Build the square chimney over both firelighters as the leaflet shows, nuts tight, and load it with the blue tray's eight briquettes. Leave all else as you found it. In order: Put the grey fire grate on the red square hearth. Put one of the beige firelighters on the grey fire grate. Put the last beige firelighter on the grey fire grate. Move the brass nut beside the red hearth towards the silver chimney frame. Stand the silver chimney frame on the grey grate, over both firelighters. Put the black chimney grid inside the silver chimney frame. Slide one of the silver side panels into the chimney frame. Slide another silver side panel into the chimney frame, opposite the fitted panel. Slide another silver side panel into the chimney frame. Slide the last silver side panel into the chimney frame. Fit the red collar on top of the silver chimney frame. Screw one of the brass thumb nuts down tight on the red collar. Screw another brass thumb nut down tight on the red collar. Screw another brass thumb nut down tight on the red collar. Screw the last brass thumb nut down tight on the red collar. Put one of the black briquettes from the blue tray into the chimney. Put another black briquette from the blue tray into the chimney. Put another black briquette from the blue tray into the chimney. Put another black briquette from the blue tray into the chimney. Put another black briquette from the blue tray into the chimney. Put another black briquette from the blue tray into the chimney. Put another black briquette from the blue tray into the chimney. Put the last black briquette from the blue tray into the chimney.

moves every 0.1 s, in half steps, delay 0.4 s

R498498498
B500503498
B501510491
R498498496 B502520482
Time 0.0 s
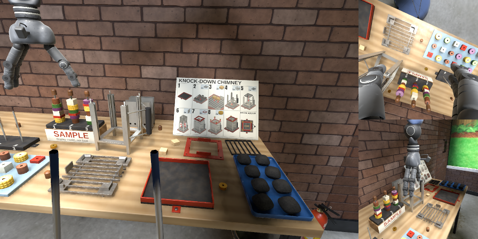C522 R391534403499600500403499476153t500408677i515590678m485590678e493410410

B503530473
B505539465
B506547457
B507555450
B508561444
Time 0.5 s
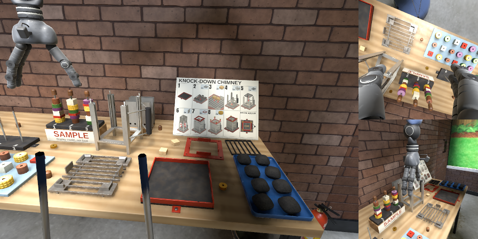C522 R391533406499600500402499481153t500408677i515590678m485590678e493410407

B509566440
B510569438
B510571436
B510571436
B510569438
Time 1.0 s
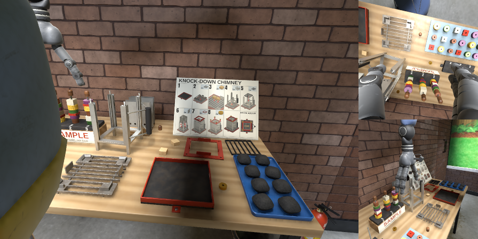C522 R392533413499600500400499497153t500408677i515590678m485590678e493410400

B509566441
B508561445
B507555450
B506547457
B505540464
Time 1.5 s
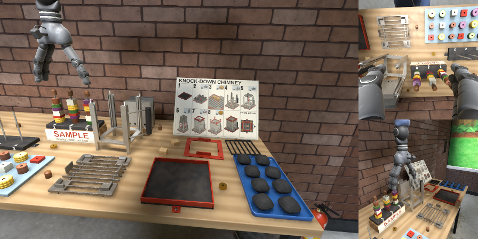C522 R395534424499600500402499520153t500408677i515590678m485590678e491410388

B503530473
B502520482
B501509492
hold
hold
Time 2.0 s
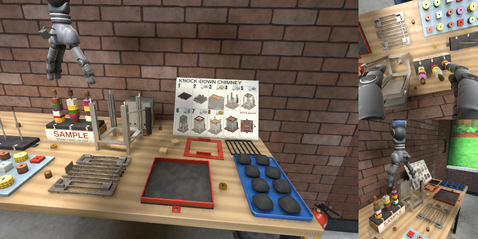C522 R399534432499600500407499536153t500408677i515590678m485590678e487410378

hold
hold
hold
hold
hold
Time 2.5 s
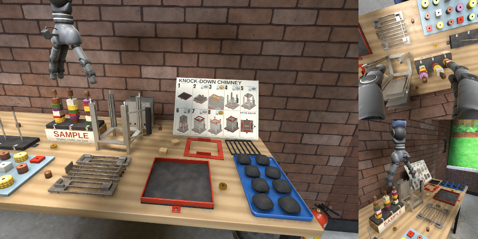C522 R400533432499600500407499537153t500408677i515590678m485590678e487410377

hold
hold
Rt500497498i500504498m500504498
Rt500488493i500512494m500512494
Rt500479486i500521487m500521487
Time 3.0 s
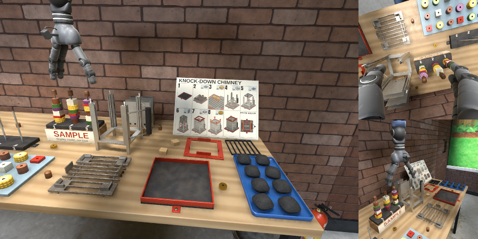C522 R400534432499600500407499537153t500408677i515590678m485590678e487410378

Rt500478483i500523484m500523484
Rt500484486i500518487m500518487
hold
Ri500504497m500504497
hold
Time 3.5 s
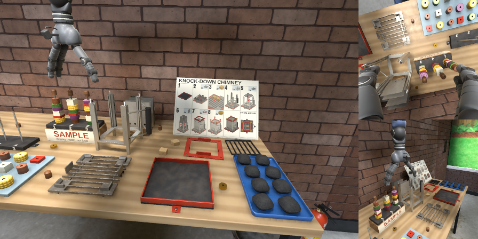C522 R400534432499600500407499537153t500393667i515605670m485605670e487410378

Rt500500501
R501506492500498500500
R507516481500496500500t500502502i500498501m500498501
R520534462500494500500t500503502i500497502m500497502
R532550443500490500500t500504503
R542568426500486500500t500504503i500498502m500498502
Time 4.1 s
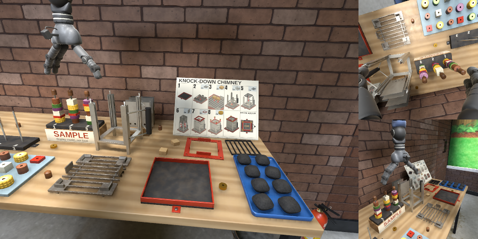C522 R400534432499600500407499537153t500381656i515618660m485618660e487410378

R547580414500484500500t500501501i500499501m500499501e557544480
R552588407499484498500t500501501i500499501m500499501e555544478
R552588407499484498500t500508505i500493504m500493504
R550588408500484500500t500504504i500497501m500497501
R550586408500484500500i500497501m500497501
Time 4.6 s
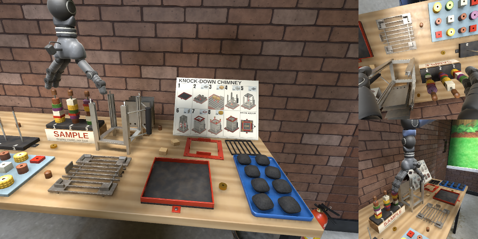C522 R410549416499600500404499527153t500385660i515615663m485615663e499418374

R548578415499484498500t500501502i500497502m500497502e549552474
R540566428499486498500t500502501i500494504m500494504e538544477
R528548447500490500500t500502502i500498502m500498502e528534481
R518532463500494500500t500505503i500496502m500496502
R508514482t500500501i500501500m500501500
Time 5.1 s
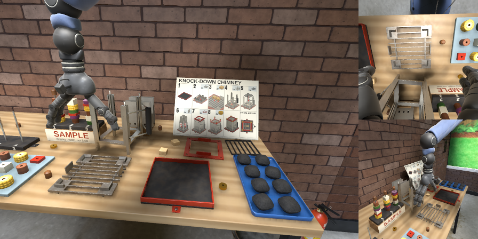C522 R424572393500600500401500513153t500390664i515610665m485610665e513432367

Ri500501500m500501500
Rt500498499i500501500m500501500
hold
Ri500499500m500499500
hold
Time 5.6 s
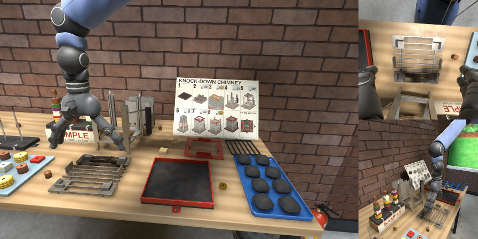C522 R429580385500600500400500507153t500391666i515608667m485608667e517437364

R496496498
R495496497
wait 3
R498508501
R498522501
R500544503
R502560506
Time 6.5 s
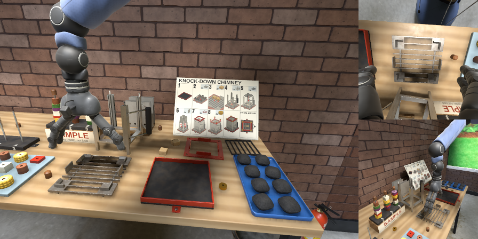C522 R428580384500600500400500507153t500391666i515607667m485607667e517437364

R502568506e497552505
R501564504e497546505
R498550501
R497536500t500506504i500496503m500496503
R499522498t500507505
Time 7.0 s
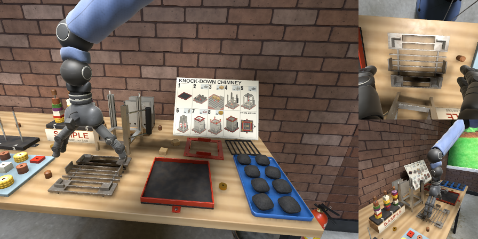C522 R429591386500600499400500507153t500391666i515607667m485607667e517444365

R499514498i500496503m500496503
Rt500501500i500495503m500495503
Rt500500499i500499501m500501500
Rt500513506i500493503m500493503
Rt500526511i500485506m500485506
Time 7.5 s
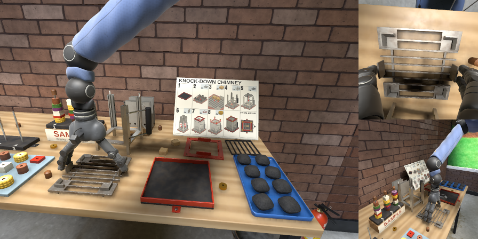C522 R429602386500600500400500507153t500395669i515604670m485604670e515453366

Rt500535513i500478508m500476509
hold
Ri500479508
hold
hold
hold
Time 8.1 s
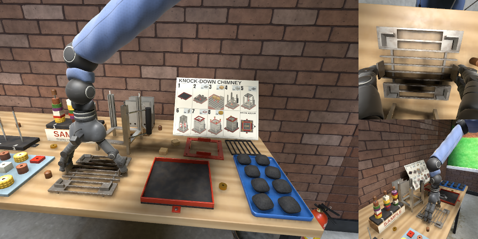C522 R429602386500600500400500507153t500398670i515601671m485601671e515454367

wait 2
R497492500
R497482500
R502460499501502502500
R507432499500506500500
R516398497500512500500e527424476
R520380496500516500500e535408467
R527370498500518500500e541404456
R533382495498520501500t500527505i500476508m500476508e539416450
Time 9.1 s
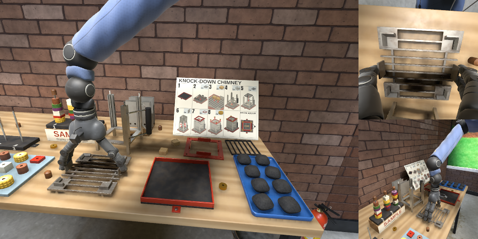C522 R430598386500600500400500509153t500398670i515601671m485601671e517449365

R534380497497522500500t500521502i500479506m500479506
R529398496499520498500t500484495i500500498m500501498
R514444498t500477493i500510495m500511495
R502486499t500483494i500510495m500512495
Rt500502497i500501498m500502498
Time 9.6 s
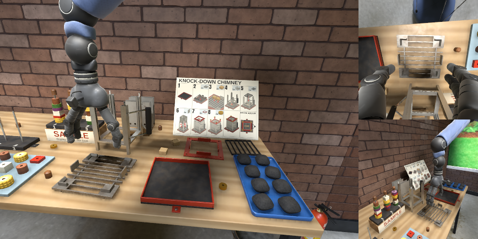C522 R437568385500600501403499524113t500438683i515573682m485573682e526426354

Rt500510499i500497499m500497499
Rt500510500i500495500m500496500
Rt500504500i500495500m500496500
Rt500499500i500495500m500496500
Ri500495500m500496500
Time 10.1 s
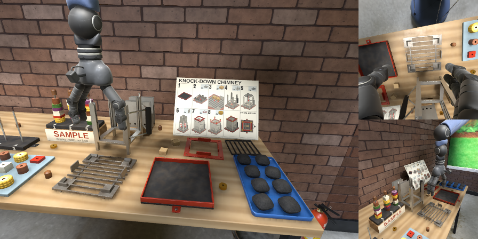C522 R440558385500600500405500530128t500425677i515575678m485576678e528421351

Rt500499500i500495500m500496500
Rt500502500i500495500m500496500
Rt500503500i500495500m500496500
Rt500503500i500495500m500495500
Rt500503500i500495500m500495500
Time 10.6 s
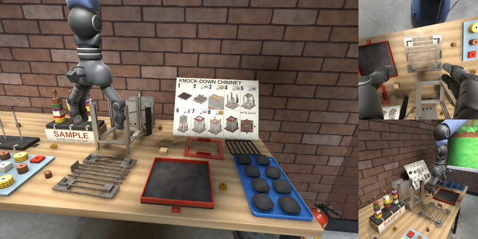C522 R440558385500600500405500530116t500430677i515567678m485570678e528421351

Rt500503500i500495500m500495500
Rt500503500i500495500m500495500
Rt500503500i500495500m500495500
Rt500504500i500495500m500495500
Rt500504500i500495500m500495500
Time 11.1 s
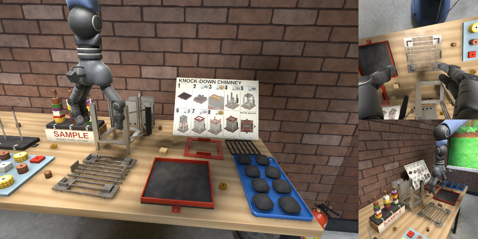C522 R440558385500600500405500530105t500434677i515560678m485563678e528421351

Rt500504500i500495500m500495500
Rt500504500i500495500m500495500
Rt500504500i500495500m500495500
Rt500504500i500495500m500495500
Rt500504500i500495500m500495500
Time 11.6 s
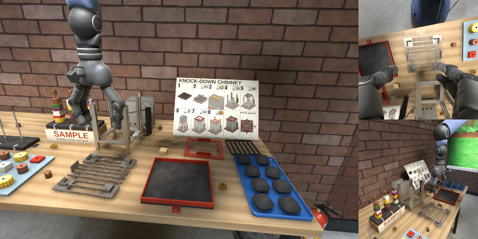C522 R440558385500600500405500530093t500439677i515553678m485556678e528421351

Rt500505500i500495500m500495500
Rt500505500i500495500m500495500
Rt500505500i500495500m500495500
Rt500505500i500495500m500495500
Rt500505500i500495500m500495500
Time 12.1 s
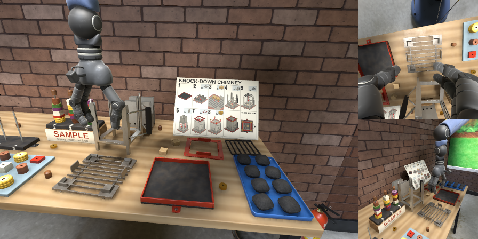C522 R440558385500600500405500530081t500445677i515546678m485549678e528421351

Rt500505500i500495500m500495500
Rt500505500i500495500m500495500
Rt500505500i500495500m500495500
Rt500505500i500495500m500495500
Rt500505500i500495500m500495500
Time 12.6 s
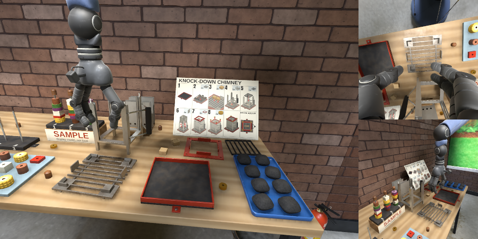C522 R440558385500600500405500530066t500452677i515539678m485542678e528421351

Rt500505500i500495500m500495500
Rt500505500i500495500m500495500
Rt500505500i500495500m500495500
Rt500505500i500495500m500495500
Rt500505500i500495500m500495500
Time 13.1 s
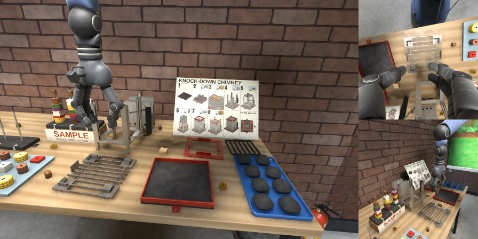C522 R440558385500600500405500530051t500460677i515532678m485535678e528421351

Rt500505500i500495500m500495500
Rt500505500i500495500m500495500
Rt500505500i500495500m500495500
Rt500505500i500495500m500495500
Rt500505500i500495500m500495500
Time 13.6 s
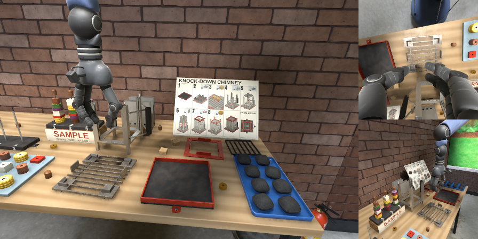C522 R440558385500600500405500530036t500468677i515524678m485528678e528421351

Rt500505500i500495500m500495500
Rt500505500i500495500m500495500
Rt500505500i500495500m500495500
Rt500505500i500495500m500495500
Rt500505500i500495500m500495500
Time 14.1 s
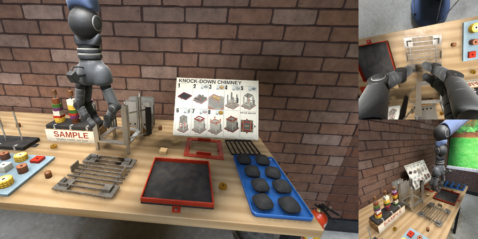C522 R440558385500600500405500530020t500476677i515516678m485519678e528421351

Rt500505500i500495500m500495500
Rt500505500i500496500m500494500
Rt500501500i500504500m500502500
Rt500491500i500512500m500512500
Rt500486500i500519500m500515500
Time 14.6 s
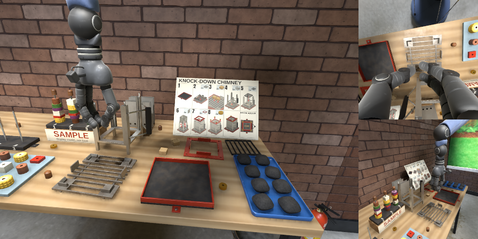C522 R440558385500600500405500530005t500484677i515509678m485512678e528421351

Rt500481500i500524500m500520500
Rt500477500i500527500m500523500
Rt500472500i500530500m500529500
Rt500474501i500524501m500525501
Rt500471500i500526500m500533500
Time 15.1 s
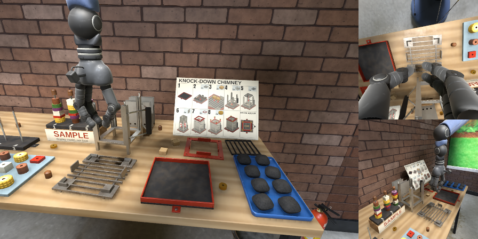C522 R440558385500600500405500530030t500472677i515525678m485525678e528421351

Rt500470499i500530499m500530499
Rt500470499i500532499m500531499
R497500500t500485500i500502499m500504499
R494508500500498500500t500502499i500498499m500498499
R489522499500496500500t500502499i500502499m500501499
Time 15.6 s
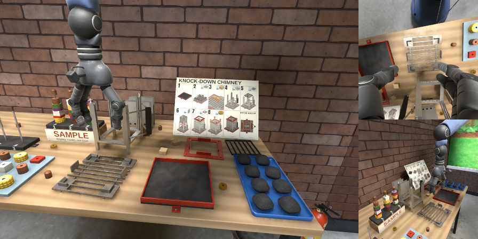C522 R440558385500600500405500530107t500434678i515562679m485564680e528421351

R482546500500492500500t500494499i500517498m500514498
R474564501500488500500t500491499i500505500m500504500
R472574501500486500500t500493500i500506500m500507500e478556533
R472570501500486500500t500499500i500501500m500502500e478552530
R479554500503490500500t500492496i500511496m500511496e483542520
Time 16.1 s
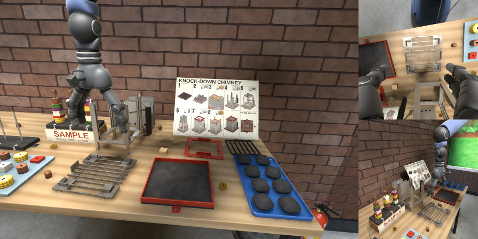C522 R439562385500600500404500528142t500417677i515581678m485581678e527423352

R485536498503494500500t500483490i500516490m500516490
R493514498t500484490i500516490m500516490
R496502498500498500500
hold
hold
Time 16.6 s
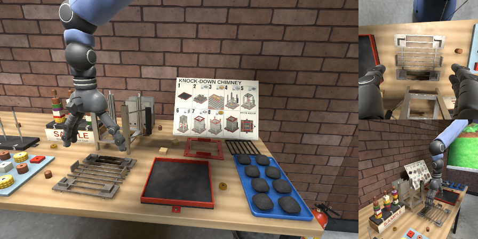C522 R433579386500600500402500518153t500405674i515594676m485593676e521436361

R497508500
R499522498
R499544498
R499560498
R497568497e495554507
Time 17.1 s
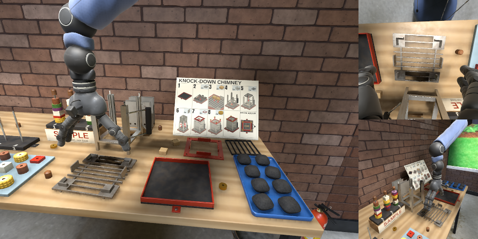C522 R433581386500600500401500517153t500391666i515607667m485607667e520438361

R497564500e497548505
R497552500e497540503
R499536498t500504503i500497503m500496503
R499522498t500505504i500496504
R497514497t500505504i500495504m500496504
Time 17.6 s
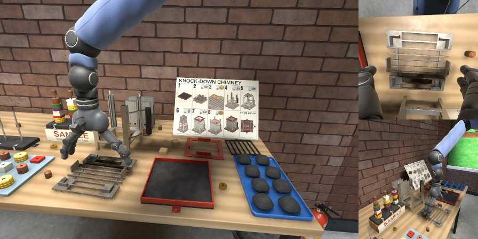C522 R433595386500600500401500517153t500391666i515607667m485607667e519447363

Rt500505503i500493504m500496503
Rt500501500i500492505m500494504
Rt500508504i500494503m500495502
Rt500519509i500486506m500487505
Rt500531513i500478508m500479508
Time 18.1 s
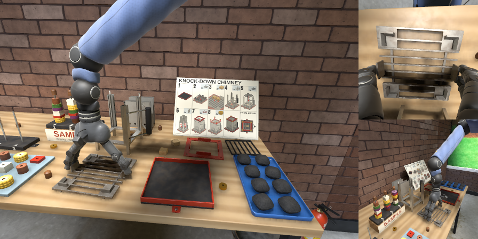C522 R433602386500600500401500517153t500395669i515603671m485603671e518454364

R499500498t500534513i500476509m500477509
hold
hold
R499494498t500532512i500476509
R502484499500502500500
R515470492501512502500
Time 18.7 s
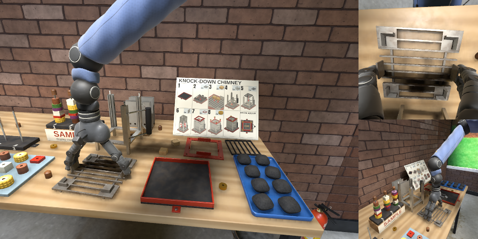C522 R433602386500600500401500517153t500397670i515601672m485601672e518454364

R532454485501524502500
R562450470500540500500
R588460461500554500500t500529508i500473509m500474509
R608464456500568503500t500520505i500480506m500481506e599474392
R615468458500574503500t500477494i500511497m500511498e594474386
R574478475500548500500t500477493i500512495m500510495
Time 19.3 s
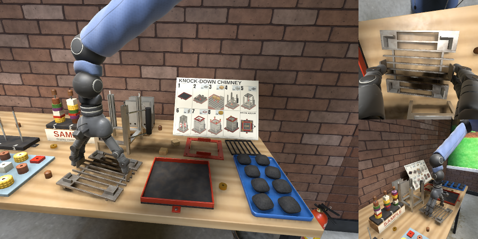C522 R438596384501600500404501528145t500419679i515586678m485587678e522451360

R525490489499518498500t500483493i500512495m500511495
Rt500500497i500503497
Rt500509499i500499499m500498499
Rt500509499i500497499
Rt500505500i500496500m500496500
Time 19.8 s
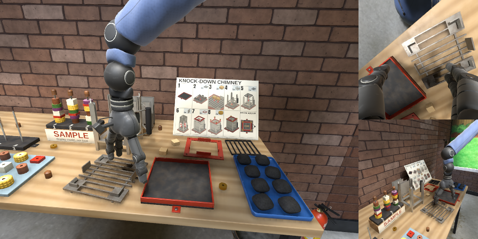C522 R462589375499600500430499571143t500415678i515580680m485581679e544445336

Rt500501500i500496500m500496500
Ri500496500m500496500
Rt500501500i500496500m500496500
Rt500502500i500496500m500496500
Rt500503500i500496500m500496500
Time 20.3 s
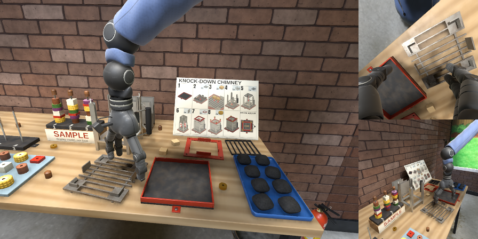C522 R462589375500600500430500571131t500424677i515577678m485577679e544445336

Ri500496500m500496500
Rt500503500i500495500m500496500
Ri500495500m500496500
Rt500503500i500495500m500496500
Rt500503500i500495500m500496500
Rt500503500i500495500m500496500
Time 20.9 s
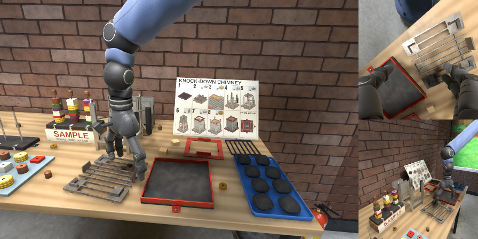C522 R461589375500600500430500571119t500428677i515569678m485569678e543445337

Rt500503500i500495500m500496500
Rt500504500i500495500m500496500
Rt500504500i500495500m500496500
Rt500504500i500495500m500496500
Rt500504500i500495500m500495500
Rt500504500i500495500m500495500
Rt500504500i500495500m500495500
Rt500504500i500495500m500495500
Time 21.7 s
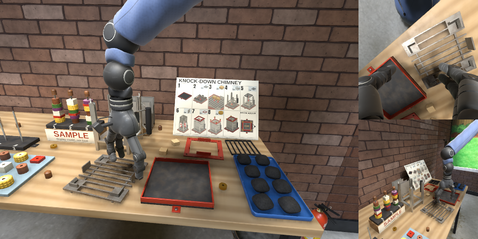C522 R461589375500600500430500571104t500434677i515559678m485562678e543445337

Rt500504500i500495500m500495500
Rt500504500i500495500m500495500
Rt500504500i500495500m500495500
Rt500504500i500495500m500495500
Rt500504500i500495500m500495500
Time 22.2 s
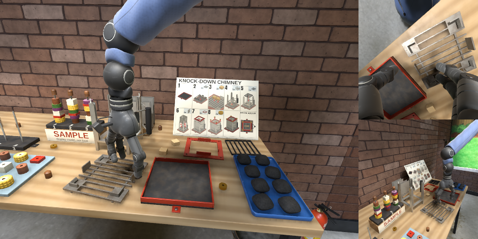C522 R461589375500600500430500571091t500440677i515552678m485555678e543445337

Rt500504500i500495500m500495500
Rt500505500i500495500m500495500
Rt500505500i500495500m500495500
Rt500505500i500495500m500495500
Rt500505500i500495500m500495500
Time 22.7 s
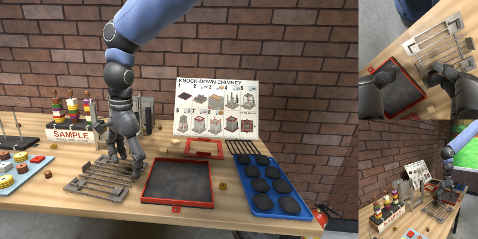C522 R461589375500600500430500571077t500447677i515544678m485547678e543445337

Rt500505500i500495500m500495500
Rt500505500i500495500m500495500
Rt500505500i500495500m500495500
Rt500505500i500495500m500494500
Rt500506500i500495500m500494500
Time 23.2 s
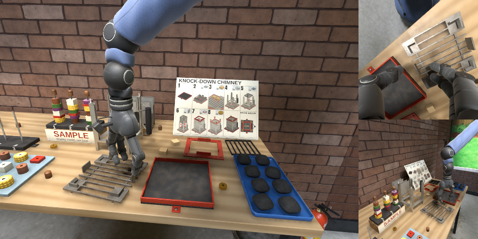C522 R461589375500600500430500571064t500453677i515538678m485541678e543445337

Rt500506500i500495500m500494500
Rt500506500i500495500m500494500
Rt500506500i500495500m500494500
Rt500506500i500495500m500494500
Rt500506500i500495500m500494500
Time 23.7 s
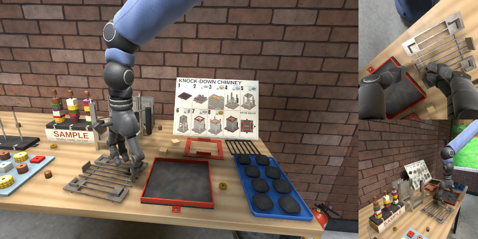C522 R461589375500600500430500571049t500461677i515530678m485533678e543445337

Rt500506500i500495500m500494500
Rt500506500i500495500m500494500
Rt500506500i500495500m500494500
Rt500506500i500495500m500494500
Rt500506500i500495500m500494500
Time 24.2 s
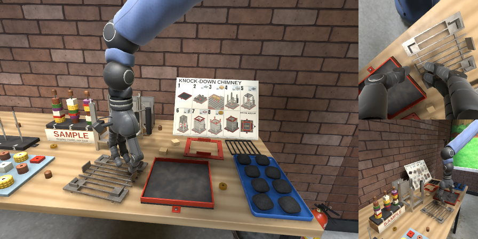C522 R461589375500600500430500571031t500470677i515523678m485524678e543445337

Rt500506500i500495500m500494500
Rt500506500i500495500m500494500
Rt500506500i500495500m500494500
Rt500506500i500495500m500495500
Rt500498500i500504500m500505500
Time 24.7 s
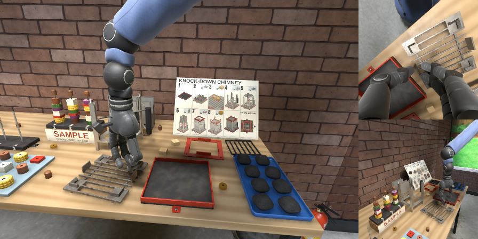C522 R461589375500600500430500571014t500479677i515516678m485515678e543445337

Rt500488500i500513500m500511499
Rt500480500i500520500m500519500
Rt500476500i500525500m500524500
Rt500474499i500527500m500528500
Rt500478501i500521501m500531500
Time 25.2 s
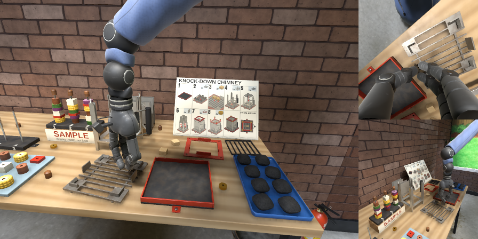C522 R461589375500600500430500571003t500486677i515512678m485511678e543445337

Rt500474500i500528500m500526501
Rt500475499i500530499m500526499
Rt500470499i500530499m500529499
Rt500471499i500527499m500531499
R493496501500496500500t500496500i500499499m500501499
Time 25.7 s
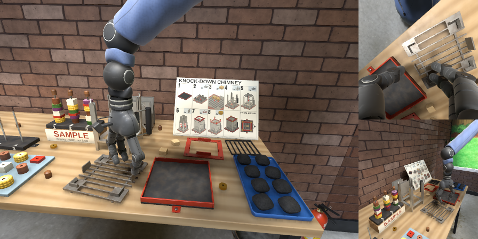C522 R461589375500600500430500571076t500450678i515547679m485549679e543445337

R484494506500488500500t500502499i500499499m500498499
R466488513500476500500t500499499i500504499m500502499
R450484522500460500500t500488499i500515499m500518498
R439480527500450500500t500494500i500506500m500506500e457482554
R436480530500446500500t500492498i500508498m500507498
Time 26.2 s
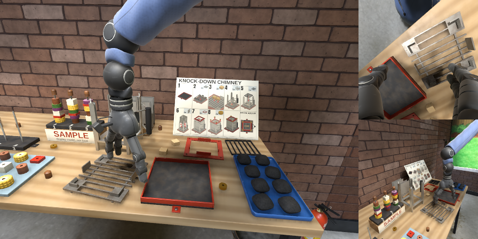C522 R461589376500600500428500570138t500418678i515578679m485578679e543445338

R443482526500454500500t500495499i500505499m500503499
R461488516500468500500t500487494i500513494m500513494
R477490507500482500500t500484490i500516490m500517490
hold
R496498498500498500500t500492494m500508494
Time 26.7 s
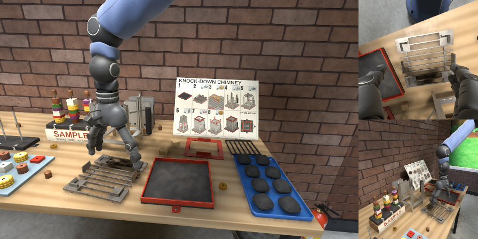C522 R449585381500600500409500541153t500410676i515588678m485589678e533441349

hold
hold
R497508500
R497518500
R496536498e497528503
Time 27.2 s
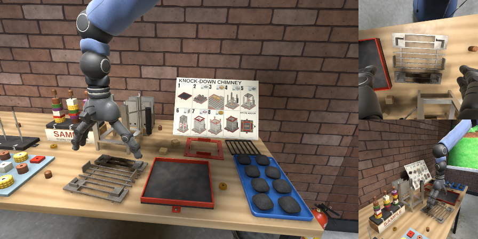C522 R444584384500600500403500525153t500391665i515607667m485607667e529440354

R496550498e497536505
R494558500
R496552501
R496552495
R499536498503500500500
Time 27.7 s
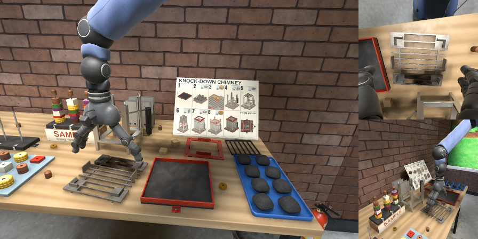C522 R443590384500600499403500525153t500390665i515608667m485608667e528446355

R499522498e502514499
R499512498e500506500
Re503504497
hold
R497498500
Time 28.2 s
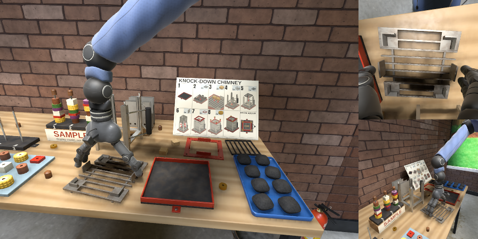C522 R443602384500600500403500525153t500390665i515608667m485608667e527454356

Rt500505504i500496503m500496503
Rt500506505i500495504m500495504
Rt500506505i500495504m500495504
Rt500502501i500495504m500495504
Rt500509504i500496502m500496502
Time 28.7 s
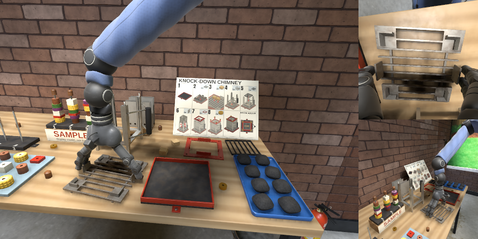C522 R443604384500600500403500525153t500391666i515607667m485607667e526455356

Rt500520509i500487505m500488505
Rt500531513i500479508m500479508
Rt500533513i500477509m500477509
hold
hold
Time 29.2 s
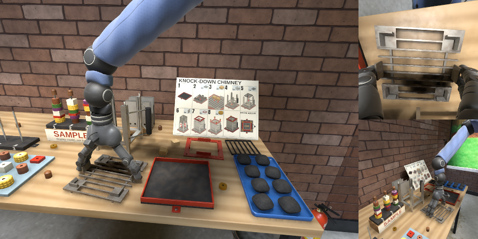C522 R443603384500600500403500525153t500396669i515603670m485603670e527455356

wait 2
R496496498
R496490498
R496482498
R497472500
R497464500
R497458500
R499466498
R499478498
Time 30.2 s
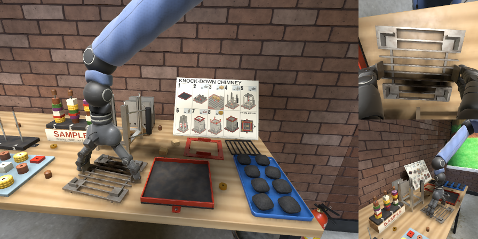C522 R443602384500600500403500525153t500397670i515602671m485602670e527453356

R499488498
hold
R497492500
hold
hold
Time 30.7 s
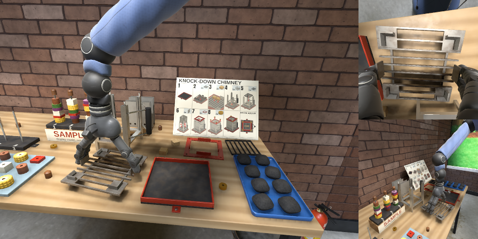C522 R443596384500600500403500525153t500397670i515602671m485602670e528450355

hold
R505486496500504500500
R512480492500510500500
R528476486500520500500e530484471
R540476479500530500500e538482461
R554478474499538498500
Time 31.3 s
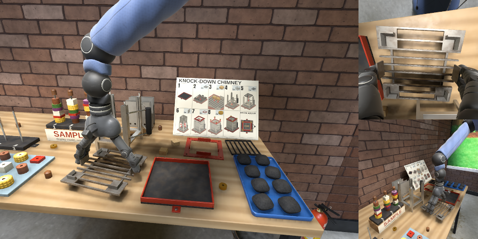C522 R443596384500600500403500526153t500397670i515602671m485602670e528450355

R562480470499542498500
R566484469500546500500t500530511i500477509m500477509
R570498465499548498500t500525507i500473510m500474510
R569504472498546501500t500521504i500481507m500480507
R555500481498538501500t500517502i500485505m500485505
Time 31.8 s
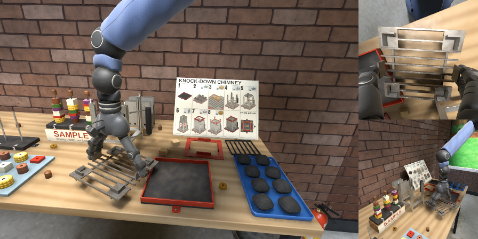C522 R455591379500600500415500552153t500417679i515593675m485593675e538446344

R527496492500520500500t500512498i500489502m500489502
Rt500473492i500515494m500515494e516528476
Rt500478492i500518493
Rt500489494i500515494m500514494
R499498498500500500500t500507497i500503497m500503497
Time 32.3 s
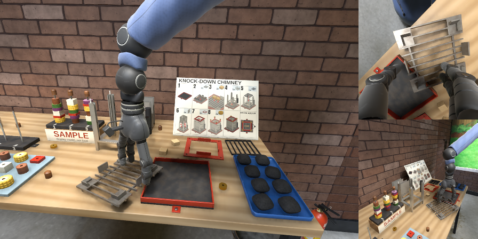C522 R470591373499600499438500578095t500447684i515564685m485564685e549447328

R499496498t500511499i500498499m500498499
Ri500496500m500496500
Rt500499500i500495500m500495500
Rt500495500i500495500m500495500
Rt500495500i500495500m500495500
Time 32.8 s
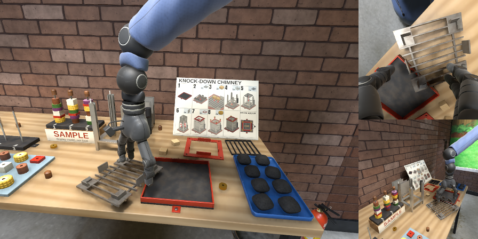C522 R470591373499600499438500578124t500433677i515579678m485578678e550451326

Ri500495500m500495500
Rt500501500i500495500m500495500
Ri500495500m500495500
Ri500495500m500495500
Rt500501500i500495500m500495500
Rt500502500i500495500m500495500
Ri500495500m500495500
Rt500503500i500495500m500495500
Rt500503500i500495500m500495500
Rt500504500i500495500m500495500
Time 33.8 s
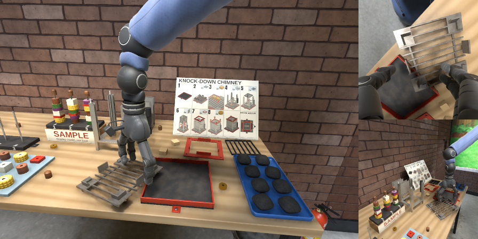C522 R470591373499600499438500578106t500434676i515563678m485563678e550450326

Rt500504500i500495500m500495500
Rt500504500i500495500m500495500
Rt500504500i500495500m500495500
Rt500504500i500495500m500495500
Rt500504500i500495500m500495500
Rt500504500i500495500m500495500
Rt500505500i500495500m500495500
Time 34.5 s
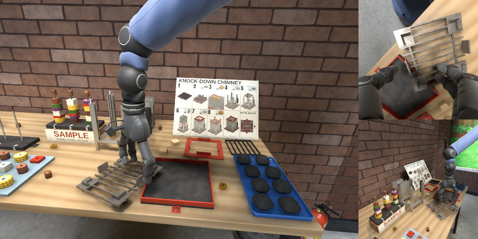C522 R470591373499600499438500578089t500441676i515553678m485553678e550450326

Rt500505500i500495500m500495500
Rt500505500i500495500m500495500
Rt500505500i500495500m500495500
Rt500505500i500495500m500495500
Rt500505500i500495500m500495500
Rt500505500i500495500m500495500
Rt500505500i500495500m500495500
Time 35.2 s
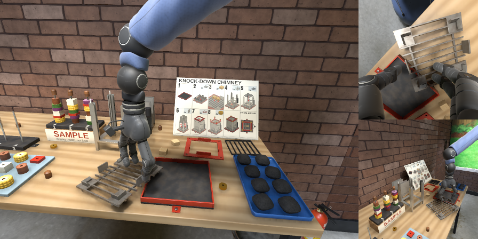C522 R470591373499600499438500578072t500450676i515544678m485544678e550450326

Rt500505500i500495500m500495500
Rt500505500i500495500m500495500
Rt500505500i500495500m500495500
Rt500505500i500495500m500495500
Rt500505500i500495500m500495500
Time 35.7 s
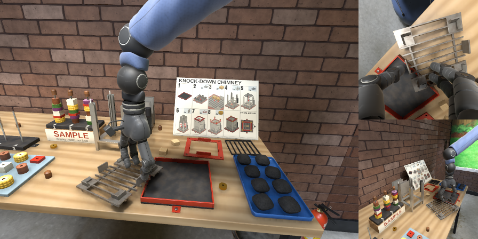C522 R470591373499600499438500578058t500457676i515537678m485537678e550450326

Rt500505500i500495500m500495500
Rt500500501i500495500m500495500
Rt500499500i500495500m500495500
Ri500495500m500495500
Ri500495500m500495500
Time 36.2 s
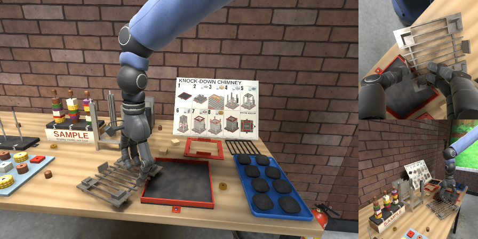C522 R470591373499600499438500578043t500464677i515530678m485529678e550450326

Ri500495500m500495500
Ri500495500m500495500
Ri500495500m500495500
Ri500495500m500495500
Ri500495500m500495500
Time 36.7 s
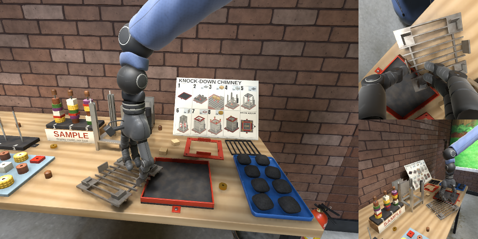C522 R470591373499600499438500578037t500464677i515523678m485523678e550450326

Ri500495500m500495500
Ri500495500m500495500
Ri500495500m500495500
Ri500495500m500495500
Rt500504499i500498499m500498499
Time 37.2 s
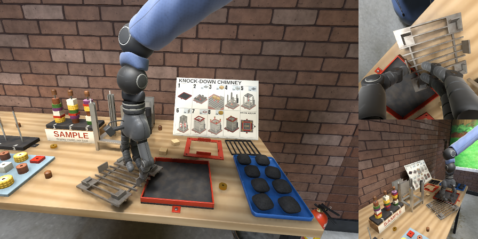C522 R470591373499600499438500578030t500464677i515516678m485516678e550450326

Rt500506499i500498499m500498499
Rt500506499i500497499m500497499
Ri500498499m500498499
Rt500504499i500498499m500498499
Rt500504499
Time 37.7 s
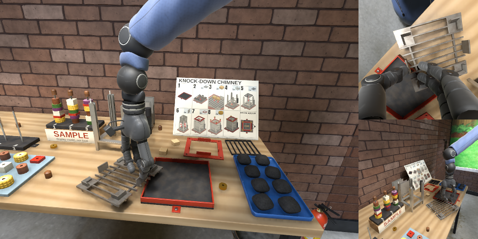C522 R470591373499600499438500578021t500466676i515509677m485509677e550450326

Ri500499500m500499500
hold
Rt500504500i500499500m500499500
Rt500505499i500498499m500498499
Rt500506499i500498499m500498499
Rt500506499i500497499m500497499
Rt500506499i500497500
Rt500506498i500497499m500497499
Rt500507498i500496499m500496499
Rt500506499i500496499m500496499
Rt500507499m500496499
Ri500497499
Rt500506498m500498499
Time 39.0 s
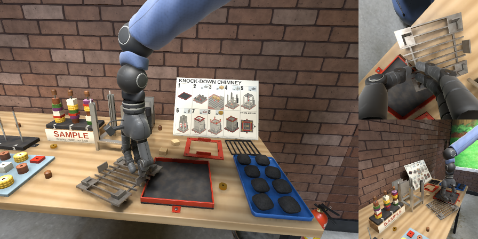C522 R470590373500600499438501578006t500474675i515502676m485502675e550450326

Rt500506498i500498499m500498499
Ri500498499m500498499
Rt500506498i500498499m500498499
Ri500498499m500498499
Rt500506498i500498499m500498499
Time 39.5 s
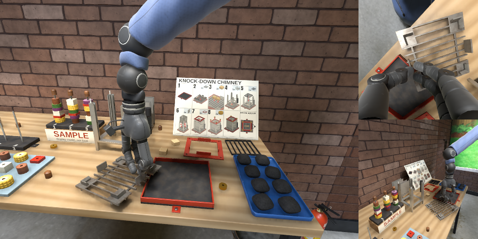C522 R470590373500600499438501578000t500479674i515498674m485497674e550450326

R496496498i500497499m500497499
R496488498t500507497i500497498
R497476500t500507497m500497498
R497460500t500511496i500497498m500497498
R497452500i500496498m500496498
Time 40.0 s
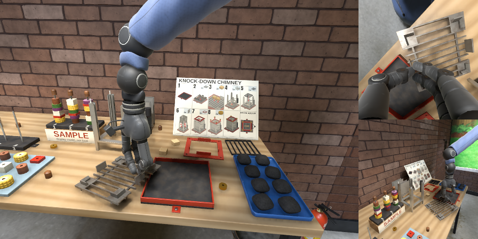C522 R470590373500600499438501578000t500481673i515495673m485496673e550450326

R497456500t500494504i500511505m500511505
R499466498t500496504
R497482497t500498503
R497492500t500502502
Rt500504501
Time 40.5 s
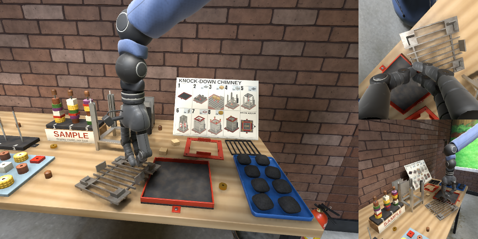C522 R470581373499600500438500578000t500484673i515497674m485497674e551445324

Rt500505500
Rt500506499
Rt500506499
Rt500505500
Rt500493500i500511500m500511500
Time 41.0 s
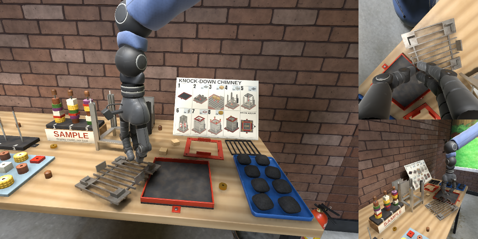C522 R470579373499600499438500578000t500483677i515506678m485506678e552444324

Rt500486500i500516500m500516500
Rt500481500i500522500m500522500
Rt500478501i500525501m500525501
Rt500475501i500528501m500528501
Rt500470500i500531500m500531500
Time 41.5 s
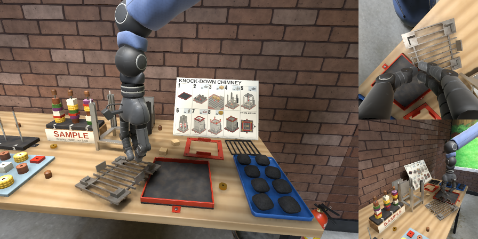C522 R470579373499600499438500578009t500483676i515514678m485514678e551444324

Rt500472499i500529500m500529500
Rt500470499i500529499m500529499
Rt500471500i500523500m500523500
Rt500485501i500504500m500504500
R491498502499496498500t500500499i500501499m500501499
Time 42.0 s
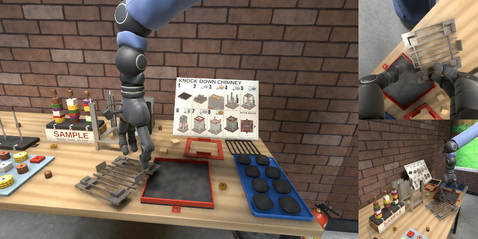C522 R470579373499600499438500578091t500443677i515556679m485556679e551444324

R483500504499492496500t500503499i500502499m500503499
R468502512498486494500t500491499i500514499m500514499
R456506517496478493500t500494501i500504500m500504500
R446508523495472491500t500493500i500508500m500508500
R440508523494470490500t500500499i500502500m500502500e431502592
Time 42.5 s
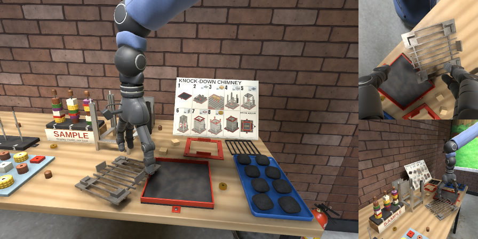C522 R469579373500600499436501577128t500422677i515572679m485572679e551444325

R443506520494472490500t500494500i500511499m500511499e427500590
R450506519492474491500t500498500i500503500m500503500e437500571
R465504512495482494500t500492498i500509498m500509498e453504549
R477504507497488497500t500485491i500514492m500514492
R488494505t500480488i500519489m500518489
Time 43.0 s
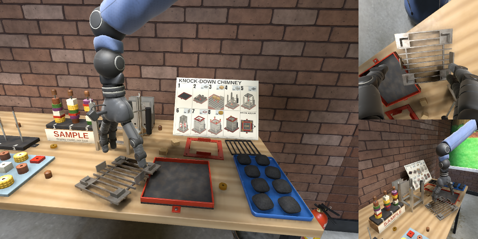C522 R456582379509599495420510559151t500413677i515586678m485586678e535444348

hold
hold
hold
Ri500501499m500501499
R499500498499500498500i500500499
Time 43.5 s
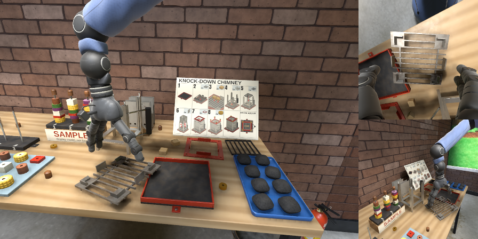C522 R451583381512599493415514551153t500393666i515606669m485606668e527444355

R499504498
R497512497
R499522496
R500532494
R502538496
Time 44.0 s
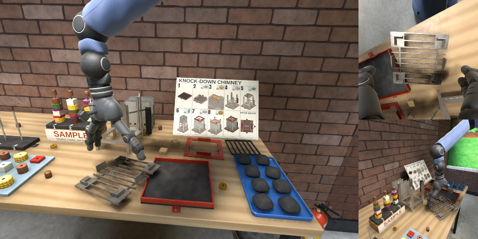C522 R451583381513599493415515551153t500390665i515608666m485608666e527445356

R502542496
R502542496e502526499
R502536496e499526498
R499528496e500524497
R499522496e502522496
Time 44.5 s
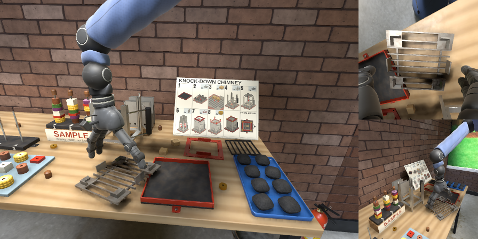C522 R452591380513599492415515551153t500390665i515608666m485608666e527450356

R499512498e506510495
R497506497
R499500498
hold
hold
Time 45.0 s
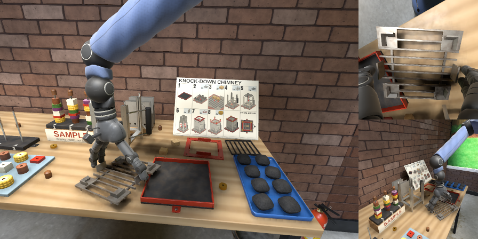C522 R452600380513599492415515551153t500390665i515608666m485608666e526456357

Rt500506504i500496503m500495503
Rm500495503
Rt500505504i500496504m500496504
Rt500503503i500496503m500497503
Rt500498499i500495504m500502499
Rt500504502i500497502m500496502
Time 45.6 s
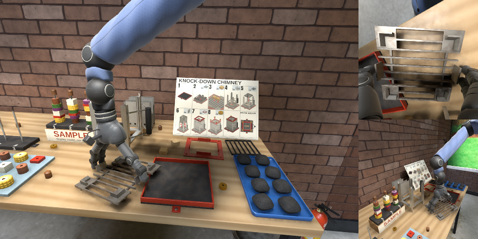C522 R453601380513599493415515551153t500393667i515607667m485606668e526457356

Rt500515507i500489505m500488506
Rt500527511i500481508m500479509
Rt500531512i500476509m500476509
hold
Rm500477509
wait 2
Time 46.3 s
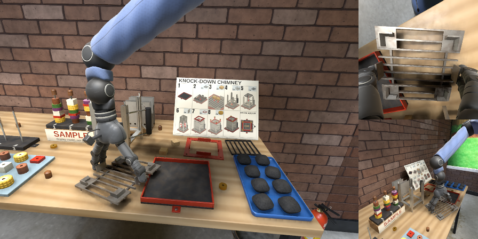C522 R453600380513599493415515551153t500397669i515602671m485602671e526457356

R499498498
R499496498501500502500
R499494498503500503500
R500490500504500505500
R503486500504500507500
R506482500504502507500
R508480501504504507500
R510480502505506506500
R513476499505510506500
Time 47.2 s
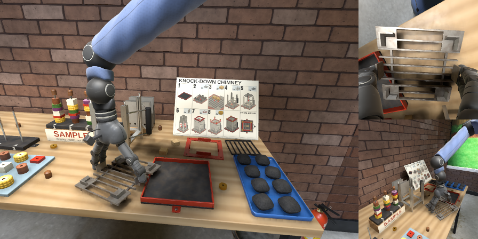C522 R453600380511599494415512551153t500397670i515602671m485602670e529457353

R517476498505512506500
R524480497504514507500
R528484499502518506500
R531486499503522503500
R533488501501524502500e528492462
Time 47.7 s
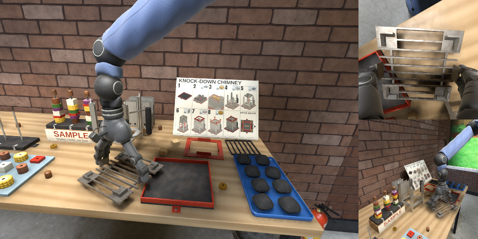C522 R456597380504600498417505556153t500398670i515602671m485602670e538455344

R537490500501524502500e527492461
R538492498500526500500
R538492498502528499500
R538492498502528499500
R538492498500526500500
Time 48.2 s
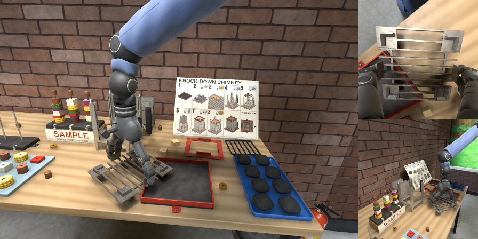C522 R465595380500600500429500570153t500398670i515602671m485602670e545454334

R538492498500526500500
R538492498500526500500
R540492497500528497500e519494467
R540492497500528497500e518494469
R538490498500526500500e516496467
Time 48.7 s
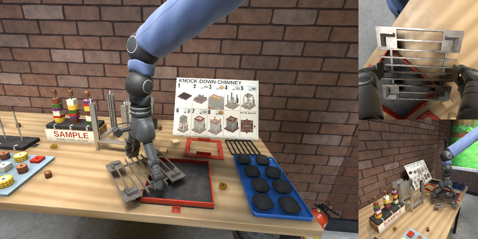C522 R475595380500600500447500585153t500398670i515602671m485602671e550454326

R538492498500526500500e516498467
R540490500500528500500
R538492498500526500500
R537492497502526499500
R533490498500524497500
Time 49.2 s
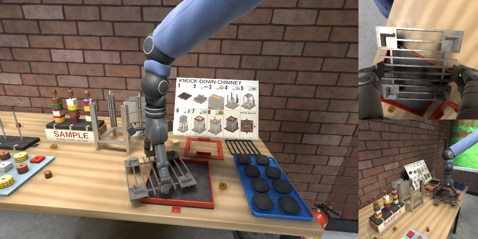C522 R487595380500600500472500596153t500398670i515602671m485602671e555454316

R528490499499520498500
R524492500500516500500
R520492499502516499500
R517492498502512499500
R513492497500510500500
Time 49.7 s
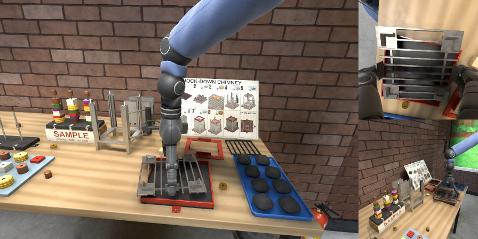C522 R496595380500600500493500600153t500398670i515602671m485602671e558454310

R509492498500506500500e503496492
R504490499500504500500i500479508m500476509e502494496
Re500494500
hold
hold
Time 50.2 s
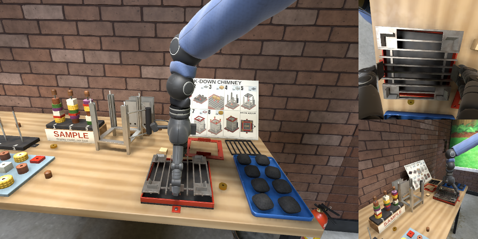C522 R502595380500600500507500600153t500398670i515602671m485602671e560455306

hold
hold
R497492500
R497496500
R497500500503502500500t500527509i500479508m500479508
R499512508t500533510i500478508m500481507
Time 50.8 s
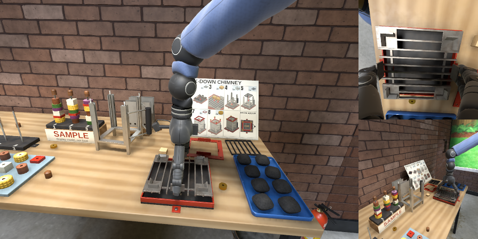C522 R503595379500600500508500600153t500398670i515602671m485602671e560454306

R499518511503500500500t500533509m500483506
R498512513t500534508i500485504m500486504
R498492504500500500500i500492502m500492502
Rt500534507
hold
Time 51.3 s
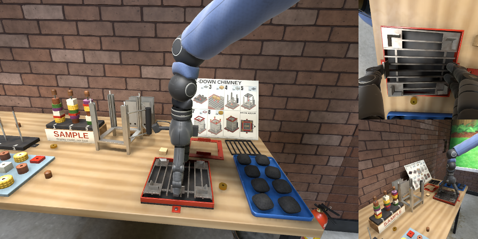C522 R503596378500600501509499600144t500410676i515577681m485576681e560455305

R499496514t500530506i500499500
hold
hold
hold
hold
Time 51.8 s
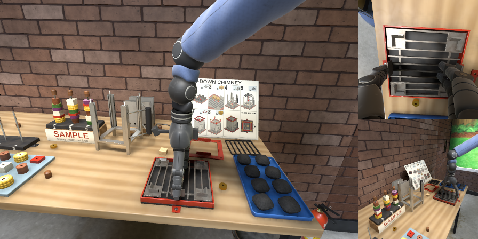C522 R503597376499600499509501600124t500415679i515561686m485561685e560455305

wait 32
R499494514t500527506i500502500m500502500
R499492511t500520505i500508499m500508499
R498484507t500526506i500503500m500502500
R498474504t500527506i500499500m500499500
R497460503t500520505i500502499m500502499
R498452504t500505501i500513496m500513496
R497460500t500486494i500520493m500520493
R496472495t500482493
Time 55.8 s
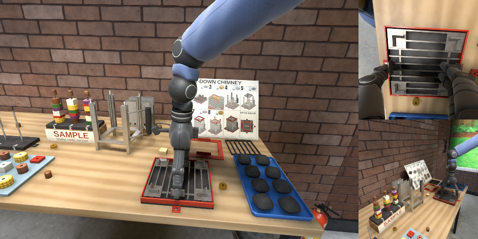C522 R503595376499600500509500600125t500418680i515565685m485565685e561454303

R496484495i500509496e500488500
Rt500495499e500490503
R499496498t500498500
Rt500501500i500501500
R497494503t500503500i500499500
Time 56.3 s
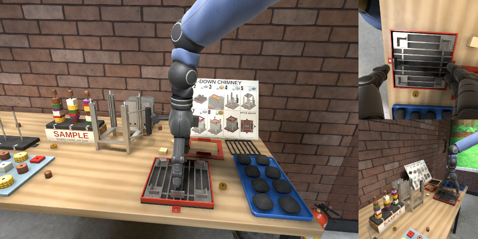C522 R502587376499600501509499600146t500415677i515583679m485583679e562450301

R494498508t500508501i500496501m500496501
R490498519500502500500t500503500i500497500m500497500
R486498539500504503500t500503500i500495500m500495500
R482498555501504504500t500506499i500492499m500493499
R477498571501506507500t500509500i500489500m500489500
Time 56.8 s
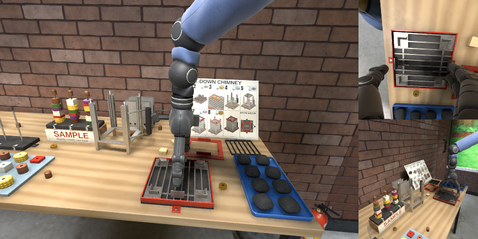C522 R502587377499600500509500600145t500417677i515583678m485584678e561449302

R472498580501506507500t500509500i500488500m500488500e476510555
R472498586502506509500t500507500i500488500m500488500e473506561
R470498587504506507500t500506500i500488500m500488500
R472496586504506507500t500506500i500488500m500488500
R472500583501506507500t500507500i500488500m500488500
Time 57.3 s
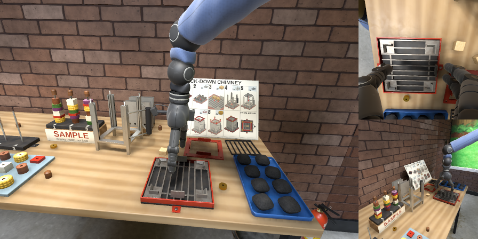C522 R498587392495600500513500599121t500427677i515570678m485570678e557451314

R475496578501506507500t500508500i500488500m500488500
R479498564502506506500t500509500i500488500m500488500e474510544
R484496546t500509500i500488500m500488500
R488494529503502503500t500509500i500488500m500488500
Rt500509500i500489500m500488500
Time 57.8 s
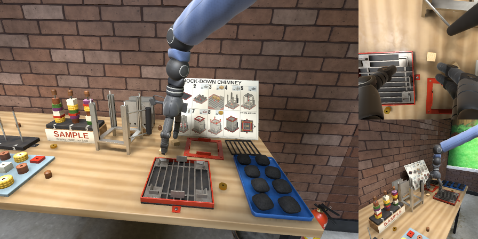C522 R491587413488599501518501598095t500436677i515553678m485554678e550453326

R497498503t500511500i500495500m500495500
R499498498502500499500t500512500i500496500m500495500
Rt500512500
Rt500503499i500496499m500496499
Rt500511497i500489498m500490498
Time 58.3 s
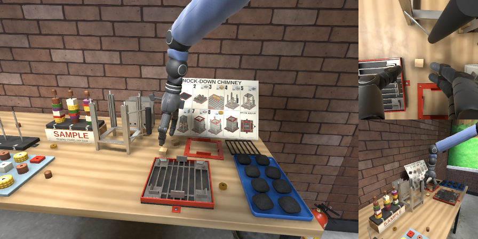C522 R488587422485599502520501598062t500452677i515535678m485535678e546454333

Rt500503500i500499500m500499500
Rt500512498i500494499m500494499
R499496496t500500501i500505501m500505501
hold
hold
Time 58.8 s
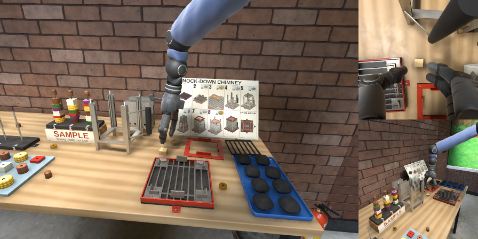C522 R488587422485599503520500598040t500466675i515528677m485528677e546454333

hold
R497498500
R497502500t500499500
R496510501
R494524502500502500500
R491538502
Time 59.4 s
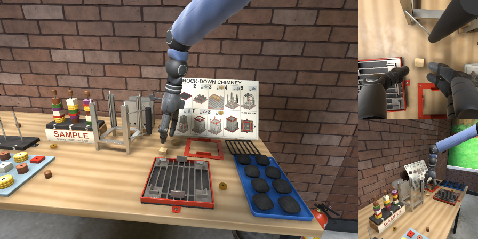C522 R489587422485599503520500598044t500466676i515533678m485533678e546454333

R490548504
R488550505e485532519
R490544504e486526515
R492534499502502499500
R494520500t500504500i500495500m500495500
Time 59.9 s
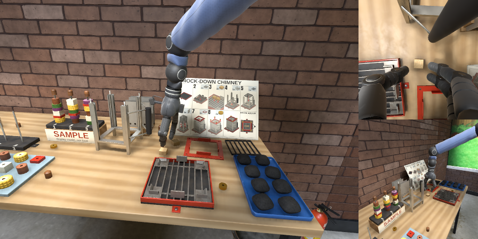C522 R488592422485599503521501598045t500466676i515533678m485533678e545458334

R496512498
R496506498t500504500i500495500m500495500
R496502498t500504500i500495500m500495500
Rt500504500i500495500
Rt500504500i500495500m500496500
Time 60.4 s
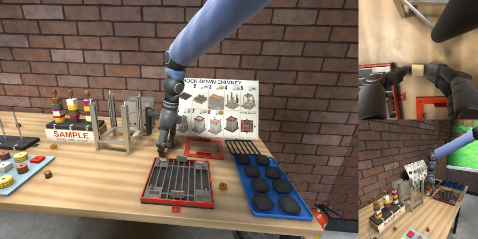C522 R486603423486599503522500598041t500467676i515531678m485531678e542464337

Rt500504500i500495500m500496500
Rt500504500i500495500m500496500
Rt500499500i500501500
Rt500501500i500498499m500500501
Rt500504499i500496499m500498500
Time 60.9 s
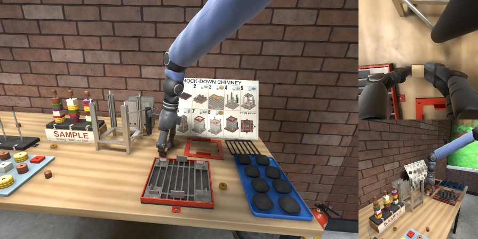C522 R486603424486599504522499598030t500473676i515524678m485527678e542464337

R497498497t500508498i500493498m500496499
R499490496t500509497i500493498m500494498
R502474493
R506454489i500492498
R515444474500498500500e520466477
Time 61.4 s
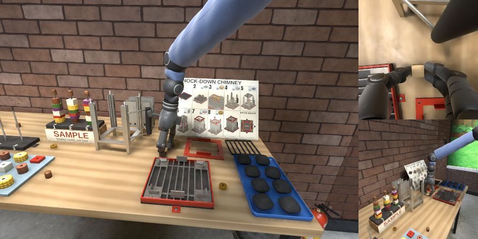C522 R486603424486599504522499598029t500474677i515523678m485527678e542464337

R524442452500496500500
R535452427498494501500
R545466405498492501500
R553480390498490501500e550480406
R553490385498490501500
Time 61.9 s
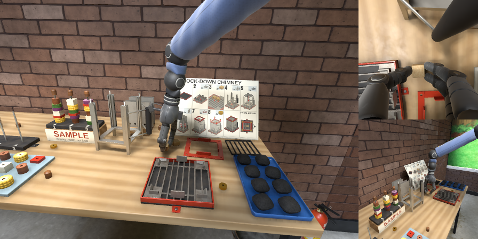C522 R489595420486599504521499598027t500475676i515523678m485526678e547457330

R550494390497490500500
R543500404497490500500
R532502430
R520504453500496500500
R510502475
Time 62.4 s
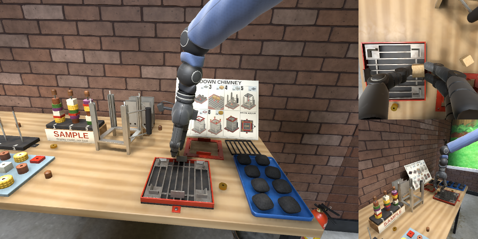C522 R502589393485599503513499599027t500475676i515522678m485526678e560452304

R502500490497498500500
hold
hold
hold
R490498498500502500500
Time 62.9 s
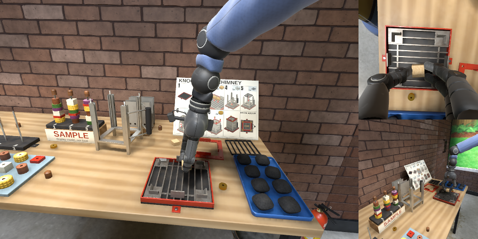C522 R509590380485599502509499600027t500475676i515522678m485526678e564453293

R482502500500504500500e498504507
R470508502500508500500e496506511
R461512504501510502500e495514515
R460518503501510502500e495516515
R466528501498508501500
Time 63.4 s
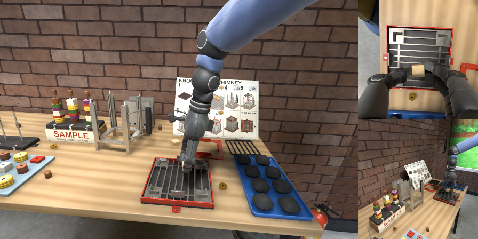C522 R508590379485599501510501600027t500475676i515522678m485526678e564453295

R477524501500506500500
R487522501501504502500
R495518497
R497510500
hold
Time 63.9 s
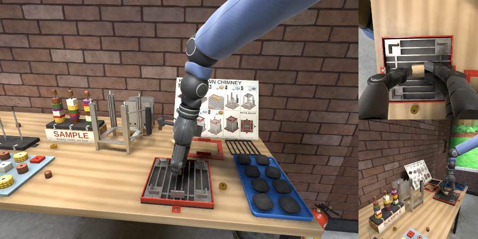C522 R500595380484599502517501599027t500475676i515522678m485526678e562456299

hold
hold
Rt500506498i500494498m500496499
R497496497t500502500i500498500m500499500
R497494497t500499500i500501500m500501500
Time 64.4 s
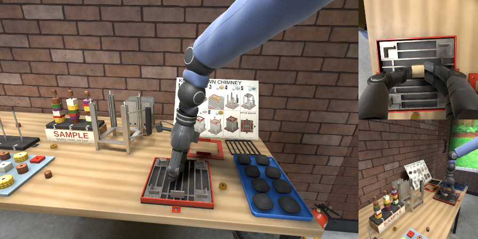C522 R499599381483599502518501598027t500475676i515522678m485526677e562459300

Rt500498500i500502500m500502500
Rt500497500i500503500m500503500
Rt500496500i500504500m500504500
Rt500495500i500508500m500505500
Rt500496500m500503501
hold
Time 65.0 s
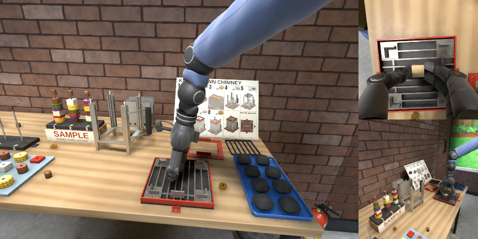C522 R498599381483599502518501598031t500473677i515524679m485527678e562459299

R499492498
R500482500
R501470504500498500500
R502456517500494497500e498478510
R500448540502488496500e491468532
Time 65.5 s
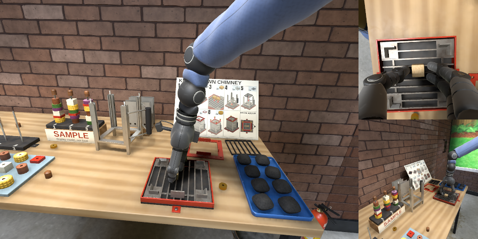C522 R498599381483599502518501598043t500467677i515532679m485532678e562459299

R498452574502478493500e477468568
R496468602502468490500e462476597
R493482628504458489500
R492492643502454487500t500499500m500501500
R492496645502454487500e423488637
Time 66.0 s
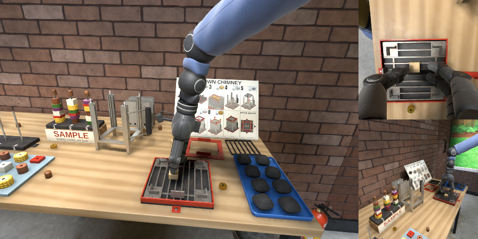C522 R499590385484599503514500599043t500467677i515532679m485532679e561454301

R492498640502456487500e416488629
R493498628502458487500e416492616
R495498603502466490500
R496494575502476493500
R499496541502486493500
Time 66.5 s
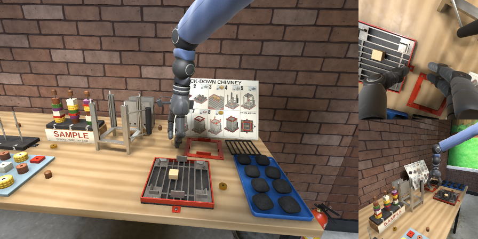C522 R499587421494600500474498597044t500466677i515532679m485533679e542448338

R498498515502494496500
hold
R499498498
hold
R497500500
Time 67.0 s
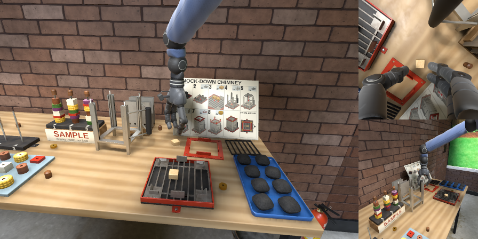C522 R498587442500600499453501588044t500466677i515532679m485533679e531447352

R497508500
R497522500
R497536500e488526513
R496546501e485532513
R496550501e485538513
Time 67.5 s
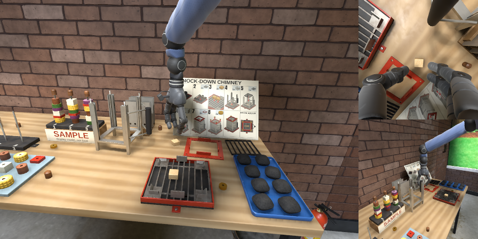C522 R498587442500600500452500588044t500466677i515532679m485533679e530448353

R497548500502502499500e488542511
R498534501e490528506
R497526497t500505500i500494500m500494500
R499512498
R497508497t500505500i500494500m500494500
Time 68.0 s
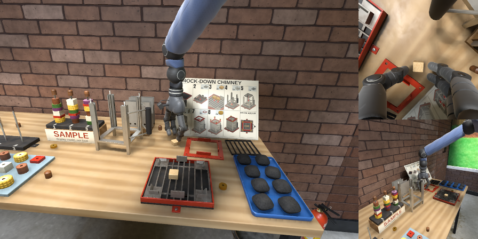C522 R498599443500600499452501588044t500466677i515532679m485533679e527455356

Rt500505500i500494500m500494500
Rt500505500i500494500m500494500
Rt500505500i500494500m500494500
Rt500501499i500498499m500498499
Rt500504498i500496498m500496498
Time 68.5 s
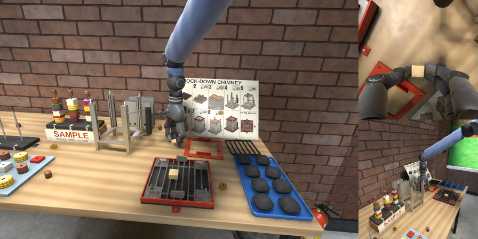C522 R498604443501600500453500588034t500471677i515527678m485527679e526458356

Rt500507498i500494498m500494498
Rt500509497i500494498m500493498
hold
R497496497
R497486497i500494498
R499474490500502500500
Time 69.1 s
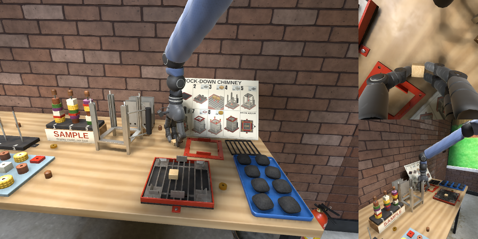C522 R498604443500600500453500588028t500474676i515524678m485523678e527458356

R503460470500508500500
R508454442500514500500
R512452410500524500500e561474433
R516458385498530501500e571478417
R520464368498534501500e576486402
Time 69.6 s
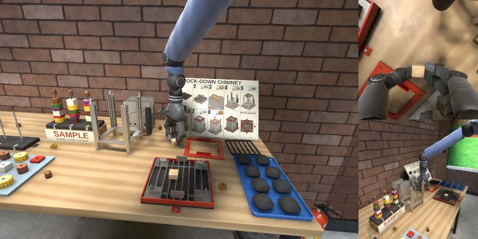C522 R498601442501600500454500589027t500475676i515524678m485523678e530455353

R522470358498536501500e576490389
R521480354498538501500e570496386
R519488361497538500500
R518496375497534500500
R513500399497526500500e537506417
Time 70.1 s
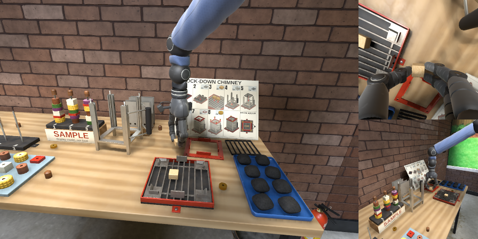C522 R503591415501600501477499597027t500475676i515524678m485523678e549449329

R508504430498518501500
R504502462498510501500
R501500483
hold
hold
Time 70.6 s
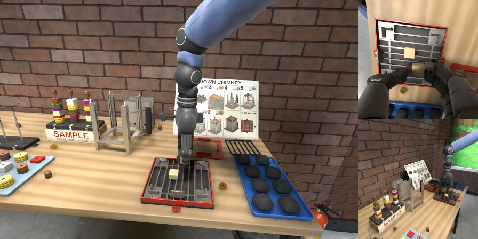C522 R508589383501600501506499600027t500475676i515524678m485523678e560450304

hold
R497504500
R497512500499498498500
R497522500499496498500
R497528500500496500500
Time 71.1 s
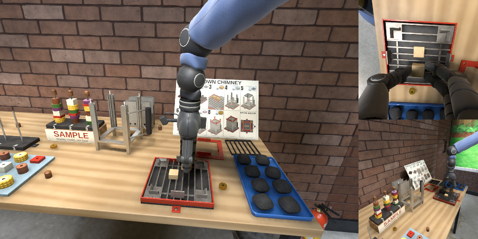C522 R508590380500600500509500600027t500475676i515524678m485523678e561450302

R496530498
R497526497
R499520498e498510504
R497510500
hold
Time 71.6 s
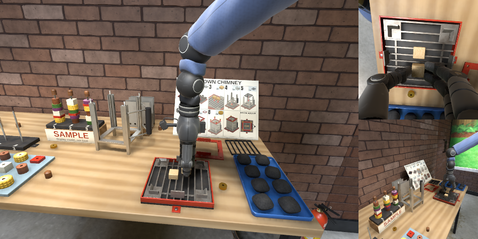C522 R508595380500600499507501600027t500475676i515524678m485523678e560453304

hold
hold
hold
Rt500506498i500495499m500495498
Rt500502500i500498500m500498500
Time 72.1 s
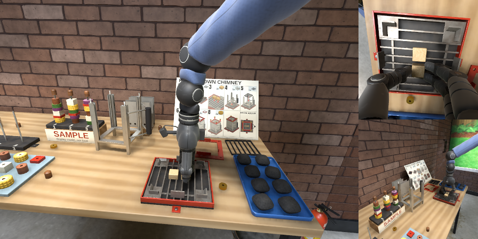C522 R508600380500600499506501600027t500475676i515524678m485523678e560455306

R497494500t500499500i500501500m500501500
Rt500498500i500502500m500502500
R499494498t500497500i500503500m500503500
Rt500496500i500504500m500504500
Rt500495500i500506500m500507500
Rt500496500m500505500
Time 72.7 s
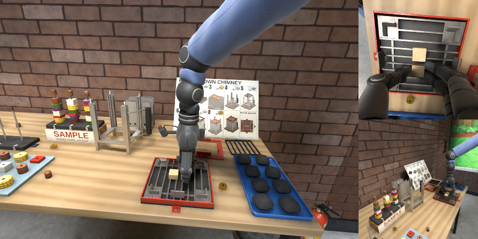C522 R508599380500600500506500600029t500473677i515525678m485525678e560455306

hold
R497494500i500501500
R497484500
R502472499t500501500i500499500m500498500
R513458494500502500500t500504499i500497499m500496499
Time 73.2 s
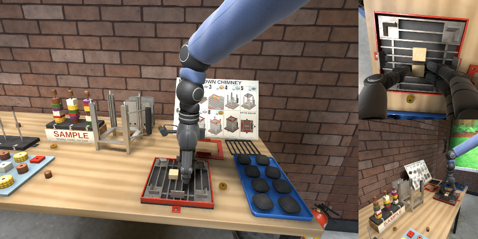C522 R508599380500600500506500600041t500468677i515531678m485531678e560455305

R535452488500508500500t500505500i500495500m500495500
R565458480500516500500t500502499i500498499m500498499e519476446
R590472475500520500500t500500501i500500501m500499500
R601492473500522500500t500501500i500499500m500499500
R594502474499522498500t500504499i500497499m500496499
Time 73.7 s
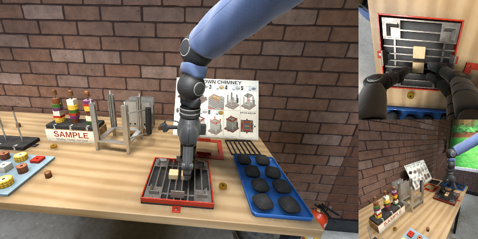C522 R510593379500600500508500600038t500469676i515530678m485529678e562451300

R568506481499516498500t500501500i500499500m500500501e508502467
R540502489499510498500t500503500i500498500m500498500
R516498497t500499501i500500501m500501501
hold
R496496498502500499500m500501500
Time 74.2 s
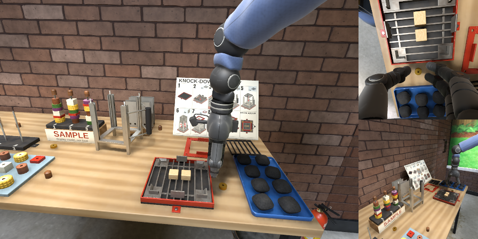C522 R532589374500600500524500597033t500472676i515528678m485527678e566449286

hold
hold
R499504498
R497514500
R497526500
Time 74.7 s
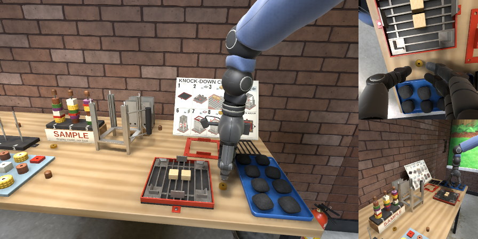C522 R537590373500600500528500596032t500472677i515527678m485526678e566449284

R498534501
R498542501
R497542500
R499534498e496516514
R499524498
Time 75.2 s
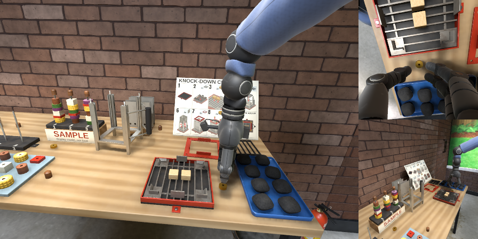C522 R538594372500600500528500596033t500472677i515527678m485527678e566452285

R497512500
R497506497
hold
hold
hold
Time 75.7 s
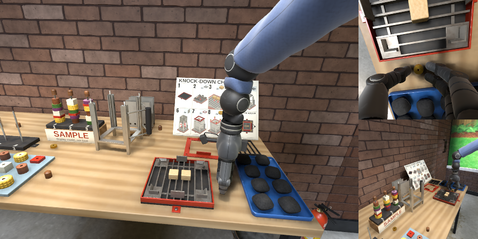C522 R538604373500600500528500596033t500472677i515527678m485527678e565456289

Rt500505500i500495500m500495500
hold
Rt500505500i500495500m500495500
Rt500505500i500495500m500495500
Rt500505500i500495500m500495500
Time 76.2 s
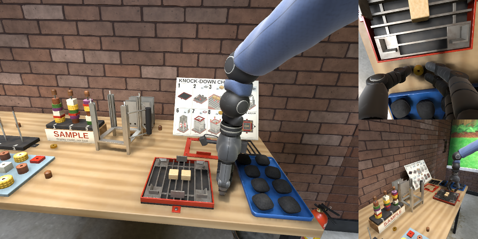C522 R538604373500600500528500596031t500473677i515526678m485526678e565456288

Rt500506500i500495500m500495500
R497500500t500501500i500495500m500495500
Rt500506497i500496498m500496498
Rt500517492i500488495m500488495
Rt500527487i500481492m500482492
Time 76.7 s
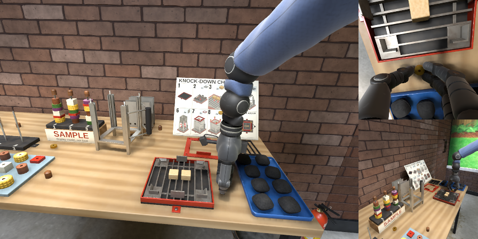C522 R538604373500600500528500596018t500479677i515520678m485519678e565456288

Rt500527487i500479491m500481492
Ri500478491
hold
hold
R496490498
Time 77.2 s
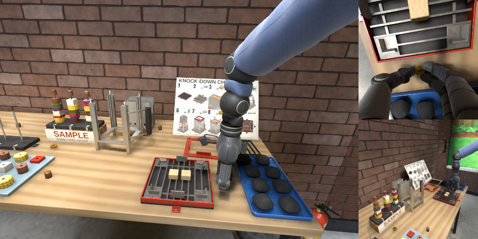C522 R538604373500600500528500596012t500483675i515518677m485516677e565456288

R496482498
R486464502500498500500
R473450505500494500500
R451442511500488500500
R427444516500484500500e492476533
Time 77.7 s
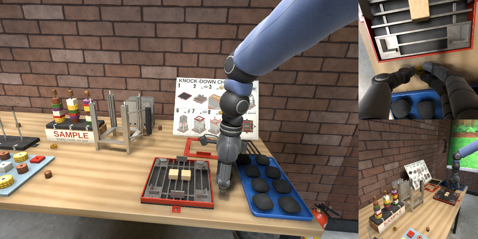C522 R538603373500600500528500596011t500484675i515518677m485515677e565455288

R401454523499478498500e486480554
R383468527497474500500e479490574
R376482528498472501500e475498580
R376490528500472500500e470502584
R375498527500472500500e465506591
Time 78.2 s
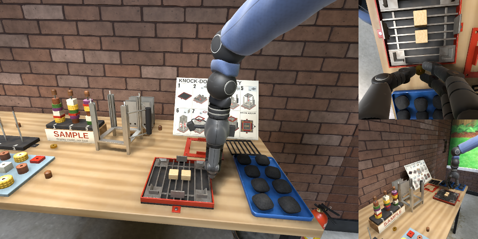C522 R526591376500600501519499598011t500484675i515518677m485515677e565451290

R374504525498472501500e458512595
R375512527498472501500e451518599
R375516527500472500500e445522598
R375522527501472502500e440530595
R378520527501472502500e440526590
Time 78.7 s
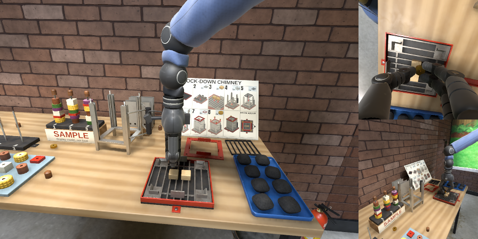C522 R494589383501600500494500600011t500484675i515518677m485515677e558449312

R392524523501476502500e436528582
R409516521500480500500
R434512513501486502500t500524488i500477490
R457508506501490502500
R481502503
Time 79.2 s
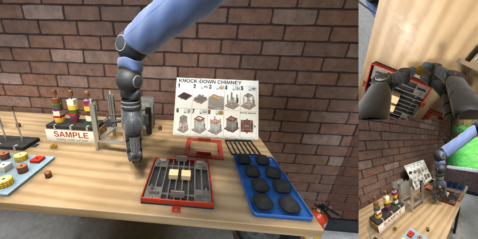C522 R462595390501600500469500595011t500484675i515518677m485515677e542455338

hold
R497498500
hold
hold
hold
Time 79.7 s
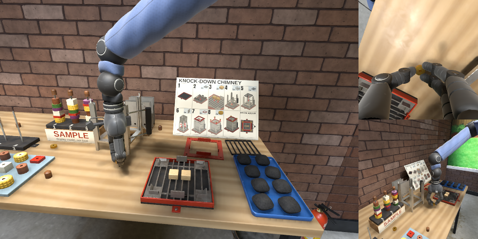C522 R450597393500600500460500592011t500484675i515518677m485515677e532458350

R499500498
R499506498
R499512498
R499518498
R499520498
R496520498
R496514498
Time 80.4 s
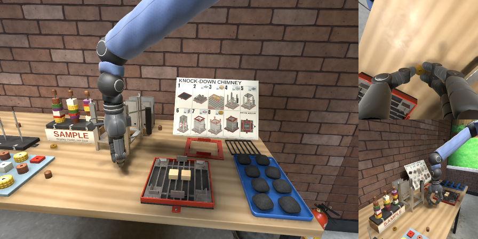C522 R449599393500600500460500592011t500484675i515518677m485515677e532460350

R497508500
R499502498
hold
hold
hold
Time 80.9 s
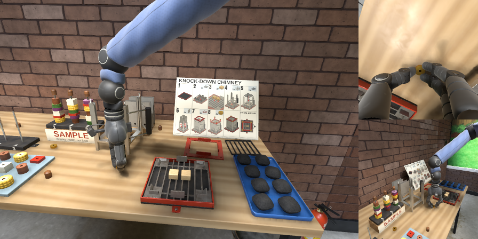C522 R449604393500600500460500592011t500484675i515518677m485515677e532463350

R497496500t500512495i500488495m500491496
R497494500t500501500i500499500m500499500
Rt500499500i500501500m500501500e498496501
R497494500t500498500i500503500m500503500
Rt500497500i500503500m500504500
Rt500493500i500506500m500509500
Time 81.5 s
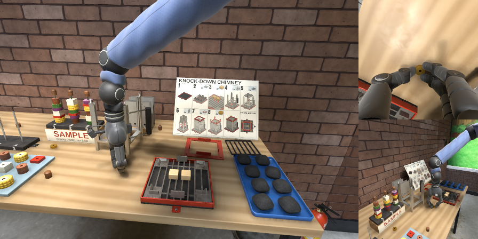C522 R450604393500600500460500592011t500483675i515518677m485515677e532464350

Rt500493500m500508500
Ri500503500
R499496498m500503501
R499488498t500498501
R499474498
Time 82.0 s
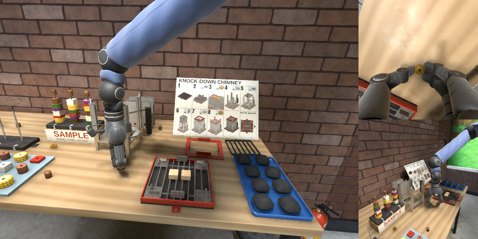C522 R449604393500600500460500592025t500476676i515525678m485522677e531463350

R497450500
R496424498e509450495
R497398500
R497380500
R499370498e514412483
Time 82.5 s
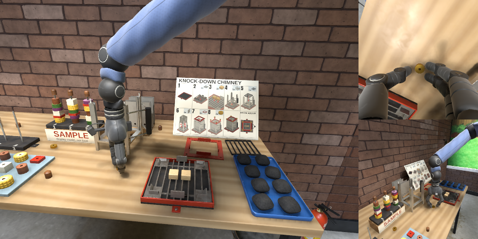C522 R450600393500600500460500592033t500472677i515526678m485527678e533459350

R499366498t500498500i500502500m500502500
R497366505497498500500
R495374512497494500500t500497500i500504500m500503500e498420486
R489392530499484498500t500489500i500511500m500511500e484426500
R484416554499470498500t500497500i500504500m500503500e470436518
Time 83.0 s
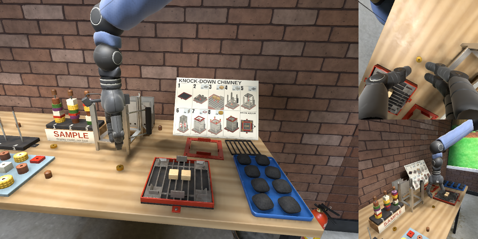C522 R450572393500600501460499592033t500472677i515526678m485527678e536438346

R474448586497452500500t500491500i500509500m500509500e440426544
R468474610497438500500t500497500i500503500m500503500e425438560
R465488624499430498500t500489500i500511500m500511500e420466567
R463494625500426500500t500498500i500503500m500503500e422486566
R467496614503432500500t500491500i500510500m500510500
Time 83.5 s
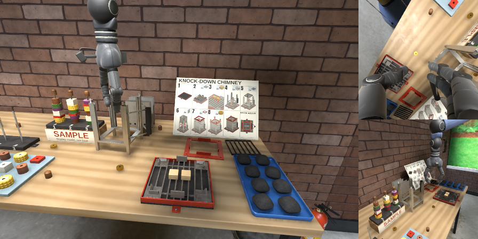C522 R448546399500600501449499586049t500464677i515534678m485534678e533423346

R474496597503442500500t500497500i500503500m500504500
R481496570503460500500t500489500i500511500m500511500
R487498543503474500500t500483500i500516500m500517500
R493498519t500477500i500523500m500523500
R495498504502496499500t500474499i500526499m500526499
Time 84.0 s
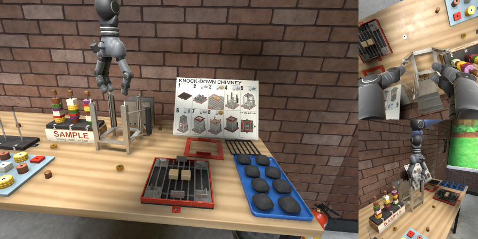C522 R439543432500600499407500536068t500454677i515545678m485544679e509412365

Rt500473499i500527499m500524499
Rt500476498i500526497m500525497
Rt500485498
Rt500493498m500510498
Rt500496498
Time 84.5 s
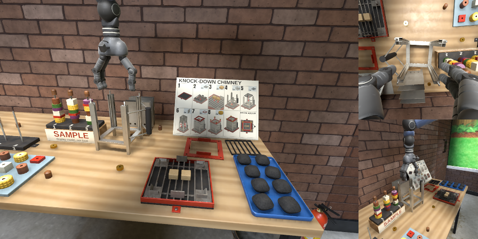C522 R437543441500600500402500520126t500425677i515573679m485573679e504412368

Rt500498499
R496502498
R496508498t500501501i500499501m500499501
R495524497
R493542495e498528510
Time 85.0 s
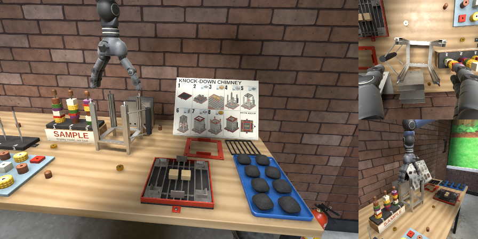C522 R437543441500600500402500520153t500405675i515594676m485595676e504412368

R493566492m500499500e496540514
R493584495e495554518
R496598495e496570520
R496606498e497580518
R497610497e492578518
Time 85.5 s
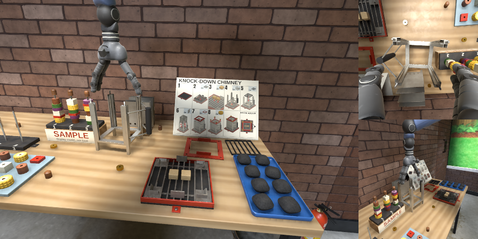C522 R436549440500600500402500520153t500405675i515593677m485594677e504417370

R497606497e492574515
R497594497e491570514
R499578498e491558511
R497558497
R497540497t500504501i500496501m500498501
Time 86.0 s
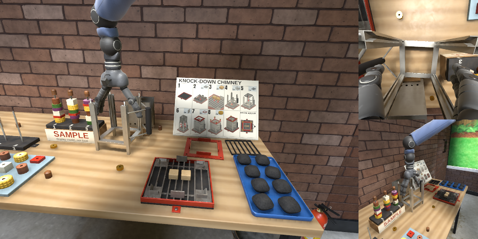C522 R436577440500600499402501520153t500405675i515593677m485593676e501436375

R500530497502500499500t500507502i500494502m500495502
R496530498t500506501i500494502
Ri500495503m500496501
Rt500504500i500496503m500495500
R492518497m500495500
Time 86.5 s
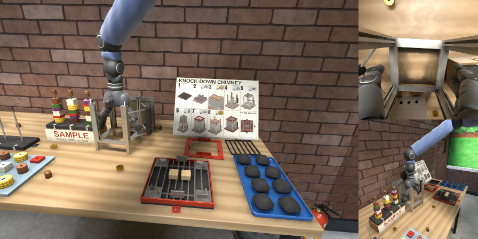C522 R436591440498600500402498520153t500406675i515596676m485593677e501444376

Rt500504500i500493504m500496500
Ri500492503m500496500
Rt500498500i500491503m500496500
Rm500496500
Ri500495503m500496499
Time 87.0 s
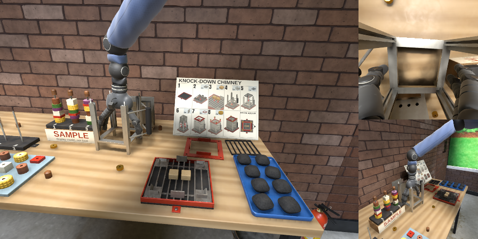C522 R437593440492600501402492519153t500414677i515597675m485585678e505447374

Ri500497502m500496499
Rm500496500
Ri500495503m500495500
Rm500494500
Ri500494503m500495500
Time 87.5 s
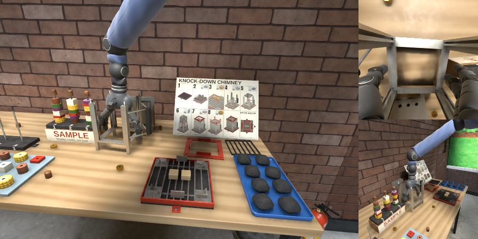C522 R436593440492600501402492519152t500413677i515596675m485578678e505447374

Ri500493503m500495500
Rm500494500
hold
R492516497i500494503m500494500
R492510497i500495503m500494500
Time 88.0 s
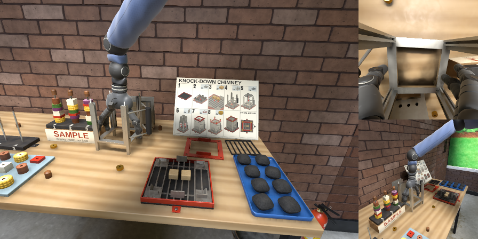C522 R437593440492600501402492519148t500413677i515596675m485570678e505447373

R492500497m500494500
R492488497i500494503m500494500
R493478498i500492502m500494500
R495474497i500493502m500494501
R497476497i500495501m500494501
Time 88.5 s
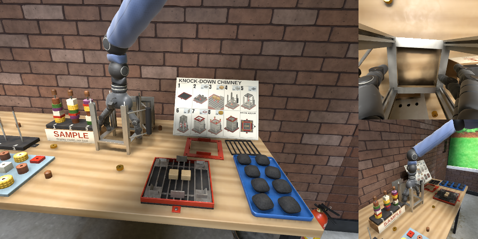C522 R436592440493600501402493520143t500413677i515596676m485561678e504446374

R497484497i500495500m500495500
Rm500495500
Ri500496500m500495500
Ri500496500m500495500
Ri500496500m500495500
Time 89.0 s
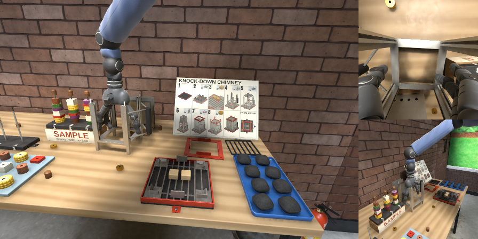C522 R436588440499600500402499520134t500413677i515585679m485552678e501442376

R499498498i500496500m500495500
Ri500496500m500495500
Ri500496500m500495500
Ri500496500m500495500
Ri500496500m500495500
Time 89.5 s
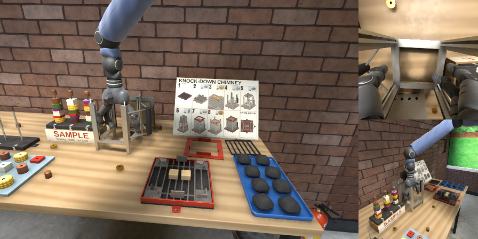C522 R436588440500600500402500520127t500413677i515579679m485546678e501442376

Ri500496500m500494500
Ri500496500m500494500
Ri500496500m500494500
Ri500496500m500494500
Ri500496500m500494500
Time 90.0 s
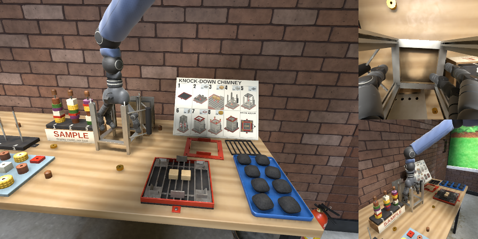C522 R436588440500600500402500520120t500413677i515572679m485538678e501442376

Ri500496500m500494500
Ri500496500m500494500
Ri500496500m500494500
Ri500496500m500494500
Ri500496500m500494500
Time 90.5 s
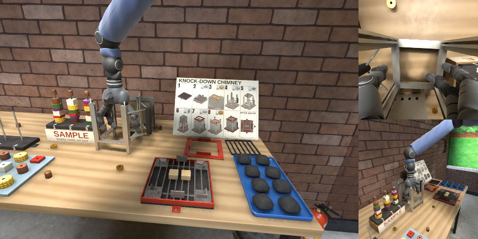C522 R436588440500600500402500520113t500413677i515567678m485530678e501442376

Ri500496500m500494500
Ri500496500m500494500
Ri500496500m500494500
Ri500495500m500494500
Ri500495500m500494500
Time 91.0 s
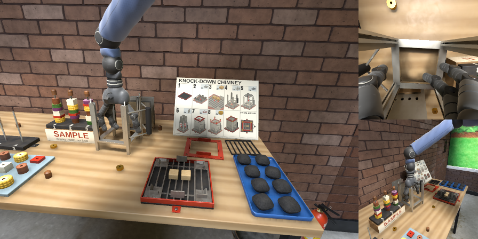C522 R436588440500600500402500520106t500413677i515561678m485520678e501442376

Ri500495500m500494500
Ri500495500m500494500
Ri500495500
Ri500495500m500497499
Ri500495500
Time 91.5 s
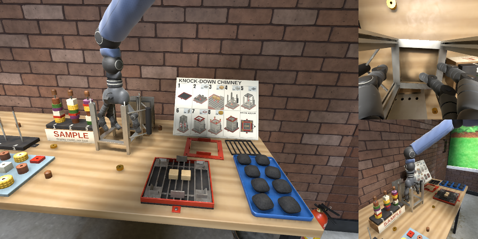C522 R436588440500600500402500520099t500413677i515555678m485512679e501442376

Ri500495500
Ri500495500
Ri500495500
Ri500495500
Ri500495500
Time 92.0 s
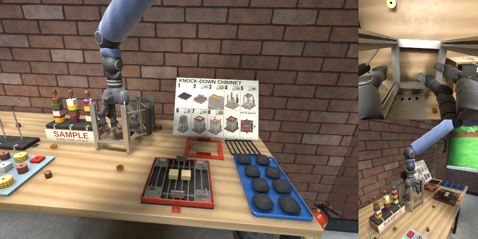C522 R436588440500600500402500520092t500413677i515548678m485507678e501442376

Ri500495500
Ri500495500
Ri500495500
Ri500494500
Ri500494500
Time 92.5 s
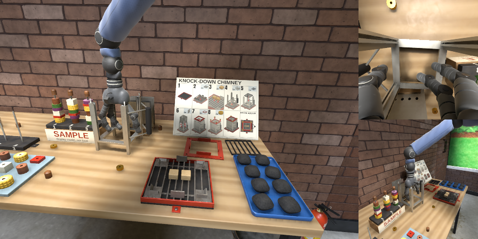C522 R436588440500600500402500520088t500413677i515540678m485507678e501442376

Ri500494500
Ri500494500
Ri500494500
Ri500494500
Ri500494500
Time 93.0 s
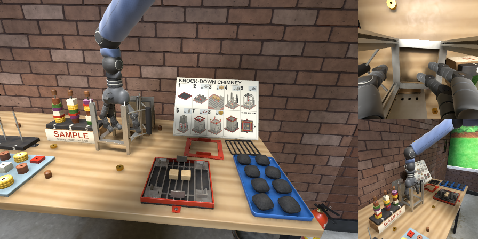C522 R436588440500600500402500520084t500413677i515532678m485507678e501442376

Ri500494500
Ri500494500
Ri500494500
Ri500494500
Ri500494500
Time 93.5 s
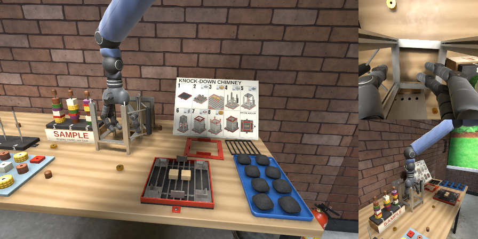C522 R436588440500600500402500520080t500413677i515523678m485507678e501442376

Ri500494500
Ri500494499
Ri500494499
Ri500494500
Rt500522502i500495498m500494498
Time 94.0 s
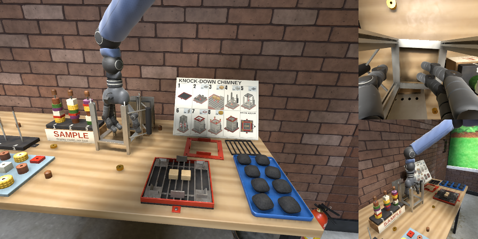C522 R436588440500600500402500520076t500413677i515514679m485507678e501442376

Rt500514500i500499500m500500501
Rt500515499i500499501m500501501
Rt500510498i500500501
Rt500512499
Rt500510500
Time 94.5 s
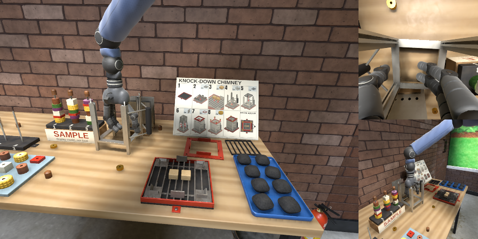C522 R436588440500600500402500520059t500424678i515506677m485504677e501442376

Rt500508500
Rt500506500
Rt500505500
Rt500505500
Rt500505500
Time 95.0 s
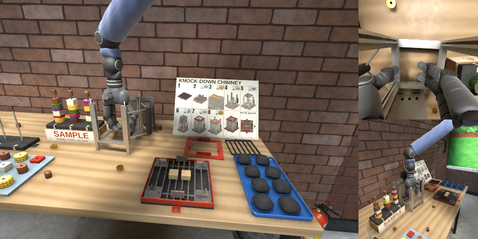C522 R436588440500600500402500520042t500442677i515506678m485506678e501442376

Rt500505500
Rt500505500
Rt500505500
Rt500505500
Rt500505500
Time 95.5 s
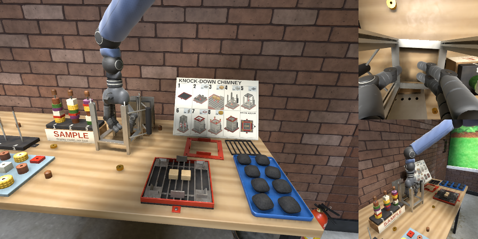C522 R436588440500600500402500520034t500450677i515506678m485506678e501442376

Rt500505500
Rt500505500
Rt500505500
Rt500505500
Rt500505500
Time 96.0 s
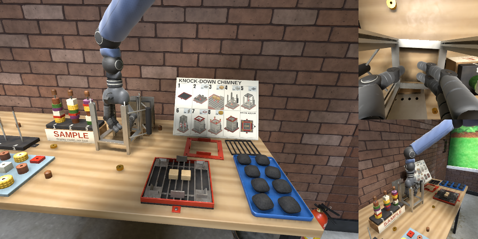C522 R436588440500600500402500520027t500457677i515506678m485506678e501442376

Rt500511500i500507500m500507500
R497502500t500512500
R499510498t500511500i500514500m500514500
R502520499
R503524497t500499500i500512500m500512500e495514504
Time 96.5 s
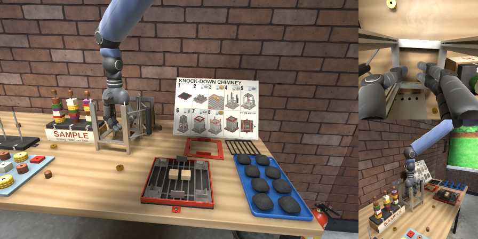C522 R436588440500600500402500520019t500466677i515508678m485508678e501442376

R506524498t500495500i500509500m500509500e497516503
R513518497
R520510493t500496500i500504500m500504500
R523500493t500498500
R523498493
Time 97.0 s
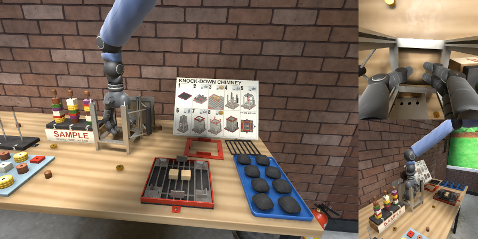C522 R437593440500600500402500520028t500474677i515524678m485524678e500445376

R522500494m500501500
R514498495t500496501
R507498496t500495501
R502494499t500494501
R497488500t500494501
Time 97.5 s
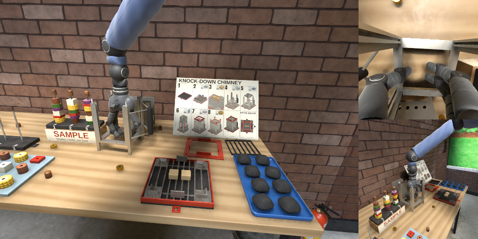C522 R442595439500600500402500520032t500473676i515528678m485528678e503446374

R492480499
R489474499t500496501
R489472499t500499500
R490474501t500502500e493484504
R493480501
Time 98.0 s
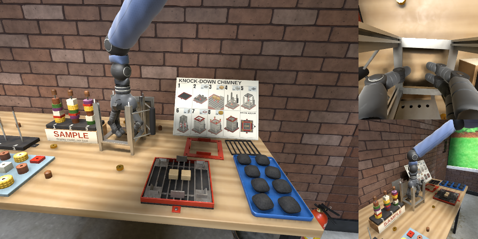C522 R444593439500600500402500520038t500468677i515528678m485528678e505445373

R493486501t500495500i500508500m500508500
Rt500485500i500516500m500516500
Rt500478500i500523500m500523500
Rt500474500i500526500m500526500
R499498498t500473500i500527500m500527500
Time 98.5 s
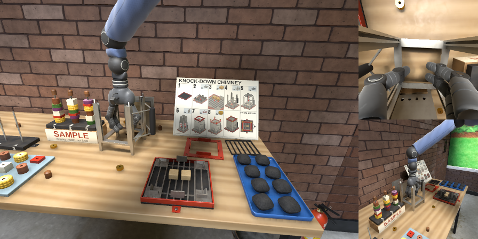C522 R442588439500600500402500520040t500468677i515530678m485530678e504441374

Rt500474499i500527499m500527499
Rt500473499i500527499m500522499
Rt500477499i500525498m500521499
Rt500486499i500517498m500514499
Rt500493499m500511498
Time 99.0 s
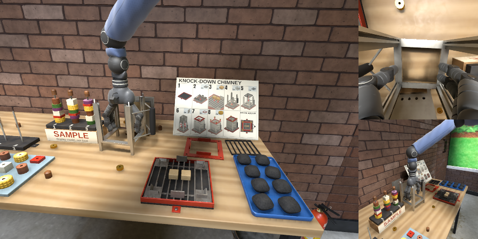C522 R442588439500600500402500520107t500434677i515563679m485564679e504441374

Rt500495499
Rt500497499m500504499
Rt500500499
hold
hold
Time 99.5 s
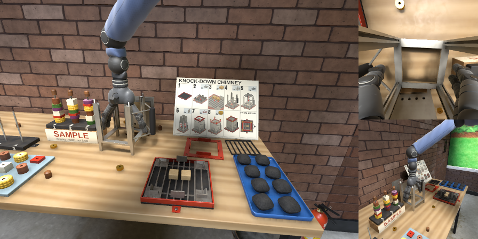C522 R442588439500600500402500520153t500405676i515594676m485592677e504441374

hold
R496502498
R494508500
R492516499
R490522501
R492526499
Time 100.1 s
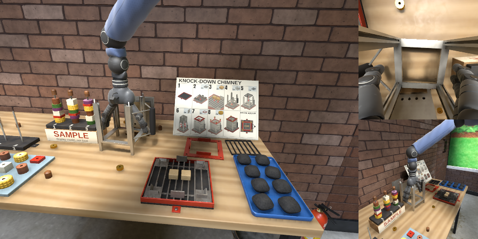C522 R442588439500600500402500520153t500405675i515594676m485594676e504441374

R494526500
R496520498
R496512498
R497504500
hold
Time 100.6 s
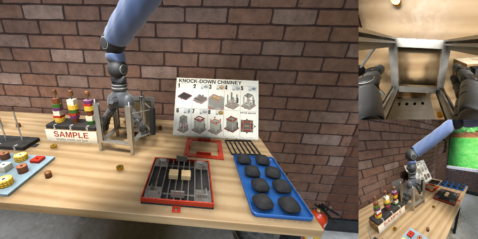C522 R440594439500600500402500520153t500405675i515594676m485594676e503446375

hold
Rt500507502i500497502m500495502
Rt500509502i500496502
Ri500495501m500495501
Rt500505500i500495500m500494500
Rt500499500i500495500m500495500
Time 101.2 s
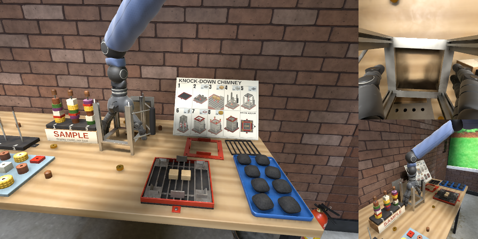C522 R440596439500600500402500520153t500406675i515594676m485594676e502448375

Ri500495500m500495500
Ri500494500m500500501
Rt500507503i500496502m500495502
Rt500520505i500488504m500486504
Rt500532506i500478506m500476505
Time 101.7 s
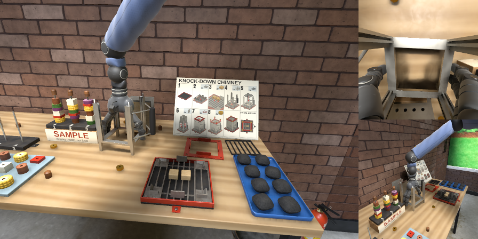C522 R440596439500600500402500520151t500412676i515586678m485586678e502448375

Rt500535505i500474505m500473505
Ri500474505m500472505
Rt500533505
Ri500473505
hold
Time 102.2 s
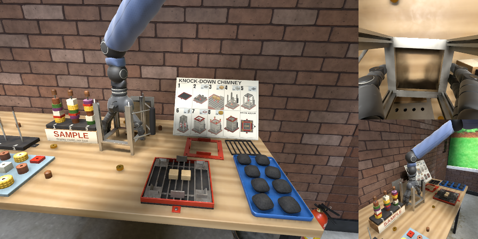C522 R440596439500600500402500520147t500415677i515584678m485584678e502447375

hold
R496492498
R496482498
R497470500e502482499
R500460500e503476497
R499462498e502476499
R496468495e502484499
R497474500
hold
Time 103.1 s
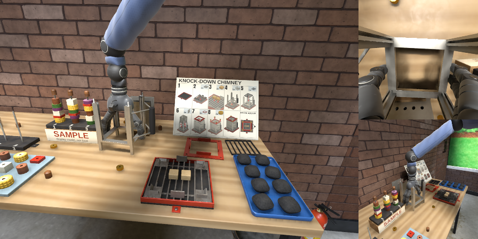C522 R440594439500600500402500520146t500415678i515583679m485584678e503446375

hold
hold
R499492498500500497500
R499488498
R499482498
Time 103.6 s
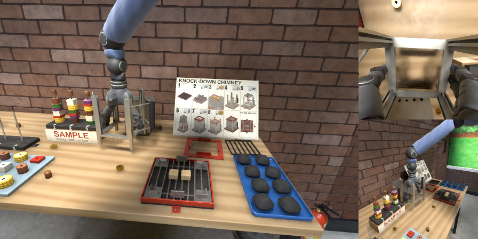C522 R440589439499600500402499520146t500415678i515583679m485584679e504442374

R502478496
R506474489
R515472481
R524470473499498498500
R534470465
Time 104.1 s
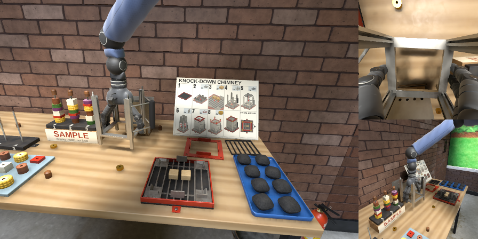C522 R440588439500600500402500520146t500415678i515583679m485584678e503441374

R541470456499498498500e540476467
R550474448499496498500e550478459
R559480440e559486452
R565482438499498498500e562486446
R567488434499496498500t500532505m500471505e555484447
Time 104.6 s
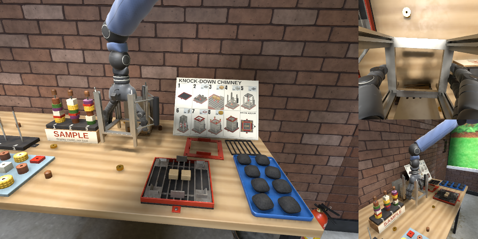C522 R447582433500600500402500519146t500415678i515583679m485584679e513435367

R567488434e559490440
R565486435499498498500e570518428
R565486435499496498500e573526423
R564488433e572538416
R567486436499496498500
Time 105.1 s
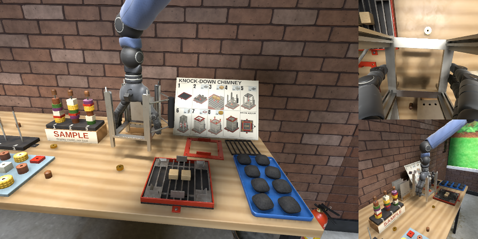C522 R464579417500600500401500516146t500415678i515583679m485584679e529431353

R566492432
R565484438497498497500
R562486438497498497500
R555488441499496498500
R550488448e542522421
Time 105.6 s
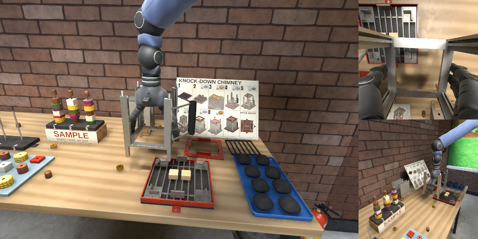C522 R482578400500600500401500512146t500415677i515583679m485584679e547437330

R544488456500498497500
R535490464
R523490475499498498500
R514490483
R508492491
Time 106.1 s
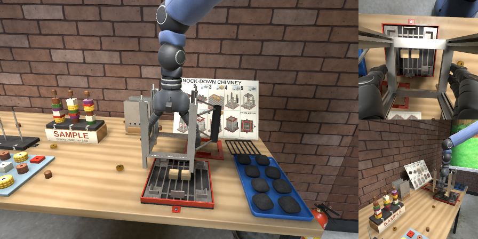C522 R496577386500600500401500510146t500415677i515583679m485584679e556438314

hold
hold
hold
R496496498
R496504498
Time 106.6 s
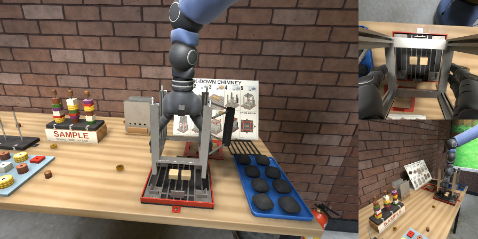C522 R503576380500600500400500509146t500415677i515583679m485584679e560440305

R496514498
R496522501
R496530501499500498500
R496532498
R496526498
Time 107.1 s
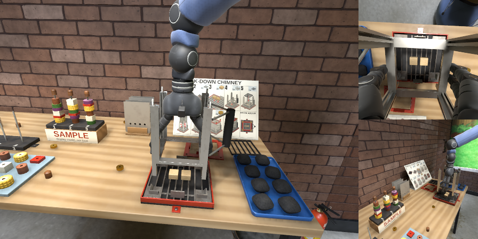C522 R503578380501600499400501509146t500415677i515583679m485584679e560441306

R497522497e497514508
R497516497e497508508
R497510500
R497504500
R496502498
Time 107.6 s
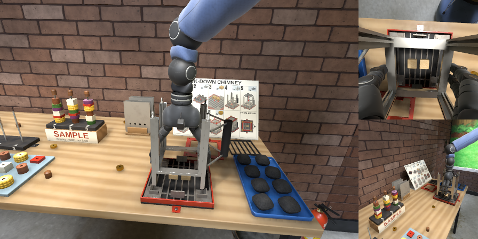C522 R503587380501600498400501509146t500415677i515583679m485584679e559446309

Rt500531505m500470505
hold
hold
hold
R497496500t500523504i500480504m500478504
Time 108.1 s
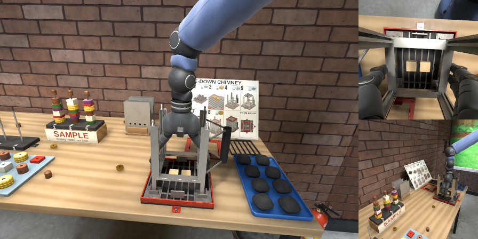C522 R503592380501600498400501509146t500415677i515583679m485584679e558448310

R497494500t500508502i500494502m500493502
Rt500499500i500501500m500501500
R499490498t500499500i500503500m500503500
Rt500498500i500503500m500503500
Rt500497500i500504500m500504500
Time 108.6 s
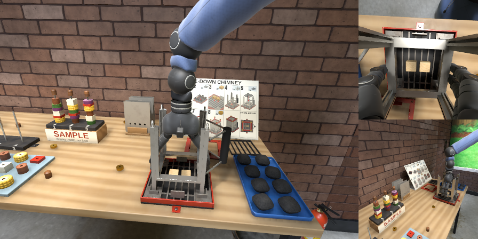C522 R503592380500600499400501509147t500414677i515583679m485583679e558448310

Rt500493498i500506498m500506498
Ri500505498
Rm500504499
Ri500502499
Rm500501500
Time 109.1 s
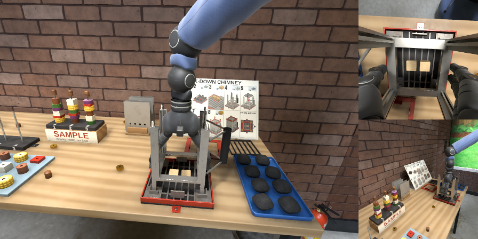C522 R503591380501600499400501509153t500410677i515589678m485589678e558447310

Ri500501500
R497488500
R497474500
R497448500
R499422498e505458482
R499398498
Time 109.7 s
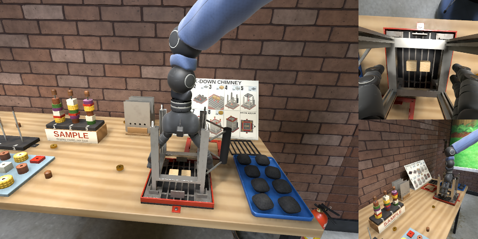C522 R503591380501600499400501509153t500405675i515593676m485594677e558447310

R496382498t500502501i500499500m500498501
R497372500t500504502i500498501m500497501e505440469
R498370501t500510504i500494502m500492503e502436472
R507380508t500509501i500493501m500491501e499442477
R520390520t500510500i500488501m500488500e499446480
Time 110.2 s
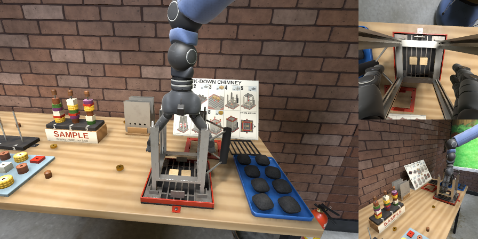C522 R503573380501600499400501509153t500405675i515594676m485593677e560439306

R543414540497498500500t500508499i500488500m500490499
R567442558t500508499i500489500m500490499
R589472574498496501500t500507500i500489500m500489500
R603492585500496500500t500506500i500489500m500488500e490496528
R608512587502496499500t500506500i500489500m500495500
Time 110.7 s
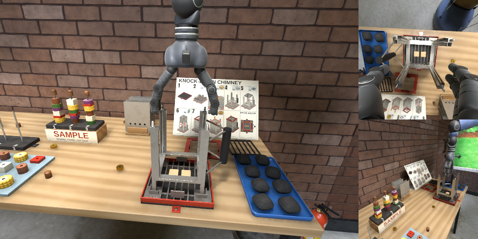C522 R507540384501600500400501508138t500419677i515580678m485578678e560421298

R602530583503496497500t500507500i500496500m500495500
R593556576503496497500t500507500i500497500m500496500
R587576573503496497500t500500501i500496500m500496500e482544564
R582592566503496497500t500510501i500487500m500488500e477550571
R581598565503496497500t500503499i500499500m500499500e472556575
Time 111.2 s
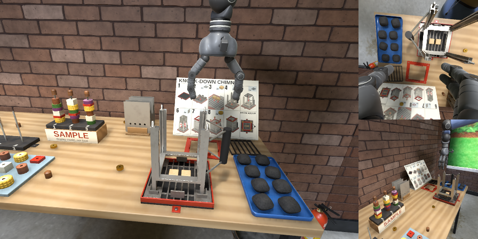C522 R533540405499600499400499504113t500430677i515564678m485566678e557422306

R578602562503496497500t500504499i500499500m500499500
R577602563505496496500t500498499i500506500m500505500
R573596559
R564584553505498496500
R548564540e463582558
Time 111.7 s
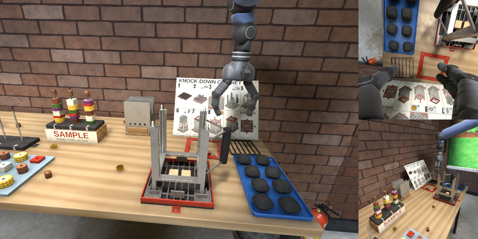C522 R556564424498600498400498501100t500437677i515559678m485559678e550434324

R531544526502498496500e469568540
R518524511502498496500e477544525
hold
hold
R495500497502500499500
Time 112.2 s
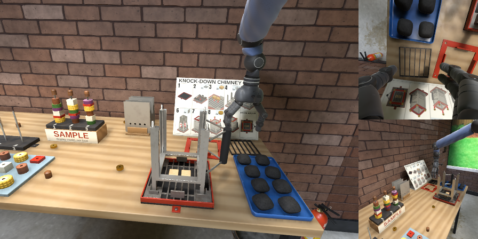C522 R571584436499600499400499499104t500436677i515562678m485562678e541452340

hold
R497504500
R498512501
R498526501500502500500
R497540503
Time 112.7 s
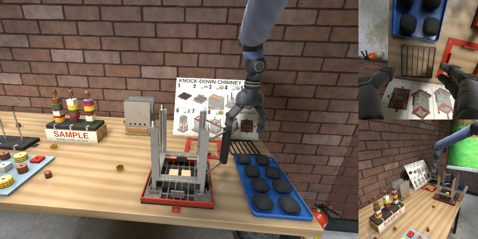C522 R572585437500600500400500498104t500436677i515562678m485562678e541454340

R497548503500502500500
R497552500
R497544500502502499500
R497534497
R499518498
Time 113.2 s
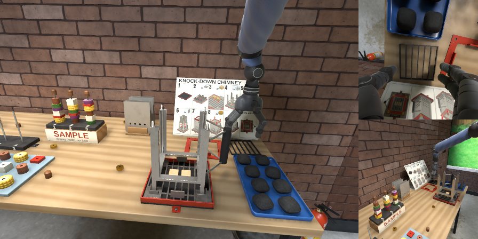C522 R572594438500600500400500499104t500436677i515562678m485562678e538460344

R497510497
R496504498
hold
Rm500501500
Rt500504500m500499500
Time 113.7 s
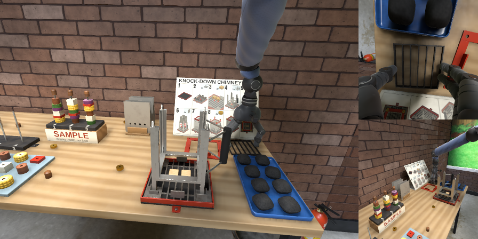C522 R573603438500600500400500500104t500436677i515562678m485562678e536466345

Rt500507500i500496500m500495500
Rt500506500
Ri500495500m500494500
Ri500495500m500494500
Ri500495500m500494500
Rt500497500i500495500m500499500
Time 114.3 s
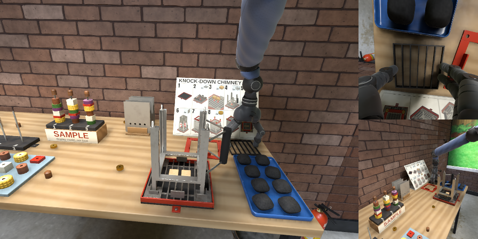C522 R572603438499600501400499500098t500440677i515561678m485560678e535467345

Ri500494500
hold
Rt500500501i500498500m500498500
Rt500513500i500489501m500489501
Rt500525498i500480500m500480500
Rt500532495i500474498m500474498
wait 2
R499496496
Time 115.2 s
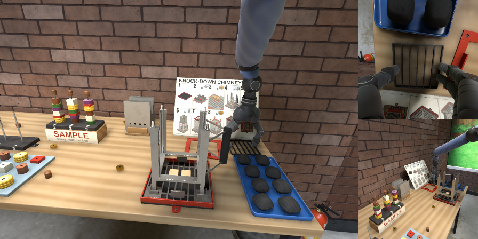C522 R572603438500600500400500500094t500441677i515557678m485558678e535467346

R499488496
R497478497
R496468498
R496468498
R496474498
R497484500
hold
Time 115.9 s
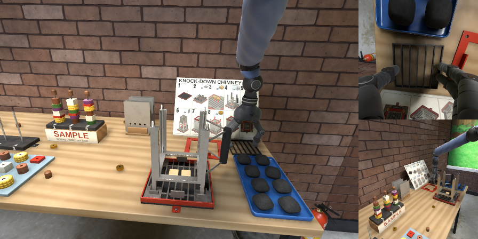C522 R573602438500600500400500500094t500442677i515557678m485558678e536466345

hold
hold
R497494497
hold
R496492495
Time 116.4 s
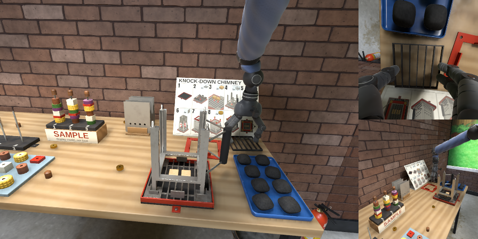C522 R573597438500600500400500500094t500442677i515557678m485558678e537463344

hold
hold
hold
R496488498
R495478497
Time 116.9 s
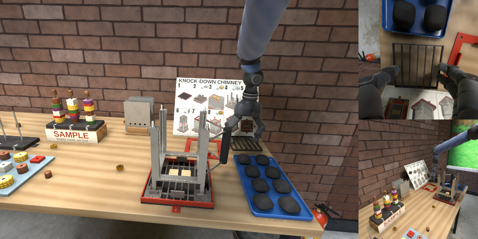C522 R573597438500600501400500500094t500442677i515557678m485558678e538462343

R491462492
R484448485e512470492
R473428476e523452475
R462416469500502500500
R453410461
R448406458498502501500
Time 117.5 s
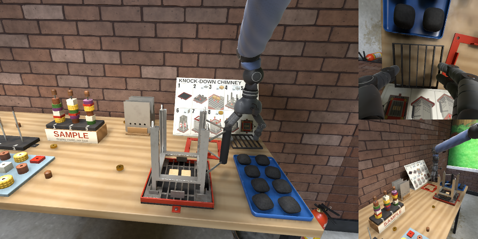C522 R572594438500600501400500500094t500442677i515557678m485558678e539460342

R446406457
R446406457497502503500e521452458
R446406457e518450457
R445408458498502501500e515454460
R443408456498502501500e514460461
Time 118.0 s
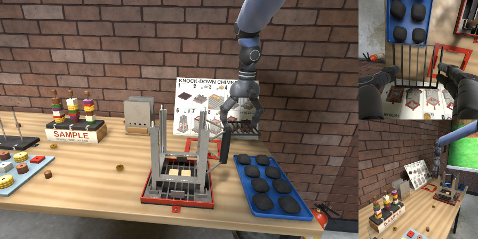C522 R562573430501600501400501501094t500442677i515557678m485558678e549444328

R443410456497502503500e509456465
R439420452497504503500e505444466
R431438446e504450468
R423458440498502501500e510472462
R418476434498502501500e512492463
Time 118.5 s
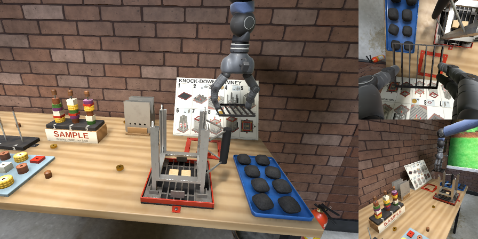C522 R549550419501600501400501503094t500442677i515557678m485558678e555431314

R413488430497504503500e514504467
R410496427497504503500e512506471
R408496429e510502472
R411496429498502501500e507502478
R419496438498502501500e501482486
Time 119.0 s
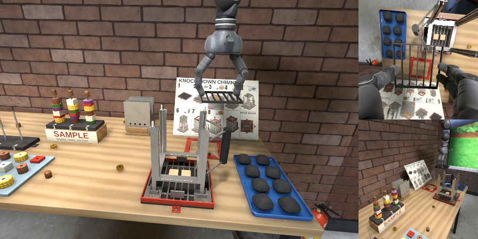C522 R531536404501600502400501505094t500442677i515557678m485558678e558420303

R431498446498504501500e496474493
R450498461e499484493
R468498475
R484498488
hold
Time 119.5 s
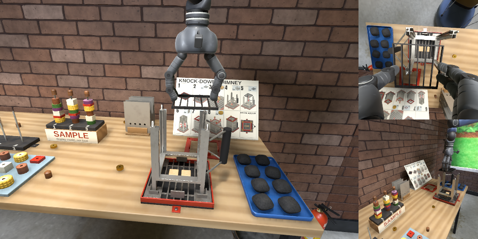C522 R509536386501600501400501508094t500442677i515557678m485558678e560418296

R497496500500500503500
R497496500
hold
hold
hold
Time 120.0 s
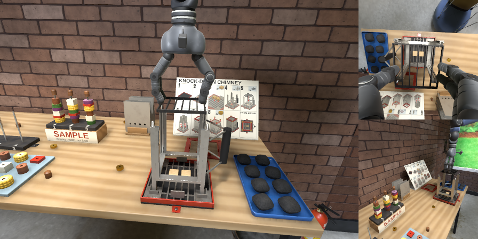C522 R502536381500600501400500509094t500442677i515557678m485558678e559416295

hold
R496498501
hold
hold
hold
R496500498
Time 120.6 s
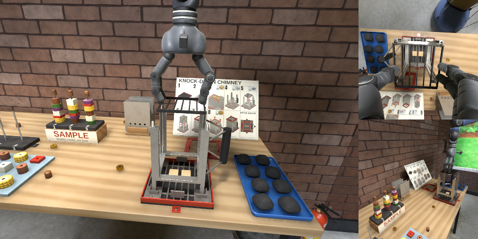C522 R502536381499600501400499509094t500442677i515557678m485558678e560416295

R496504498
R496512498
R497516497
R496518495
R495518497
R496514498
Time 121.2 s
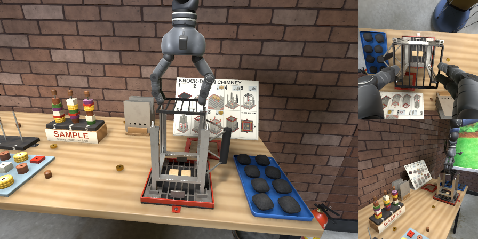C522 R502537381499600501400499509094t500442677i515557678m485558678e559417296

R497508500
hold
hold
hold
hold
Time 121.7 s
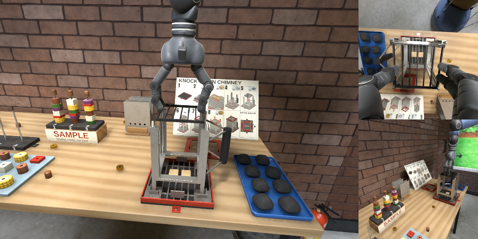C522 R502543381499600501400499509094t500442677i515557678m485558678e560420297

R497498497
R497500497
R497504497
R496508498
R496514498e501506502
R497522500e501510504
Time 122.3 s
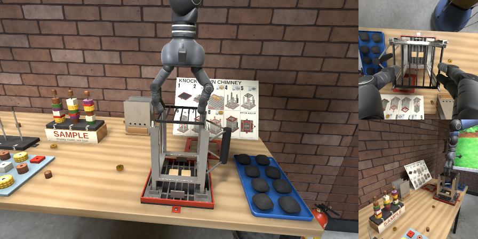C522 R502544380499600501400499509094t500442677i515557678m485558678e560421297

R497530500e501518507
R496540498e502526509
R497548497e502530509
R499554498e501534513
R496558498e502536511
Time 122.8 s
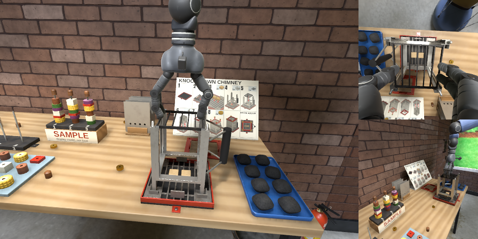C522 R502549381499600501400499509094t500442677i515557678m485558678e560422298

R496558498e501536513
R496558498e502538509
R497558497e504552505
R496556498e506562500
R497554497e504560499
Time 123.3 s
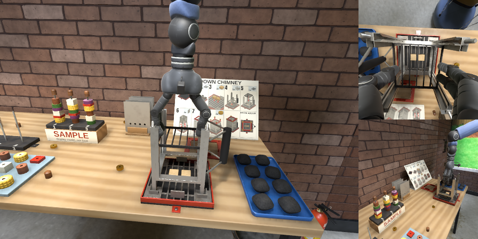C522 R502565381499600500400499509094t500442677i515557678m485558678e560431303

R497546500e503540500
R496536498
R497524500
R496518498
R496508498
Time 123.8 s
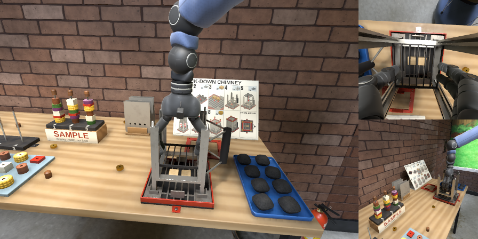C522 R502579380499600500400499509094t500442677i515557678m485558678e560441305

R496502498
hold
R497498500
hold
hold
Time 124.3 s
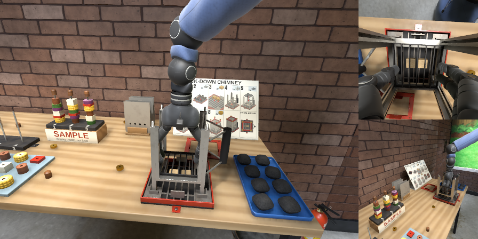C522 R502585381499600501400499509094t500442677i515557678m485557678e560446306

Rt500531496
R496494498t500523498i500482499m500482499
R496492498t500506500i500496500m500495500
Rt500495500i500505500m500505500
Rt500493500i500507500m500507500
Rt500492500
R499496498t500496500m500503500
Rt500499500i500501500
Rt500501500
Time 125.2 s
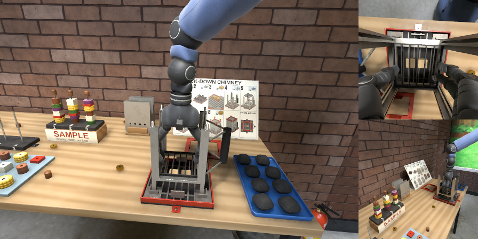C522 R501585381499600501400499509096t500440677i515559678m485559678e560446306

hold
R497490500
R497478500
R497456500
R497432500e505468482
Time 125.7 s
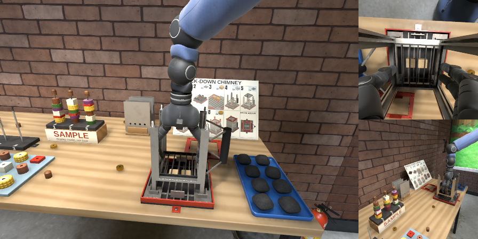C522 R502585381499600501400499509106t500435677i515564678m485564678e560446306

R499408498e503452482
R499390498e505446475
R497380500e503442473
R496378501e502444475
R492384509499504498500t500504500i500496500m500495500e495446488
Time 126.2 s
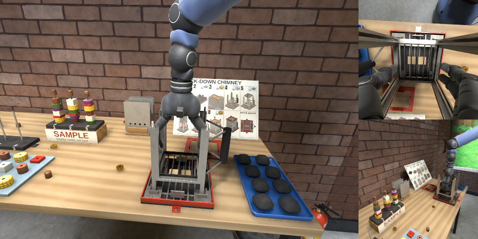C522 R502572381499600501400499509106t500435677i515564678m485564678e561439302

R484398522497512500500e491452505
R469422543497522500500t500511500i500489500m500488500e476444539
R456450568497534500500i500488500m500488500e459440575
R440474592499546498500t500508500i500488500m500488500e449462603
R429492607499556498500t500505500i500488500m500488500e444490615
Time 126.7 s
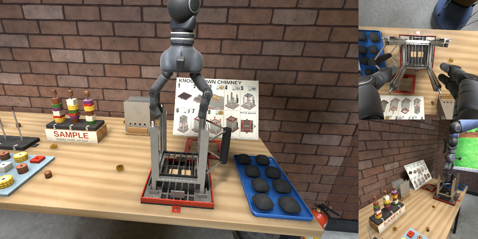C522 R500543382499600502401499513100t500438677i515561678m485560678e560424298

R423508612500560500500t500505500i500488500m500488500e439512619
R424514614502560499500t500510500i500488500m500488500e437522616
R425520611502560499500t500511500i500488500m500488500e433528612
R423522612502560499500t500512500i500488500m500488500e429532607
R424526614503562500500t500512500i500487500m500488500e424542604
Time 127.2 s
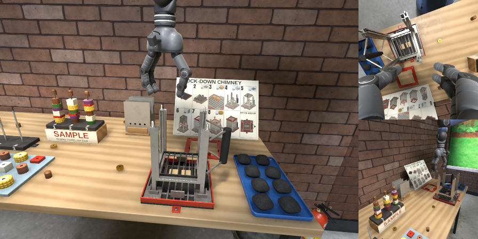C522 R485537406500600500415500553072t500449677i515543678m485542678e546416325

R423526615503562500500t500513500i500487500m500488500e420544599
R424530614502560499500t500513500i500489500m500494500e414550596
R424528614503560497500t500513500i500494500m500494500e407548592
R430528606503556497500t500504499i500497499m500496499e402530583
R438522594504550499500t500511496i500490497m500488497e403512571
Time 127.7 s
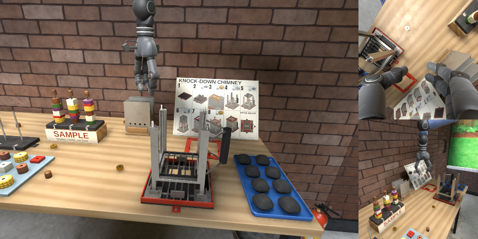C522 R468543433500600499451501587039t500465677i515527678m485526678e530421348

R453514573504540499500t500505499i500497499m500497499
R467508547504526499500t500512496i500492497m500494497
R484504524504514499500t500498502i500504502m500504502
R494500508i500504502m500504502
R498500501
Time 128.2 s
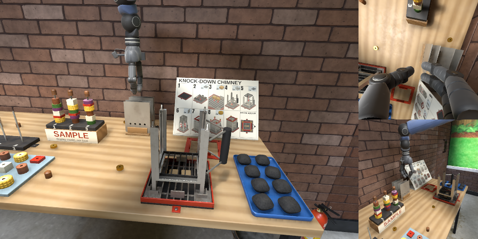C522 R449550463500600498502502600009t500483675i515514677m485514677e501430374

hold
R497498500500500500500i500501500
hold
hold
hold
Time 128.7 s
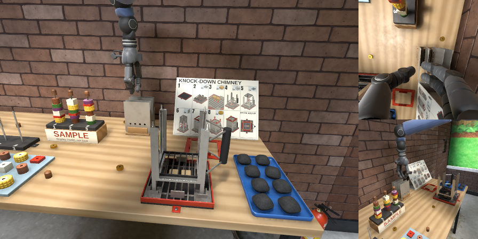C522 R447551466500600500508500600014t500481676i515517678m485517678e498432376

hold
R500496497
hold
hold
hold
R496506498
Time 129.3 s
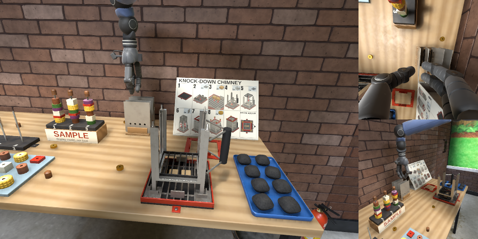C522 R447551466500600500508500600014t500481677i515517678m485518678e498432376

R496516498
R494532500
R493540501
R494548500e488532511
R494546500
R496536498
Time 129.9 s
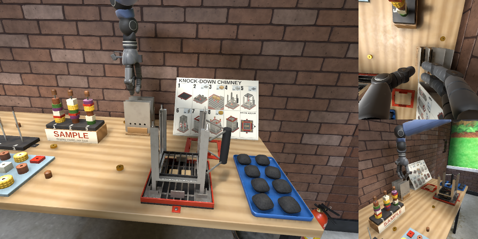C522 R447554466500600500508500600014t500481677i515517678m485518678e498434377

R496526498t500504500i500495500m500496500
R497514497t500505500m500495500
R496506498t500505500i500495500m500495500
Rt500505500i500494500m500495500
R497498500t500505500i500494500m500495500
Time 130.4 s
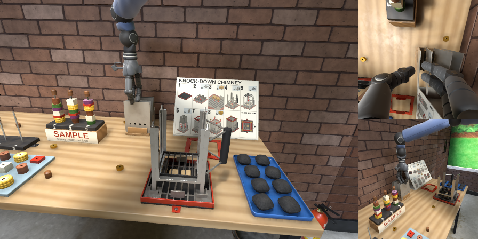C522 R447565466500600499508501600014t500481677i515517678m485518678e497441378

Rt500505500i500495500m500495500
Rt500505498i500496498m500496498
Rt500515492i500488494m500489494
Rt500524485i500480489m500481490
Rt500526485i500479489m500480490
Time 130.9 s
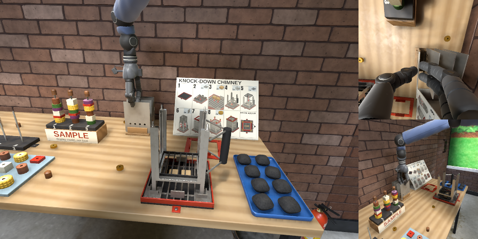C522 R447567467500600500508500600000t500488677i515510679m485511679e497442378

R497496497t500526485i500478489m500479490
R497494497
R497486497
R499474498
R500454494
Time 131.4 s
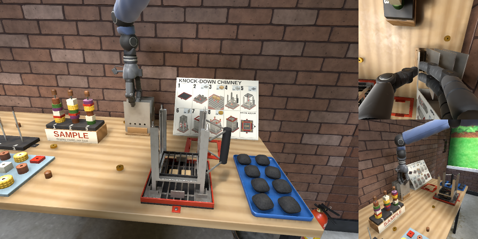C522 R447567467500600500508500600000t500490676i515509678m485509677e497442378

R505436488e511464491
R519424473e528452478
R533420455e548450464
R548424437500500500500e569458448
R560426423e580454433
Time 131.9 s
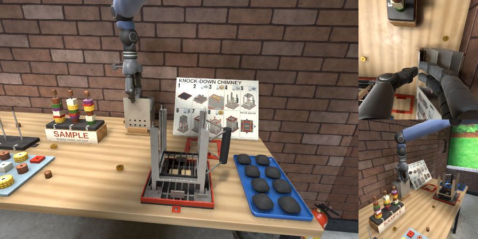C522 R447559465500600500508500600000t500490676i515508678m485509677e499436377

R567430415500502500500e585456423
R565432414500502500500e582462420
R565432414500500500500e579462415
R565432414500500500500
R565432414500500500500
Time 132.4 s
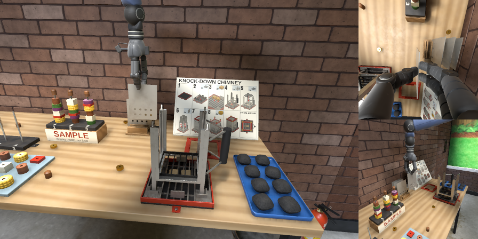C522 R461540449500600502509498600000t500490676i515508678m485509677e518423361

R565430414500500500500
R567430412500500500500e561470402
R566432411e558468396
R566432411500500500500e552476396
R565436414e550478393
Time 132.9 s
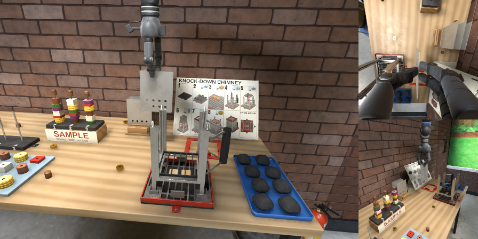C522 R479523427500600505508495600000t500490676i515508678m485509677e538413336

R560450423e533466404
R551464434499502498500e518452418
R534480454e508460442
R518490471e505476464
R507498486e504492483
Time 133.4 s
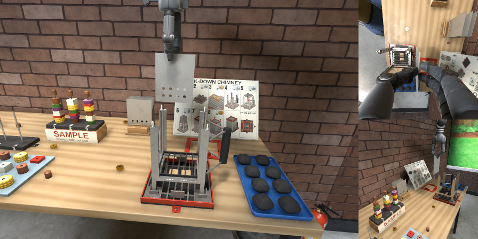C522 R496507404500600507508493599000t500490676i515508678m485509677e551405308

R502498496e503500492
Re503504497
hold
hold
hold
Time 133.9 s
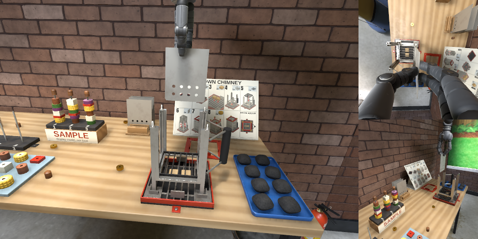C522 R502505398500600507509493599000t500490676i515508678m485509677e552399299

R494496500
R494496500
hold
R496496498
hold
hold
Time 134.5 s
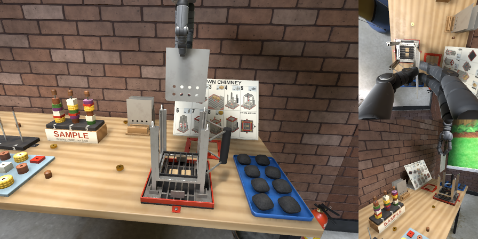C522 R502505398500600506509494599000t500490676i515508678m485509677e552398299

R495500497
R493506498502500499500
R493514498
R492520497502500499500
R492526497502500499500
R493528498
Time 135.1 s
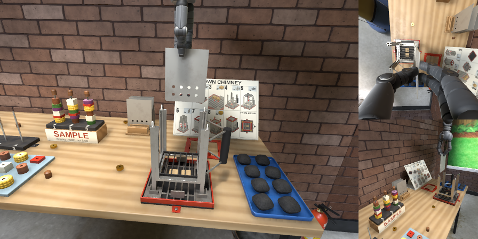C522 R501506398501600506509493599000t500490676i515508678m485509677e552399300

R494534500e502516509
R496542498
R496554498502500499500
R496564498
R496574498e506540519
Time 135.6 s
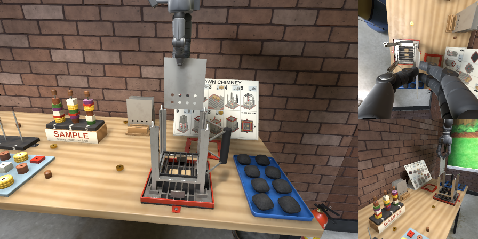C522 R500514397501600507509493599000t500490676i515508678m485509677e553402302

R496578498e504542520
R496580498e504546520
R496578498e506548516
R496568498e505542514
R497558497e503540513
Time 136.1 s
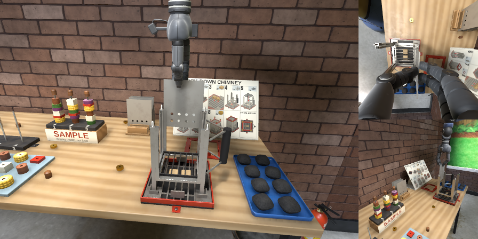C522 R500532398502600507509493599000t500490676i515508678m485509677e554411307

R496544498e504528507
R496528498e501524507
R497514500e503512500
R496506498e501512502
hold
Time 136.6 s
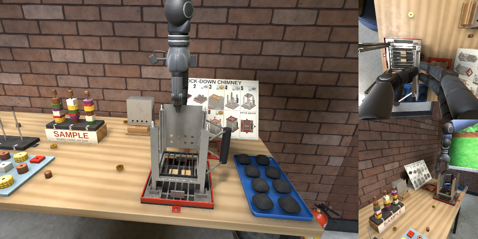C522 R500551398502600507509493599000t500490676i515508678m485509677e555420311

hold
hold
Rt500513494i500489495m500489495
R499494498t500501500i500499500m500499500
Rt500499500i500501500m500501500
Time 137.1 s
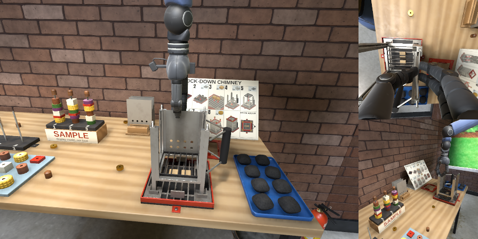C522 R500553398502600507509492599000t500490676i515508678m485509677e555422312

R497492500t500498500i500502500m500503500
Rt500497499i500503499m500503499
Rt500494500i500507500m500506500
Rt500494500
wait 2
R497490497
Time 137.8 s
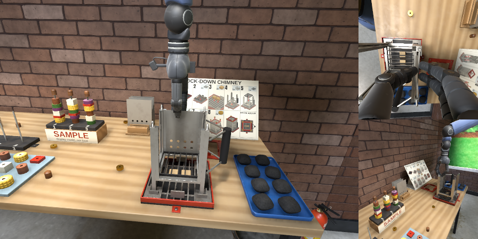C522 R500552398502600508509492599004t500486676i515512678m485513677e555421311

R497482497
R494462502
R491444508
R480436526e482466519
R466444546497500500500
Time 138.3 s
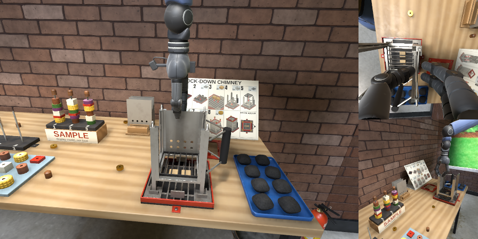C522 R500552398502600508509492599014t500481676i515517678m485517678e555421311

R448464572
R436490593497500500500e444496600
R428510606496500501500e431504616
R424516611497500500500e424512617
R422520611497500500500e420524615
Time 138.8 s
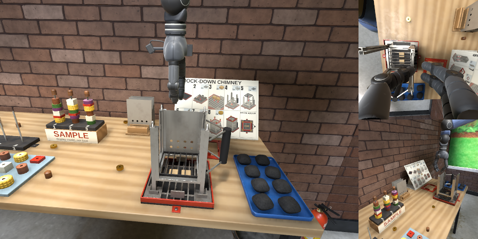C522 R497540403502600508509492599014t500481676i515518678m485517678e551414314

R420520609e416528608
R422520608500498500500e412526600
R422520611500498500500e404530600
R423522612500500500500e397538598
R423522612500500500500e390536590
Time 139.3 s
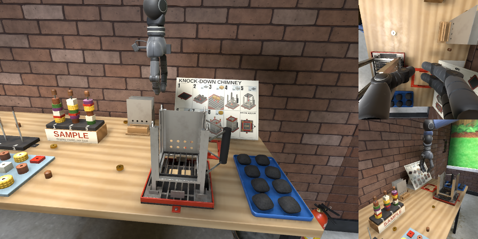C522 R478542430501600503509497600014t500481676i515518678m485517678e533415344

R428520603500500500500
R439514588
R453510565502500499500
R470506542
R484502522
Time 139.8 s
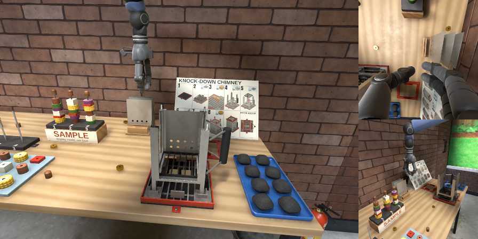C522 R458548460500600500509500600014t500481676i515518678m485517678e506422370

hold
hold
hold
R497496500500500500500
R497500500
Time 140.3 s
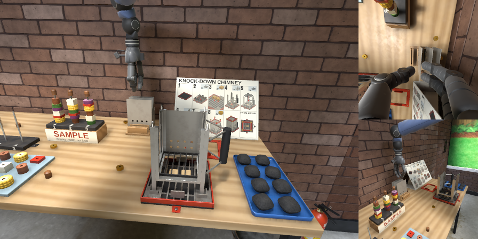C522 R448551475500600499509501600014t500481676i515518678m485517678e489428381

R497508500
R497520500
R498532501e489526509
R500542503e488532511
R501546502e488538511
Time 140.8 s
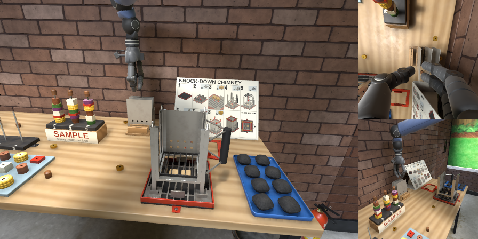C522 R448551476500600500509500600014t500481676i515518678m485517678e489428381

R500546500e489540509
R497534500e492532507
R496522498t500504500i500494500m500495500e494522505
R497512497e491514505
R499504498t500504501i500494500m500495500
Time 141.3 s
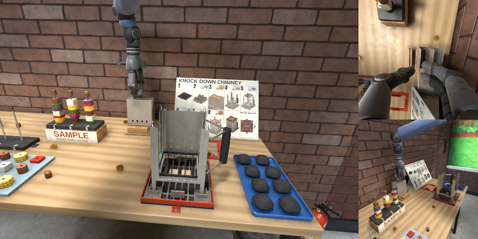C522 R448562476500600499509501600014t500481676i515518678m485517678e487435383

Rt500504501i500494500m500495500
Rt500505500i500494500m500495500
R496498498t500506500m500495500
Rt500508496i500494497m500495497
Rt500517491i500487493m500488494
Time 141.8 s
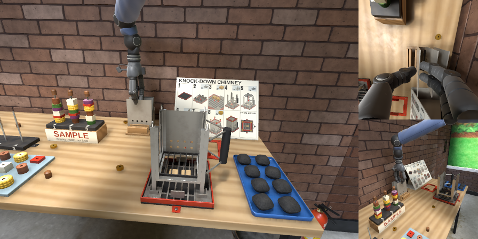C522 R448567477500600500509500600006t500485676i515512678m485513678e486437383

Rt500526484i500479488m500480489
Rt500526485i500479489
Rt500526485i500478489m500479490
hold
R499496498
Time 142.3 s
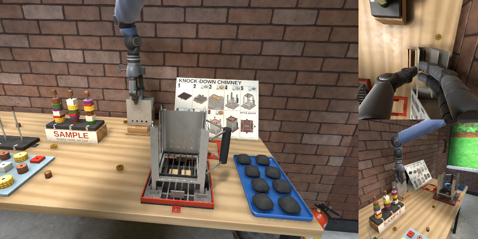C522 R448567477500600500509500600000t500489676i515508678m485509678e486437383

hold
R500496497
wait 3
R497486500
R496474498
R498456494
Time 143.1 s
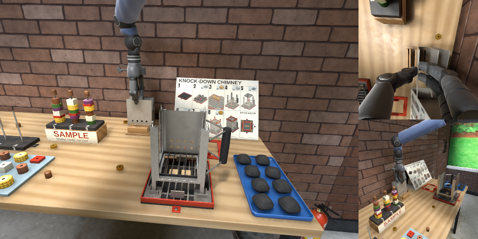C522 R448567477500600500509500600000t500490676i515508678m485509677e487437383

R504440486
R512424471
R519420452e546446468
R528424428500500500500e565444453
R536426413e579448442
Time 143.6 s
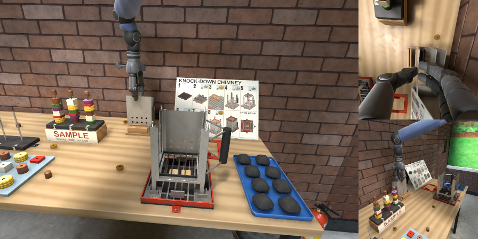C522 R449560476500600500509500600000t500490676i515508678m485509677e489433381

R540430403500500500500e582452433
R541430401e580452427
R538432401498500501500e577458424
R539430402498500501500e573462423
R539430402e569460418
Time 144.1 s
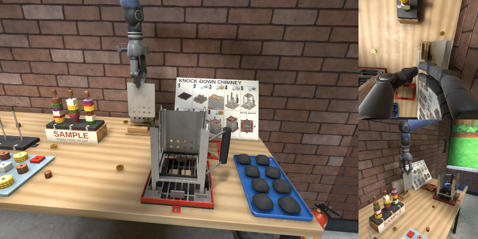C522 R457540457501600502509498600000t500490676i515508678m485509677e509417367

R539432399e564460415
R539432399500500500500e561464412
R541430401e560468408
R541432401e556470406
R541436401e552476404
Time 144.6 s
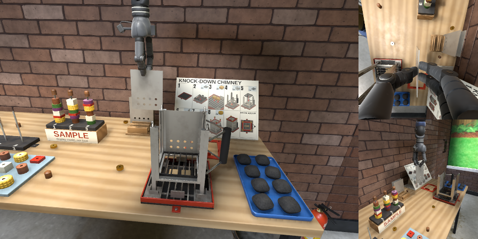C522 R467525434500600504509496600000t500490676i515508678m485509677e525407349

R541446398498500501500e552484399
R541458395500500500500e553494393
R544474390e554504389
R546486385e553516387
R546494385500500500500e550528384
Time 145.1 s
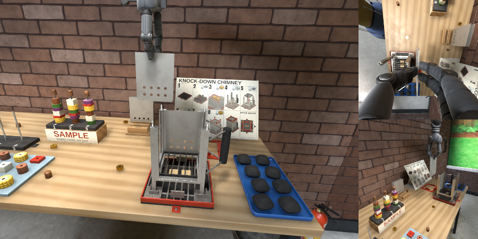C522 R480507406500600505509495599000t500490676i515508678m485509677e544397317

R546500385e546530380
R541502398e532512387
R533504416e521504405
R521504442e516512433
R509504465e514514456
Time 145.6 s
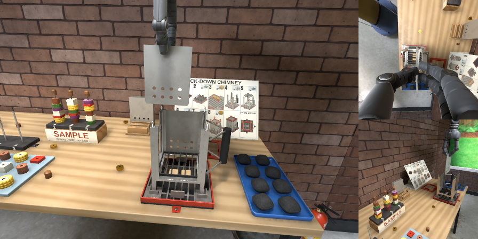C522 R491504379500600507509493599000t500490676i515508678m485509677e555399293

R502502485499500498500
hold
hold
hold
hold
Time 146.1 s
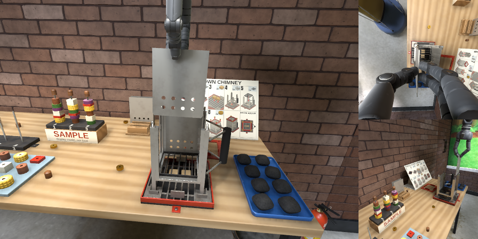C522 R498505363500600507508493599000t500490676i515508678m485509677e560402271

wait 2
R497498500
hold
R496498498
hold
R496496498t500525486m500479489
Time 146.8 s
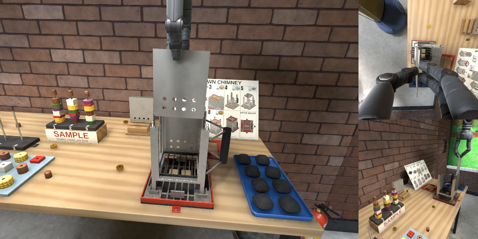C522 R498506363500600507509493599000t500490676i515508678m485509677e560402271

R497498500
R497502500
R499508498
R502514499502502499500
R503520500500502497500
R500524500
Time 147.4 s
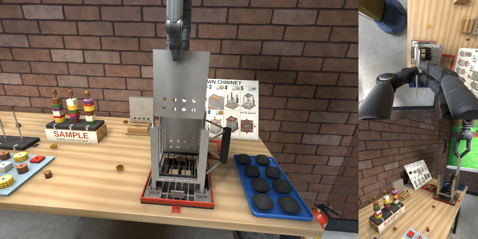C522 R498506363500600507509493599000t500490676i515508678m485509677e560402272

R498526501
R499528498
R497536497e506518500
R497546497
R496556498
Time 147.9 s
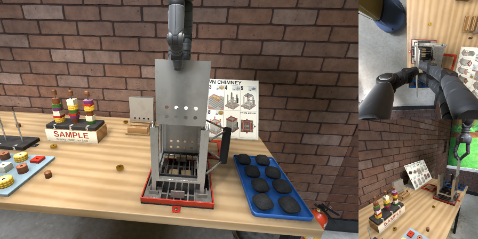C522 R499512363502600507509493599000t500490676i515508678m485508677e561404273

R497564500
R496570498e508538515
R496572498e506536516
R497570497e506536513
R497570497e508538509
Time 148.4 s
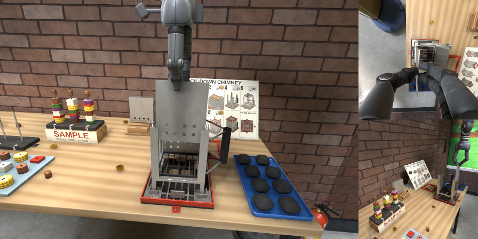C522 R499524363501600506509494599000t500490676i515508678m485509677e562409276

R497564497
R497554497
R497540500e508546501
R497528500e510548494
R497516500e506534495
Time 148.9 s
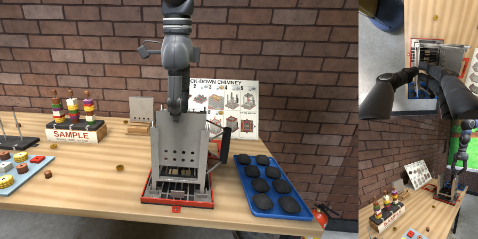C522 R499544363501600506509494599000t500490676i515508678m485509677e563417282

R497508500
hold
hold
Rt500513494i500488495m500489495
Rt500499500i500499500m500499500
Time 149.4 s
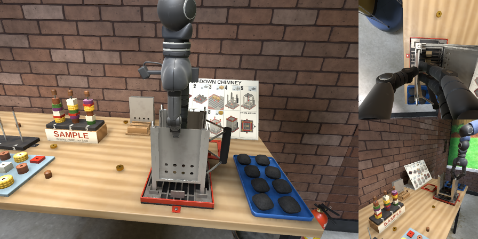C522 R499553363502600507509493599000t500490676i515508678m485508677e565427284

R497498500t500499500i500501500m500501500
Rt500498500i500503500m500503500
R496496498t500498500i500504500m500504500
Rt500495500i500508500m500507500
Rt500494500
Rt500496500
Rt500499500
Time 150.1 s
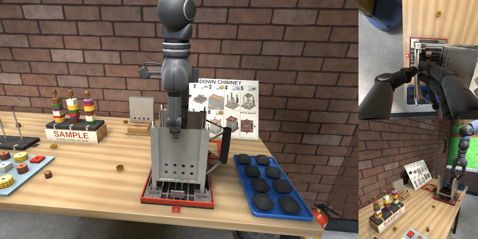C522 R499553363502600507509493599002t500486676i515510678m485511677e565427284

R499494498
R499484498
R496468501
R492448509
R487434525
R477434552e480460544
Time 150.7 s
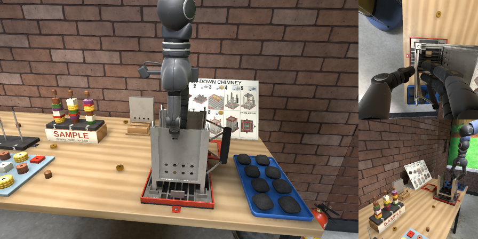C522 R499553363502600507509493599014t500481676i515517678m485517678e565427283

R465450578497500500500e471458579
R451470609e457468615
R445488625497500500500e450482628
R442498631497500500500e444490631
R443504632e441496624
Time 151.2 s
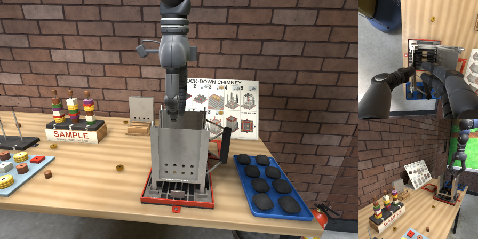C522 R496539371502600507509493599013t500481676i515517678m485517678e561417292

R443510629500500500500e435506620
R443512629e430514617
R442516631500498500500e426518613
R442520631e419524611
R443522629e415526603
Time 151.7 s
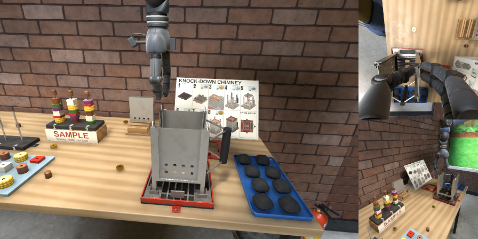C522 R484538400501600503509496599013t500481676i515517678m485517678e548414321

R444522631502500499500e410528600
R444522631500500500500e401534600
R444520631e396536594
R444520631e385536590
R446518627502500499500
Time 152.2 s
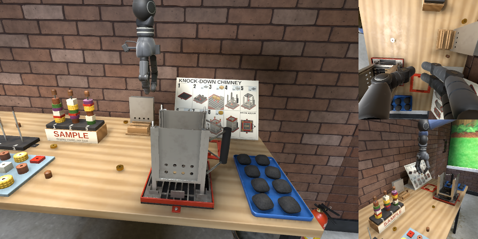C522 R469542435501600501509499600013t500481676i515517678m485517678e527417351

R451518614
R461514592
R475508562
R486502536
R496500514503500500500
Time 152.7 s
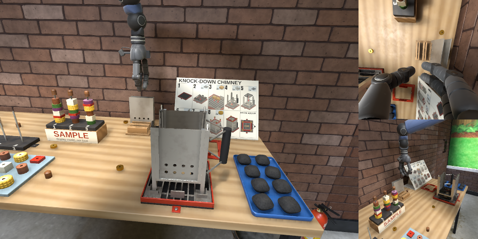C522 R453549473500600499509501600013t500481676i515517678m485517678e491428380

hold
hold
hold
R496498498
hold
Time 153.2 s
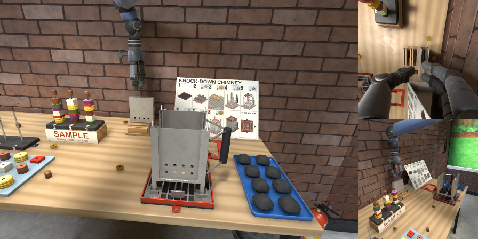C522 R448551485500600499509501600013t500481676i515517678m485517678e481432385

R497504500
R500514500
R500528500e482522510
R500538500
R498544501
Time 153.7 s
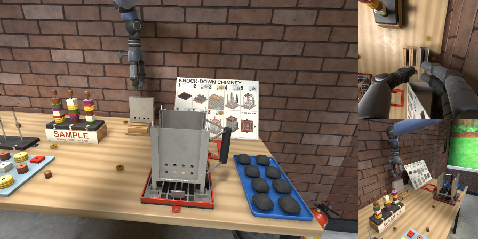C522 R448551485500600500509500600013t500481676i515517678m485517678e481432385

R501548502
R500540500
R497526500t500502500i500498500m500499500
R496514498t500505500i500495500m500496500
R497508497
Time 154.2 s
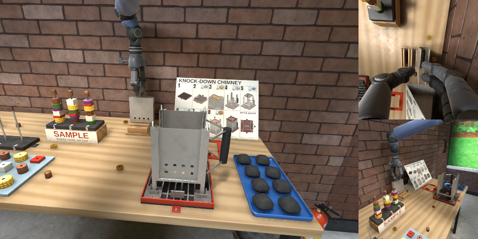C522 R449561486500600500509500600013t500481676i515517678m485517678e479439387

R499502498t500505500i500495500m500496500
Rt500505500i500495500m500496500
Rt500505500i500495500m500496500
Rt500501500i500499500m500496500
Rt500503499i500497499m500499500
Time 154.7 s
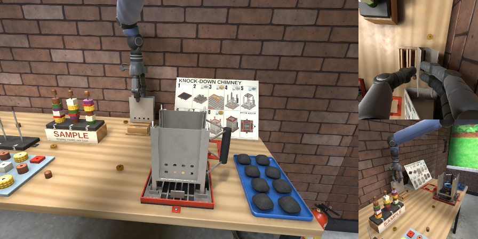C522 R449567486500600500509500600005t500486676i515513678m485514678e478442387

Rt500514493i500489495m500491496
Rt500524487i500481491m500484492
Rt500527485i500478489m500480490
Rt500526485
R497490497i500478489m500480490
R497480497
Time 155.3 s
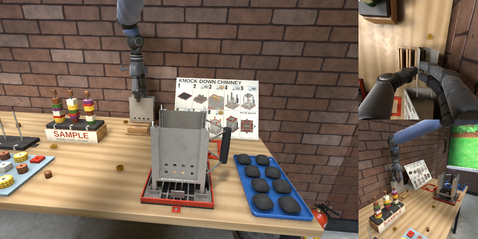C522 R449567486500600500509500600000t500489677i515510678m485510678e478442387

R499462496
R502444493500498500500
R510432478500492500500e519454489
R520426462497486500500e534442478
R532426443498478501500e558442466
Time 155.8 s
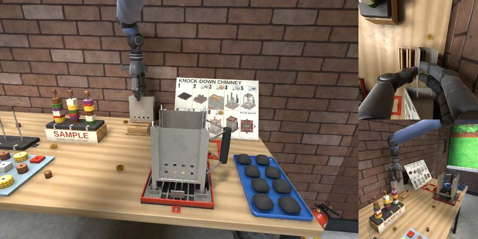C522 R449564486500600500509500600000t500491676i515509678m485510677e479440386

R544430429498472501500e574440451
R554432416498466501500e582438442
R556434412498464501500e581440437
R554436410497464503500e577442433
R554438410497464503500e571444430
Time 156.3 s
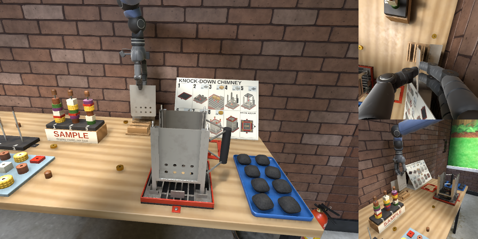C522 R456546475500600501494499600000t500491676i515509678m485510677e494423377

R553438411497464503500e566450429
R554436410498462501500e565448422
R554436410498462501500e562450419
R554438410498464501500e558456417
R556438412497464503500e554458416
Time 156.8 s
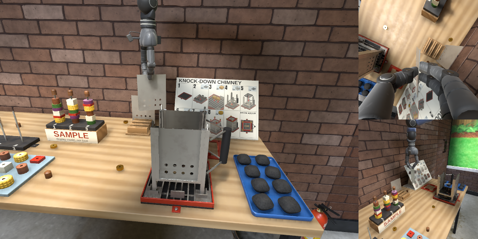C522 R471530452498600501462498592000t500491676i515509678m485510677e516407357

R556438412498464501500e550460411
R554438410498464501500e547462408
R553442409498462501500e547468405
R557452407498462501500e546476404
R560464405498460501500e546486401
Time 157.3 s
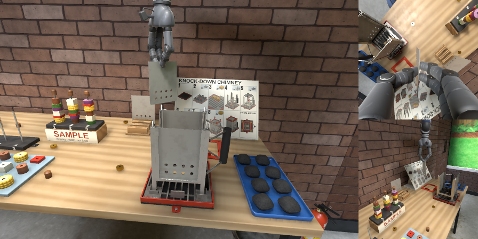C522 R486515429497600502434497575000t500491676i515509678m485510677e532393333

R562478401498460501500e547496398
R562488398500458503500e547504395
R562494398501458502500e545512394
R561496399501458502500e543518394
R554500410500462500500e535522406
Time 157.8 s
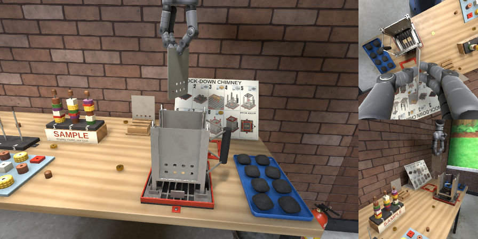C522 R502504405495600502412495548000t500491676i515509678m485510677e545387306

R546504422500468500500e527522421
R531504447500478500500
R518504469499488498500
R507502486497494500500
hold
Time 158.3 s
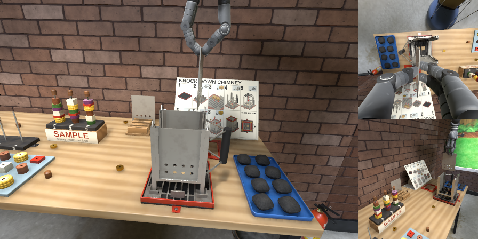C522 R517505381493600502401493515000t500491676i515509678m485510677e555391279

hold
R497496497
hold
hold
R496500498
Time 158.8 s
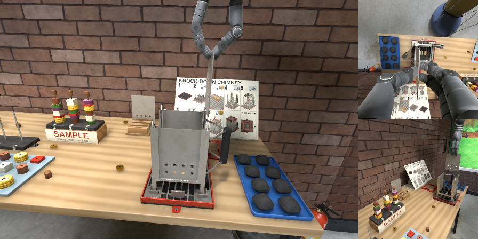C522 R520506377493600501401493508000t500491676i515509678m485510677e556393274

R496506498
R496514498502500499500
R496520498
R497524497e513532499
R497528497e518546500
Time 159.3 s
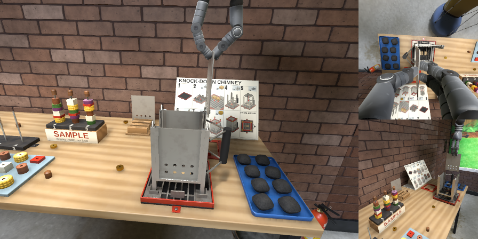C522 R520506376493600501401493509000t500491676i515509678m485510677e556393274

R496536498
R496544498
R494556500
R496566498e516552510
R496572498e519566510
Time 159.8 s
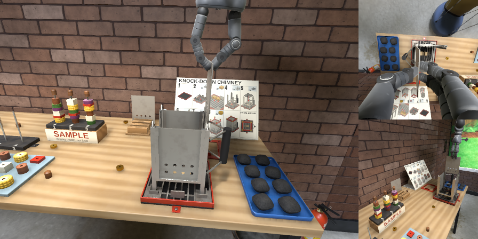C522 R520515376493600501401493509000t500491676i515509678m485510677e559400276

R497576497e516560510
R496578498e515556508
R496574498e514562509
R496566498e512558505
R496556498
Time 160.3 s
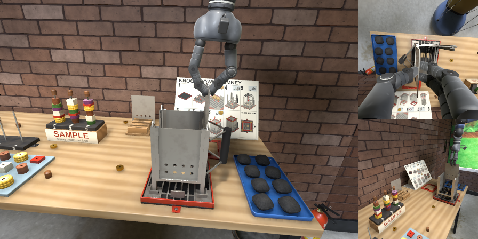C522 R520533376493600501401493509000t500491676i515509678m485510677e562412280

R496540498
R496524498e507530496
R496512498e508532493
R496506498e508530491
Re505518493
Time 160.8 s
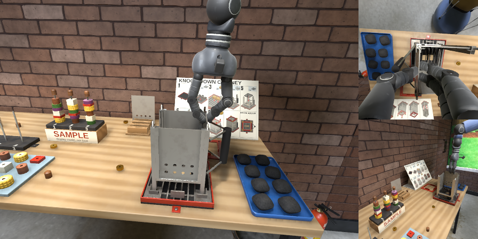C522 R520550376493600501401493509000t500491676i515509678m485510677e564423283

Rt500525487m500479490
hold
R494496500
Rt500519490i500483492m500484493
Rt500507497i500494498m500495498
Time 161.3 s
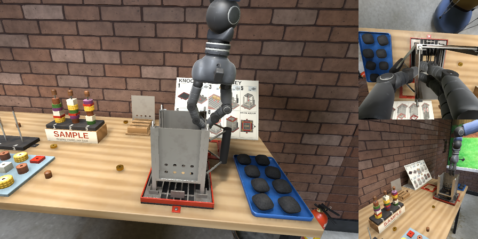C522 R520553376493600501401493509000t500491676i515509678m485509677e565428282

R497494500t500499500i500501500m500501500
Rt500498500i500502500m500502500
R496492498t500498500i500503500m500503500
Rt500497499i500504499m500504499
Rt500494500i500506500m500505500
Rt500494500
Rm500503501
R497496500t500499500
R497488500i500501500
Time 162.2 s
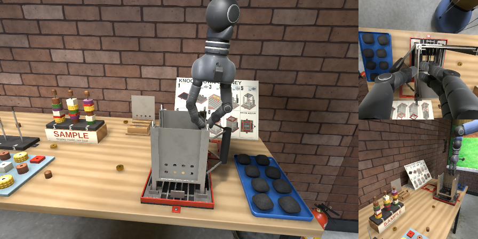C522 R520552376493600501401493509005t500486676i515513678m485514677e565428282

R497476500
R494456505500502500500
R488442513500506500500e495476504
R475438535500514500500e488468529
R462444557497522500500
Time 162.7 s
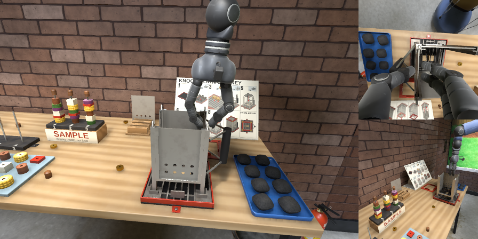C522 R520551376493600501401493509014t500481676i515517678m485517678e565428282

R448464583496532498500
R436482603496538498500
R429498613497542497500e453494629
R428504616497544497500e449498624
R427508614499546498500e444506621
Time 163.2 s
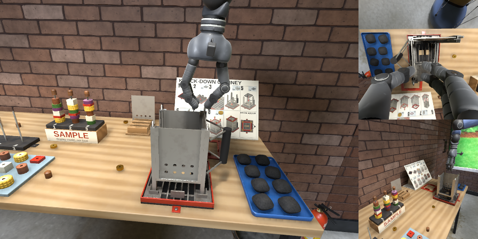C522 R514538385493600502402493521014t500481676i515517678m485517678e561420293

R427512614500546497500
R429516613500544497500
R428516616500544497500
R428516616500544497500e422524608
R427516617502544496500
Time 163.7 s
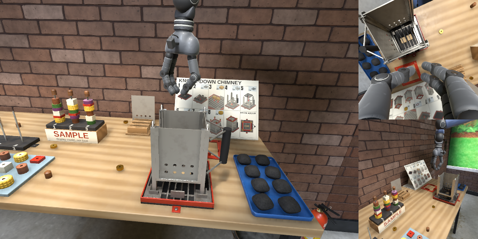C522 R497539415495600500418496557014t500481676i515517678m485517678e546420327

R428516616502544496500
R427518614502544496500
R430516614503544497500e394534595
R430516614503544497500
R431514613502544496500
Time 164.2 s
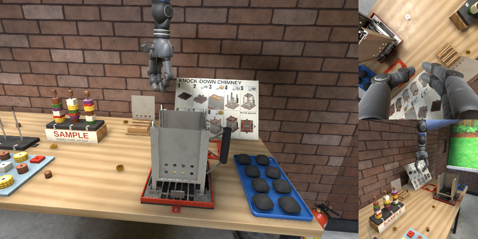C522 R478543446497600499447499585014t500481676i515517678m485517678e524427356

R433516609502542496500
R438512599502538496500e363528572
R447510586503532497500e364514560
R463504564505524496500e387502543
R477500541505516496500
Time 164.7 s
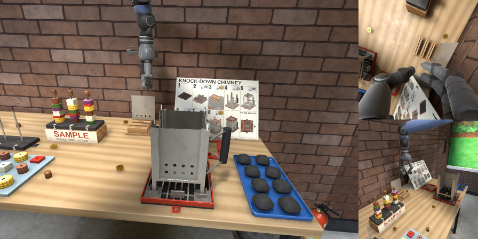C522 R460549476499600498485501599014t500481676i515517678m485517678e493436380

R492496518
R498498504
R502498499502500499500
hold
R497498497
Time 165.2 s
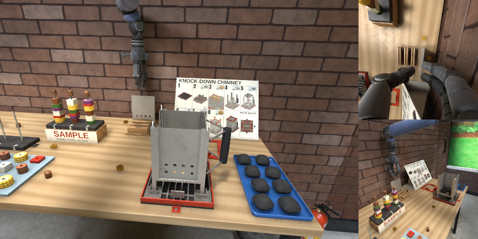C522 R449551494500600499508501600014t500481676i515517678m485517678e469437389

R496506498
R498514501
R500530503
R500540503500502500500
R500548503
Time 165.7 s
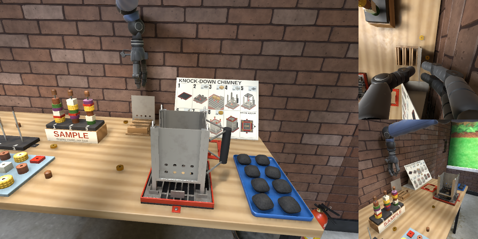C522 R449551495500600500508500600014t500481676i515517678m485517678e469438390

R498546504
R498538501
R497526497t500503500i500496500m500497500
R497512497t500505500i500495500m500495500
R496508495i500495500
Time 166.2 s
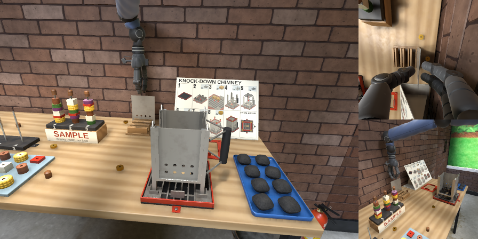C522 R450561496500600499509501600014t500481676i515517678m485517678e465446391

R497504497t500505500i500495500m500495500
R497500497t500505500i500495500m500495500
Rt500505500i500495500m500495500
Rt500503499i500497499m500497499
Rt500514493i500490495m500490495
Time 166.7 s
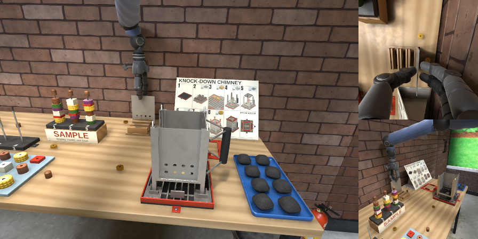C522 R450567496500600500509500600005t500486676i515513678m485513678e465450391

Rt500523487i500482491m500482491
Rt500526484i500480489m500480489
Rt500527485i500479490m500479490
Rt500526485
hold
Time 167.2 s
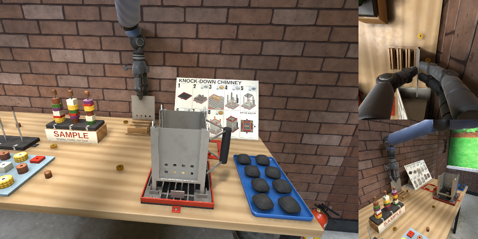C522 R450567496500600500509500600000t500490676i515509678m485509678e465450391

hold
R499494496
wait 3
R497488497
R497476497
R499458493500498500500e494476500
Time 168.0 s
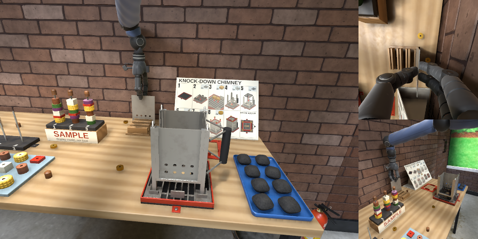C522 R450567496500600500509500600000t500490676i515508678m485509678e465449391

R501444486500496500500
R508430469500490500500
R515428447498482501500
R521432423498472501500
R526440405498464501500
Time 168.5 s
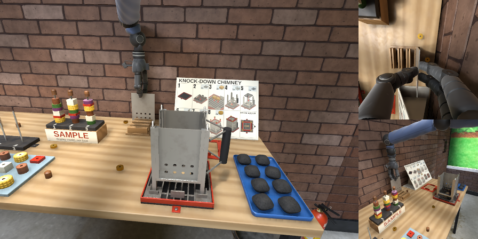C522 R450562496500600500508500600000t500490676i515508678m485509678e468443390

R530444397500462503500e602436440
R530444394498460504500
R530446391497458503500
R530446391497458503500
R530446391497458503500e576448429
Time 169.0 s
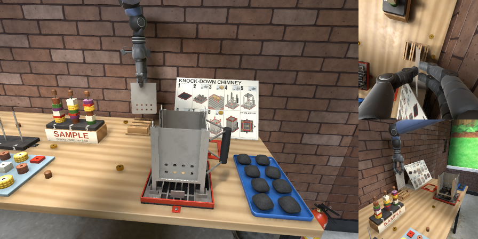C522 R455545479500600501485499599000t500490676i515508678m485509678e495424377

R530444391497460503500e569448427
R530446391497460503500e565450422
R530446391497458503500
R530444391498458501500
R528444393498458501500
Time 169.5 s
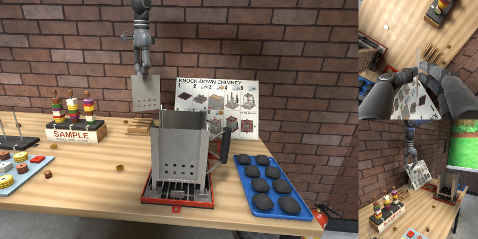C522 R463533454498600502454497589000t500490676i515508678m485509678e514412361

R528446393498458501500e556464409
R529446393500458503500e552466404
R528446393500458503500e549470401
R530448391498458501500e548478400
R530456391498458501500e547486398
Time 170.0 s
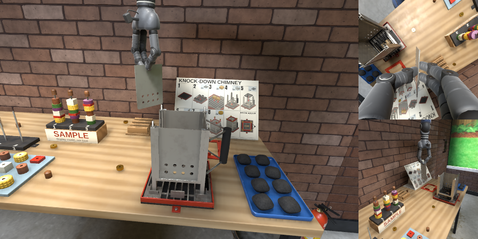C522 R472518423497600502422496563000t500490676i515508678m485509678e534397333

R529466393498458501500e544494401
R526478403498462501500e540502409
R521490418498468501500e534510423
R514500443498478501500e525514446
R508502467498486501500e515512468
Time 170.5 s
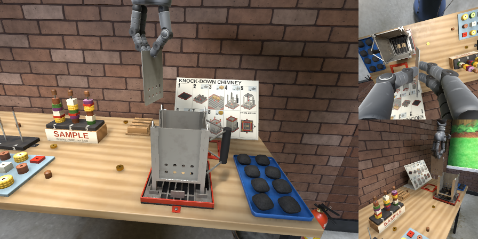C522 R479507398495600502406494533000t500490676i515508678m485509678e545392310

R501500486
R498500494
R496498498499500498500
hold
R497496497
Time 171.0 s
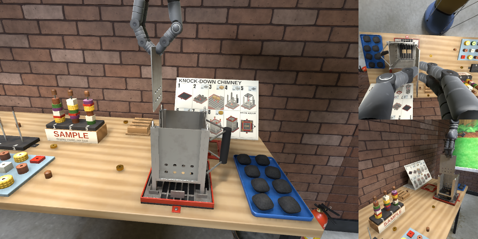C522 R485505379493600502401493508000t500490676i515508678m485509678e552393292

R497500497
R497506497
R497514497501500502500
R496520495
R496526495501500502500
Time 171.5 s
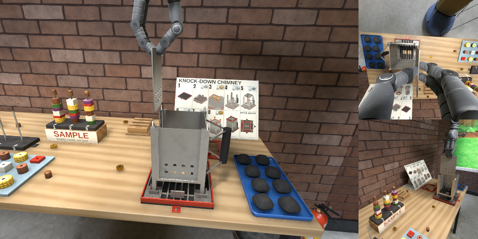C522 R485505379493600501401493508000t500490676i515508678m485509678e552393293

R497530497501500502500
R496536498
R496542498e510522502
R496556498e509526508
R496566498e510538515
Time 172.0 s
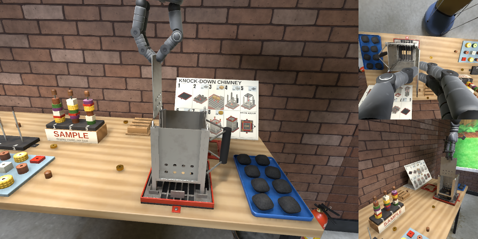C522 R485511378492600502401492508000t500490676i515508678m485509678e554397293

R496572498e512544516
R497578497e510546518
R497580497e510550518
R496578498e514566517
R496568498e519576507
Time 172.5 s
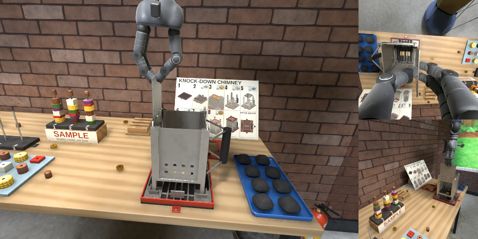C522 R485524378492600502401492508000t500490676i515508678m485509678e555403297

R496556498e515562502
R497542497e510536499
R496526498
R496514498
R496508498
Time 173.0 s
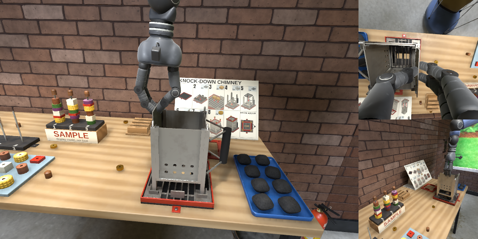C522 R485545379492600501401492508000t500490676i515508678m485509678e557417303

hold
hold
hold
hold
hold
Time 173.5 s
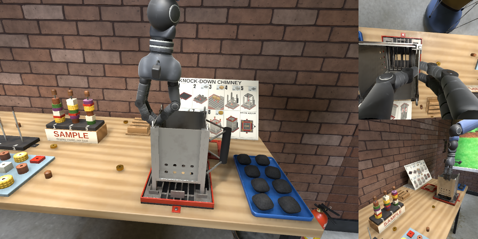C522 R485552378492600502401492508000t500490676i515508678m485509677e558422304

hold
R494498500
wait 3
R496496498t500513494i500489495m500489495
R497494500t500501500i500499500m500499500
Rt500499500i500501500m500501500
R497494500t500498500i500503500m500503500
R496494498t500497499i500504499m500504499
Rt500494500i500507500m500506500
Rt500494500m500506500
Rt500496500
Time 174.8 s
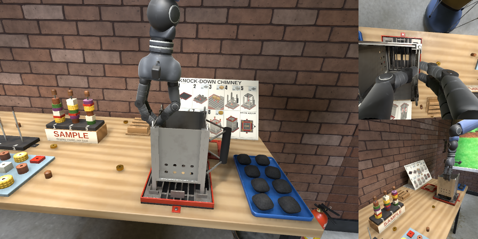C522 R485552379492600502401492508000t500488677i515509678m485510678e558422304

R497496500t500499500i500502500
R497488500
R497476500t500499500i500502500m500502500
R501456502i500502500
R505438509t500496500i500505500m500505500e500470482
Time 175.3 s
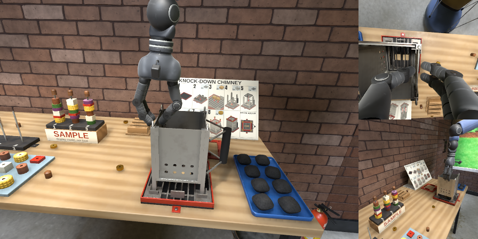C522 R485552379492600502401492508013t500481676i515517678m485517678e558422304

R519434528t500489500i500511500m500510500e497464487
R536442551500502497500t500496500i500504500m500504500
R556464576499502496500t500490500i500509500m500509500
R567490592498502494500t500496500i500504500m500504500e483494541
R574518597498504494500t500488500i500512500m500512500e479504555
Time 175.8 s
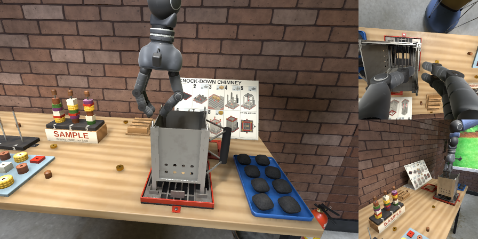C522 R486542380492600502401491508020t500478676i515521678m485521678e557416302

R573538596t500497500i500504500m500504500e477518562
R568562587500502494500t500490500i500510500m500510500e480534562
R561582579t500497500i500504500m500504500e478548567
R555596572502502493500t500489500i500511500m500512500e478558567
R552606566t500497500i500504500m500504500e477566565
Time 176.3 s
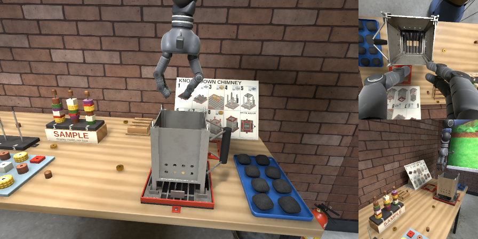C522 R503539402494600501401494510046t500465677i515533678m485533678e552414313

R548608564503502495500t500490500i500510500m500510500e473570566
R548608564503502495500t500496500i500504500m500503500e469572567
R543596558t500489500i500511500m500511500e475584554
R536582548503502495500t500497500i500503500m500504500e479588543
R526560533t500490500i500510500m500511500e485568529
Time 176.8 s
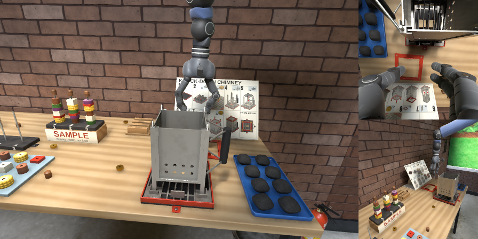C522 R517560420497600499401497512064t500456677i515542678m485543678e547425327

R516536521t500484500i500516500m500516500e489542520
R505516509t500479500i500523500m500523500e494522511
Rt500480500i500521500m500521500e497514505
hold
Rt500493499i500506499
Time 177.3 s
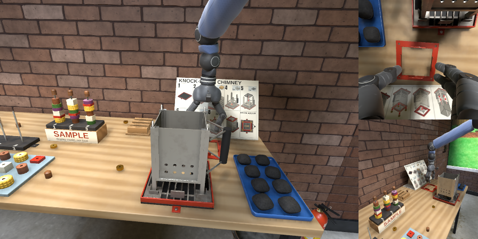C522 R529584435499600500401499513088t500444677i515554679m485555678e540444341

hold
Rt500498500
Rt500499500
R497500497
R497510497
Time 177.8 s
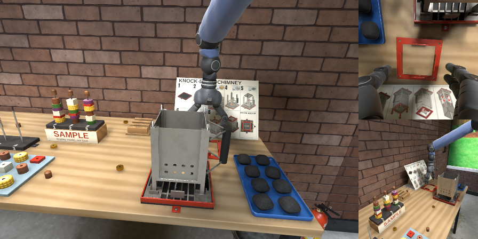C522 R529586436500600501401500513134t500422677i515578679m485578678e540445341

R499524498
R497538500500502500500
R496546498
R497548497500502500500
R499544496
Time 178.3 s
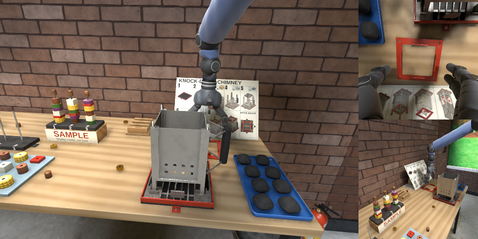C522 R529587436500600501401500513136t500420676i515578678m485578678e540446341

R499532498
R497522500t500505500i500495500m500496500
R496512498
R496504498t500505500i500495500m500496500
Ri500495500m500496500
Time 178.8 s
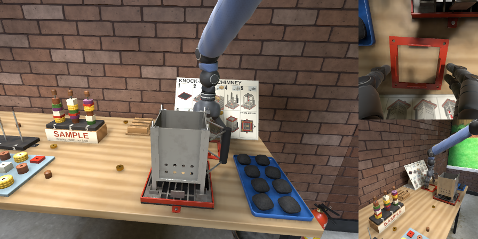C522 R530600436499600500401500515136t500420676i515578678m485578678e538455343

Rt500497500i500495500m500496500
Ri500499500m500496500
Rt500506502i500496501
Rt500520503i500486502m500488502
Rt500532502i500477502m500478502
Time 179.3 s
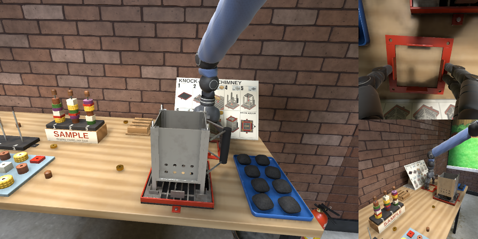C522 R529603436500600500401500515126t500424676i515572678m485573678e538457344

Rt500533501i500474501m500475502
Rt500535500i500473501m500474501
R499494498
R499488498
R497472497t500534500
R495450494e506474495
R491426489e512456489
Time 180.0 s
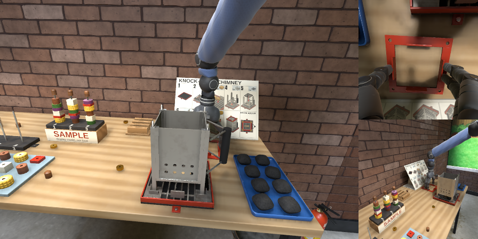C522 R529603436500600500401500515122t500426677i515570678m485570679e538456344

R490402482
R489386478
R486378472e519430467
R483374472
R483372472
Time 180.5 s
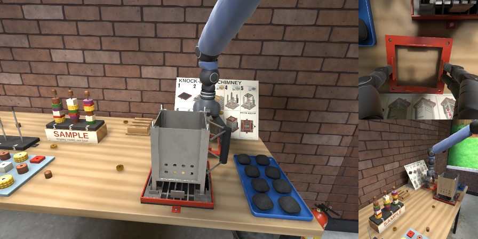C522 R529594435500600501401500514122t500426677i515570678m485570679e540450341

R482376470497498500500
R481380463e511438464
R475390453e511442461
R467408438498498501500e518454450
R458434422e522470443
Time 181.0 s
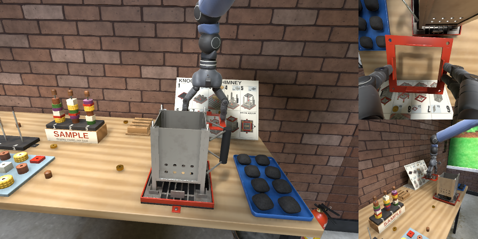C522 R525560427500600501401500514122t500426677i515570678m485570679e548428327

R451456405498496501500e525484438
R445472391e527494434
R444482387496496501500e529500432
R445486391497496503500e524502436
R451490405498496501500e519506446
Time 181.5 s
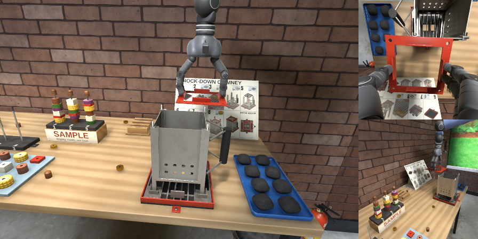C522 R519538414500600502401500513122t500426677i515570678m485570679e552417315

R462490427e514504458
R472492450497498503500
R482496473
R491498489
hold
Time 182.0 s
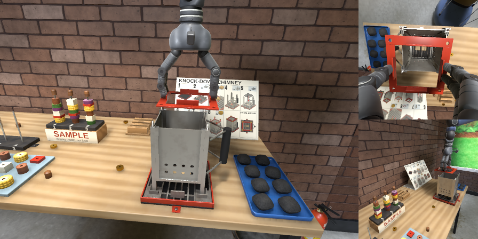C522 R506534387500600502400500509122t500426677i515570678m485570679e558416298

hold
R496502498
R495508497
R496518498500500497500
R496524498
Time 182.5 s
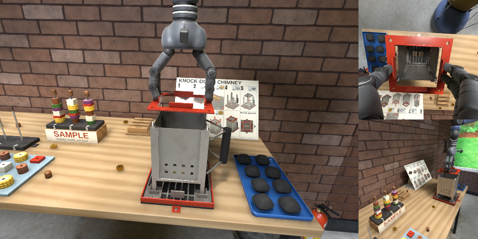C522 R502534380499600501400499508122t500426677i515570678m485570679e560416294

R497522500
R496514498
R497504497
hold
hold
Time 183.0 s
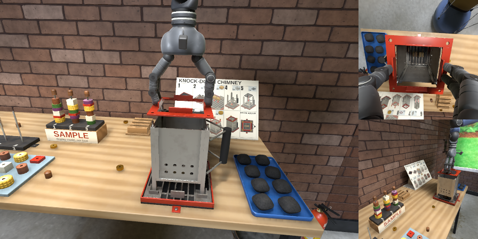C522 R502539380500600500400500508122t500426677i515570678m485570679e560419296

hold
R497498500
R497500500
R496502501
R494506500
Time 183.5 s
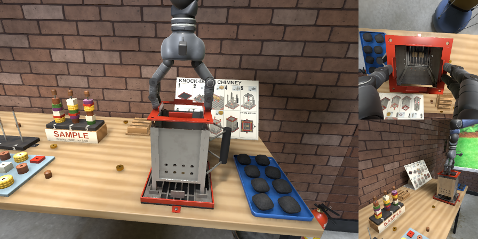C522 R502540380500600500400500508122t500426677i515570678m485570679e560419296

R496510498
R496512498
R497512500502500499500
R497510500e498504504
R496506498
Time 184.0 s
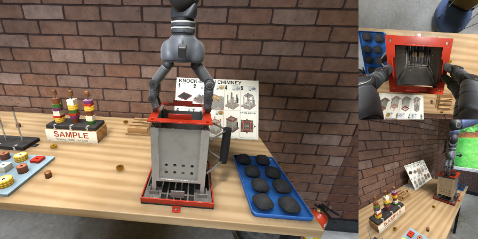C522 R502542380500600500400500508122t500426677i515570678m485570679e560420297

R496502498
hold
hold
hold
Rt500517501i500486501m500487501
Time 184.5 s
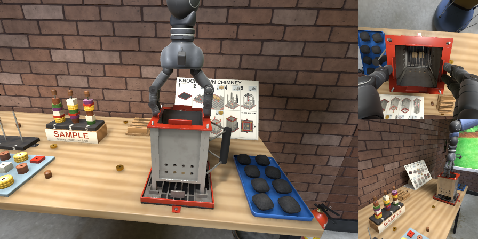C522 R502545380501600501400501508122t500426677i515570678m485570679e560421298

Rt500501500i500500501m500500501
R497494500t500499500i500502500m500502500
Rt500498500i500503500m500503500
Rt500497500i500503500m500503500
R496496498t500494500i500506500m500506500
Rt500496500
Rt500499500
R499496498t500509500i500497500m500497500
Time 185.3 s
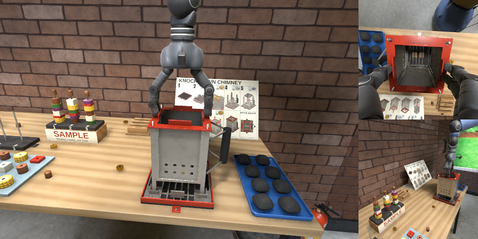C522 R502545380501600501400501508127t500423677i515572678m485573679e560421298

R499488498m500497500
R494476500500498500500t500510500i500493500m500494500
R483466502499488498500t500508500i500489500m500490500
R471462507499474498500t500507500i500489500m500490500
R452466512498456501500t500505500i500489500m500490500
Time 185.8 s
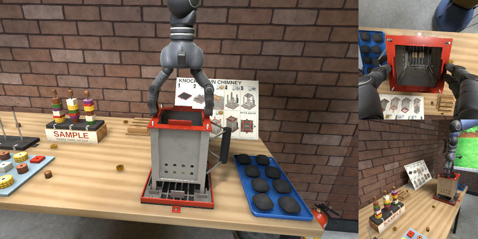C522 R502544380501600501400501508128t500425677i515575679m485575679e560421298

R438474514498440501500t500505500i500489500m500490500e480476538
R425484518500426500500t500506500i500489500m500490500e472476553
R419492520500420500500t500507500i500489500m500490500e469482562
R418506519498418501500t500508500i500489500m500489500e467492566
R421522519498420501500t500508500i500488500m500489500e467502569
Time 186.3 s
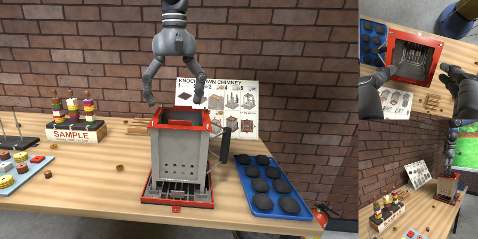C522 R495537382500600501401501484106t500434677i515561678m485563679e558417301

R422548517498424501500t500508500i500488500m500489500e468520573
R427574516500428503500t500508500i500488500m500488500e468538576
R432600514501432502500t500511500i500487500m500488500e466554577
R437618513501436502500t500512500i500488500m500487500e466572577
R438628511501440502500t500512499i500494499m500488499e465582576
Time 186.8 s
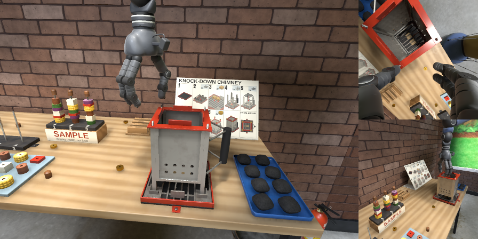C522 R475540387501600500437501423078t500445677i515544678m485547679e549412319

R440626513501442502500t500512499i500496499m500493499e458584574
R445614510501448502500t500512500i500498500m500496500e463576561
R454600508501454502500t500505499i500493499m500494499e464572550
R468570506503466500500t500501500i500499500m500499500e475552532
R479546503503480500500t500504499i500497499m500496499e486538517
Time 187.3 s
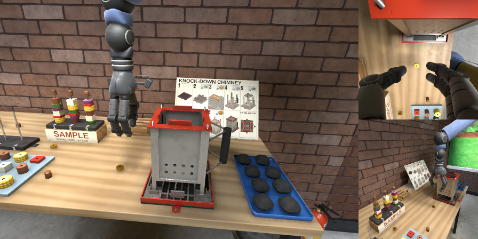C522 R457572392500600499496499400042t500464676i515528678m485528678e535430345

R489516502503490500500t500514496i500492497m500491497e495518507
Rt500500501i500501500m500501500e502510499
R499498498t500498502i500504501m500504501
Ri500506502
hold
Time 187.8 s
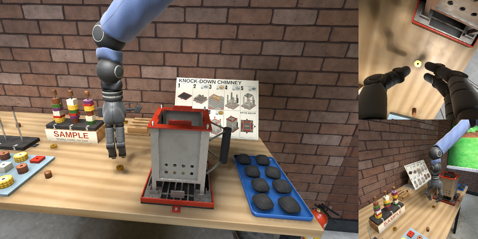C522 R449589394500600499523499403031t500471676i515524677m485524678e528440354

hold
hold
R498498501
hold
hold
R497498497
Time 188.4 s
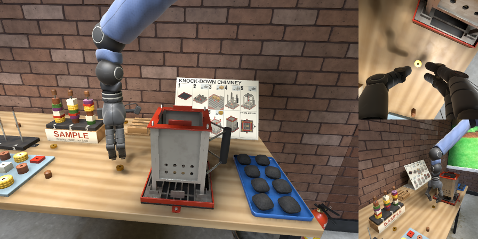C522 R449589394500600500524500403032t500472677i515526678m485526678e528441354

hold
R497502500
R497508500e508528493
R496520498e516550488
R496534498e513560491
R494540500e504546499
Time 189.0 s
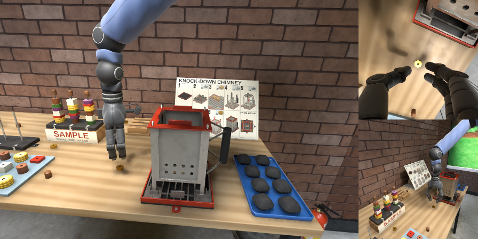C522 R449589394500600500524500403032t500472677i515526678m485526678e528442354

R493548498500500500500e495542504
R494538500
R497530500
R499520498
R499510498
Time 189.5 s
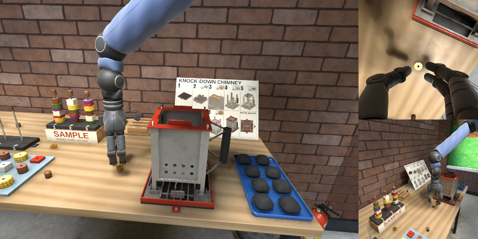C522 R449598394500600500524500403032t500472677i515526678m485526678e529453354

R499504498
hold
hold
Rt500504500i500496500m500496500
Rt500505500m500495500
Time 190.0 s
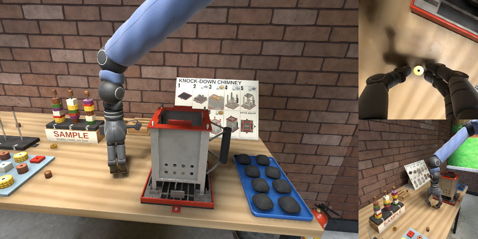C522 R449604394500600500524500403031t500472677i515526678m485526678e528457354

Rt500505500i500495500
Rt500505500i500495500m500495500
Rt500505500i500495500m500495500
Rt500505500i500495500m500495500
Rt500506500i500495500m500495500
Rt500501500i500499500m500499500
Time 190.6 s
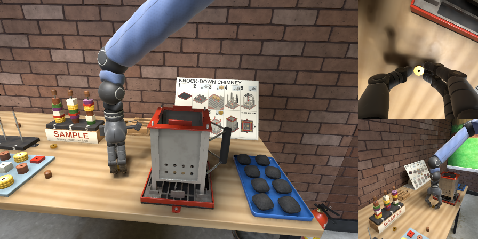C522 R449604394500600500524500403024t500476677i515522678m485522678e528457354

Rt500511495i500493497m500492497
Rt500521490i500485493m500484493
Rt500528485i500479490m500479490
Ri500480491
Rt500526487m500479491
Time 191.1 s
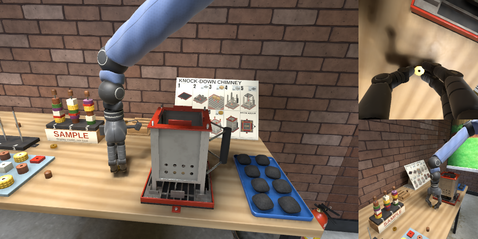C522 R449604394500600500524500403015t500480678i515518678m485517679e529457354

hold
hold
R497490500
R499478498500498500500
R505456493500488500500
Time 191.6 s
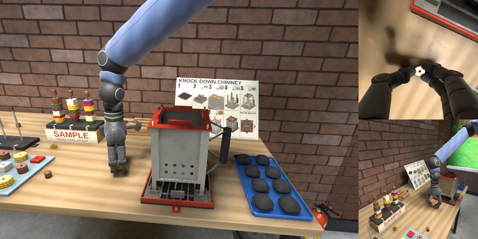C522 R449604394500600500524500403011t500483675i515516677m485516677e528457354

R512434487500476500500
R521408479500462500500e526424469
R529390472500448500500e533406458
R535380467497438500500e535402448
R538374467497434500500e537398439
R539380463497430500500e539406429
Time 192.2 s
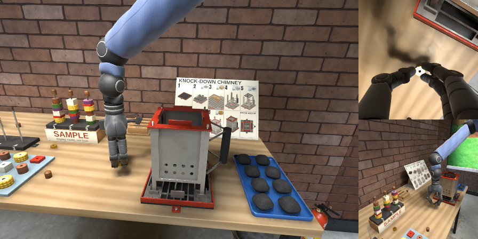C522 R451594392500600500535501406011t500483675i515516677m485516677e532446350

R541380462497428500500e536410423
R542388460497424500500e534418417
R544400459497422500500e533428413
R547416459497420500500e531442414
R547430459497418500500e531458417
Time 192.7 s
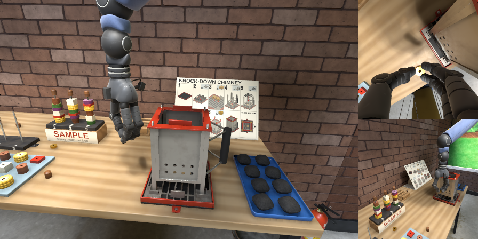C522 R461563384500600501581501441011t500483675i515516677m485516677e542420334

R547446456497416500500e531470417
R545456458497418500500e530478418
R541466462499426498500e525486428
R535470467499436498500t500525488i500479491m500478490e523490435
R524478476499454498500e516496454
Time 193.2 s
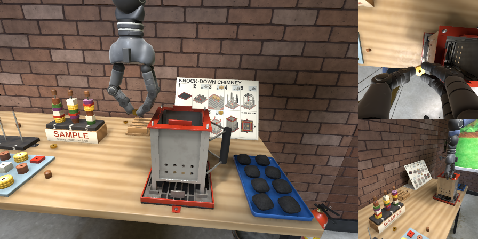C522 R472542374500600500600500502011t500483675i515516677m485516677e548407316

R514486485499470498500e512502471
R505492493e507502486
Re503502492
hold
hold
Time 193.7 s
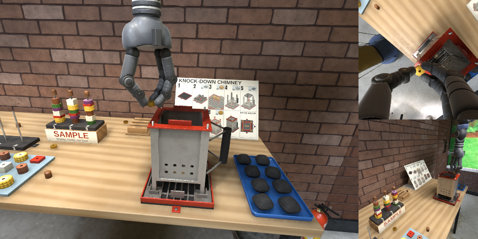C522 R483534364500600500579500561011t500483675i515516677m485516677e554403297

R497496500500500500500
hold
R496502498500498500500t500521491i500482493m500481492
R495510497500496500500t500518493i500484494m500483493
R495520497500494500500t500516494i500486495m500484494
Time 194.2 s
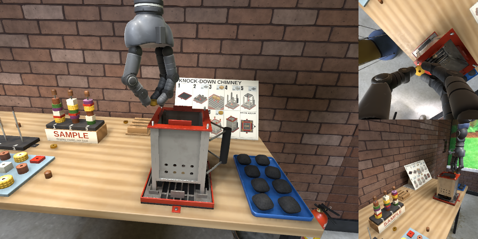C522 R484533364500600500577500564011t500483675i515516677m485516677e554403297

R496530495500492500500t500516494i500488495m500486494
R496532495500490500500t500515494i500489496m500487495e514544504
R495526497500492500500m500488495e519546497
R496518498t500514494i500490496e514536495
R496512498502498499500e509524498
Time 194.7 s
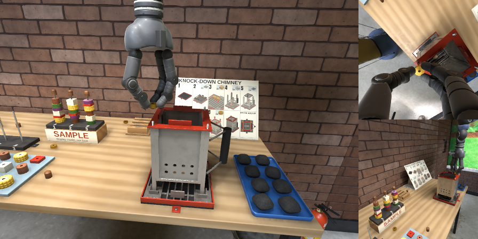C522 R483537364500600500574500567012t500482676i515516677m485516677e555405298

R496506498m500489495
R495504497t500514495
R497502497m500489496
R499502498t500513495i500491497
R499504498
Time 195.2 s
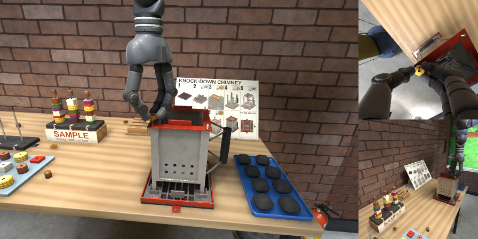C522 R483543364500600500571500570012t500482676i515516677m485516677e557412300

R497504500
R496504498
R496506498
R496506498
hold
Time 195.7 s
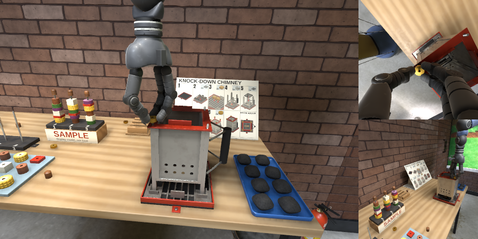C522 R483545363500600500571500570012t500482677i515516677m485516677e557414300

hold
R497500500500540500500
R496500501500580500500e505510493
R496500501500598500500
R496500501500600500500e505510493
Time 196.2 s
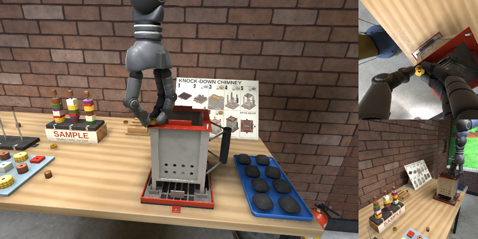C522 R483546363500600500571500570012t500482676i515516677m485516677e557414301

R496500501500600500500
R497500503500600500500e503512497
R498500501500600500500
R497500500502600499500e505512493
R497500500502600499500
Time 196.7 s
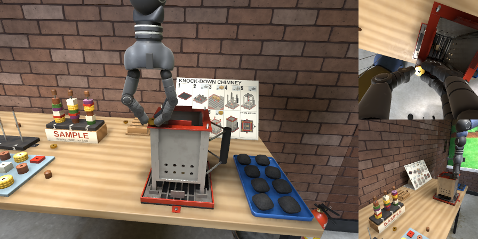C522 R483546364500600500600500497012t500482676i515516677m485516677e557416300

R498500501500600500500e502512496
R498500501500600500500
R499500498500598500500e505510490
R499500498500600500500
R499500498499600498500
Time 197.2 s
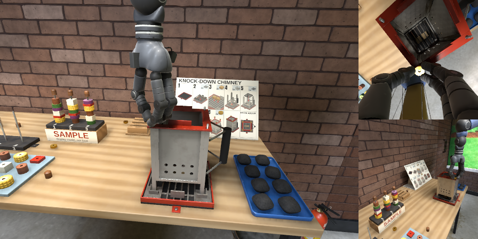C522 R483546364500600500567500425012t500482676i515516677m485516677e558418300

R499500498499600498500e505512496
R499500498502600499500
R497500497502600499500e505510490
R497500497500600500500
R497500497500602500500e505510490
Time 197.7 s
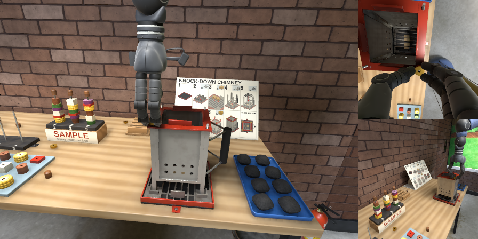C522 R484546364499600500484500401012t500482676i515516677m485516677e559420299

R497500497500600500500
R497500497499600498500e505508496
R496500495499600498500
R495500497500600500500e502510496
R495500497502600499500
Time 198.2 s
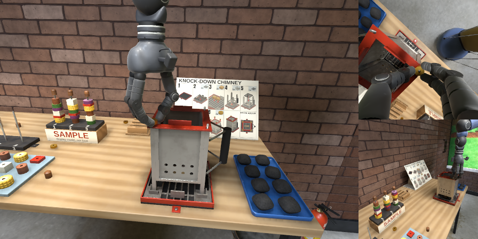C522 R484546364500600501409500459012t500482676i515516677m485516677e560421298

R495500497502600499500e503510495
R495500497500600500500
R495500497500600500500e503508495
R495500497500600500500
R493500498500600500500
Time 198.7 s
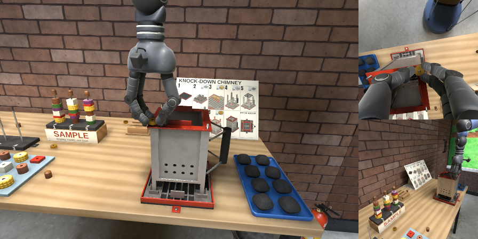C522 R484546363500600501408500538012t500481676i515516677m485516677e560422298

R493500498500600500500e503508495
R494500500500600500500
R494498500500600500500
R494498500500578500500t500507497i500496498m500495498e502508496
R496498501499540498500t500499500i500499500m500499500
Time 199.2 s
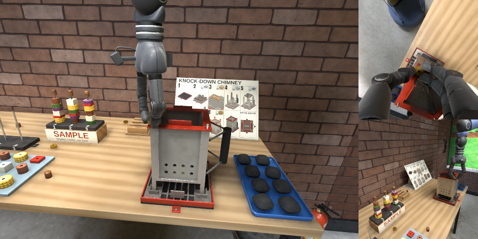C522 R484546363500600500481500598012t500481676i515516677m485516677e560424298

R496494501t500498500i500501500m500501500
R496486501500502500500t500498500i500503500m500503500
R497480500501478502500t500497500i500504500m500504500
R499476498500440500500t500497500i500504500m500504500
R497478497500412500500i500504500e501488489
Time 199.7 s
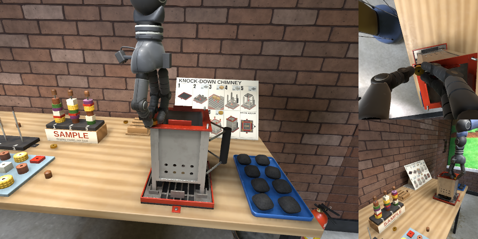C522 R484546363500600499534501594015t500479677i515516677m485517678e560424299

R497486500500404500500m500502500e501488492
R497492500500402500500m500502500e502492490
R497496500500400500500i500501501e502500493
R499498498500400500500
R499498498500402500500e502502493
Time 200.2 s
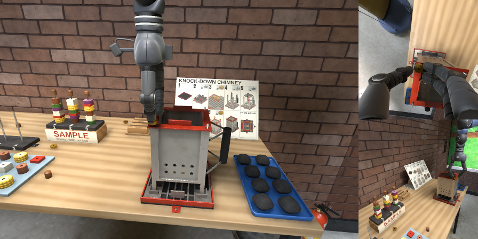C522 R484541363500600500489500599023t500476677i515521677m485521678e560422297

R499498498500402500500
R497498500500400500500e500498494
R497498500500402500500
R497496500500402500500e500498494
R497496500500402500500
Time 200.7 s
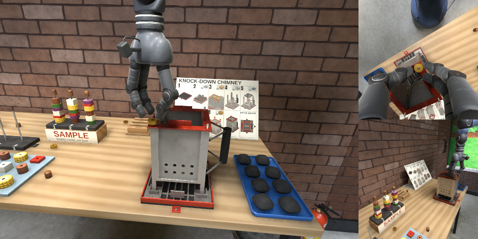C522 R484541364500600501411500546025t500476677i515523678m485523678e560420296

R496498501500402500500e500496497
R496498501500402500500
R496496501500402500500
R496498498500402500500e500500497
R496498498500400500500
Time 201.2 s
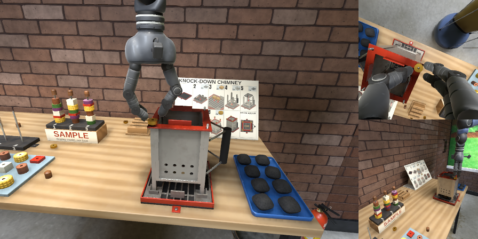C522 R484541364500600500409500459025t500476677i515523678m485523678e559419297

R496496498500400500500e499498498
R496498498500402500500
R497498500500402500500e502494493
R496498498500402500500
R496496498500402500500
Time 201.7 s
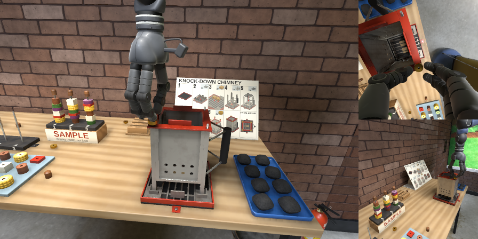C522 R484541364500600500476500403025t500476677i515523678m485523678e559418297

R496496498500402500500e500498497
R496498498500400500500
R496496498500400500500e502494493
R497498497498402501500
R497496497498402501500e502496493
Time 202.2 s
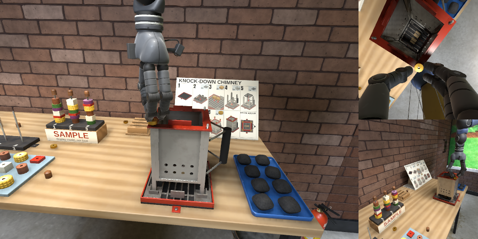C522 R484541364500600500560500420025t500476677i515523678m485523678e558416298

R496498498500402500500
R496496498500400500500e502498496
R497502497500402500500
R497506497498402501500e503500495
R497512497498408501500
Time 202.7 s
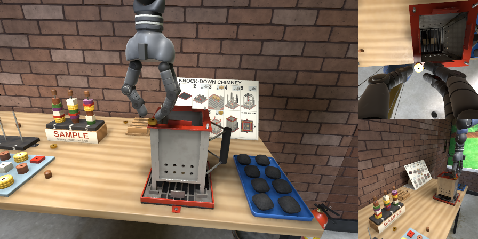C522 R483541364500600500600500498025t500476677i515523678m485523678e557414299

R497514500500440500500
R497514500t500505500i500495500m500496500
R496508498t500506500i500494500
R496502498i500494500m500496501
Rt500500499i500494499m500496500
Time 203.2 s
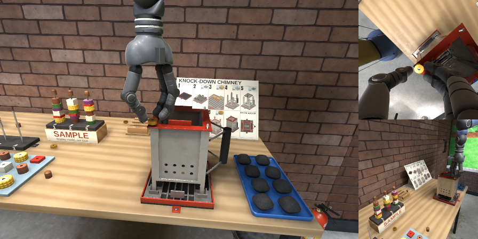C522 R484543363500600499574500568025t500476677i515523678m485523678e557414299

Rt500499499i500499499m500499500
Rt500507498i500495498m500496498
Rt500514496i500492497m500493497
Rt500517494i500488496m500490496
R497498500
R498498501500520500500t500521490i500483493m500485494e505500490
R498498501500558500500t500527486i500478490m500481492
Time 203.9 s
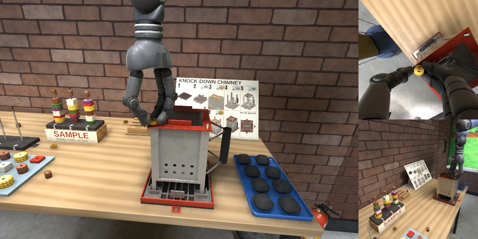C522 R483545364500600500571500570017t500479676i515517678m485519678e557416300

R497498500502588499500
R497502500502600499500t500524489i500482492e506512492
R496506498500600500500t500516492
R496506498499600498500t500517492i500484493
R497506497499600498500t500517491i500483492m500483493e506512495
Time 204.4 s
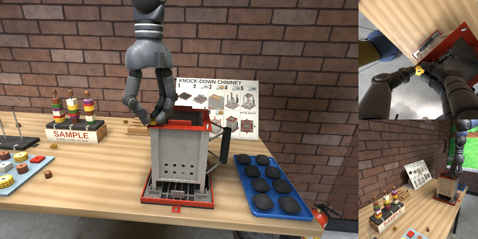C522 R483545364500600500587500549000t500490672i515512676m485514676e558416300

R497506497500600497500
R497506497502600499500
R497506497500600500500e506516492
R497506497500600500500
R495506497499600498500e504512499
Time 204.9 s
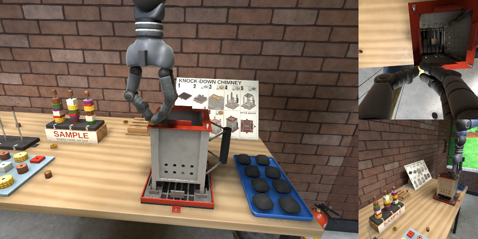C522 R483544364499600500593500462000t500491672i515512676m485514676e558417299

R495506497499600498500
R495506497499600498500e504512499
R496506495500600500500
R496506495500600500500e503514495
R496506495500600500500
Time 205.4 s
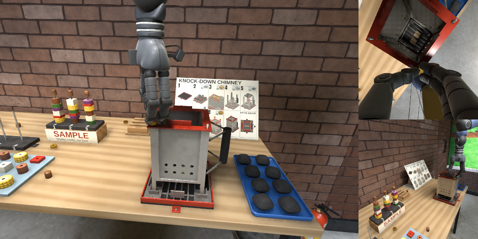C522 R484544364499600500536501407000t500491672i515512676m485514676e559419298

R495506497499600498500e503512500
R496506498499600498500
R494506500498600501500e502514499
R494506500500600500500
R496506498500600500500e505512493
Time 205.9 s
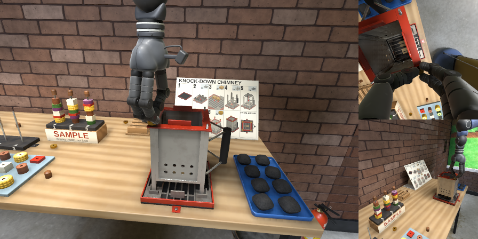C522 R484544364500600501450501414000t500491672i515512676m485514676e559421298

R494506500500600500500
R494506500500600500500e505512496
R496506501500602500500
R496506501500600500500e505512496
R497506500500600500500
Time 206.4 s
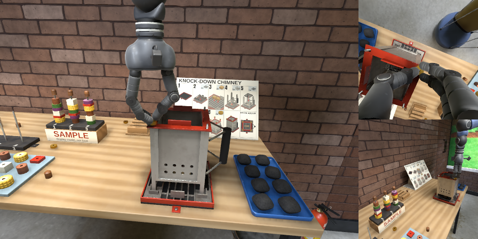C522 R484545363500600501400500494000t500491672i515512676m485514676e560422298

R497506500500600500500e506510489
R497506500501600502500
R497506500503600500500e505514490
R497506500502600499500
R497506500500600500500e505512493
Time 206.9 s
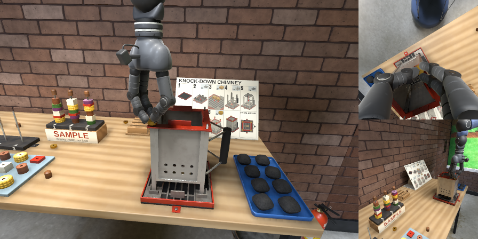C522 R484545363501600500427501568000t500490673i515511676m485514676e560423299

R497506500500594500500i500484492m500484493
R499506498502560499500t500510495i500490495m500490495
R499506498502524499500t500497501i500502499m500500499
Rt500487504i500510502m500508502
Rt500485504i500512502m500510502
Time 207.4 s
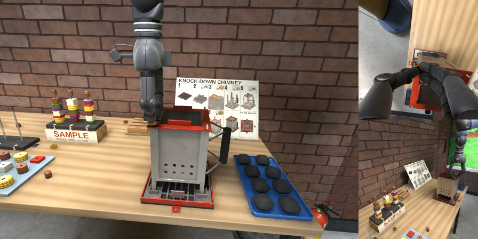C522 R483545363500600499508501600000t500490672i515511676m485514676e560424299

Rt500483505i500511502m500510502
Rt500482506i500504501m500504501
Rt500481506i500501500
Rt500480506
R495498494t500480506
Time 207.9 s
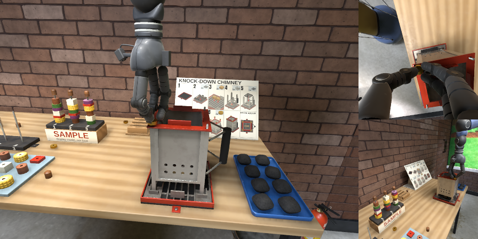C522 R484545364500600500534500594012t500487672i515520678m485521678e560425298

R495492494500494500500t500480506
R496488495500460500500t500485504e502494490
R499480498500424500500t500505499e502488487
R497482500500404500500t500512497e504486486
R497492497500402500500e504496489
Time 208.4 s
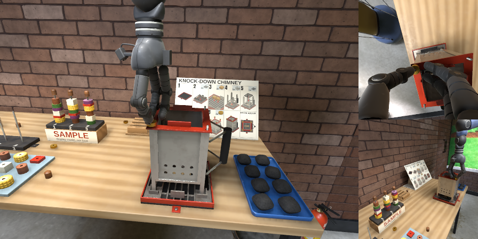C522 R484544364500600499534500594031t500470678i515523678m485523678e560425298

R499496498500402500500t500506499e502502493
R498498501498402501500
R498498501498400501500e502500493
R497496500500400500500t500501500
R497496500500402500500e502496493
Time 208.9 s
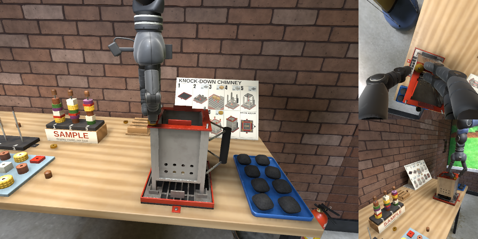C522 R484541363501600500463500593027t500473677i515523678m485523678e560422297

R496498498500402500500
R497498500500402500500e502498493
R497498500500402500500
R497498500500402500500e502496493
R497498500500400500500
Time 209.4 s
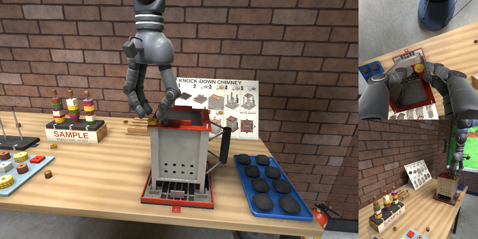C522 R484541364500600500407500537026t500475677i515523678m485523678e560421297

R496498501500400500500
R494496500500402500500e502500496
R496496498500402500500
R496496498500402500500e500496494
R496498498500402500500
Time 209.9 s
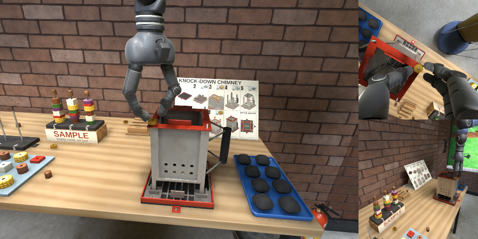C522 R484541364500600500418500443025t500475677i515523678m485523678e559420297

R496498501500400500500e500496497
R496498498498400501500
R496498498498402501500e502498496
R496498498500402500500
R496496498500402500500e500496497
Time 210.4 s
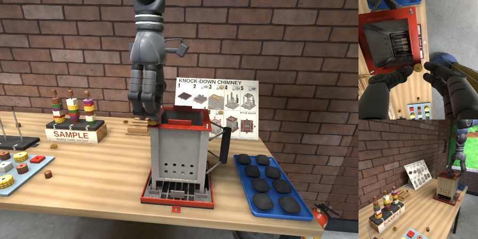C522 R484541364500600500484500401025t500475677i515523678m485523678e559418297

R496498498500402500500
R496498498501402502500e502498490
R497498497501402502500
R497496497500402500500e502496493
R497496497500400500500
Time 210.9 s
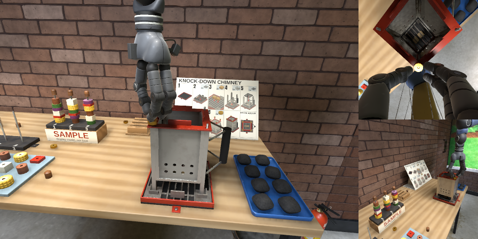C522 R483541364500600500568500426025t500475677i515523678m485523678e558417298

R496498498500402500500e500498497
R496504498498402501500
R497508500500402500500e500502500
R499514498500422500500
R497516497500462500500
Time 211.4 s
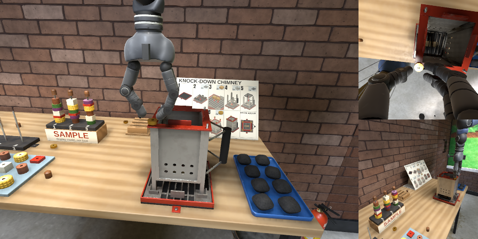C522 R483541364500600500599500516025t500475677i515523678m485523678e558415298

R497514497500490500500t500506500i500495500m500494500
hold
R497500500t500506500i500495500m500494500
Rt500500499i500499500m500494500
Rt500503499m500498499
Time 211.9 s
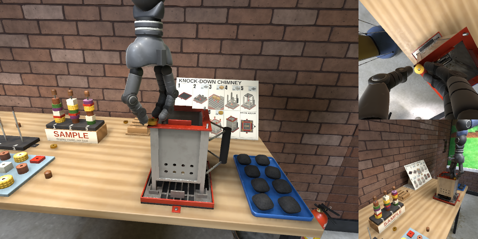C522 R483544364500600500571500570025t500475677i515523678m485523678e557416300

Rt500513495i500491497m500491496
Rt500522491i500484494m500486493
R496498501500522500500t500522491i500484494m500485494
R497498503500560500500t500523489i500482492m500485494e502504496
R495498504500588500500t500525488i500480492m500484494
R497498503502598499500t500527486i500479491m500482492
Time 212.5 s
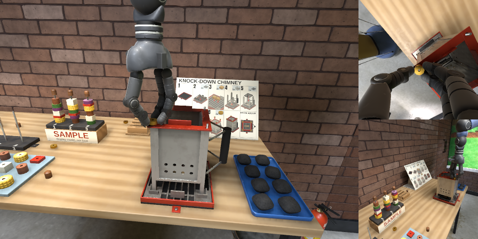C522 R483546363500600500571500570014t500481677i515519678m485516678e558416300

R498498501500600497500m500481492e505512496
R498502501499600498500t500523489i500482492
R497506500500600500500t500516492i500485493e505514493
R497506500502600499500
R499506498500602497500e505512496
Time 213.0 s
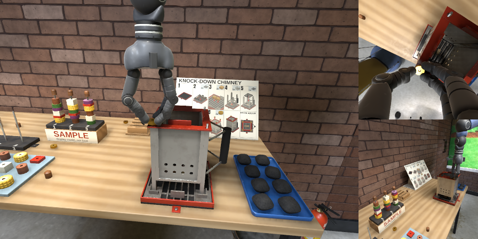C522 R483545364500600500599500515000t500491672i515513676m485513677e558417300

R499506498499602498500
R499506498499600498500e505514496
R497506497500600497500
R497506497500600497500e506510495
R497506497500600500500
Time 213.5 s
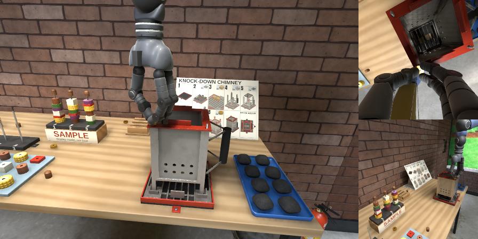C522 R483545365499600500573500432000t500491672i515513676m485513677e559419299

R497506497499600498500e506510495
R497506497499600498500t500517491i500484493m500482492
R496506498499600498500
R495506497499600498500e504512499
R495506497499600498500
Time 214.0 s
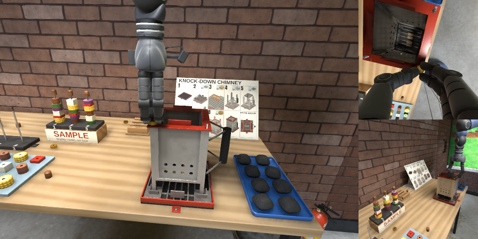C522 R484545365499600501492501400000t500491672i515513676m485513677e559421298

R495506497500602500500e503510497
R495506497498600501500
R496506498498600501500
R496506498498600501500e503514495
R496506498500600500500
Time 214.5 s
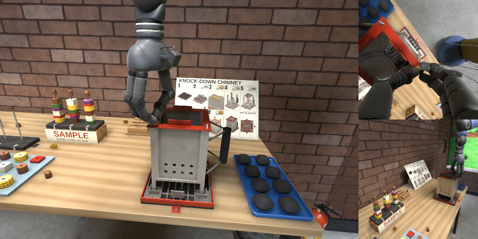C522 R484545364501600501417501444000t500491672i515513676m485513677e560422298

R494506500500600500500e503512497
R494506500500600500500
R494506500501600502500e506514489
R494506500501600502500
R494506500501600502500e505514490
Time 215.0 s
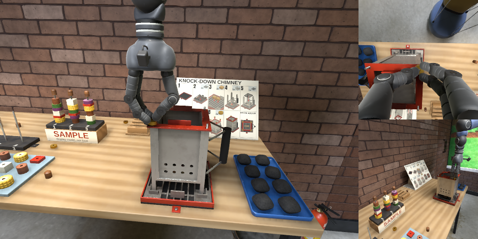C522 R484545364501600501404501529000t500491672i515512676m485513677e560424299

R494506500501602502500
R494506500500600500500e506514492
R494506500500600500500
R494506500502594499500i500485493m500483492e506510492
R496506498503560500500t500511495i500491496m500489495
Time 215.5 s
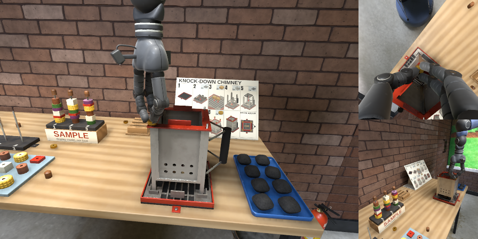C522 R484545364501600500464501593000t500490672i515512676m485512677e560425299

R496506498503524500500t500497501i500502500m500501499
Rt500487504i500509502m500509501
Rt500484505i500511502m500510502
Rt500482505i500510502m500511502
Rt500481506i500504501m500504501
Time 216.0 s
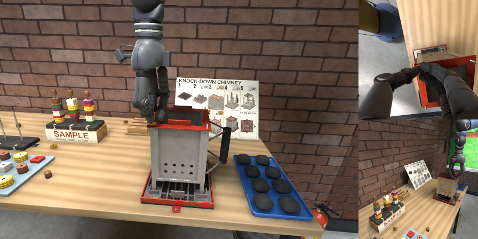C522 R484545364500600499533500594000t500491672i515512676m485513677e560426298

Rt500480506i500501500m500501500
R495506494t500479506
R495500494t500479506
R497488497500494500500t500492502i500503500m500502500
R499476498500460500500t500505499
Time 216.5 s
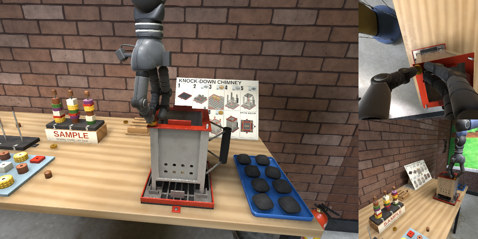C522 R484545364500600500534500594017t500484673i515523678m485523678e560426298

R497476500500424500500t500508498i500502500e502486487
R497484500500406500500e501488492
R497490500500404500500t500503499e502494490
R499496498500404500500e500502494
R499498498500404500500
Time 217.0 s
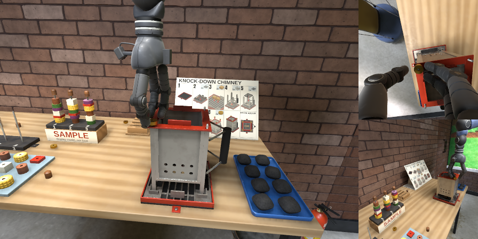C522 R484543364500600500516500599035t500468678i515525678m485525678e560424297

R499498498500404500500e500500494
R499500498500402500500
R497496500500402500500e500498494
R497496500500402500500
R496498501500404500500e499498498
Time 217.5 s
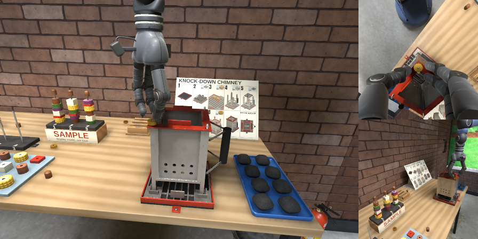C522 R484541364500600501441500581031t500472677i515525678m485525678e560423297

R497498500500404500500
R497496500500402500500e499496496
R496498498500402500500
R494498500500404500500
R497498500500402500500e499500498
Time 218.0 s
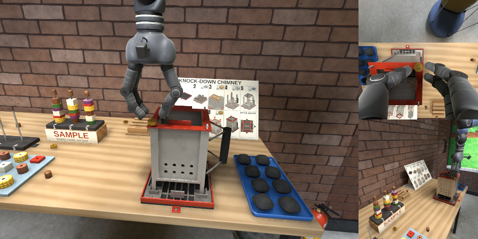C522 R484541364500600500400500497031t500472677i515525678m485525678e560421297

R497498500500402500500
R497498500500402500500e499498498
R496498498500404500500
R494496500500404500500e500496497
R496496498500404500500
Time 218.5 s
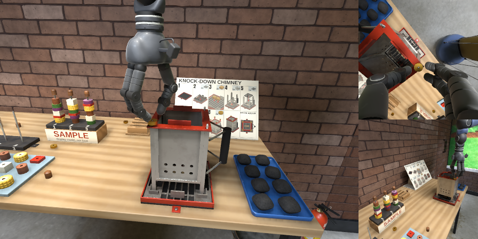C522 R484541364500600500433500426031t500472677i515525678m485525678e559420297

R496496498500402500500e500496494
R496498498500402500500
R496498498500402500500e500498497
R496498498498404501500
R496496498498404501500e502498496
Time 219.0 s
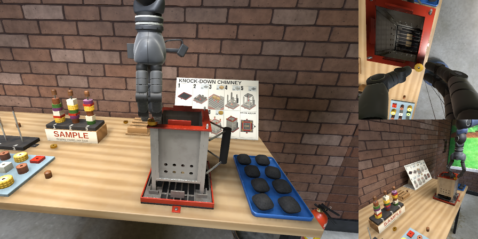C522 R484541364500600500523500403031t500472677i515525678m485525678e559418298

R496502498500402500500
R497508497501402502500e500500494
R497514497500414500500
R499514498500450500500
R496516498t500506500i500495500m500494500
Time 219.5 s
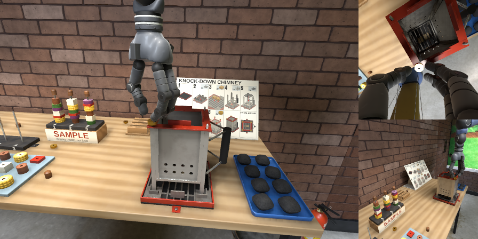C522 R483541364500600499590500457031t500472677i515525678m485525678e558417299

R496510498
R497504500t500506500i500495500m500494500
R497498500t500506500i500495500m500494500
Rt500501500i500495500m500494500
Ri500495500m500499500
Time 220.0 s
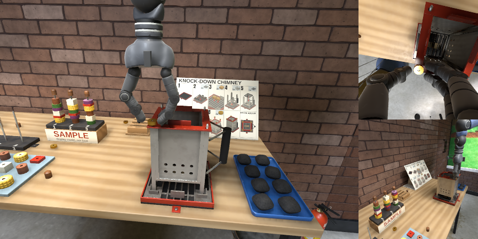C522 R483545364500600499600500504028t500474677i515525678m485524678e558418300

Rt500509497i500495498m500493497
R497498500500512500500t500520492i500488495m500486494
R497498500500548500500t500527488i500483492m500480492
R497496500500582500500t500522490i500486494m500484493e505508490
R499496498502598499500t500523489i500485494m500481492
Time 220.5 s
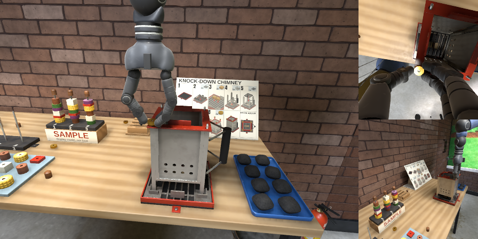C522 R483546364500600500600500504018t500478677i515518679m485518679e558419300

R499496498502602499500t500525488i500483493m500479491
R499496498500602500500t500527486i500481492m500477490e502510493
R499496498499600498500m500478490
R499496498499600498500
R499498498500600500500t500526487e502510493
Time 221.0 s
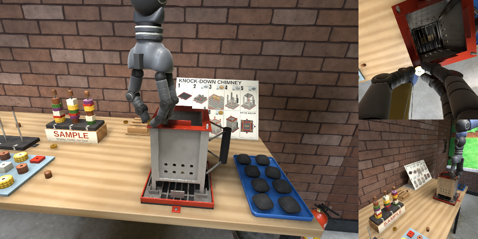C522 R483546364500600500580500440012t500482676i515516677m485516678e559421299

R497498497502600499500
R497498497500600497500
R497498497499600498500e503510497
R497498497498600501500
R495498497500600500500e505506490
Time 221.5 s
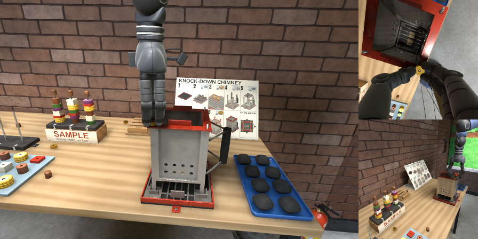C522 R484546365499600501502501400010t500483675i515516677m485516678e559422299

R496500495500600500500t500523489i500480491
R496504498499600498500t500516493i500485493m500484493
R496504498498600501500e503512497
R496504498498600501500t500517491i500484492m500483492
R496506498500600500500e503510497
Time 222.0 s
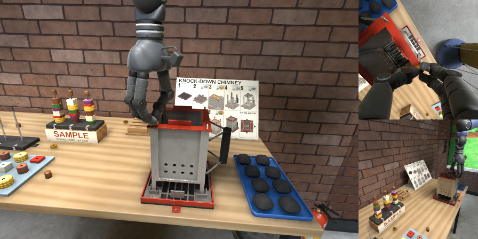C522 R484545364500600501422501437000t500491672i515513676m485512676e560423298

R495506497500602500500
R495506497500602500500
R496506498498602501500e506516492
R495506497500602503500
R493506498501604502500e505510490
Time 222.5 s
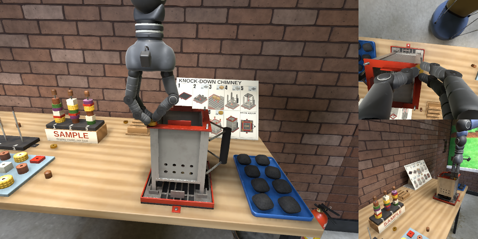C522 R484545364501600501402501522000t500491673i515513676m485512677e560424298

R494506500500592500500
R496508501500554500500
R498508501501522502500
hold
hold
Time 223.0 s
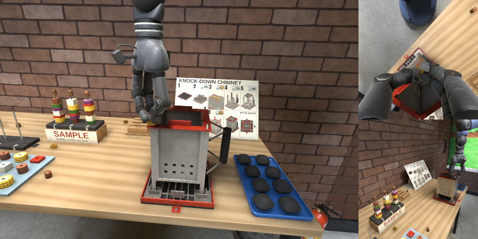C522 R484545363501600500448501586000t500490672i515511676m485515677e560425298

R498504501t500517492i500489494m500480491
R498500501t500508497i500495498m500487495
R498494501t500493502i500508501m500500499
R498488501t500488504i500512502m500505500
R498476501t500482505i500518503m500510501e498470489
R497468500t500488503e492452491
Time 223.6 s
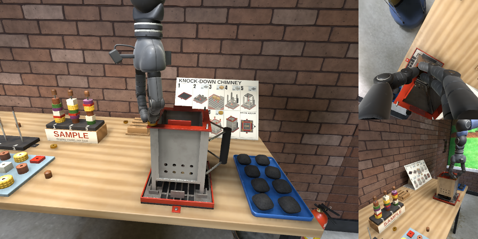C522 R483545363500600500463500593000t500490672i515509675m485516677e560426298

R496474498i500506501m500505501e493468492
Rt500499500i500501500e499492493
hold
hold
R490494504500496500500
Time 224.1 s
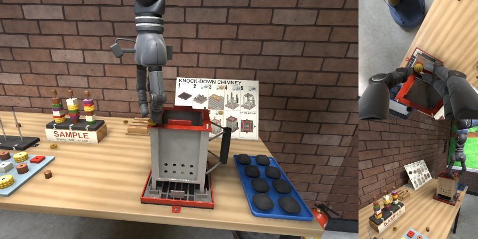C522 R484541364500600500463500593026t500475677i515524678m485523678e559420297

R477488510500492500500
R455488521500482500500
R432496535500474500500
R409514548500464500500e452494606
R392530559500456500500m500501500e438498626
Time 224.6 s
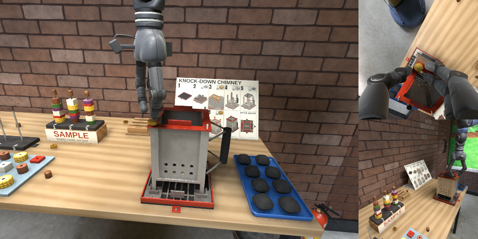C522 R483539364500600500461500592029t500474677i515525678m485525678e558417299

R385542563500452500500e429514634
R384548562501454502500e423528628
R384552559501454502500e422538621
R384554559501452502500e413538616
R385554560503452500500e409538609
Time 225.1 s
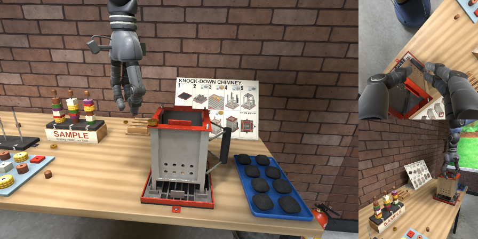C522 R462543376500600499436501576029t500474677i515525678m485525678e543416329

R385554563503452500500e407540600
R384554562501452502500e405542591
R384554562501452502500t500499500i500501500e401542584
R385552563503454500500e396540578
R385552563503454500500e392538571
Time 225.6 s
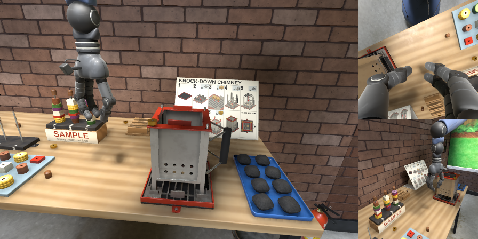C522 R432557392501600499410501543029t500474677i515525678m485525678e518424361

R385552563501454502500e386542565
R385554563501452502500e386542557
R387554562504452502500e382540550
R388554560504454502500t500499500m500501500e381540543
R400546556503460500500e394534534
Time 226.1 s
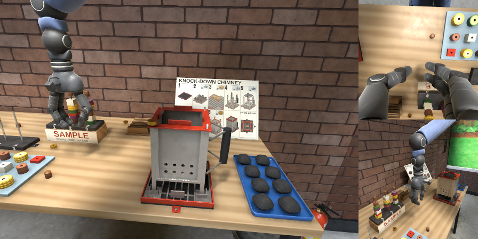C522 R405570407501600499400501505031t500473677i515526678m485525678e494432379

R413538549501464502500e408530525
R438528536501474502500e434524515
R462518523503484500500e460516509
R485504510e487506503
R496500501503498500500e496502501
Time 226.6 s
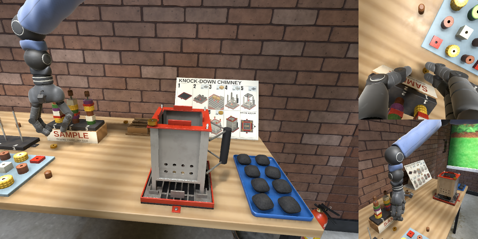C522 R376585423500600499406500465032t500472677i515526678m485526678e462442392

hold
hold
hold
R500498500
hold
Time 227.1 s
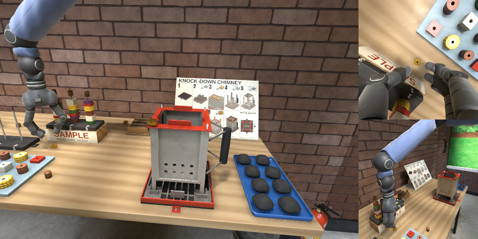C522 R366589429500600500412500452032t500472677i515526678m485526679e451445394

R502498499
R502498499
hold
hold
hold
R499506498
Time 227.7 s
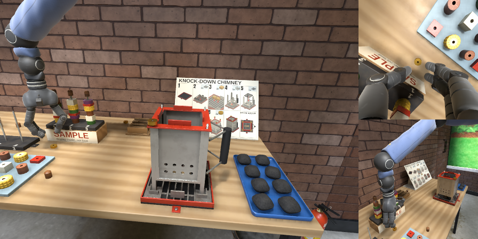C522 R367589429500600500412500452032t500472677i515526678m485526679e451445394

R500516497
R502528496
R502538496
R500544494
R502544496
R500536497
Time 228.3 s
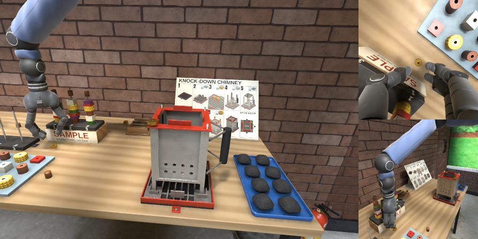C522 R367593429500600500412500452032t500472677i515526678m485526679e451447394

R500524497
R499512498
R499508498
hold
hold
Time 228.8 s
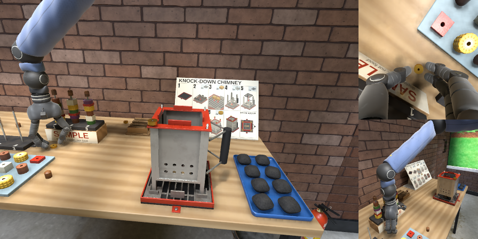C522 R368603428500600500412500452032t500472677i515526678m485526679e450454394

Rt500505500i500496500m500496500
Rt500506500i500495500m500495500
Rt500506500i500495500m500495500
Rt500506500i500495500m500495500
Rt500506500i500495500m500495500
Rt500506500i500495500m500495500
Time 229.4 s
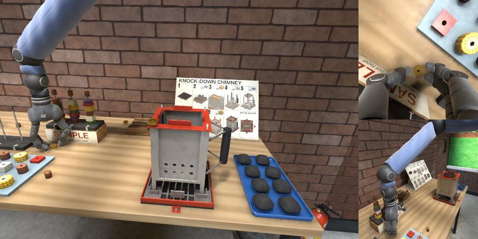C522 R367604428500600500412500452028t500474677i515524678m485525678e450456394

Rt500501500i500499500m500494500
Rt500507497i500495498m500496498
Rt500517492i500487495m500489495
Rt500527486i500480491m500482491
Rt500528485i500478490m500480491
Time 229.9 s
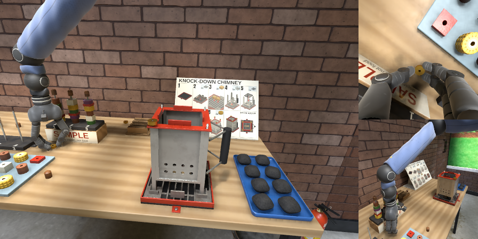C522 R368604428500600501412500452016t500481678i515519679m485518679e450456394

Rt500526487i500477490
hold
hold
hold
hold
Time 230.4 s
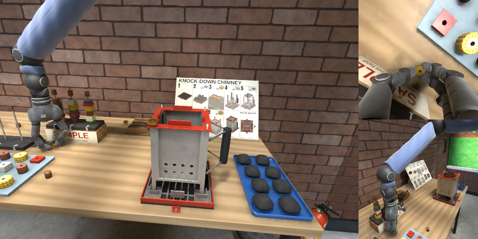C522 R368604428500600500412500452011t500484675i515518678m485516677e450456394

R497498497
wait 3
R499492498e496492501
R502482499500498500500
R512466492500492500500
R528454483500484500500
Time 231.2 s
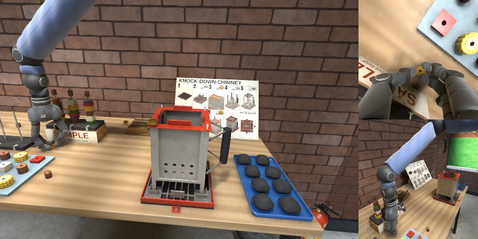C522 R367604428500600500412500452010t500484675i515518678m485515677e450456394

R553442475500470500500
R573436465498458501500
R592436459498448501500e577416475
R602438453497442500500e581410469
R605440450497440500500e583412462
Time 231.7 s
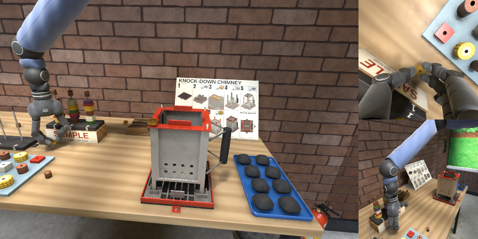C522 R372597426500600501416501445010t500484675i515518678m485515677e453450394

R607440452497438500500
R607440452499438498500
R605440450499438498500t500525488i500476489e577420446
R605440450497438500500e575420440
R605440450497440500500e577424433
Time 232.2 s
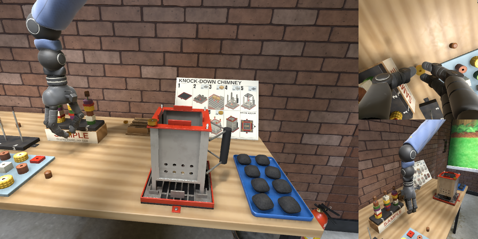C522 R397581415499600501453500412010t500484675i515518678m485515677e473428387

R605440453497440500500e577428427
R605440453497438500500e575430421
R607440452499438498500e572432416
R605440450499440498500e571436411
R604440452499440498500e567440407
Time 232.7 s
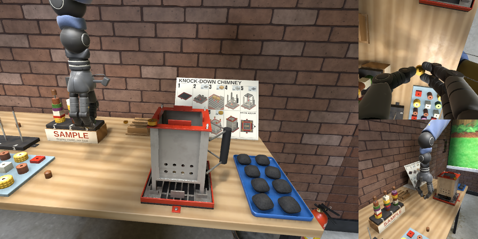C522 R428565401499600501512501401010t500484676i515518678m485515677e498402367

R602440453499440498500e563442402
R602440453497438500500e561446396
R604442452497438500500e560454392
R607448452499438498500e573478383
R605456450499438498500e588508378
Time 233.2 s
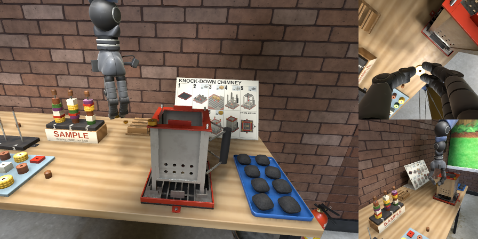C522 R453551390499600501559501419010t500484676i515518678m485515677e513387348

R610466449499436498500e595534375
R610476449499436498500e591544376
R608482451499436498500e582554378
R607484452497436497500e575562382
R600486453497440497500e570576386
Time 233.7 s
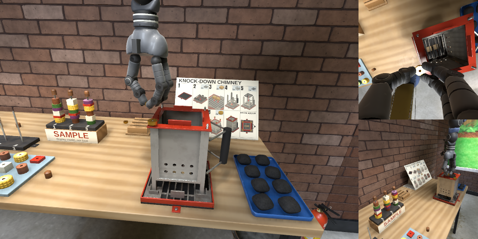C522 R485537376499600501595501469010t500484676i515518678m485515677e538381310

R588488461499448498500e564590394
R567492471499460498500e550586417
R544494480499474496500e532566448
R521496490499488496500e516538478
hold
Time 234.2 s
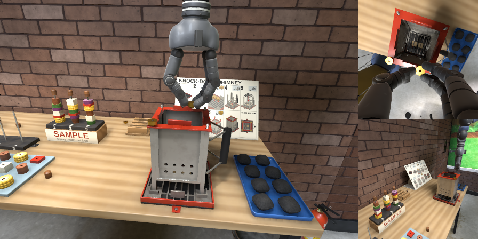C522 R510534365499600500598501518010t500484676i515518678m485515677e554393284

Ri500476489m500482493
R497496500499500498500
hold
Rt500524489i500477490m500483493
R497504497500498500500t500520491i500480491m500486494
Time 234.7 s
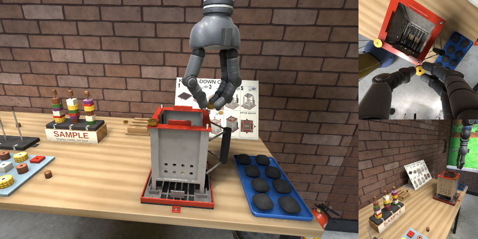C522 R519533361500600500594500534010t500484676i515518678m485515677e561407271

R496512498500496500500t500517492i500482492m500488495e509528498
R493522498500494500500t500516494i500483493m500489496e514544498
R495530497500492500500t500515494i500484493m500490496e513542499
R496528498502492499500t500514495i500485494m500491497e508534503
R496522498502492499500m500492497e509532498
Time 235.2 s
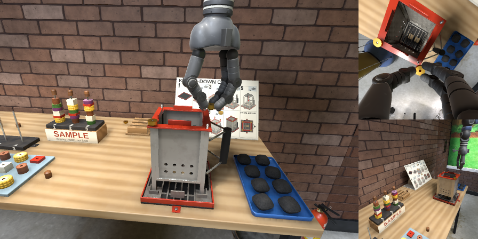C522 R519535361500600499593500536011t500484676i515518678m485516677e562408271

R496514498t500514494i500486494e509530495
R496510498e507530496
R496506498
R496504498t500513495
R497502497m500493498
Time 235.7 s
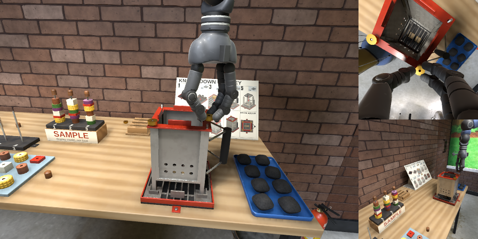C522 R518542361500600500591500542012t500483676i515517677m485516677e564416272

R497502497
R497502500
R497504500
R497506500
R496506498
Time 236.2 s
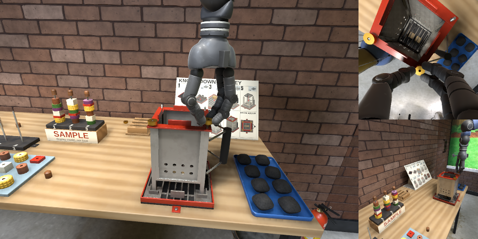C522 R518544361500600500591500541012t500483676i515517677m485516677e565418272

hold
R497498500
hold
Ri500487495m500493497
R497498500500502500500
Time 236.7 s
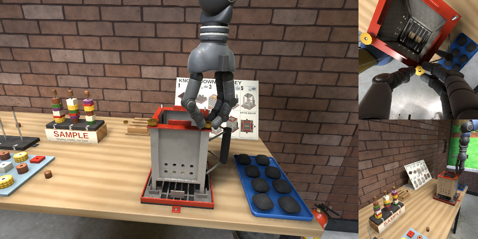C522 R518546361500600500591500541012t500483677i515517677m485516678e565419273

R497498500500532500500
R496498501500570500500
R496498501500592500500e503510495
R497498503502598499500
R498498501502600499500
R498498501500600500500e502508496
R498498501500598500500
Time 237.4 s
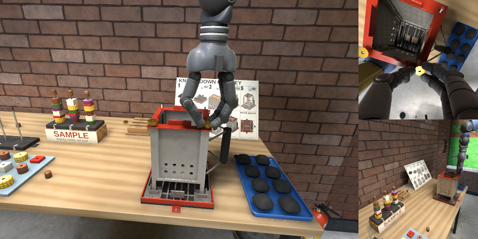C522 R518546361500600500600501501012t500483677i515517677m485516677e565421273

R498498501499598498500
R500498500499598498500
R500498500502598499500e502508493
R500498500502600499500
R500498500500600497500
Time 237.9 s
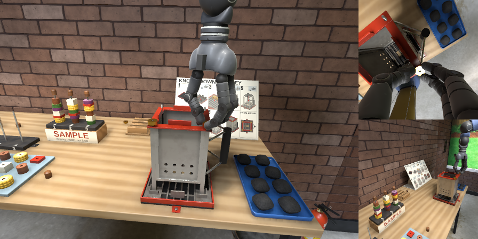C522 R518546362499600500570501428012t500483677i515517677m485516677e565422273

R502498499499598498500e503512497
R500498497500598500500
R500498497500598500500e504510489
R500498497500598497500
R499498496500598497500e502508496
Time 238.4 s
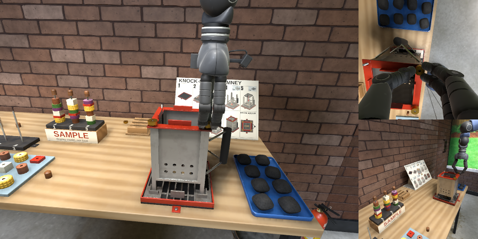C522 R519546362500600500478500402012t500483677i515517677m485516677e566425272

R497498497500598500500
R499498496500598500500e502508493
R499498496500600500500
R496498495499598498500
R496498495500598500500e500508497
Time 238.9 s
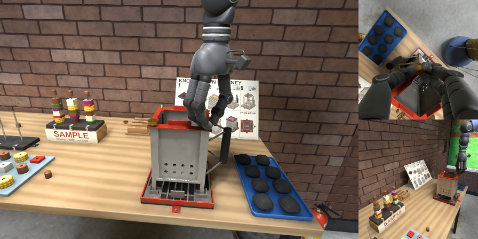C522 R520546362500600501410500456012t500482677i515517677m485516677e566427271

R496498495500598500500
R496498495502600499500
R496498495499598498500e503508495
R495498497500598500500
R493498498500598500500
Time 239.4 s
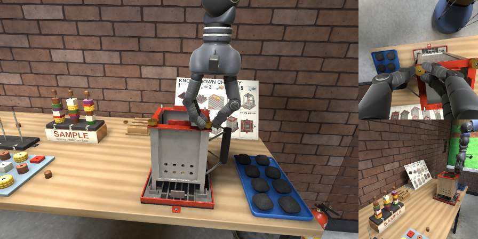C522 R520546361500600500410500543012t500483677i515517677m485516677e567428270

R493498498500600500500e500508500
R493498498499598498500
R493498498500598497500e502504499
R494498500502600499500
R494498500500598500500e502508496
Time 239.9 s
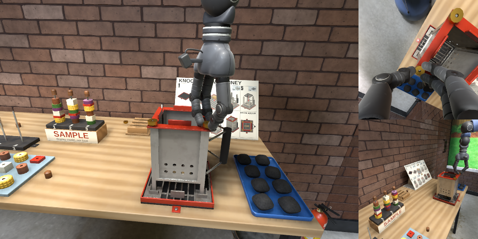C522 R519546360500600500469500595012t500483677i515517677m485516677e567430269

R496498501500584500500t500508497i500493498m500496499
R497496503500546500500t500501500i500499500m500499500
R497494503t500499500i500501500m500501500
R497486503500502500500t500498500i500503500m500503500
R498480501502486499500t500501500i500500499m500501500
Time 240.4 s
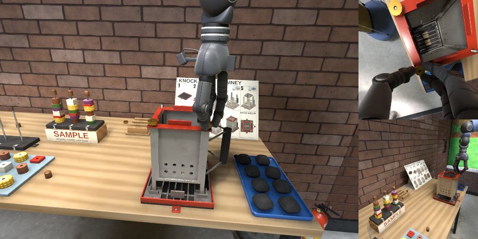C522 R519546360500600499559500581012t500482677i515517677m485516677e567431270

R497476500500448500500t500500499i500501500m500501500e499490493
R497476497500416500500t500493499i500506500m500506500e498488494
R497482500500402500500e501490492
R499492498500400500500m500506500e500496494
R499498498500400500500i500502501m500503501e499500498
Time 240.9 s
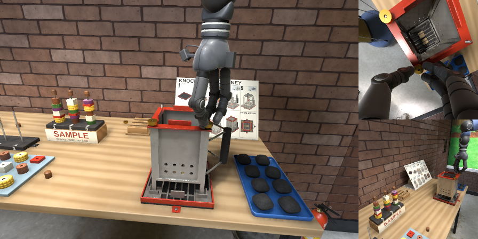C522 R519543361500600500558500581016t500480677i515519677m485518677e567431270

R499498498498402501500m500502501
R497496500498402501500e500500497
R497496500500402500500
R497496500500402500500e500498497
R499498498500402500500
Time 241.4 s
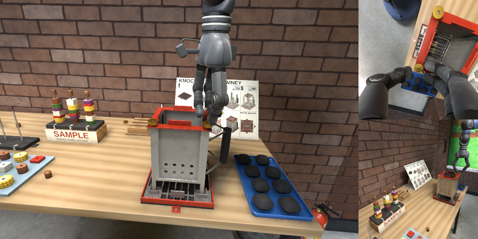C522 R519541361500600500474500597030t500473676i515525678m485525678e567428269

R497498500500400500500e500498497
R497498500500400500500
R497496500500402500500e500494494
R497496500500402500500
R497496500500402500500
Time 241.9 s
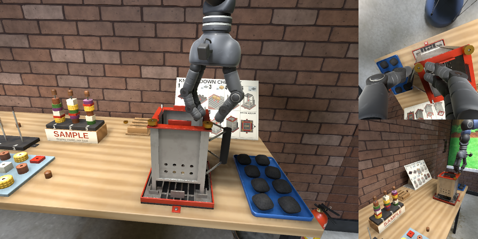C522 R519541361500600500405500532030t500473676i515525678m485525678e567427269

R496496501498402501500e502496496
R497498500498402501500
R496496501500400500500e500494497
R496498498500402500500
R496496498500402500500e500496497
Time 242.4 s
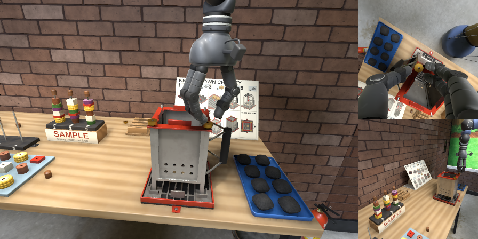C522 R519541361500600500416500446030t500473676i515525678m485525678e566425270

R496498498501402502500
R496496501501402502500e500496494
R496498498500402500500
R496496498500402500500
R496496498500402500500e499496498
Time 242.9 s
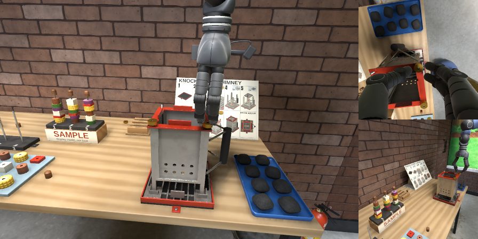C522 R519541362500600500490500400030t500473676i515525678m485525678e566423270

R496496498500400500500
R496496498500400500500e500494497
R496498498500402500500
R496498498500402500500e500496497
R497500497498402501500
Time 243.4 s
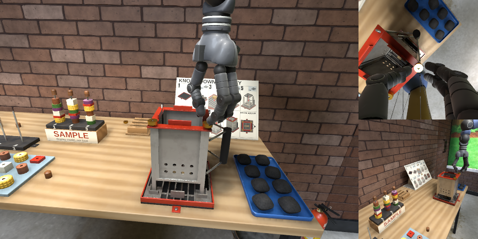C522 R519541361500600500565500424030t500473676i515525678m485525678e565422271

R497504497498402501500e502498496
R497510497500404500500
R497512497500434500500
R496514498500472500500t500502501i500497500m500497500
R496510498t500504501i500494500m500494500
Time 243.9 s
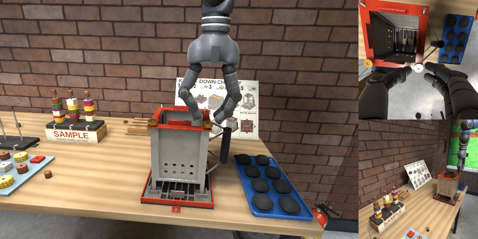C522 R519542361500600499599500513030t500473676i515525678m485525678e565420272

R496506498500500500500t500504500
Rt500506500i500494500m500494500
Rt500506500i500494500m500494500
Rt500505500i500494500m500494500
Rt500503499i500497499m500498499
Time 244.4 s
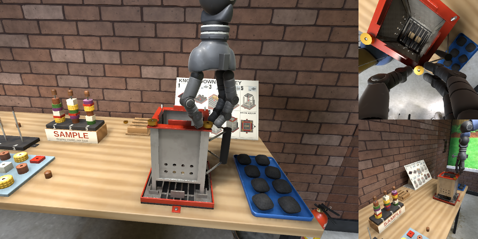C522 R518545361500600499591500542024t500475677i515521678m485522678e565421273

Rt500508496i500494497m500494497
Rt500513494i500490495m500490495
Rt500515493i500488495m500489495
R496496498t500515494m500489496
hold
hold
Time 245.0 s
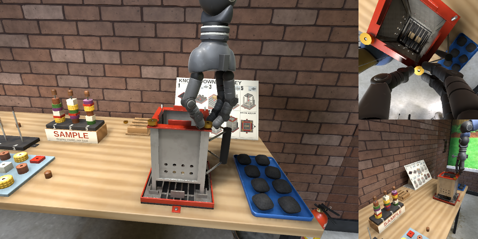C522 R518545361500600499591500542016t500479677i515517678m485517678e565421273

R496496498500540500500t500517493i500486495m500487495e502500493
R497496500500580500500t500526488i500479491m500480492
R497496500502598499500t500527487i500478490m500480491
R497496500500598497500i500478490e505510493
R499500498499598498500t500521489i500482492m500482492
R497504500500598500500t500516492e502512499
R496504498500600500500
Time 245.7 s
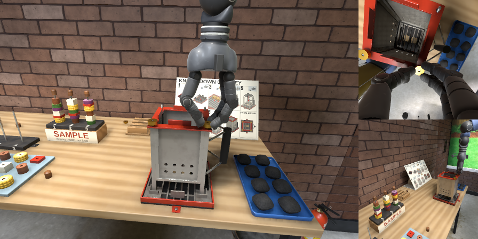C522 R518545361500600500600500497006t500485674i515514677m485514677e565422272

R496504498500598497500e503512497
R496504498499598498500
R496504498499598498500e503510497
R497504497500600500500
R497504497499598498500e503512497
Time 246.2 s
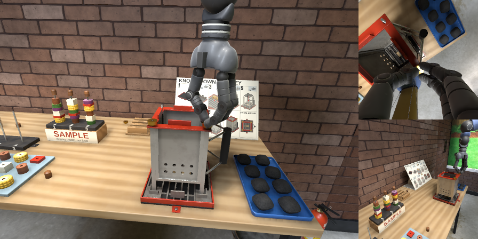C522 R519544362499600500560501420000t500491672i515512676m485513677e566424271

R497504497499600498500
R496504498499600498500e501508502
R496504498500598500500
R496504498500598500500e502512499
R496504498500600500500
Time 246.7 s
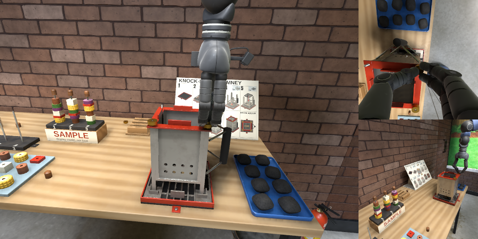C522 R519544362500600500484500401000t500491672i515512676m485513677e566425271

R496504498497598500500e501506502
R496504498498598501500
R496504498500600500500
R496504498500600500500e503512495
R496504498500598500500
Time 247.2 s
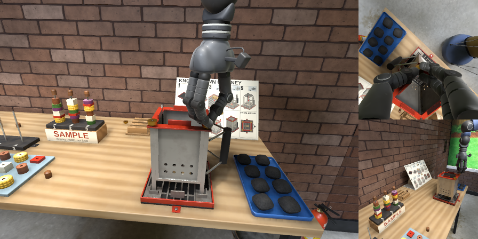C522 R519544361500600501409501459000t500490672i515512676m485513677e566427270

R496504498500598500500e500506500
R496504498500600500500
R496504498500600500500
R496504498501600502500e502512493
R496504498501598502500
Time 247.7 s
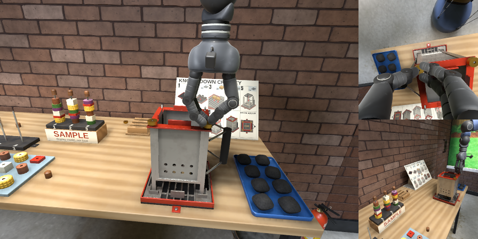C522 R519544361501600500411501546000t500490672i515512676m485513677e567428270

R496504498500598500500
R496504498500598500500e502512496
R494504500502598499500
R496504498502600499500e502510493
R496504498502600499500
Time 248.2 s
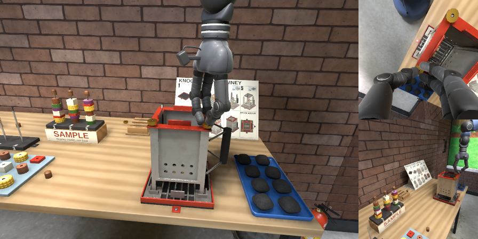C522 R519545361500600500472500596000t500490672i515512676m485513677e567429270

R496504498502576499500t500514492i500485493m500485493
R496504498502540499500t500503498i500495497m500495497
Rt500491503i500506501m500506501
Rt500486505i500511502m500510502
Rt500484505i500512502m500511502
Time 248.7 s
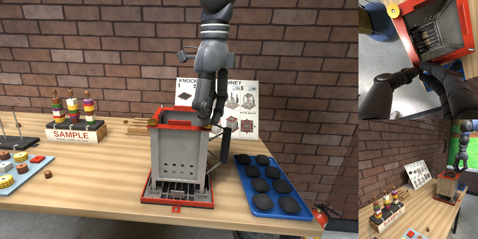C522 R518545361500600499560500580000t500490672i515512676m485513677e567431271

Rt500482505
Rt500481506i500502500m500503500
Rt500487504m500499500
R497492500t500500501m500499500
R497484500t500505499m500499500
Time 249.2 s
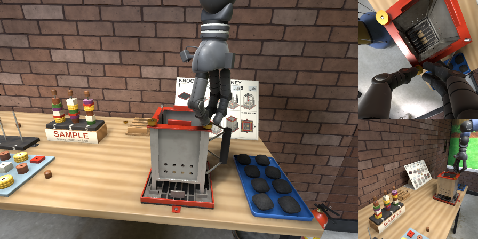C522 R519544361500600500565500576020t500481675i515523678m485523678e567431271

R496478498500478500500t500503498i500503500m500503500e501492492
R496478498500440500500e499488493
R499480498500412500500i500502500e498486494
R499488498498402501500
R499494498498400501500
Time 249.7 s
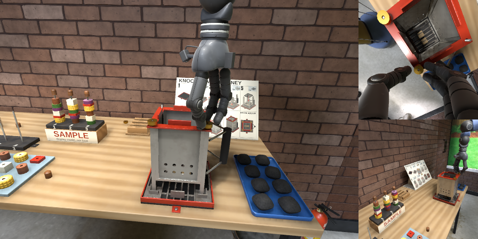C522 R518543361500600500560500580027t500474677i515523678m485523678e567431270

R499496498500402500500e500500494
R499498498500402500500
R497496500500402500500
R497498500498402501500e500498497
R497496500500402500500
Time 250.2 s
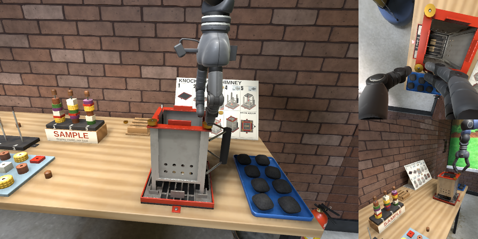C522 R519541361500600500480500598031t500473676i515525678m485525678e567429269

R497496500500402500500e500494494
R497498500500400500500
R497498500500400500500
R497498500500402500500e500500497
R497496500500402500500
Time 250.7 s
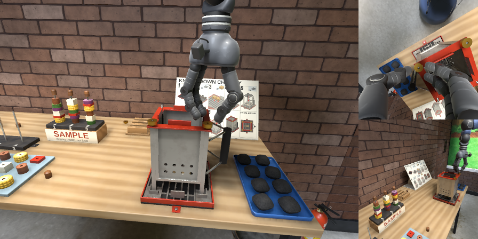C522 R519541361500600500415500553031t500473676i515525678m485525678e567428269

R496496501500402500500e499492498
R497498500498402501500
R497496500498402501500
R497496500500402500500e500498497
R496498498501402502500
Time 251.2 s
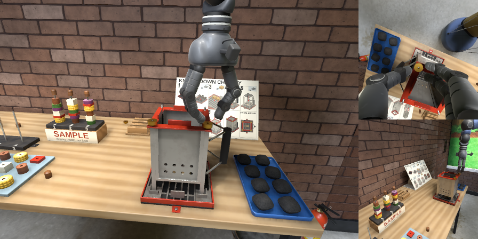C522 R519541361500600500406500466031t500473676i515525678m485525678e566426270

R494498500501400502500
R496498498500402500500e498496501
R497496500500402500500
R494496500500402500500
R496496498500402500500e500498497
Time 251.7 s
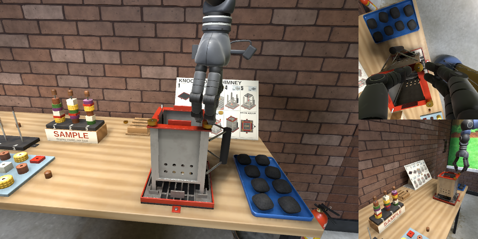C522 R519541361499600500476500403031t500473676i515525678m485525678e566425270

R496496498500400500500
R496496498500400500500e500494497
R495498497500402500500
R497498497500402500500e500496494
R497498497498402501500
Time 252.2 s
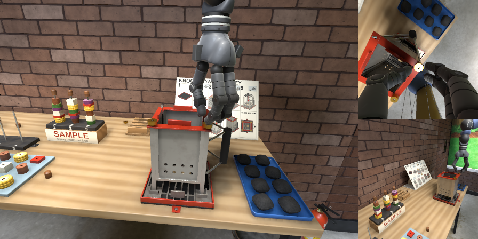C522 R518541362500600500561500421031t500473676i515525678m485525678e566423271

R496500498498402501500e502498496
R496506498501402502500
R497510497501408502500e499500498
R497514497500440500500e500502503
R497514500t500504500i500496500m500496500
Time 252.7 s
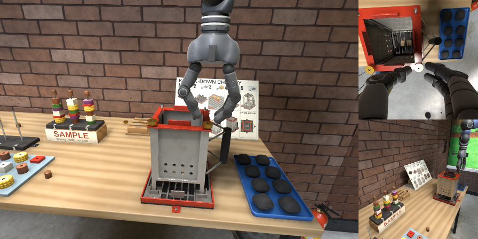C522 R518541361500600499600500498031t500473676i515525678m485525678e565421272

R496512498m500495500
Rt500504500i500495500m500495500
R499498498500500500500t500504500i500495500m500495500
Rt500504500i500495500m500495500
Rt500504500i500495500m500495500
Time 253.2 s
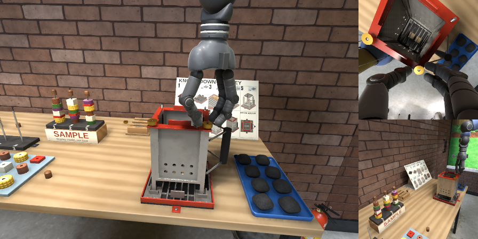C522 R518545361500600500591500542025t500475676i515523678m485523678e565421273

Rt500499500i500499500m500495500
R496498498500506500500t500509496i500493497m500493497
R496498498500540500500t500520491i500485494m500485493
R494498500500576500500t500522490i500484493m500484492
R496496501502596499500t500519492m500487495e502508496
R497500500500598497500t500517492i500484493m500486494
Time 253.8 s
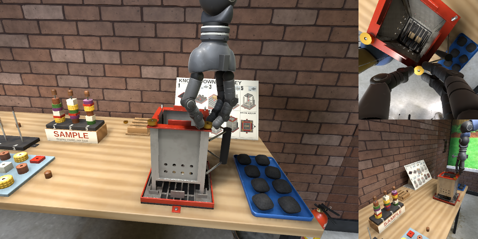C522 R518545361500600500591500541017t500478677i515518678m485517679e565422272

R496502498499600498500t500509496i500489495m500488495
R496504498500600500500t500510496m500487495e502512496
R496504498500598500500i500488495
R496504498500598497500t500511495m500486494
R496504498499600498500e503512497
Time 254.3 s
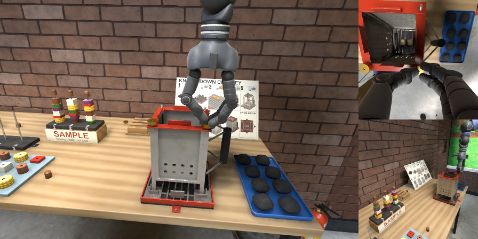C522 R518545361500600500598500480000t500490671i515512676m485513676e565423272

R496504498499600498500t500513494i500486494m500485493
R497504497499600498500
R496504498499598498500e503510497
R496504498500600500500t500515493i500485493m500483493
R495504497499600498500
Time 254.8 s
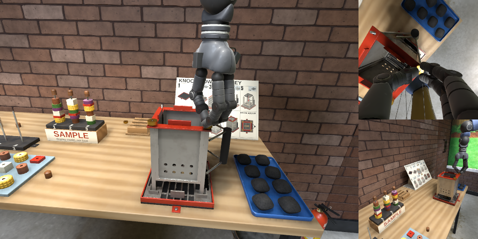C522 R519545362499600500545500411000t500490672i515513676m485513676e566425271

R495504497499600498500e501510502
R496504498499598498500
R496504498500598500500e502510496
R496504498500598500500
R496504498500600500500e502510499
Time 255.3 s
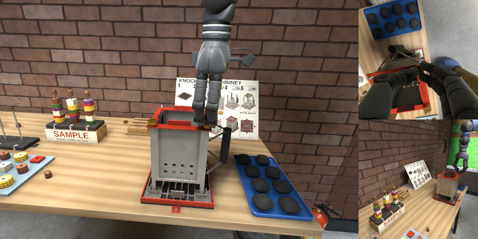C522 R519545361500600501450500413000t500490672i515512676m485513677e566427271

R496504498498600501500
R496504498498600501500
R496504498500598500500e502510496
R496504498500600500500
R496504498500600500500e502508496
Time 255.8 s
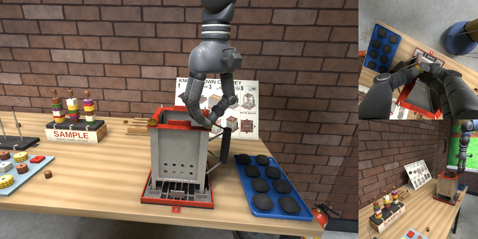C522 R519545361501600501401501485000t500490672i515512676m485512677e567428270

R496504498500600500500
R496504498500598500500
R496504498500598500500e503512495
R496504498501600502500
R496504498501600502500e500510494
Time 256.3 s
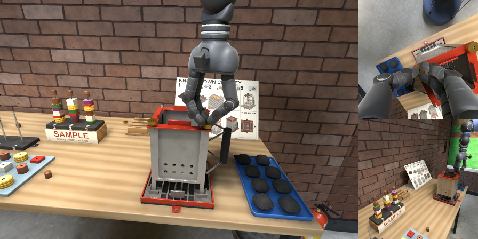C522 R519545361501600500421500561000t500490672i515512676m485512677e567429270

R496506498500600500500
R494504500502600499500e502510496
R494504500502600499500
R496504498500578500500t500513493i500487494m500486493e503510492
R496504498500538500500t500503499i500496498m500495497
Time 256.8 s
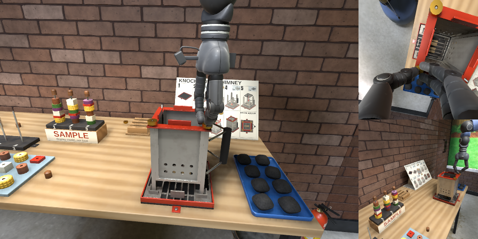C522 R519545361500600500507500600000t500490672i515512676m485512677e567431271

Rt500491503i500507501m500506500
Rt500486504i500511502m500510501
Rt500484505i500512502m500511502
Rt500482506i500507502
R493504495500500500500t500482506i500502501m500503501
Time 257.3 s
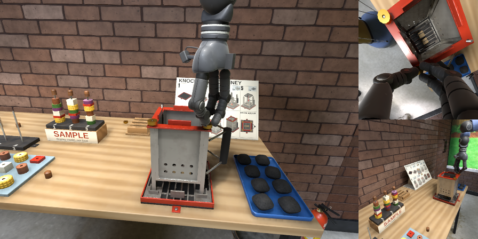C522 R518545361500600499564501576000t500490672i515512676m485513676e567432271

hold
R497492500t500501500
R499484498t500505499
R497478497500478500500
R496478498500440500500t500503499e499488493
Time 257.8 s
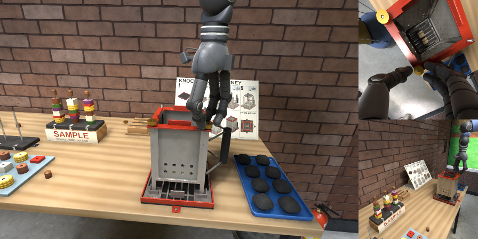C522 R518546361500600499564501576028t500473677i515523678m485523678e567432271

R497480500500412500500e501490492
R497486500500402500500e499492496
R499494498500402500500e500498494
R499498498500402500500
R499498498500400500500e500500494
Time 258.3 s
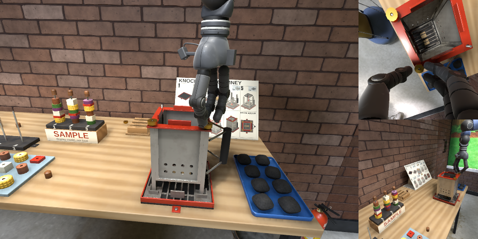C522 R518542361500600500549500587026t500475677i515523678m485523678e567431270

R499498498500402500500
R497496500500402500500
R497496500498402501500e500496497
R497496500500400500500
R498496501500400500500
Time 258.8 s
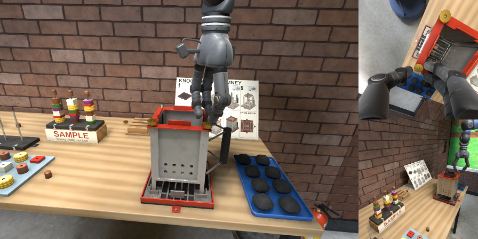C522 R519541361500600500462500593026t500475677i515523678m485523678e567429269

R497498500500402500500e500498497
R497498500500402500500
R496496501500402500500
R496498498500402500500e499496498
R497498500500402500500
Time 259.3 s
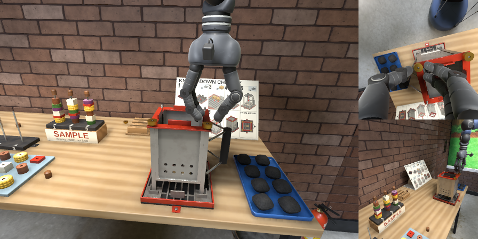C522 R519541361500600500404500528026t500475677i515523678m485523678e567428269

R497496500500402500500
R496496498500402500500e500500497
R496496498500400500500
R496496498500402500500e499496498
R496498498498402501500
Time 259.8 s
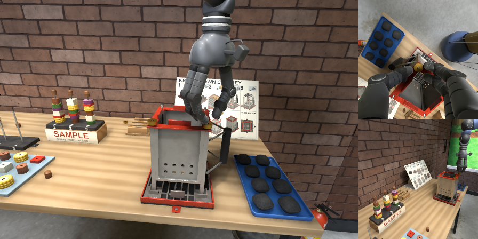C522 R519541361500600500423500436026t500475677i515523678m485523678e566426270

R494498500498402501500e500496500
R496496501501400502500
R497496500501400502500e500498494
R497498497500402500500
R496498498500402500500e498494501
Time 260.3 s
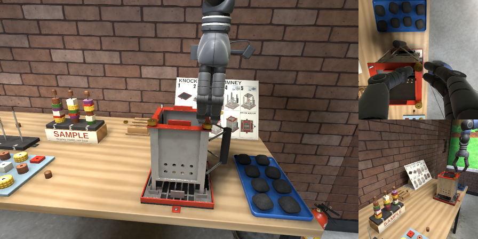C522 R519541361500600500503500400026t500475677i515523678m485523678e566425271

R496504498500402500500
R496508498500404500500
R496516495500430500500e502506499
R496518498500468500500t500502500i500497500m500498500
R497512500t500505500i500494500m500495500
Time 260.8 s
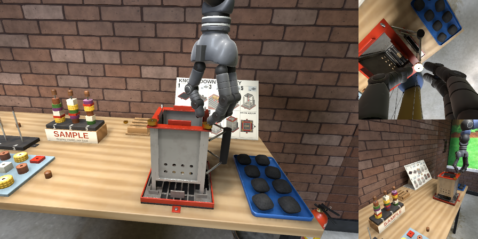C522 R518541361500600500574500433026t500475677i515523678m485523678e566423271

R497506500t500505500m500494500
Rt500505500i500494500m500494500
Rt500500499i500499500m500494500
Rt500507497i500493497m500494498
Rt500518492i500485494m500487494
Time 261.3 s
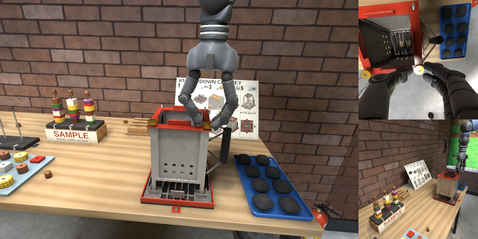C522 R518545361500600499597500477022t500477677i515520678m485522678e566424273

Rt500524489i500481492m500483492
R496498498500528500500t500520492i500485494m500486494
R497498500500566500500
R499498498500590500500t500519492i500485494m500485494e503510492
R499498498502600499500t500521490i500483492m500483492
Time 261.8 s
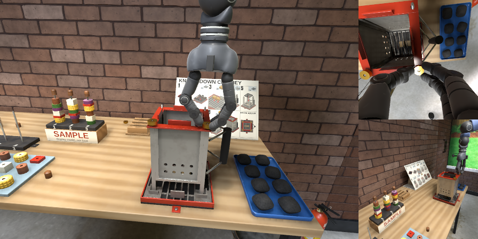C522 R518546361500600500597500476014t500481676i515516678m485516678e566424272

R499500498500600497500t500522490i500481492m500482492
R496504498499598498500t500513494i500485494m500487494e501510502
R497504500500598500500t500514493i500485493m500486494
R496506498500600500500t500515493i500484493e502510496
R496506498499600498500t500515492m500485493
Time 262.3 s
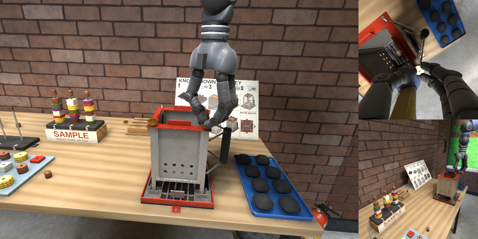C522 R518545361500600500569500427000t500490672i515512677m485512676e566425271

R496506498499598498500
R496506498500600500500t500517491i500483492m500484493e502512496
R497506497500600500500
R497506497500598500500
R496506498500598500500e500508500
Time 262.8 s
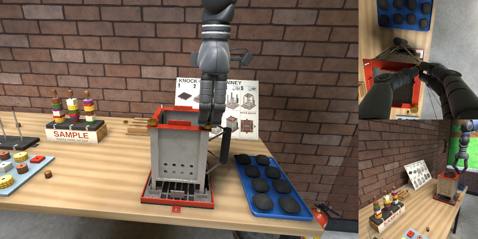C522 R519545361500600501487500401000t500490672i515512677m485512676e566427271

R496506498500600500500
R496506498498600501500
R496506498498598501500
R496506498500600500500e502512499
R495506497500600500500
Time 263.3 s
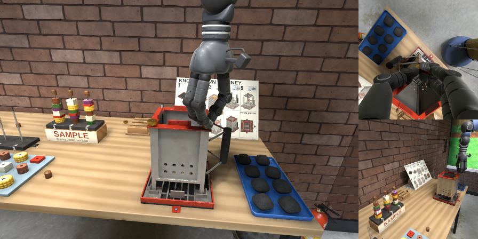C522 R519545361500600501415501448000t500490672i515512677m485512676e567428270

R495506497500600500500e502510496
R495506497500600500500
R495506497500600500500e502508496
R495506497500600500500
R494506500500602500500
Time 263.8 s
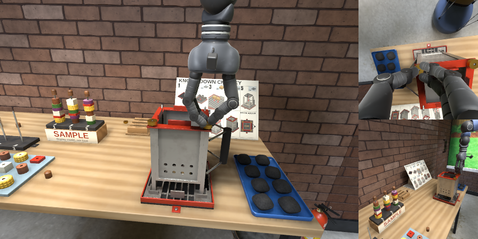C522 R519545361501600501409500542000t500490673i515512677m485512676e567430270

R494506500501602502500e502512493
R497508500501584502500
R500508500501548502500
R500506500
hold
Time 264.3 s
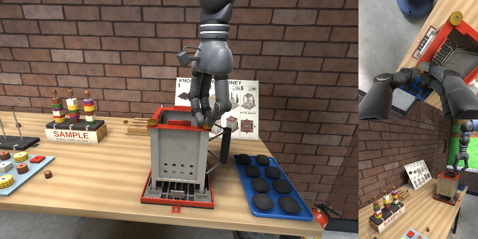C522 R518545360501600500466501594000t500490672i515510677m485515677e567431271

hold
R500504500t500514493i500491495m500482492
R500500500t500505498i500499498m500490496
R500494500t500490503i500512502m500503500
R497486500t500487505i500514503m500505501
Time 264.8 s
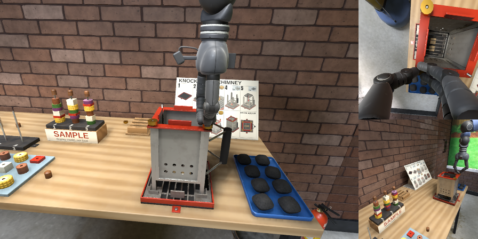C522 R518545361500600500503500600000t500491672i515506675m485515677e567432270

R497474500t500482505i500520504m500510501e496478495
R496468498t500490502e493464498
R496474498i500506500m500505500e495474497
Ri500501500
Ri500499500
hold
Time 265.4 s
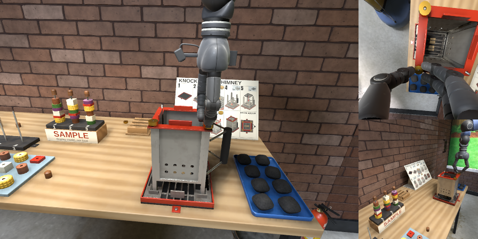C522 R519543361500600500505500600019t500478676i515519678m485520678e567430269

hold
hold
R496490498
R496482498
R497476500
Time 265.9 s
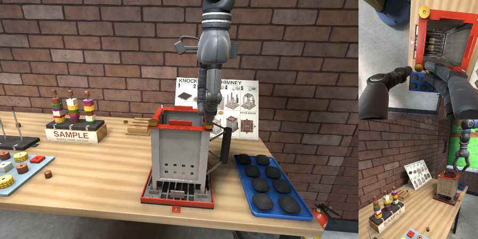C522 R519540361500600500505500600029t500474676i515525678m485525678e566426269

R497474500
R497474500
R496478498499500498500
hold
R497494500
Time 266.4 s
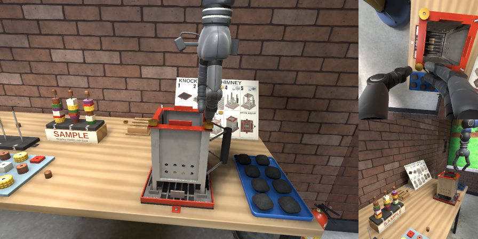C522 R519537361500600500505500600029t500474676i515525678m485525678e566425268

R497498500
hold
hold
B507496509
B519491525
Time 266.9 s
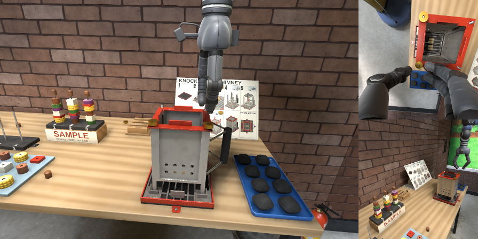C522 R519533361500600500505500600029t500474676i515525678m485525678e566424268

B530486538
B535484544
B533485542
B524490530
B511495514
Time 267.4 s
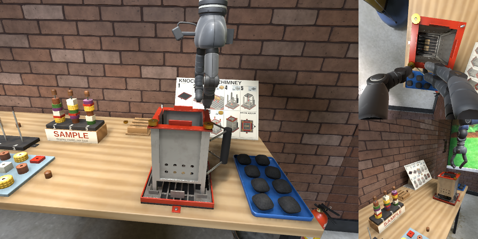C522 R517533370501600500500500600029t500474676i515525678m485525678e569424278

hold
hold
hold
hold
hold
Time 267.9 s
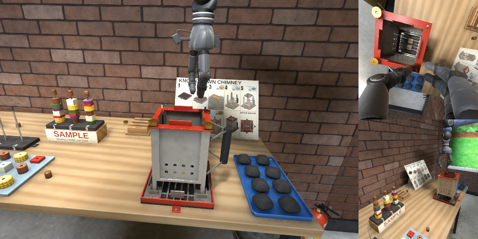C522 R515534395500600499490501599029t500474676i515525678m485525678e576424310

hold
hold
hold
hold
R496498500500498500500
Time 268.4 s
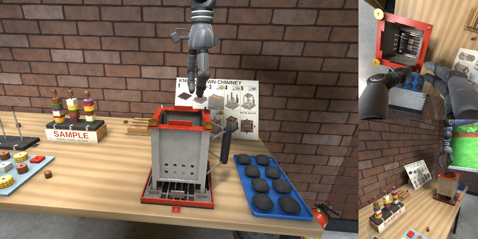C522 R515534396500600499490501599029t500474676i515525678m485525678e575424312

R489502512500492500500
R477506524500482500500
R458512546500464500500
R439520565500448500500
R423530584500436500500e454488614
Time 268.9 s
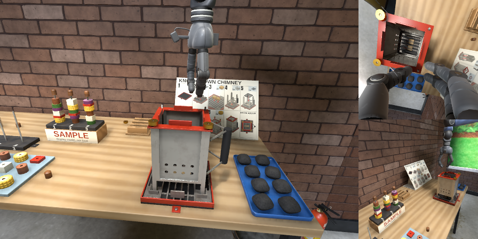C522 R514534396500600500487500599029t500474676i515525678m485525678e575424312

R415540594500428500500e443492626
R412546599501424502500e435504629
R412550596501424502500e434512620
R416552594503426501500e430516614
R414554595504426502500e420520613
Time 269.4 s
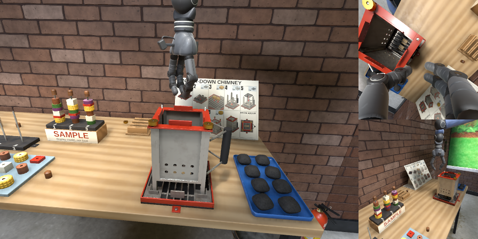C522 R499541414501600499443501582029t500474676i515525678m485525678e565420339

R414554595504426502500e418520605
R413552598503424501500t500499500i500501500m500501500e413522601
R415552597503424501500e404528599
R413552598501424502500e400526592
R415554597501426502500e395530588
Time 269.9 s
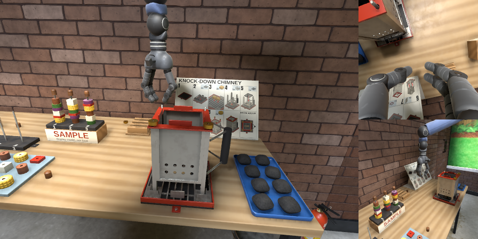C522 R476556440500600499404501528029t500474676i515525678m485525678e543423371

R415552597503426501500e389532583
R415552597504426502500e383532577
R415554597504426502500t500499500i500501500e383546570
R414552600503424501500e383560563
R418552595504426500500e385570554
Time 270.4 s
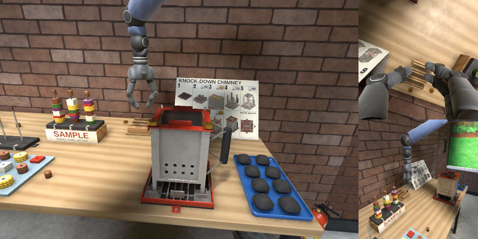C522 R454570466500600498408500461031t500473676i515525678m485526678e515429396

R425548586503434501500e387566546
R436538574503444501500e402566536
R452526555504458500500e427558523
R471516533504474500500e451536512
R488506515504488500500
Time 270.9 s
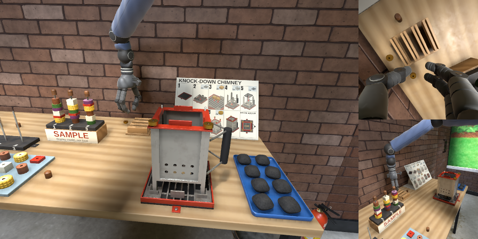C522 R434584489500600499447499415032t500472676i515526678m485526678e490440410

R498500504502496499500
hold
hold
hold
hold
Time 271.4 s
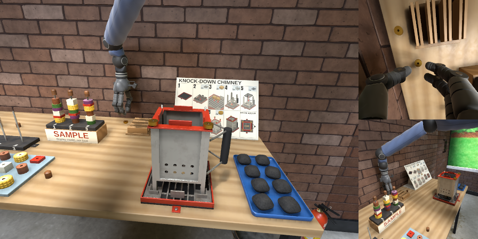C522 R425590500500600500472500404032t500472676i515526678m485526678e472450415

hold
R499496498
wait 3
R497504499
R497514499
R498528497
R498538497e490548499
R496544498e492564498
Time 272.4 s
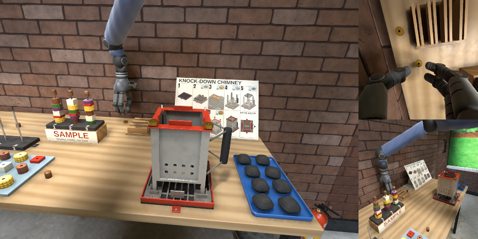C522 R425590500500600500472500404032t500472676i515526678m485526678e472450415

R497544499
R498536497
R498524497
R498514497
R499506498
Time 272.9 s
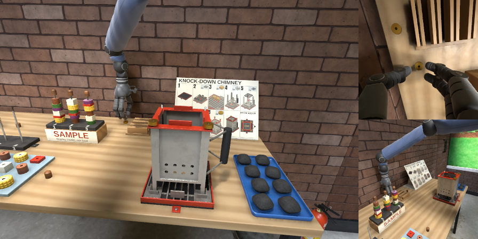C522 R425599500500600499472499404032t500472676i515526678m485526678e471461415

hold
Rt500504500i500495500m500496500
hold
Rt500504500i500495500m500495500
Rt500504500i500495500m500495500
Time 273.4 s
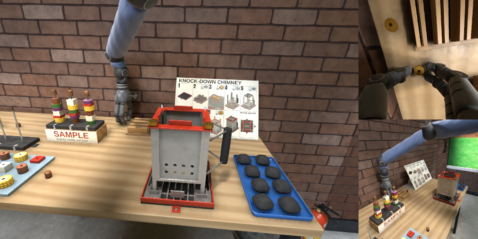C522 R425604500500600500472500404032t500472676i515526678m485526678e470463415

Rt500504500i500495500m500495500
Rt500505500i500495500m500495500
Rt500505500i500494500m500495500
Rt500501500i500499500m500499500
Rt500510496i500492497m500493497
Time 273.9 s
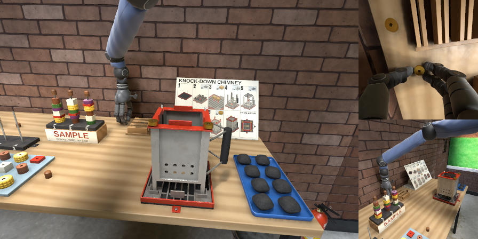C522 R425604500500600500472500404021t500477676i515521678m485520678e470463415

Rt500521490i500484493m500485493
Rt500528486i500478490m500479490
Ri500480491m500480491
Rt500525488
hold
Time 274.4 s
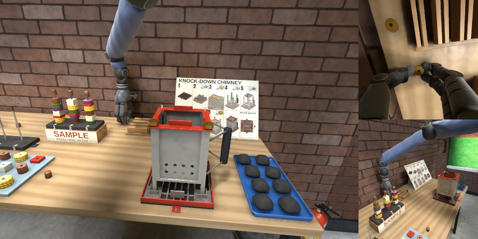C522 R425604500500600500472500404017t500479677i515518678m485517678e470463415

hold
R498490497
R500480493500496500500
R508460483500488500500
R519442467500476500500
R534428442500460500500
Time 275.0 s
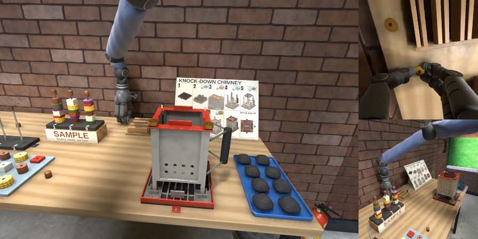C522 R425604500500600500472500404011t500482675i515516677m485516677e470464415

R545422422500444500500
R554424406498432501500
R559428398497426502500e604432455
R561432395496424500500
R564434395497422499500
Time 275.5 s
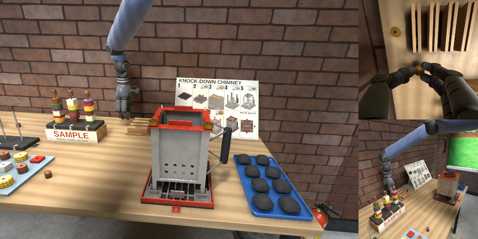C522 R431592491500600501494501400011t500482675i515516677m485516677e486446411

R561434395497422499500
R561432395496422500500
R561432392496422500500
R563434394496422500500e564418429
R563434394497422499500e557420426
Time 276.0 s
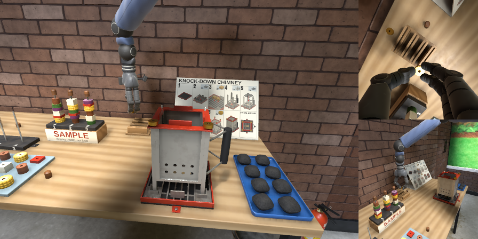C522 R447574465500600502558501418011t500482675i515516677m485516677e511424397

R561432395497422499500e557424418
R563432394497420499500
R563432394496420500500
R563432394494422499500
R561434395496424498500
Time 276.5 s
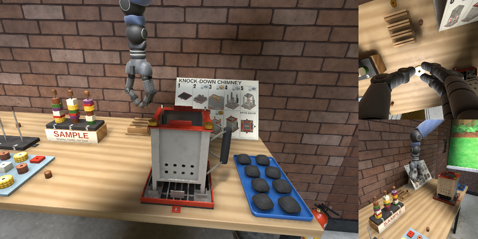C522 R463557438500600502597500475011t500482675i515516677m485516677e529402377

R553440404497430499500e570480391
R545448419497440499500t500523489i500480491m500479491e569502399
R535462440497456499500e558518423
R521474463497470499500e543526449
R510486482496484498500e527526476
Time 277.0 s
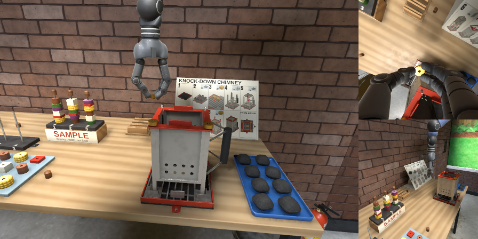C522 R480540411500600501590499543011t500482675i515516677m485516677e546389348

Re511518495
hold
hold
R497506495500498500500
R496514493500494500500t500520492i500483493m500483493e516532499
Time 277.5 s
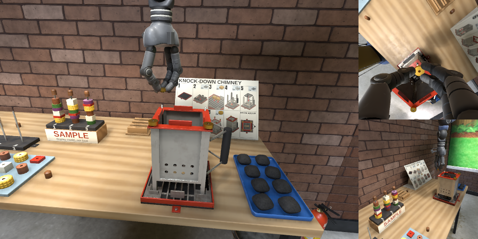C522 R487533399500600500573500568011t500482675i515515677m485516677e556393336

R496528493500490500500t500517493i500485494m500485494e524554504
R497534495500488500500t500515494i500486495m500486495e527564504
R497532495500488500500t500514494i500488495m500487495e524556501
R495522496500492500500t500513495e519546500
R493514497i500489495m500488495e516538499
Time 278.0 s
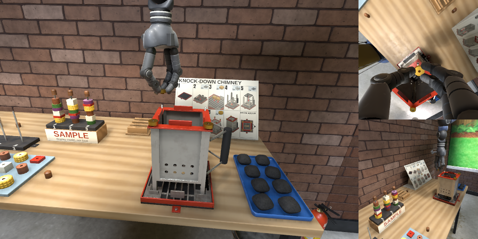C522 R486535399500600500572500570011t500482675i515515677m485516677e556395337

R496510498t500512496i500489496e513536499
R495506496i500490496m500489496e516530492
R497502495e513528491
R498502497i500491497
R499504498
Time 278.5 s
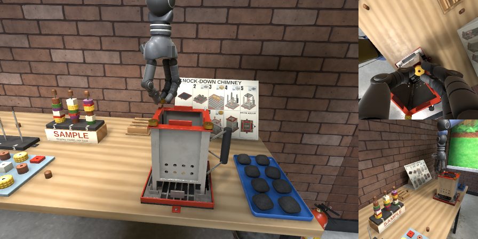C522 R486543398500600499566500575012t500481676i515515677m485516677e561407339

R497504499m500490496
R496504500t500512495
R497506499
R496506498
R496502498
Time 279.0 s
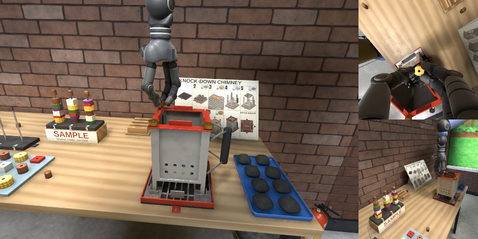C522 R486544398500600500566500575012t500481676i515515677m485515677e562412338

hold
hold
R497502499500538500500
R497502499502578499500e507514496
R497502499502598499500
R497502499500602500500e503516498
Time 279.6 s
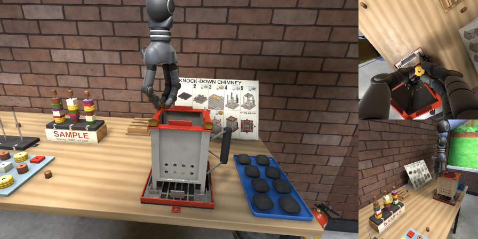C522 R486546398500600500566500575012t500481676i515516677m485516677e562413339

R497502499500602500500
R497500499500600500500e506514494
R497500499500600500500
R499502498500600500500e506512494
R499502498499600498500
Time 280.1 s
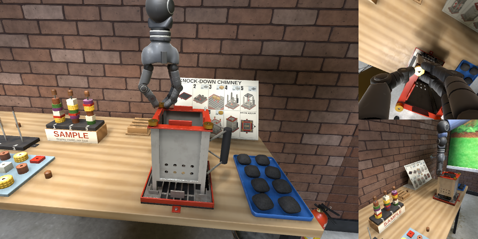C522 R486546398500600500598500522012t500481676i515515677m485516677e563415339

R499500498499600498500
R499500498502600499500e507516493
R501500497502600499500
R500500496500600500500e506512491
R500500496500600500500
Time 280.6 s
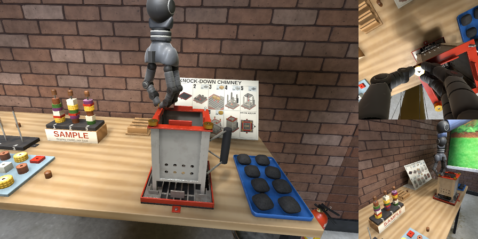C522 R486546399500600500578500438012t500481676i515515677m485515677e564417339

R500500496499602498500
R500500496499602498500e505512497
R498500497500600500500
R498500497500600500500e504510495
R498500494500600500500
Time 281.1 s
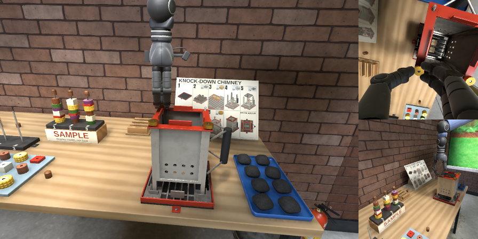C522 R487546399500600501491500400012t500480676i515515677m485515677e565421337

R498500494499600498500e506510494
R497500495499600498500
R497500495500600500500e504514495
R497500495500598500500t500513495i500492497m500491497
R497500495500600500500e504512495
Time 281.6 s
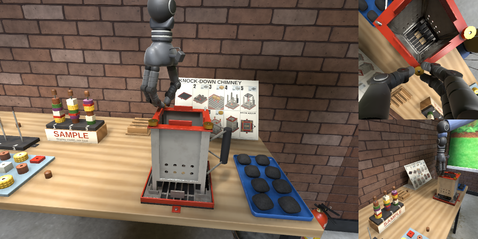C522 R487546399500600500416500446012t500480676i515515677m485515677e566422337

R497500495500600500500
R495500496502600499500e502512496
R495500496499600498500
R495498496500600500500e501508497
R495500496500600500500
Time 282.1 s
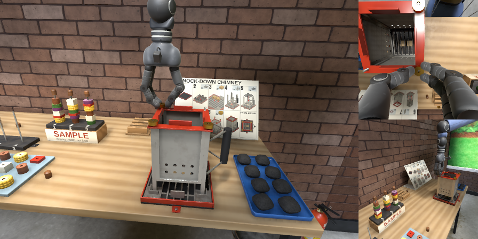C522 R487546398500600500403500523012t500480676i515515677m485515677e567424337

R495500496502600499500
R493500497500600500500e502512499
R493498497500598500500
R494498499500578500500t500506498i500496499m500495499
R496498498500540500500t500499500i500499500m500499500
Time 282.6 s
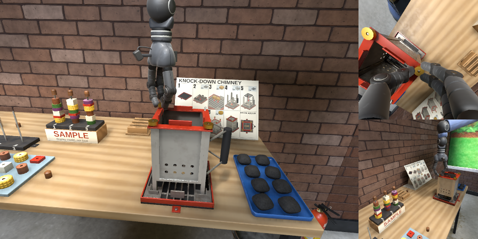C522 R487546398500600500457500590012t500480676i515515677m485515677e567425336

Rt500498500i500501500m500501500
Rt500497500i500503500m500503500
hold
hold
Rt500501500
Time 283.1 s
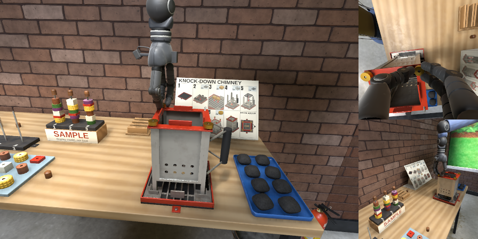C522 R486546398500600500527500596015t500479676i515516678m485516678e567427336

R497498499m500500499
R497494499t500501500i500501500
R497484499m500501500e502490492
R497478499500480500500t500496500i500505500m500505500e498488494
R499476498500440500500i500506500m500505501e501486490
R498478497500412500500t500496500m500505500e502488489
R498486497500402500500m500503501e502492492
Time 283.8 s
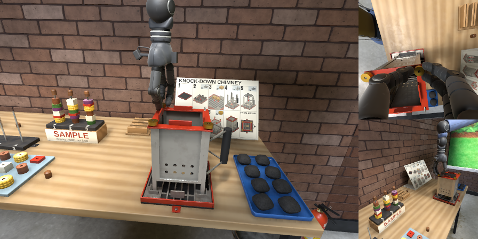C522 R486546398500600500527500596019t500478676i515519678m485519677e567426336

R497494499500402500500e499498498
R498496501500400500500
R498496501500400500500e503498493
R499498498500402500500
R497498499500402500500e501496497
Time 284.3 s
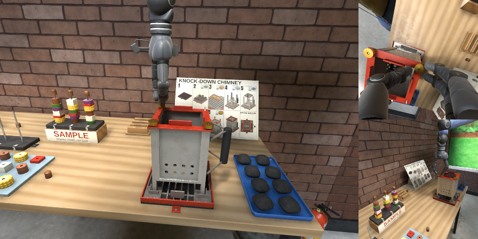C522 R487541398500600500465500594029t500474676i515525678m485525678e567423335

R497498499500402500500
R497496499500402500500e499496498
R497498499500402500500
R497496499500400500500e499498498
R497496499500400500500
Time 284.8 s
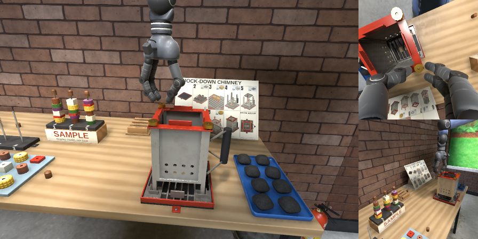C522 R487541398500600500408500539030t500474676i515525678m485526678e567422335

R497496499500400500500e497496499
R497498499500402500500
R497498499500402500500e499494498
R496498498500402500500
R494496499500402500500e501494497
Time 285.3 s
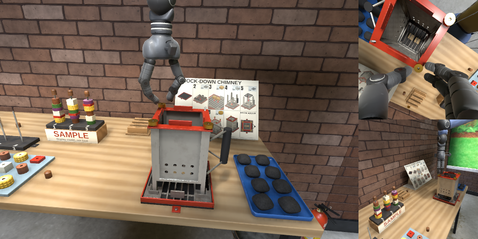C522 R487541399500600500417500444030t500474676i515525678m485526678e566420336

R494498499500402500500
R496496498500400500500e499498498
R496498498498400501500
R496496498498402501500e499494498
R496498498500402500500
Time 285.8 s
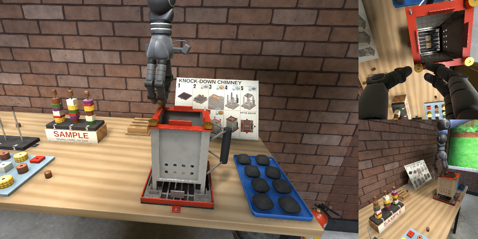C522 R487541399500600500491500400030t500474676i515525678m485526678e565418337

R496496498501402502500e502494492
R496498498501402502500
R498496497500402500500e501492494
R497498495500402500500
R496496498500400500500
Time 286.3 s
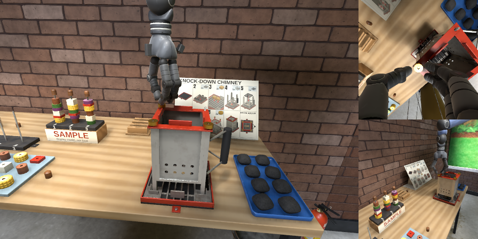C522 R486541399500600500573500432030t500474676i515525678m485526678e564416337

R496496498500402500500e499498498
R498500497500402500500
R498506497498402501500e502496496
R498512497498408501500
R497514499500442500500
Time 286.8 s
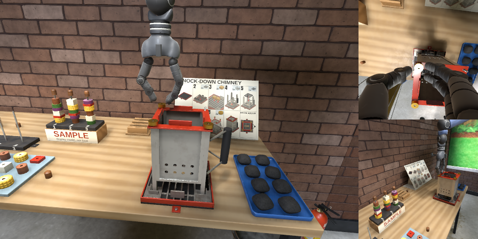C522 R486541398500600500600500505030t500474676i515525678m485526678e564414337

R498514497500478500500t500503501i500497501m500495500
R499510498t500504501i500496501
Rt500504500i500495500m500495500
Rt500506500i500494500m500495500
Rt500506500i500494500m500495500
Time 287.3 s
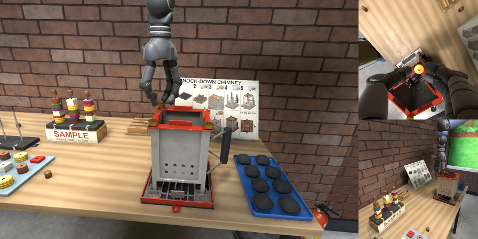C522 R486544398500600500567500574030t500474676i515525678m485526678e563414338

R496498498t500501500i500494500m500495500
Ri500499500m500494500
Rt500505498i500496498m500497499
Rt500511496i500492497m500494497
R496498498500522500500t500519493i500487495m500489495
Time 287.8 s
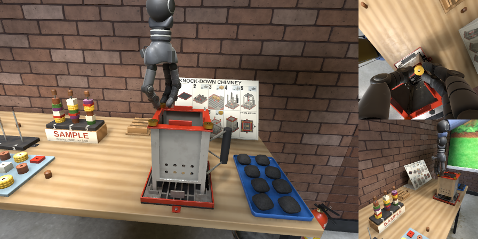C522 R486545398500600500566500575016t500480677i515518679m485518678e563415338

R497496499502560499500t500522491i500484494m500486494e504506495
R496496500502588499500t500522490i500483493m500485494
R496498500502598499500t500524489i500481492m500483493
R497498499500598500500t500526487i500478490m500481491e506512494
R497496499500598500500t500527487i500477490m500480491
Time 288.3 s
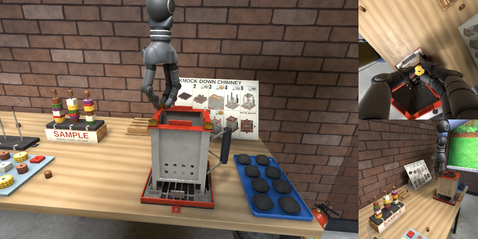C522 R486546398500600500579500561012t500482676i515517678m485515678e563415338

R497496499499598498500
R499498498499598498500e505510497
R499498498502600499500
R498496497502600499500e506510491
R500496496499598498500
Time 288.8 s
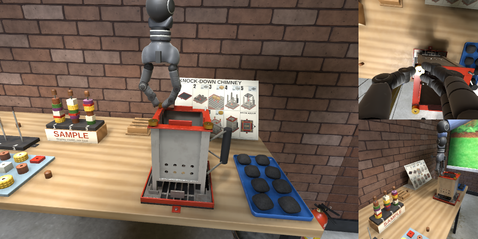C522 R486546399500600500597500477011t500483676i515516678m485515677e564418338

R500498496499598498500e503510498
R501498497499598498500
R500496496499600498500e506510494
R500496496499598498500
R500498496501600497500e503508498
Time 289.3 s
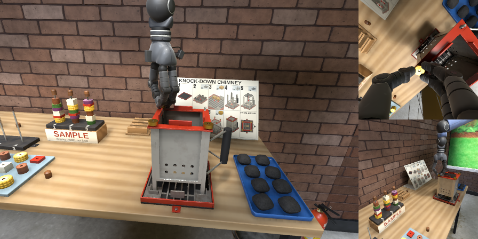C522 R486546399499600500551500414011t500483676i515516678m485515677e565419338

R500498496501598497500
R497496495500598500500e506510491
R497498495500600500500
R497496495500600500500e504512495
R497496495499598498500
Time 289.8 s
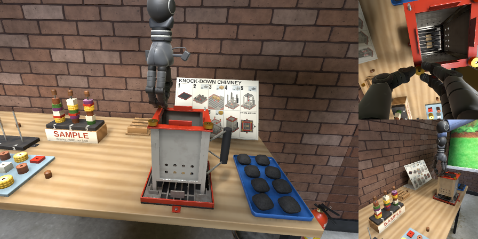C522 R487546399500600500464500407011t500483676i515516678m485515677e565421337

R497498495500598500500e502510496
R495498496500598500500
R495496496500600500500e506506491
R495496496500598500500
R495496496500600500500
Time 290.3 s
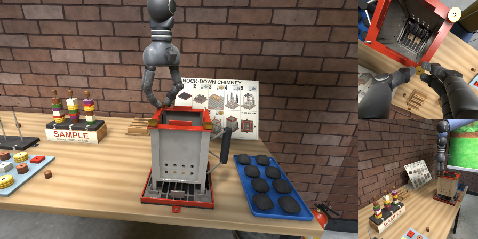C522 R487546399500600500402500479011t500483676i515516678m485515677e566423337

R495498496500598500500e504510495
R494498499500598500500
R494496499500598500500
R494496499500600500500e506510491
R496498500502598499500
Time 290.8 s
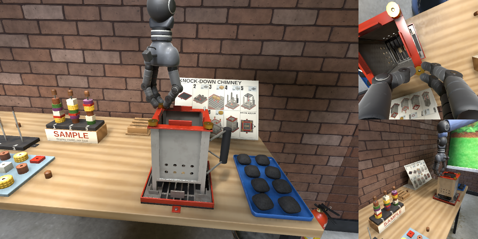C522 R487546398500600500417500556011t500483676i515516678m485515677e567425336

R496496500502598499500e502508496
R496496500502592499500t500520491i500483493m500485494
R496496500500560500500t500507497i500494498m500495498
R497496499t500499500i500501500m500501500
R497496499500504500500t500498500i500502500m500502500
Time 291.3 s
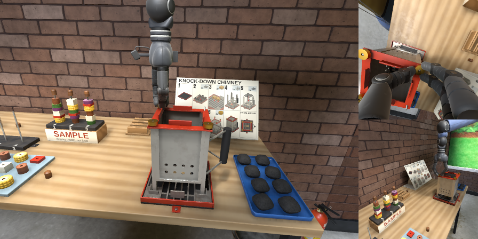C522 R486546398500600500501500600011t500483676i515516678m485515677e567427337

Rt500497500i500503500m500503500
Rt500497500i500504500m500504500
Rt500496500i500505500m500505500
Rt500498500i500503500
hold
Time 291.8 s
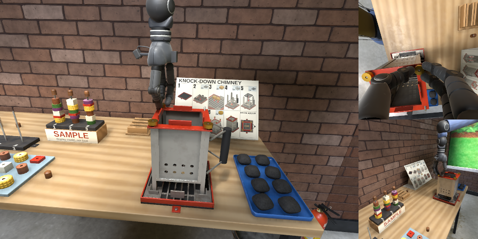C522 R486546398500600500528500596017t500479677i515519679m485517678e567427337

hold
Rt500499500m500501500
R497490499
R497482499500494500500t500497500i500503499m500503500
R499478498500460500500e502488489
R498478497500424500500e502486489
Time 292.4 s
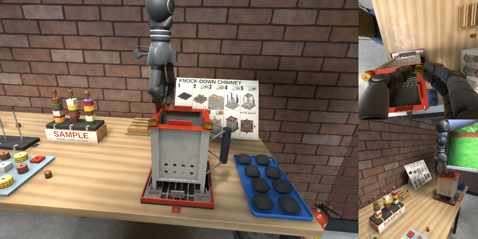C522 R486546398500600500527500596024t500476677i515523679m485522678e567427337

R498482497500404500500i500501500e500490493
R497490499500400500500e503494493
R497498499500400500500e503496493
R499498498500402500500
R499498498500402500500
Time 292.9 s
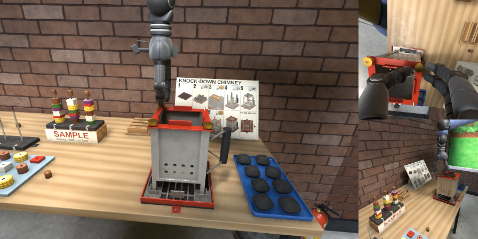C522 R487542398500600500491500600030t500473677i515525678m485525678e567425336

R497496499500402500500e501498497
R497498499500402500500
R497496499500400500500e501494494
R497498499500400500500
R498496501500402500500e497496499
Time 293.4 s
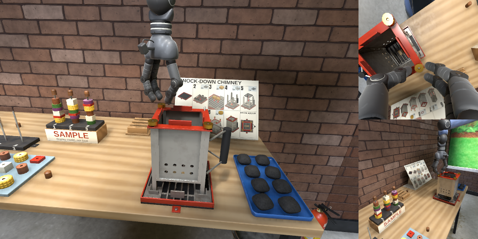C522 R487541398500600500412500547030t500473677i515525678m485525678e567423335

R497498499498402501500
R497496499500402500500e497496499
R496498498500400500500
R494496499500402500500e501494497
R497496499500402500500
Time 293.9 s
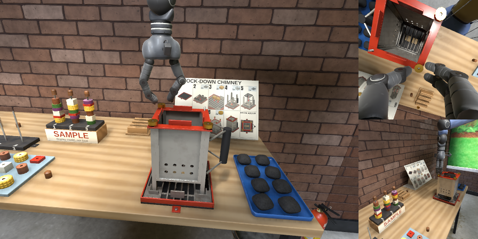C522 R487541399500600500405500469030t500473677i515525678m485525678e567422335

R497496499500402500500e499496498
R496498498500402500500
R496498498500402500500e501496497
R496498498500402500500
R494496499500400500500e501496497
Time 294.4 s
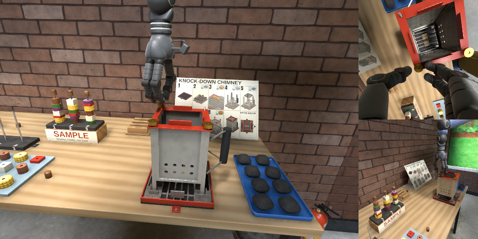C522 R487541399500600500474500403030t500473677i515525678m485525678e566419336

R494496499498402501500
R496496498498402501500e503492493
R498498497500402500500
R498498497500400500500e501496497
R496498498500402500500
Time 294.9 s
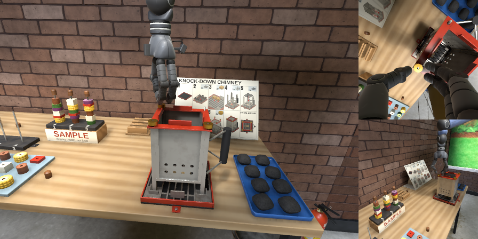C522 R486541399500600500552500415030t500473677i515525678m485525678e565418337

R496496498501402502500e502496492
R498498497498402501500
R498498497498400501500
R496502498500402500500e502498496
R498508497501402502500
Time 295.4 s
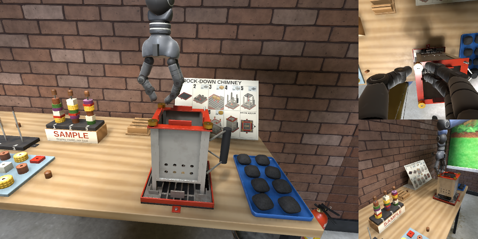C522 R486541398500600500600500496030t500473677i515525678m485525678e564415337

R498512497500424500500
R498516497500462500500
R497514499t500505500i500496500m500495500
R497508499
R496502498500500500500t500505500i500496500
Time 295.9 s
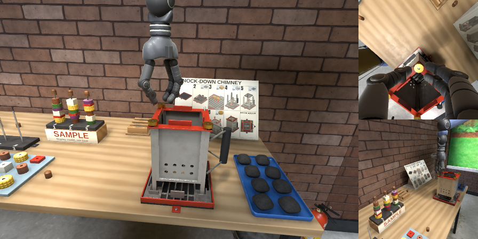C522 R486543398500600500573500569030t500473677i515525678m485525678e564414337

R496498498t500505500i500496500m500495500e501498497
Rt500500499i500496500m500495500
Rt500499500i500496500m500495500
Rt500501500i500501500m500500499
R497498499500522500500t500513496i500493497m500492497
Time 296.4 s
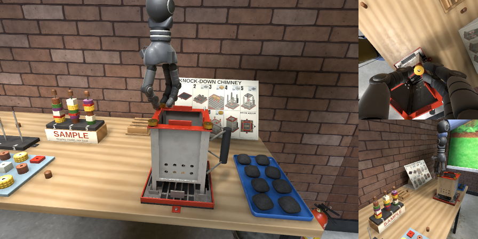C522 R486546398500600500566500575020t500479677i515521678m485520678e564416338

R494498499500560500500t500523491i500485494m500485494
R494496499502588499500t500529486i500479491m500479491e502512499
R496496500502598499500m500482492
R497496502502600499500i500478491e506508494
R498496501500600500500
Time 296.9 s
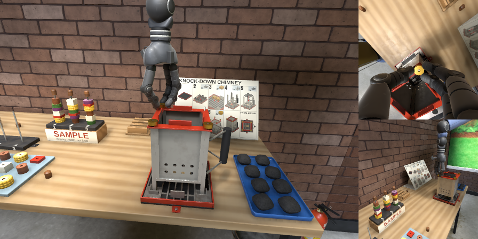C522 R486546398500600500574500568015t500480676i515518677m485516677e564416338

R498496501499600498500
R500498500499598498500e505510497
R499498498502598499500
R498504497502598499500t500519491i500483493m500484493e506512494
R498506497499598498500t500516492m500484493
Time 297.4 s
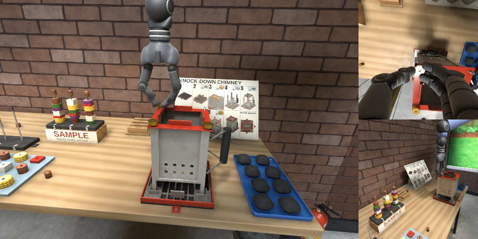C522 R486546399499600500599500485011t500482676i515518677m485513676e564418338

R498506497499598498500
R498506497499600498500e505514497
R498506497499600498500
R498506497499598498500e503512501
R497506495499598498500
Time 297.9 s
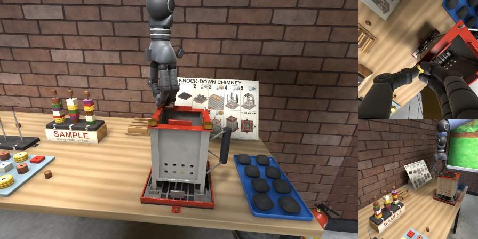C522 R486545399500600500551500414000t500491672i515513676m485512676e565419338

R497506495499598498500e504514500
R498506494500598500500
R498506494498598501500e502514496
R497506495497598499500
R496506493497600499500e501512502
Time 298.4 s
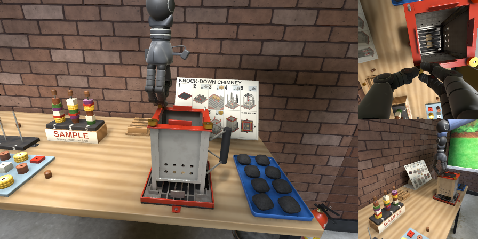C522 R486545399500600501464501407000t500491672i515513676m485511676e566422337

R496506493500598500500e506512494
R496506493498600501500e506514494
R496506493498598501500e507514493
R496506493498598501500e507514493
R496506493498598501500e506516494
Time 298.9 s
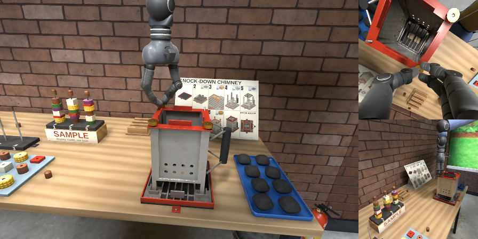C522 R487545399500600501402501479000t500490672i515513676m485511676e566423337

R493506493498600501500e505518497
R493506493500600500500e507514493
R494506494500598500500e507514493
R494506494500598500500e509516492
R492506495501598502500e506518494
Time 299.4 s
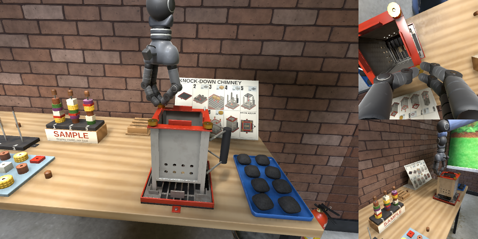C522 R487545399501600500423500563000t500490672i515513676m485511676e567425337

R493506497501598502500e504518495
R493506497500592500500i500484493
R493506497500558500500t500510495i500490495m500490495
R493504497500522500500t500497501i500501499m500502499
Rt500487504i500508502m500510502
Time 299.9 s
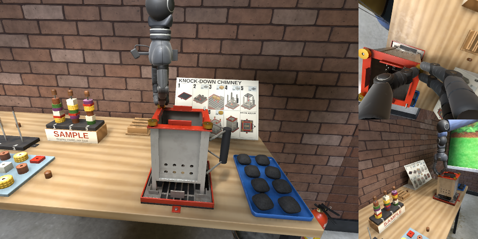C522 R486545398500600500492500600000t500490672i515513676m485512676e567426337

Rt500484505i500509502m500511502
R496504498t500482506i500510503m500511503
Rt500481506i500504501m500504501
Rt500488503i500501500
R496496498t500499500
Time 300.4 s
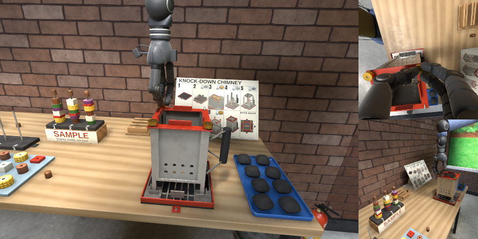C522 R486545398500600499528500596009t500488672i515519677m485519677e567428337

R496488498t500504499e502486492
R496482498500494500500t500503499i500503500m500502500e502476489
R497476499500460500500e501476490
R499478498500422500500i500502500e502484489
R499484498500404500500e502490492
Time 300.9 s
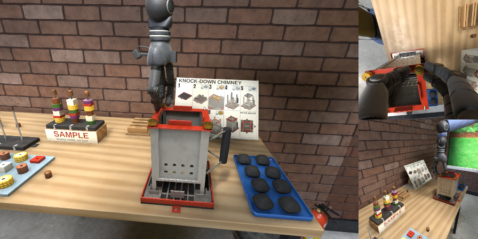C522 R486546398500600499527501596030t500471678i515523678m485523678e567428337

R499490498500402500500e504494491
R497494499500402500500e503498493
R497498499500404500500
R497498499498404501500e502498496
R497498499498404501500
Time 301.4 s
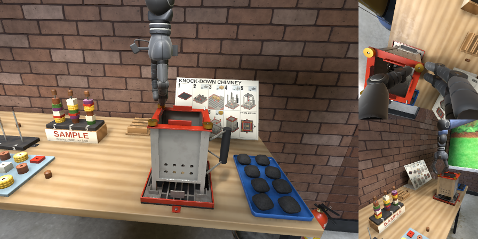C522 R486541398500600500473500596030t500473677i515525678m485525678e567423336

R497498499500404500500e499496498
R497498499500404500500
R497496499500402500500e503494493
R497496499500400500500
R497498499500400500500e502496496
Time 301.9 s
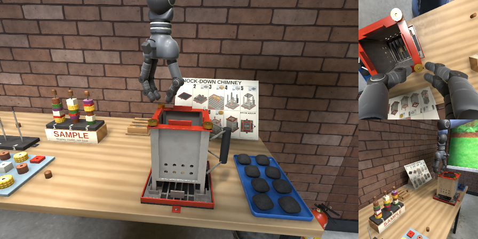C522 R486541398500600500405500532030t500473677i515525678m485525678e566421336

R497498499500400500500
R497498499500400500500e501496497
R497498499500398500500
R496496500500400500500e499496498
R494496499500400500500
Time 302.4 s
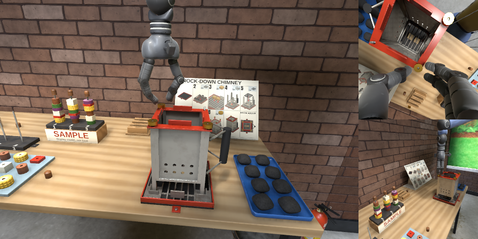C522 R486541399500600500416500446030t500473677i515525678m485525678e566419336

R496496498500400500500e501494494
R496498498498400501500
R496498498498400501500e501496497
R496498498500400500500
R496496498501400502500e500496496
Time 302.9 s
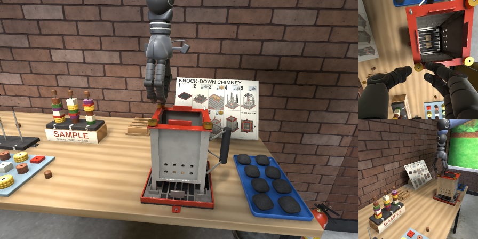C522 R486541399500600500483500402030t500473677i515525678m485525678e565418337

R496498498500398500500
R496502498500400500500e502494496
R496508498500400500500
R496512498500416500500
R498516497500452500500
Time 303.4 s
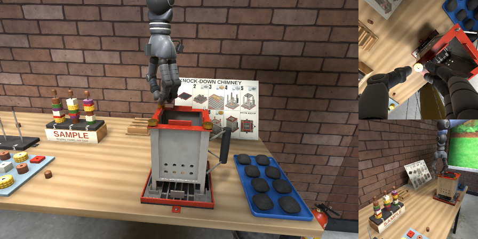C522 R486541399500600500568500426030t500473677i515525678m485525678e564415337

R498516497t500506500i500495500m500494500
R499510498
Rt500506500i500495500m500494500
R496498498t500506500i500494500m500494500
R496498498500500500500t500501500i500495500m500494500
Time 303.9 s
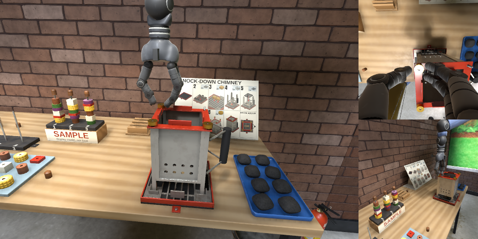C522 R486545398500600500599500485028t500474677i515525678m485524678e563416339

Ri500494500m500494500
Rt500505498i500497499m500497499
R497498499500516500500t500517494i500490496m500491496e502500496
R496498500500552500500t500527488i500483492m500484492
R497498499500582500500t500531484i500479490m500480490e504508495
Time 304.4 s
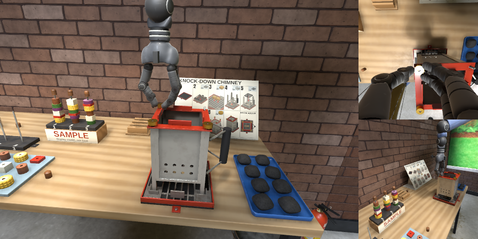C522 R486546398500600500599500484016t500479677i515518679m485516679e564417339

R500498500502596499500t500529485m500480490
R500496500502600499500i500478491m500480491
R499496498499600498500e505512497
R499498498499600498500i500478490
R498498497499598498500e503510498
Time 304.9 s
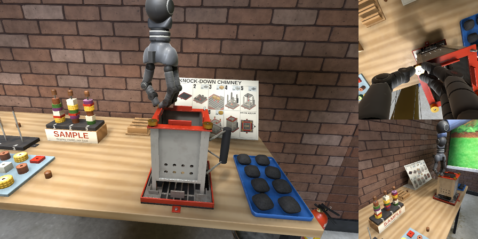C522 R486546399500600500579500439011t500482676i515516678m485514677e564417339

R500496496502598499500
R500496496502598499500e505512492
R500498496499598498500
R498498497499598498500e503508498
R497498495500598500500
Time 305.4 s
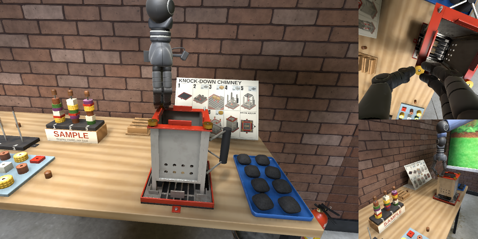C522 R486546399500600500500500400010t500482676i515516678m485514677e565420338

R497498495500598500500e504512495
R497498495499598498500
R497498495499598498500e503508498
R495498496500600500500
R495496496500600500500
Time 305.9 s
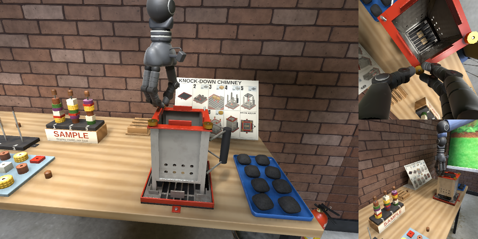C522 R486546399500600501428500430010t500482676i515516678m485514677e566421337

R495498496500598500500e504510495
R493498497500598500500
R493498497500598500500
R493498497500600500500e502512496
R493502497500600500500t500527487i500482492m500479490
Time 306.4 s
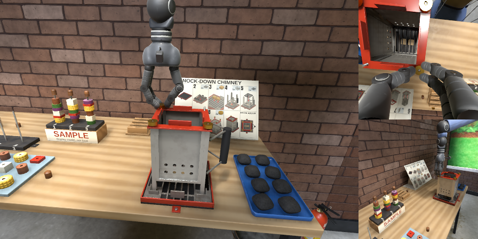C522 R487546399500600500402500522010t500482676i515516678m485514677e566424337

R494506499500600500500t500519491m500481492e506512494
R496506498500584500500
R496506498500548500500t500520490m500481491
R497508499503518501500
R497508499
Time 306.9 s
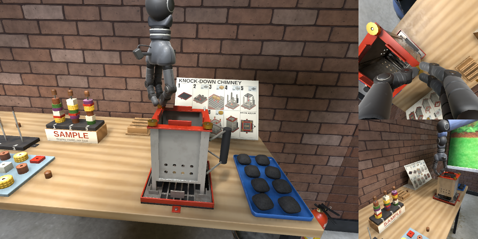C522 R486545398500600500455500589000t500490673i515511676m485513677e566425337

hold
R497506499500502500500t500518491i500486493m500480491
R497504499t500508496i500494496m500489495
R497500499t500494502i500506500m500502499
R497492499t500486503i500513501m500509500
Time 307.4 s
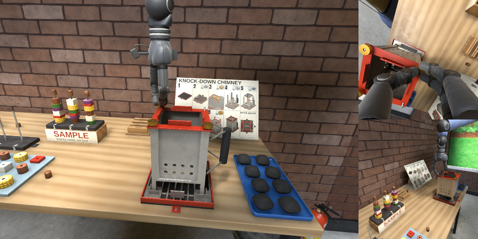C522 R486545398500600500475500597000t500490673i515511677m485514678e567425337

R497484499t500485504i500513502m500509501
R498474497t500484504i500510502m500510502
R496470498t500494501m500505501
R496480498t500499500i500502500m500502500
hold
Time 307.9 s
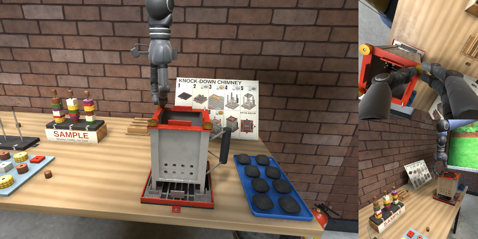C522 R486544398500600500475501597014t500482675i515518677m485518677e566425337

hold
hold
hold
R494492506500498500500e499484498
R490488518501492502500e490470506
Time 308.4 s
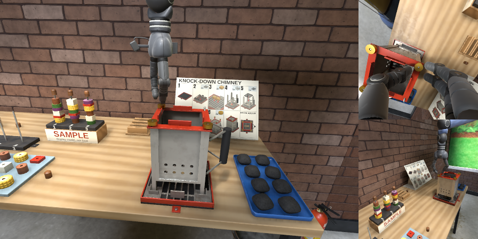C522 R486540398500600500476500597029t500473677i515525678m485524678e567423336

R483488544501484502500e476466529
R478496569503476501500m500501500e469478548
R471512592503468501500e462496567
R466532607504462502500e455510578
R464548615504460502500
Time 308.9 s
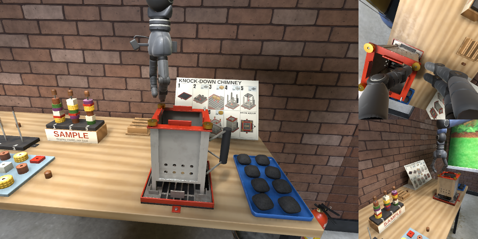C522 R485539403499600500470500595029t500473677i515525678m485524678e564418339

R464556615506460501500
R463560614506460501500e447538584
R465560613508460502500t500499500i500501500e442536580
R465562613508460502500e440536577
R465562615508460502500e434544578
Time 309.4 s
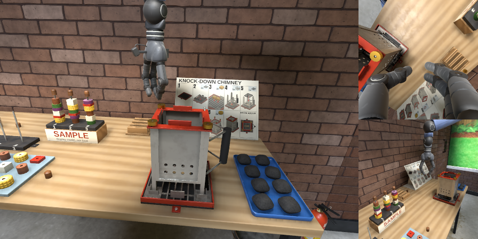C522 R477546428498600501444498583029t500473677i515525678m485525678e553418356

R465560615508460502500e428546577
R463562614507460500500e427542571
R466562614509460499500e419544571
R464560615510460501500i500501500m500501500e414550569
R466562614510460501500
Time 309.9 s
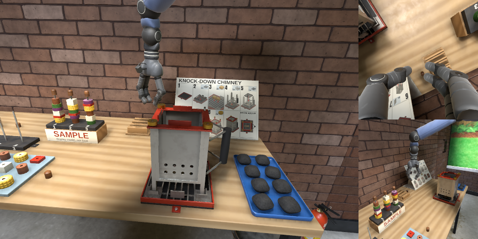C522 R468563458495600503418494557031t500473677i515526678m485525678e536426379

R465562613509460499500e416580558
R468554601509464499500e421580551
R473546584507470500500
R481530560506478498500
R488520536506486498500
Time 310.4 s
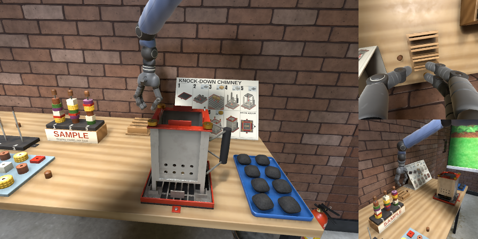C522 R460580489493600506403491523031t500473677i515526678m485526678e514437398

R494506516
hold
hold
hold
R497504499
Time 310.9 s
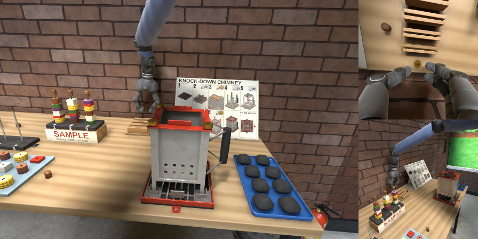C522 R454590507491599508400491502032t500473677i515526678m485526678e496451407

R498514501
R498526501
R499536503
R498540504e485560502
R497542502
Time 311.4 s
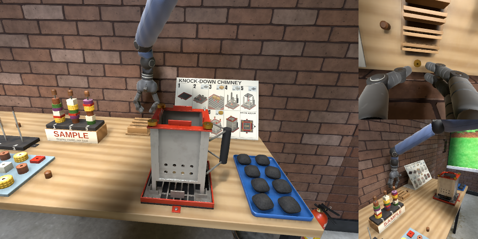C522 R454591507491599509400491502032t500473677i515526678m485526678e496451407

R497534499
R497522502
R497512499
R496506498
Rt500499500
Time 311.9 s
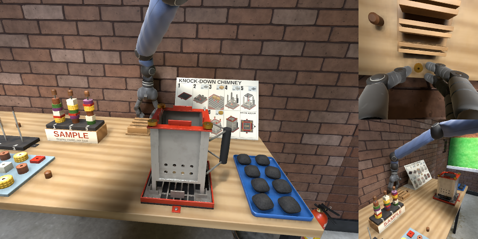C522 R454601508491599508400491502032t500473677i515526678m485526678e494461408

hold
Rt500504500i500496500m500496500
Ri500495500m500495500
Rt500504500i500495500m500495500
Rt500505500i500495500m500496500
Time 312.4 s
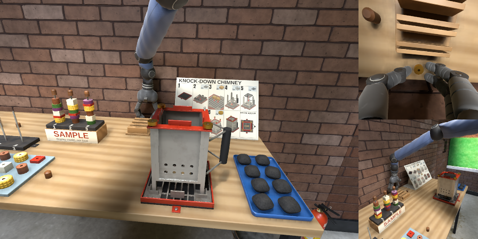C522 R454603508492599509400492502031t500473676i515526678m485526678e492464408

Rt500503499i500498499m500498499
Rt500512496i500491497m500491497
Rt500520492i500485494m500484494
Rt500520491i500484494m500484494
R498498497t500516493m500488496
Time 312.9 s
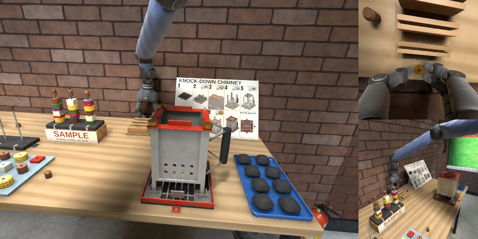C522 R455603508492599509400492502021t500477676i515520678m485520678e492464408

R501500494496500498500t500513495i500487496m500491497
R504502491494500494500t500510497i500488496m500495499
R507502488492500491500t500507498i500491497m500497499
R510502486489500490500t500505499i500492498m500498500
R509502487489500490500t500503499i500494498m500500501
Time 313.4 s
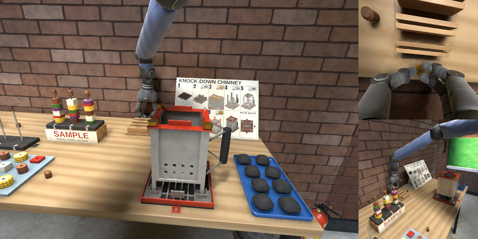C522 R454603508492599508400492502009t500485674i515518677m485513675e491464409

R505502490492500491500t500502500i500496499m500501501
R502504492t500501499i500498499m500501500e470522509
R501504494t500500499i500500499e478522507
R500506496t500499500i500502500m500502500e482522505
Rt500500501i500498500m500502502
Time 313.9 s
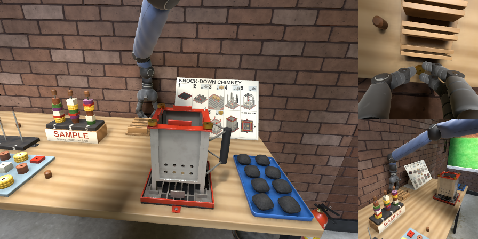C522 R456603506498600501400498502010t500483675i515518677m485513676e484464411

Rt500511496i500489497m500494499
R498500497499500498500t500521490i500481493m500486495
Rt500524488i500479492m500483493
Rm500483493
hold
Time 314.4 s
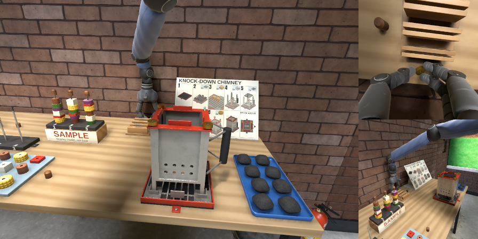C522 R457604506499600501400499503013t500482675i515520677m485515676e484466411

Ri500479491
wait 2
Rt500511495i500489496m500491496
R498500497t500501500i500499500m500499500
Rt500499500i500501500m500502500
Rt500498500i500503500m500503500
Rt500497499i500503499m500505500
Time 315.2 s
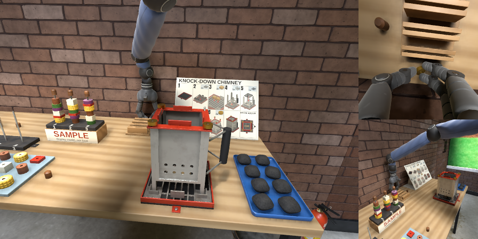C522 R456604506500600500400500503008t500485674i515518677m485513676e483466411

Rt500492500i500507500m500510501
Rt500490502i500507501m500514503
Rm500514503
R498496497m500506502
Rm500501501
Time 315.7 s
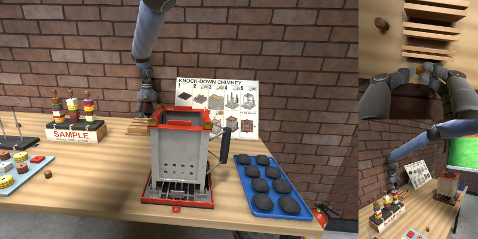C522 R457604506500600500400500503014t500482674i515522677m485514675e483466411

R498498497
R498498494t500499500
Ri500500501
R500500493i500499500
R498500494
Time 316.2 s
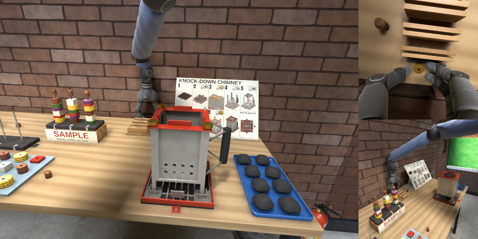C522 R457604506500600500400500503033t500473676i515528678m485528678e483466411

R498500494t500504500i500494500m500495500
R498500494i500495500
Rt500504500i500495500m500495500
Rt500504500i500495500m500495500
Rt500504500i500495500m500495500
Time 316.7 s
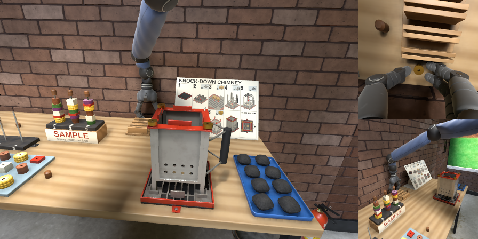C522 R456604505500600500400500502032t500472676i515526678m485526678e484465411

Rt500504500i500495500m500495500
Rt500504500i500495500m500495500
Rt500504500i500495500m500495500
Rt500499500i500499500m500498500
Rt500507497i500494497m500494497
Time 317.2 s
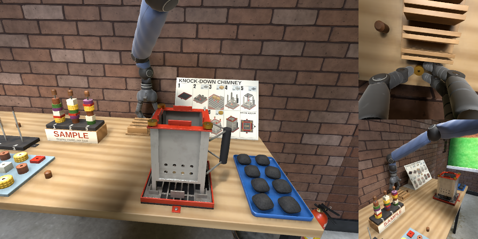C522 R456604505499600500400499502018t500479676i515519678m485519678e485465411

Rt500518492i500486494m500486494
Rt500528487i500479491m500480491
Rt500527487
Rm500480491
Ri500479491
hold
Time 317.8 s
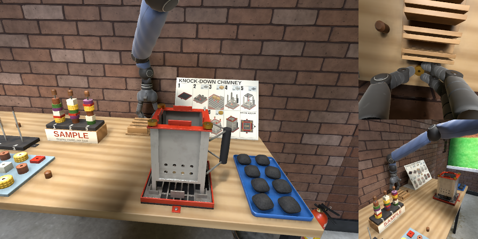C522 R457604505500600500400500502012t500482676i515516677m485516677e485465411

hold
R499490498
R499480498
R499462498500498500500
R500450493500496500500
R506438484500488500500
R515434471500474500500
R526438452500456500500
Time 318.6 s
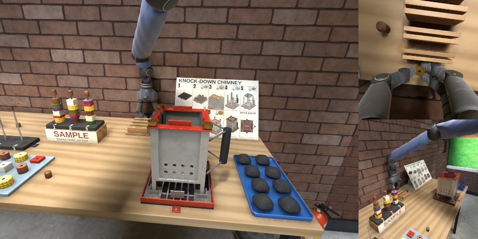C522 R457603505500600500400500502011t500483675i515516677m485516677e485464411

R536446434498440501500e570446469
R545450422497428499500e578448462
R548452415497422499500e581454455
R547452413498420501500e582456450
R548454412497418502500e578458448
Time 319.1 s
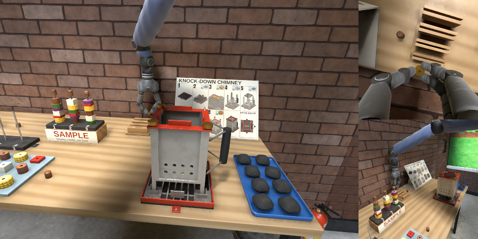C522 R461587497500600501402500478011t500483675i515516677m485516677e501447405

R548452415496418500500e579468442
R548454415497420499500e572466442
R547456413497420499500e563460443
R548452415497418499500e570468434
R547454413496420500500e571476429
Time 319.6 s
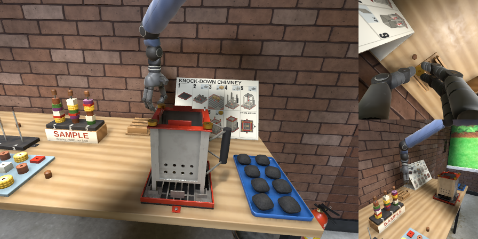C522 R474575475500600501441501420011t500483675i515516677m485516677e524434391

R548454412497420502500e573494425
R548452415498420501500e566488425
R549454414497420499500e559480425
R548452415497418499500e560492419
R548452415497418499500e562492411
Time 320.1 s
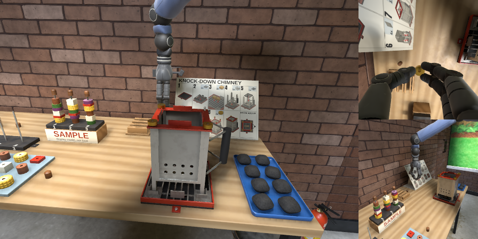C522 R486565455500600501502501400011t500483675i515516677m485516677e539426376

R548454415498420501500e553482412
R547454413497420499500
R547454413497420499500
R547454413497420499500
R548452415497420499500e537484403
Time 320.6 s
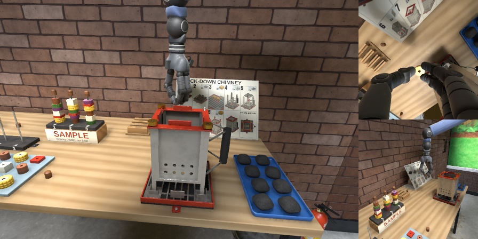C522 R500552431500600501574501433011t500483675i515516677m485516677e560420348

R547454418497422499500e535488402
R542458425497430499500e528496411
R536464434497438499500e523502421
R525474453497456499500
R515482471497472499500
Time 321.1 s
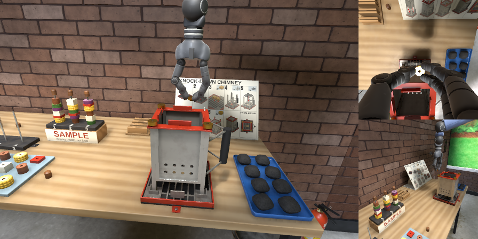C522 R513541409500600501600500500011t500483675i515516677m485516677e570415322

R506490487
R500494496497496499500
hold
hold
R497504499500498500500t500523489i500481492m500481492
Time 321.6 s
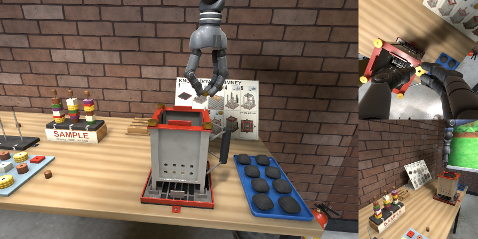C522 R521534396500600501591500541011t500483675i515516677m485516677e574416308

R497512499500496500500t500520491i500484494m500484494
R496522500500494500500t500518492i500485494m500486494
R494528499500492500500t500516493i500487495m500487495
R494526499502492499500t500515493m500488495
R497518499502494499500t500514494i500488495m500488496
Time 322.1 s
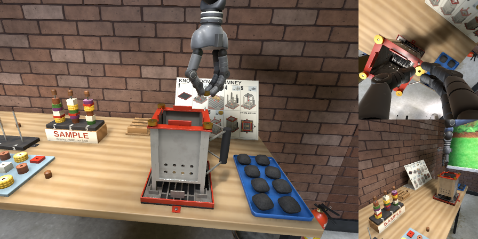C522 R521535396500600500590500543011t500483675i515516677m485516677e574416309

R496512498m500489496
R496510498t500514495i500489496
R496506498t500513495
R496502498m500490496
R498500497i500490496e501500497
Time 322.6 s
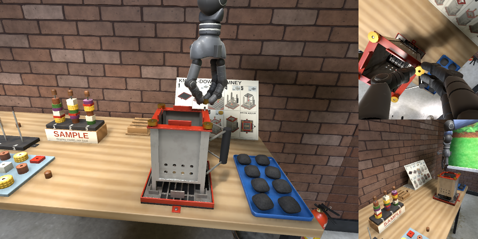C522 R521542396500600500588500548012t500482676i515516678m485516678e574419311

R499502498
R499502498
R497504499
R497506499
R497506499
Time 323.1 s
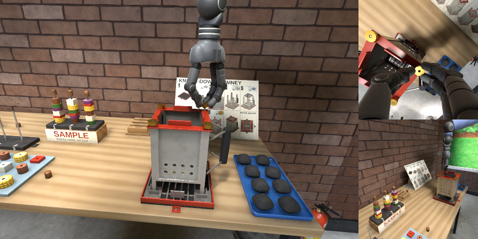C522 R520544396500600500588500548012t500482676i515516678m485516677e574419311

R496502498
hold
R497500499
hold
R497500499500506500500
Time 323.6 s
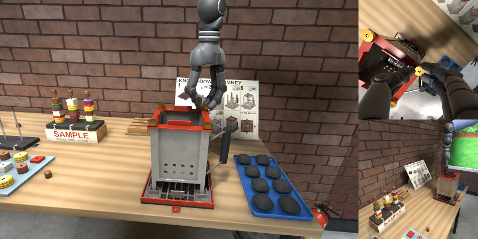C522 R521546396500600500588500548012t500482676i515516677m485516677e574419312

R497500499500540500500
R496500500500576500500e502510499
R497500502500596500500
R497500502500600500500e503512498
R498500501501600497500
R498500501501600497500e503508498
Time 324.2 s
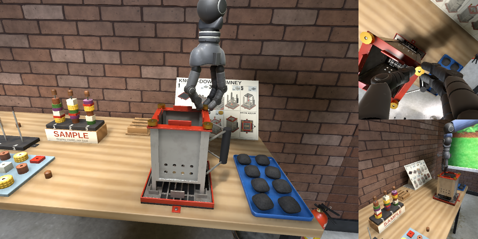C522 R521546396500600500592500538012t500482676i515516677m485516677e575420312

R498500501500600500500
R500498500500600500500
R500500500500600500500e502510496
R500500500501600497500
R499498498501600497500
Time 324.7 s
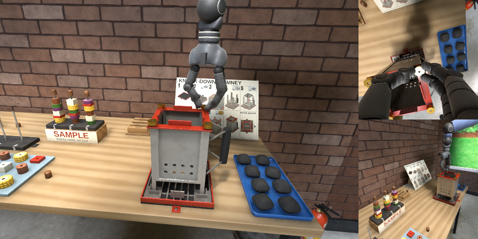C522 R521546396500600500588500453012t500482676i515516677m485516677e575422312

R499500498500600500500e505512492
R501500497500600500500
R501498497500600500500
R498498497501600497500e504514495
R500500496499600498500
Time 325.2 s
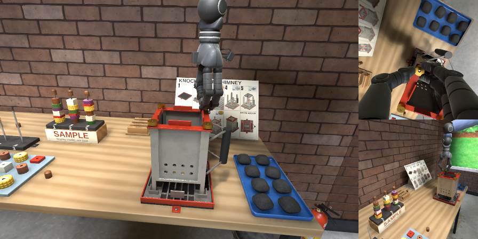C522 R521546397500600500519500402012t500482676i515516677m485516677e575424312

R498498497500598500500e503508493
R498498497500598500500
R497498495501600497500
R497498495501598497500e504512495
R497498495500598500500
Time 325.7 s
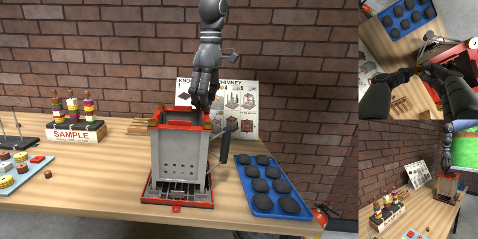C522 R522546397500600500434500425012t500482676i515516677m485516677e576426310

R495498496500600500500e503504493
R495498496500600500500
R495498496500598500500
R495498496500598500500e502510496
R493498497500598500500
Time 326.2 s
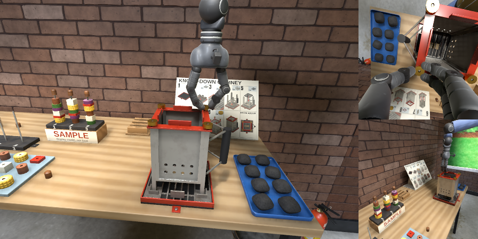C522 R522546396500600500401500513012t500482676i515516677m485516677e577428309

R493498497502598499500
R493498497502598499500e501510497
R494498499500600500500
R493498500500600500500e500502500
R493498500500598500500
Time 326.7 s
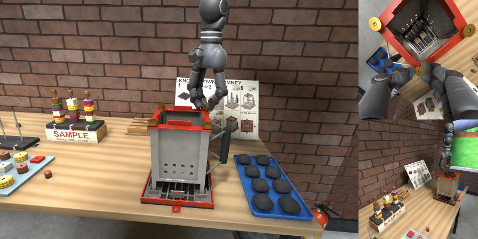C522 R522546395500600500441500581012t500482676i515516677m485516677e577429309

R493498500500598500500
R496498500500578500500t500507498i500495499m500495499
R498498501500540500500t500499500i500499500m500499500
R498492501t500499500i500501500m500501500
R498486501t500498500i500503500m500503500e500490496
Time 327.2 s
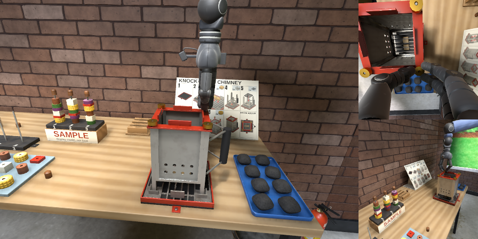C522 R521546395500600500535500594012t500482676i515516677m485516677e577431309

R497478499500478500500t500501500i500501500m500501500e500490496
R499476498500440500500t500500499i500501500m500501500e500490493
R498478497500412500500t500495500i500506500m500506500e500492493
R499486498500402500500t500494500i500507500e501498494
R499492498500402500500e501502497
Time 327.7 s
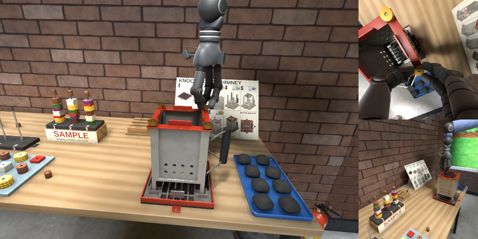C522 R521545396500600500558500581016t500479676i515517678m485518678e577431309

R499498498500400500500m500503500e499496498
R497498499500400500500t500499500
R497496499500402500500
R499496498500402500500e499498498
R499496498500400500500
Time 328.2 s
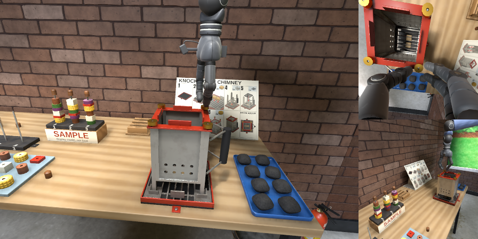C522 R521541396500600500490500600027t500474676i515524678m485524678e577429308

R497496499500400500500
R497498499498402501500e500498500
R497498499498404501500
R497496499500402500500
R497496499500400500500e501494497
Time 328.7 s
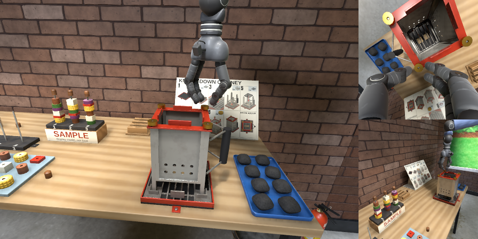C522 R522541396500600500416500553029t500474676i515525678m485525678e577427308

R497496499500402500500
R496496500500402500500
R496498500500402500500e502496496
R497498499500402500500
R497496499500402500500
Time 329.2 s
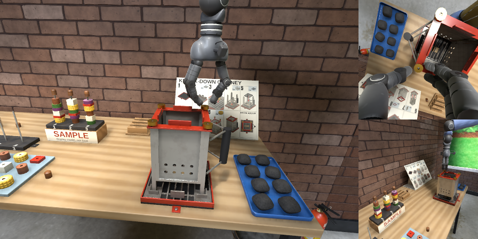C522 R522541396500600500409500459030t500474676i515525678m485525678e576425309

R496498498500400500500e501498497
R496496498501402502500
R494496499501402502500e497492499
R496496498500402500500
R496496498500400500500
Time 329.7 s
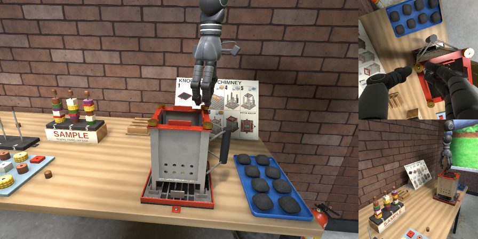C522 R521541396500600500466500406030t500474676i515525678m485525678e576424310

R496498498500400500500e501500497
R496498498500402500500
R496496498500402500500e499494498
R496496498498402501500
R496496498498402501500
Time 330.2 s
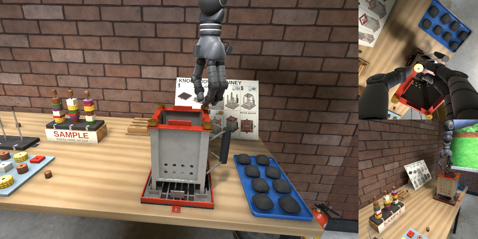C522 R521541396500600500553500415030t500474676i515525678m485525678e576422310

R498500497500400500500e501498497
R498506497501400502500
R498510497500408500500
R498514497500442500500e499504503
R496514498t500503500i500496500m500496500
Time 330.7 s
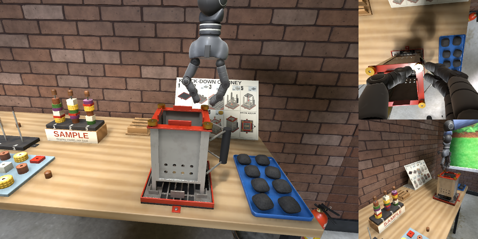C522 R521541396500600500600500497030t500474676i515525678m485525678e575420311

R496510498t500504500
Rt500504500i500496500m500496500
R497498499500500500500t500504500i500496500m500495500
Rt500504500i500496500
Rt500499500i500496500m500495500
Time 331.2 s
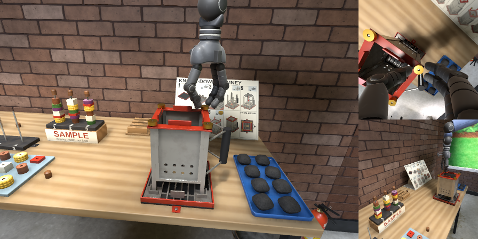C522 R521545396500600500587500549026t500475676i515523678m485524678e575420311

Ri500496500m500495500
R499498498500508500500t500501500i500501500m500499500
R496498498500540500500t500510497i500495498m500494498
R494498499500576500500t500518493i500489495m500489495
R496496500502594499500t500522491i500484494m500484493e500508500
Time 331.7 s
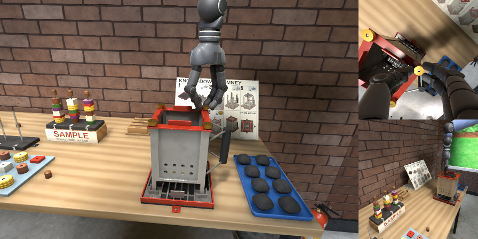C522 R521545396500600500587500549018t500478677i515518678m485519678e575420312

R498496501501598497500t500522490i500483493m500483492
R498496501499598498500t500524489i500481492m500481492
R498496501500600500500t500524488m500481491e504512495
R500498500502598499500m500481492
R499498498501598497500i500481492
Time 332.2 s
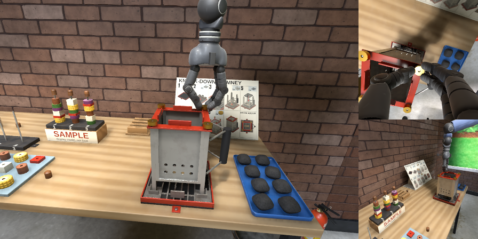C522 R521546396500600500600500496011t500482675i515516677m485516677e575422312

R497504499500598500500t500515493m500484493e502512499
R497504499500598500500
R496504498501598497500t500516492i500484493m500482493
R496504498499598498500e503512498
R496506498499598498500
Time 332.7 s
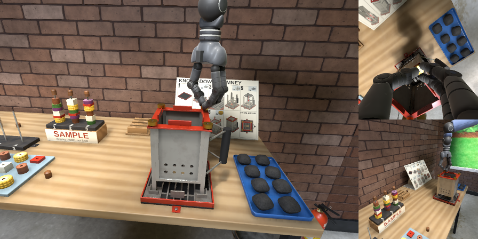C522 R521545397500600500559500419000t500490672i515512676m485513676e576424311

R496506498499600498500e503508498
R496506498500600500500
R496506498500598500500
R496506498499598498500e503508498
R496506498499598498500
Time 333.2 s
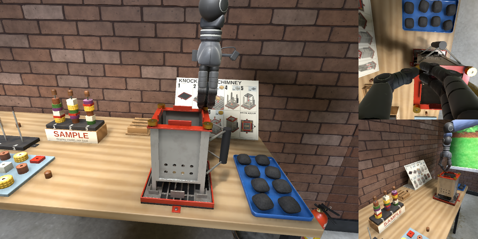C522 R521545397500600500474500403000t500490672i515512676m485513677e576426310

R494506499499600498500
R494506499500600500500e502514499
R497506499500598500500
R497506499500598500500e502508496
R497506499500598500500
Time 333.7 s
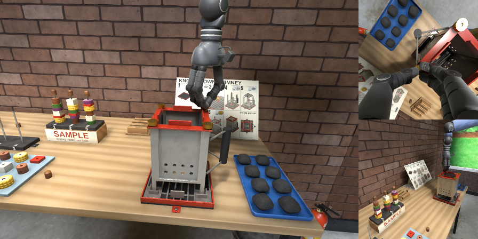C522 R522545396500600500412500452000t500490672i515512676m485513677e577427310

R497506499500598500500
R497506499500600500500e502512499
R497506499500600500500
R497506499500598500500
R496506498500598500500e505512492
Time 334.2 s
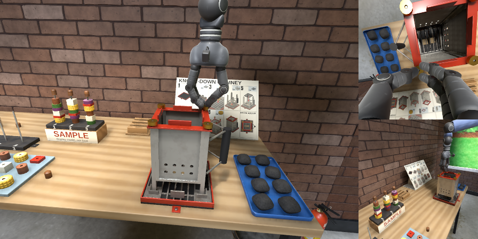C522 R521545396500600500412500547000t500490672i515511676m485512677e577429309

R496506498502600499500
R496506498502600499500e503508493
R496506498500600500500
R496506498501598502500
R496506498502578499500t500515493i500487494m500485493e505512492
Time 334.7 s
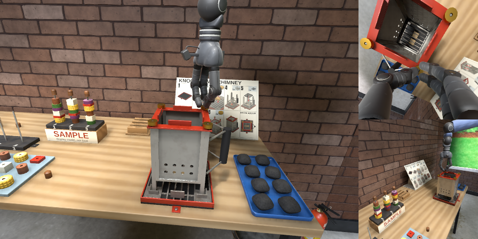C522 R521545396500600500482500598000t500490672i515511676m485512677e577430310

R496504498502540499500t500504498i500496497m500495497
Rt500491503i500507501m500506501
Rt500486504i500511502m500510501
Rt500484505i500513503m500511502
Rt500483506i500507502
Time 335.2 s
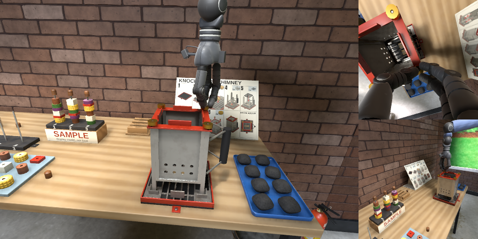C522 R521545396500600500555500584000t500490672i515511676m485512677e577432310

Rt500482506i500502500m500503500
Rt500482506
R496496498t500497501
R497484499t500505499i500501500
R497478499500478500500t500504498i500503500m500502500
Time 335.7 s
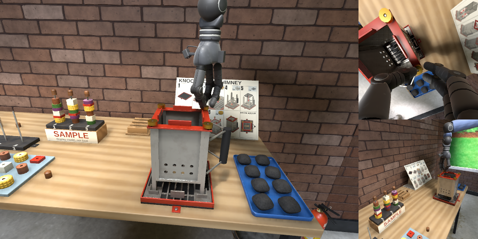C522 R521544396500600500559500581016t500484673i515523678m485522678e577431310

R498478497500440500500e500490493
R498482497500412500500t500500499e500490493
R499488498500402500500e500496496
R499494498498402501500e501500497
R499496498498402501500
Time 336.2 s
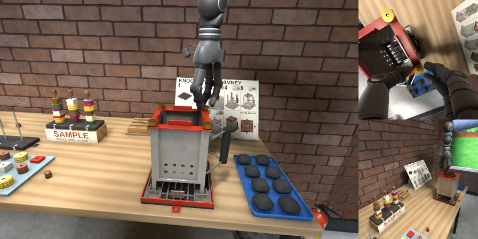C522 R521543396500600500549500587029t500473677i515524678m485524678e577430309

R497496499500400500500e501498497
R497498499500400500500
R497498499500402500500e501496497
R499498498500402500500
R497496499500402500500e501494494
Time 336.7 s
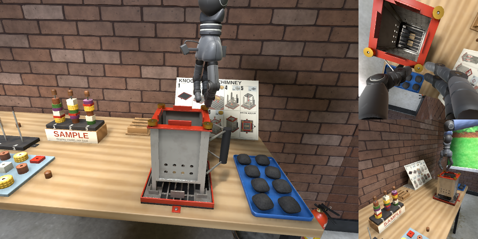C522 R521541396500600500464500593030t500473676i515525678m485525678e577429309

R497496499500400500500
R497496499500400500500
R497498499498402501500e500498500
R497498499498402501500
R497496499500402500500e498496501
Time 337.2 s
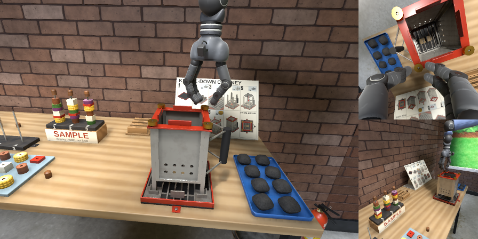C522 R521541396500600500405500530030t500473676i515525678m485525678e577427309

R497496499500402500500
R497496499500400500500e501494497
R497498499500402500500
R496496500501402502500
R494498499501402502500e499498498
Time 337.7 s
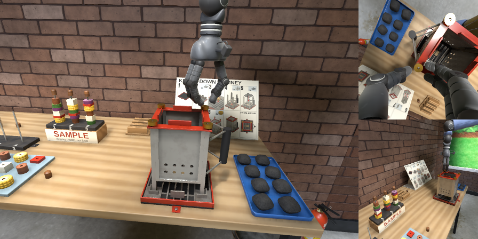C522 R521541396500600500417500444030t500473676i515525678m485525678e576426309

R496498498500402500500
R494496499500402500500
R496496498500402500500e499496498
R496496498500402500500
R496496498500400500500
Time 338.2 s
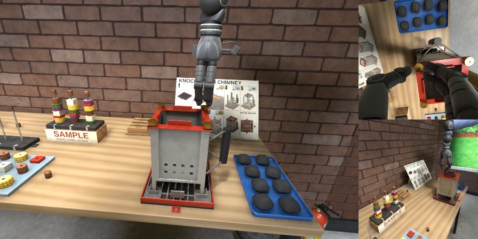C522 R521541397500600500493500400030t500473676i515525678m485525678e576424310

R496498498500400500500e501498497
R498498497501402502500
R498496497498402501500e501494497
R496496498498402501500
R494500499500402500500e500496500
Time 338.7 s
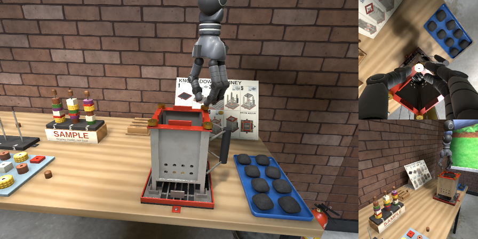C522 R521541397500600500567500426030t500473676i515525678m485525678e576423310

R496508498501402502500
R498510497500408500500e502500496
R500514496500442500500e500500500
R497514499500478500500t500504500i500496500m500497500e501506502
R497510499t500505500i500495500m500496500
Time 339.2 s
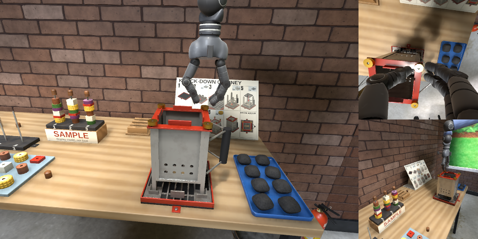C522 R521542396500600500599500515030t500473676i515525678m485525678e575421311

R496504498i500495500
Rt500505500i500495500m500496500
Rt500505500i500495500m500496500
Rt500499500i500495500m500496500
Rt500499500i500499500m500496500
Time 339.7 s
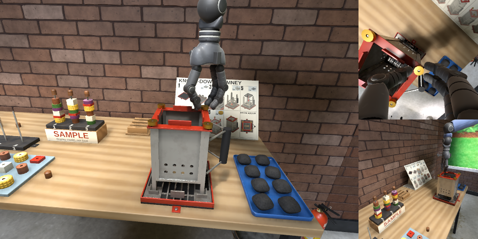C522 R521545396500600500587500549025t500476676i515523678m485523678e575421312

R499498498500506500500t500511496i500493497m500494498
R497498499500540500500t500523491i500485494m500487495
R497498499500576500500t500524489i500484493m500485493e502510499
R498496501502594499500i500484493
R498498501501598497500t500523489i500482492m500484493
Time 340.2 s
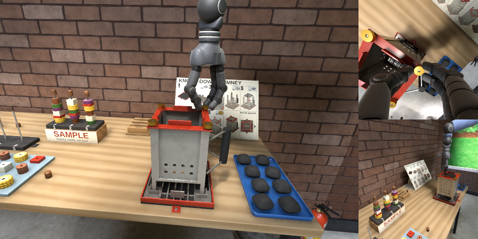C522 R521546396500600500588500548018t500478677i515518679m485519678e575422312

R500498500501602497500t500524488i500481491m500481492e503510498
R499500498500600500500t500523489
R499504498500600500500t500515493i500485494m500485494e504514495
R498504497499600498500
R496504498499600498500e503512498
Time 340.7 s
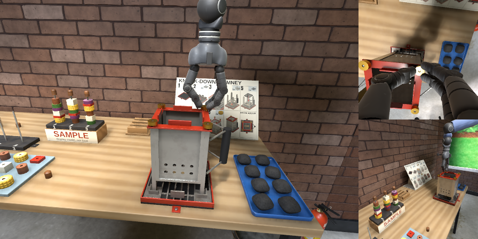C522 R520545397500600500599500488009t500484674i515515677m485517677e575423311

R496506498499600498500t500517492i500484493m500483493
R496506498501600497500e503510498
R496506498501600497500
R496506498500600500500e502512499
R496506498500600500500
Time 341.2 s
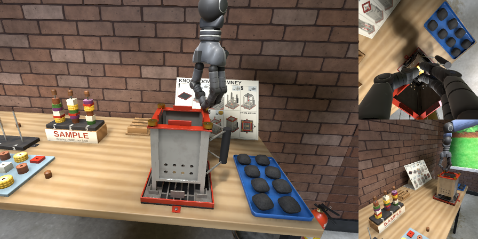C522 R521545397499600500545500410000t500491672i515512676m485514676e576425311

R495506496500600500500e502510496
R495506496500600500500
R494506499500600500500
R494506499498600501500e501512502
R494506499498600501500
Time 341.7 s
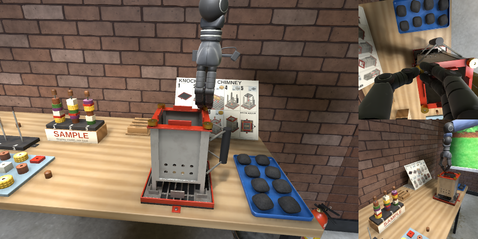C522 R522545397500600501466500406000t500491672i515512677m485514677e576427310

R494506499500600500500
R494506499500600500500e500510500
R494506499500600500500
R494506499500602500500
R496506500501600502500e503512493
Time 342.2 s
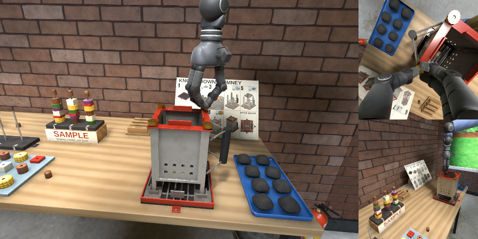C522 R522545396500600500403500477000t500491673i515512677m485514677e577429309

R496506500501600502500
R496506500501600502500
R496506500501600502500e503514493
R496506500503600501500
R496506500502600499500
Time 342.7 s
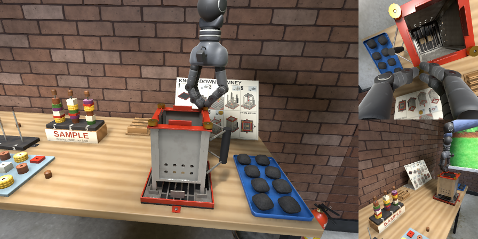C522 R521545396501600500421501562000t500491673i515512677m485514677e577430310

R496506500502600499500e505510492
R497506499503602501500
R497506499503600501500e502508492
R497506499502578499500t500514492i500486493m500486493
R497506499502540499500t500503498i500496497m500495497
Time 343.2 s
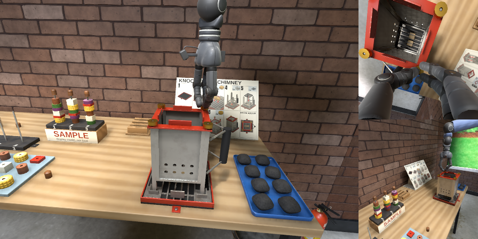C522 R521545396501600499490501599000t500491673i515512677m485514677e577431310

Rt500490503i500507501m500505501
Rt500486504i500511502m500509502
Rt500483505i500512503m500510502
Rt500482505i500507501
Rt500481506i500502500m500502500
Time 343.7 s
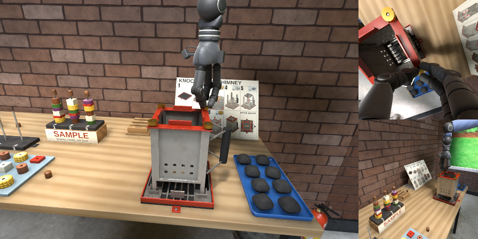C522 R521545396500600499558501581000t500490672i515512676m485514676e577432310

Rt500480506
R498496497t500494502
R497484499t500504499
R497478499500480500500t500505498i500503500m500502500
R496476498500440500500t500503499
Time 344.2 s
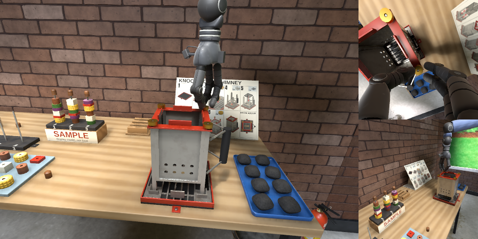C522 R521545396500600500558500581025t500476676i515523678m485523678e577432310

R499478498500412500500e502496492
R499488498500402500500e500490496
R499494498500402500500
R499498498500402500500
R499496498498402501500e501500497
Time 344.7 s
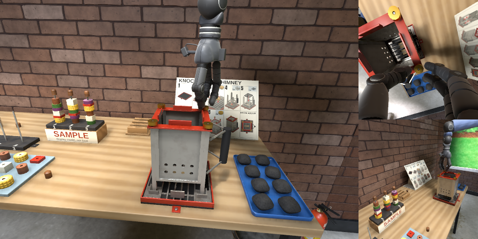C522 R521542396500600500542500591029t500473677i515525678m485524678e577431309

R497498499498402501500
R497496499500402500500e498496501
R497498499500402500500
R497496499500402500500
R497498499500402500500e501498497
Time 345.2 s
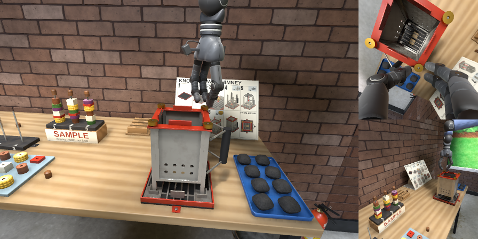C522 R521541396500600500448500585030t500473677i515526678m485525678e577429309

R499498498500400500500
R497496499500398500500e501496497
R497496499500400500500
R496496500500400500500e501496497
R497498499498400501500
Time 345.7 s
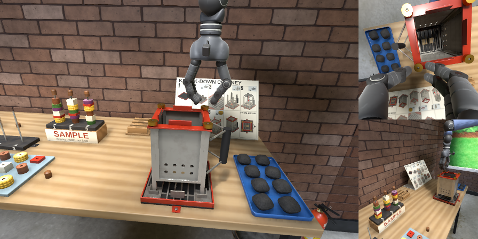C522 R522541396500600500401500512031t500473677i515526678m485525678e577428309

R497496499500400500500e499496498
R496498500500400500500
R494498499500398500500e500496500
R496496498500400500500
R496496498501400502500e500496496
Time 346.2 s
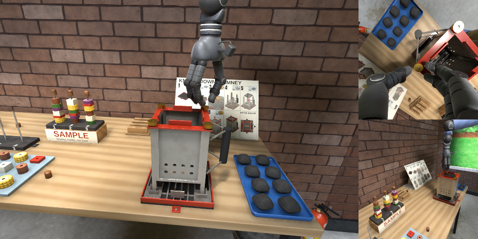C522 R521541397500600500430500429031t500473677i515526678m485525678e576426309

R496498498498400501500
R496496498500400500500
R496496498500400500500e501498497
R496498498501400502500
R494504499501400502500e499496498
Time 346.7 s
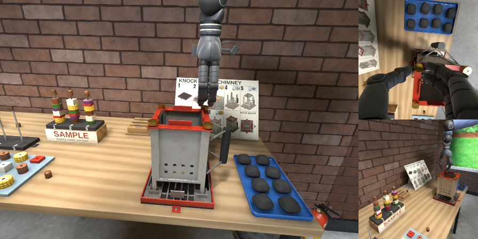C522 R521541397500600500514500401031t500473677i515526678m485525678e576425310

R496512498500402500500
R499514498500428500500
R498516497500466500500t500502500i500498500m500498500
R498512497t500506500i500495500m500495500
R496506498
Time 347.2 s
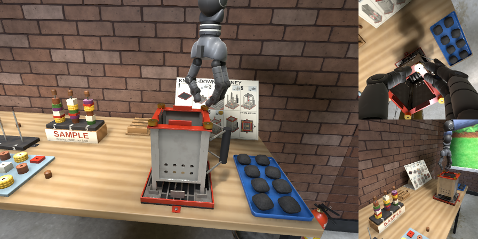C522 R521542397500600500582500442031t500473677i515526678m485525678e576424310

Rt500506500i500495500m500495500
Rt500506500i500495500m500495500
Rt500501500i500495500m500495500
R499498498i500495500m500499500
R499498498500502500500t500509497i500495498m500494498
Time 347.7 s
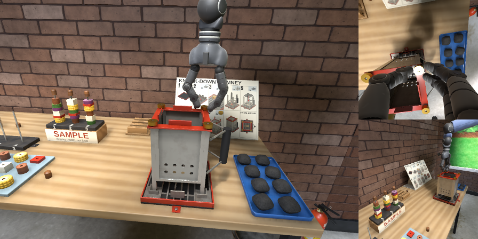C522 R521546396500600500596500472022t500477677i515522678m485522678e576425311

R497498499500528500500t500521492i500488495m500487495
R497498499500566500500t500530485i500481491m500480491e500504500
R498498501499590498500t500529485i500480491m500480491
R500498500499598498500t500528486i500480491m500480491
R501500497502600499500t500525488i500480491m500479491e503514493
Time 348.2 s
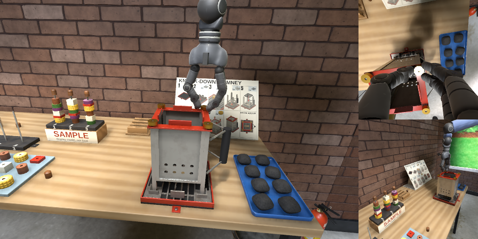C522 R521546396500600500596500471016t500479677i515517678m485518678e576425311

R498506497502600499500t500516492i500484493m500483493
R498506497499598498500t500517492
R496506498499598498500t500518491i500483492m500482492e503512501
R496506498499600498500
R496506498499600498500e503506498
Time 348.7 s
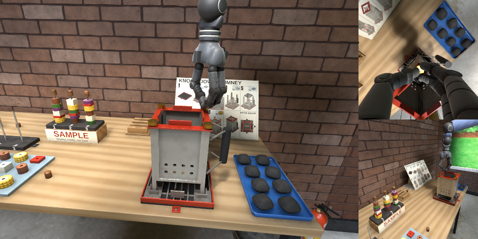C522 R521545397500600501543501410000t500492672i515513676m485514677e576426310

R496506498499600498500
R496506498500598500500
R496506498500598500500e502512499
R496506498498600501500
R494506499498600501500e499504503
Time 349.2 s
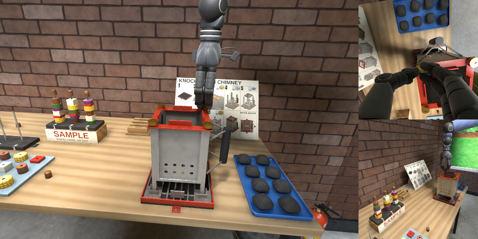C522 R522545397500600501465501406000t500492672i515513677m485514677e577428310

R494506499500600500500
R494506499500598500500
R494506499500598500500
R494506499500600500500e502510499
R493506500500600500500
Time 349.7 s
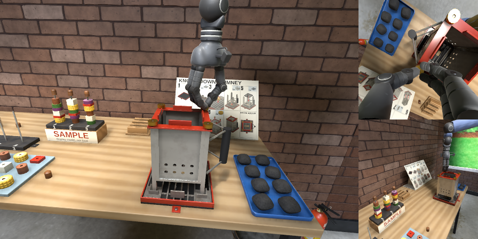C522 R522545396500600500403500477000t500492672i515513677m485514677e577429310

R494506502501600502500
R496506500501598502500e503514493
R496506500501598502500
R494506502503598501500e501506494
R496506500503600501500
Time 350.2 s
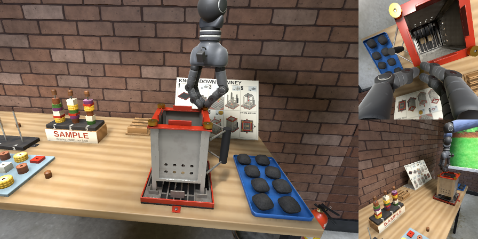C522 R522545396501600500421501561000t500491673i515513676m485513677e577431310

R496506500503582501500
R497506502503546501500
R497506502503518501500
hold
hold
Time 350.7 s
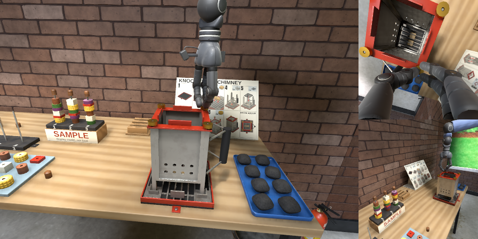C522 R521545396501600499488501599000t500491673i515513677m485514677e577431310

R496504500t500516492i500485493m500484493
R496500500t500506497i500493497m500492497
R497494502t500490502i500506500m500505500
R496486500t500488504i500507502m500507502
R496474498t500482504i500514502m500514502e499490491
R496468498t500488502i500509501m500509501e497476492
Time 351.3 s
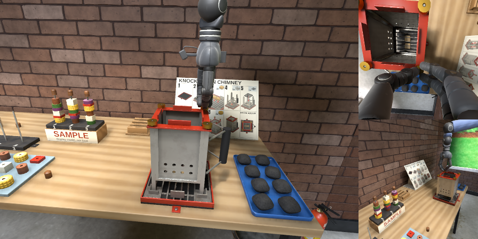C522 R521545396500600499507501600000t500491673i515513677m485513677e577432310

R496476498t500494500i500505500m500505500
Rt500499500
Rt500501500
hold
hold
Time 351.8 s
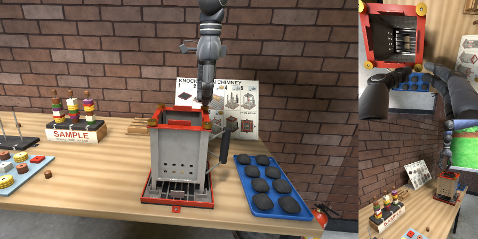C522 R521540396500600500508500600029t500473677i515524678m485524678e577429309

R497500499499494498500
R499504498500488500500i500501500
R499510498500482500500t500499500
R498516497500478500500
R498520497500480500500
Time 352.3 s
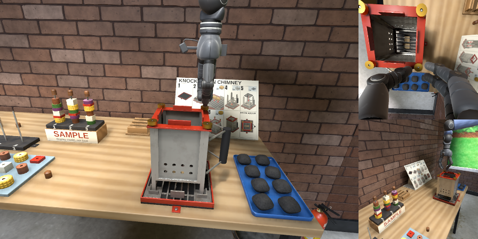C522 R521540396500600500508500600028t500474677i515524678m485525678e577429308

R499520498500484500500
R499512498502490499500
R497506499
hold
R496498498500500500500
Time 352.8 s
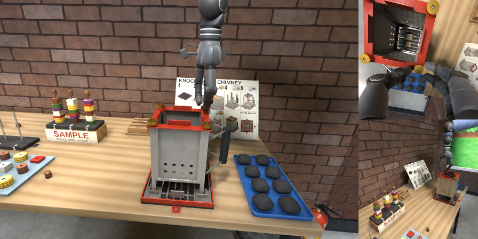C522 R521545396500600500492500600030t500473677i515525678m485525678e577430309

Rt500504500i500497500m500496500
Rt500505500i500496500m500495500
Rt500505500i500496500
Rt500505500i500496500m500495500
Rt500505500i500496500m500495500
Rt500500499i500496500m500495500
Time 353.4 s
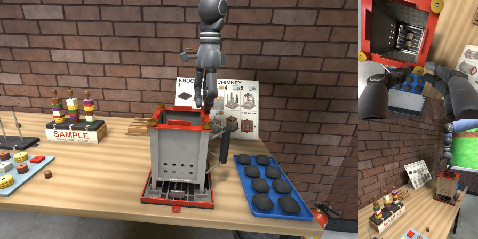C522 R521546396500600500488500599027t500475677i515524678m485523678e577431310

Rt500499500i500496500m500495500
Ri500496500m500500499
Ri500499500m500501500
Rt500511496i500494497m500493497
Rt500521491i500486494m500484494
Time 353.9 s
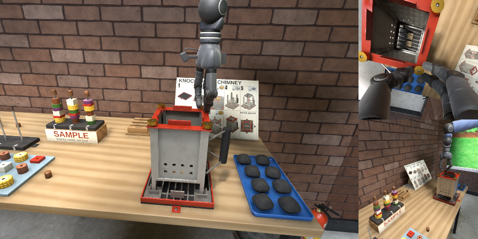C522 R521546396500600500488500599017t500478677i515518678m485516678e577431310

Rt500524489i500483493m500481493
Rt500518492i500486495m500486495
hold
Rt500521491i500484494m500484494
Rt500523489i500482492m500482492
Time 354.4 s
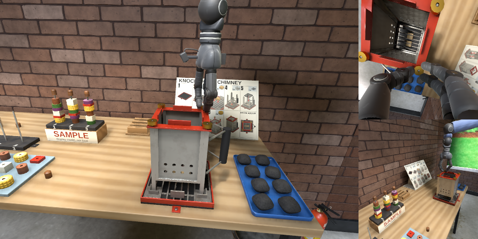C522 R521546396500600500489500599012t500481676i515515677m485513677e577431310

Rt500526487i500480491m500480491
R497498499500504500500
R497500499500520500500
R497502499500538500500e500502500
R497502499500548500500
R497502499500552500500
R497502499500552500500i500483493
R497502499500550500500
R499502498500534500500t500526488i500485494m500476490
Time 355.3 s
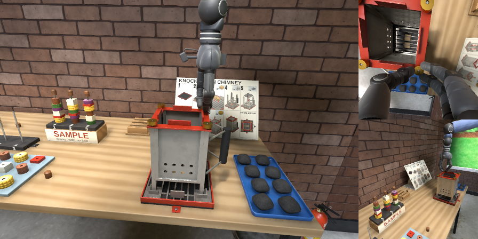C522 R521546396500600500511500599011t500481675i515514677m485513677e577431310

hold
Ri500489495m500474489
hold
Rt500520491i500492496m500480491
R501500497t500507498i500497499m500493498
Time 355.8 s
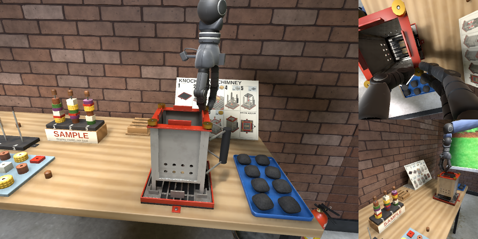C522 R521546396500600500542500591011t500481675i515510676m485517678e577432310

R501496497t500499500i500501500m500501500
R499490498t500498500i500502500m500502500e500492496
R499482498502502499500t500500499i500500499m500499500
R499470498t500500499i500501500m500500499
R498466497t500496500i500508501m500506500
R496476498t500496501i500512501
Ri500510501m500505500
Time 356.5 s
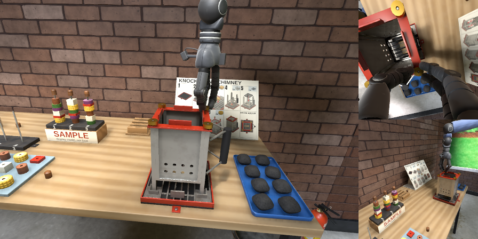C522 R521546396499600500542501591015t500478676i515512676m485519679e577432310

Ri500506501
hold
R497496499
R498490497500496500500i500501500
R501484494500490500500t500498500i500502500m500501500
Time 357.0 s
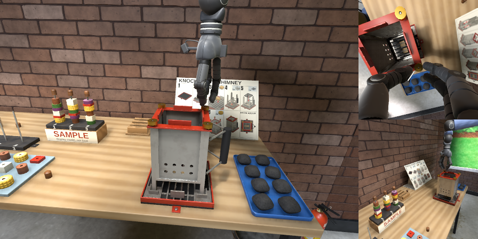C522 R521541396500600501543500590026t500475676i515522677m485524678e577430308

R505480490499478498500
R511480484497462499500t500497500i500503500m500502500
R517484478498442501500
R525490472498428501500t500498500i500503500m500503500e509504459
R527496468497422499500e508504461
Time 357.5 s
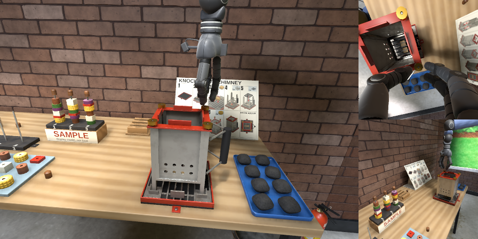C522 R522539396500600500540500592028t500474676i515524678m485525678e577429307

R527498468497418499500t500497500i500503500m500503500e506506465
R526500467496416500500i500502500
R526502467497418502500t500497500i500503500m500503500
R526506467497418502500i500502500
R527510468498418501500t500498500i500502500m500503500e506516461
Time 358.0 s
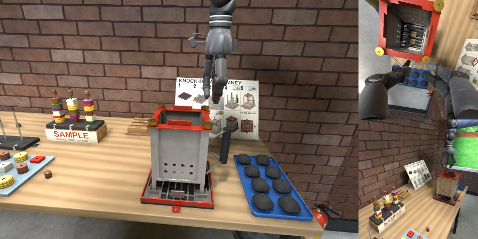C522 R528537389500600499481501598035t500471676i515528678m485528678e579430298

R527514468498418501500e503512465
R527518468497416502500t500497500i500503500m500503500
R524522468497416502500
R526524467497418502500t500497500i500503500m500503500
R527524468498418504500
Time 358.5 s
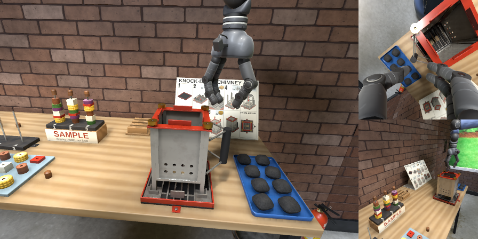C522 R536539381500600497419502558042t500467676i515531678m485532678e581434288

R528528466498418504500t500498500i500502500m500502500e503520460
R526534467498418504500
R526542467498416504500
R527554468498416504500
R527564468498418504500
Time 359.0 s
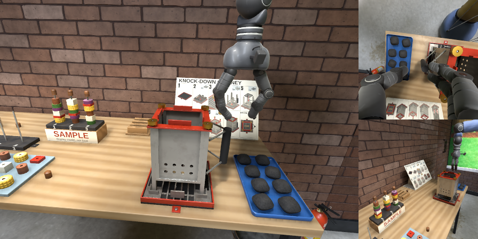C522 R543545374500600495400500494049t500464676i515535678m485535678e582439281

R527572468498418504500
R526578467498418504500
R527580464499416506500
R528578466499418506500
R524570470499426506500
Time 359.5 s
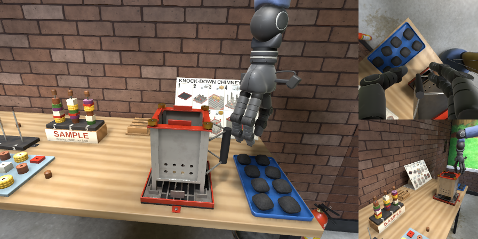C522 R552561365501600493437495422051t500463676i515536678m485536678e582445273

R520558475498438504500
R511542481499454503500
R507524488501470502500
R503508493501486502500
R500500496
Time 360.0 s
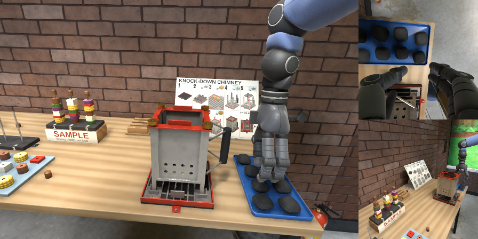C522 R559580357501600491498491400051t500463676i515536678m485536678e582450270

hold
hold
hold
hold
R497496499
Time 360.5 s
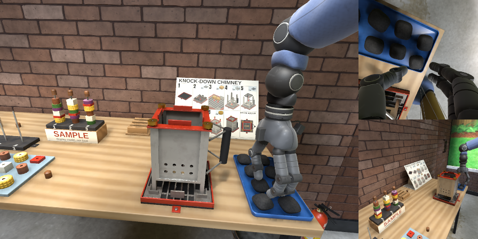C522 R561587355501600491522491403051t500463676i515536678m485536678e582451269

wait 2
R497506499500498500500
R498520501
R500536500500498500500
R500546500e500518519
R499548498502498499500
R498542497t500504500i500496500m500495500
R497526499i500495500e498514508
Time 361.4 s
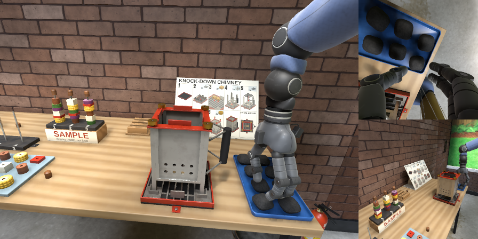C522 R561590355501600491523491403051t500463676i515536678m485536678e582451271

R497516499t500504500i500495500m500494500e499514506
Rt500504500i500495500m500494500e499506503
R497500499t500500501i500499500m500499500
Rt500505499i500496499m500495499
Rt500511497i500492498m500491497
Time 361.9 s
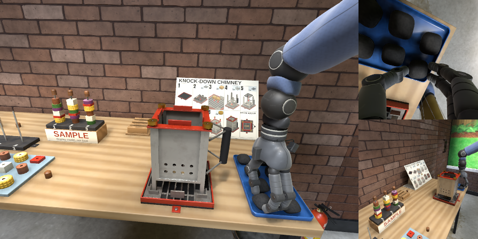C522 R562601355502600491524491403044t500466676i515532678m485532678e582456275

Rt500515495i500489497m500488496
Rm500489497
Rt500515496i500488497m500488497
R498498497
hold
R498490497
R496480498
R493460500
R488438503t500512497i500490498m500489498
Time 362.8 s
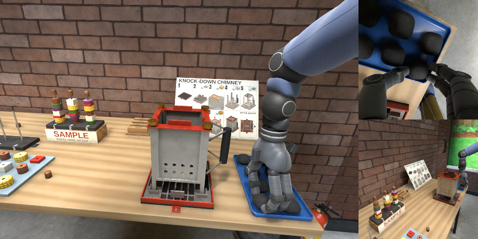C522 R562601355502600492524491403041t500467676i515531678m485530678e582455275

R477414508500502500500t500505499
R465396513500506500500t500504500i500496500m500495500
R454386517500508500500t500495504i500503503m500503503
R465422513t500497504i500501503m500501503
Rt500499503i500499502m500499502
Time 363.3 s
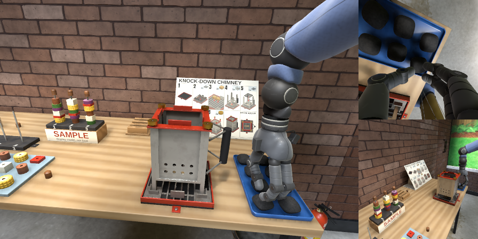C522 R559589356502600492524492403015t500482673i515519675m485518675e582454270

Rt500503501i500496501m500496501
R497498499t500505500i500495500m500495500
Rt500505500i500495500m500494500
R496496498t500505500i500494500m500494500
Rt500505500i500495500m500494500
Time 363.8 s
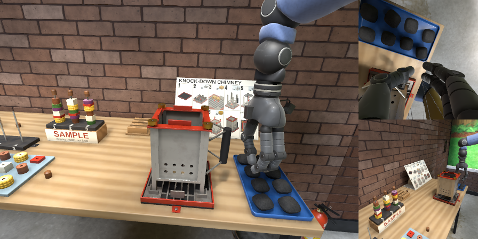C522 R553574358502600492520492402016t500480677i515519678m485518678e582452269

Rt500505500i500494500m500494500
R501500497t500495500i500505500m500506500
R506512494503498501500t500493500m500509500
R515526490506498501500t500497500i500503500m500505500
R524540485508496502500t500492500i500508500m500509500
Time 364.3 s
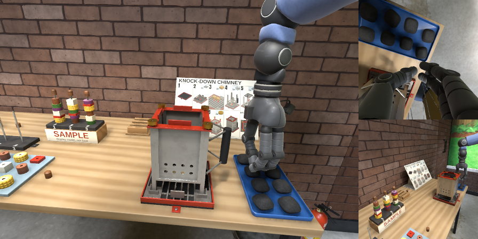C522 R553574358501600492520492402000t500488677i515511678m485510679e582452269

R529546482510496501500t500496500i500505500m500505500
R524542482510496501500t500488500i500512500m500512500
R517530486507496500500t500483500i500518500m500517500
R507514493
hold
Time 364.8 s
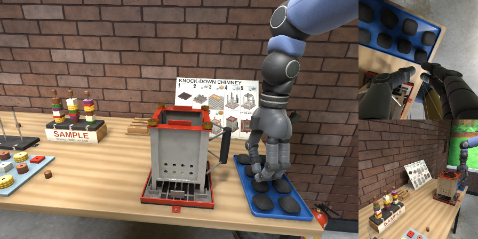C522 R558582356500600496523496403018t500479677i515519678m485519678e581454263

R497496499503500501500
hold
hold
hold
R497500499
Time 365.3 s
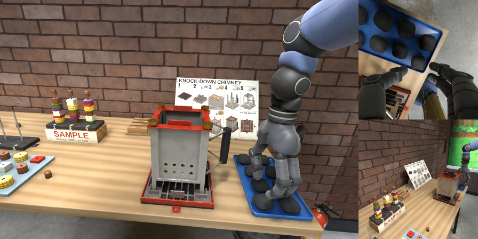C522 R561587355500600500525500403052t500462677i515536678m485536679e581454259

R500512500500502500500
R500526500
R502544499500504500500
R501554497
R499542498
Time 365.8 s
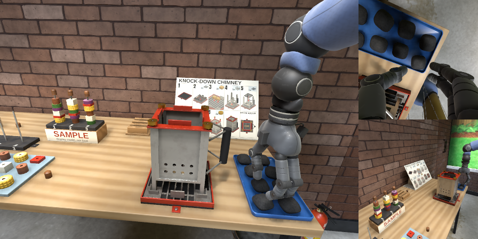C522 R561588355500600500524500403052t500462677i515537678m485536679e581455259

R497524499502502499500
R496508500
R496502505
R496500512
R494502516
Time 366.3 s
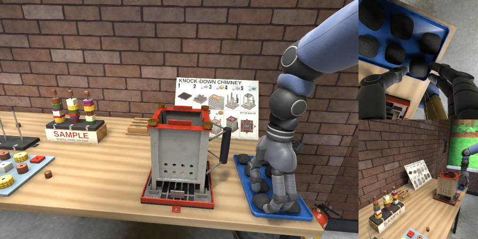C522 R562599355500600500522500403052t500462677i515537678m485536679e582456264

R495504518
R495506515
R495508508
R496506500
R497502499
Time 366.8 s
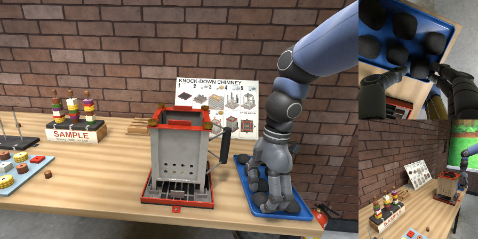C522 R561601358500600500522500402052t500462677i515537678m485536679e582456268

hold
hold
Rt500504500i500495500m500495500
Rt500505500i500494500m500494500
Rt500505500m500494500
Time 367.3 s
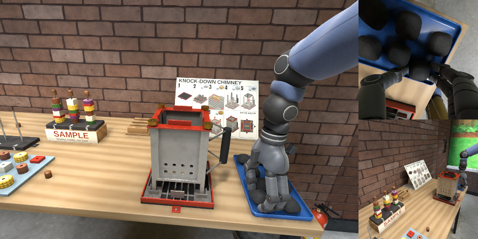C522 R561603359500600500522500402052t500462677i515537678m485536679e582457271

Rt500501500i500499500m500498500
Rt500506498i500495498m500495498
Rt500512496i500491497m500491497
Rt500516495i500488497m500488496
Rm500489497
hold
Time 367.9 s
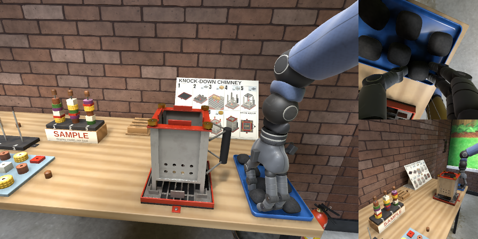C522 R561603360500600500522500402046t500465677i515534679m485532679e582457271

hold
hold
hold
R498496497
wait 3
R497490499
R497478499
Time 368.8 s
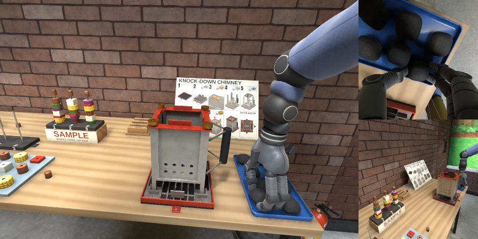C522 R561603359500600500522500402043t500466676i515532678m485531678e582457271

R494458499
R490438499
R480412506499502498500
R469394510499504498500
R456384516498506501500
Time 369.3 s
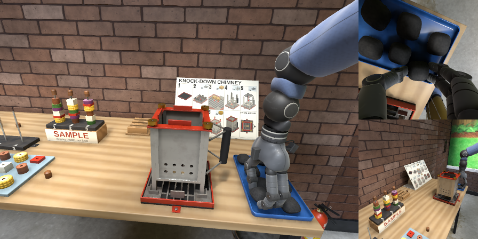C522 R561599359500600501522501402043t500466676i515532678m485531678e582456268

R447378517498508501500e501480502
R440376522498508501500
R439382520498508501500
R450414515497506499500
R463444512497504499500
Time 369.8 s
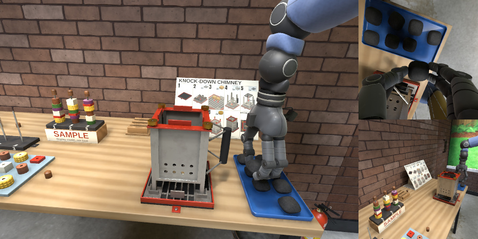C522 R552572362500600501518501402043t500466676i515532678m485531678e582453264

R470462509
R472464508498504501500
R471464507
R467462507500504500500
R441450519500508500500e497448544
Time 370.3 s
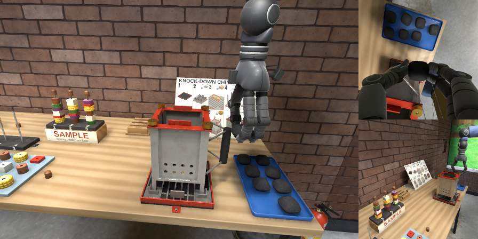C522 R541552366501600501513500401043t500466676i515532678m485531678e582449269

R410442529500512500500e498436570
R377440541498516501500e494428606
R355444548500518500500e483418634
R368472542499516498500e477424628
R390496532498514501500e475446609
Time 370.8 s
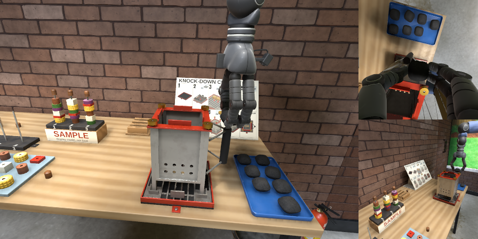C522 R531544369500600501508501400043t500466676i515532678m485531678e582443277

R416508525499510503500e477472586
R441522516499508503500e486496559
R467532507e494512532
R483532504e500520514
R493526500501500502500e504520500
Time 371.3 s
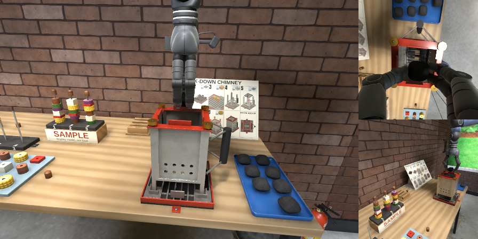C522 R502537379502600500495500400043t500466676i515532678m485531678e577426306

R494514499
R496504498
hold
hold
Rt500512497i500491498m500491498
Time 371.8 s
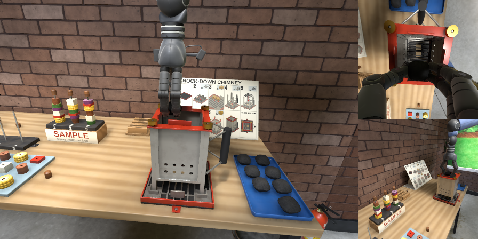C522 R496545381500600500492500400043t500466676i515532678m485531678e574426318

Rt500505499i500497499m500497499
R496494498t500499500i500501500m500501500
Rt500498500i500502500m500502500
R497494499t500497500i500503500m500503500
Rt500496500i500504500m500504500
Rt500497500m500504500
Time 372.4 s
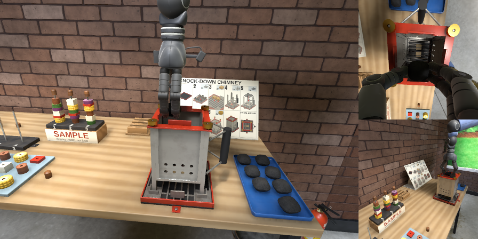C522 R496545381500600500492500400045t500465676i515533678m485532678e574427317

Rm500503500
Rt500499500m500502500
R496496498i500501500
R498488497m500501500
R501478497500502500500m500499500
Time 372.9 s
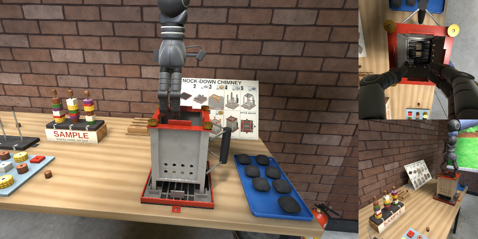C522 R496545381500600500492500400054t500461676i515537678m485537678e574426317

R516468492500510500500t500501500i500499500
R538464485500520500500t500500501i500501500m500500501
R568468473500534500500t500504500i500497500m500497500e526518400
R595478463500548500500t500501500i500500501m500499500e527534378
R617490456499558498500i500499500e525546365
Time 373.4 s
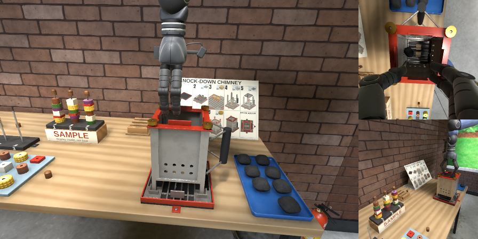C522 R497541380500600500489500401055t500461676i515538678m485537678e575426314

R627502454499562498500e518554365
R626522455499562498500e510556378
R620542457500560496500e505552390
R609568459500554496500e500554410
R600586463500550496500
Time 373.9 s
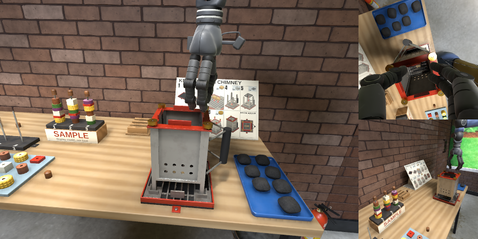C522 R523537371499600500449499414052t500462677i515537678m485536678e581435283

R595598463500548496500
R593604464500546496500
R592606465501544497500
R590604466501544497500
R582594469501540497500
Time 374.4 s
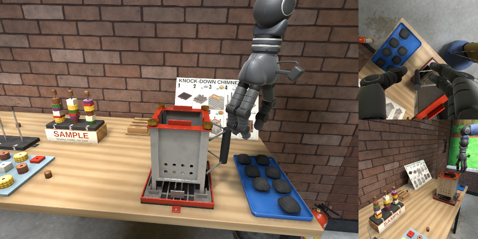C522 R552556362499600500414499449052t500462677i515537678m485536678e581448261

R570580472502534496500
R551558479502526496500
R532534487502516496500
R515514493501508497500
hold
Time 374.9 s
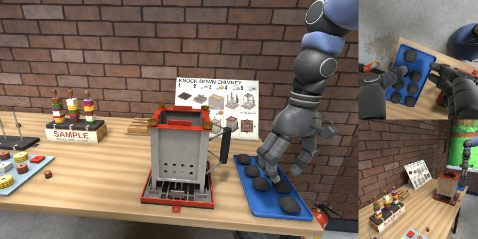C522 R573580354499600499402498480052t500462677i515537678m485536678e581453256

hold
hold
R497504499
R498514501
R498526501
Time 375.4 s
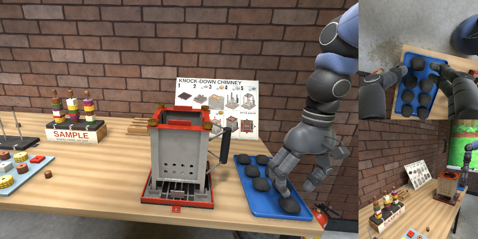C522 R579587352500600499400500491052t500462677i515537678m485536678e580454255

R498536501
R497542499e502504525
R498544501
R497538499
R497526499t500504500i500496500m500496500
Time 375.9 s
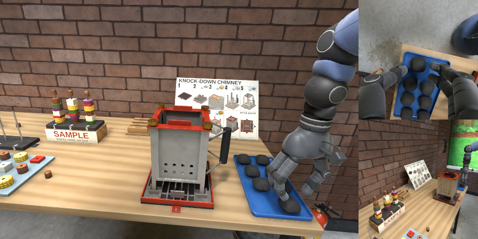C522 R579593352500600499400500491052t500462677i515537678m485536678e581453259

R496516498t500505500i500495500m500495500
R497508499t500505500m500495500
Rt500501500i500501500m500499500e500512496
Rt500506499i500496499m500496499e500512493
R499498498t500511497i500492498m500492498
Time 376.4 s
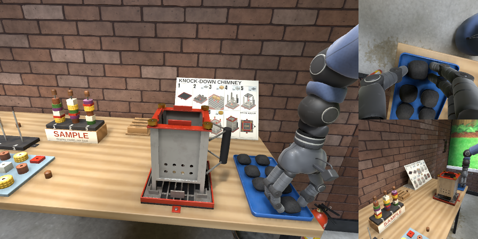C522 R579602353500600499400500491047t500464677i515534678m485534678e582454264

Rt500515496i500488498m500488497e497512492
Ri500489498e497512492
Rt500515496i500488497m500488497e500512493
Re500512493
Re500512493
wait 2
R496488498
R494478499
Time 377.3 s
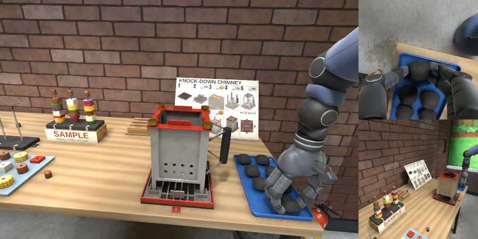C522 R579603353500600499400500491044t500466676i515532678m485532678e582454264

R487460501
R477442505500502500500
R457422511500504500500
R440408514500504500500
R425400520500504500500
R414396522498504501500
R409394525498506501500
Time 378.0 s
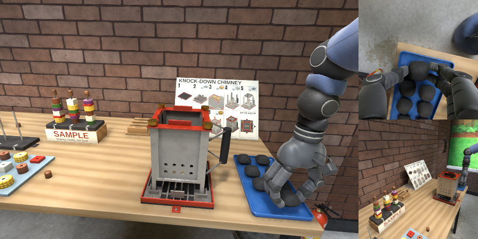C522 R577596353500600500400500491044t500466676i515532678m485532678e581454260

R409394525498506501500
R408394523497506499500
R410398522
R430424516497504502500
R451450512
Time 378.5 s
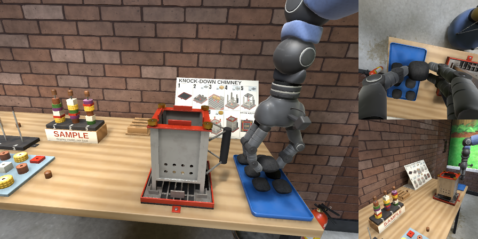C522 R556568359500600501400500497044t500466676i515532678m485532678e581452259

R462466508e501478523
R465468508500502500500e500472522
R463466509e500470519
R453464511498504501500e501470528
R422456519498504501500e499458555
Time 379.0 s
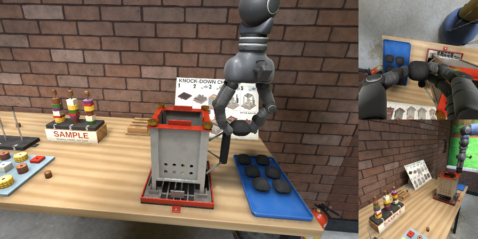C522 R539548363500600500400500500044t500466676i515532678m485532678e582446268

R394456527500506500500e494446584
R383470529500508500500e488444600
R393490526e486456594
R416510518499504503500
R444524512499504503500
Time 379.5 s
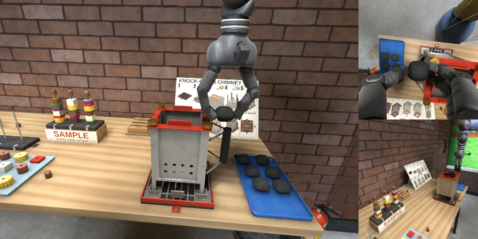C522 R524539367500600500400500503044t500466676i515532678m485532678e581434283

R472532504
R490532499
R496522498
R496512498
hold
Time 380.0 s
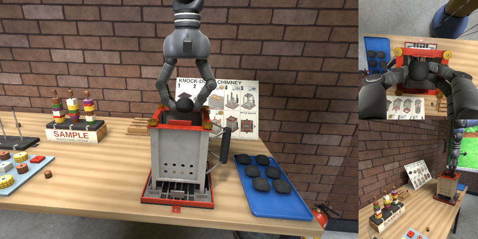C522 R504540373501600499400501508044t500466676i515532678m485532678e578426302

hold
hold
hold
Rt500510498i500493499m500493499
R497494499t500502500i500498500m500498500
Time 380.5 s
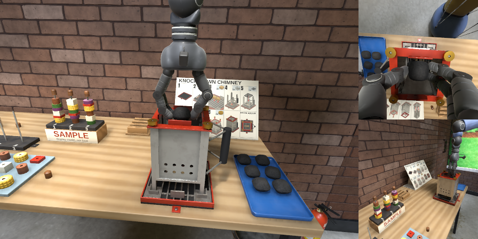C522 R503545373500600499400500508044t500466676i515532678m485532678e578429305

Rt500499500i500501500m500501500
R496494498t500498500i500502500m500502500
Rt500497500i500503500m500504500
Rt500497500i500504500m500504500
R497496499t500497500m500504500
hold
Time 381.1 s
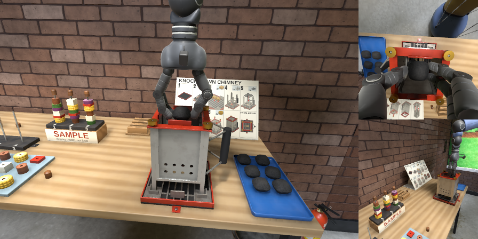C522 R503545373500600500400500508046t500465677i515533678m485533678e578429305

hold
R496490498t500499500
R499480498500498500500t500501500i500499500m500499500
R511470498500490500500
R524466497500480500500e506498458
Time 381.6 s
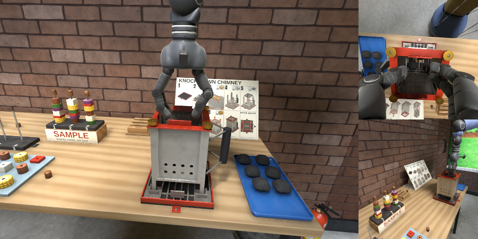C522 R503545373500600500400500508055t500461677i515538678m485538678e578429304

R546468497500466500500m500499500e510506441
R564474497500450500500e512518430
R581486496500440500500e512528426
R588498496499436498500
R589512498501432497500
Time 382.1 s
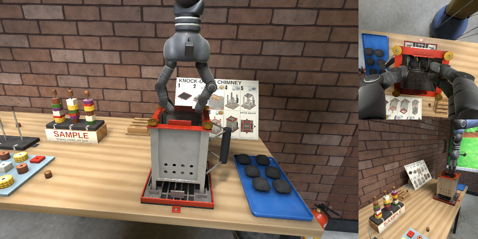C522 R506539373500600500400500497054t500462677i515537678m485537678e579428297

R589524498501430497500
R588544496502432499500
R588566496502434499500
R585588496501436497500e502530470
R578602495501442497500e503524482
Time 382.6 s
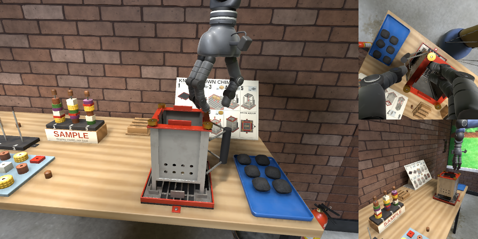C522 R529539372499600500417499444053t500462677i515537678m485537678e581436280

R569608496501446497500e501524497
R567614493502450499500e501522502
R560606497503454498500
R552594495503460498500
R537574495503470498500
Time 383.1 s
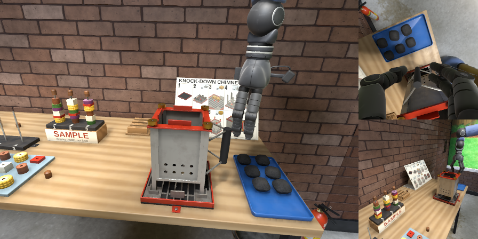C522 R549557372499600499456499410053t500462677i515537678m485537678e582442274

R527548497503480498500
R513526499503488498500e500518500
hold
hold
hold
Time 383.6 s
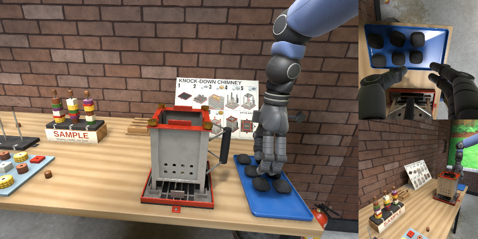C522 R565583371499600499494499400053t500462677i515537678m485537678e582447278

hold
hold
R500504500500502500500
R501514502500504500500e502512511
R499526503500504500500e501516516
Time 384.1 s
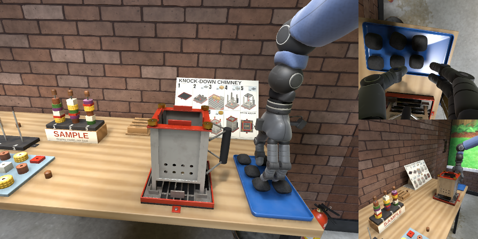C522 R567587371500600500499500400053t500462677i515537678m485537678e582449277

R501538502500506500500
R502544506502506499500
R502544503502506499500
R500536500
R497526499t500504500i500496500m500496500
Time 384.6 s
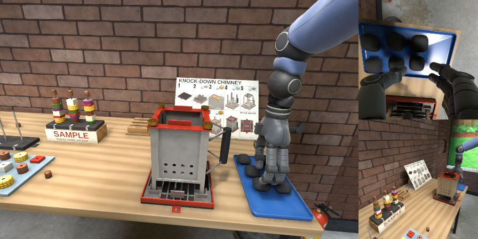C522 R567593372500600500496500400053t500462677i515537678m485537678e582451280

R497516499t500505500i500495500m500495500e497534495
R499510498500500500500t500505500i500495500m500495500e499536491
R500504496t500501500i500499500m500499500e500522496
Rt500506498i500497499m500496499
Rt500512497i500492498m500492498
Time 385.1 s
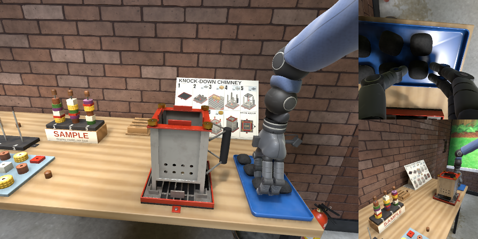C522 R568602373500600500493500400047t500465677i515534678m485534678e582454284

Rt500515495i500489497m500489497
Rt500514496m500489497
Rt500514496i500488497m500488497
hold
hold
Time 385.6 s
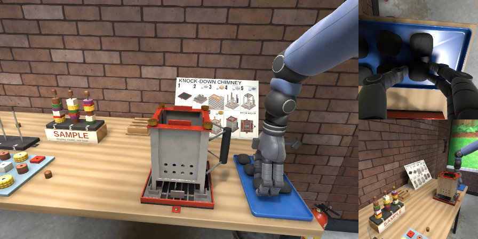C522 R568603373500600500493500400043t500467676i515533678m485533678e582457283

R497488499
R497478499
R493456500
R487436499
R476412499
R463394505
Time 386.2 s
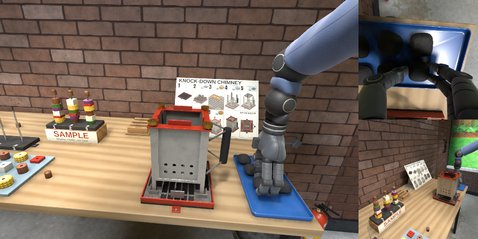C522 R568601373500600500493500400043t500468676i515533677m485532678e582456282

R449382506
R440378507
R434376509
R432378508
R422388507
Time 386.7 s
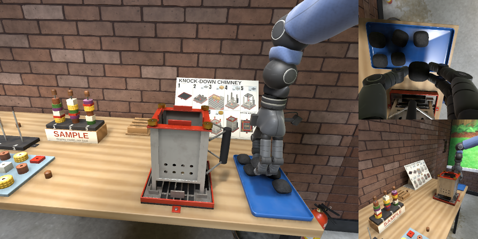C522 R561578373500600501493501400043t500468676i515533677m485532678e582453275

R409398510e499460539
R394416513e498446556
R381428514e495442570
R367446514e492448584
R365458515498502501500e487452594
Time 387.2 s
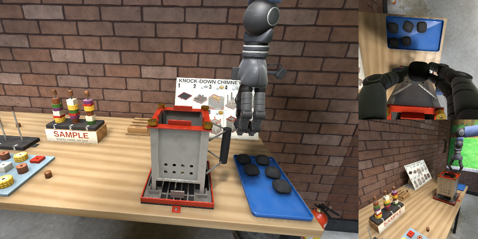C522 R542549375500600501493501400043t500468676i515533677m485532678e582447278

R371480514e477444602
R382492512e471430599
R407508507e474448578
R434520504e482480557
R465532501
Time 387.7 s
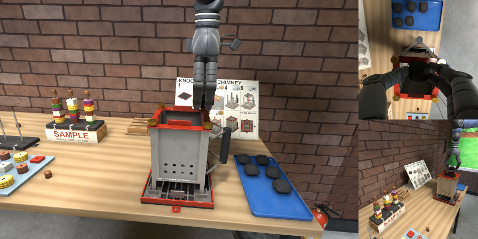C522 R510537379501600501492501400043t500468676i515533677m485532678e579431301

R486534500
R495526496
R496514498
hold
hold
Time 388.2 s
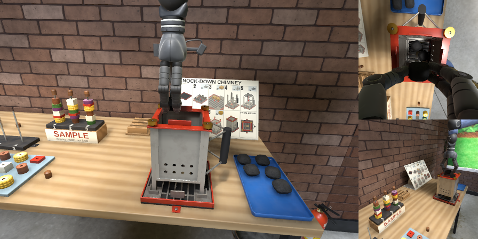C522 R496543381500600500492500400043t500468676i515533677m485532678e574425317

hold
hold
Rt500510497i500491498m500491498
R496496498t500503499i500497499m500497499
R496494498t500499500i500501500m500501500
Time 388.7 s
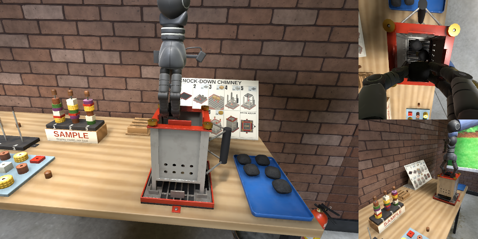C522 R496545381500600500492500400043t500468676i515533677m485532678e574426317

Rt500498500i500502500m500502500
R497494499t500497500i500503500m500503500
Rt500497500i500504500m500504500
Rt500497500
Rt500497500
hold
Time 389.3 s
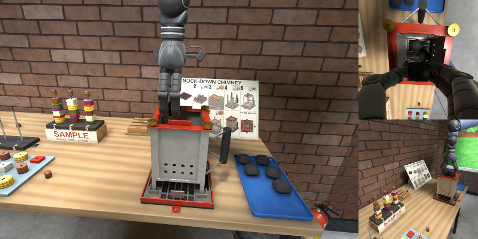C522 R496545381500600500492500400047t500465676i515534678m485534678e574426317

R498494497m500501500
R498486497
R503476498500504500500m500499500
R521466496500512500500t500504500i500497500m500497500
R546464494500524500500t500500501i500500501m500500501
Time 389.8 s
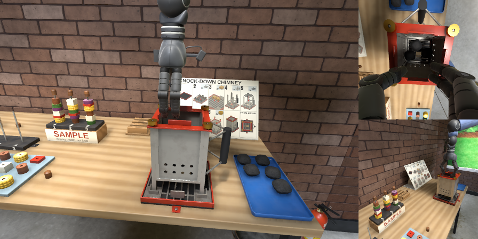C522 R496545381500600500492500400055t500461676i515538678m485538678e574426317

R578470488499540498500t500505500i500496500m500496500e522514415
R606480484499552498500t500499500i500500501m500500501e522526398
R627496483499562498500m500500499e523542388
R636512482501568497500i500501500m500501500e518552394
R634528483501568497500e512552407
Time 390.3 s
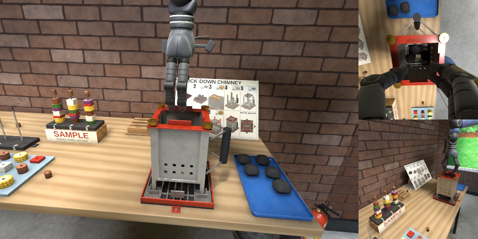C522 R506538380500600500475500403052t500463677i515537678m485537678e578427305

R630542484501566497500e508548419
R622562484500564496500
R615576483500558496500
R606590484500552496500
R597600485501550497500
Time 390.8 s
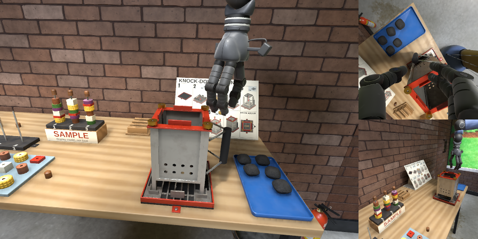C522 R537541376499600500430499429052t500462676i515536678m485536678e581436283

R590608485501546497500
R586608486502544496500e498516501
R576600489502538496500
R563580491502532496500
R544558491502522496500
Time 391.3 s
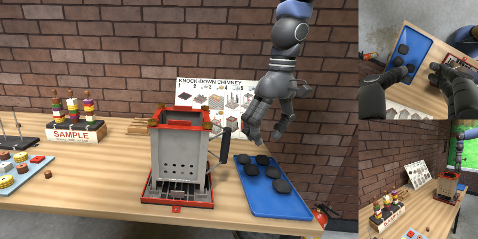C522 R568567372498600499403498475052t500462676i515536678m485536678e582447272

R526534495502514496500
R511514498
Re501510497
hold
hold
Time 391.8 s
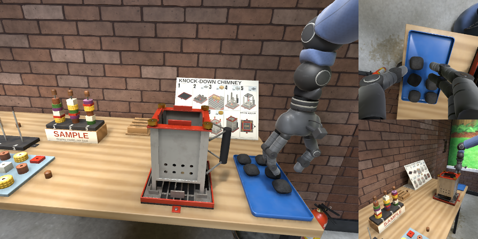C522 R583586370499600499400499500052t500462676i515536678m485536678e582449275

R497496499
R497500499
R496514500
R497530502
R497546502500498500500
R497550502
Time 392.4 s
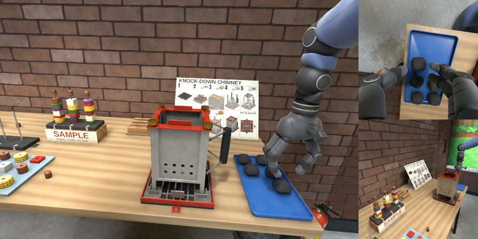C522 R584587370500600500400500501052t500462676i515536678m485536678e582450274

R494540499
R494522499
R493508497
R491502496
R487506499
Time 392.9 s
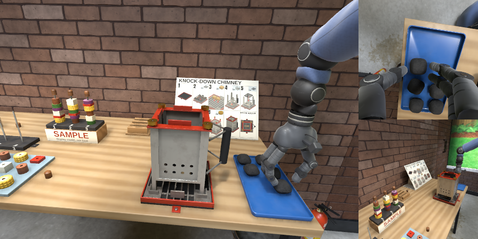C522 R583596371500600499400500500052t500462676i515536678m485536678e582451280

R487510499
R492510498
R496504500
R497500499
hold
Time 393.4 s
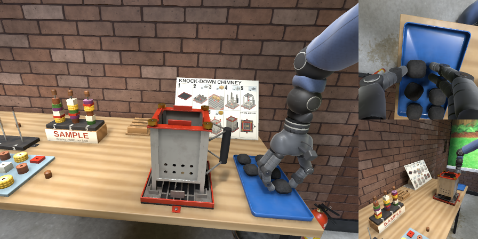C522 R581601371500600500400500500053t500462676i515536678m485536678e582452282

Rt500501500i500498500m500498500
Rt500504500i500495500m500495500
Rm500495500
Rt500504500i500495500m500495500
Rt500501500i500499500m500499500
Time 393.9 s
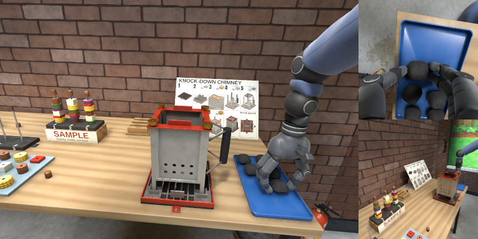C522 R581603371500600500400500500052t500462676i515536678m485536678e582453283

Rt500506499i500495499m500495499
Rt500512497i500491498m500491498
Rt500515496i500488497m500489497
Ri500489497
Rt500515496i500488497m500488497
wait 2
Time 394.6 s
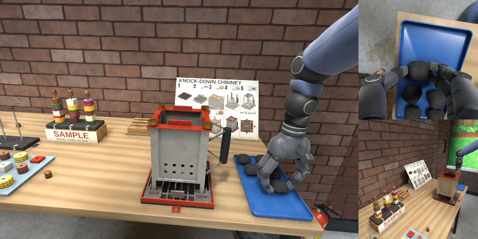C522 R581603371500600500400500500044t500465676i515532678m485531678e582453283

R497488499
R497478499
R493458500
R486438500
R468416499
R452400500
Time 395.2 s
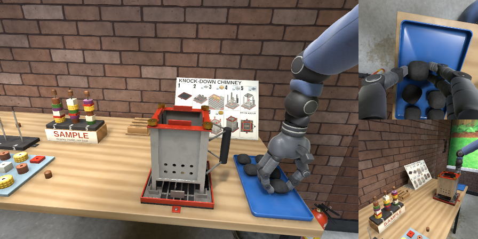C522 R581602371500600500400500500043t500466676i515532678m485531678e582452282

R432392501498502501500
R418390502498504501500
R411390502
R408392502498502501500
R405396504498502501500
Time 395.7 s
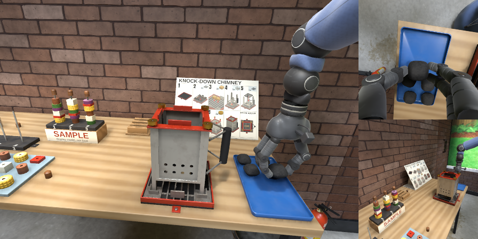C522 R574582371500600501400500500043t500466676i515532678m485531678e582450272

R402402503498504501500e499474524
R400414502e498470537
R398426504497502502500e499468543
R390440502497504502500e497462554
R379446504e496456564
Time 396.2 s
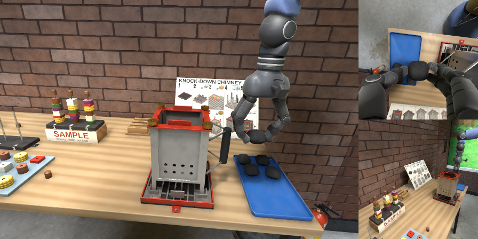C522 R553557372501600501400501502043t500466676i515532678m485531678e582448271

R373460503498504501500e492454576
R377476500e488454581
R397498499498502501500e488468574
R422514500499502503500e489484557
R452528500e494506535
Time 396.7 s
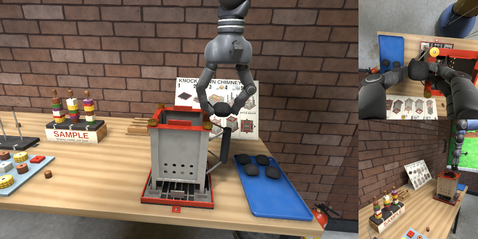C522 R523539373501600501400501506043t500466676i515532678m485531678e581435288

R476534496e499514513
R491528496e502514499
R494518499e505514492
R494506499
hold
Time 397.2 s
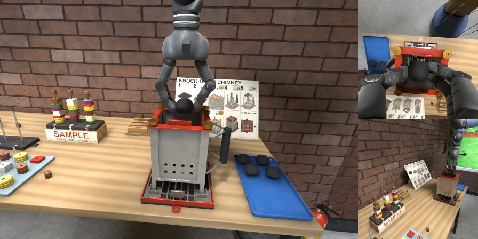C522 R503541373501600500400501508043t500466676i515532678m485531678e578430303

R497498499
hold
hold
R496496498
hold
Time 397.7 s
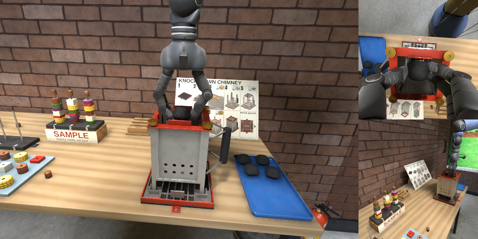C522 R502545373500600500400500508043t500466676i515532678m485531678e578432304

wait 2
R496496498t500511497i500492498m500492498
R496494498t500503500i500498500m500498500
Rt500499500i500501500m500501500
R497494499t500498500i500502500m500502500
Rt500497500i500503500m500503500
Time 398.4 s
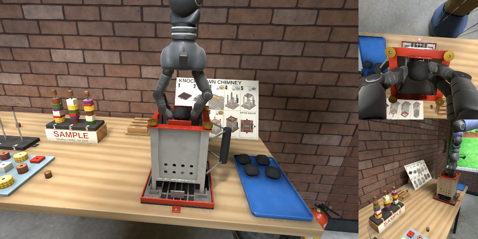C522 R502545373500600500400500508044t500465676i515532678m485531678e578432304

Rt500496500i500504500m500504500
Rt500497500i500504500m500505500
Rt500499500
Ri500502500
R496494498
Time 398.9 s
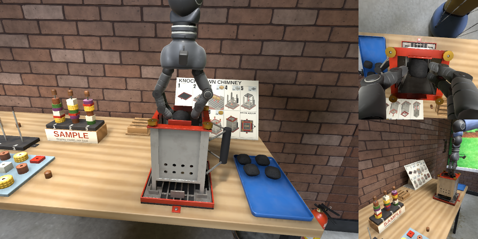C522 R502545373500600500400500508050t500462677i515534678m485534678e578431304

R496486498m500501500
R504476500500498500500t500501500i500499500m500499500
R521468503500490500500
R545466507500480500500t500502500
R573470510500468500500t500501500i500499500m500499500
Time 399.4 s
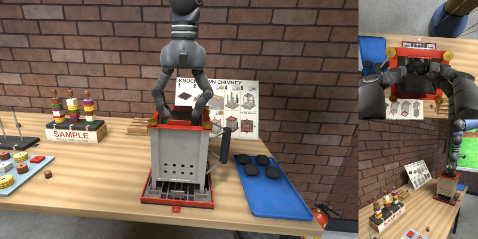C522 R502544373500600500400500508055t500460677i515538678m485538678e578431304

R598480516499458498500
R613498520499450498500e508522442
R621516522499446498500e507522448
R623534521501446497500e505526456
R619550519501448497500e504528469
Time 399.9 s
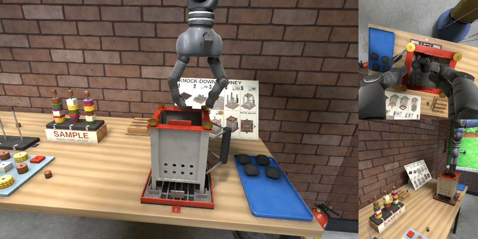C522 R517537375499600500401499485053t500462677i515537678m485537678e580434291

R612566516501450497500e503524482
R606580518502454499500
R598592516503458498500
R592600515502460496500
R586604512502460496500
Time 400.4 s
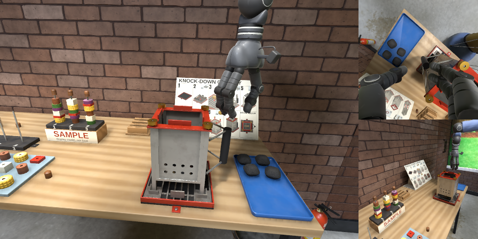C522 R546545381499600499416498445053t500462677i515537678m485537678e581438283

R581604512503462498500e498516534
R573594510503468498500
R559574510503474498500
R541552505503482498500e501524516
R523530502503488498500e500528507
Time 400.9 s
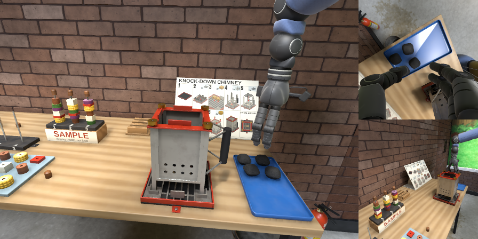C522 R572571385499600499443498418053t500462677i515537678m485537678e582444286

R509512499
hold
hold
hold
hold
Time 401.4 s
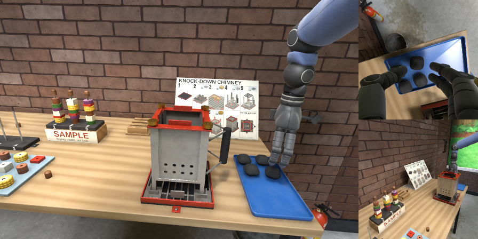C522 R584587387499600499459499409053t500462677i515537678m485537678e582448292

R497498499
hold
R500498500
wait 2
R496496498
hold
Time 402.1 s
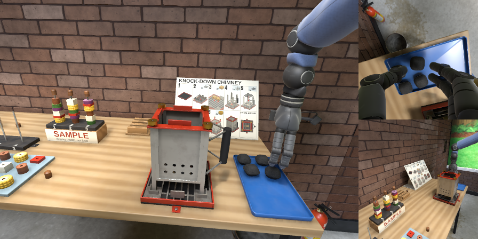C522 R584587387500600500459500409053t500462677i515537678m485537678e582449292

R497502499
R496510500
R496522500e500522512
R496532500e500528514
R497540499
R496542500502502499500
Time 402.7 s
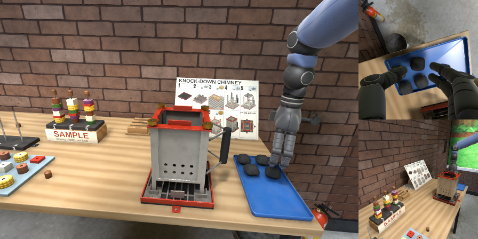C522 R584588388500600500459500409053t500462677i515537678m485537678e581449292

R494538499
R496528498t500502500i500498500m500498500
R498518497t500505500i500495500m500495500
R499510498t500505500i500495500m500495500
R497504499t500500499i500495500m500495500
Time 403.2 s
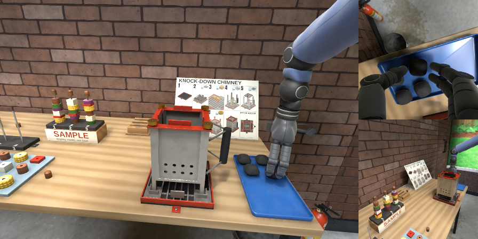C522 R584599388500600500458500409053t500462677i515537678m485537678e581454296

Rt500503499i500497499m500497499
Rt500510497i500494498m500494498
Rt500516496i500491497m500491497
Rt500516496i500490497m500490497
hold
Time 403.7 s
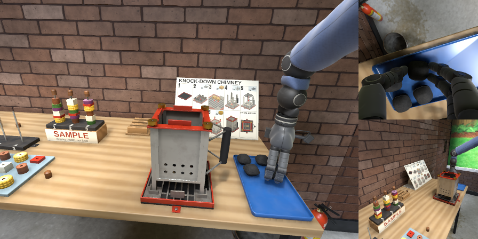C522 R584602388500600500458500409047t500464676i515533678m485533678e581455297

Rm500490498
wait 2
R499490498
R499480498
R492460498
R483438496500498500500
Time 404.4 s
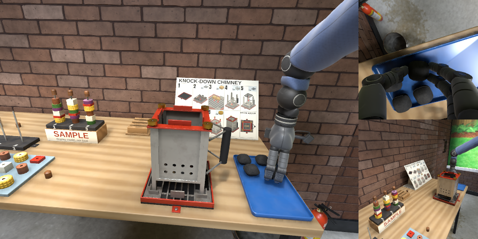C522 R584603388500600500458500409044t500466676i515532677m485532678e581455297

R467414497500496500500
R449398495497494499500
R429390496497492499500
R413386494498490501500
R406386494498490501500
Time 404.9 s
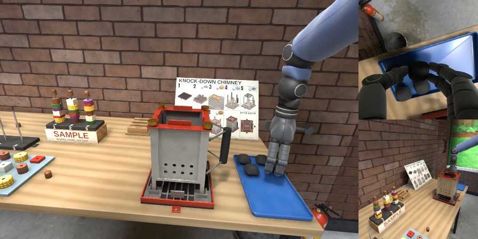C522 R582593388500600501459501409044t500466676i515532677m485532678e581454293

R402388491498490501500e500474493
R396392493498488501500e496470509
R391396493497488502500
R386410492497486502500
R376420491497486502500
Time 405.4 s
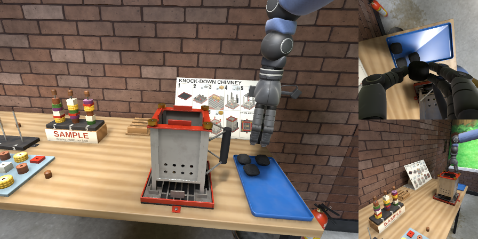C522 R562565386501600501466501406044t500467676i515533677m485532678e582448285

R367438488497484502500e493468552
R360452490498484501500e488464567
R359470488498484501500
R362484488497484502500
R384500489497486502500e481472578
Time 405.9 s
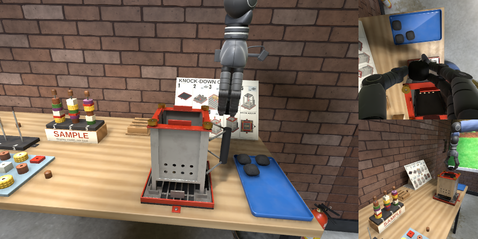C522 R529541384501600501479501402044t500467676i515533677m485532678e581439292

R414516491499490503500e478460562
R445530492499494503500e488474536
R472534494e495502518
R491530496e500518504
R497520499e504514495
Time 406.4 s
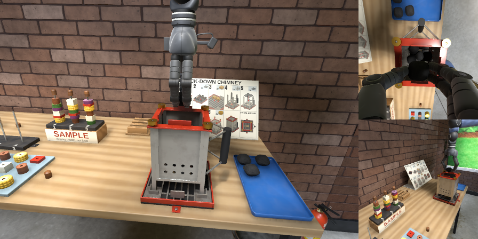C522 R499539381501600500491501400044t500467676i515533677m485532678e576429313

R496508498
hold
R494496499
hold
Rt500513497i500490498m500490498
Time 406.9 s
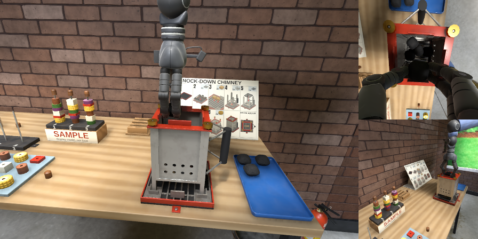C522 R496546381500600500492500400044t500467676i515533677m485532678e575430317

Rt500506499i500496499m500496499
R499496498t500499500i500501500m500501500
R496494498t500498500i500502500m500502500
R496492498t500497500i500503500m500503500
Rt500497500i500504500m500504500
Ri500503500
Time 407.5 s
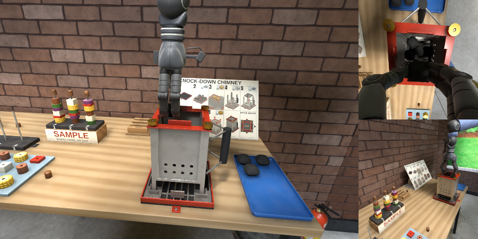C522 R496545381500600500492500400044t500466676i515533677m485532678e575430317

Rt500498500
Rt500498500i500501500m500502500
hold
hold
R497492499
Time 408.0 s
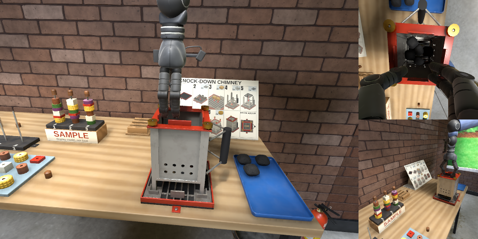C522 R496545381500600500492500400053t500462676i515537678m485537678e575430317

R497482499m500499500
R507472500500506500500t500502500i500499500
R524466501500518500500t500506499i500496499m500495499e506490465
R550466504500534500500t500502500i500499500m500499500e512490445
R577472505500550500500t500507499i500495500m500495500e516502428
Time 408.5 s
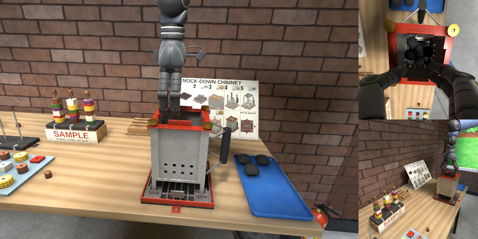C522 R496544381500600500492500400056t500460676i515538678m485538678e575429316

R601482509499566498500t500498501i500501501m500501501
R615494512501576497500
R620508513501580497500
R623522514501580497500e511532443
R622538512501580497500e507526455
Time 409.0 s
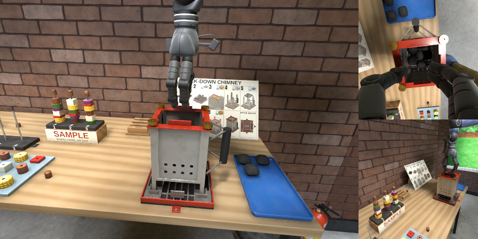C522 R509537382499600500464500407046t500466676i515534677m485535678e578429302

R619554512501578497500
R605574509501570497500
R595590508500562496500
R578606507501552494500
R560620505502540496500e501530516
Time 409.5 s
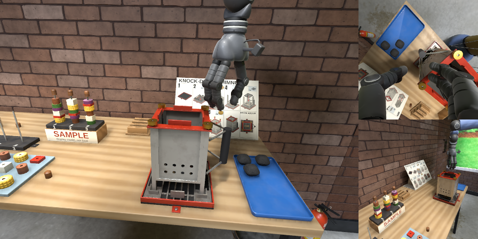C522 R541543386499600500411499454052t500462677i515536678m485536678e581436289

R542620502502528496500e501526523
R529610501503520498500e498526527
R516586499503514498500e498532523
R509558499503508498500e499536510
R502528499e502526499
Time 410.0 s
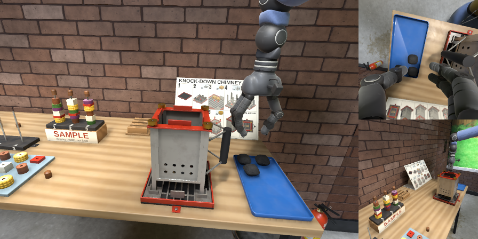C522 R563570388499600499400499500052t500462677i515536678m485536678e581444292

R499510498502502499500e502514499
Re499508503
hold
hold
R497506502500494500500
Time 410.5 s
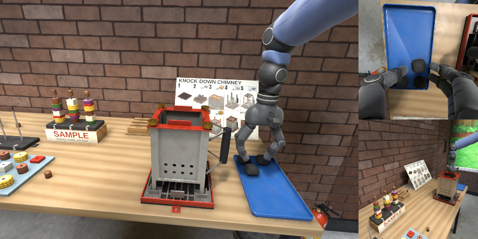C522 R567587389500600499400500509052t500462677i515536678m485536678e581449294

R496520505500488500500
R496536509500482500500
R496550509500480500500
R496546509502484499500e496534519
R497532502502492499500e498528508
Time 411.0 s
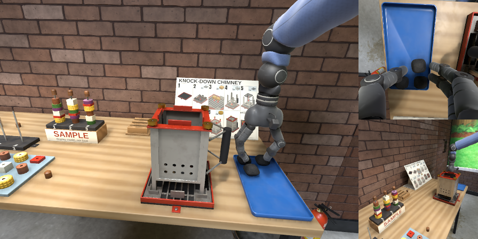C522 R567588389500600499400500508052t500462677i515536678m485536678e581450295

R501514497
R503504498
R506504498
R512508500
R510510501
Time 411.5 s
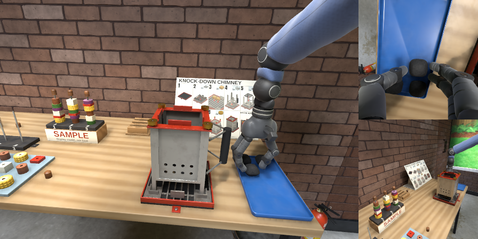C522 R566599391500600499400500495052t500462677i515536678m485536678e580455300

R504508500
R499504498
hold
hold
Rt500505500i500495500m500495500
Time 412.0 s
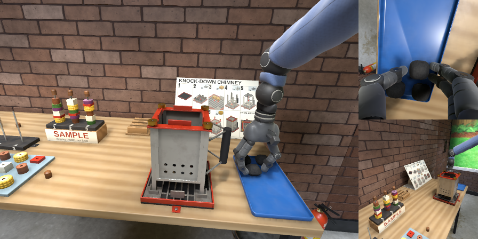C522 R569602392500600500400500495052t500462677i515536678m485536678e580456301

hold
Rt500505500i500495500m500495500
Rt500503499i500498499m500498499
Rt500509497i500494498m500494498
Rt500514496i500490497m500490497
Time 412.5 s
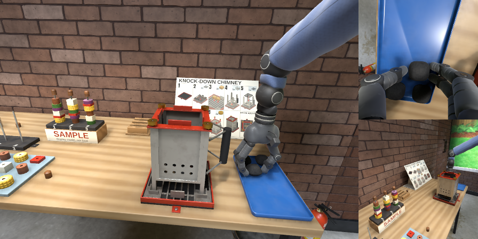C522 R569603391500600500400500495048t500464677i515534678m485534678e580457301

Rt500515496i500489498m500489498
Rt500515496i500489498m500488498
hold
hold
R499488498m500489497
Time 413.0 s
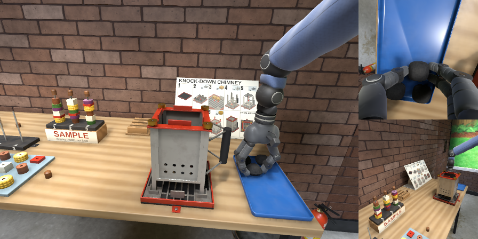C522 R569603391500600500400500495044t500467676i515533677m485533678e580457301

R497474499
R492450498
R485428495
R473402491
R457384489500502500500
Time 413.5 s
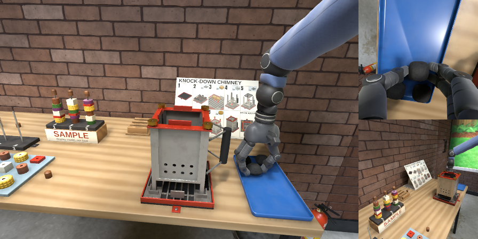C522 R569601392500600500400500495043t500467676i515533678m485532678e580456300

R445372485498504501500e503464467
R434366483498504501500
R426370481497504499500
R418378479497504499500
R407392477497506502500
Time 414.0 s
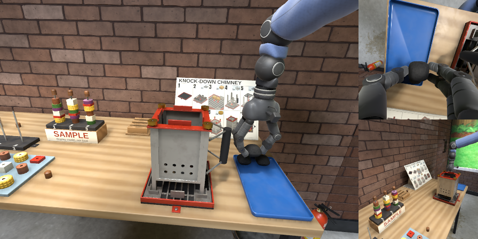C522 R561575389500600501400500496043t500467676i515533678m485532678e582450290

R396406471497506502500e499472506
R380424468497506502500e497464518
R369440465498506501500e493460533
R368460464496508500500e494468546
R373476465497508502500e492470550
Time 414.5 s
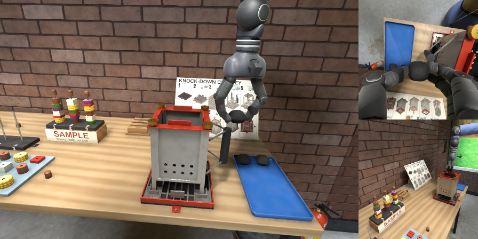C522 R539546383500600501400500501043t500467676i515533678m485532678e582443286

R395498470497506502500e491468549
R424516477e491476541
R454530487499502503500e495498525
R479534492e500512504
R492528495
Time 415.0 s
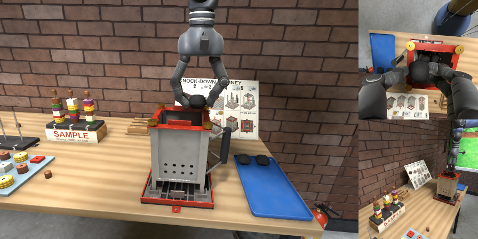C522 R510537375501600501400501507043t500467676i515533678m485532678e580435296

R496516498
hold
hold
hold
hold
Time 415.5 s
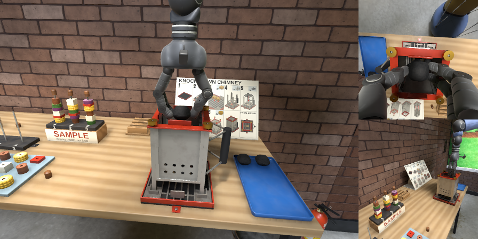C522 R503545373500600500400500508043t500467676i515533678m485532678e579433304

Rt500511497i500492498m500492498
R496496498t500504499i500497499m500497499
R496494498t500499500i500501500m500501500
Rt500498500i500502500m500502500
R497494499t500497500i500503500m500503500
Rt500496500i500504500m500504500
hold
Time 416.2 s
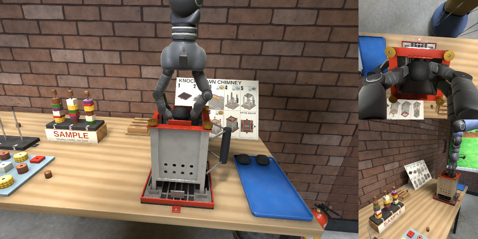C522 R502545373500600500400500508045t500466676i515533678m485533678e579433304

hold
hold
R496488498t500499500m500501500
R500480500500498500500t500500501m500499500
R510470505500490500500t500500501
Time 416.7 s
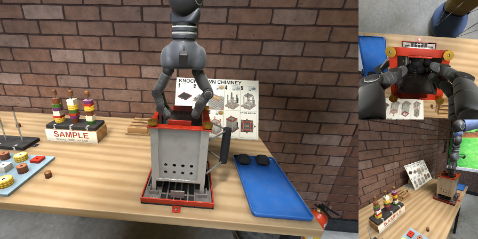C522 R503545373500600500400500508054t500461676i515538678m485538678e579433304

R526466514500480500500t500501500m500499500
R549468528500464500500t500504499i500497500m500497500
R570474539499448498500t500501499i500499500m500499500
R583486544499438498500i500499500e504502476
R587496547500436500500t500499500e501504483
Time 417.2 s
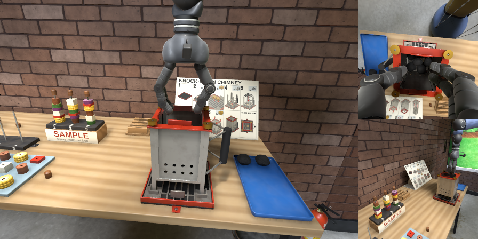C522 R504541374500600500400500503055t500461677i515538678m485537678e579432302

R590510547500434500500e501498487
R591522549502432499500e499498498
R591540549503434498500
R586562545502436496500
R581584541501440497500
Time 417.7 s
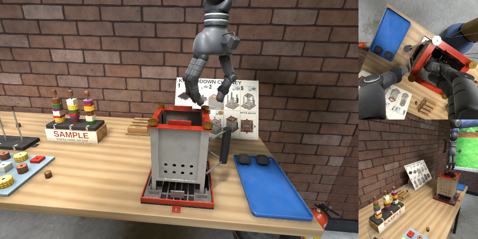C522 R527538386499600499414498449052t500462676i515537678m485536678e580432296

R572600539502446499500e497524535
R566612536503450498500e496526538
R561614532503454498500e495532544
R555608527503458498500e495534541
R547598522503464498500e494534539
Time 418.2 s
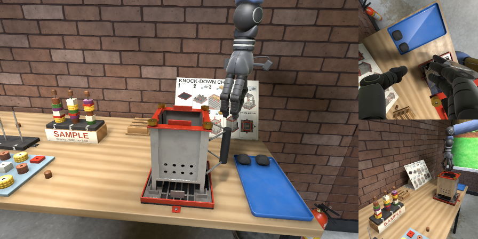C522 R549556399499600498454498411052t500462676i515537678m485536678e579435302

R535578518503472498500e494534535
R524552511503482498500e498540515
R512528507503490498500e500536504
R503510501e502518499
R497500499502498499500
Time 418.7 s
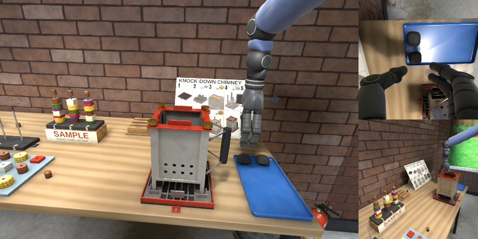C522 R563581406499600498486498401052t500462676i515537678m485536678e578441312

hold
hold
hold
R497512499e501522502
R496528500e502538503
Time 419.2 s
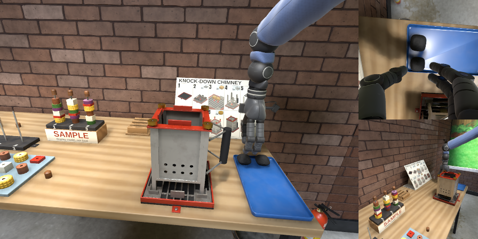C522 R566587407500600500493500400052t500462676i515537678m485536678e577446314

R494546499500498500500
R496552500
R496540500
R496522498
R497508492
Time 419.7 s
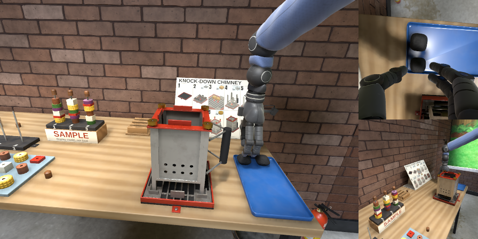C522 R565593408500600499494499400052t500462676i515537678m485536678e577451315

R497504488
R498504485
R496508483
R497510488
R497510492
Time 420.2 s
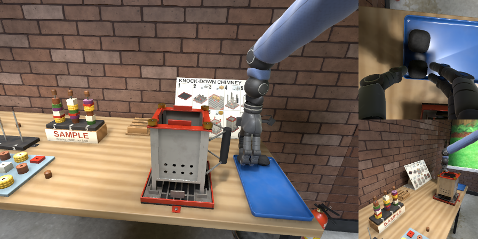C522 R565600407500600500494500400052t500462676i515537678m485536678e577454316

Re499512498
hold
hold
Rt500504500i500496500m500496500
Ri500495500m500495500
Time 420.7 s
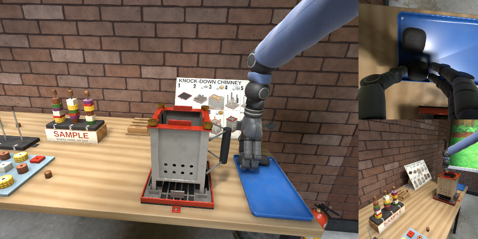C522 R565603404500600500494500400052t500462676i515537678m485536678e577455315

Rt500504500m500495500
Rt500499500i500495500m500501500
Rt500505499i500497499m500497499
Rt500511497i500494498m500492498
Rt500516495i500491497m500489497
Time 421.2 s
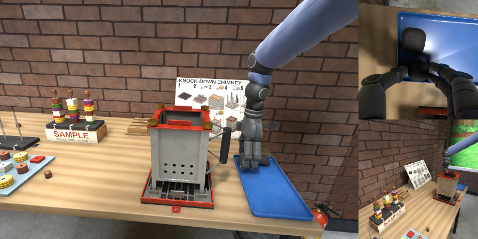C522 R565603404500600500494500400047t500465676i515534678m485533678e577456314

Rt500515496i500490498
R497496499i500489498m500489498
hold
hold
R497488499
R496478498
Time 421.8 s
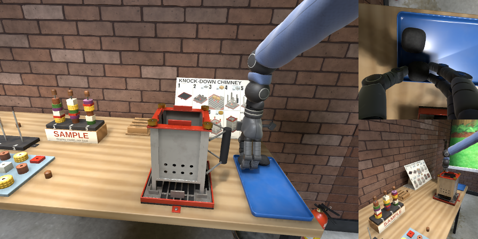C522 R565603404500600500494500400043t500467676i515532677m485532678e577456314

R491458496
R481438493
R468414487
R455396486
R443384482e505464471
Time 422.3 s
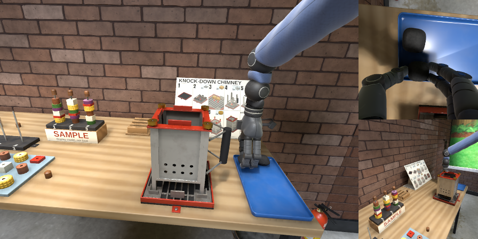C522 R565600404500600500494500400043t500467676i515532678m485532678e578455313

R434380478e504464473
R431378478e504466473
R431378478e503466479
R428380477e499466491
R423388476e500470496
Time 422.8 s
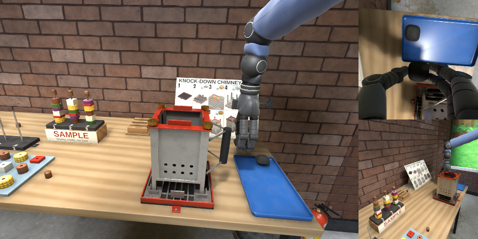C522 R556579401500600501494501400043t500467676i515532678m485532678e580448305

R413404472498502501500e497474502
R400424466e495474510
R386448463e493478523
R377468460e490478537
R377484460497502502500e485460547
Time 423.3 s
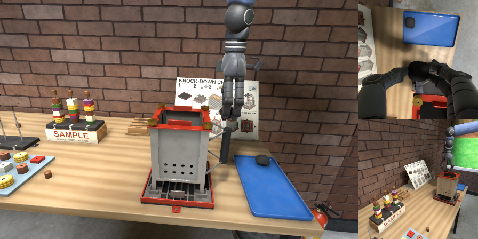C522 R538549395501600501494501400043t500467676i515532678m485532678e580440299

R386496463e482444550
R409510468e483458544
R437524476
R465532487
R484534494
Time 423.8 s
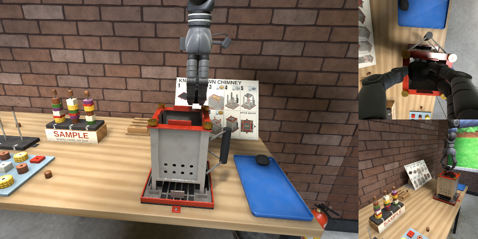C522 R507537385501600501492501400043t500467676i515532678m485532678e576428310

R495524496
R496514498
R496504498
hold
hold
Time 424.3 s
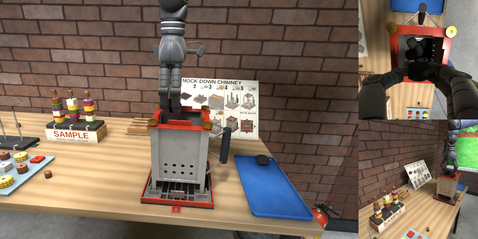C522 R496543381500600500492500400043t500467676i515532678m485532678e575427316

hold
R497496499t500510498i500492498m500491498
Rt500503499i500497499m500497499
R496494498t500499500i500501500m500501500
R496494498t500498500i500502500m500502500
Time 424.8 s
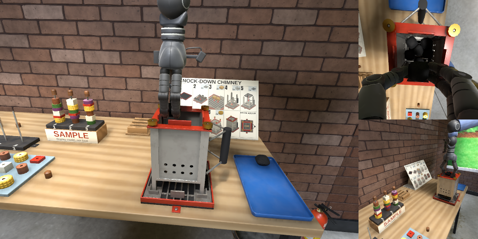C522 R496545381500600500492500400043t500467676i515532678m485532678e575429317

Rt500497500i500503500m500503500
R497496499t500497500i500504500m500504500
hold
Ri500503500m500503500
Rt500499500
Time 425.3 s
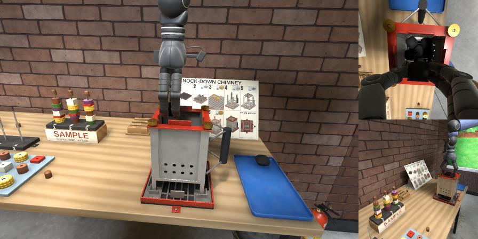C522 R496545381500600500492500400048t500464676i515534678m485534678e575428317

R496494498t500499500
R497486499
R504476500500504500500i500499500m500499500
R522466505500514500500
R546464513500528500500i500499500e512494452
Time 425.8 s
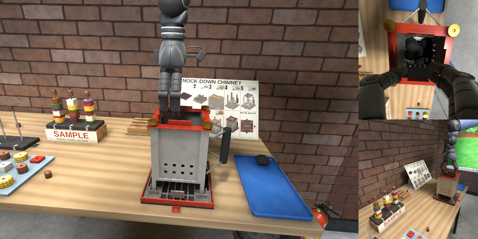C522 R496545381500600500492500400055t500461676i515538678m485538678e575428317

R579470523499544498500t500505500i500497500m500496500
R608480531501558497500t500500501i500499500m500499500
R627492535501570497500t500500501
R635506540501574497500e514524448
R631526538501572497500e509522466
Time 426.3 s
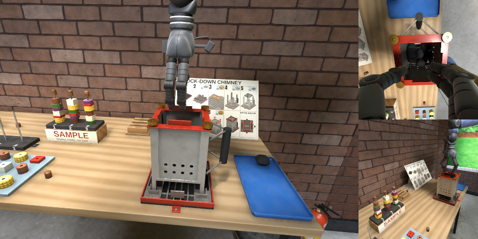C522 R506538384500600500474500404053t500462676i515537678m485537678e577427308

R622544536501568497500e505524482
R613568532501564497500e503530498
R605586530501558497500
R599600525501554494500
R597606526502554496500
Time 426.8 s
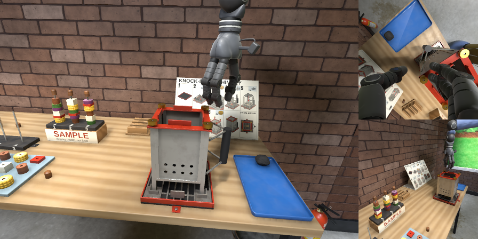C522 R539542394499600499422499438052t500462677i515536678m485536678e580433298

R594606525502552496500e497536533
R592604525502550496500e497534535
R583594523502546496500e494538539
R568578518502540496500e493538538
R549556514502528496500e498540523
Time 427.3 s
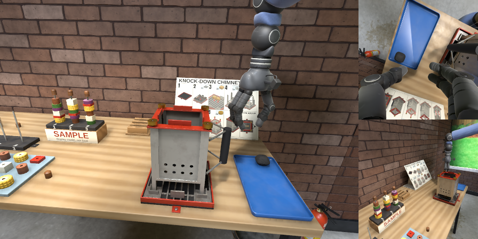C522 R566568402499600498401498483052t500462677i515536678m485536678e580441303

R529532508503516498500e501536509
R510514501503508498500
hold
hold
hold
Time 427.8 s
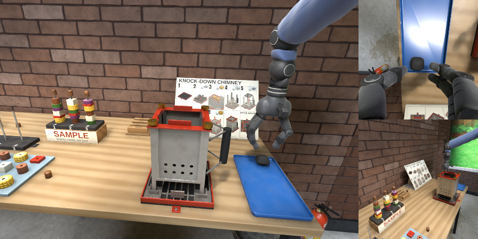C522 R583586406499600499401499514052t500462677i515536678m485536678e578450310

hold
R497506499
R496514500500498500500
R494526499
R494534502500496500500
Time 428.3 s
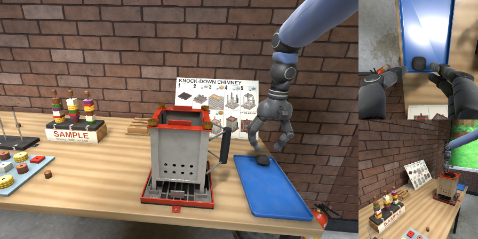C522 R583587406500600500401500515052t500462677i515536678m485536678e579451310

R496542500
R496542500502498499500
R496536498
R496526498t500505499i500496500m500496500
R498516497t500506499m500495500
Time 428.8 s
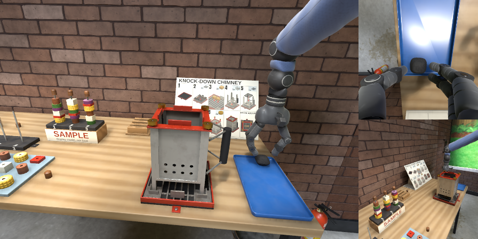C522 R583595407499600499401499513052t500462677i515536678m485536678e578454313

R497508499i500496500m500495500
R497502499t500501500i500499500m500499500
Rt500506499i500496499m500496499
Rt500511497i500492498m500492498
Rt500515496i500489497m500489497
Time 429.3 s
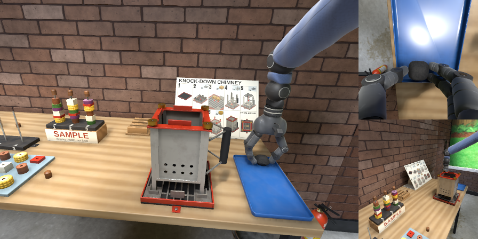C522 R582602407500600500401500513046t500465676i515534678m485533678e577457315

hold
Ri500488498m500489498
hold
hold
Rt500514496
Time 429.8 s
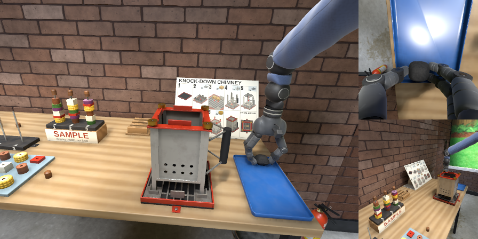C522 R582603407500600500401500513043t500467676i515533677m485532678e577457315

hold
hold
R499494498
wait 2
R496496498
hold
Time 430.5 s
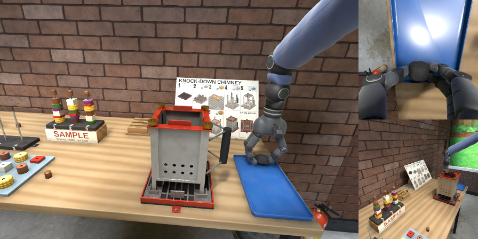C522 R583603407500600500401500513043t500467676i515532678m485532678e577457315

R497488499
R496476498
R487456494e503482493
R474440488
R454420480500498500500
R434406471
R419396466
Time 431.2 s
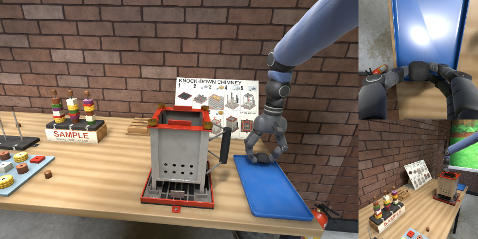C522 R582600407500600500401500513043t500467676i515532678m485532678e577457314

R411394464498498501500e506472461
R407394462e505470463
R406396460e502474473
R403394460497498502500e500476478
R403396460e499478484
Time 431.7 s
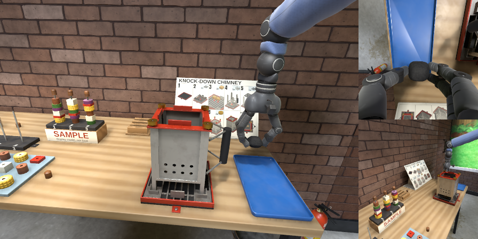C522 R565575400501600501401500512043t500467676i515532678m485532678e581448300

R400400459497498502500e500478488
R397412457e500478496
R387428453497498502500e497478507
R383446451e495478518
R381466451497498502500e492476529
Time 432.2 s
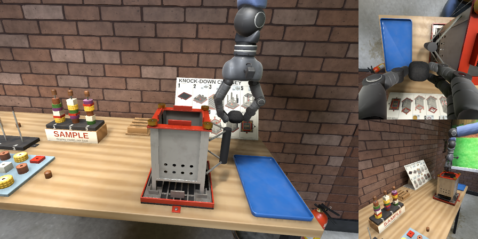C522 R541549389501600501401500510043t500467676i515532678m485532678e581441292

R384484453497498502500e492478536
R406504460e493478533
R431520470498498501500e496484527
R460530483e496500519
R482534490e502514503
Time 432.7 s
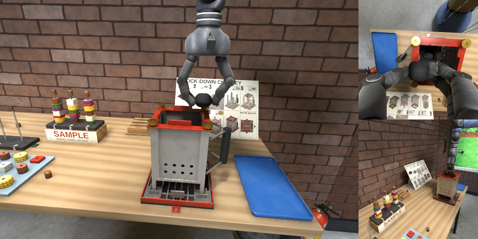C522 R512537377501600501400501509043t500467676i515532678m485532678e580434297

R495526496
R496516498
hold
hold
R496496498
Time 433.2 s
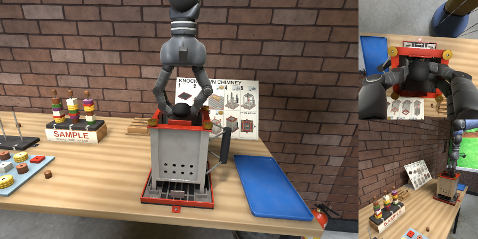C522 R503544373501600500400501508043t500467676i515532678m485532678e578432304

hold
hold
hold
Rt500507499i500494499m500494499
R497494499t500501500i500499500m500499500
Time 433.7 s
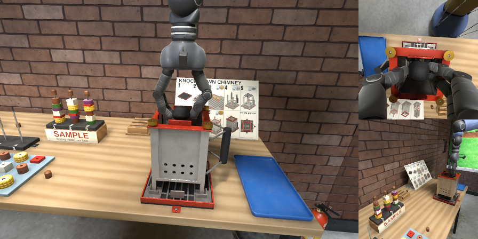C522 R502545373500600500400500508043t500467676i515532678m485532678e579433304

Rt500499500i500501500m500501500
R496494498t500498500i500503500m500503500
Rt500497500i500504500m500504500
Rt500496500i500505500m500505500
R497496499t500496500i500503500
hold
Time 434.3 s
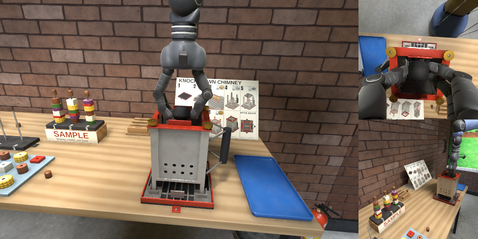C522 R503545373500600500400500508046t500465677i515533678m485533678e579433304

hold
hold
hold
R497488499
R494476502t500497500i500503500m500503500
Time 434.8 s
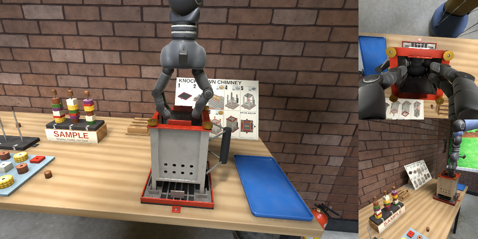C522 R503545373500600500400500508056t500460677i515538678m485538678e579433304

R486462511e496476505
R476452525t500496500i500504500m500504500e487448525
R461444546t500492500i500508500m500508500e477438553
R448440564t500496500i500504500m500504500e470442572
R437440576t500490500i500511500m500510500e462448586
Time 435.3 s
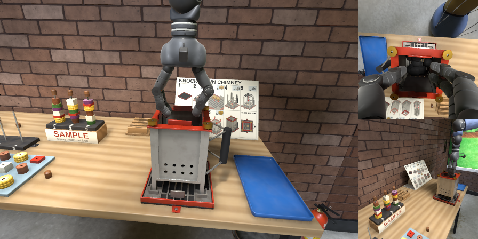C522 R502543373500600500400500508057t500460677i515539678m485539678e579432304

R433444581t500497500i500504500m500504500e457450589
R431446582t500490500i500511500m500511500e453454587
R431446582t500496500i500504500m500504500e450454582
R438450573t500489500i500511500m500511500e446438568
R447458562t500496500i500504500m500503500e450438551
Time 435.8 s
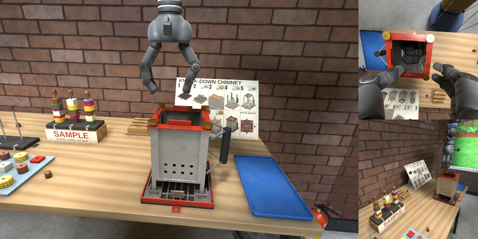C522 R490527389501600500400501508077t500450677i515549678m485549678e568414326

R461468544t500489500i500510500m500510500e467462533
R476480525t500488500i500512500m500512500e483486518
R489490512e495500508
hold
hold
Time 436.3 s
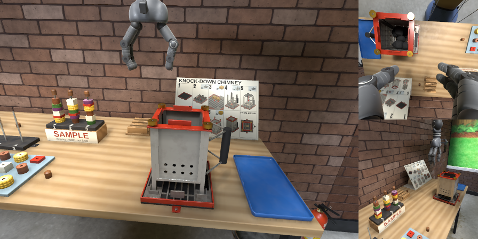C522 R475516408501600499400501508097t500440677i515559678m485559678e554399344

hold
hold
R496496498
hold
hold
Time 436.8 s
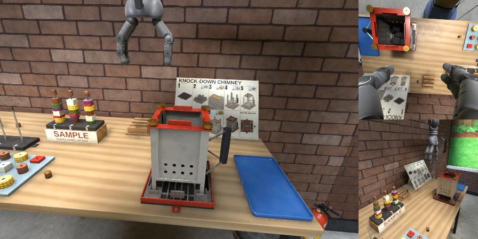C522 R473514411500600500400500508120t500428677i515570679m485570679e553398345

hold
hold
hold
hold
hold
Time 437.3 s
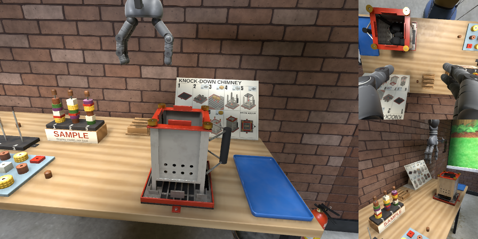C522 R473514411500600500400500508120t500428677i515570678m485570679e553398345

hold
hold
hold
hold
hold
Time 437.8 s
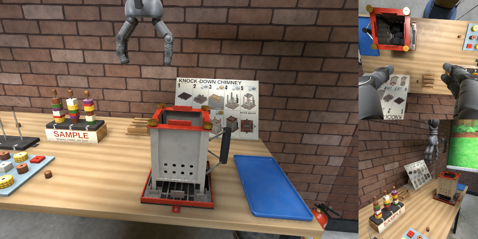C522 R473514411500600500400500508120t500428677i515570678m485570679e553398345

done
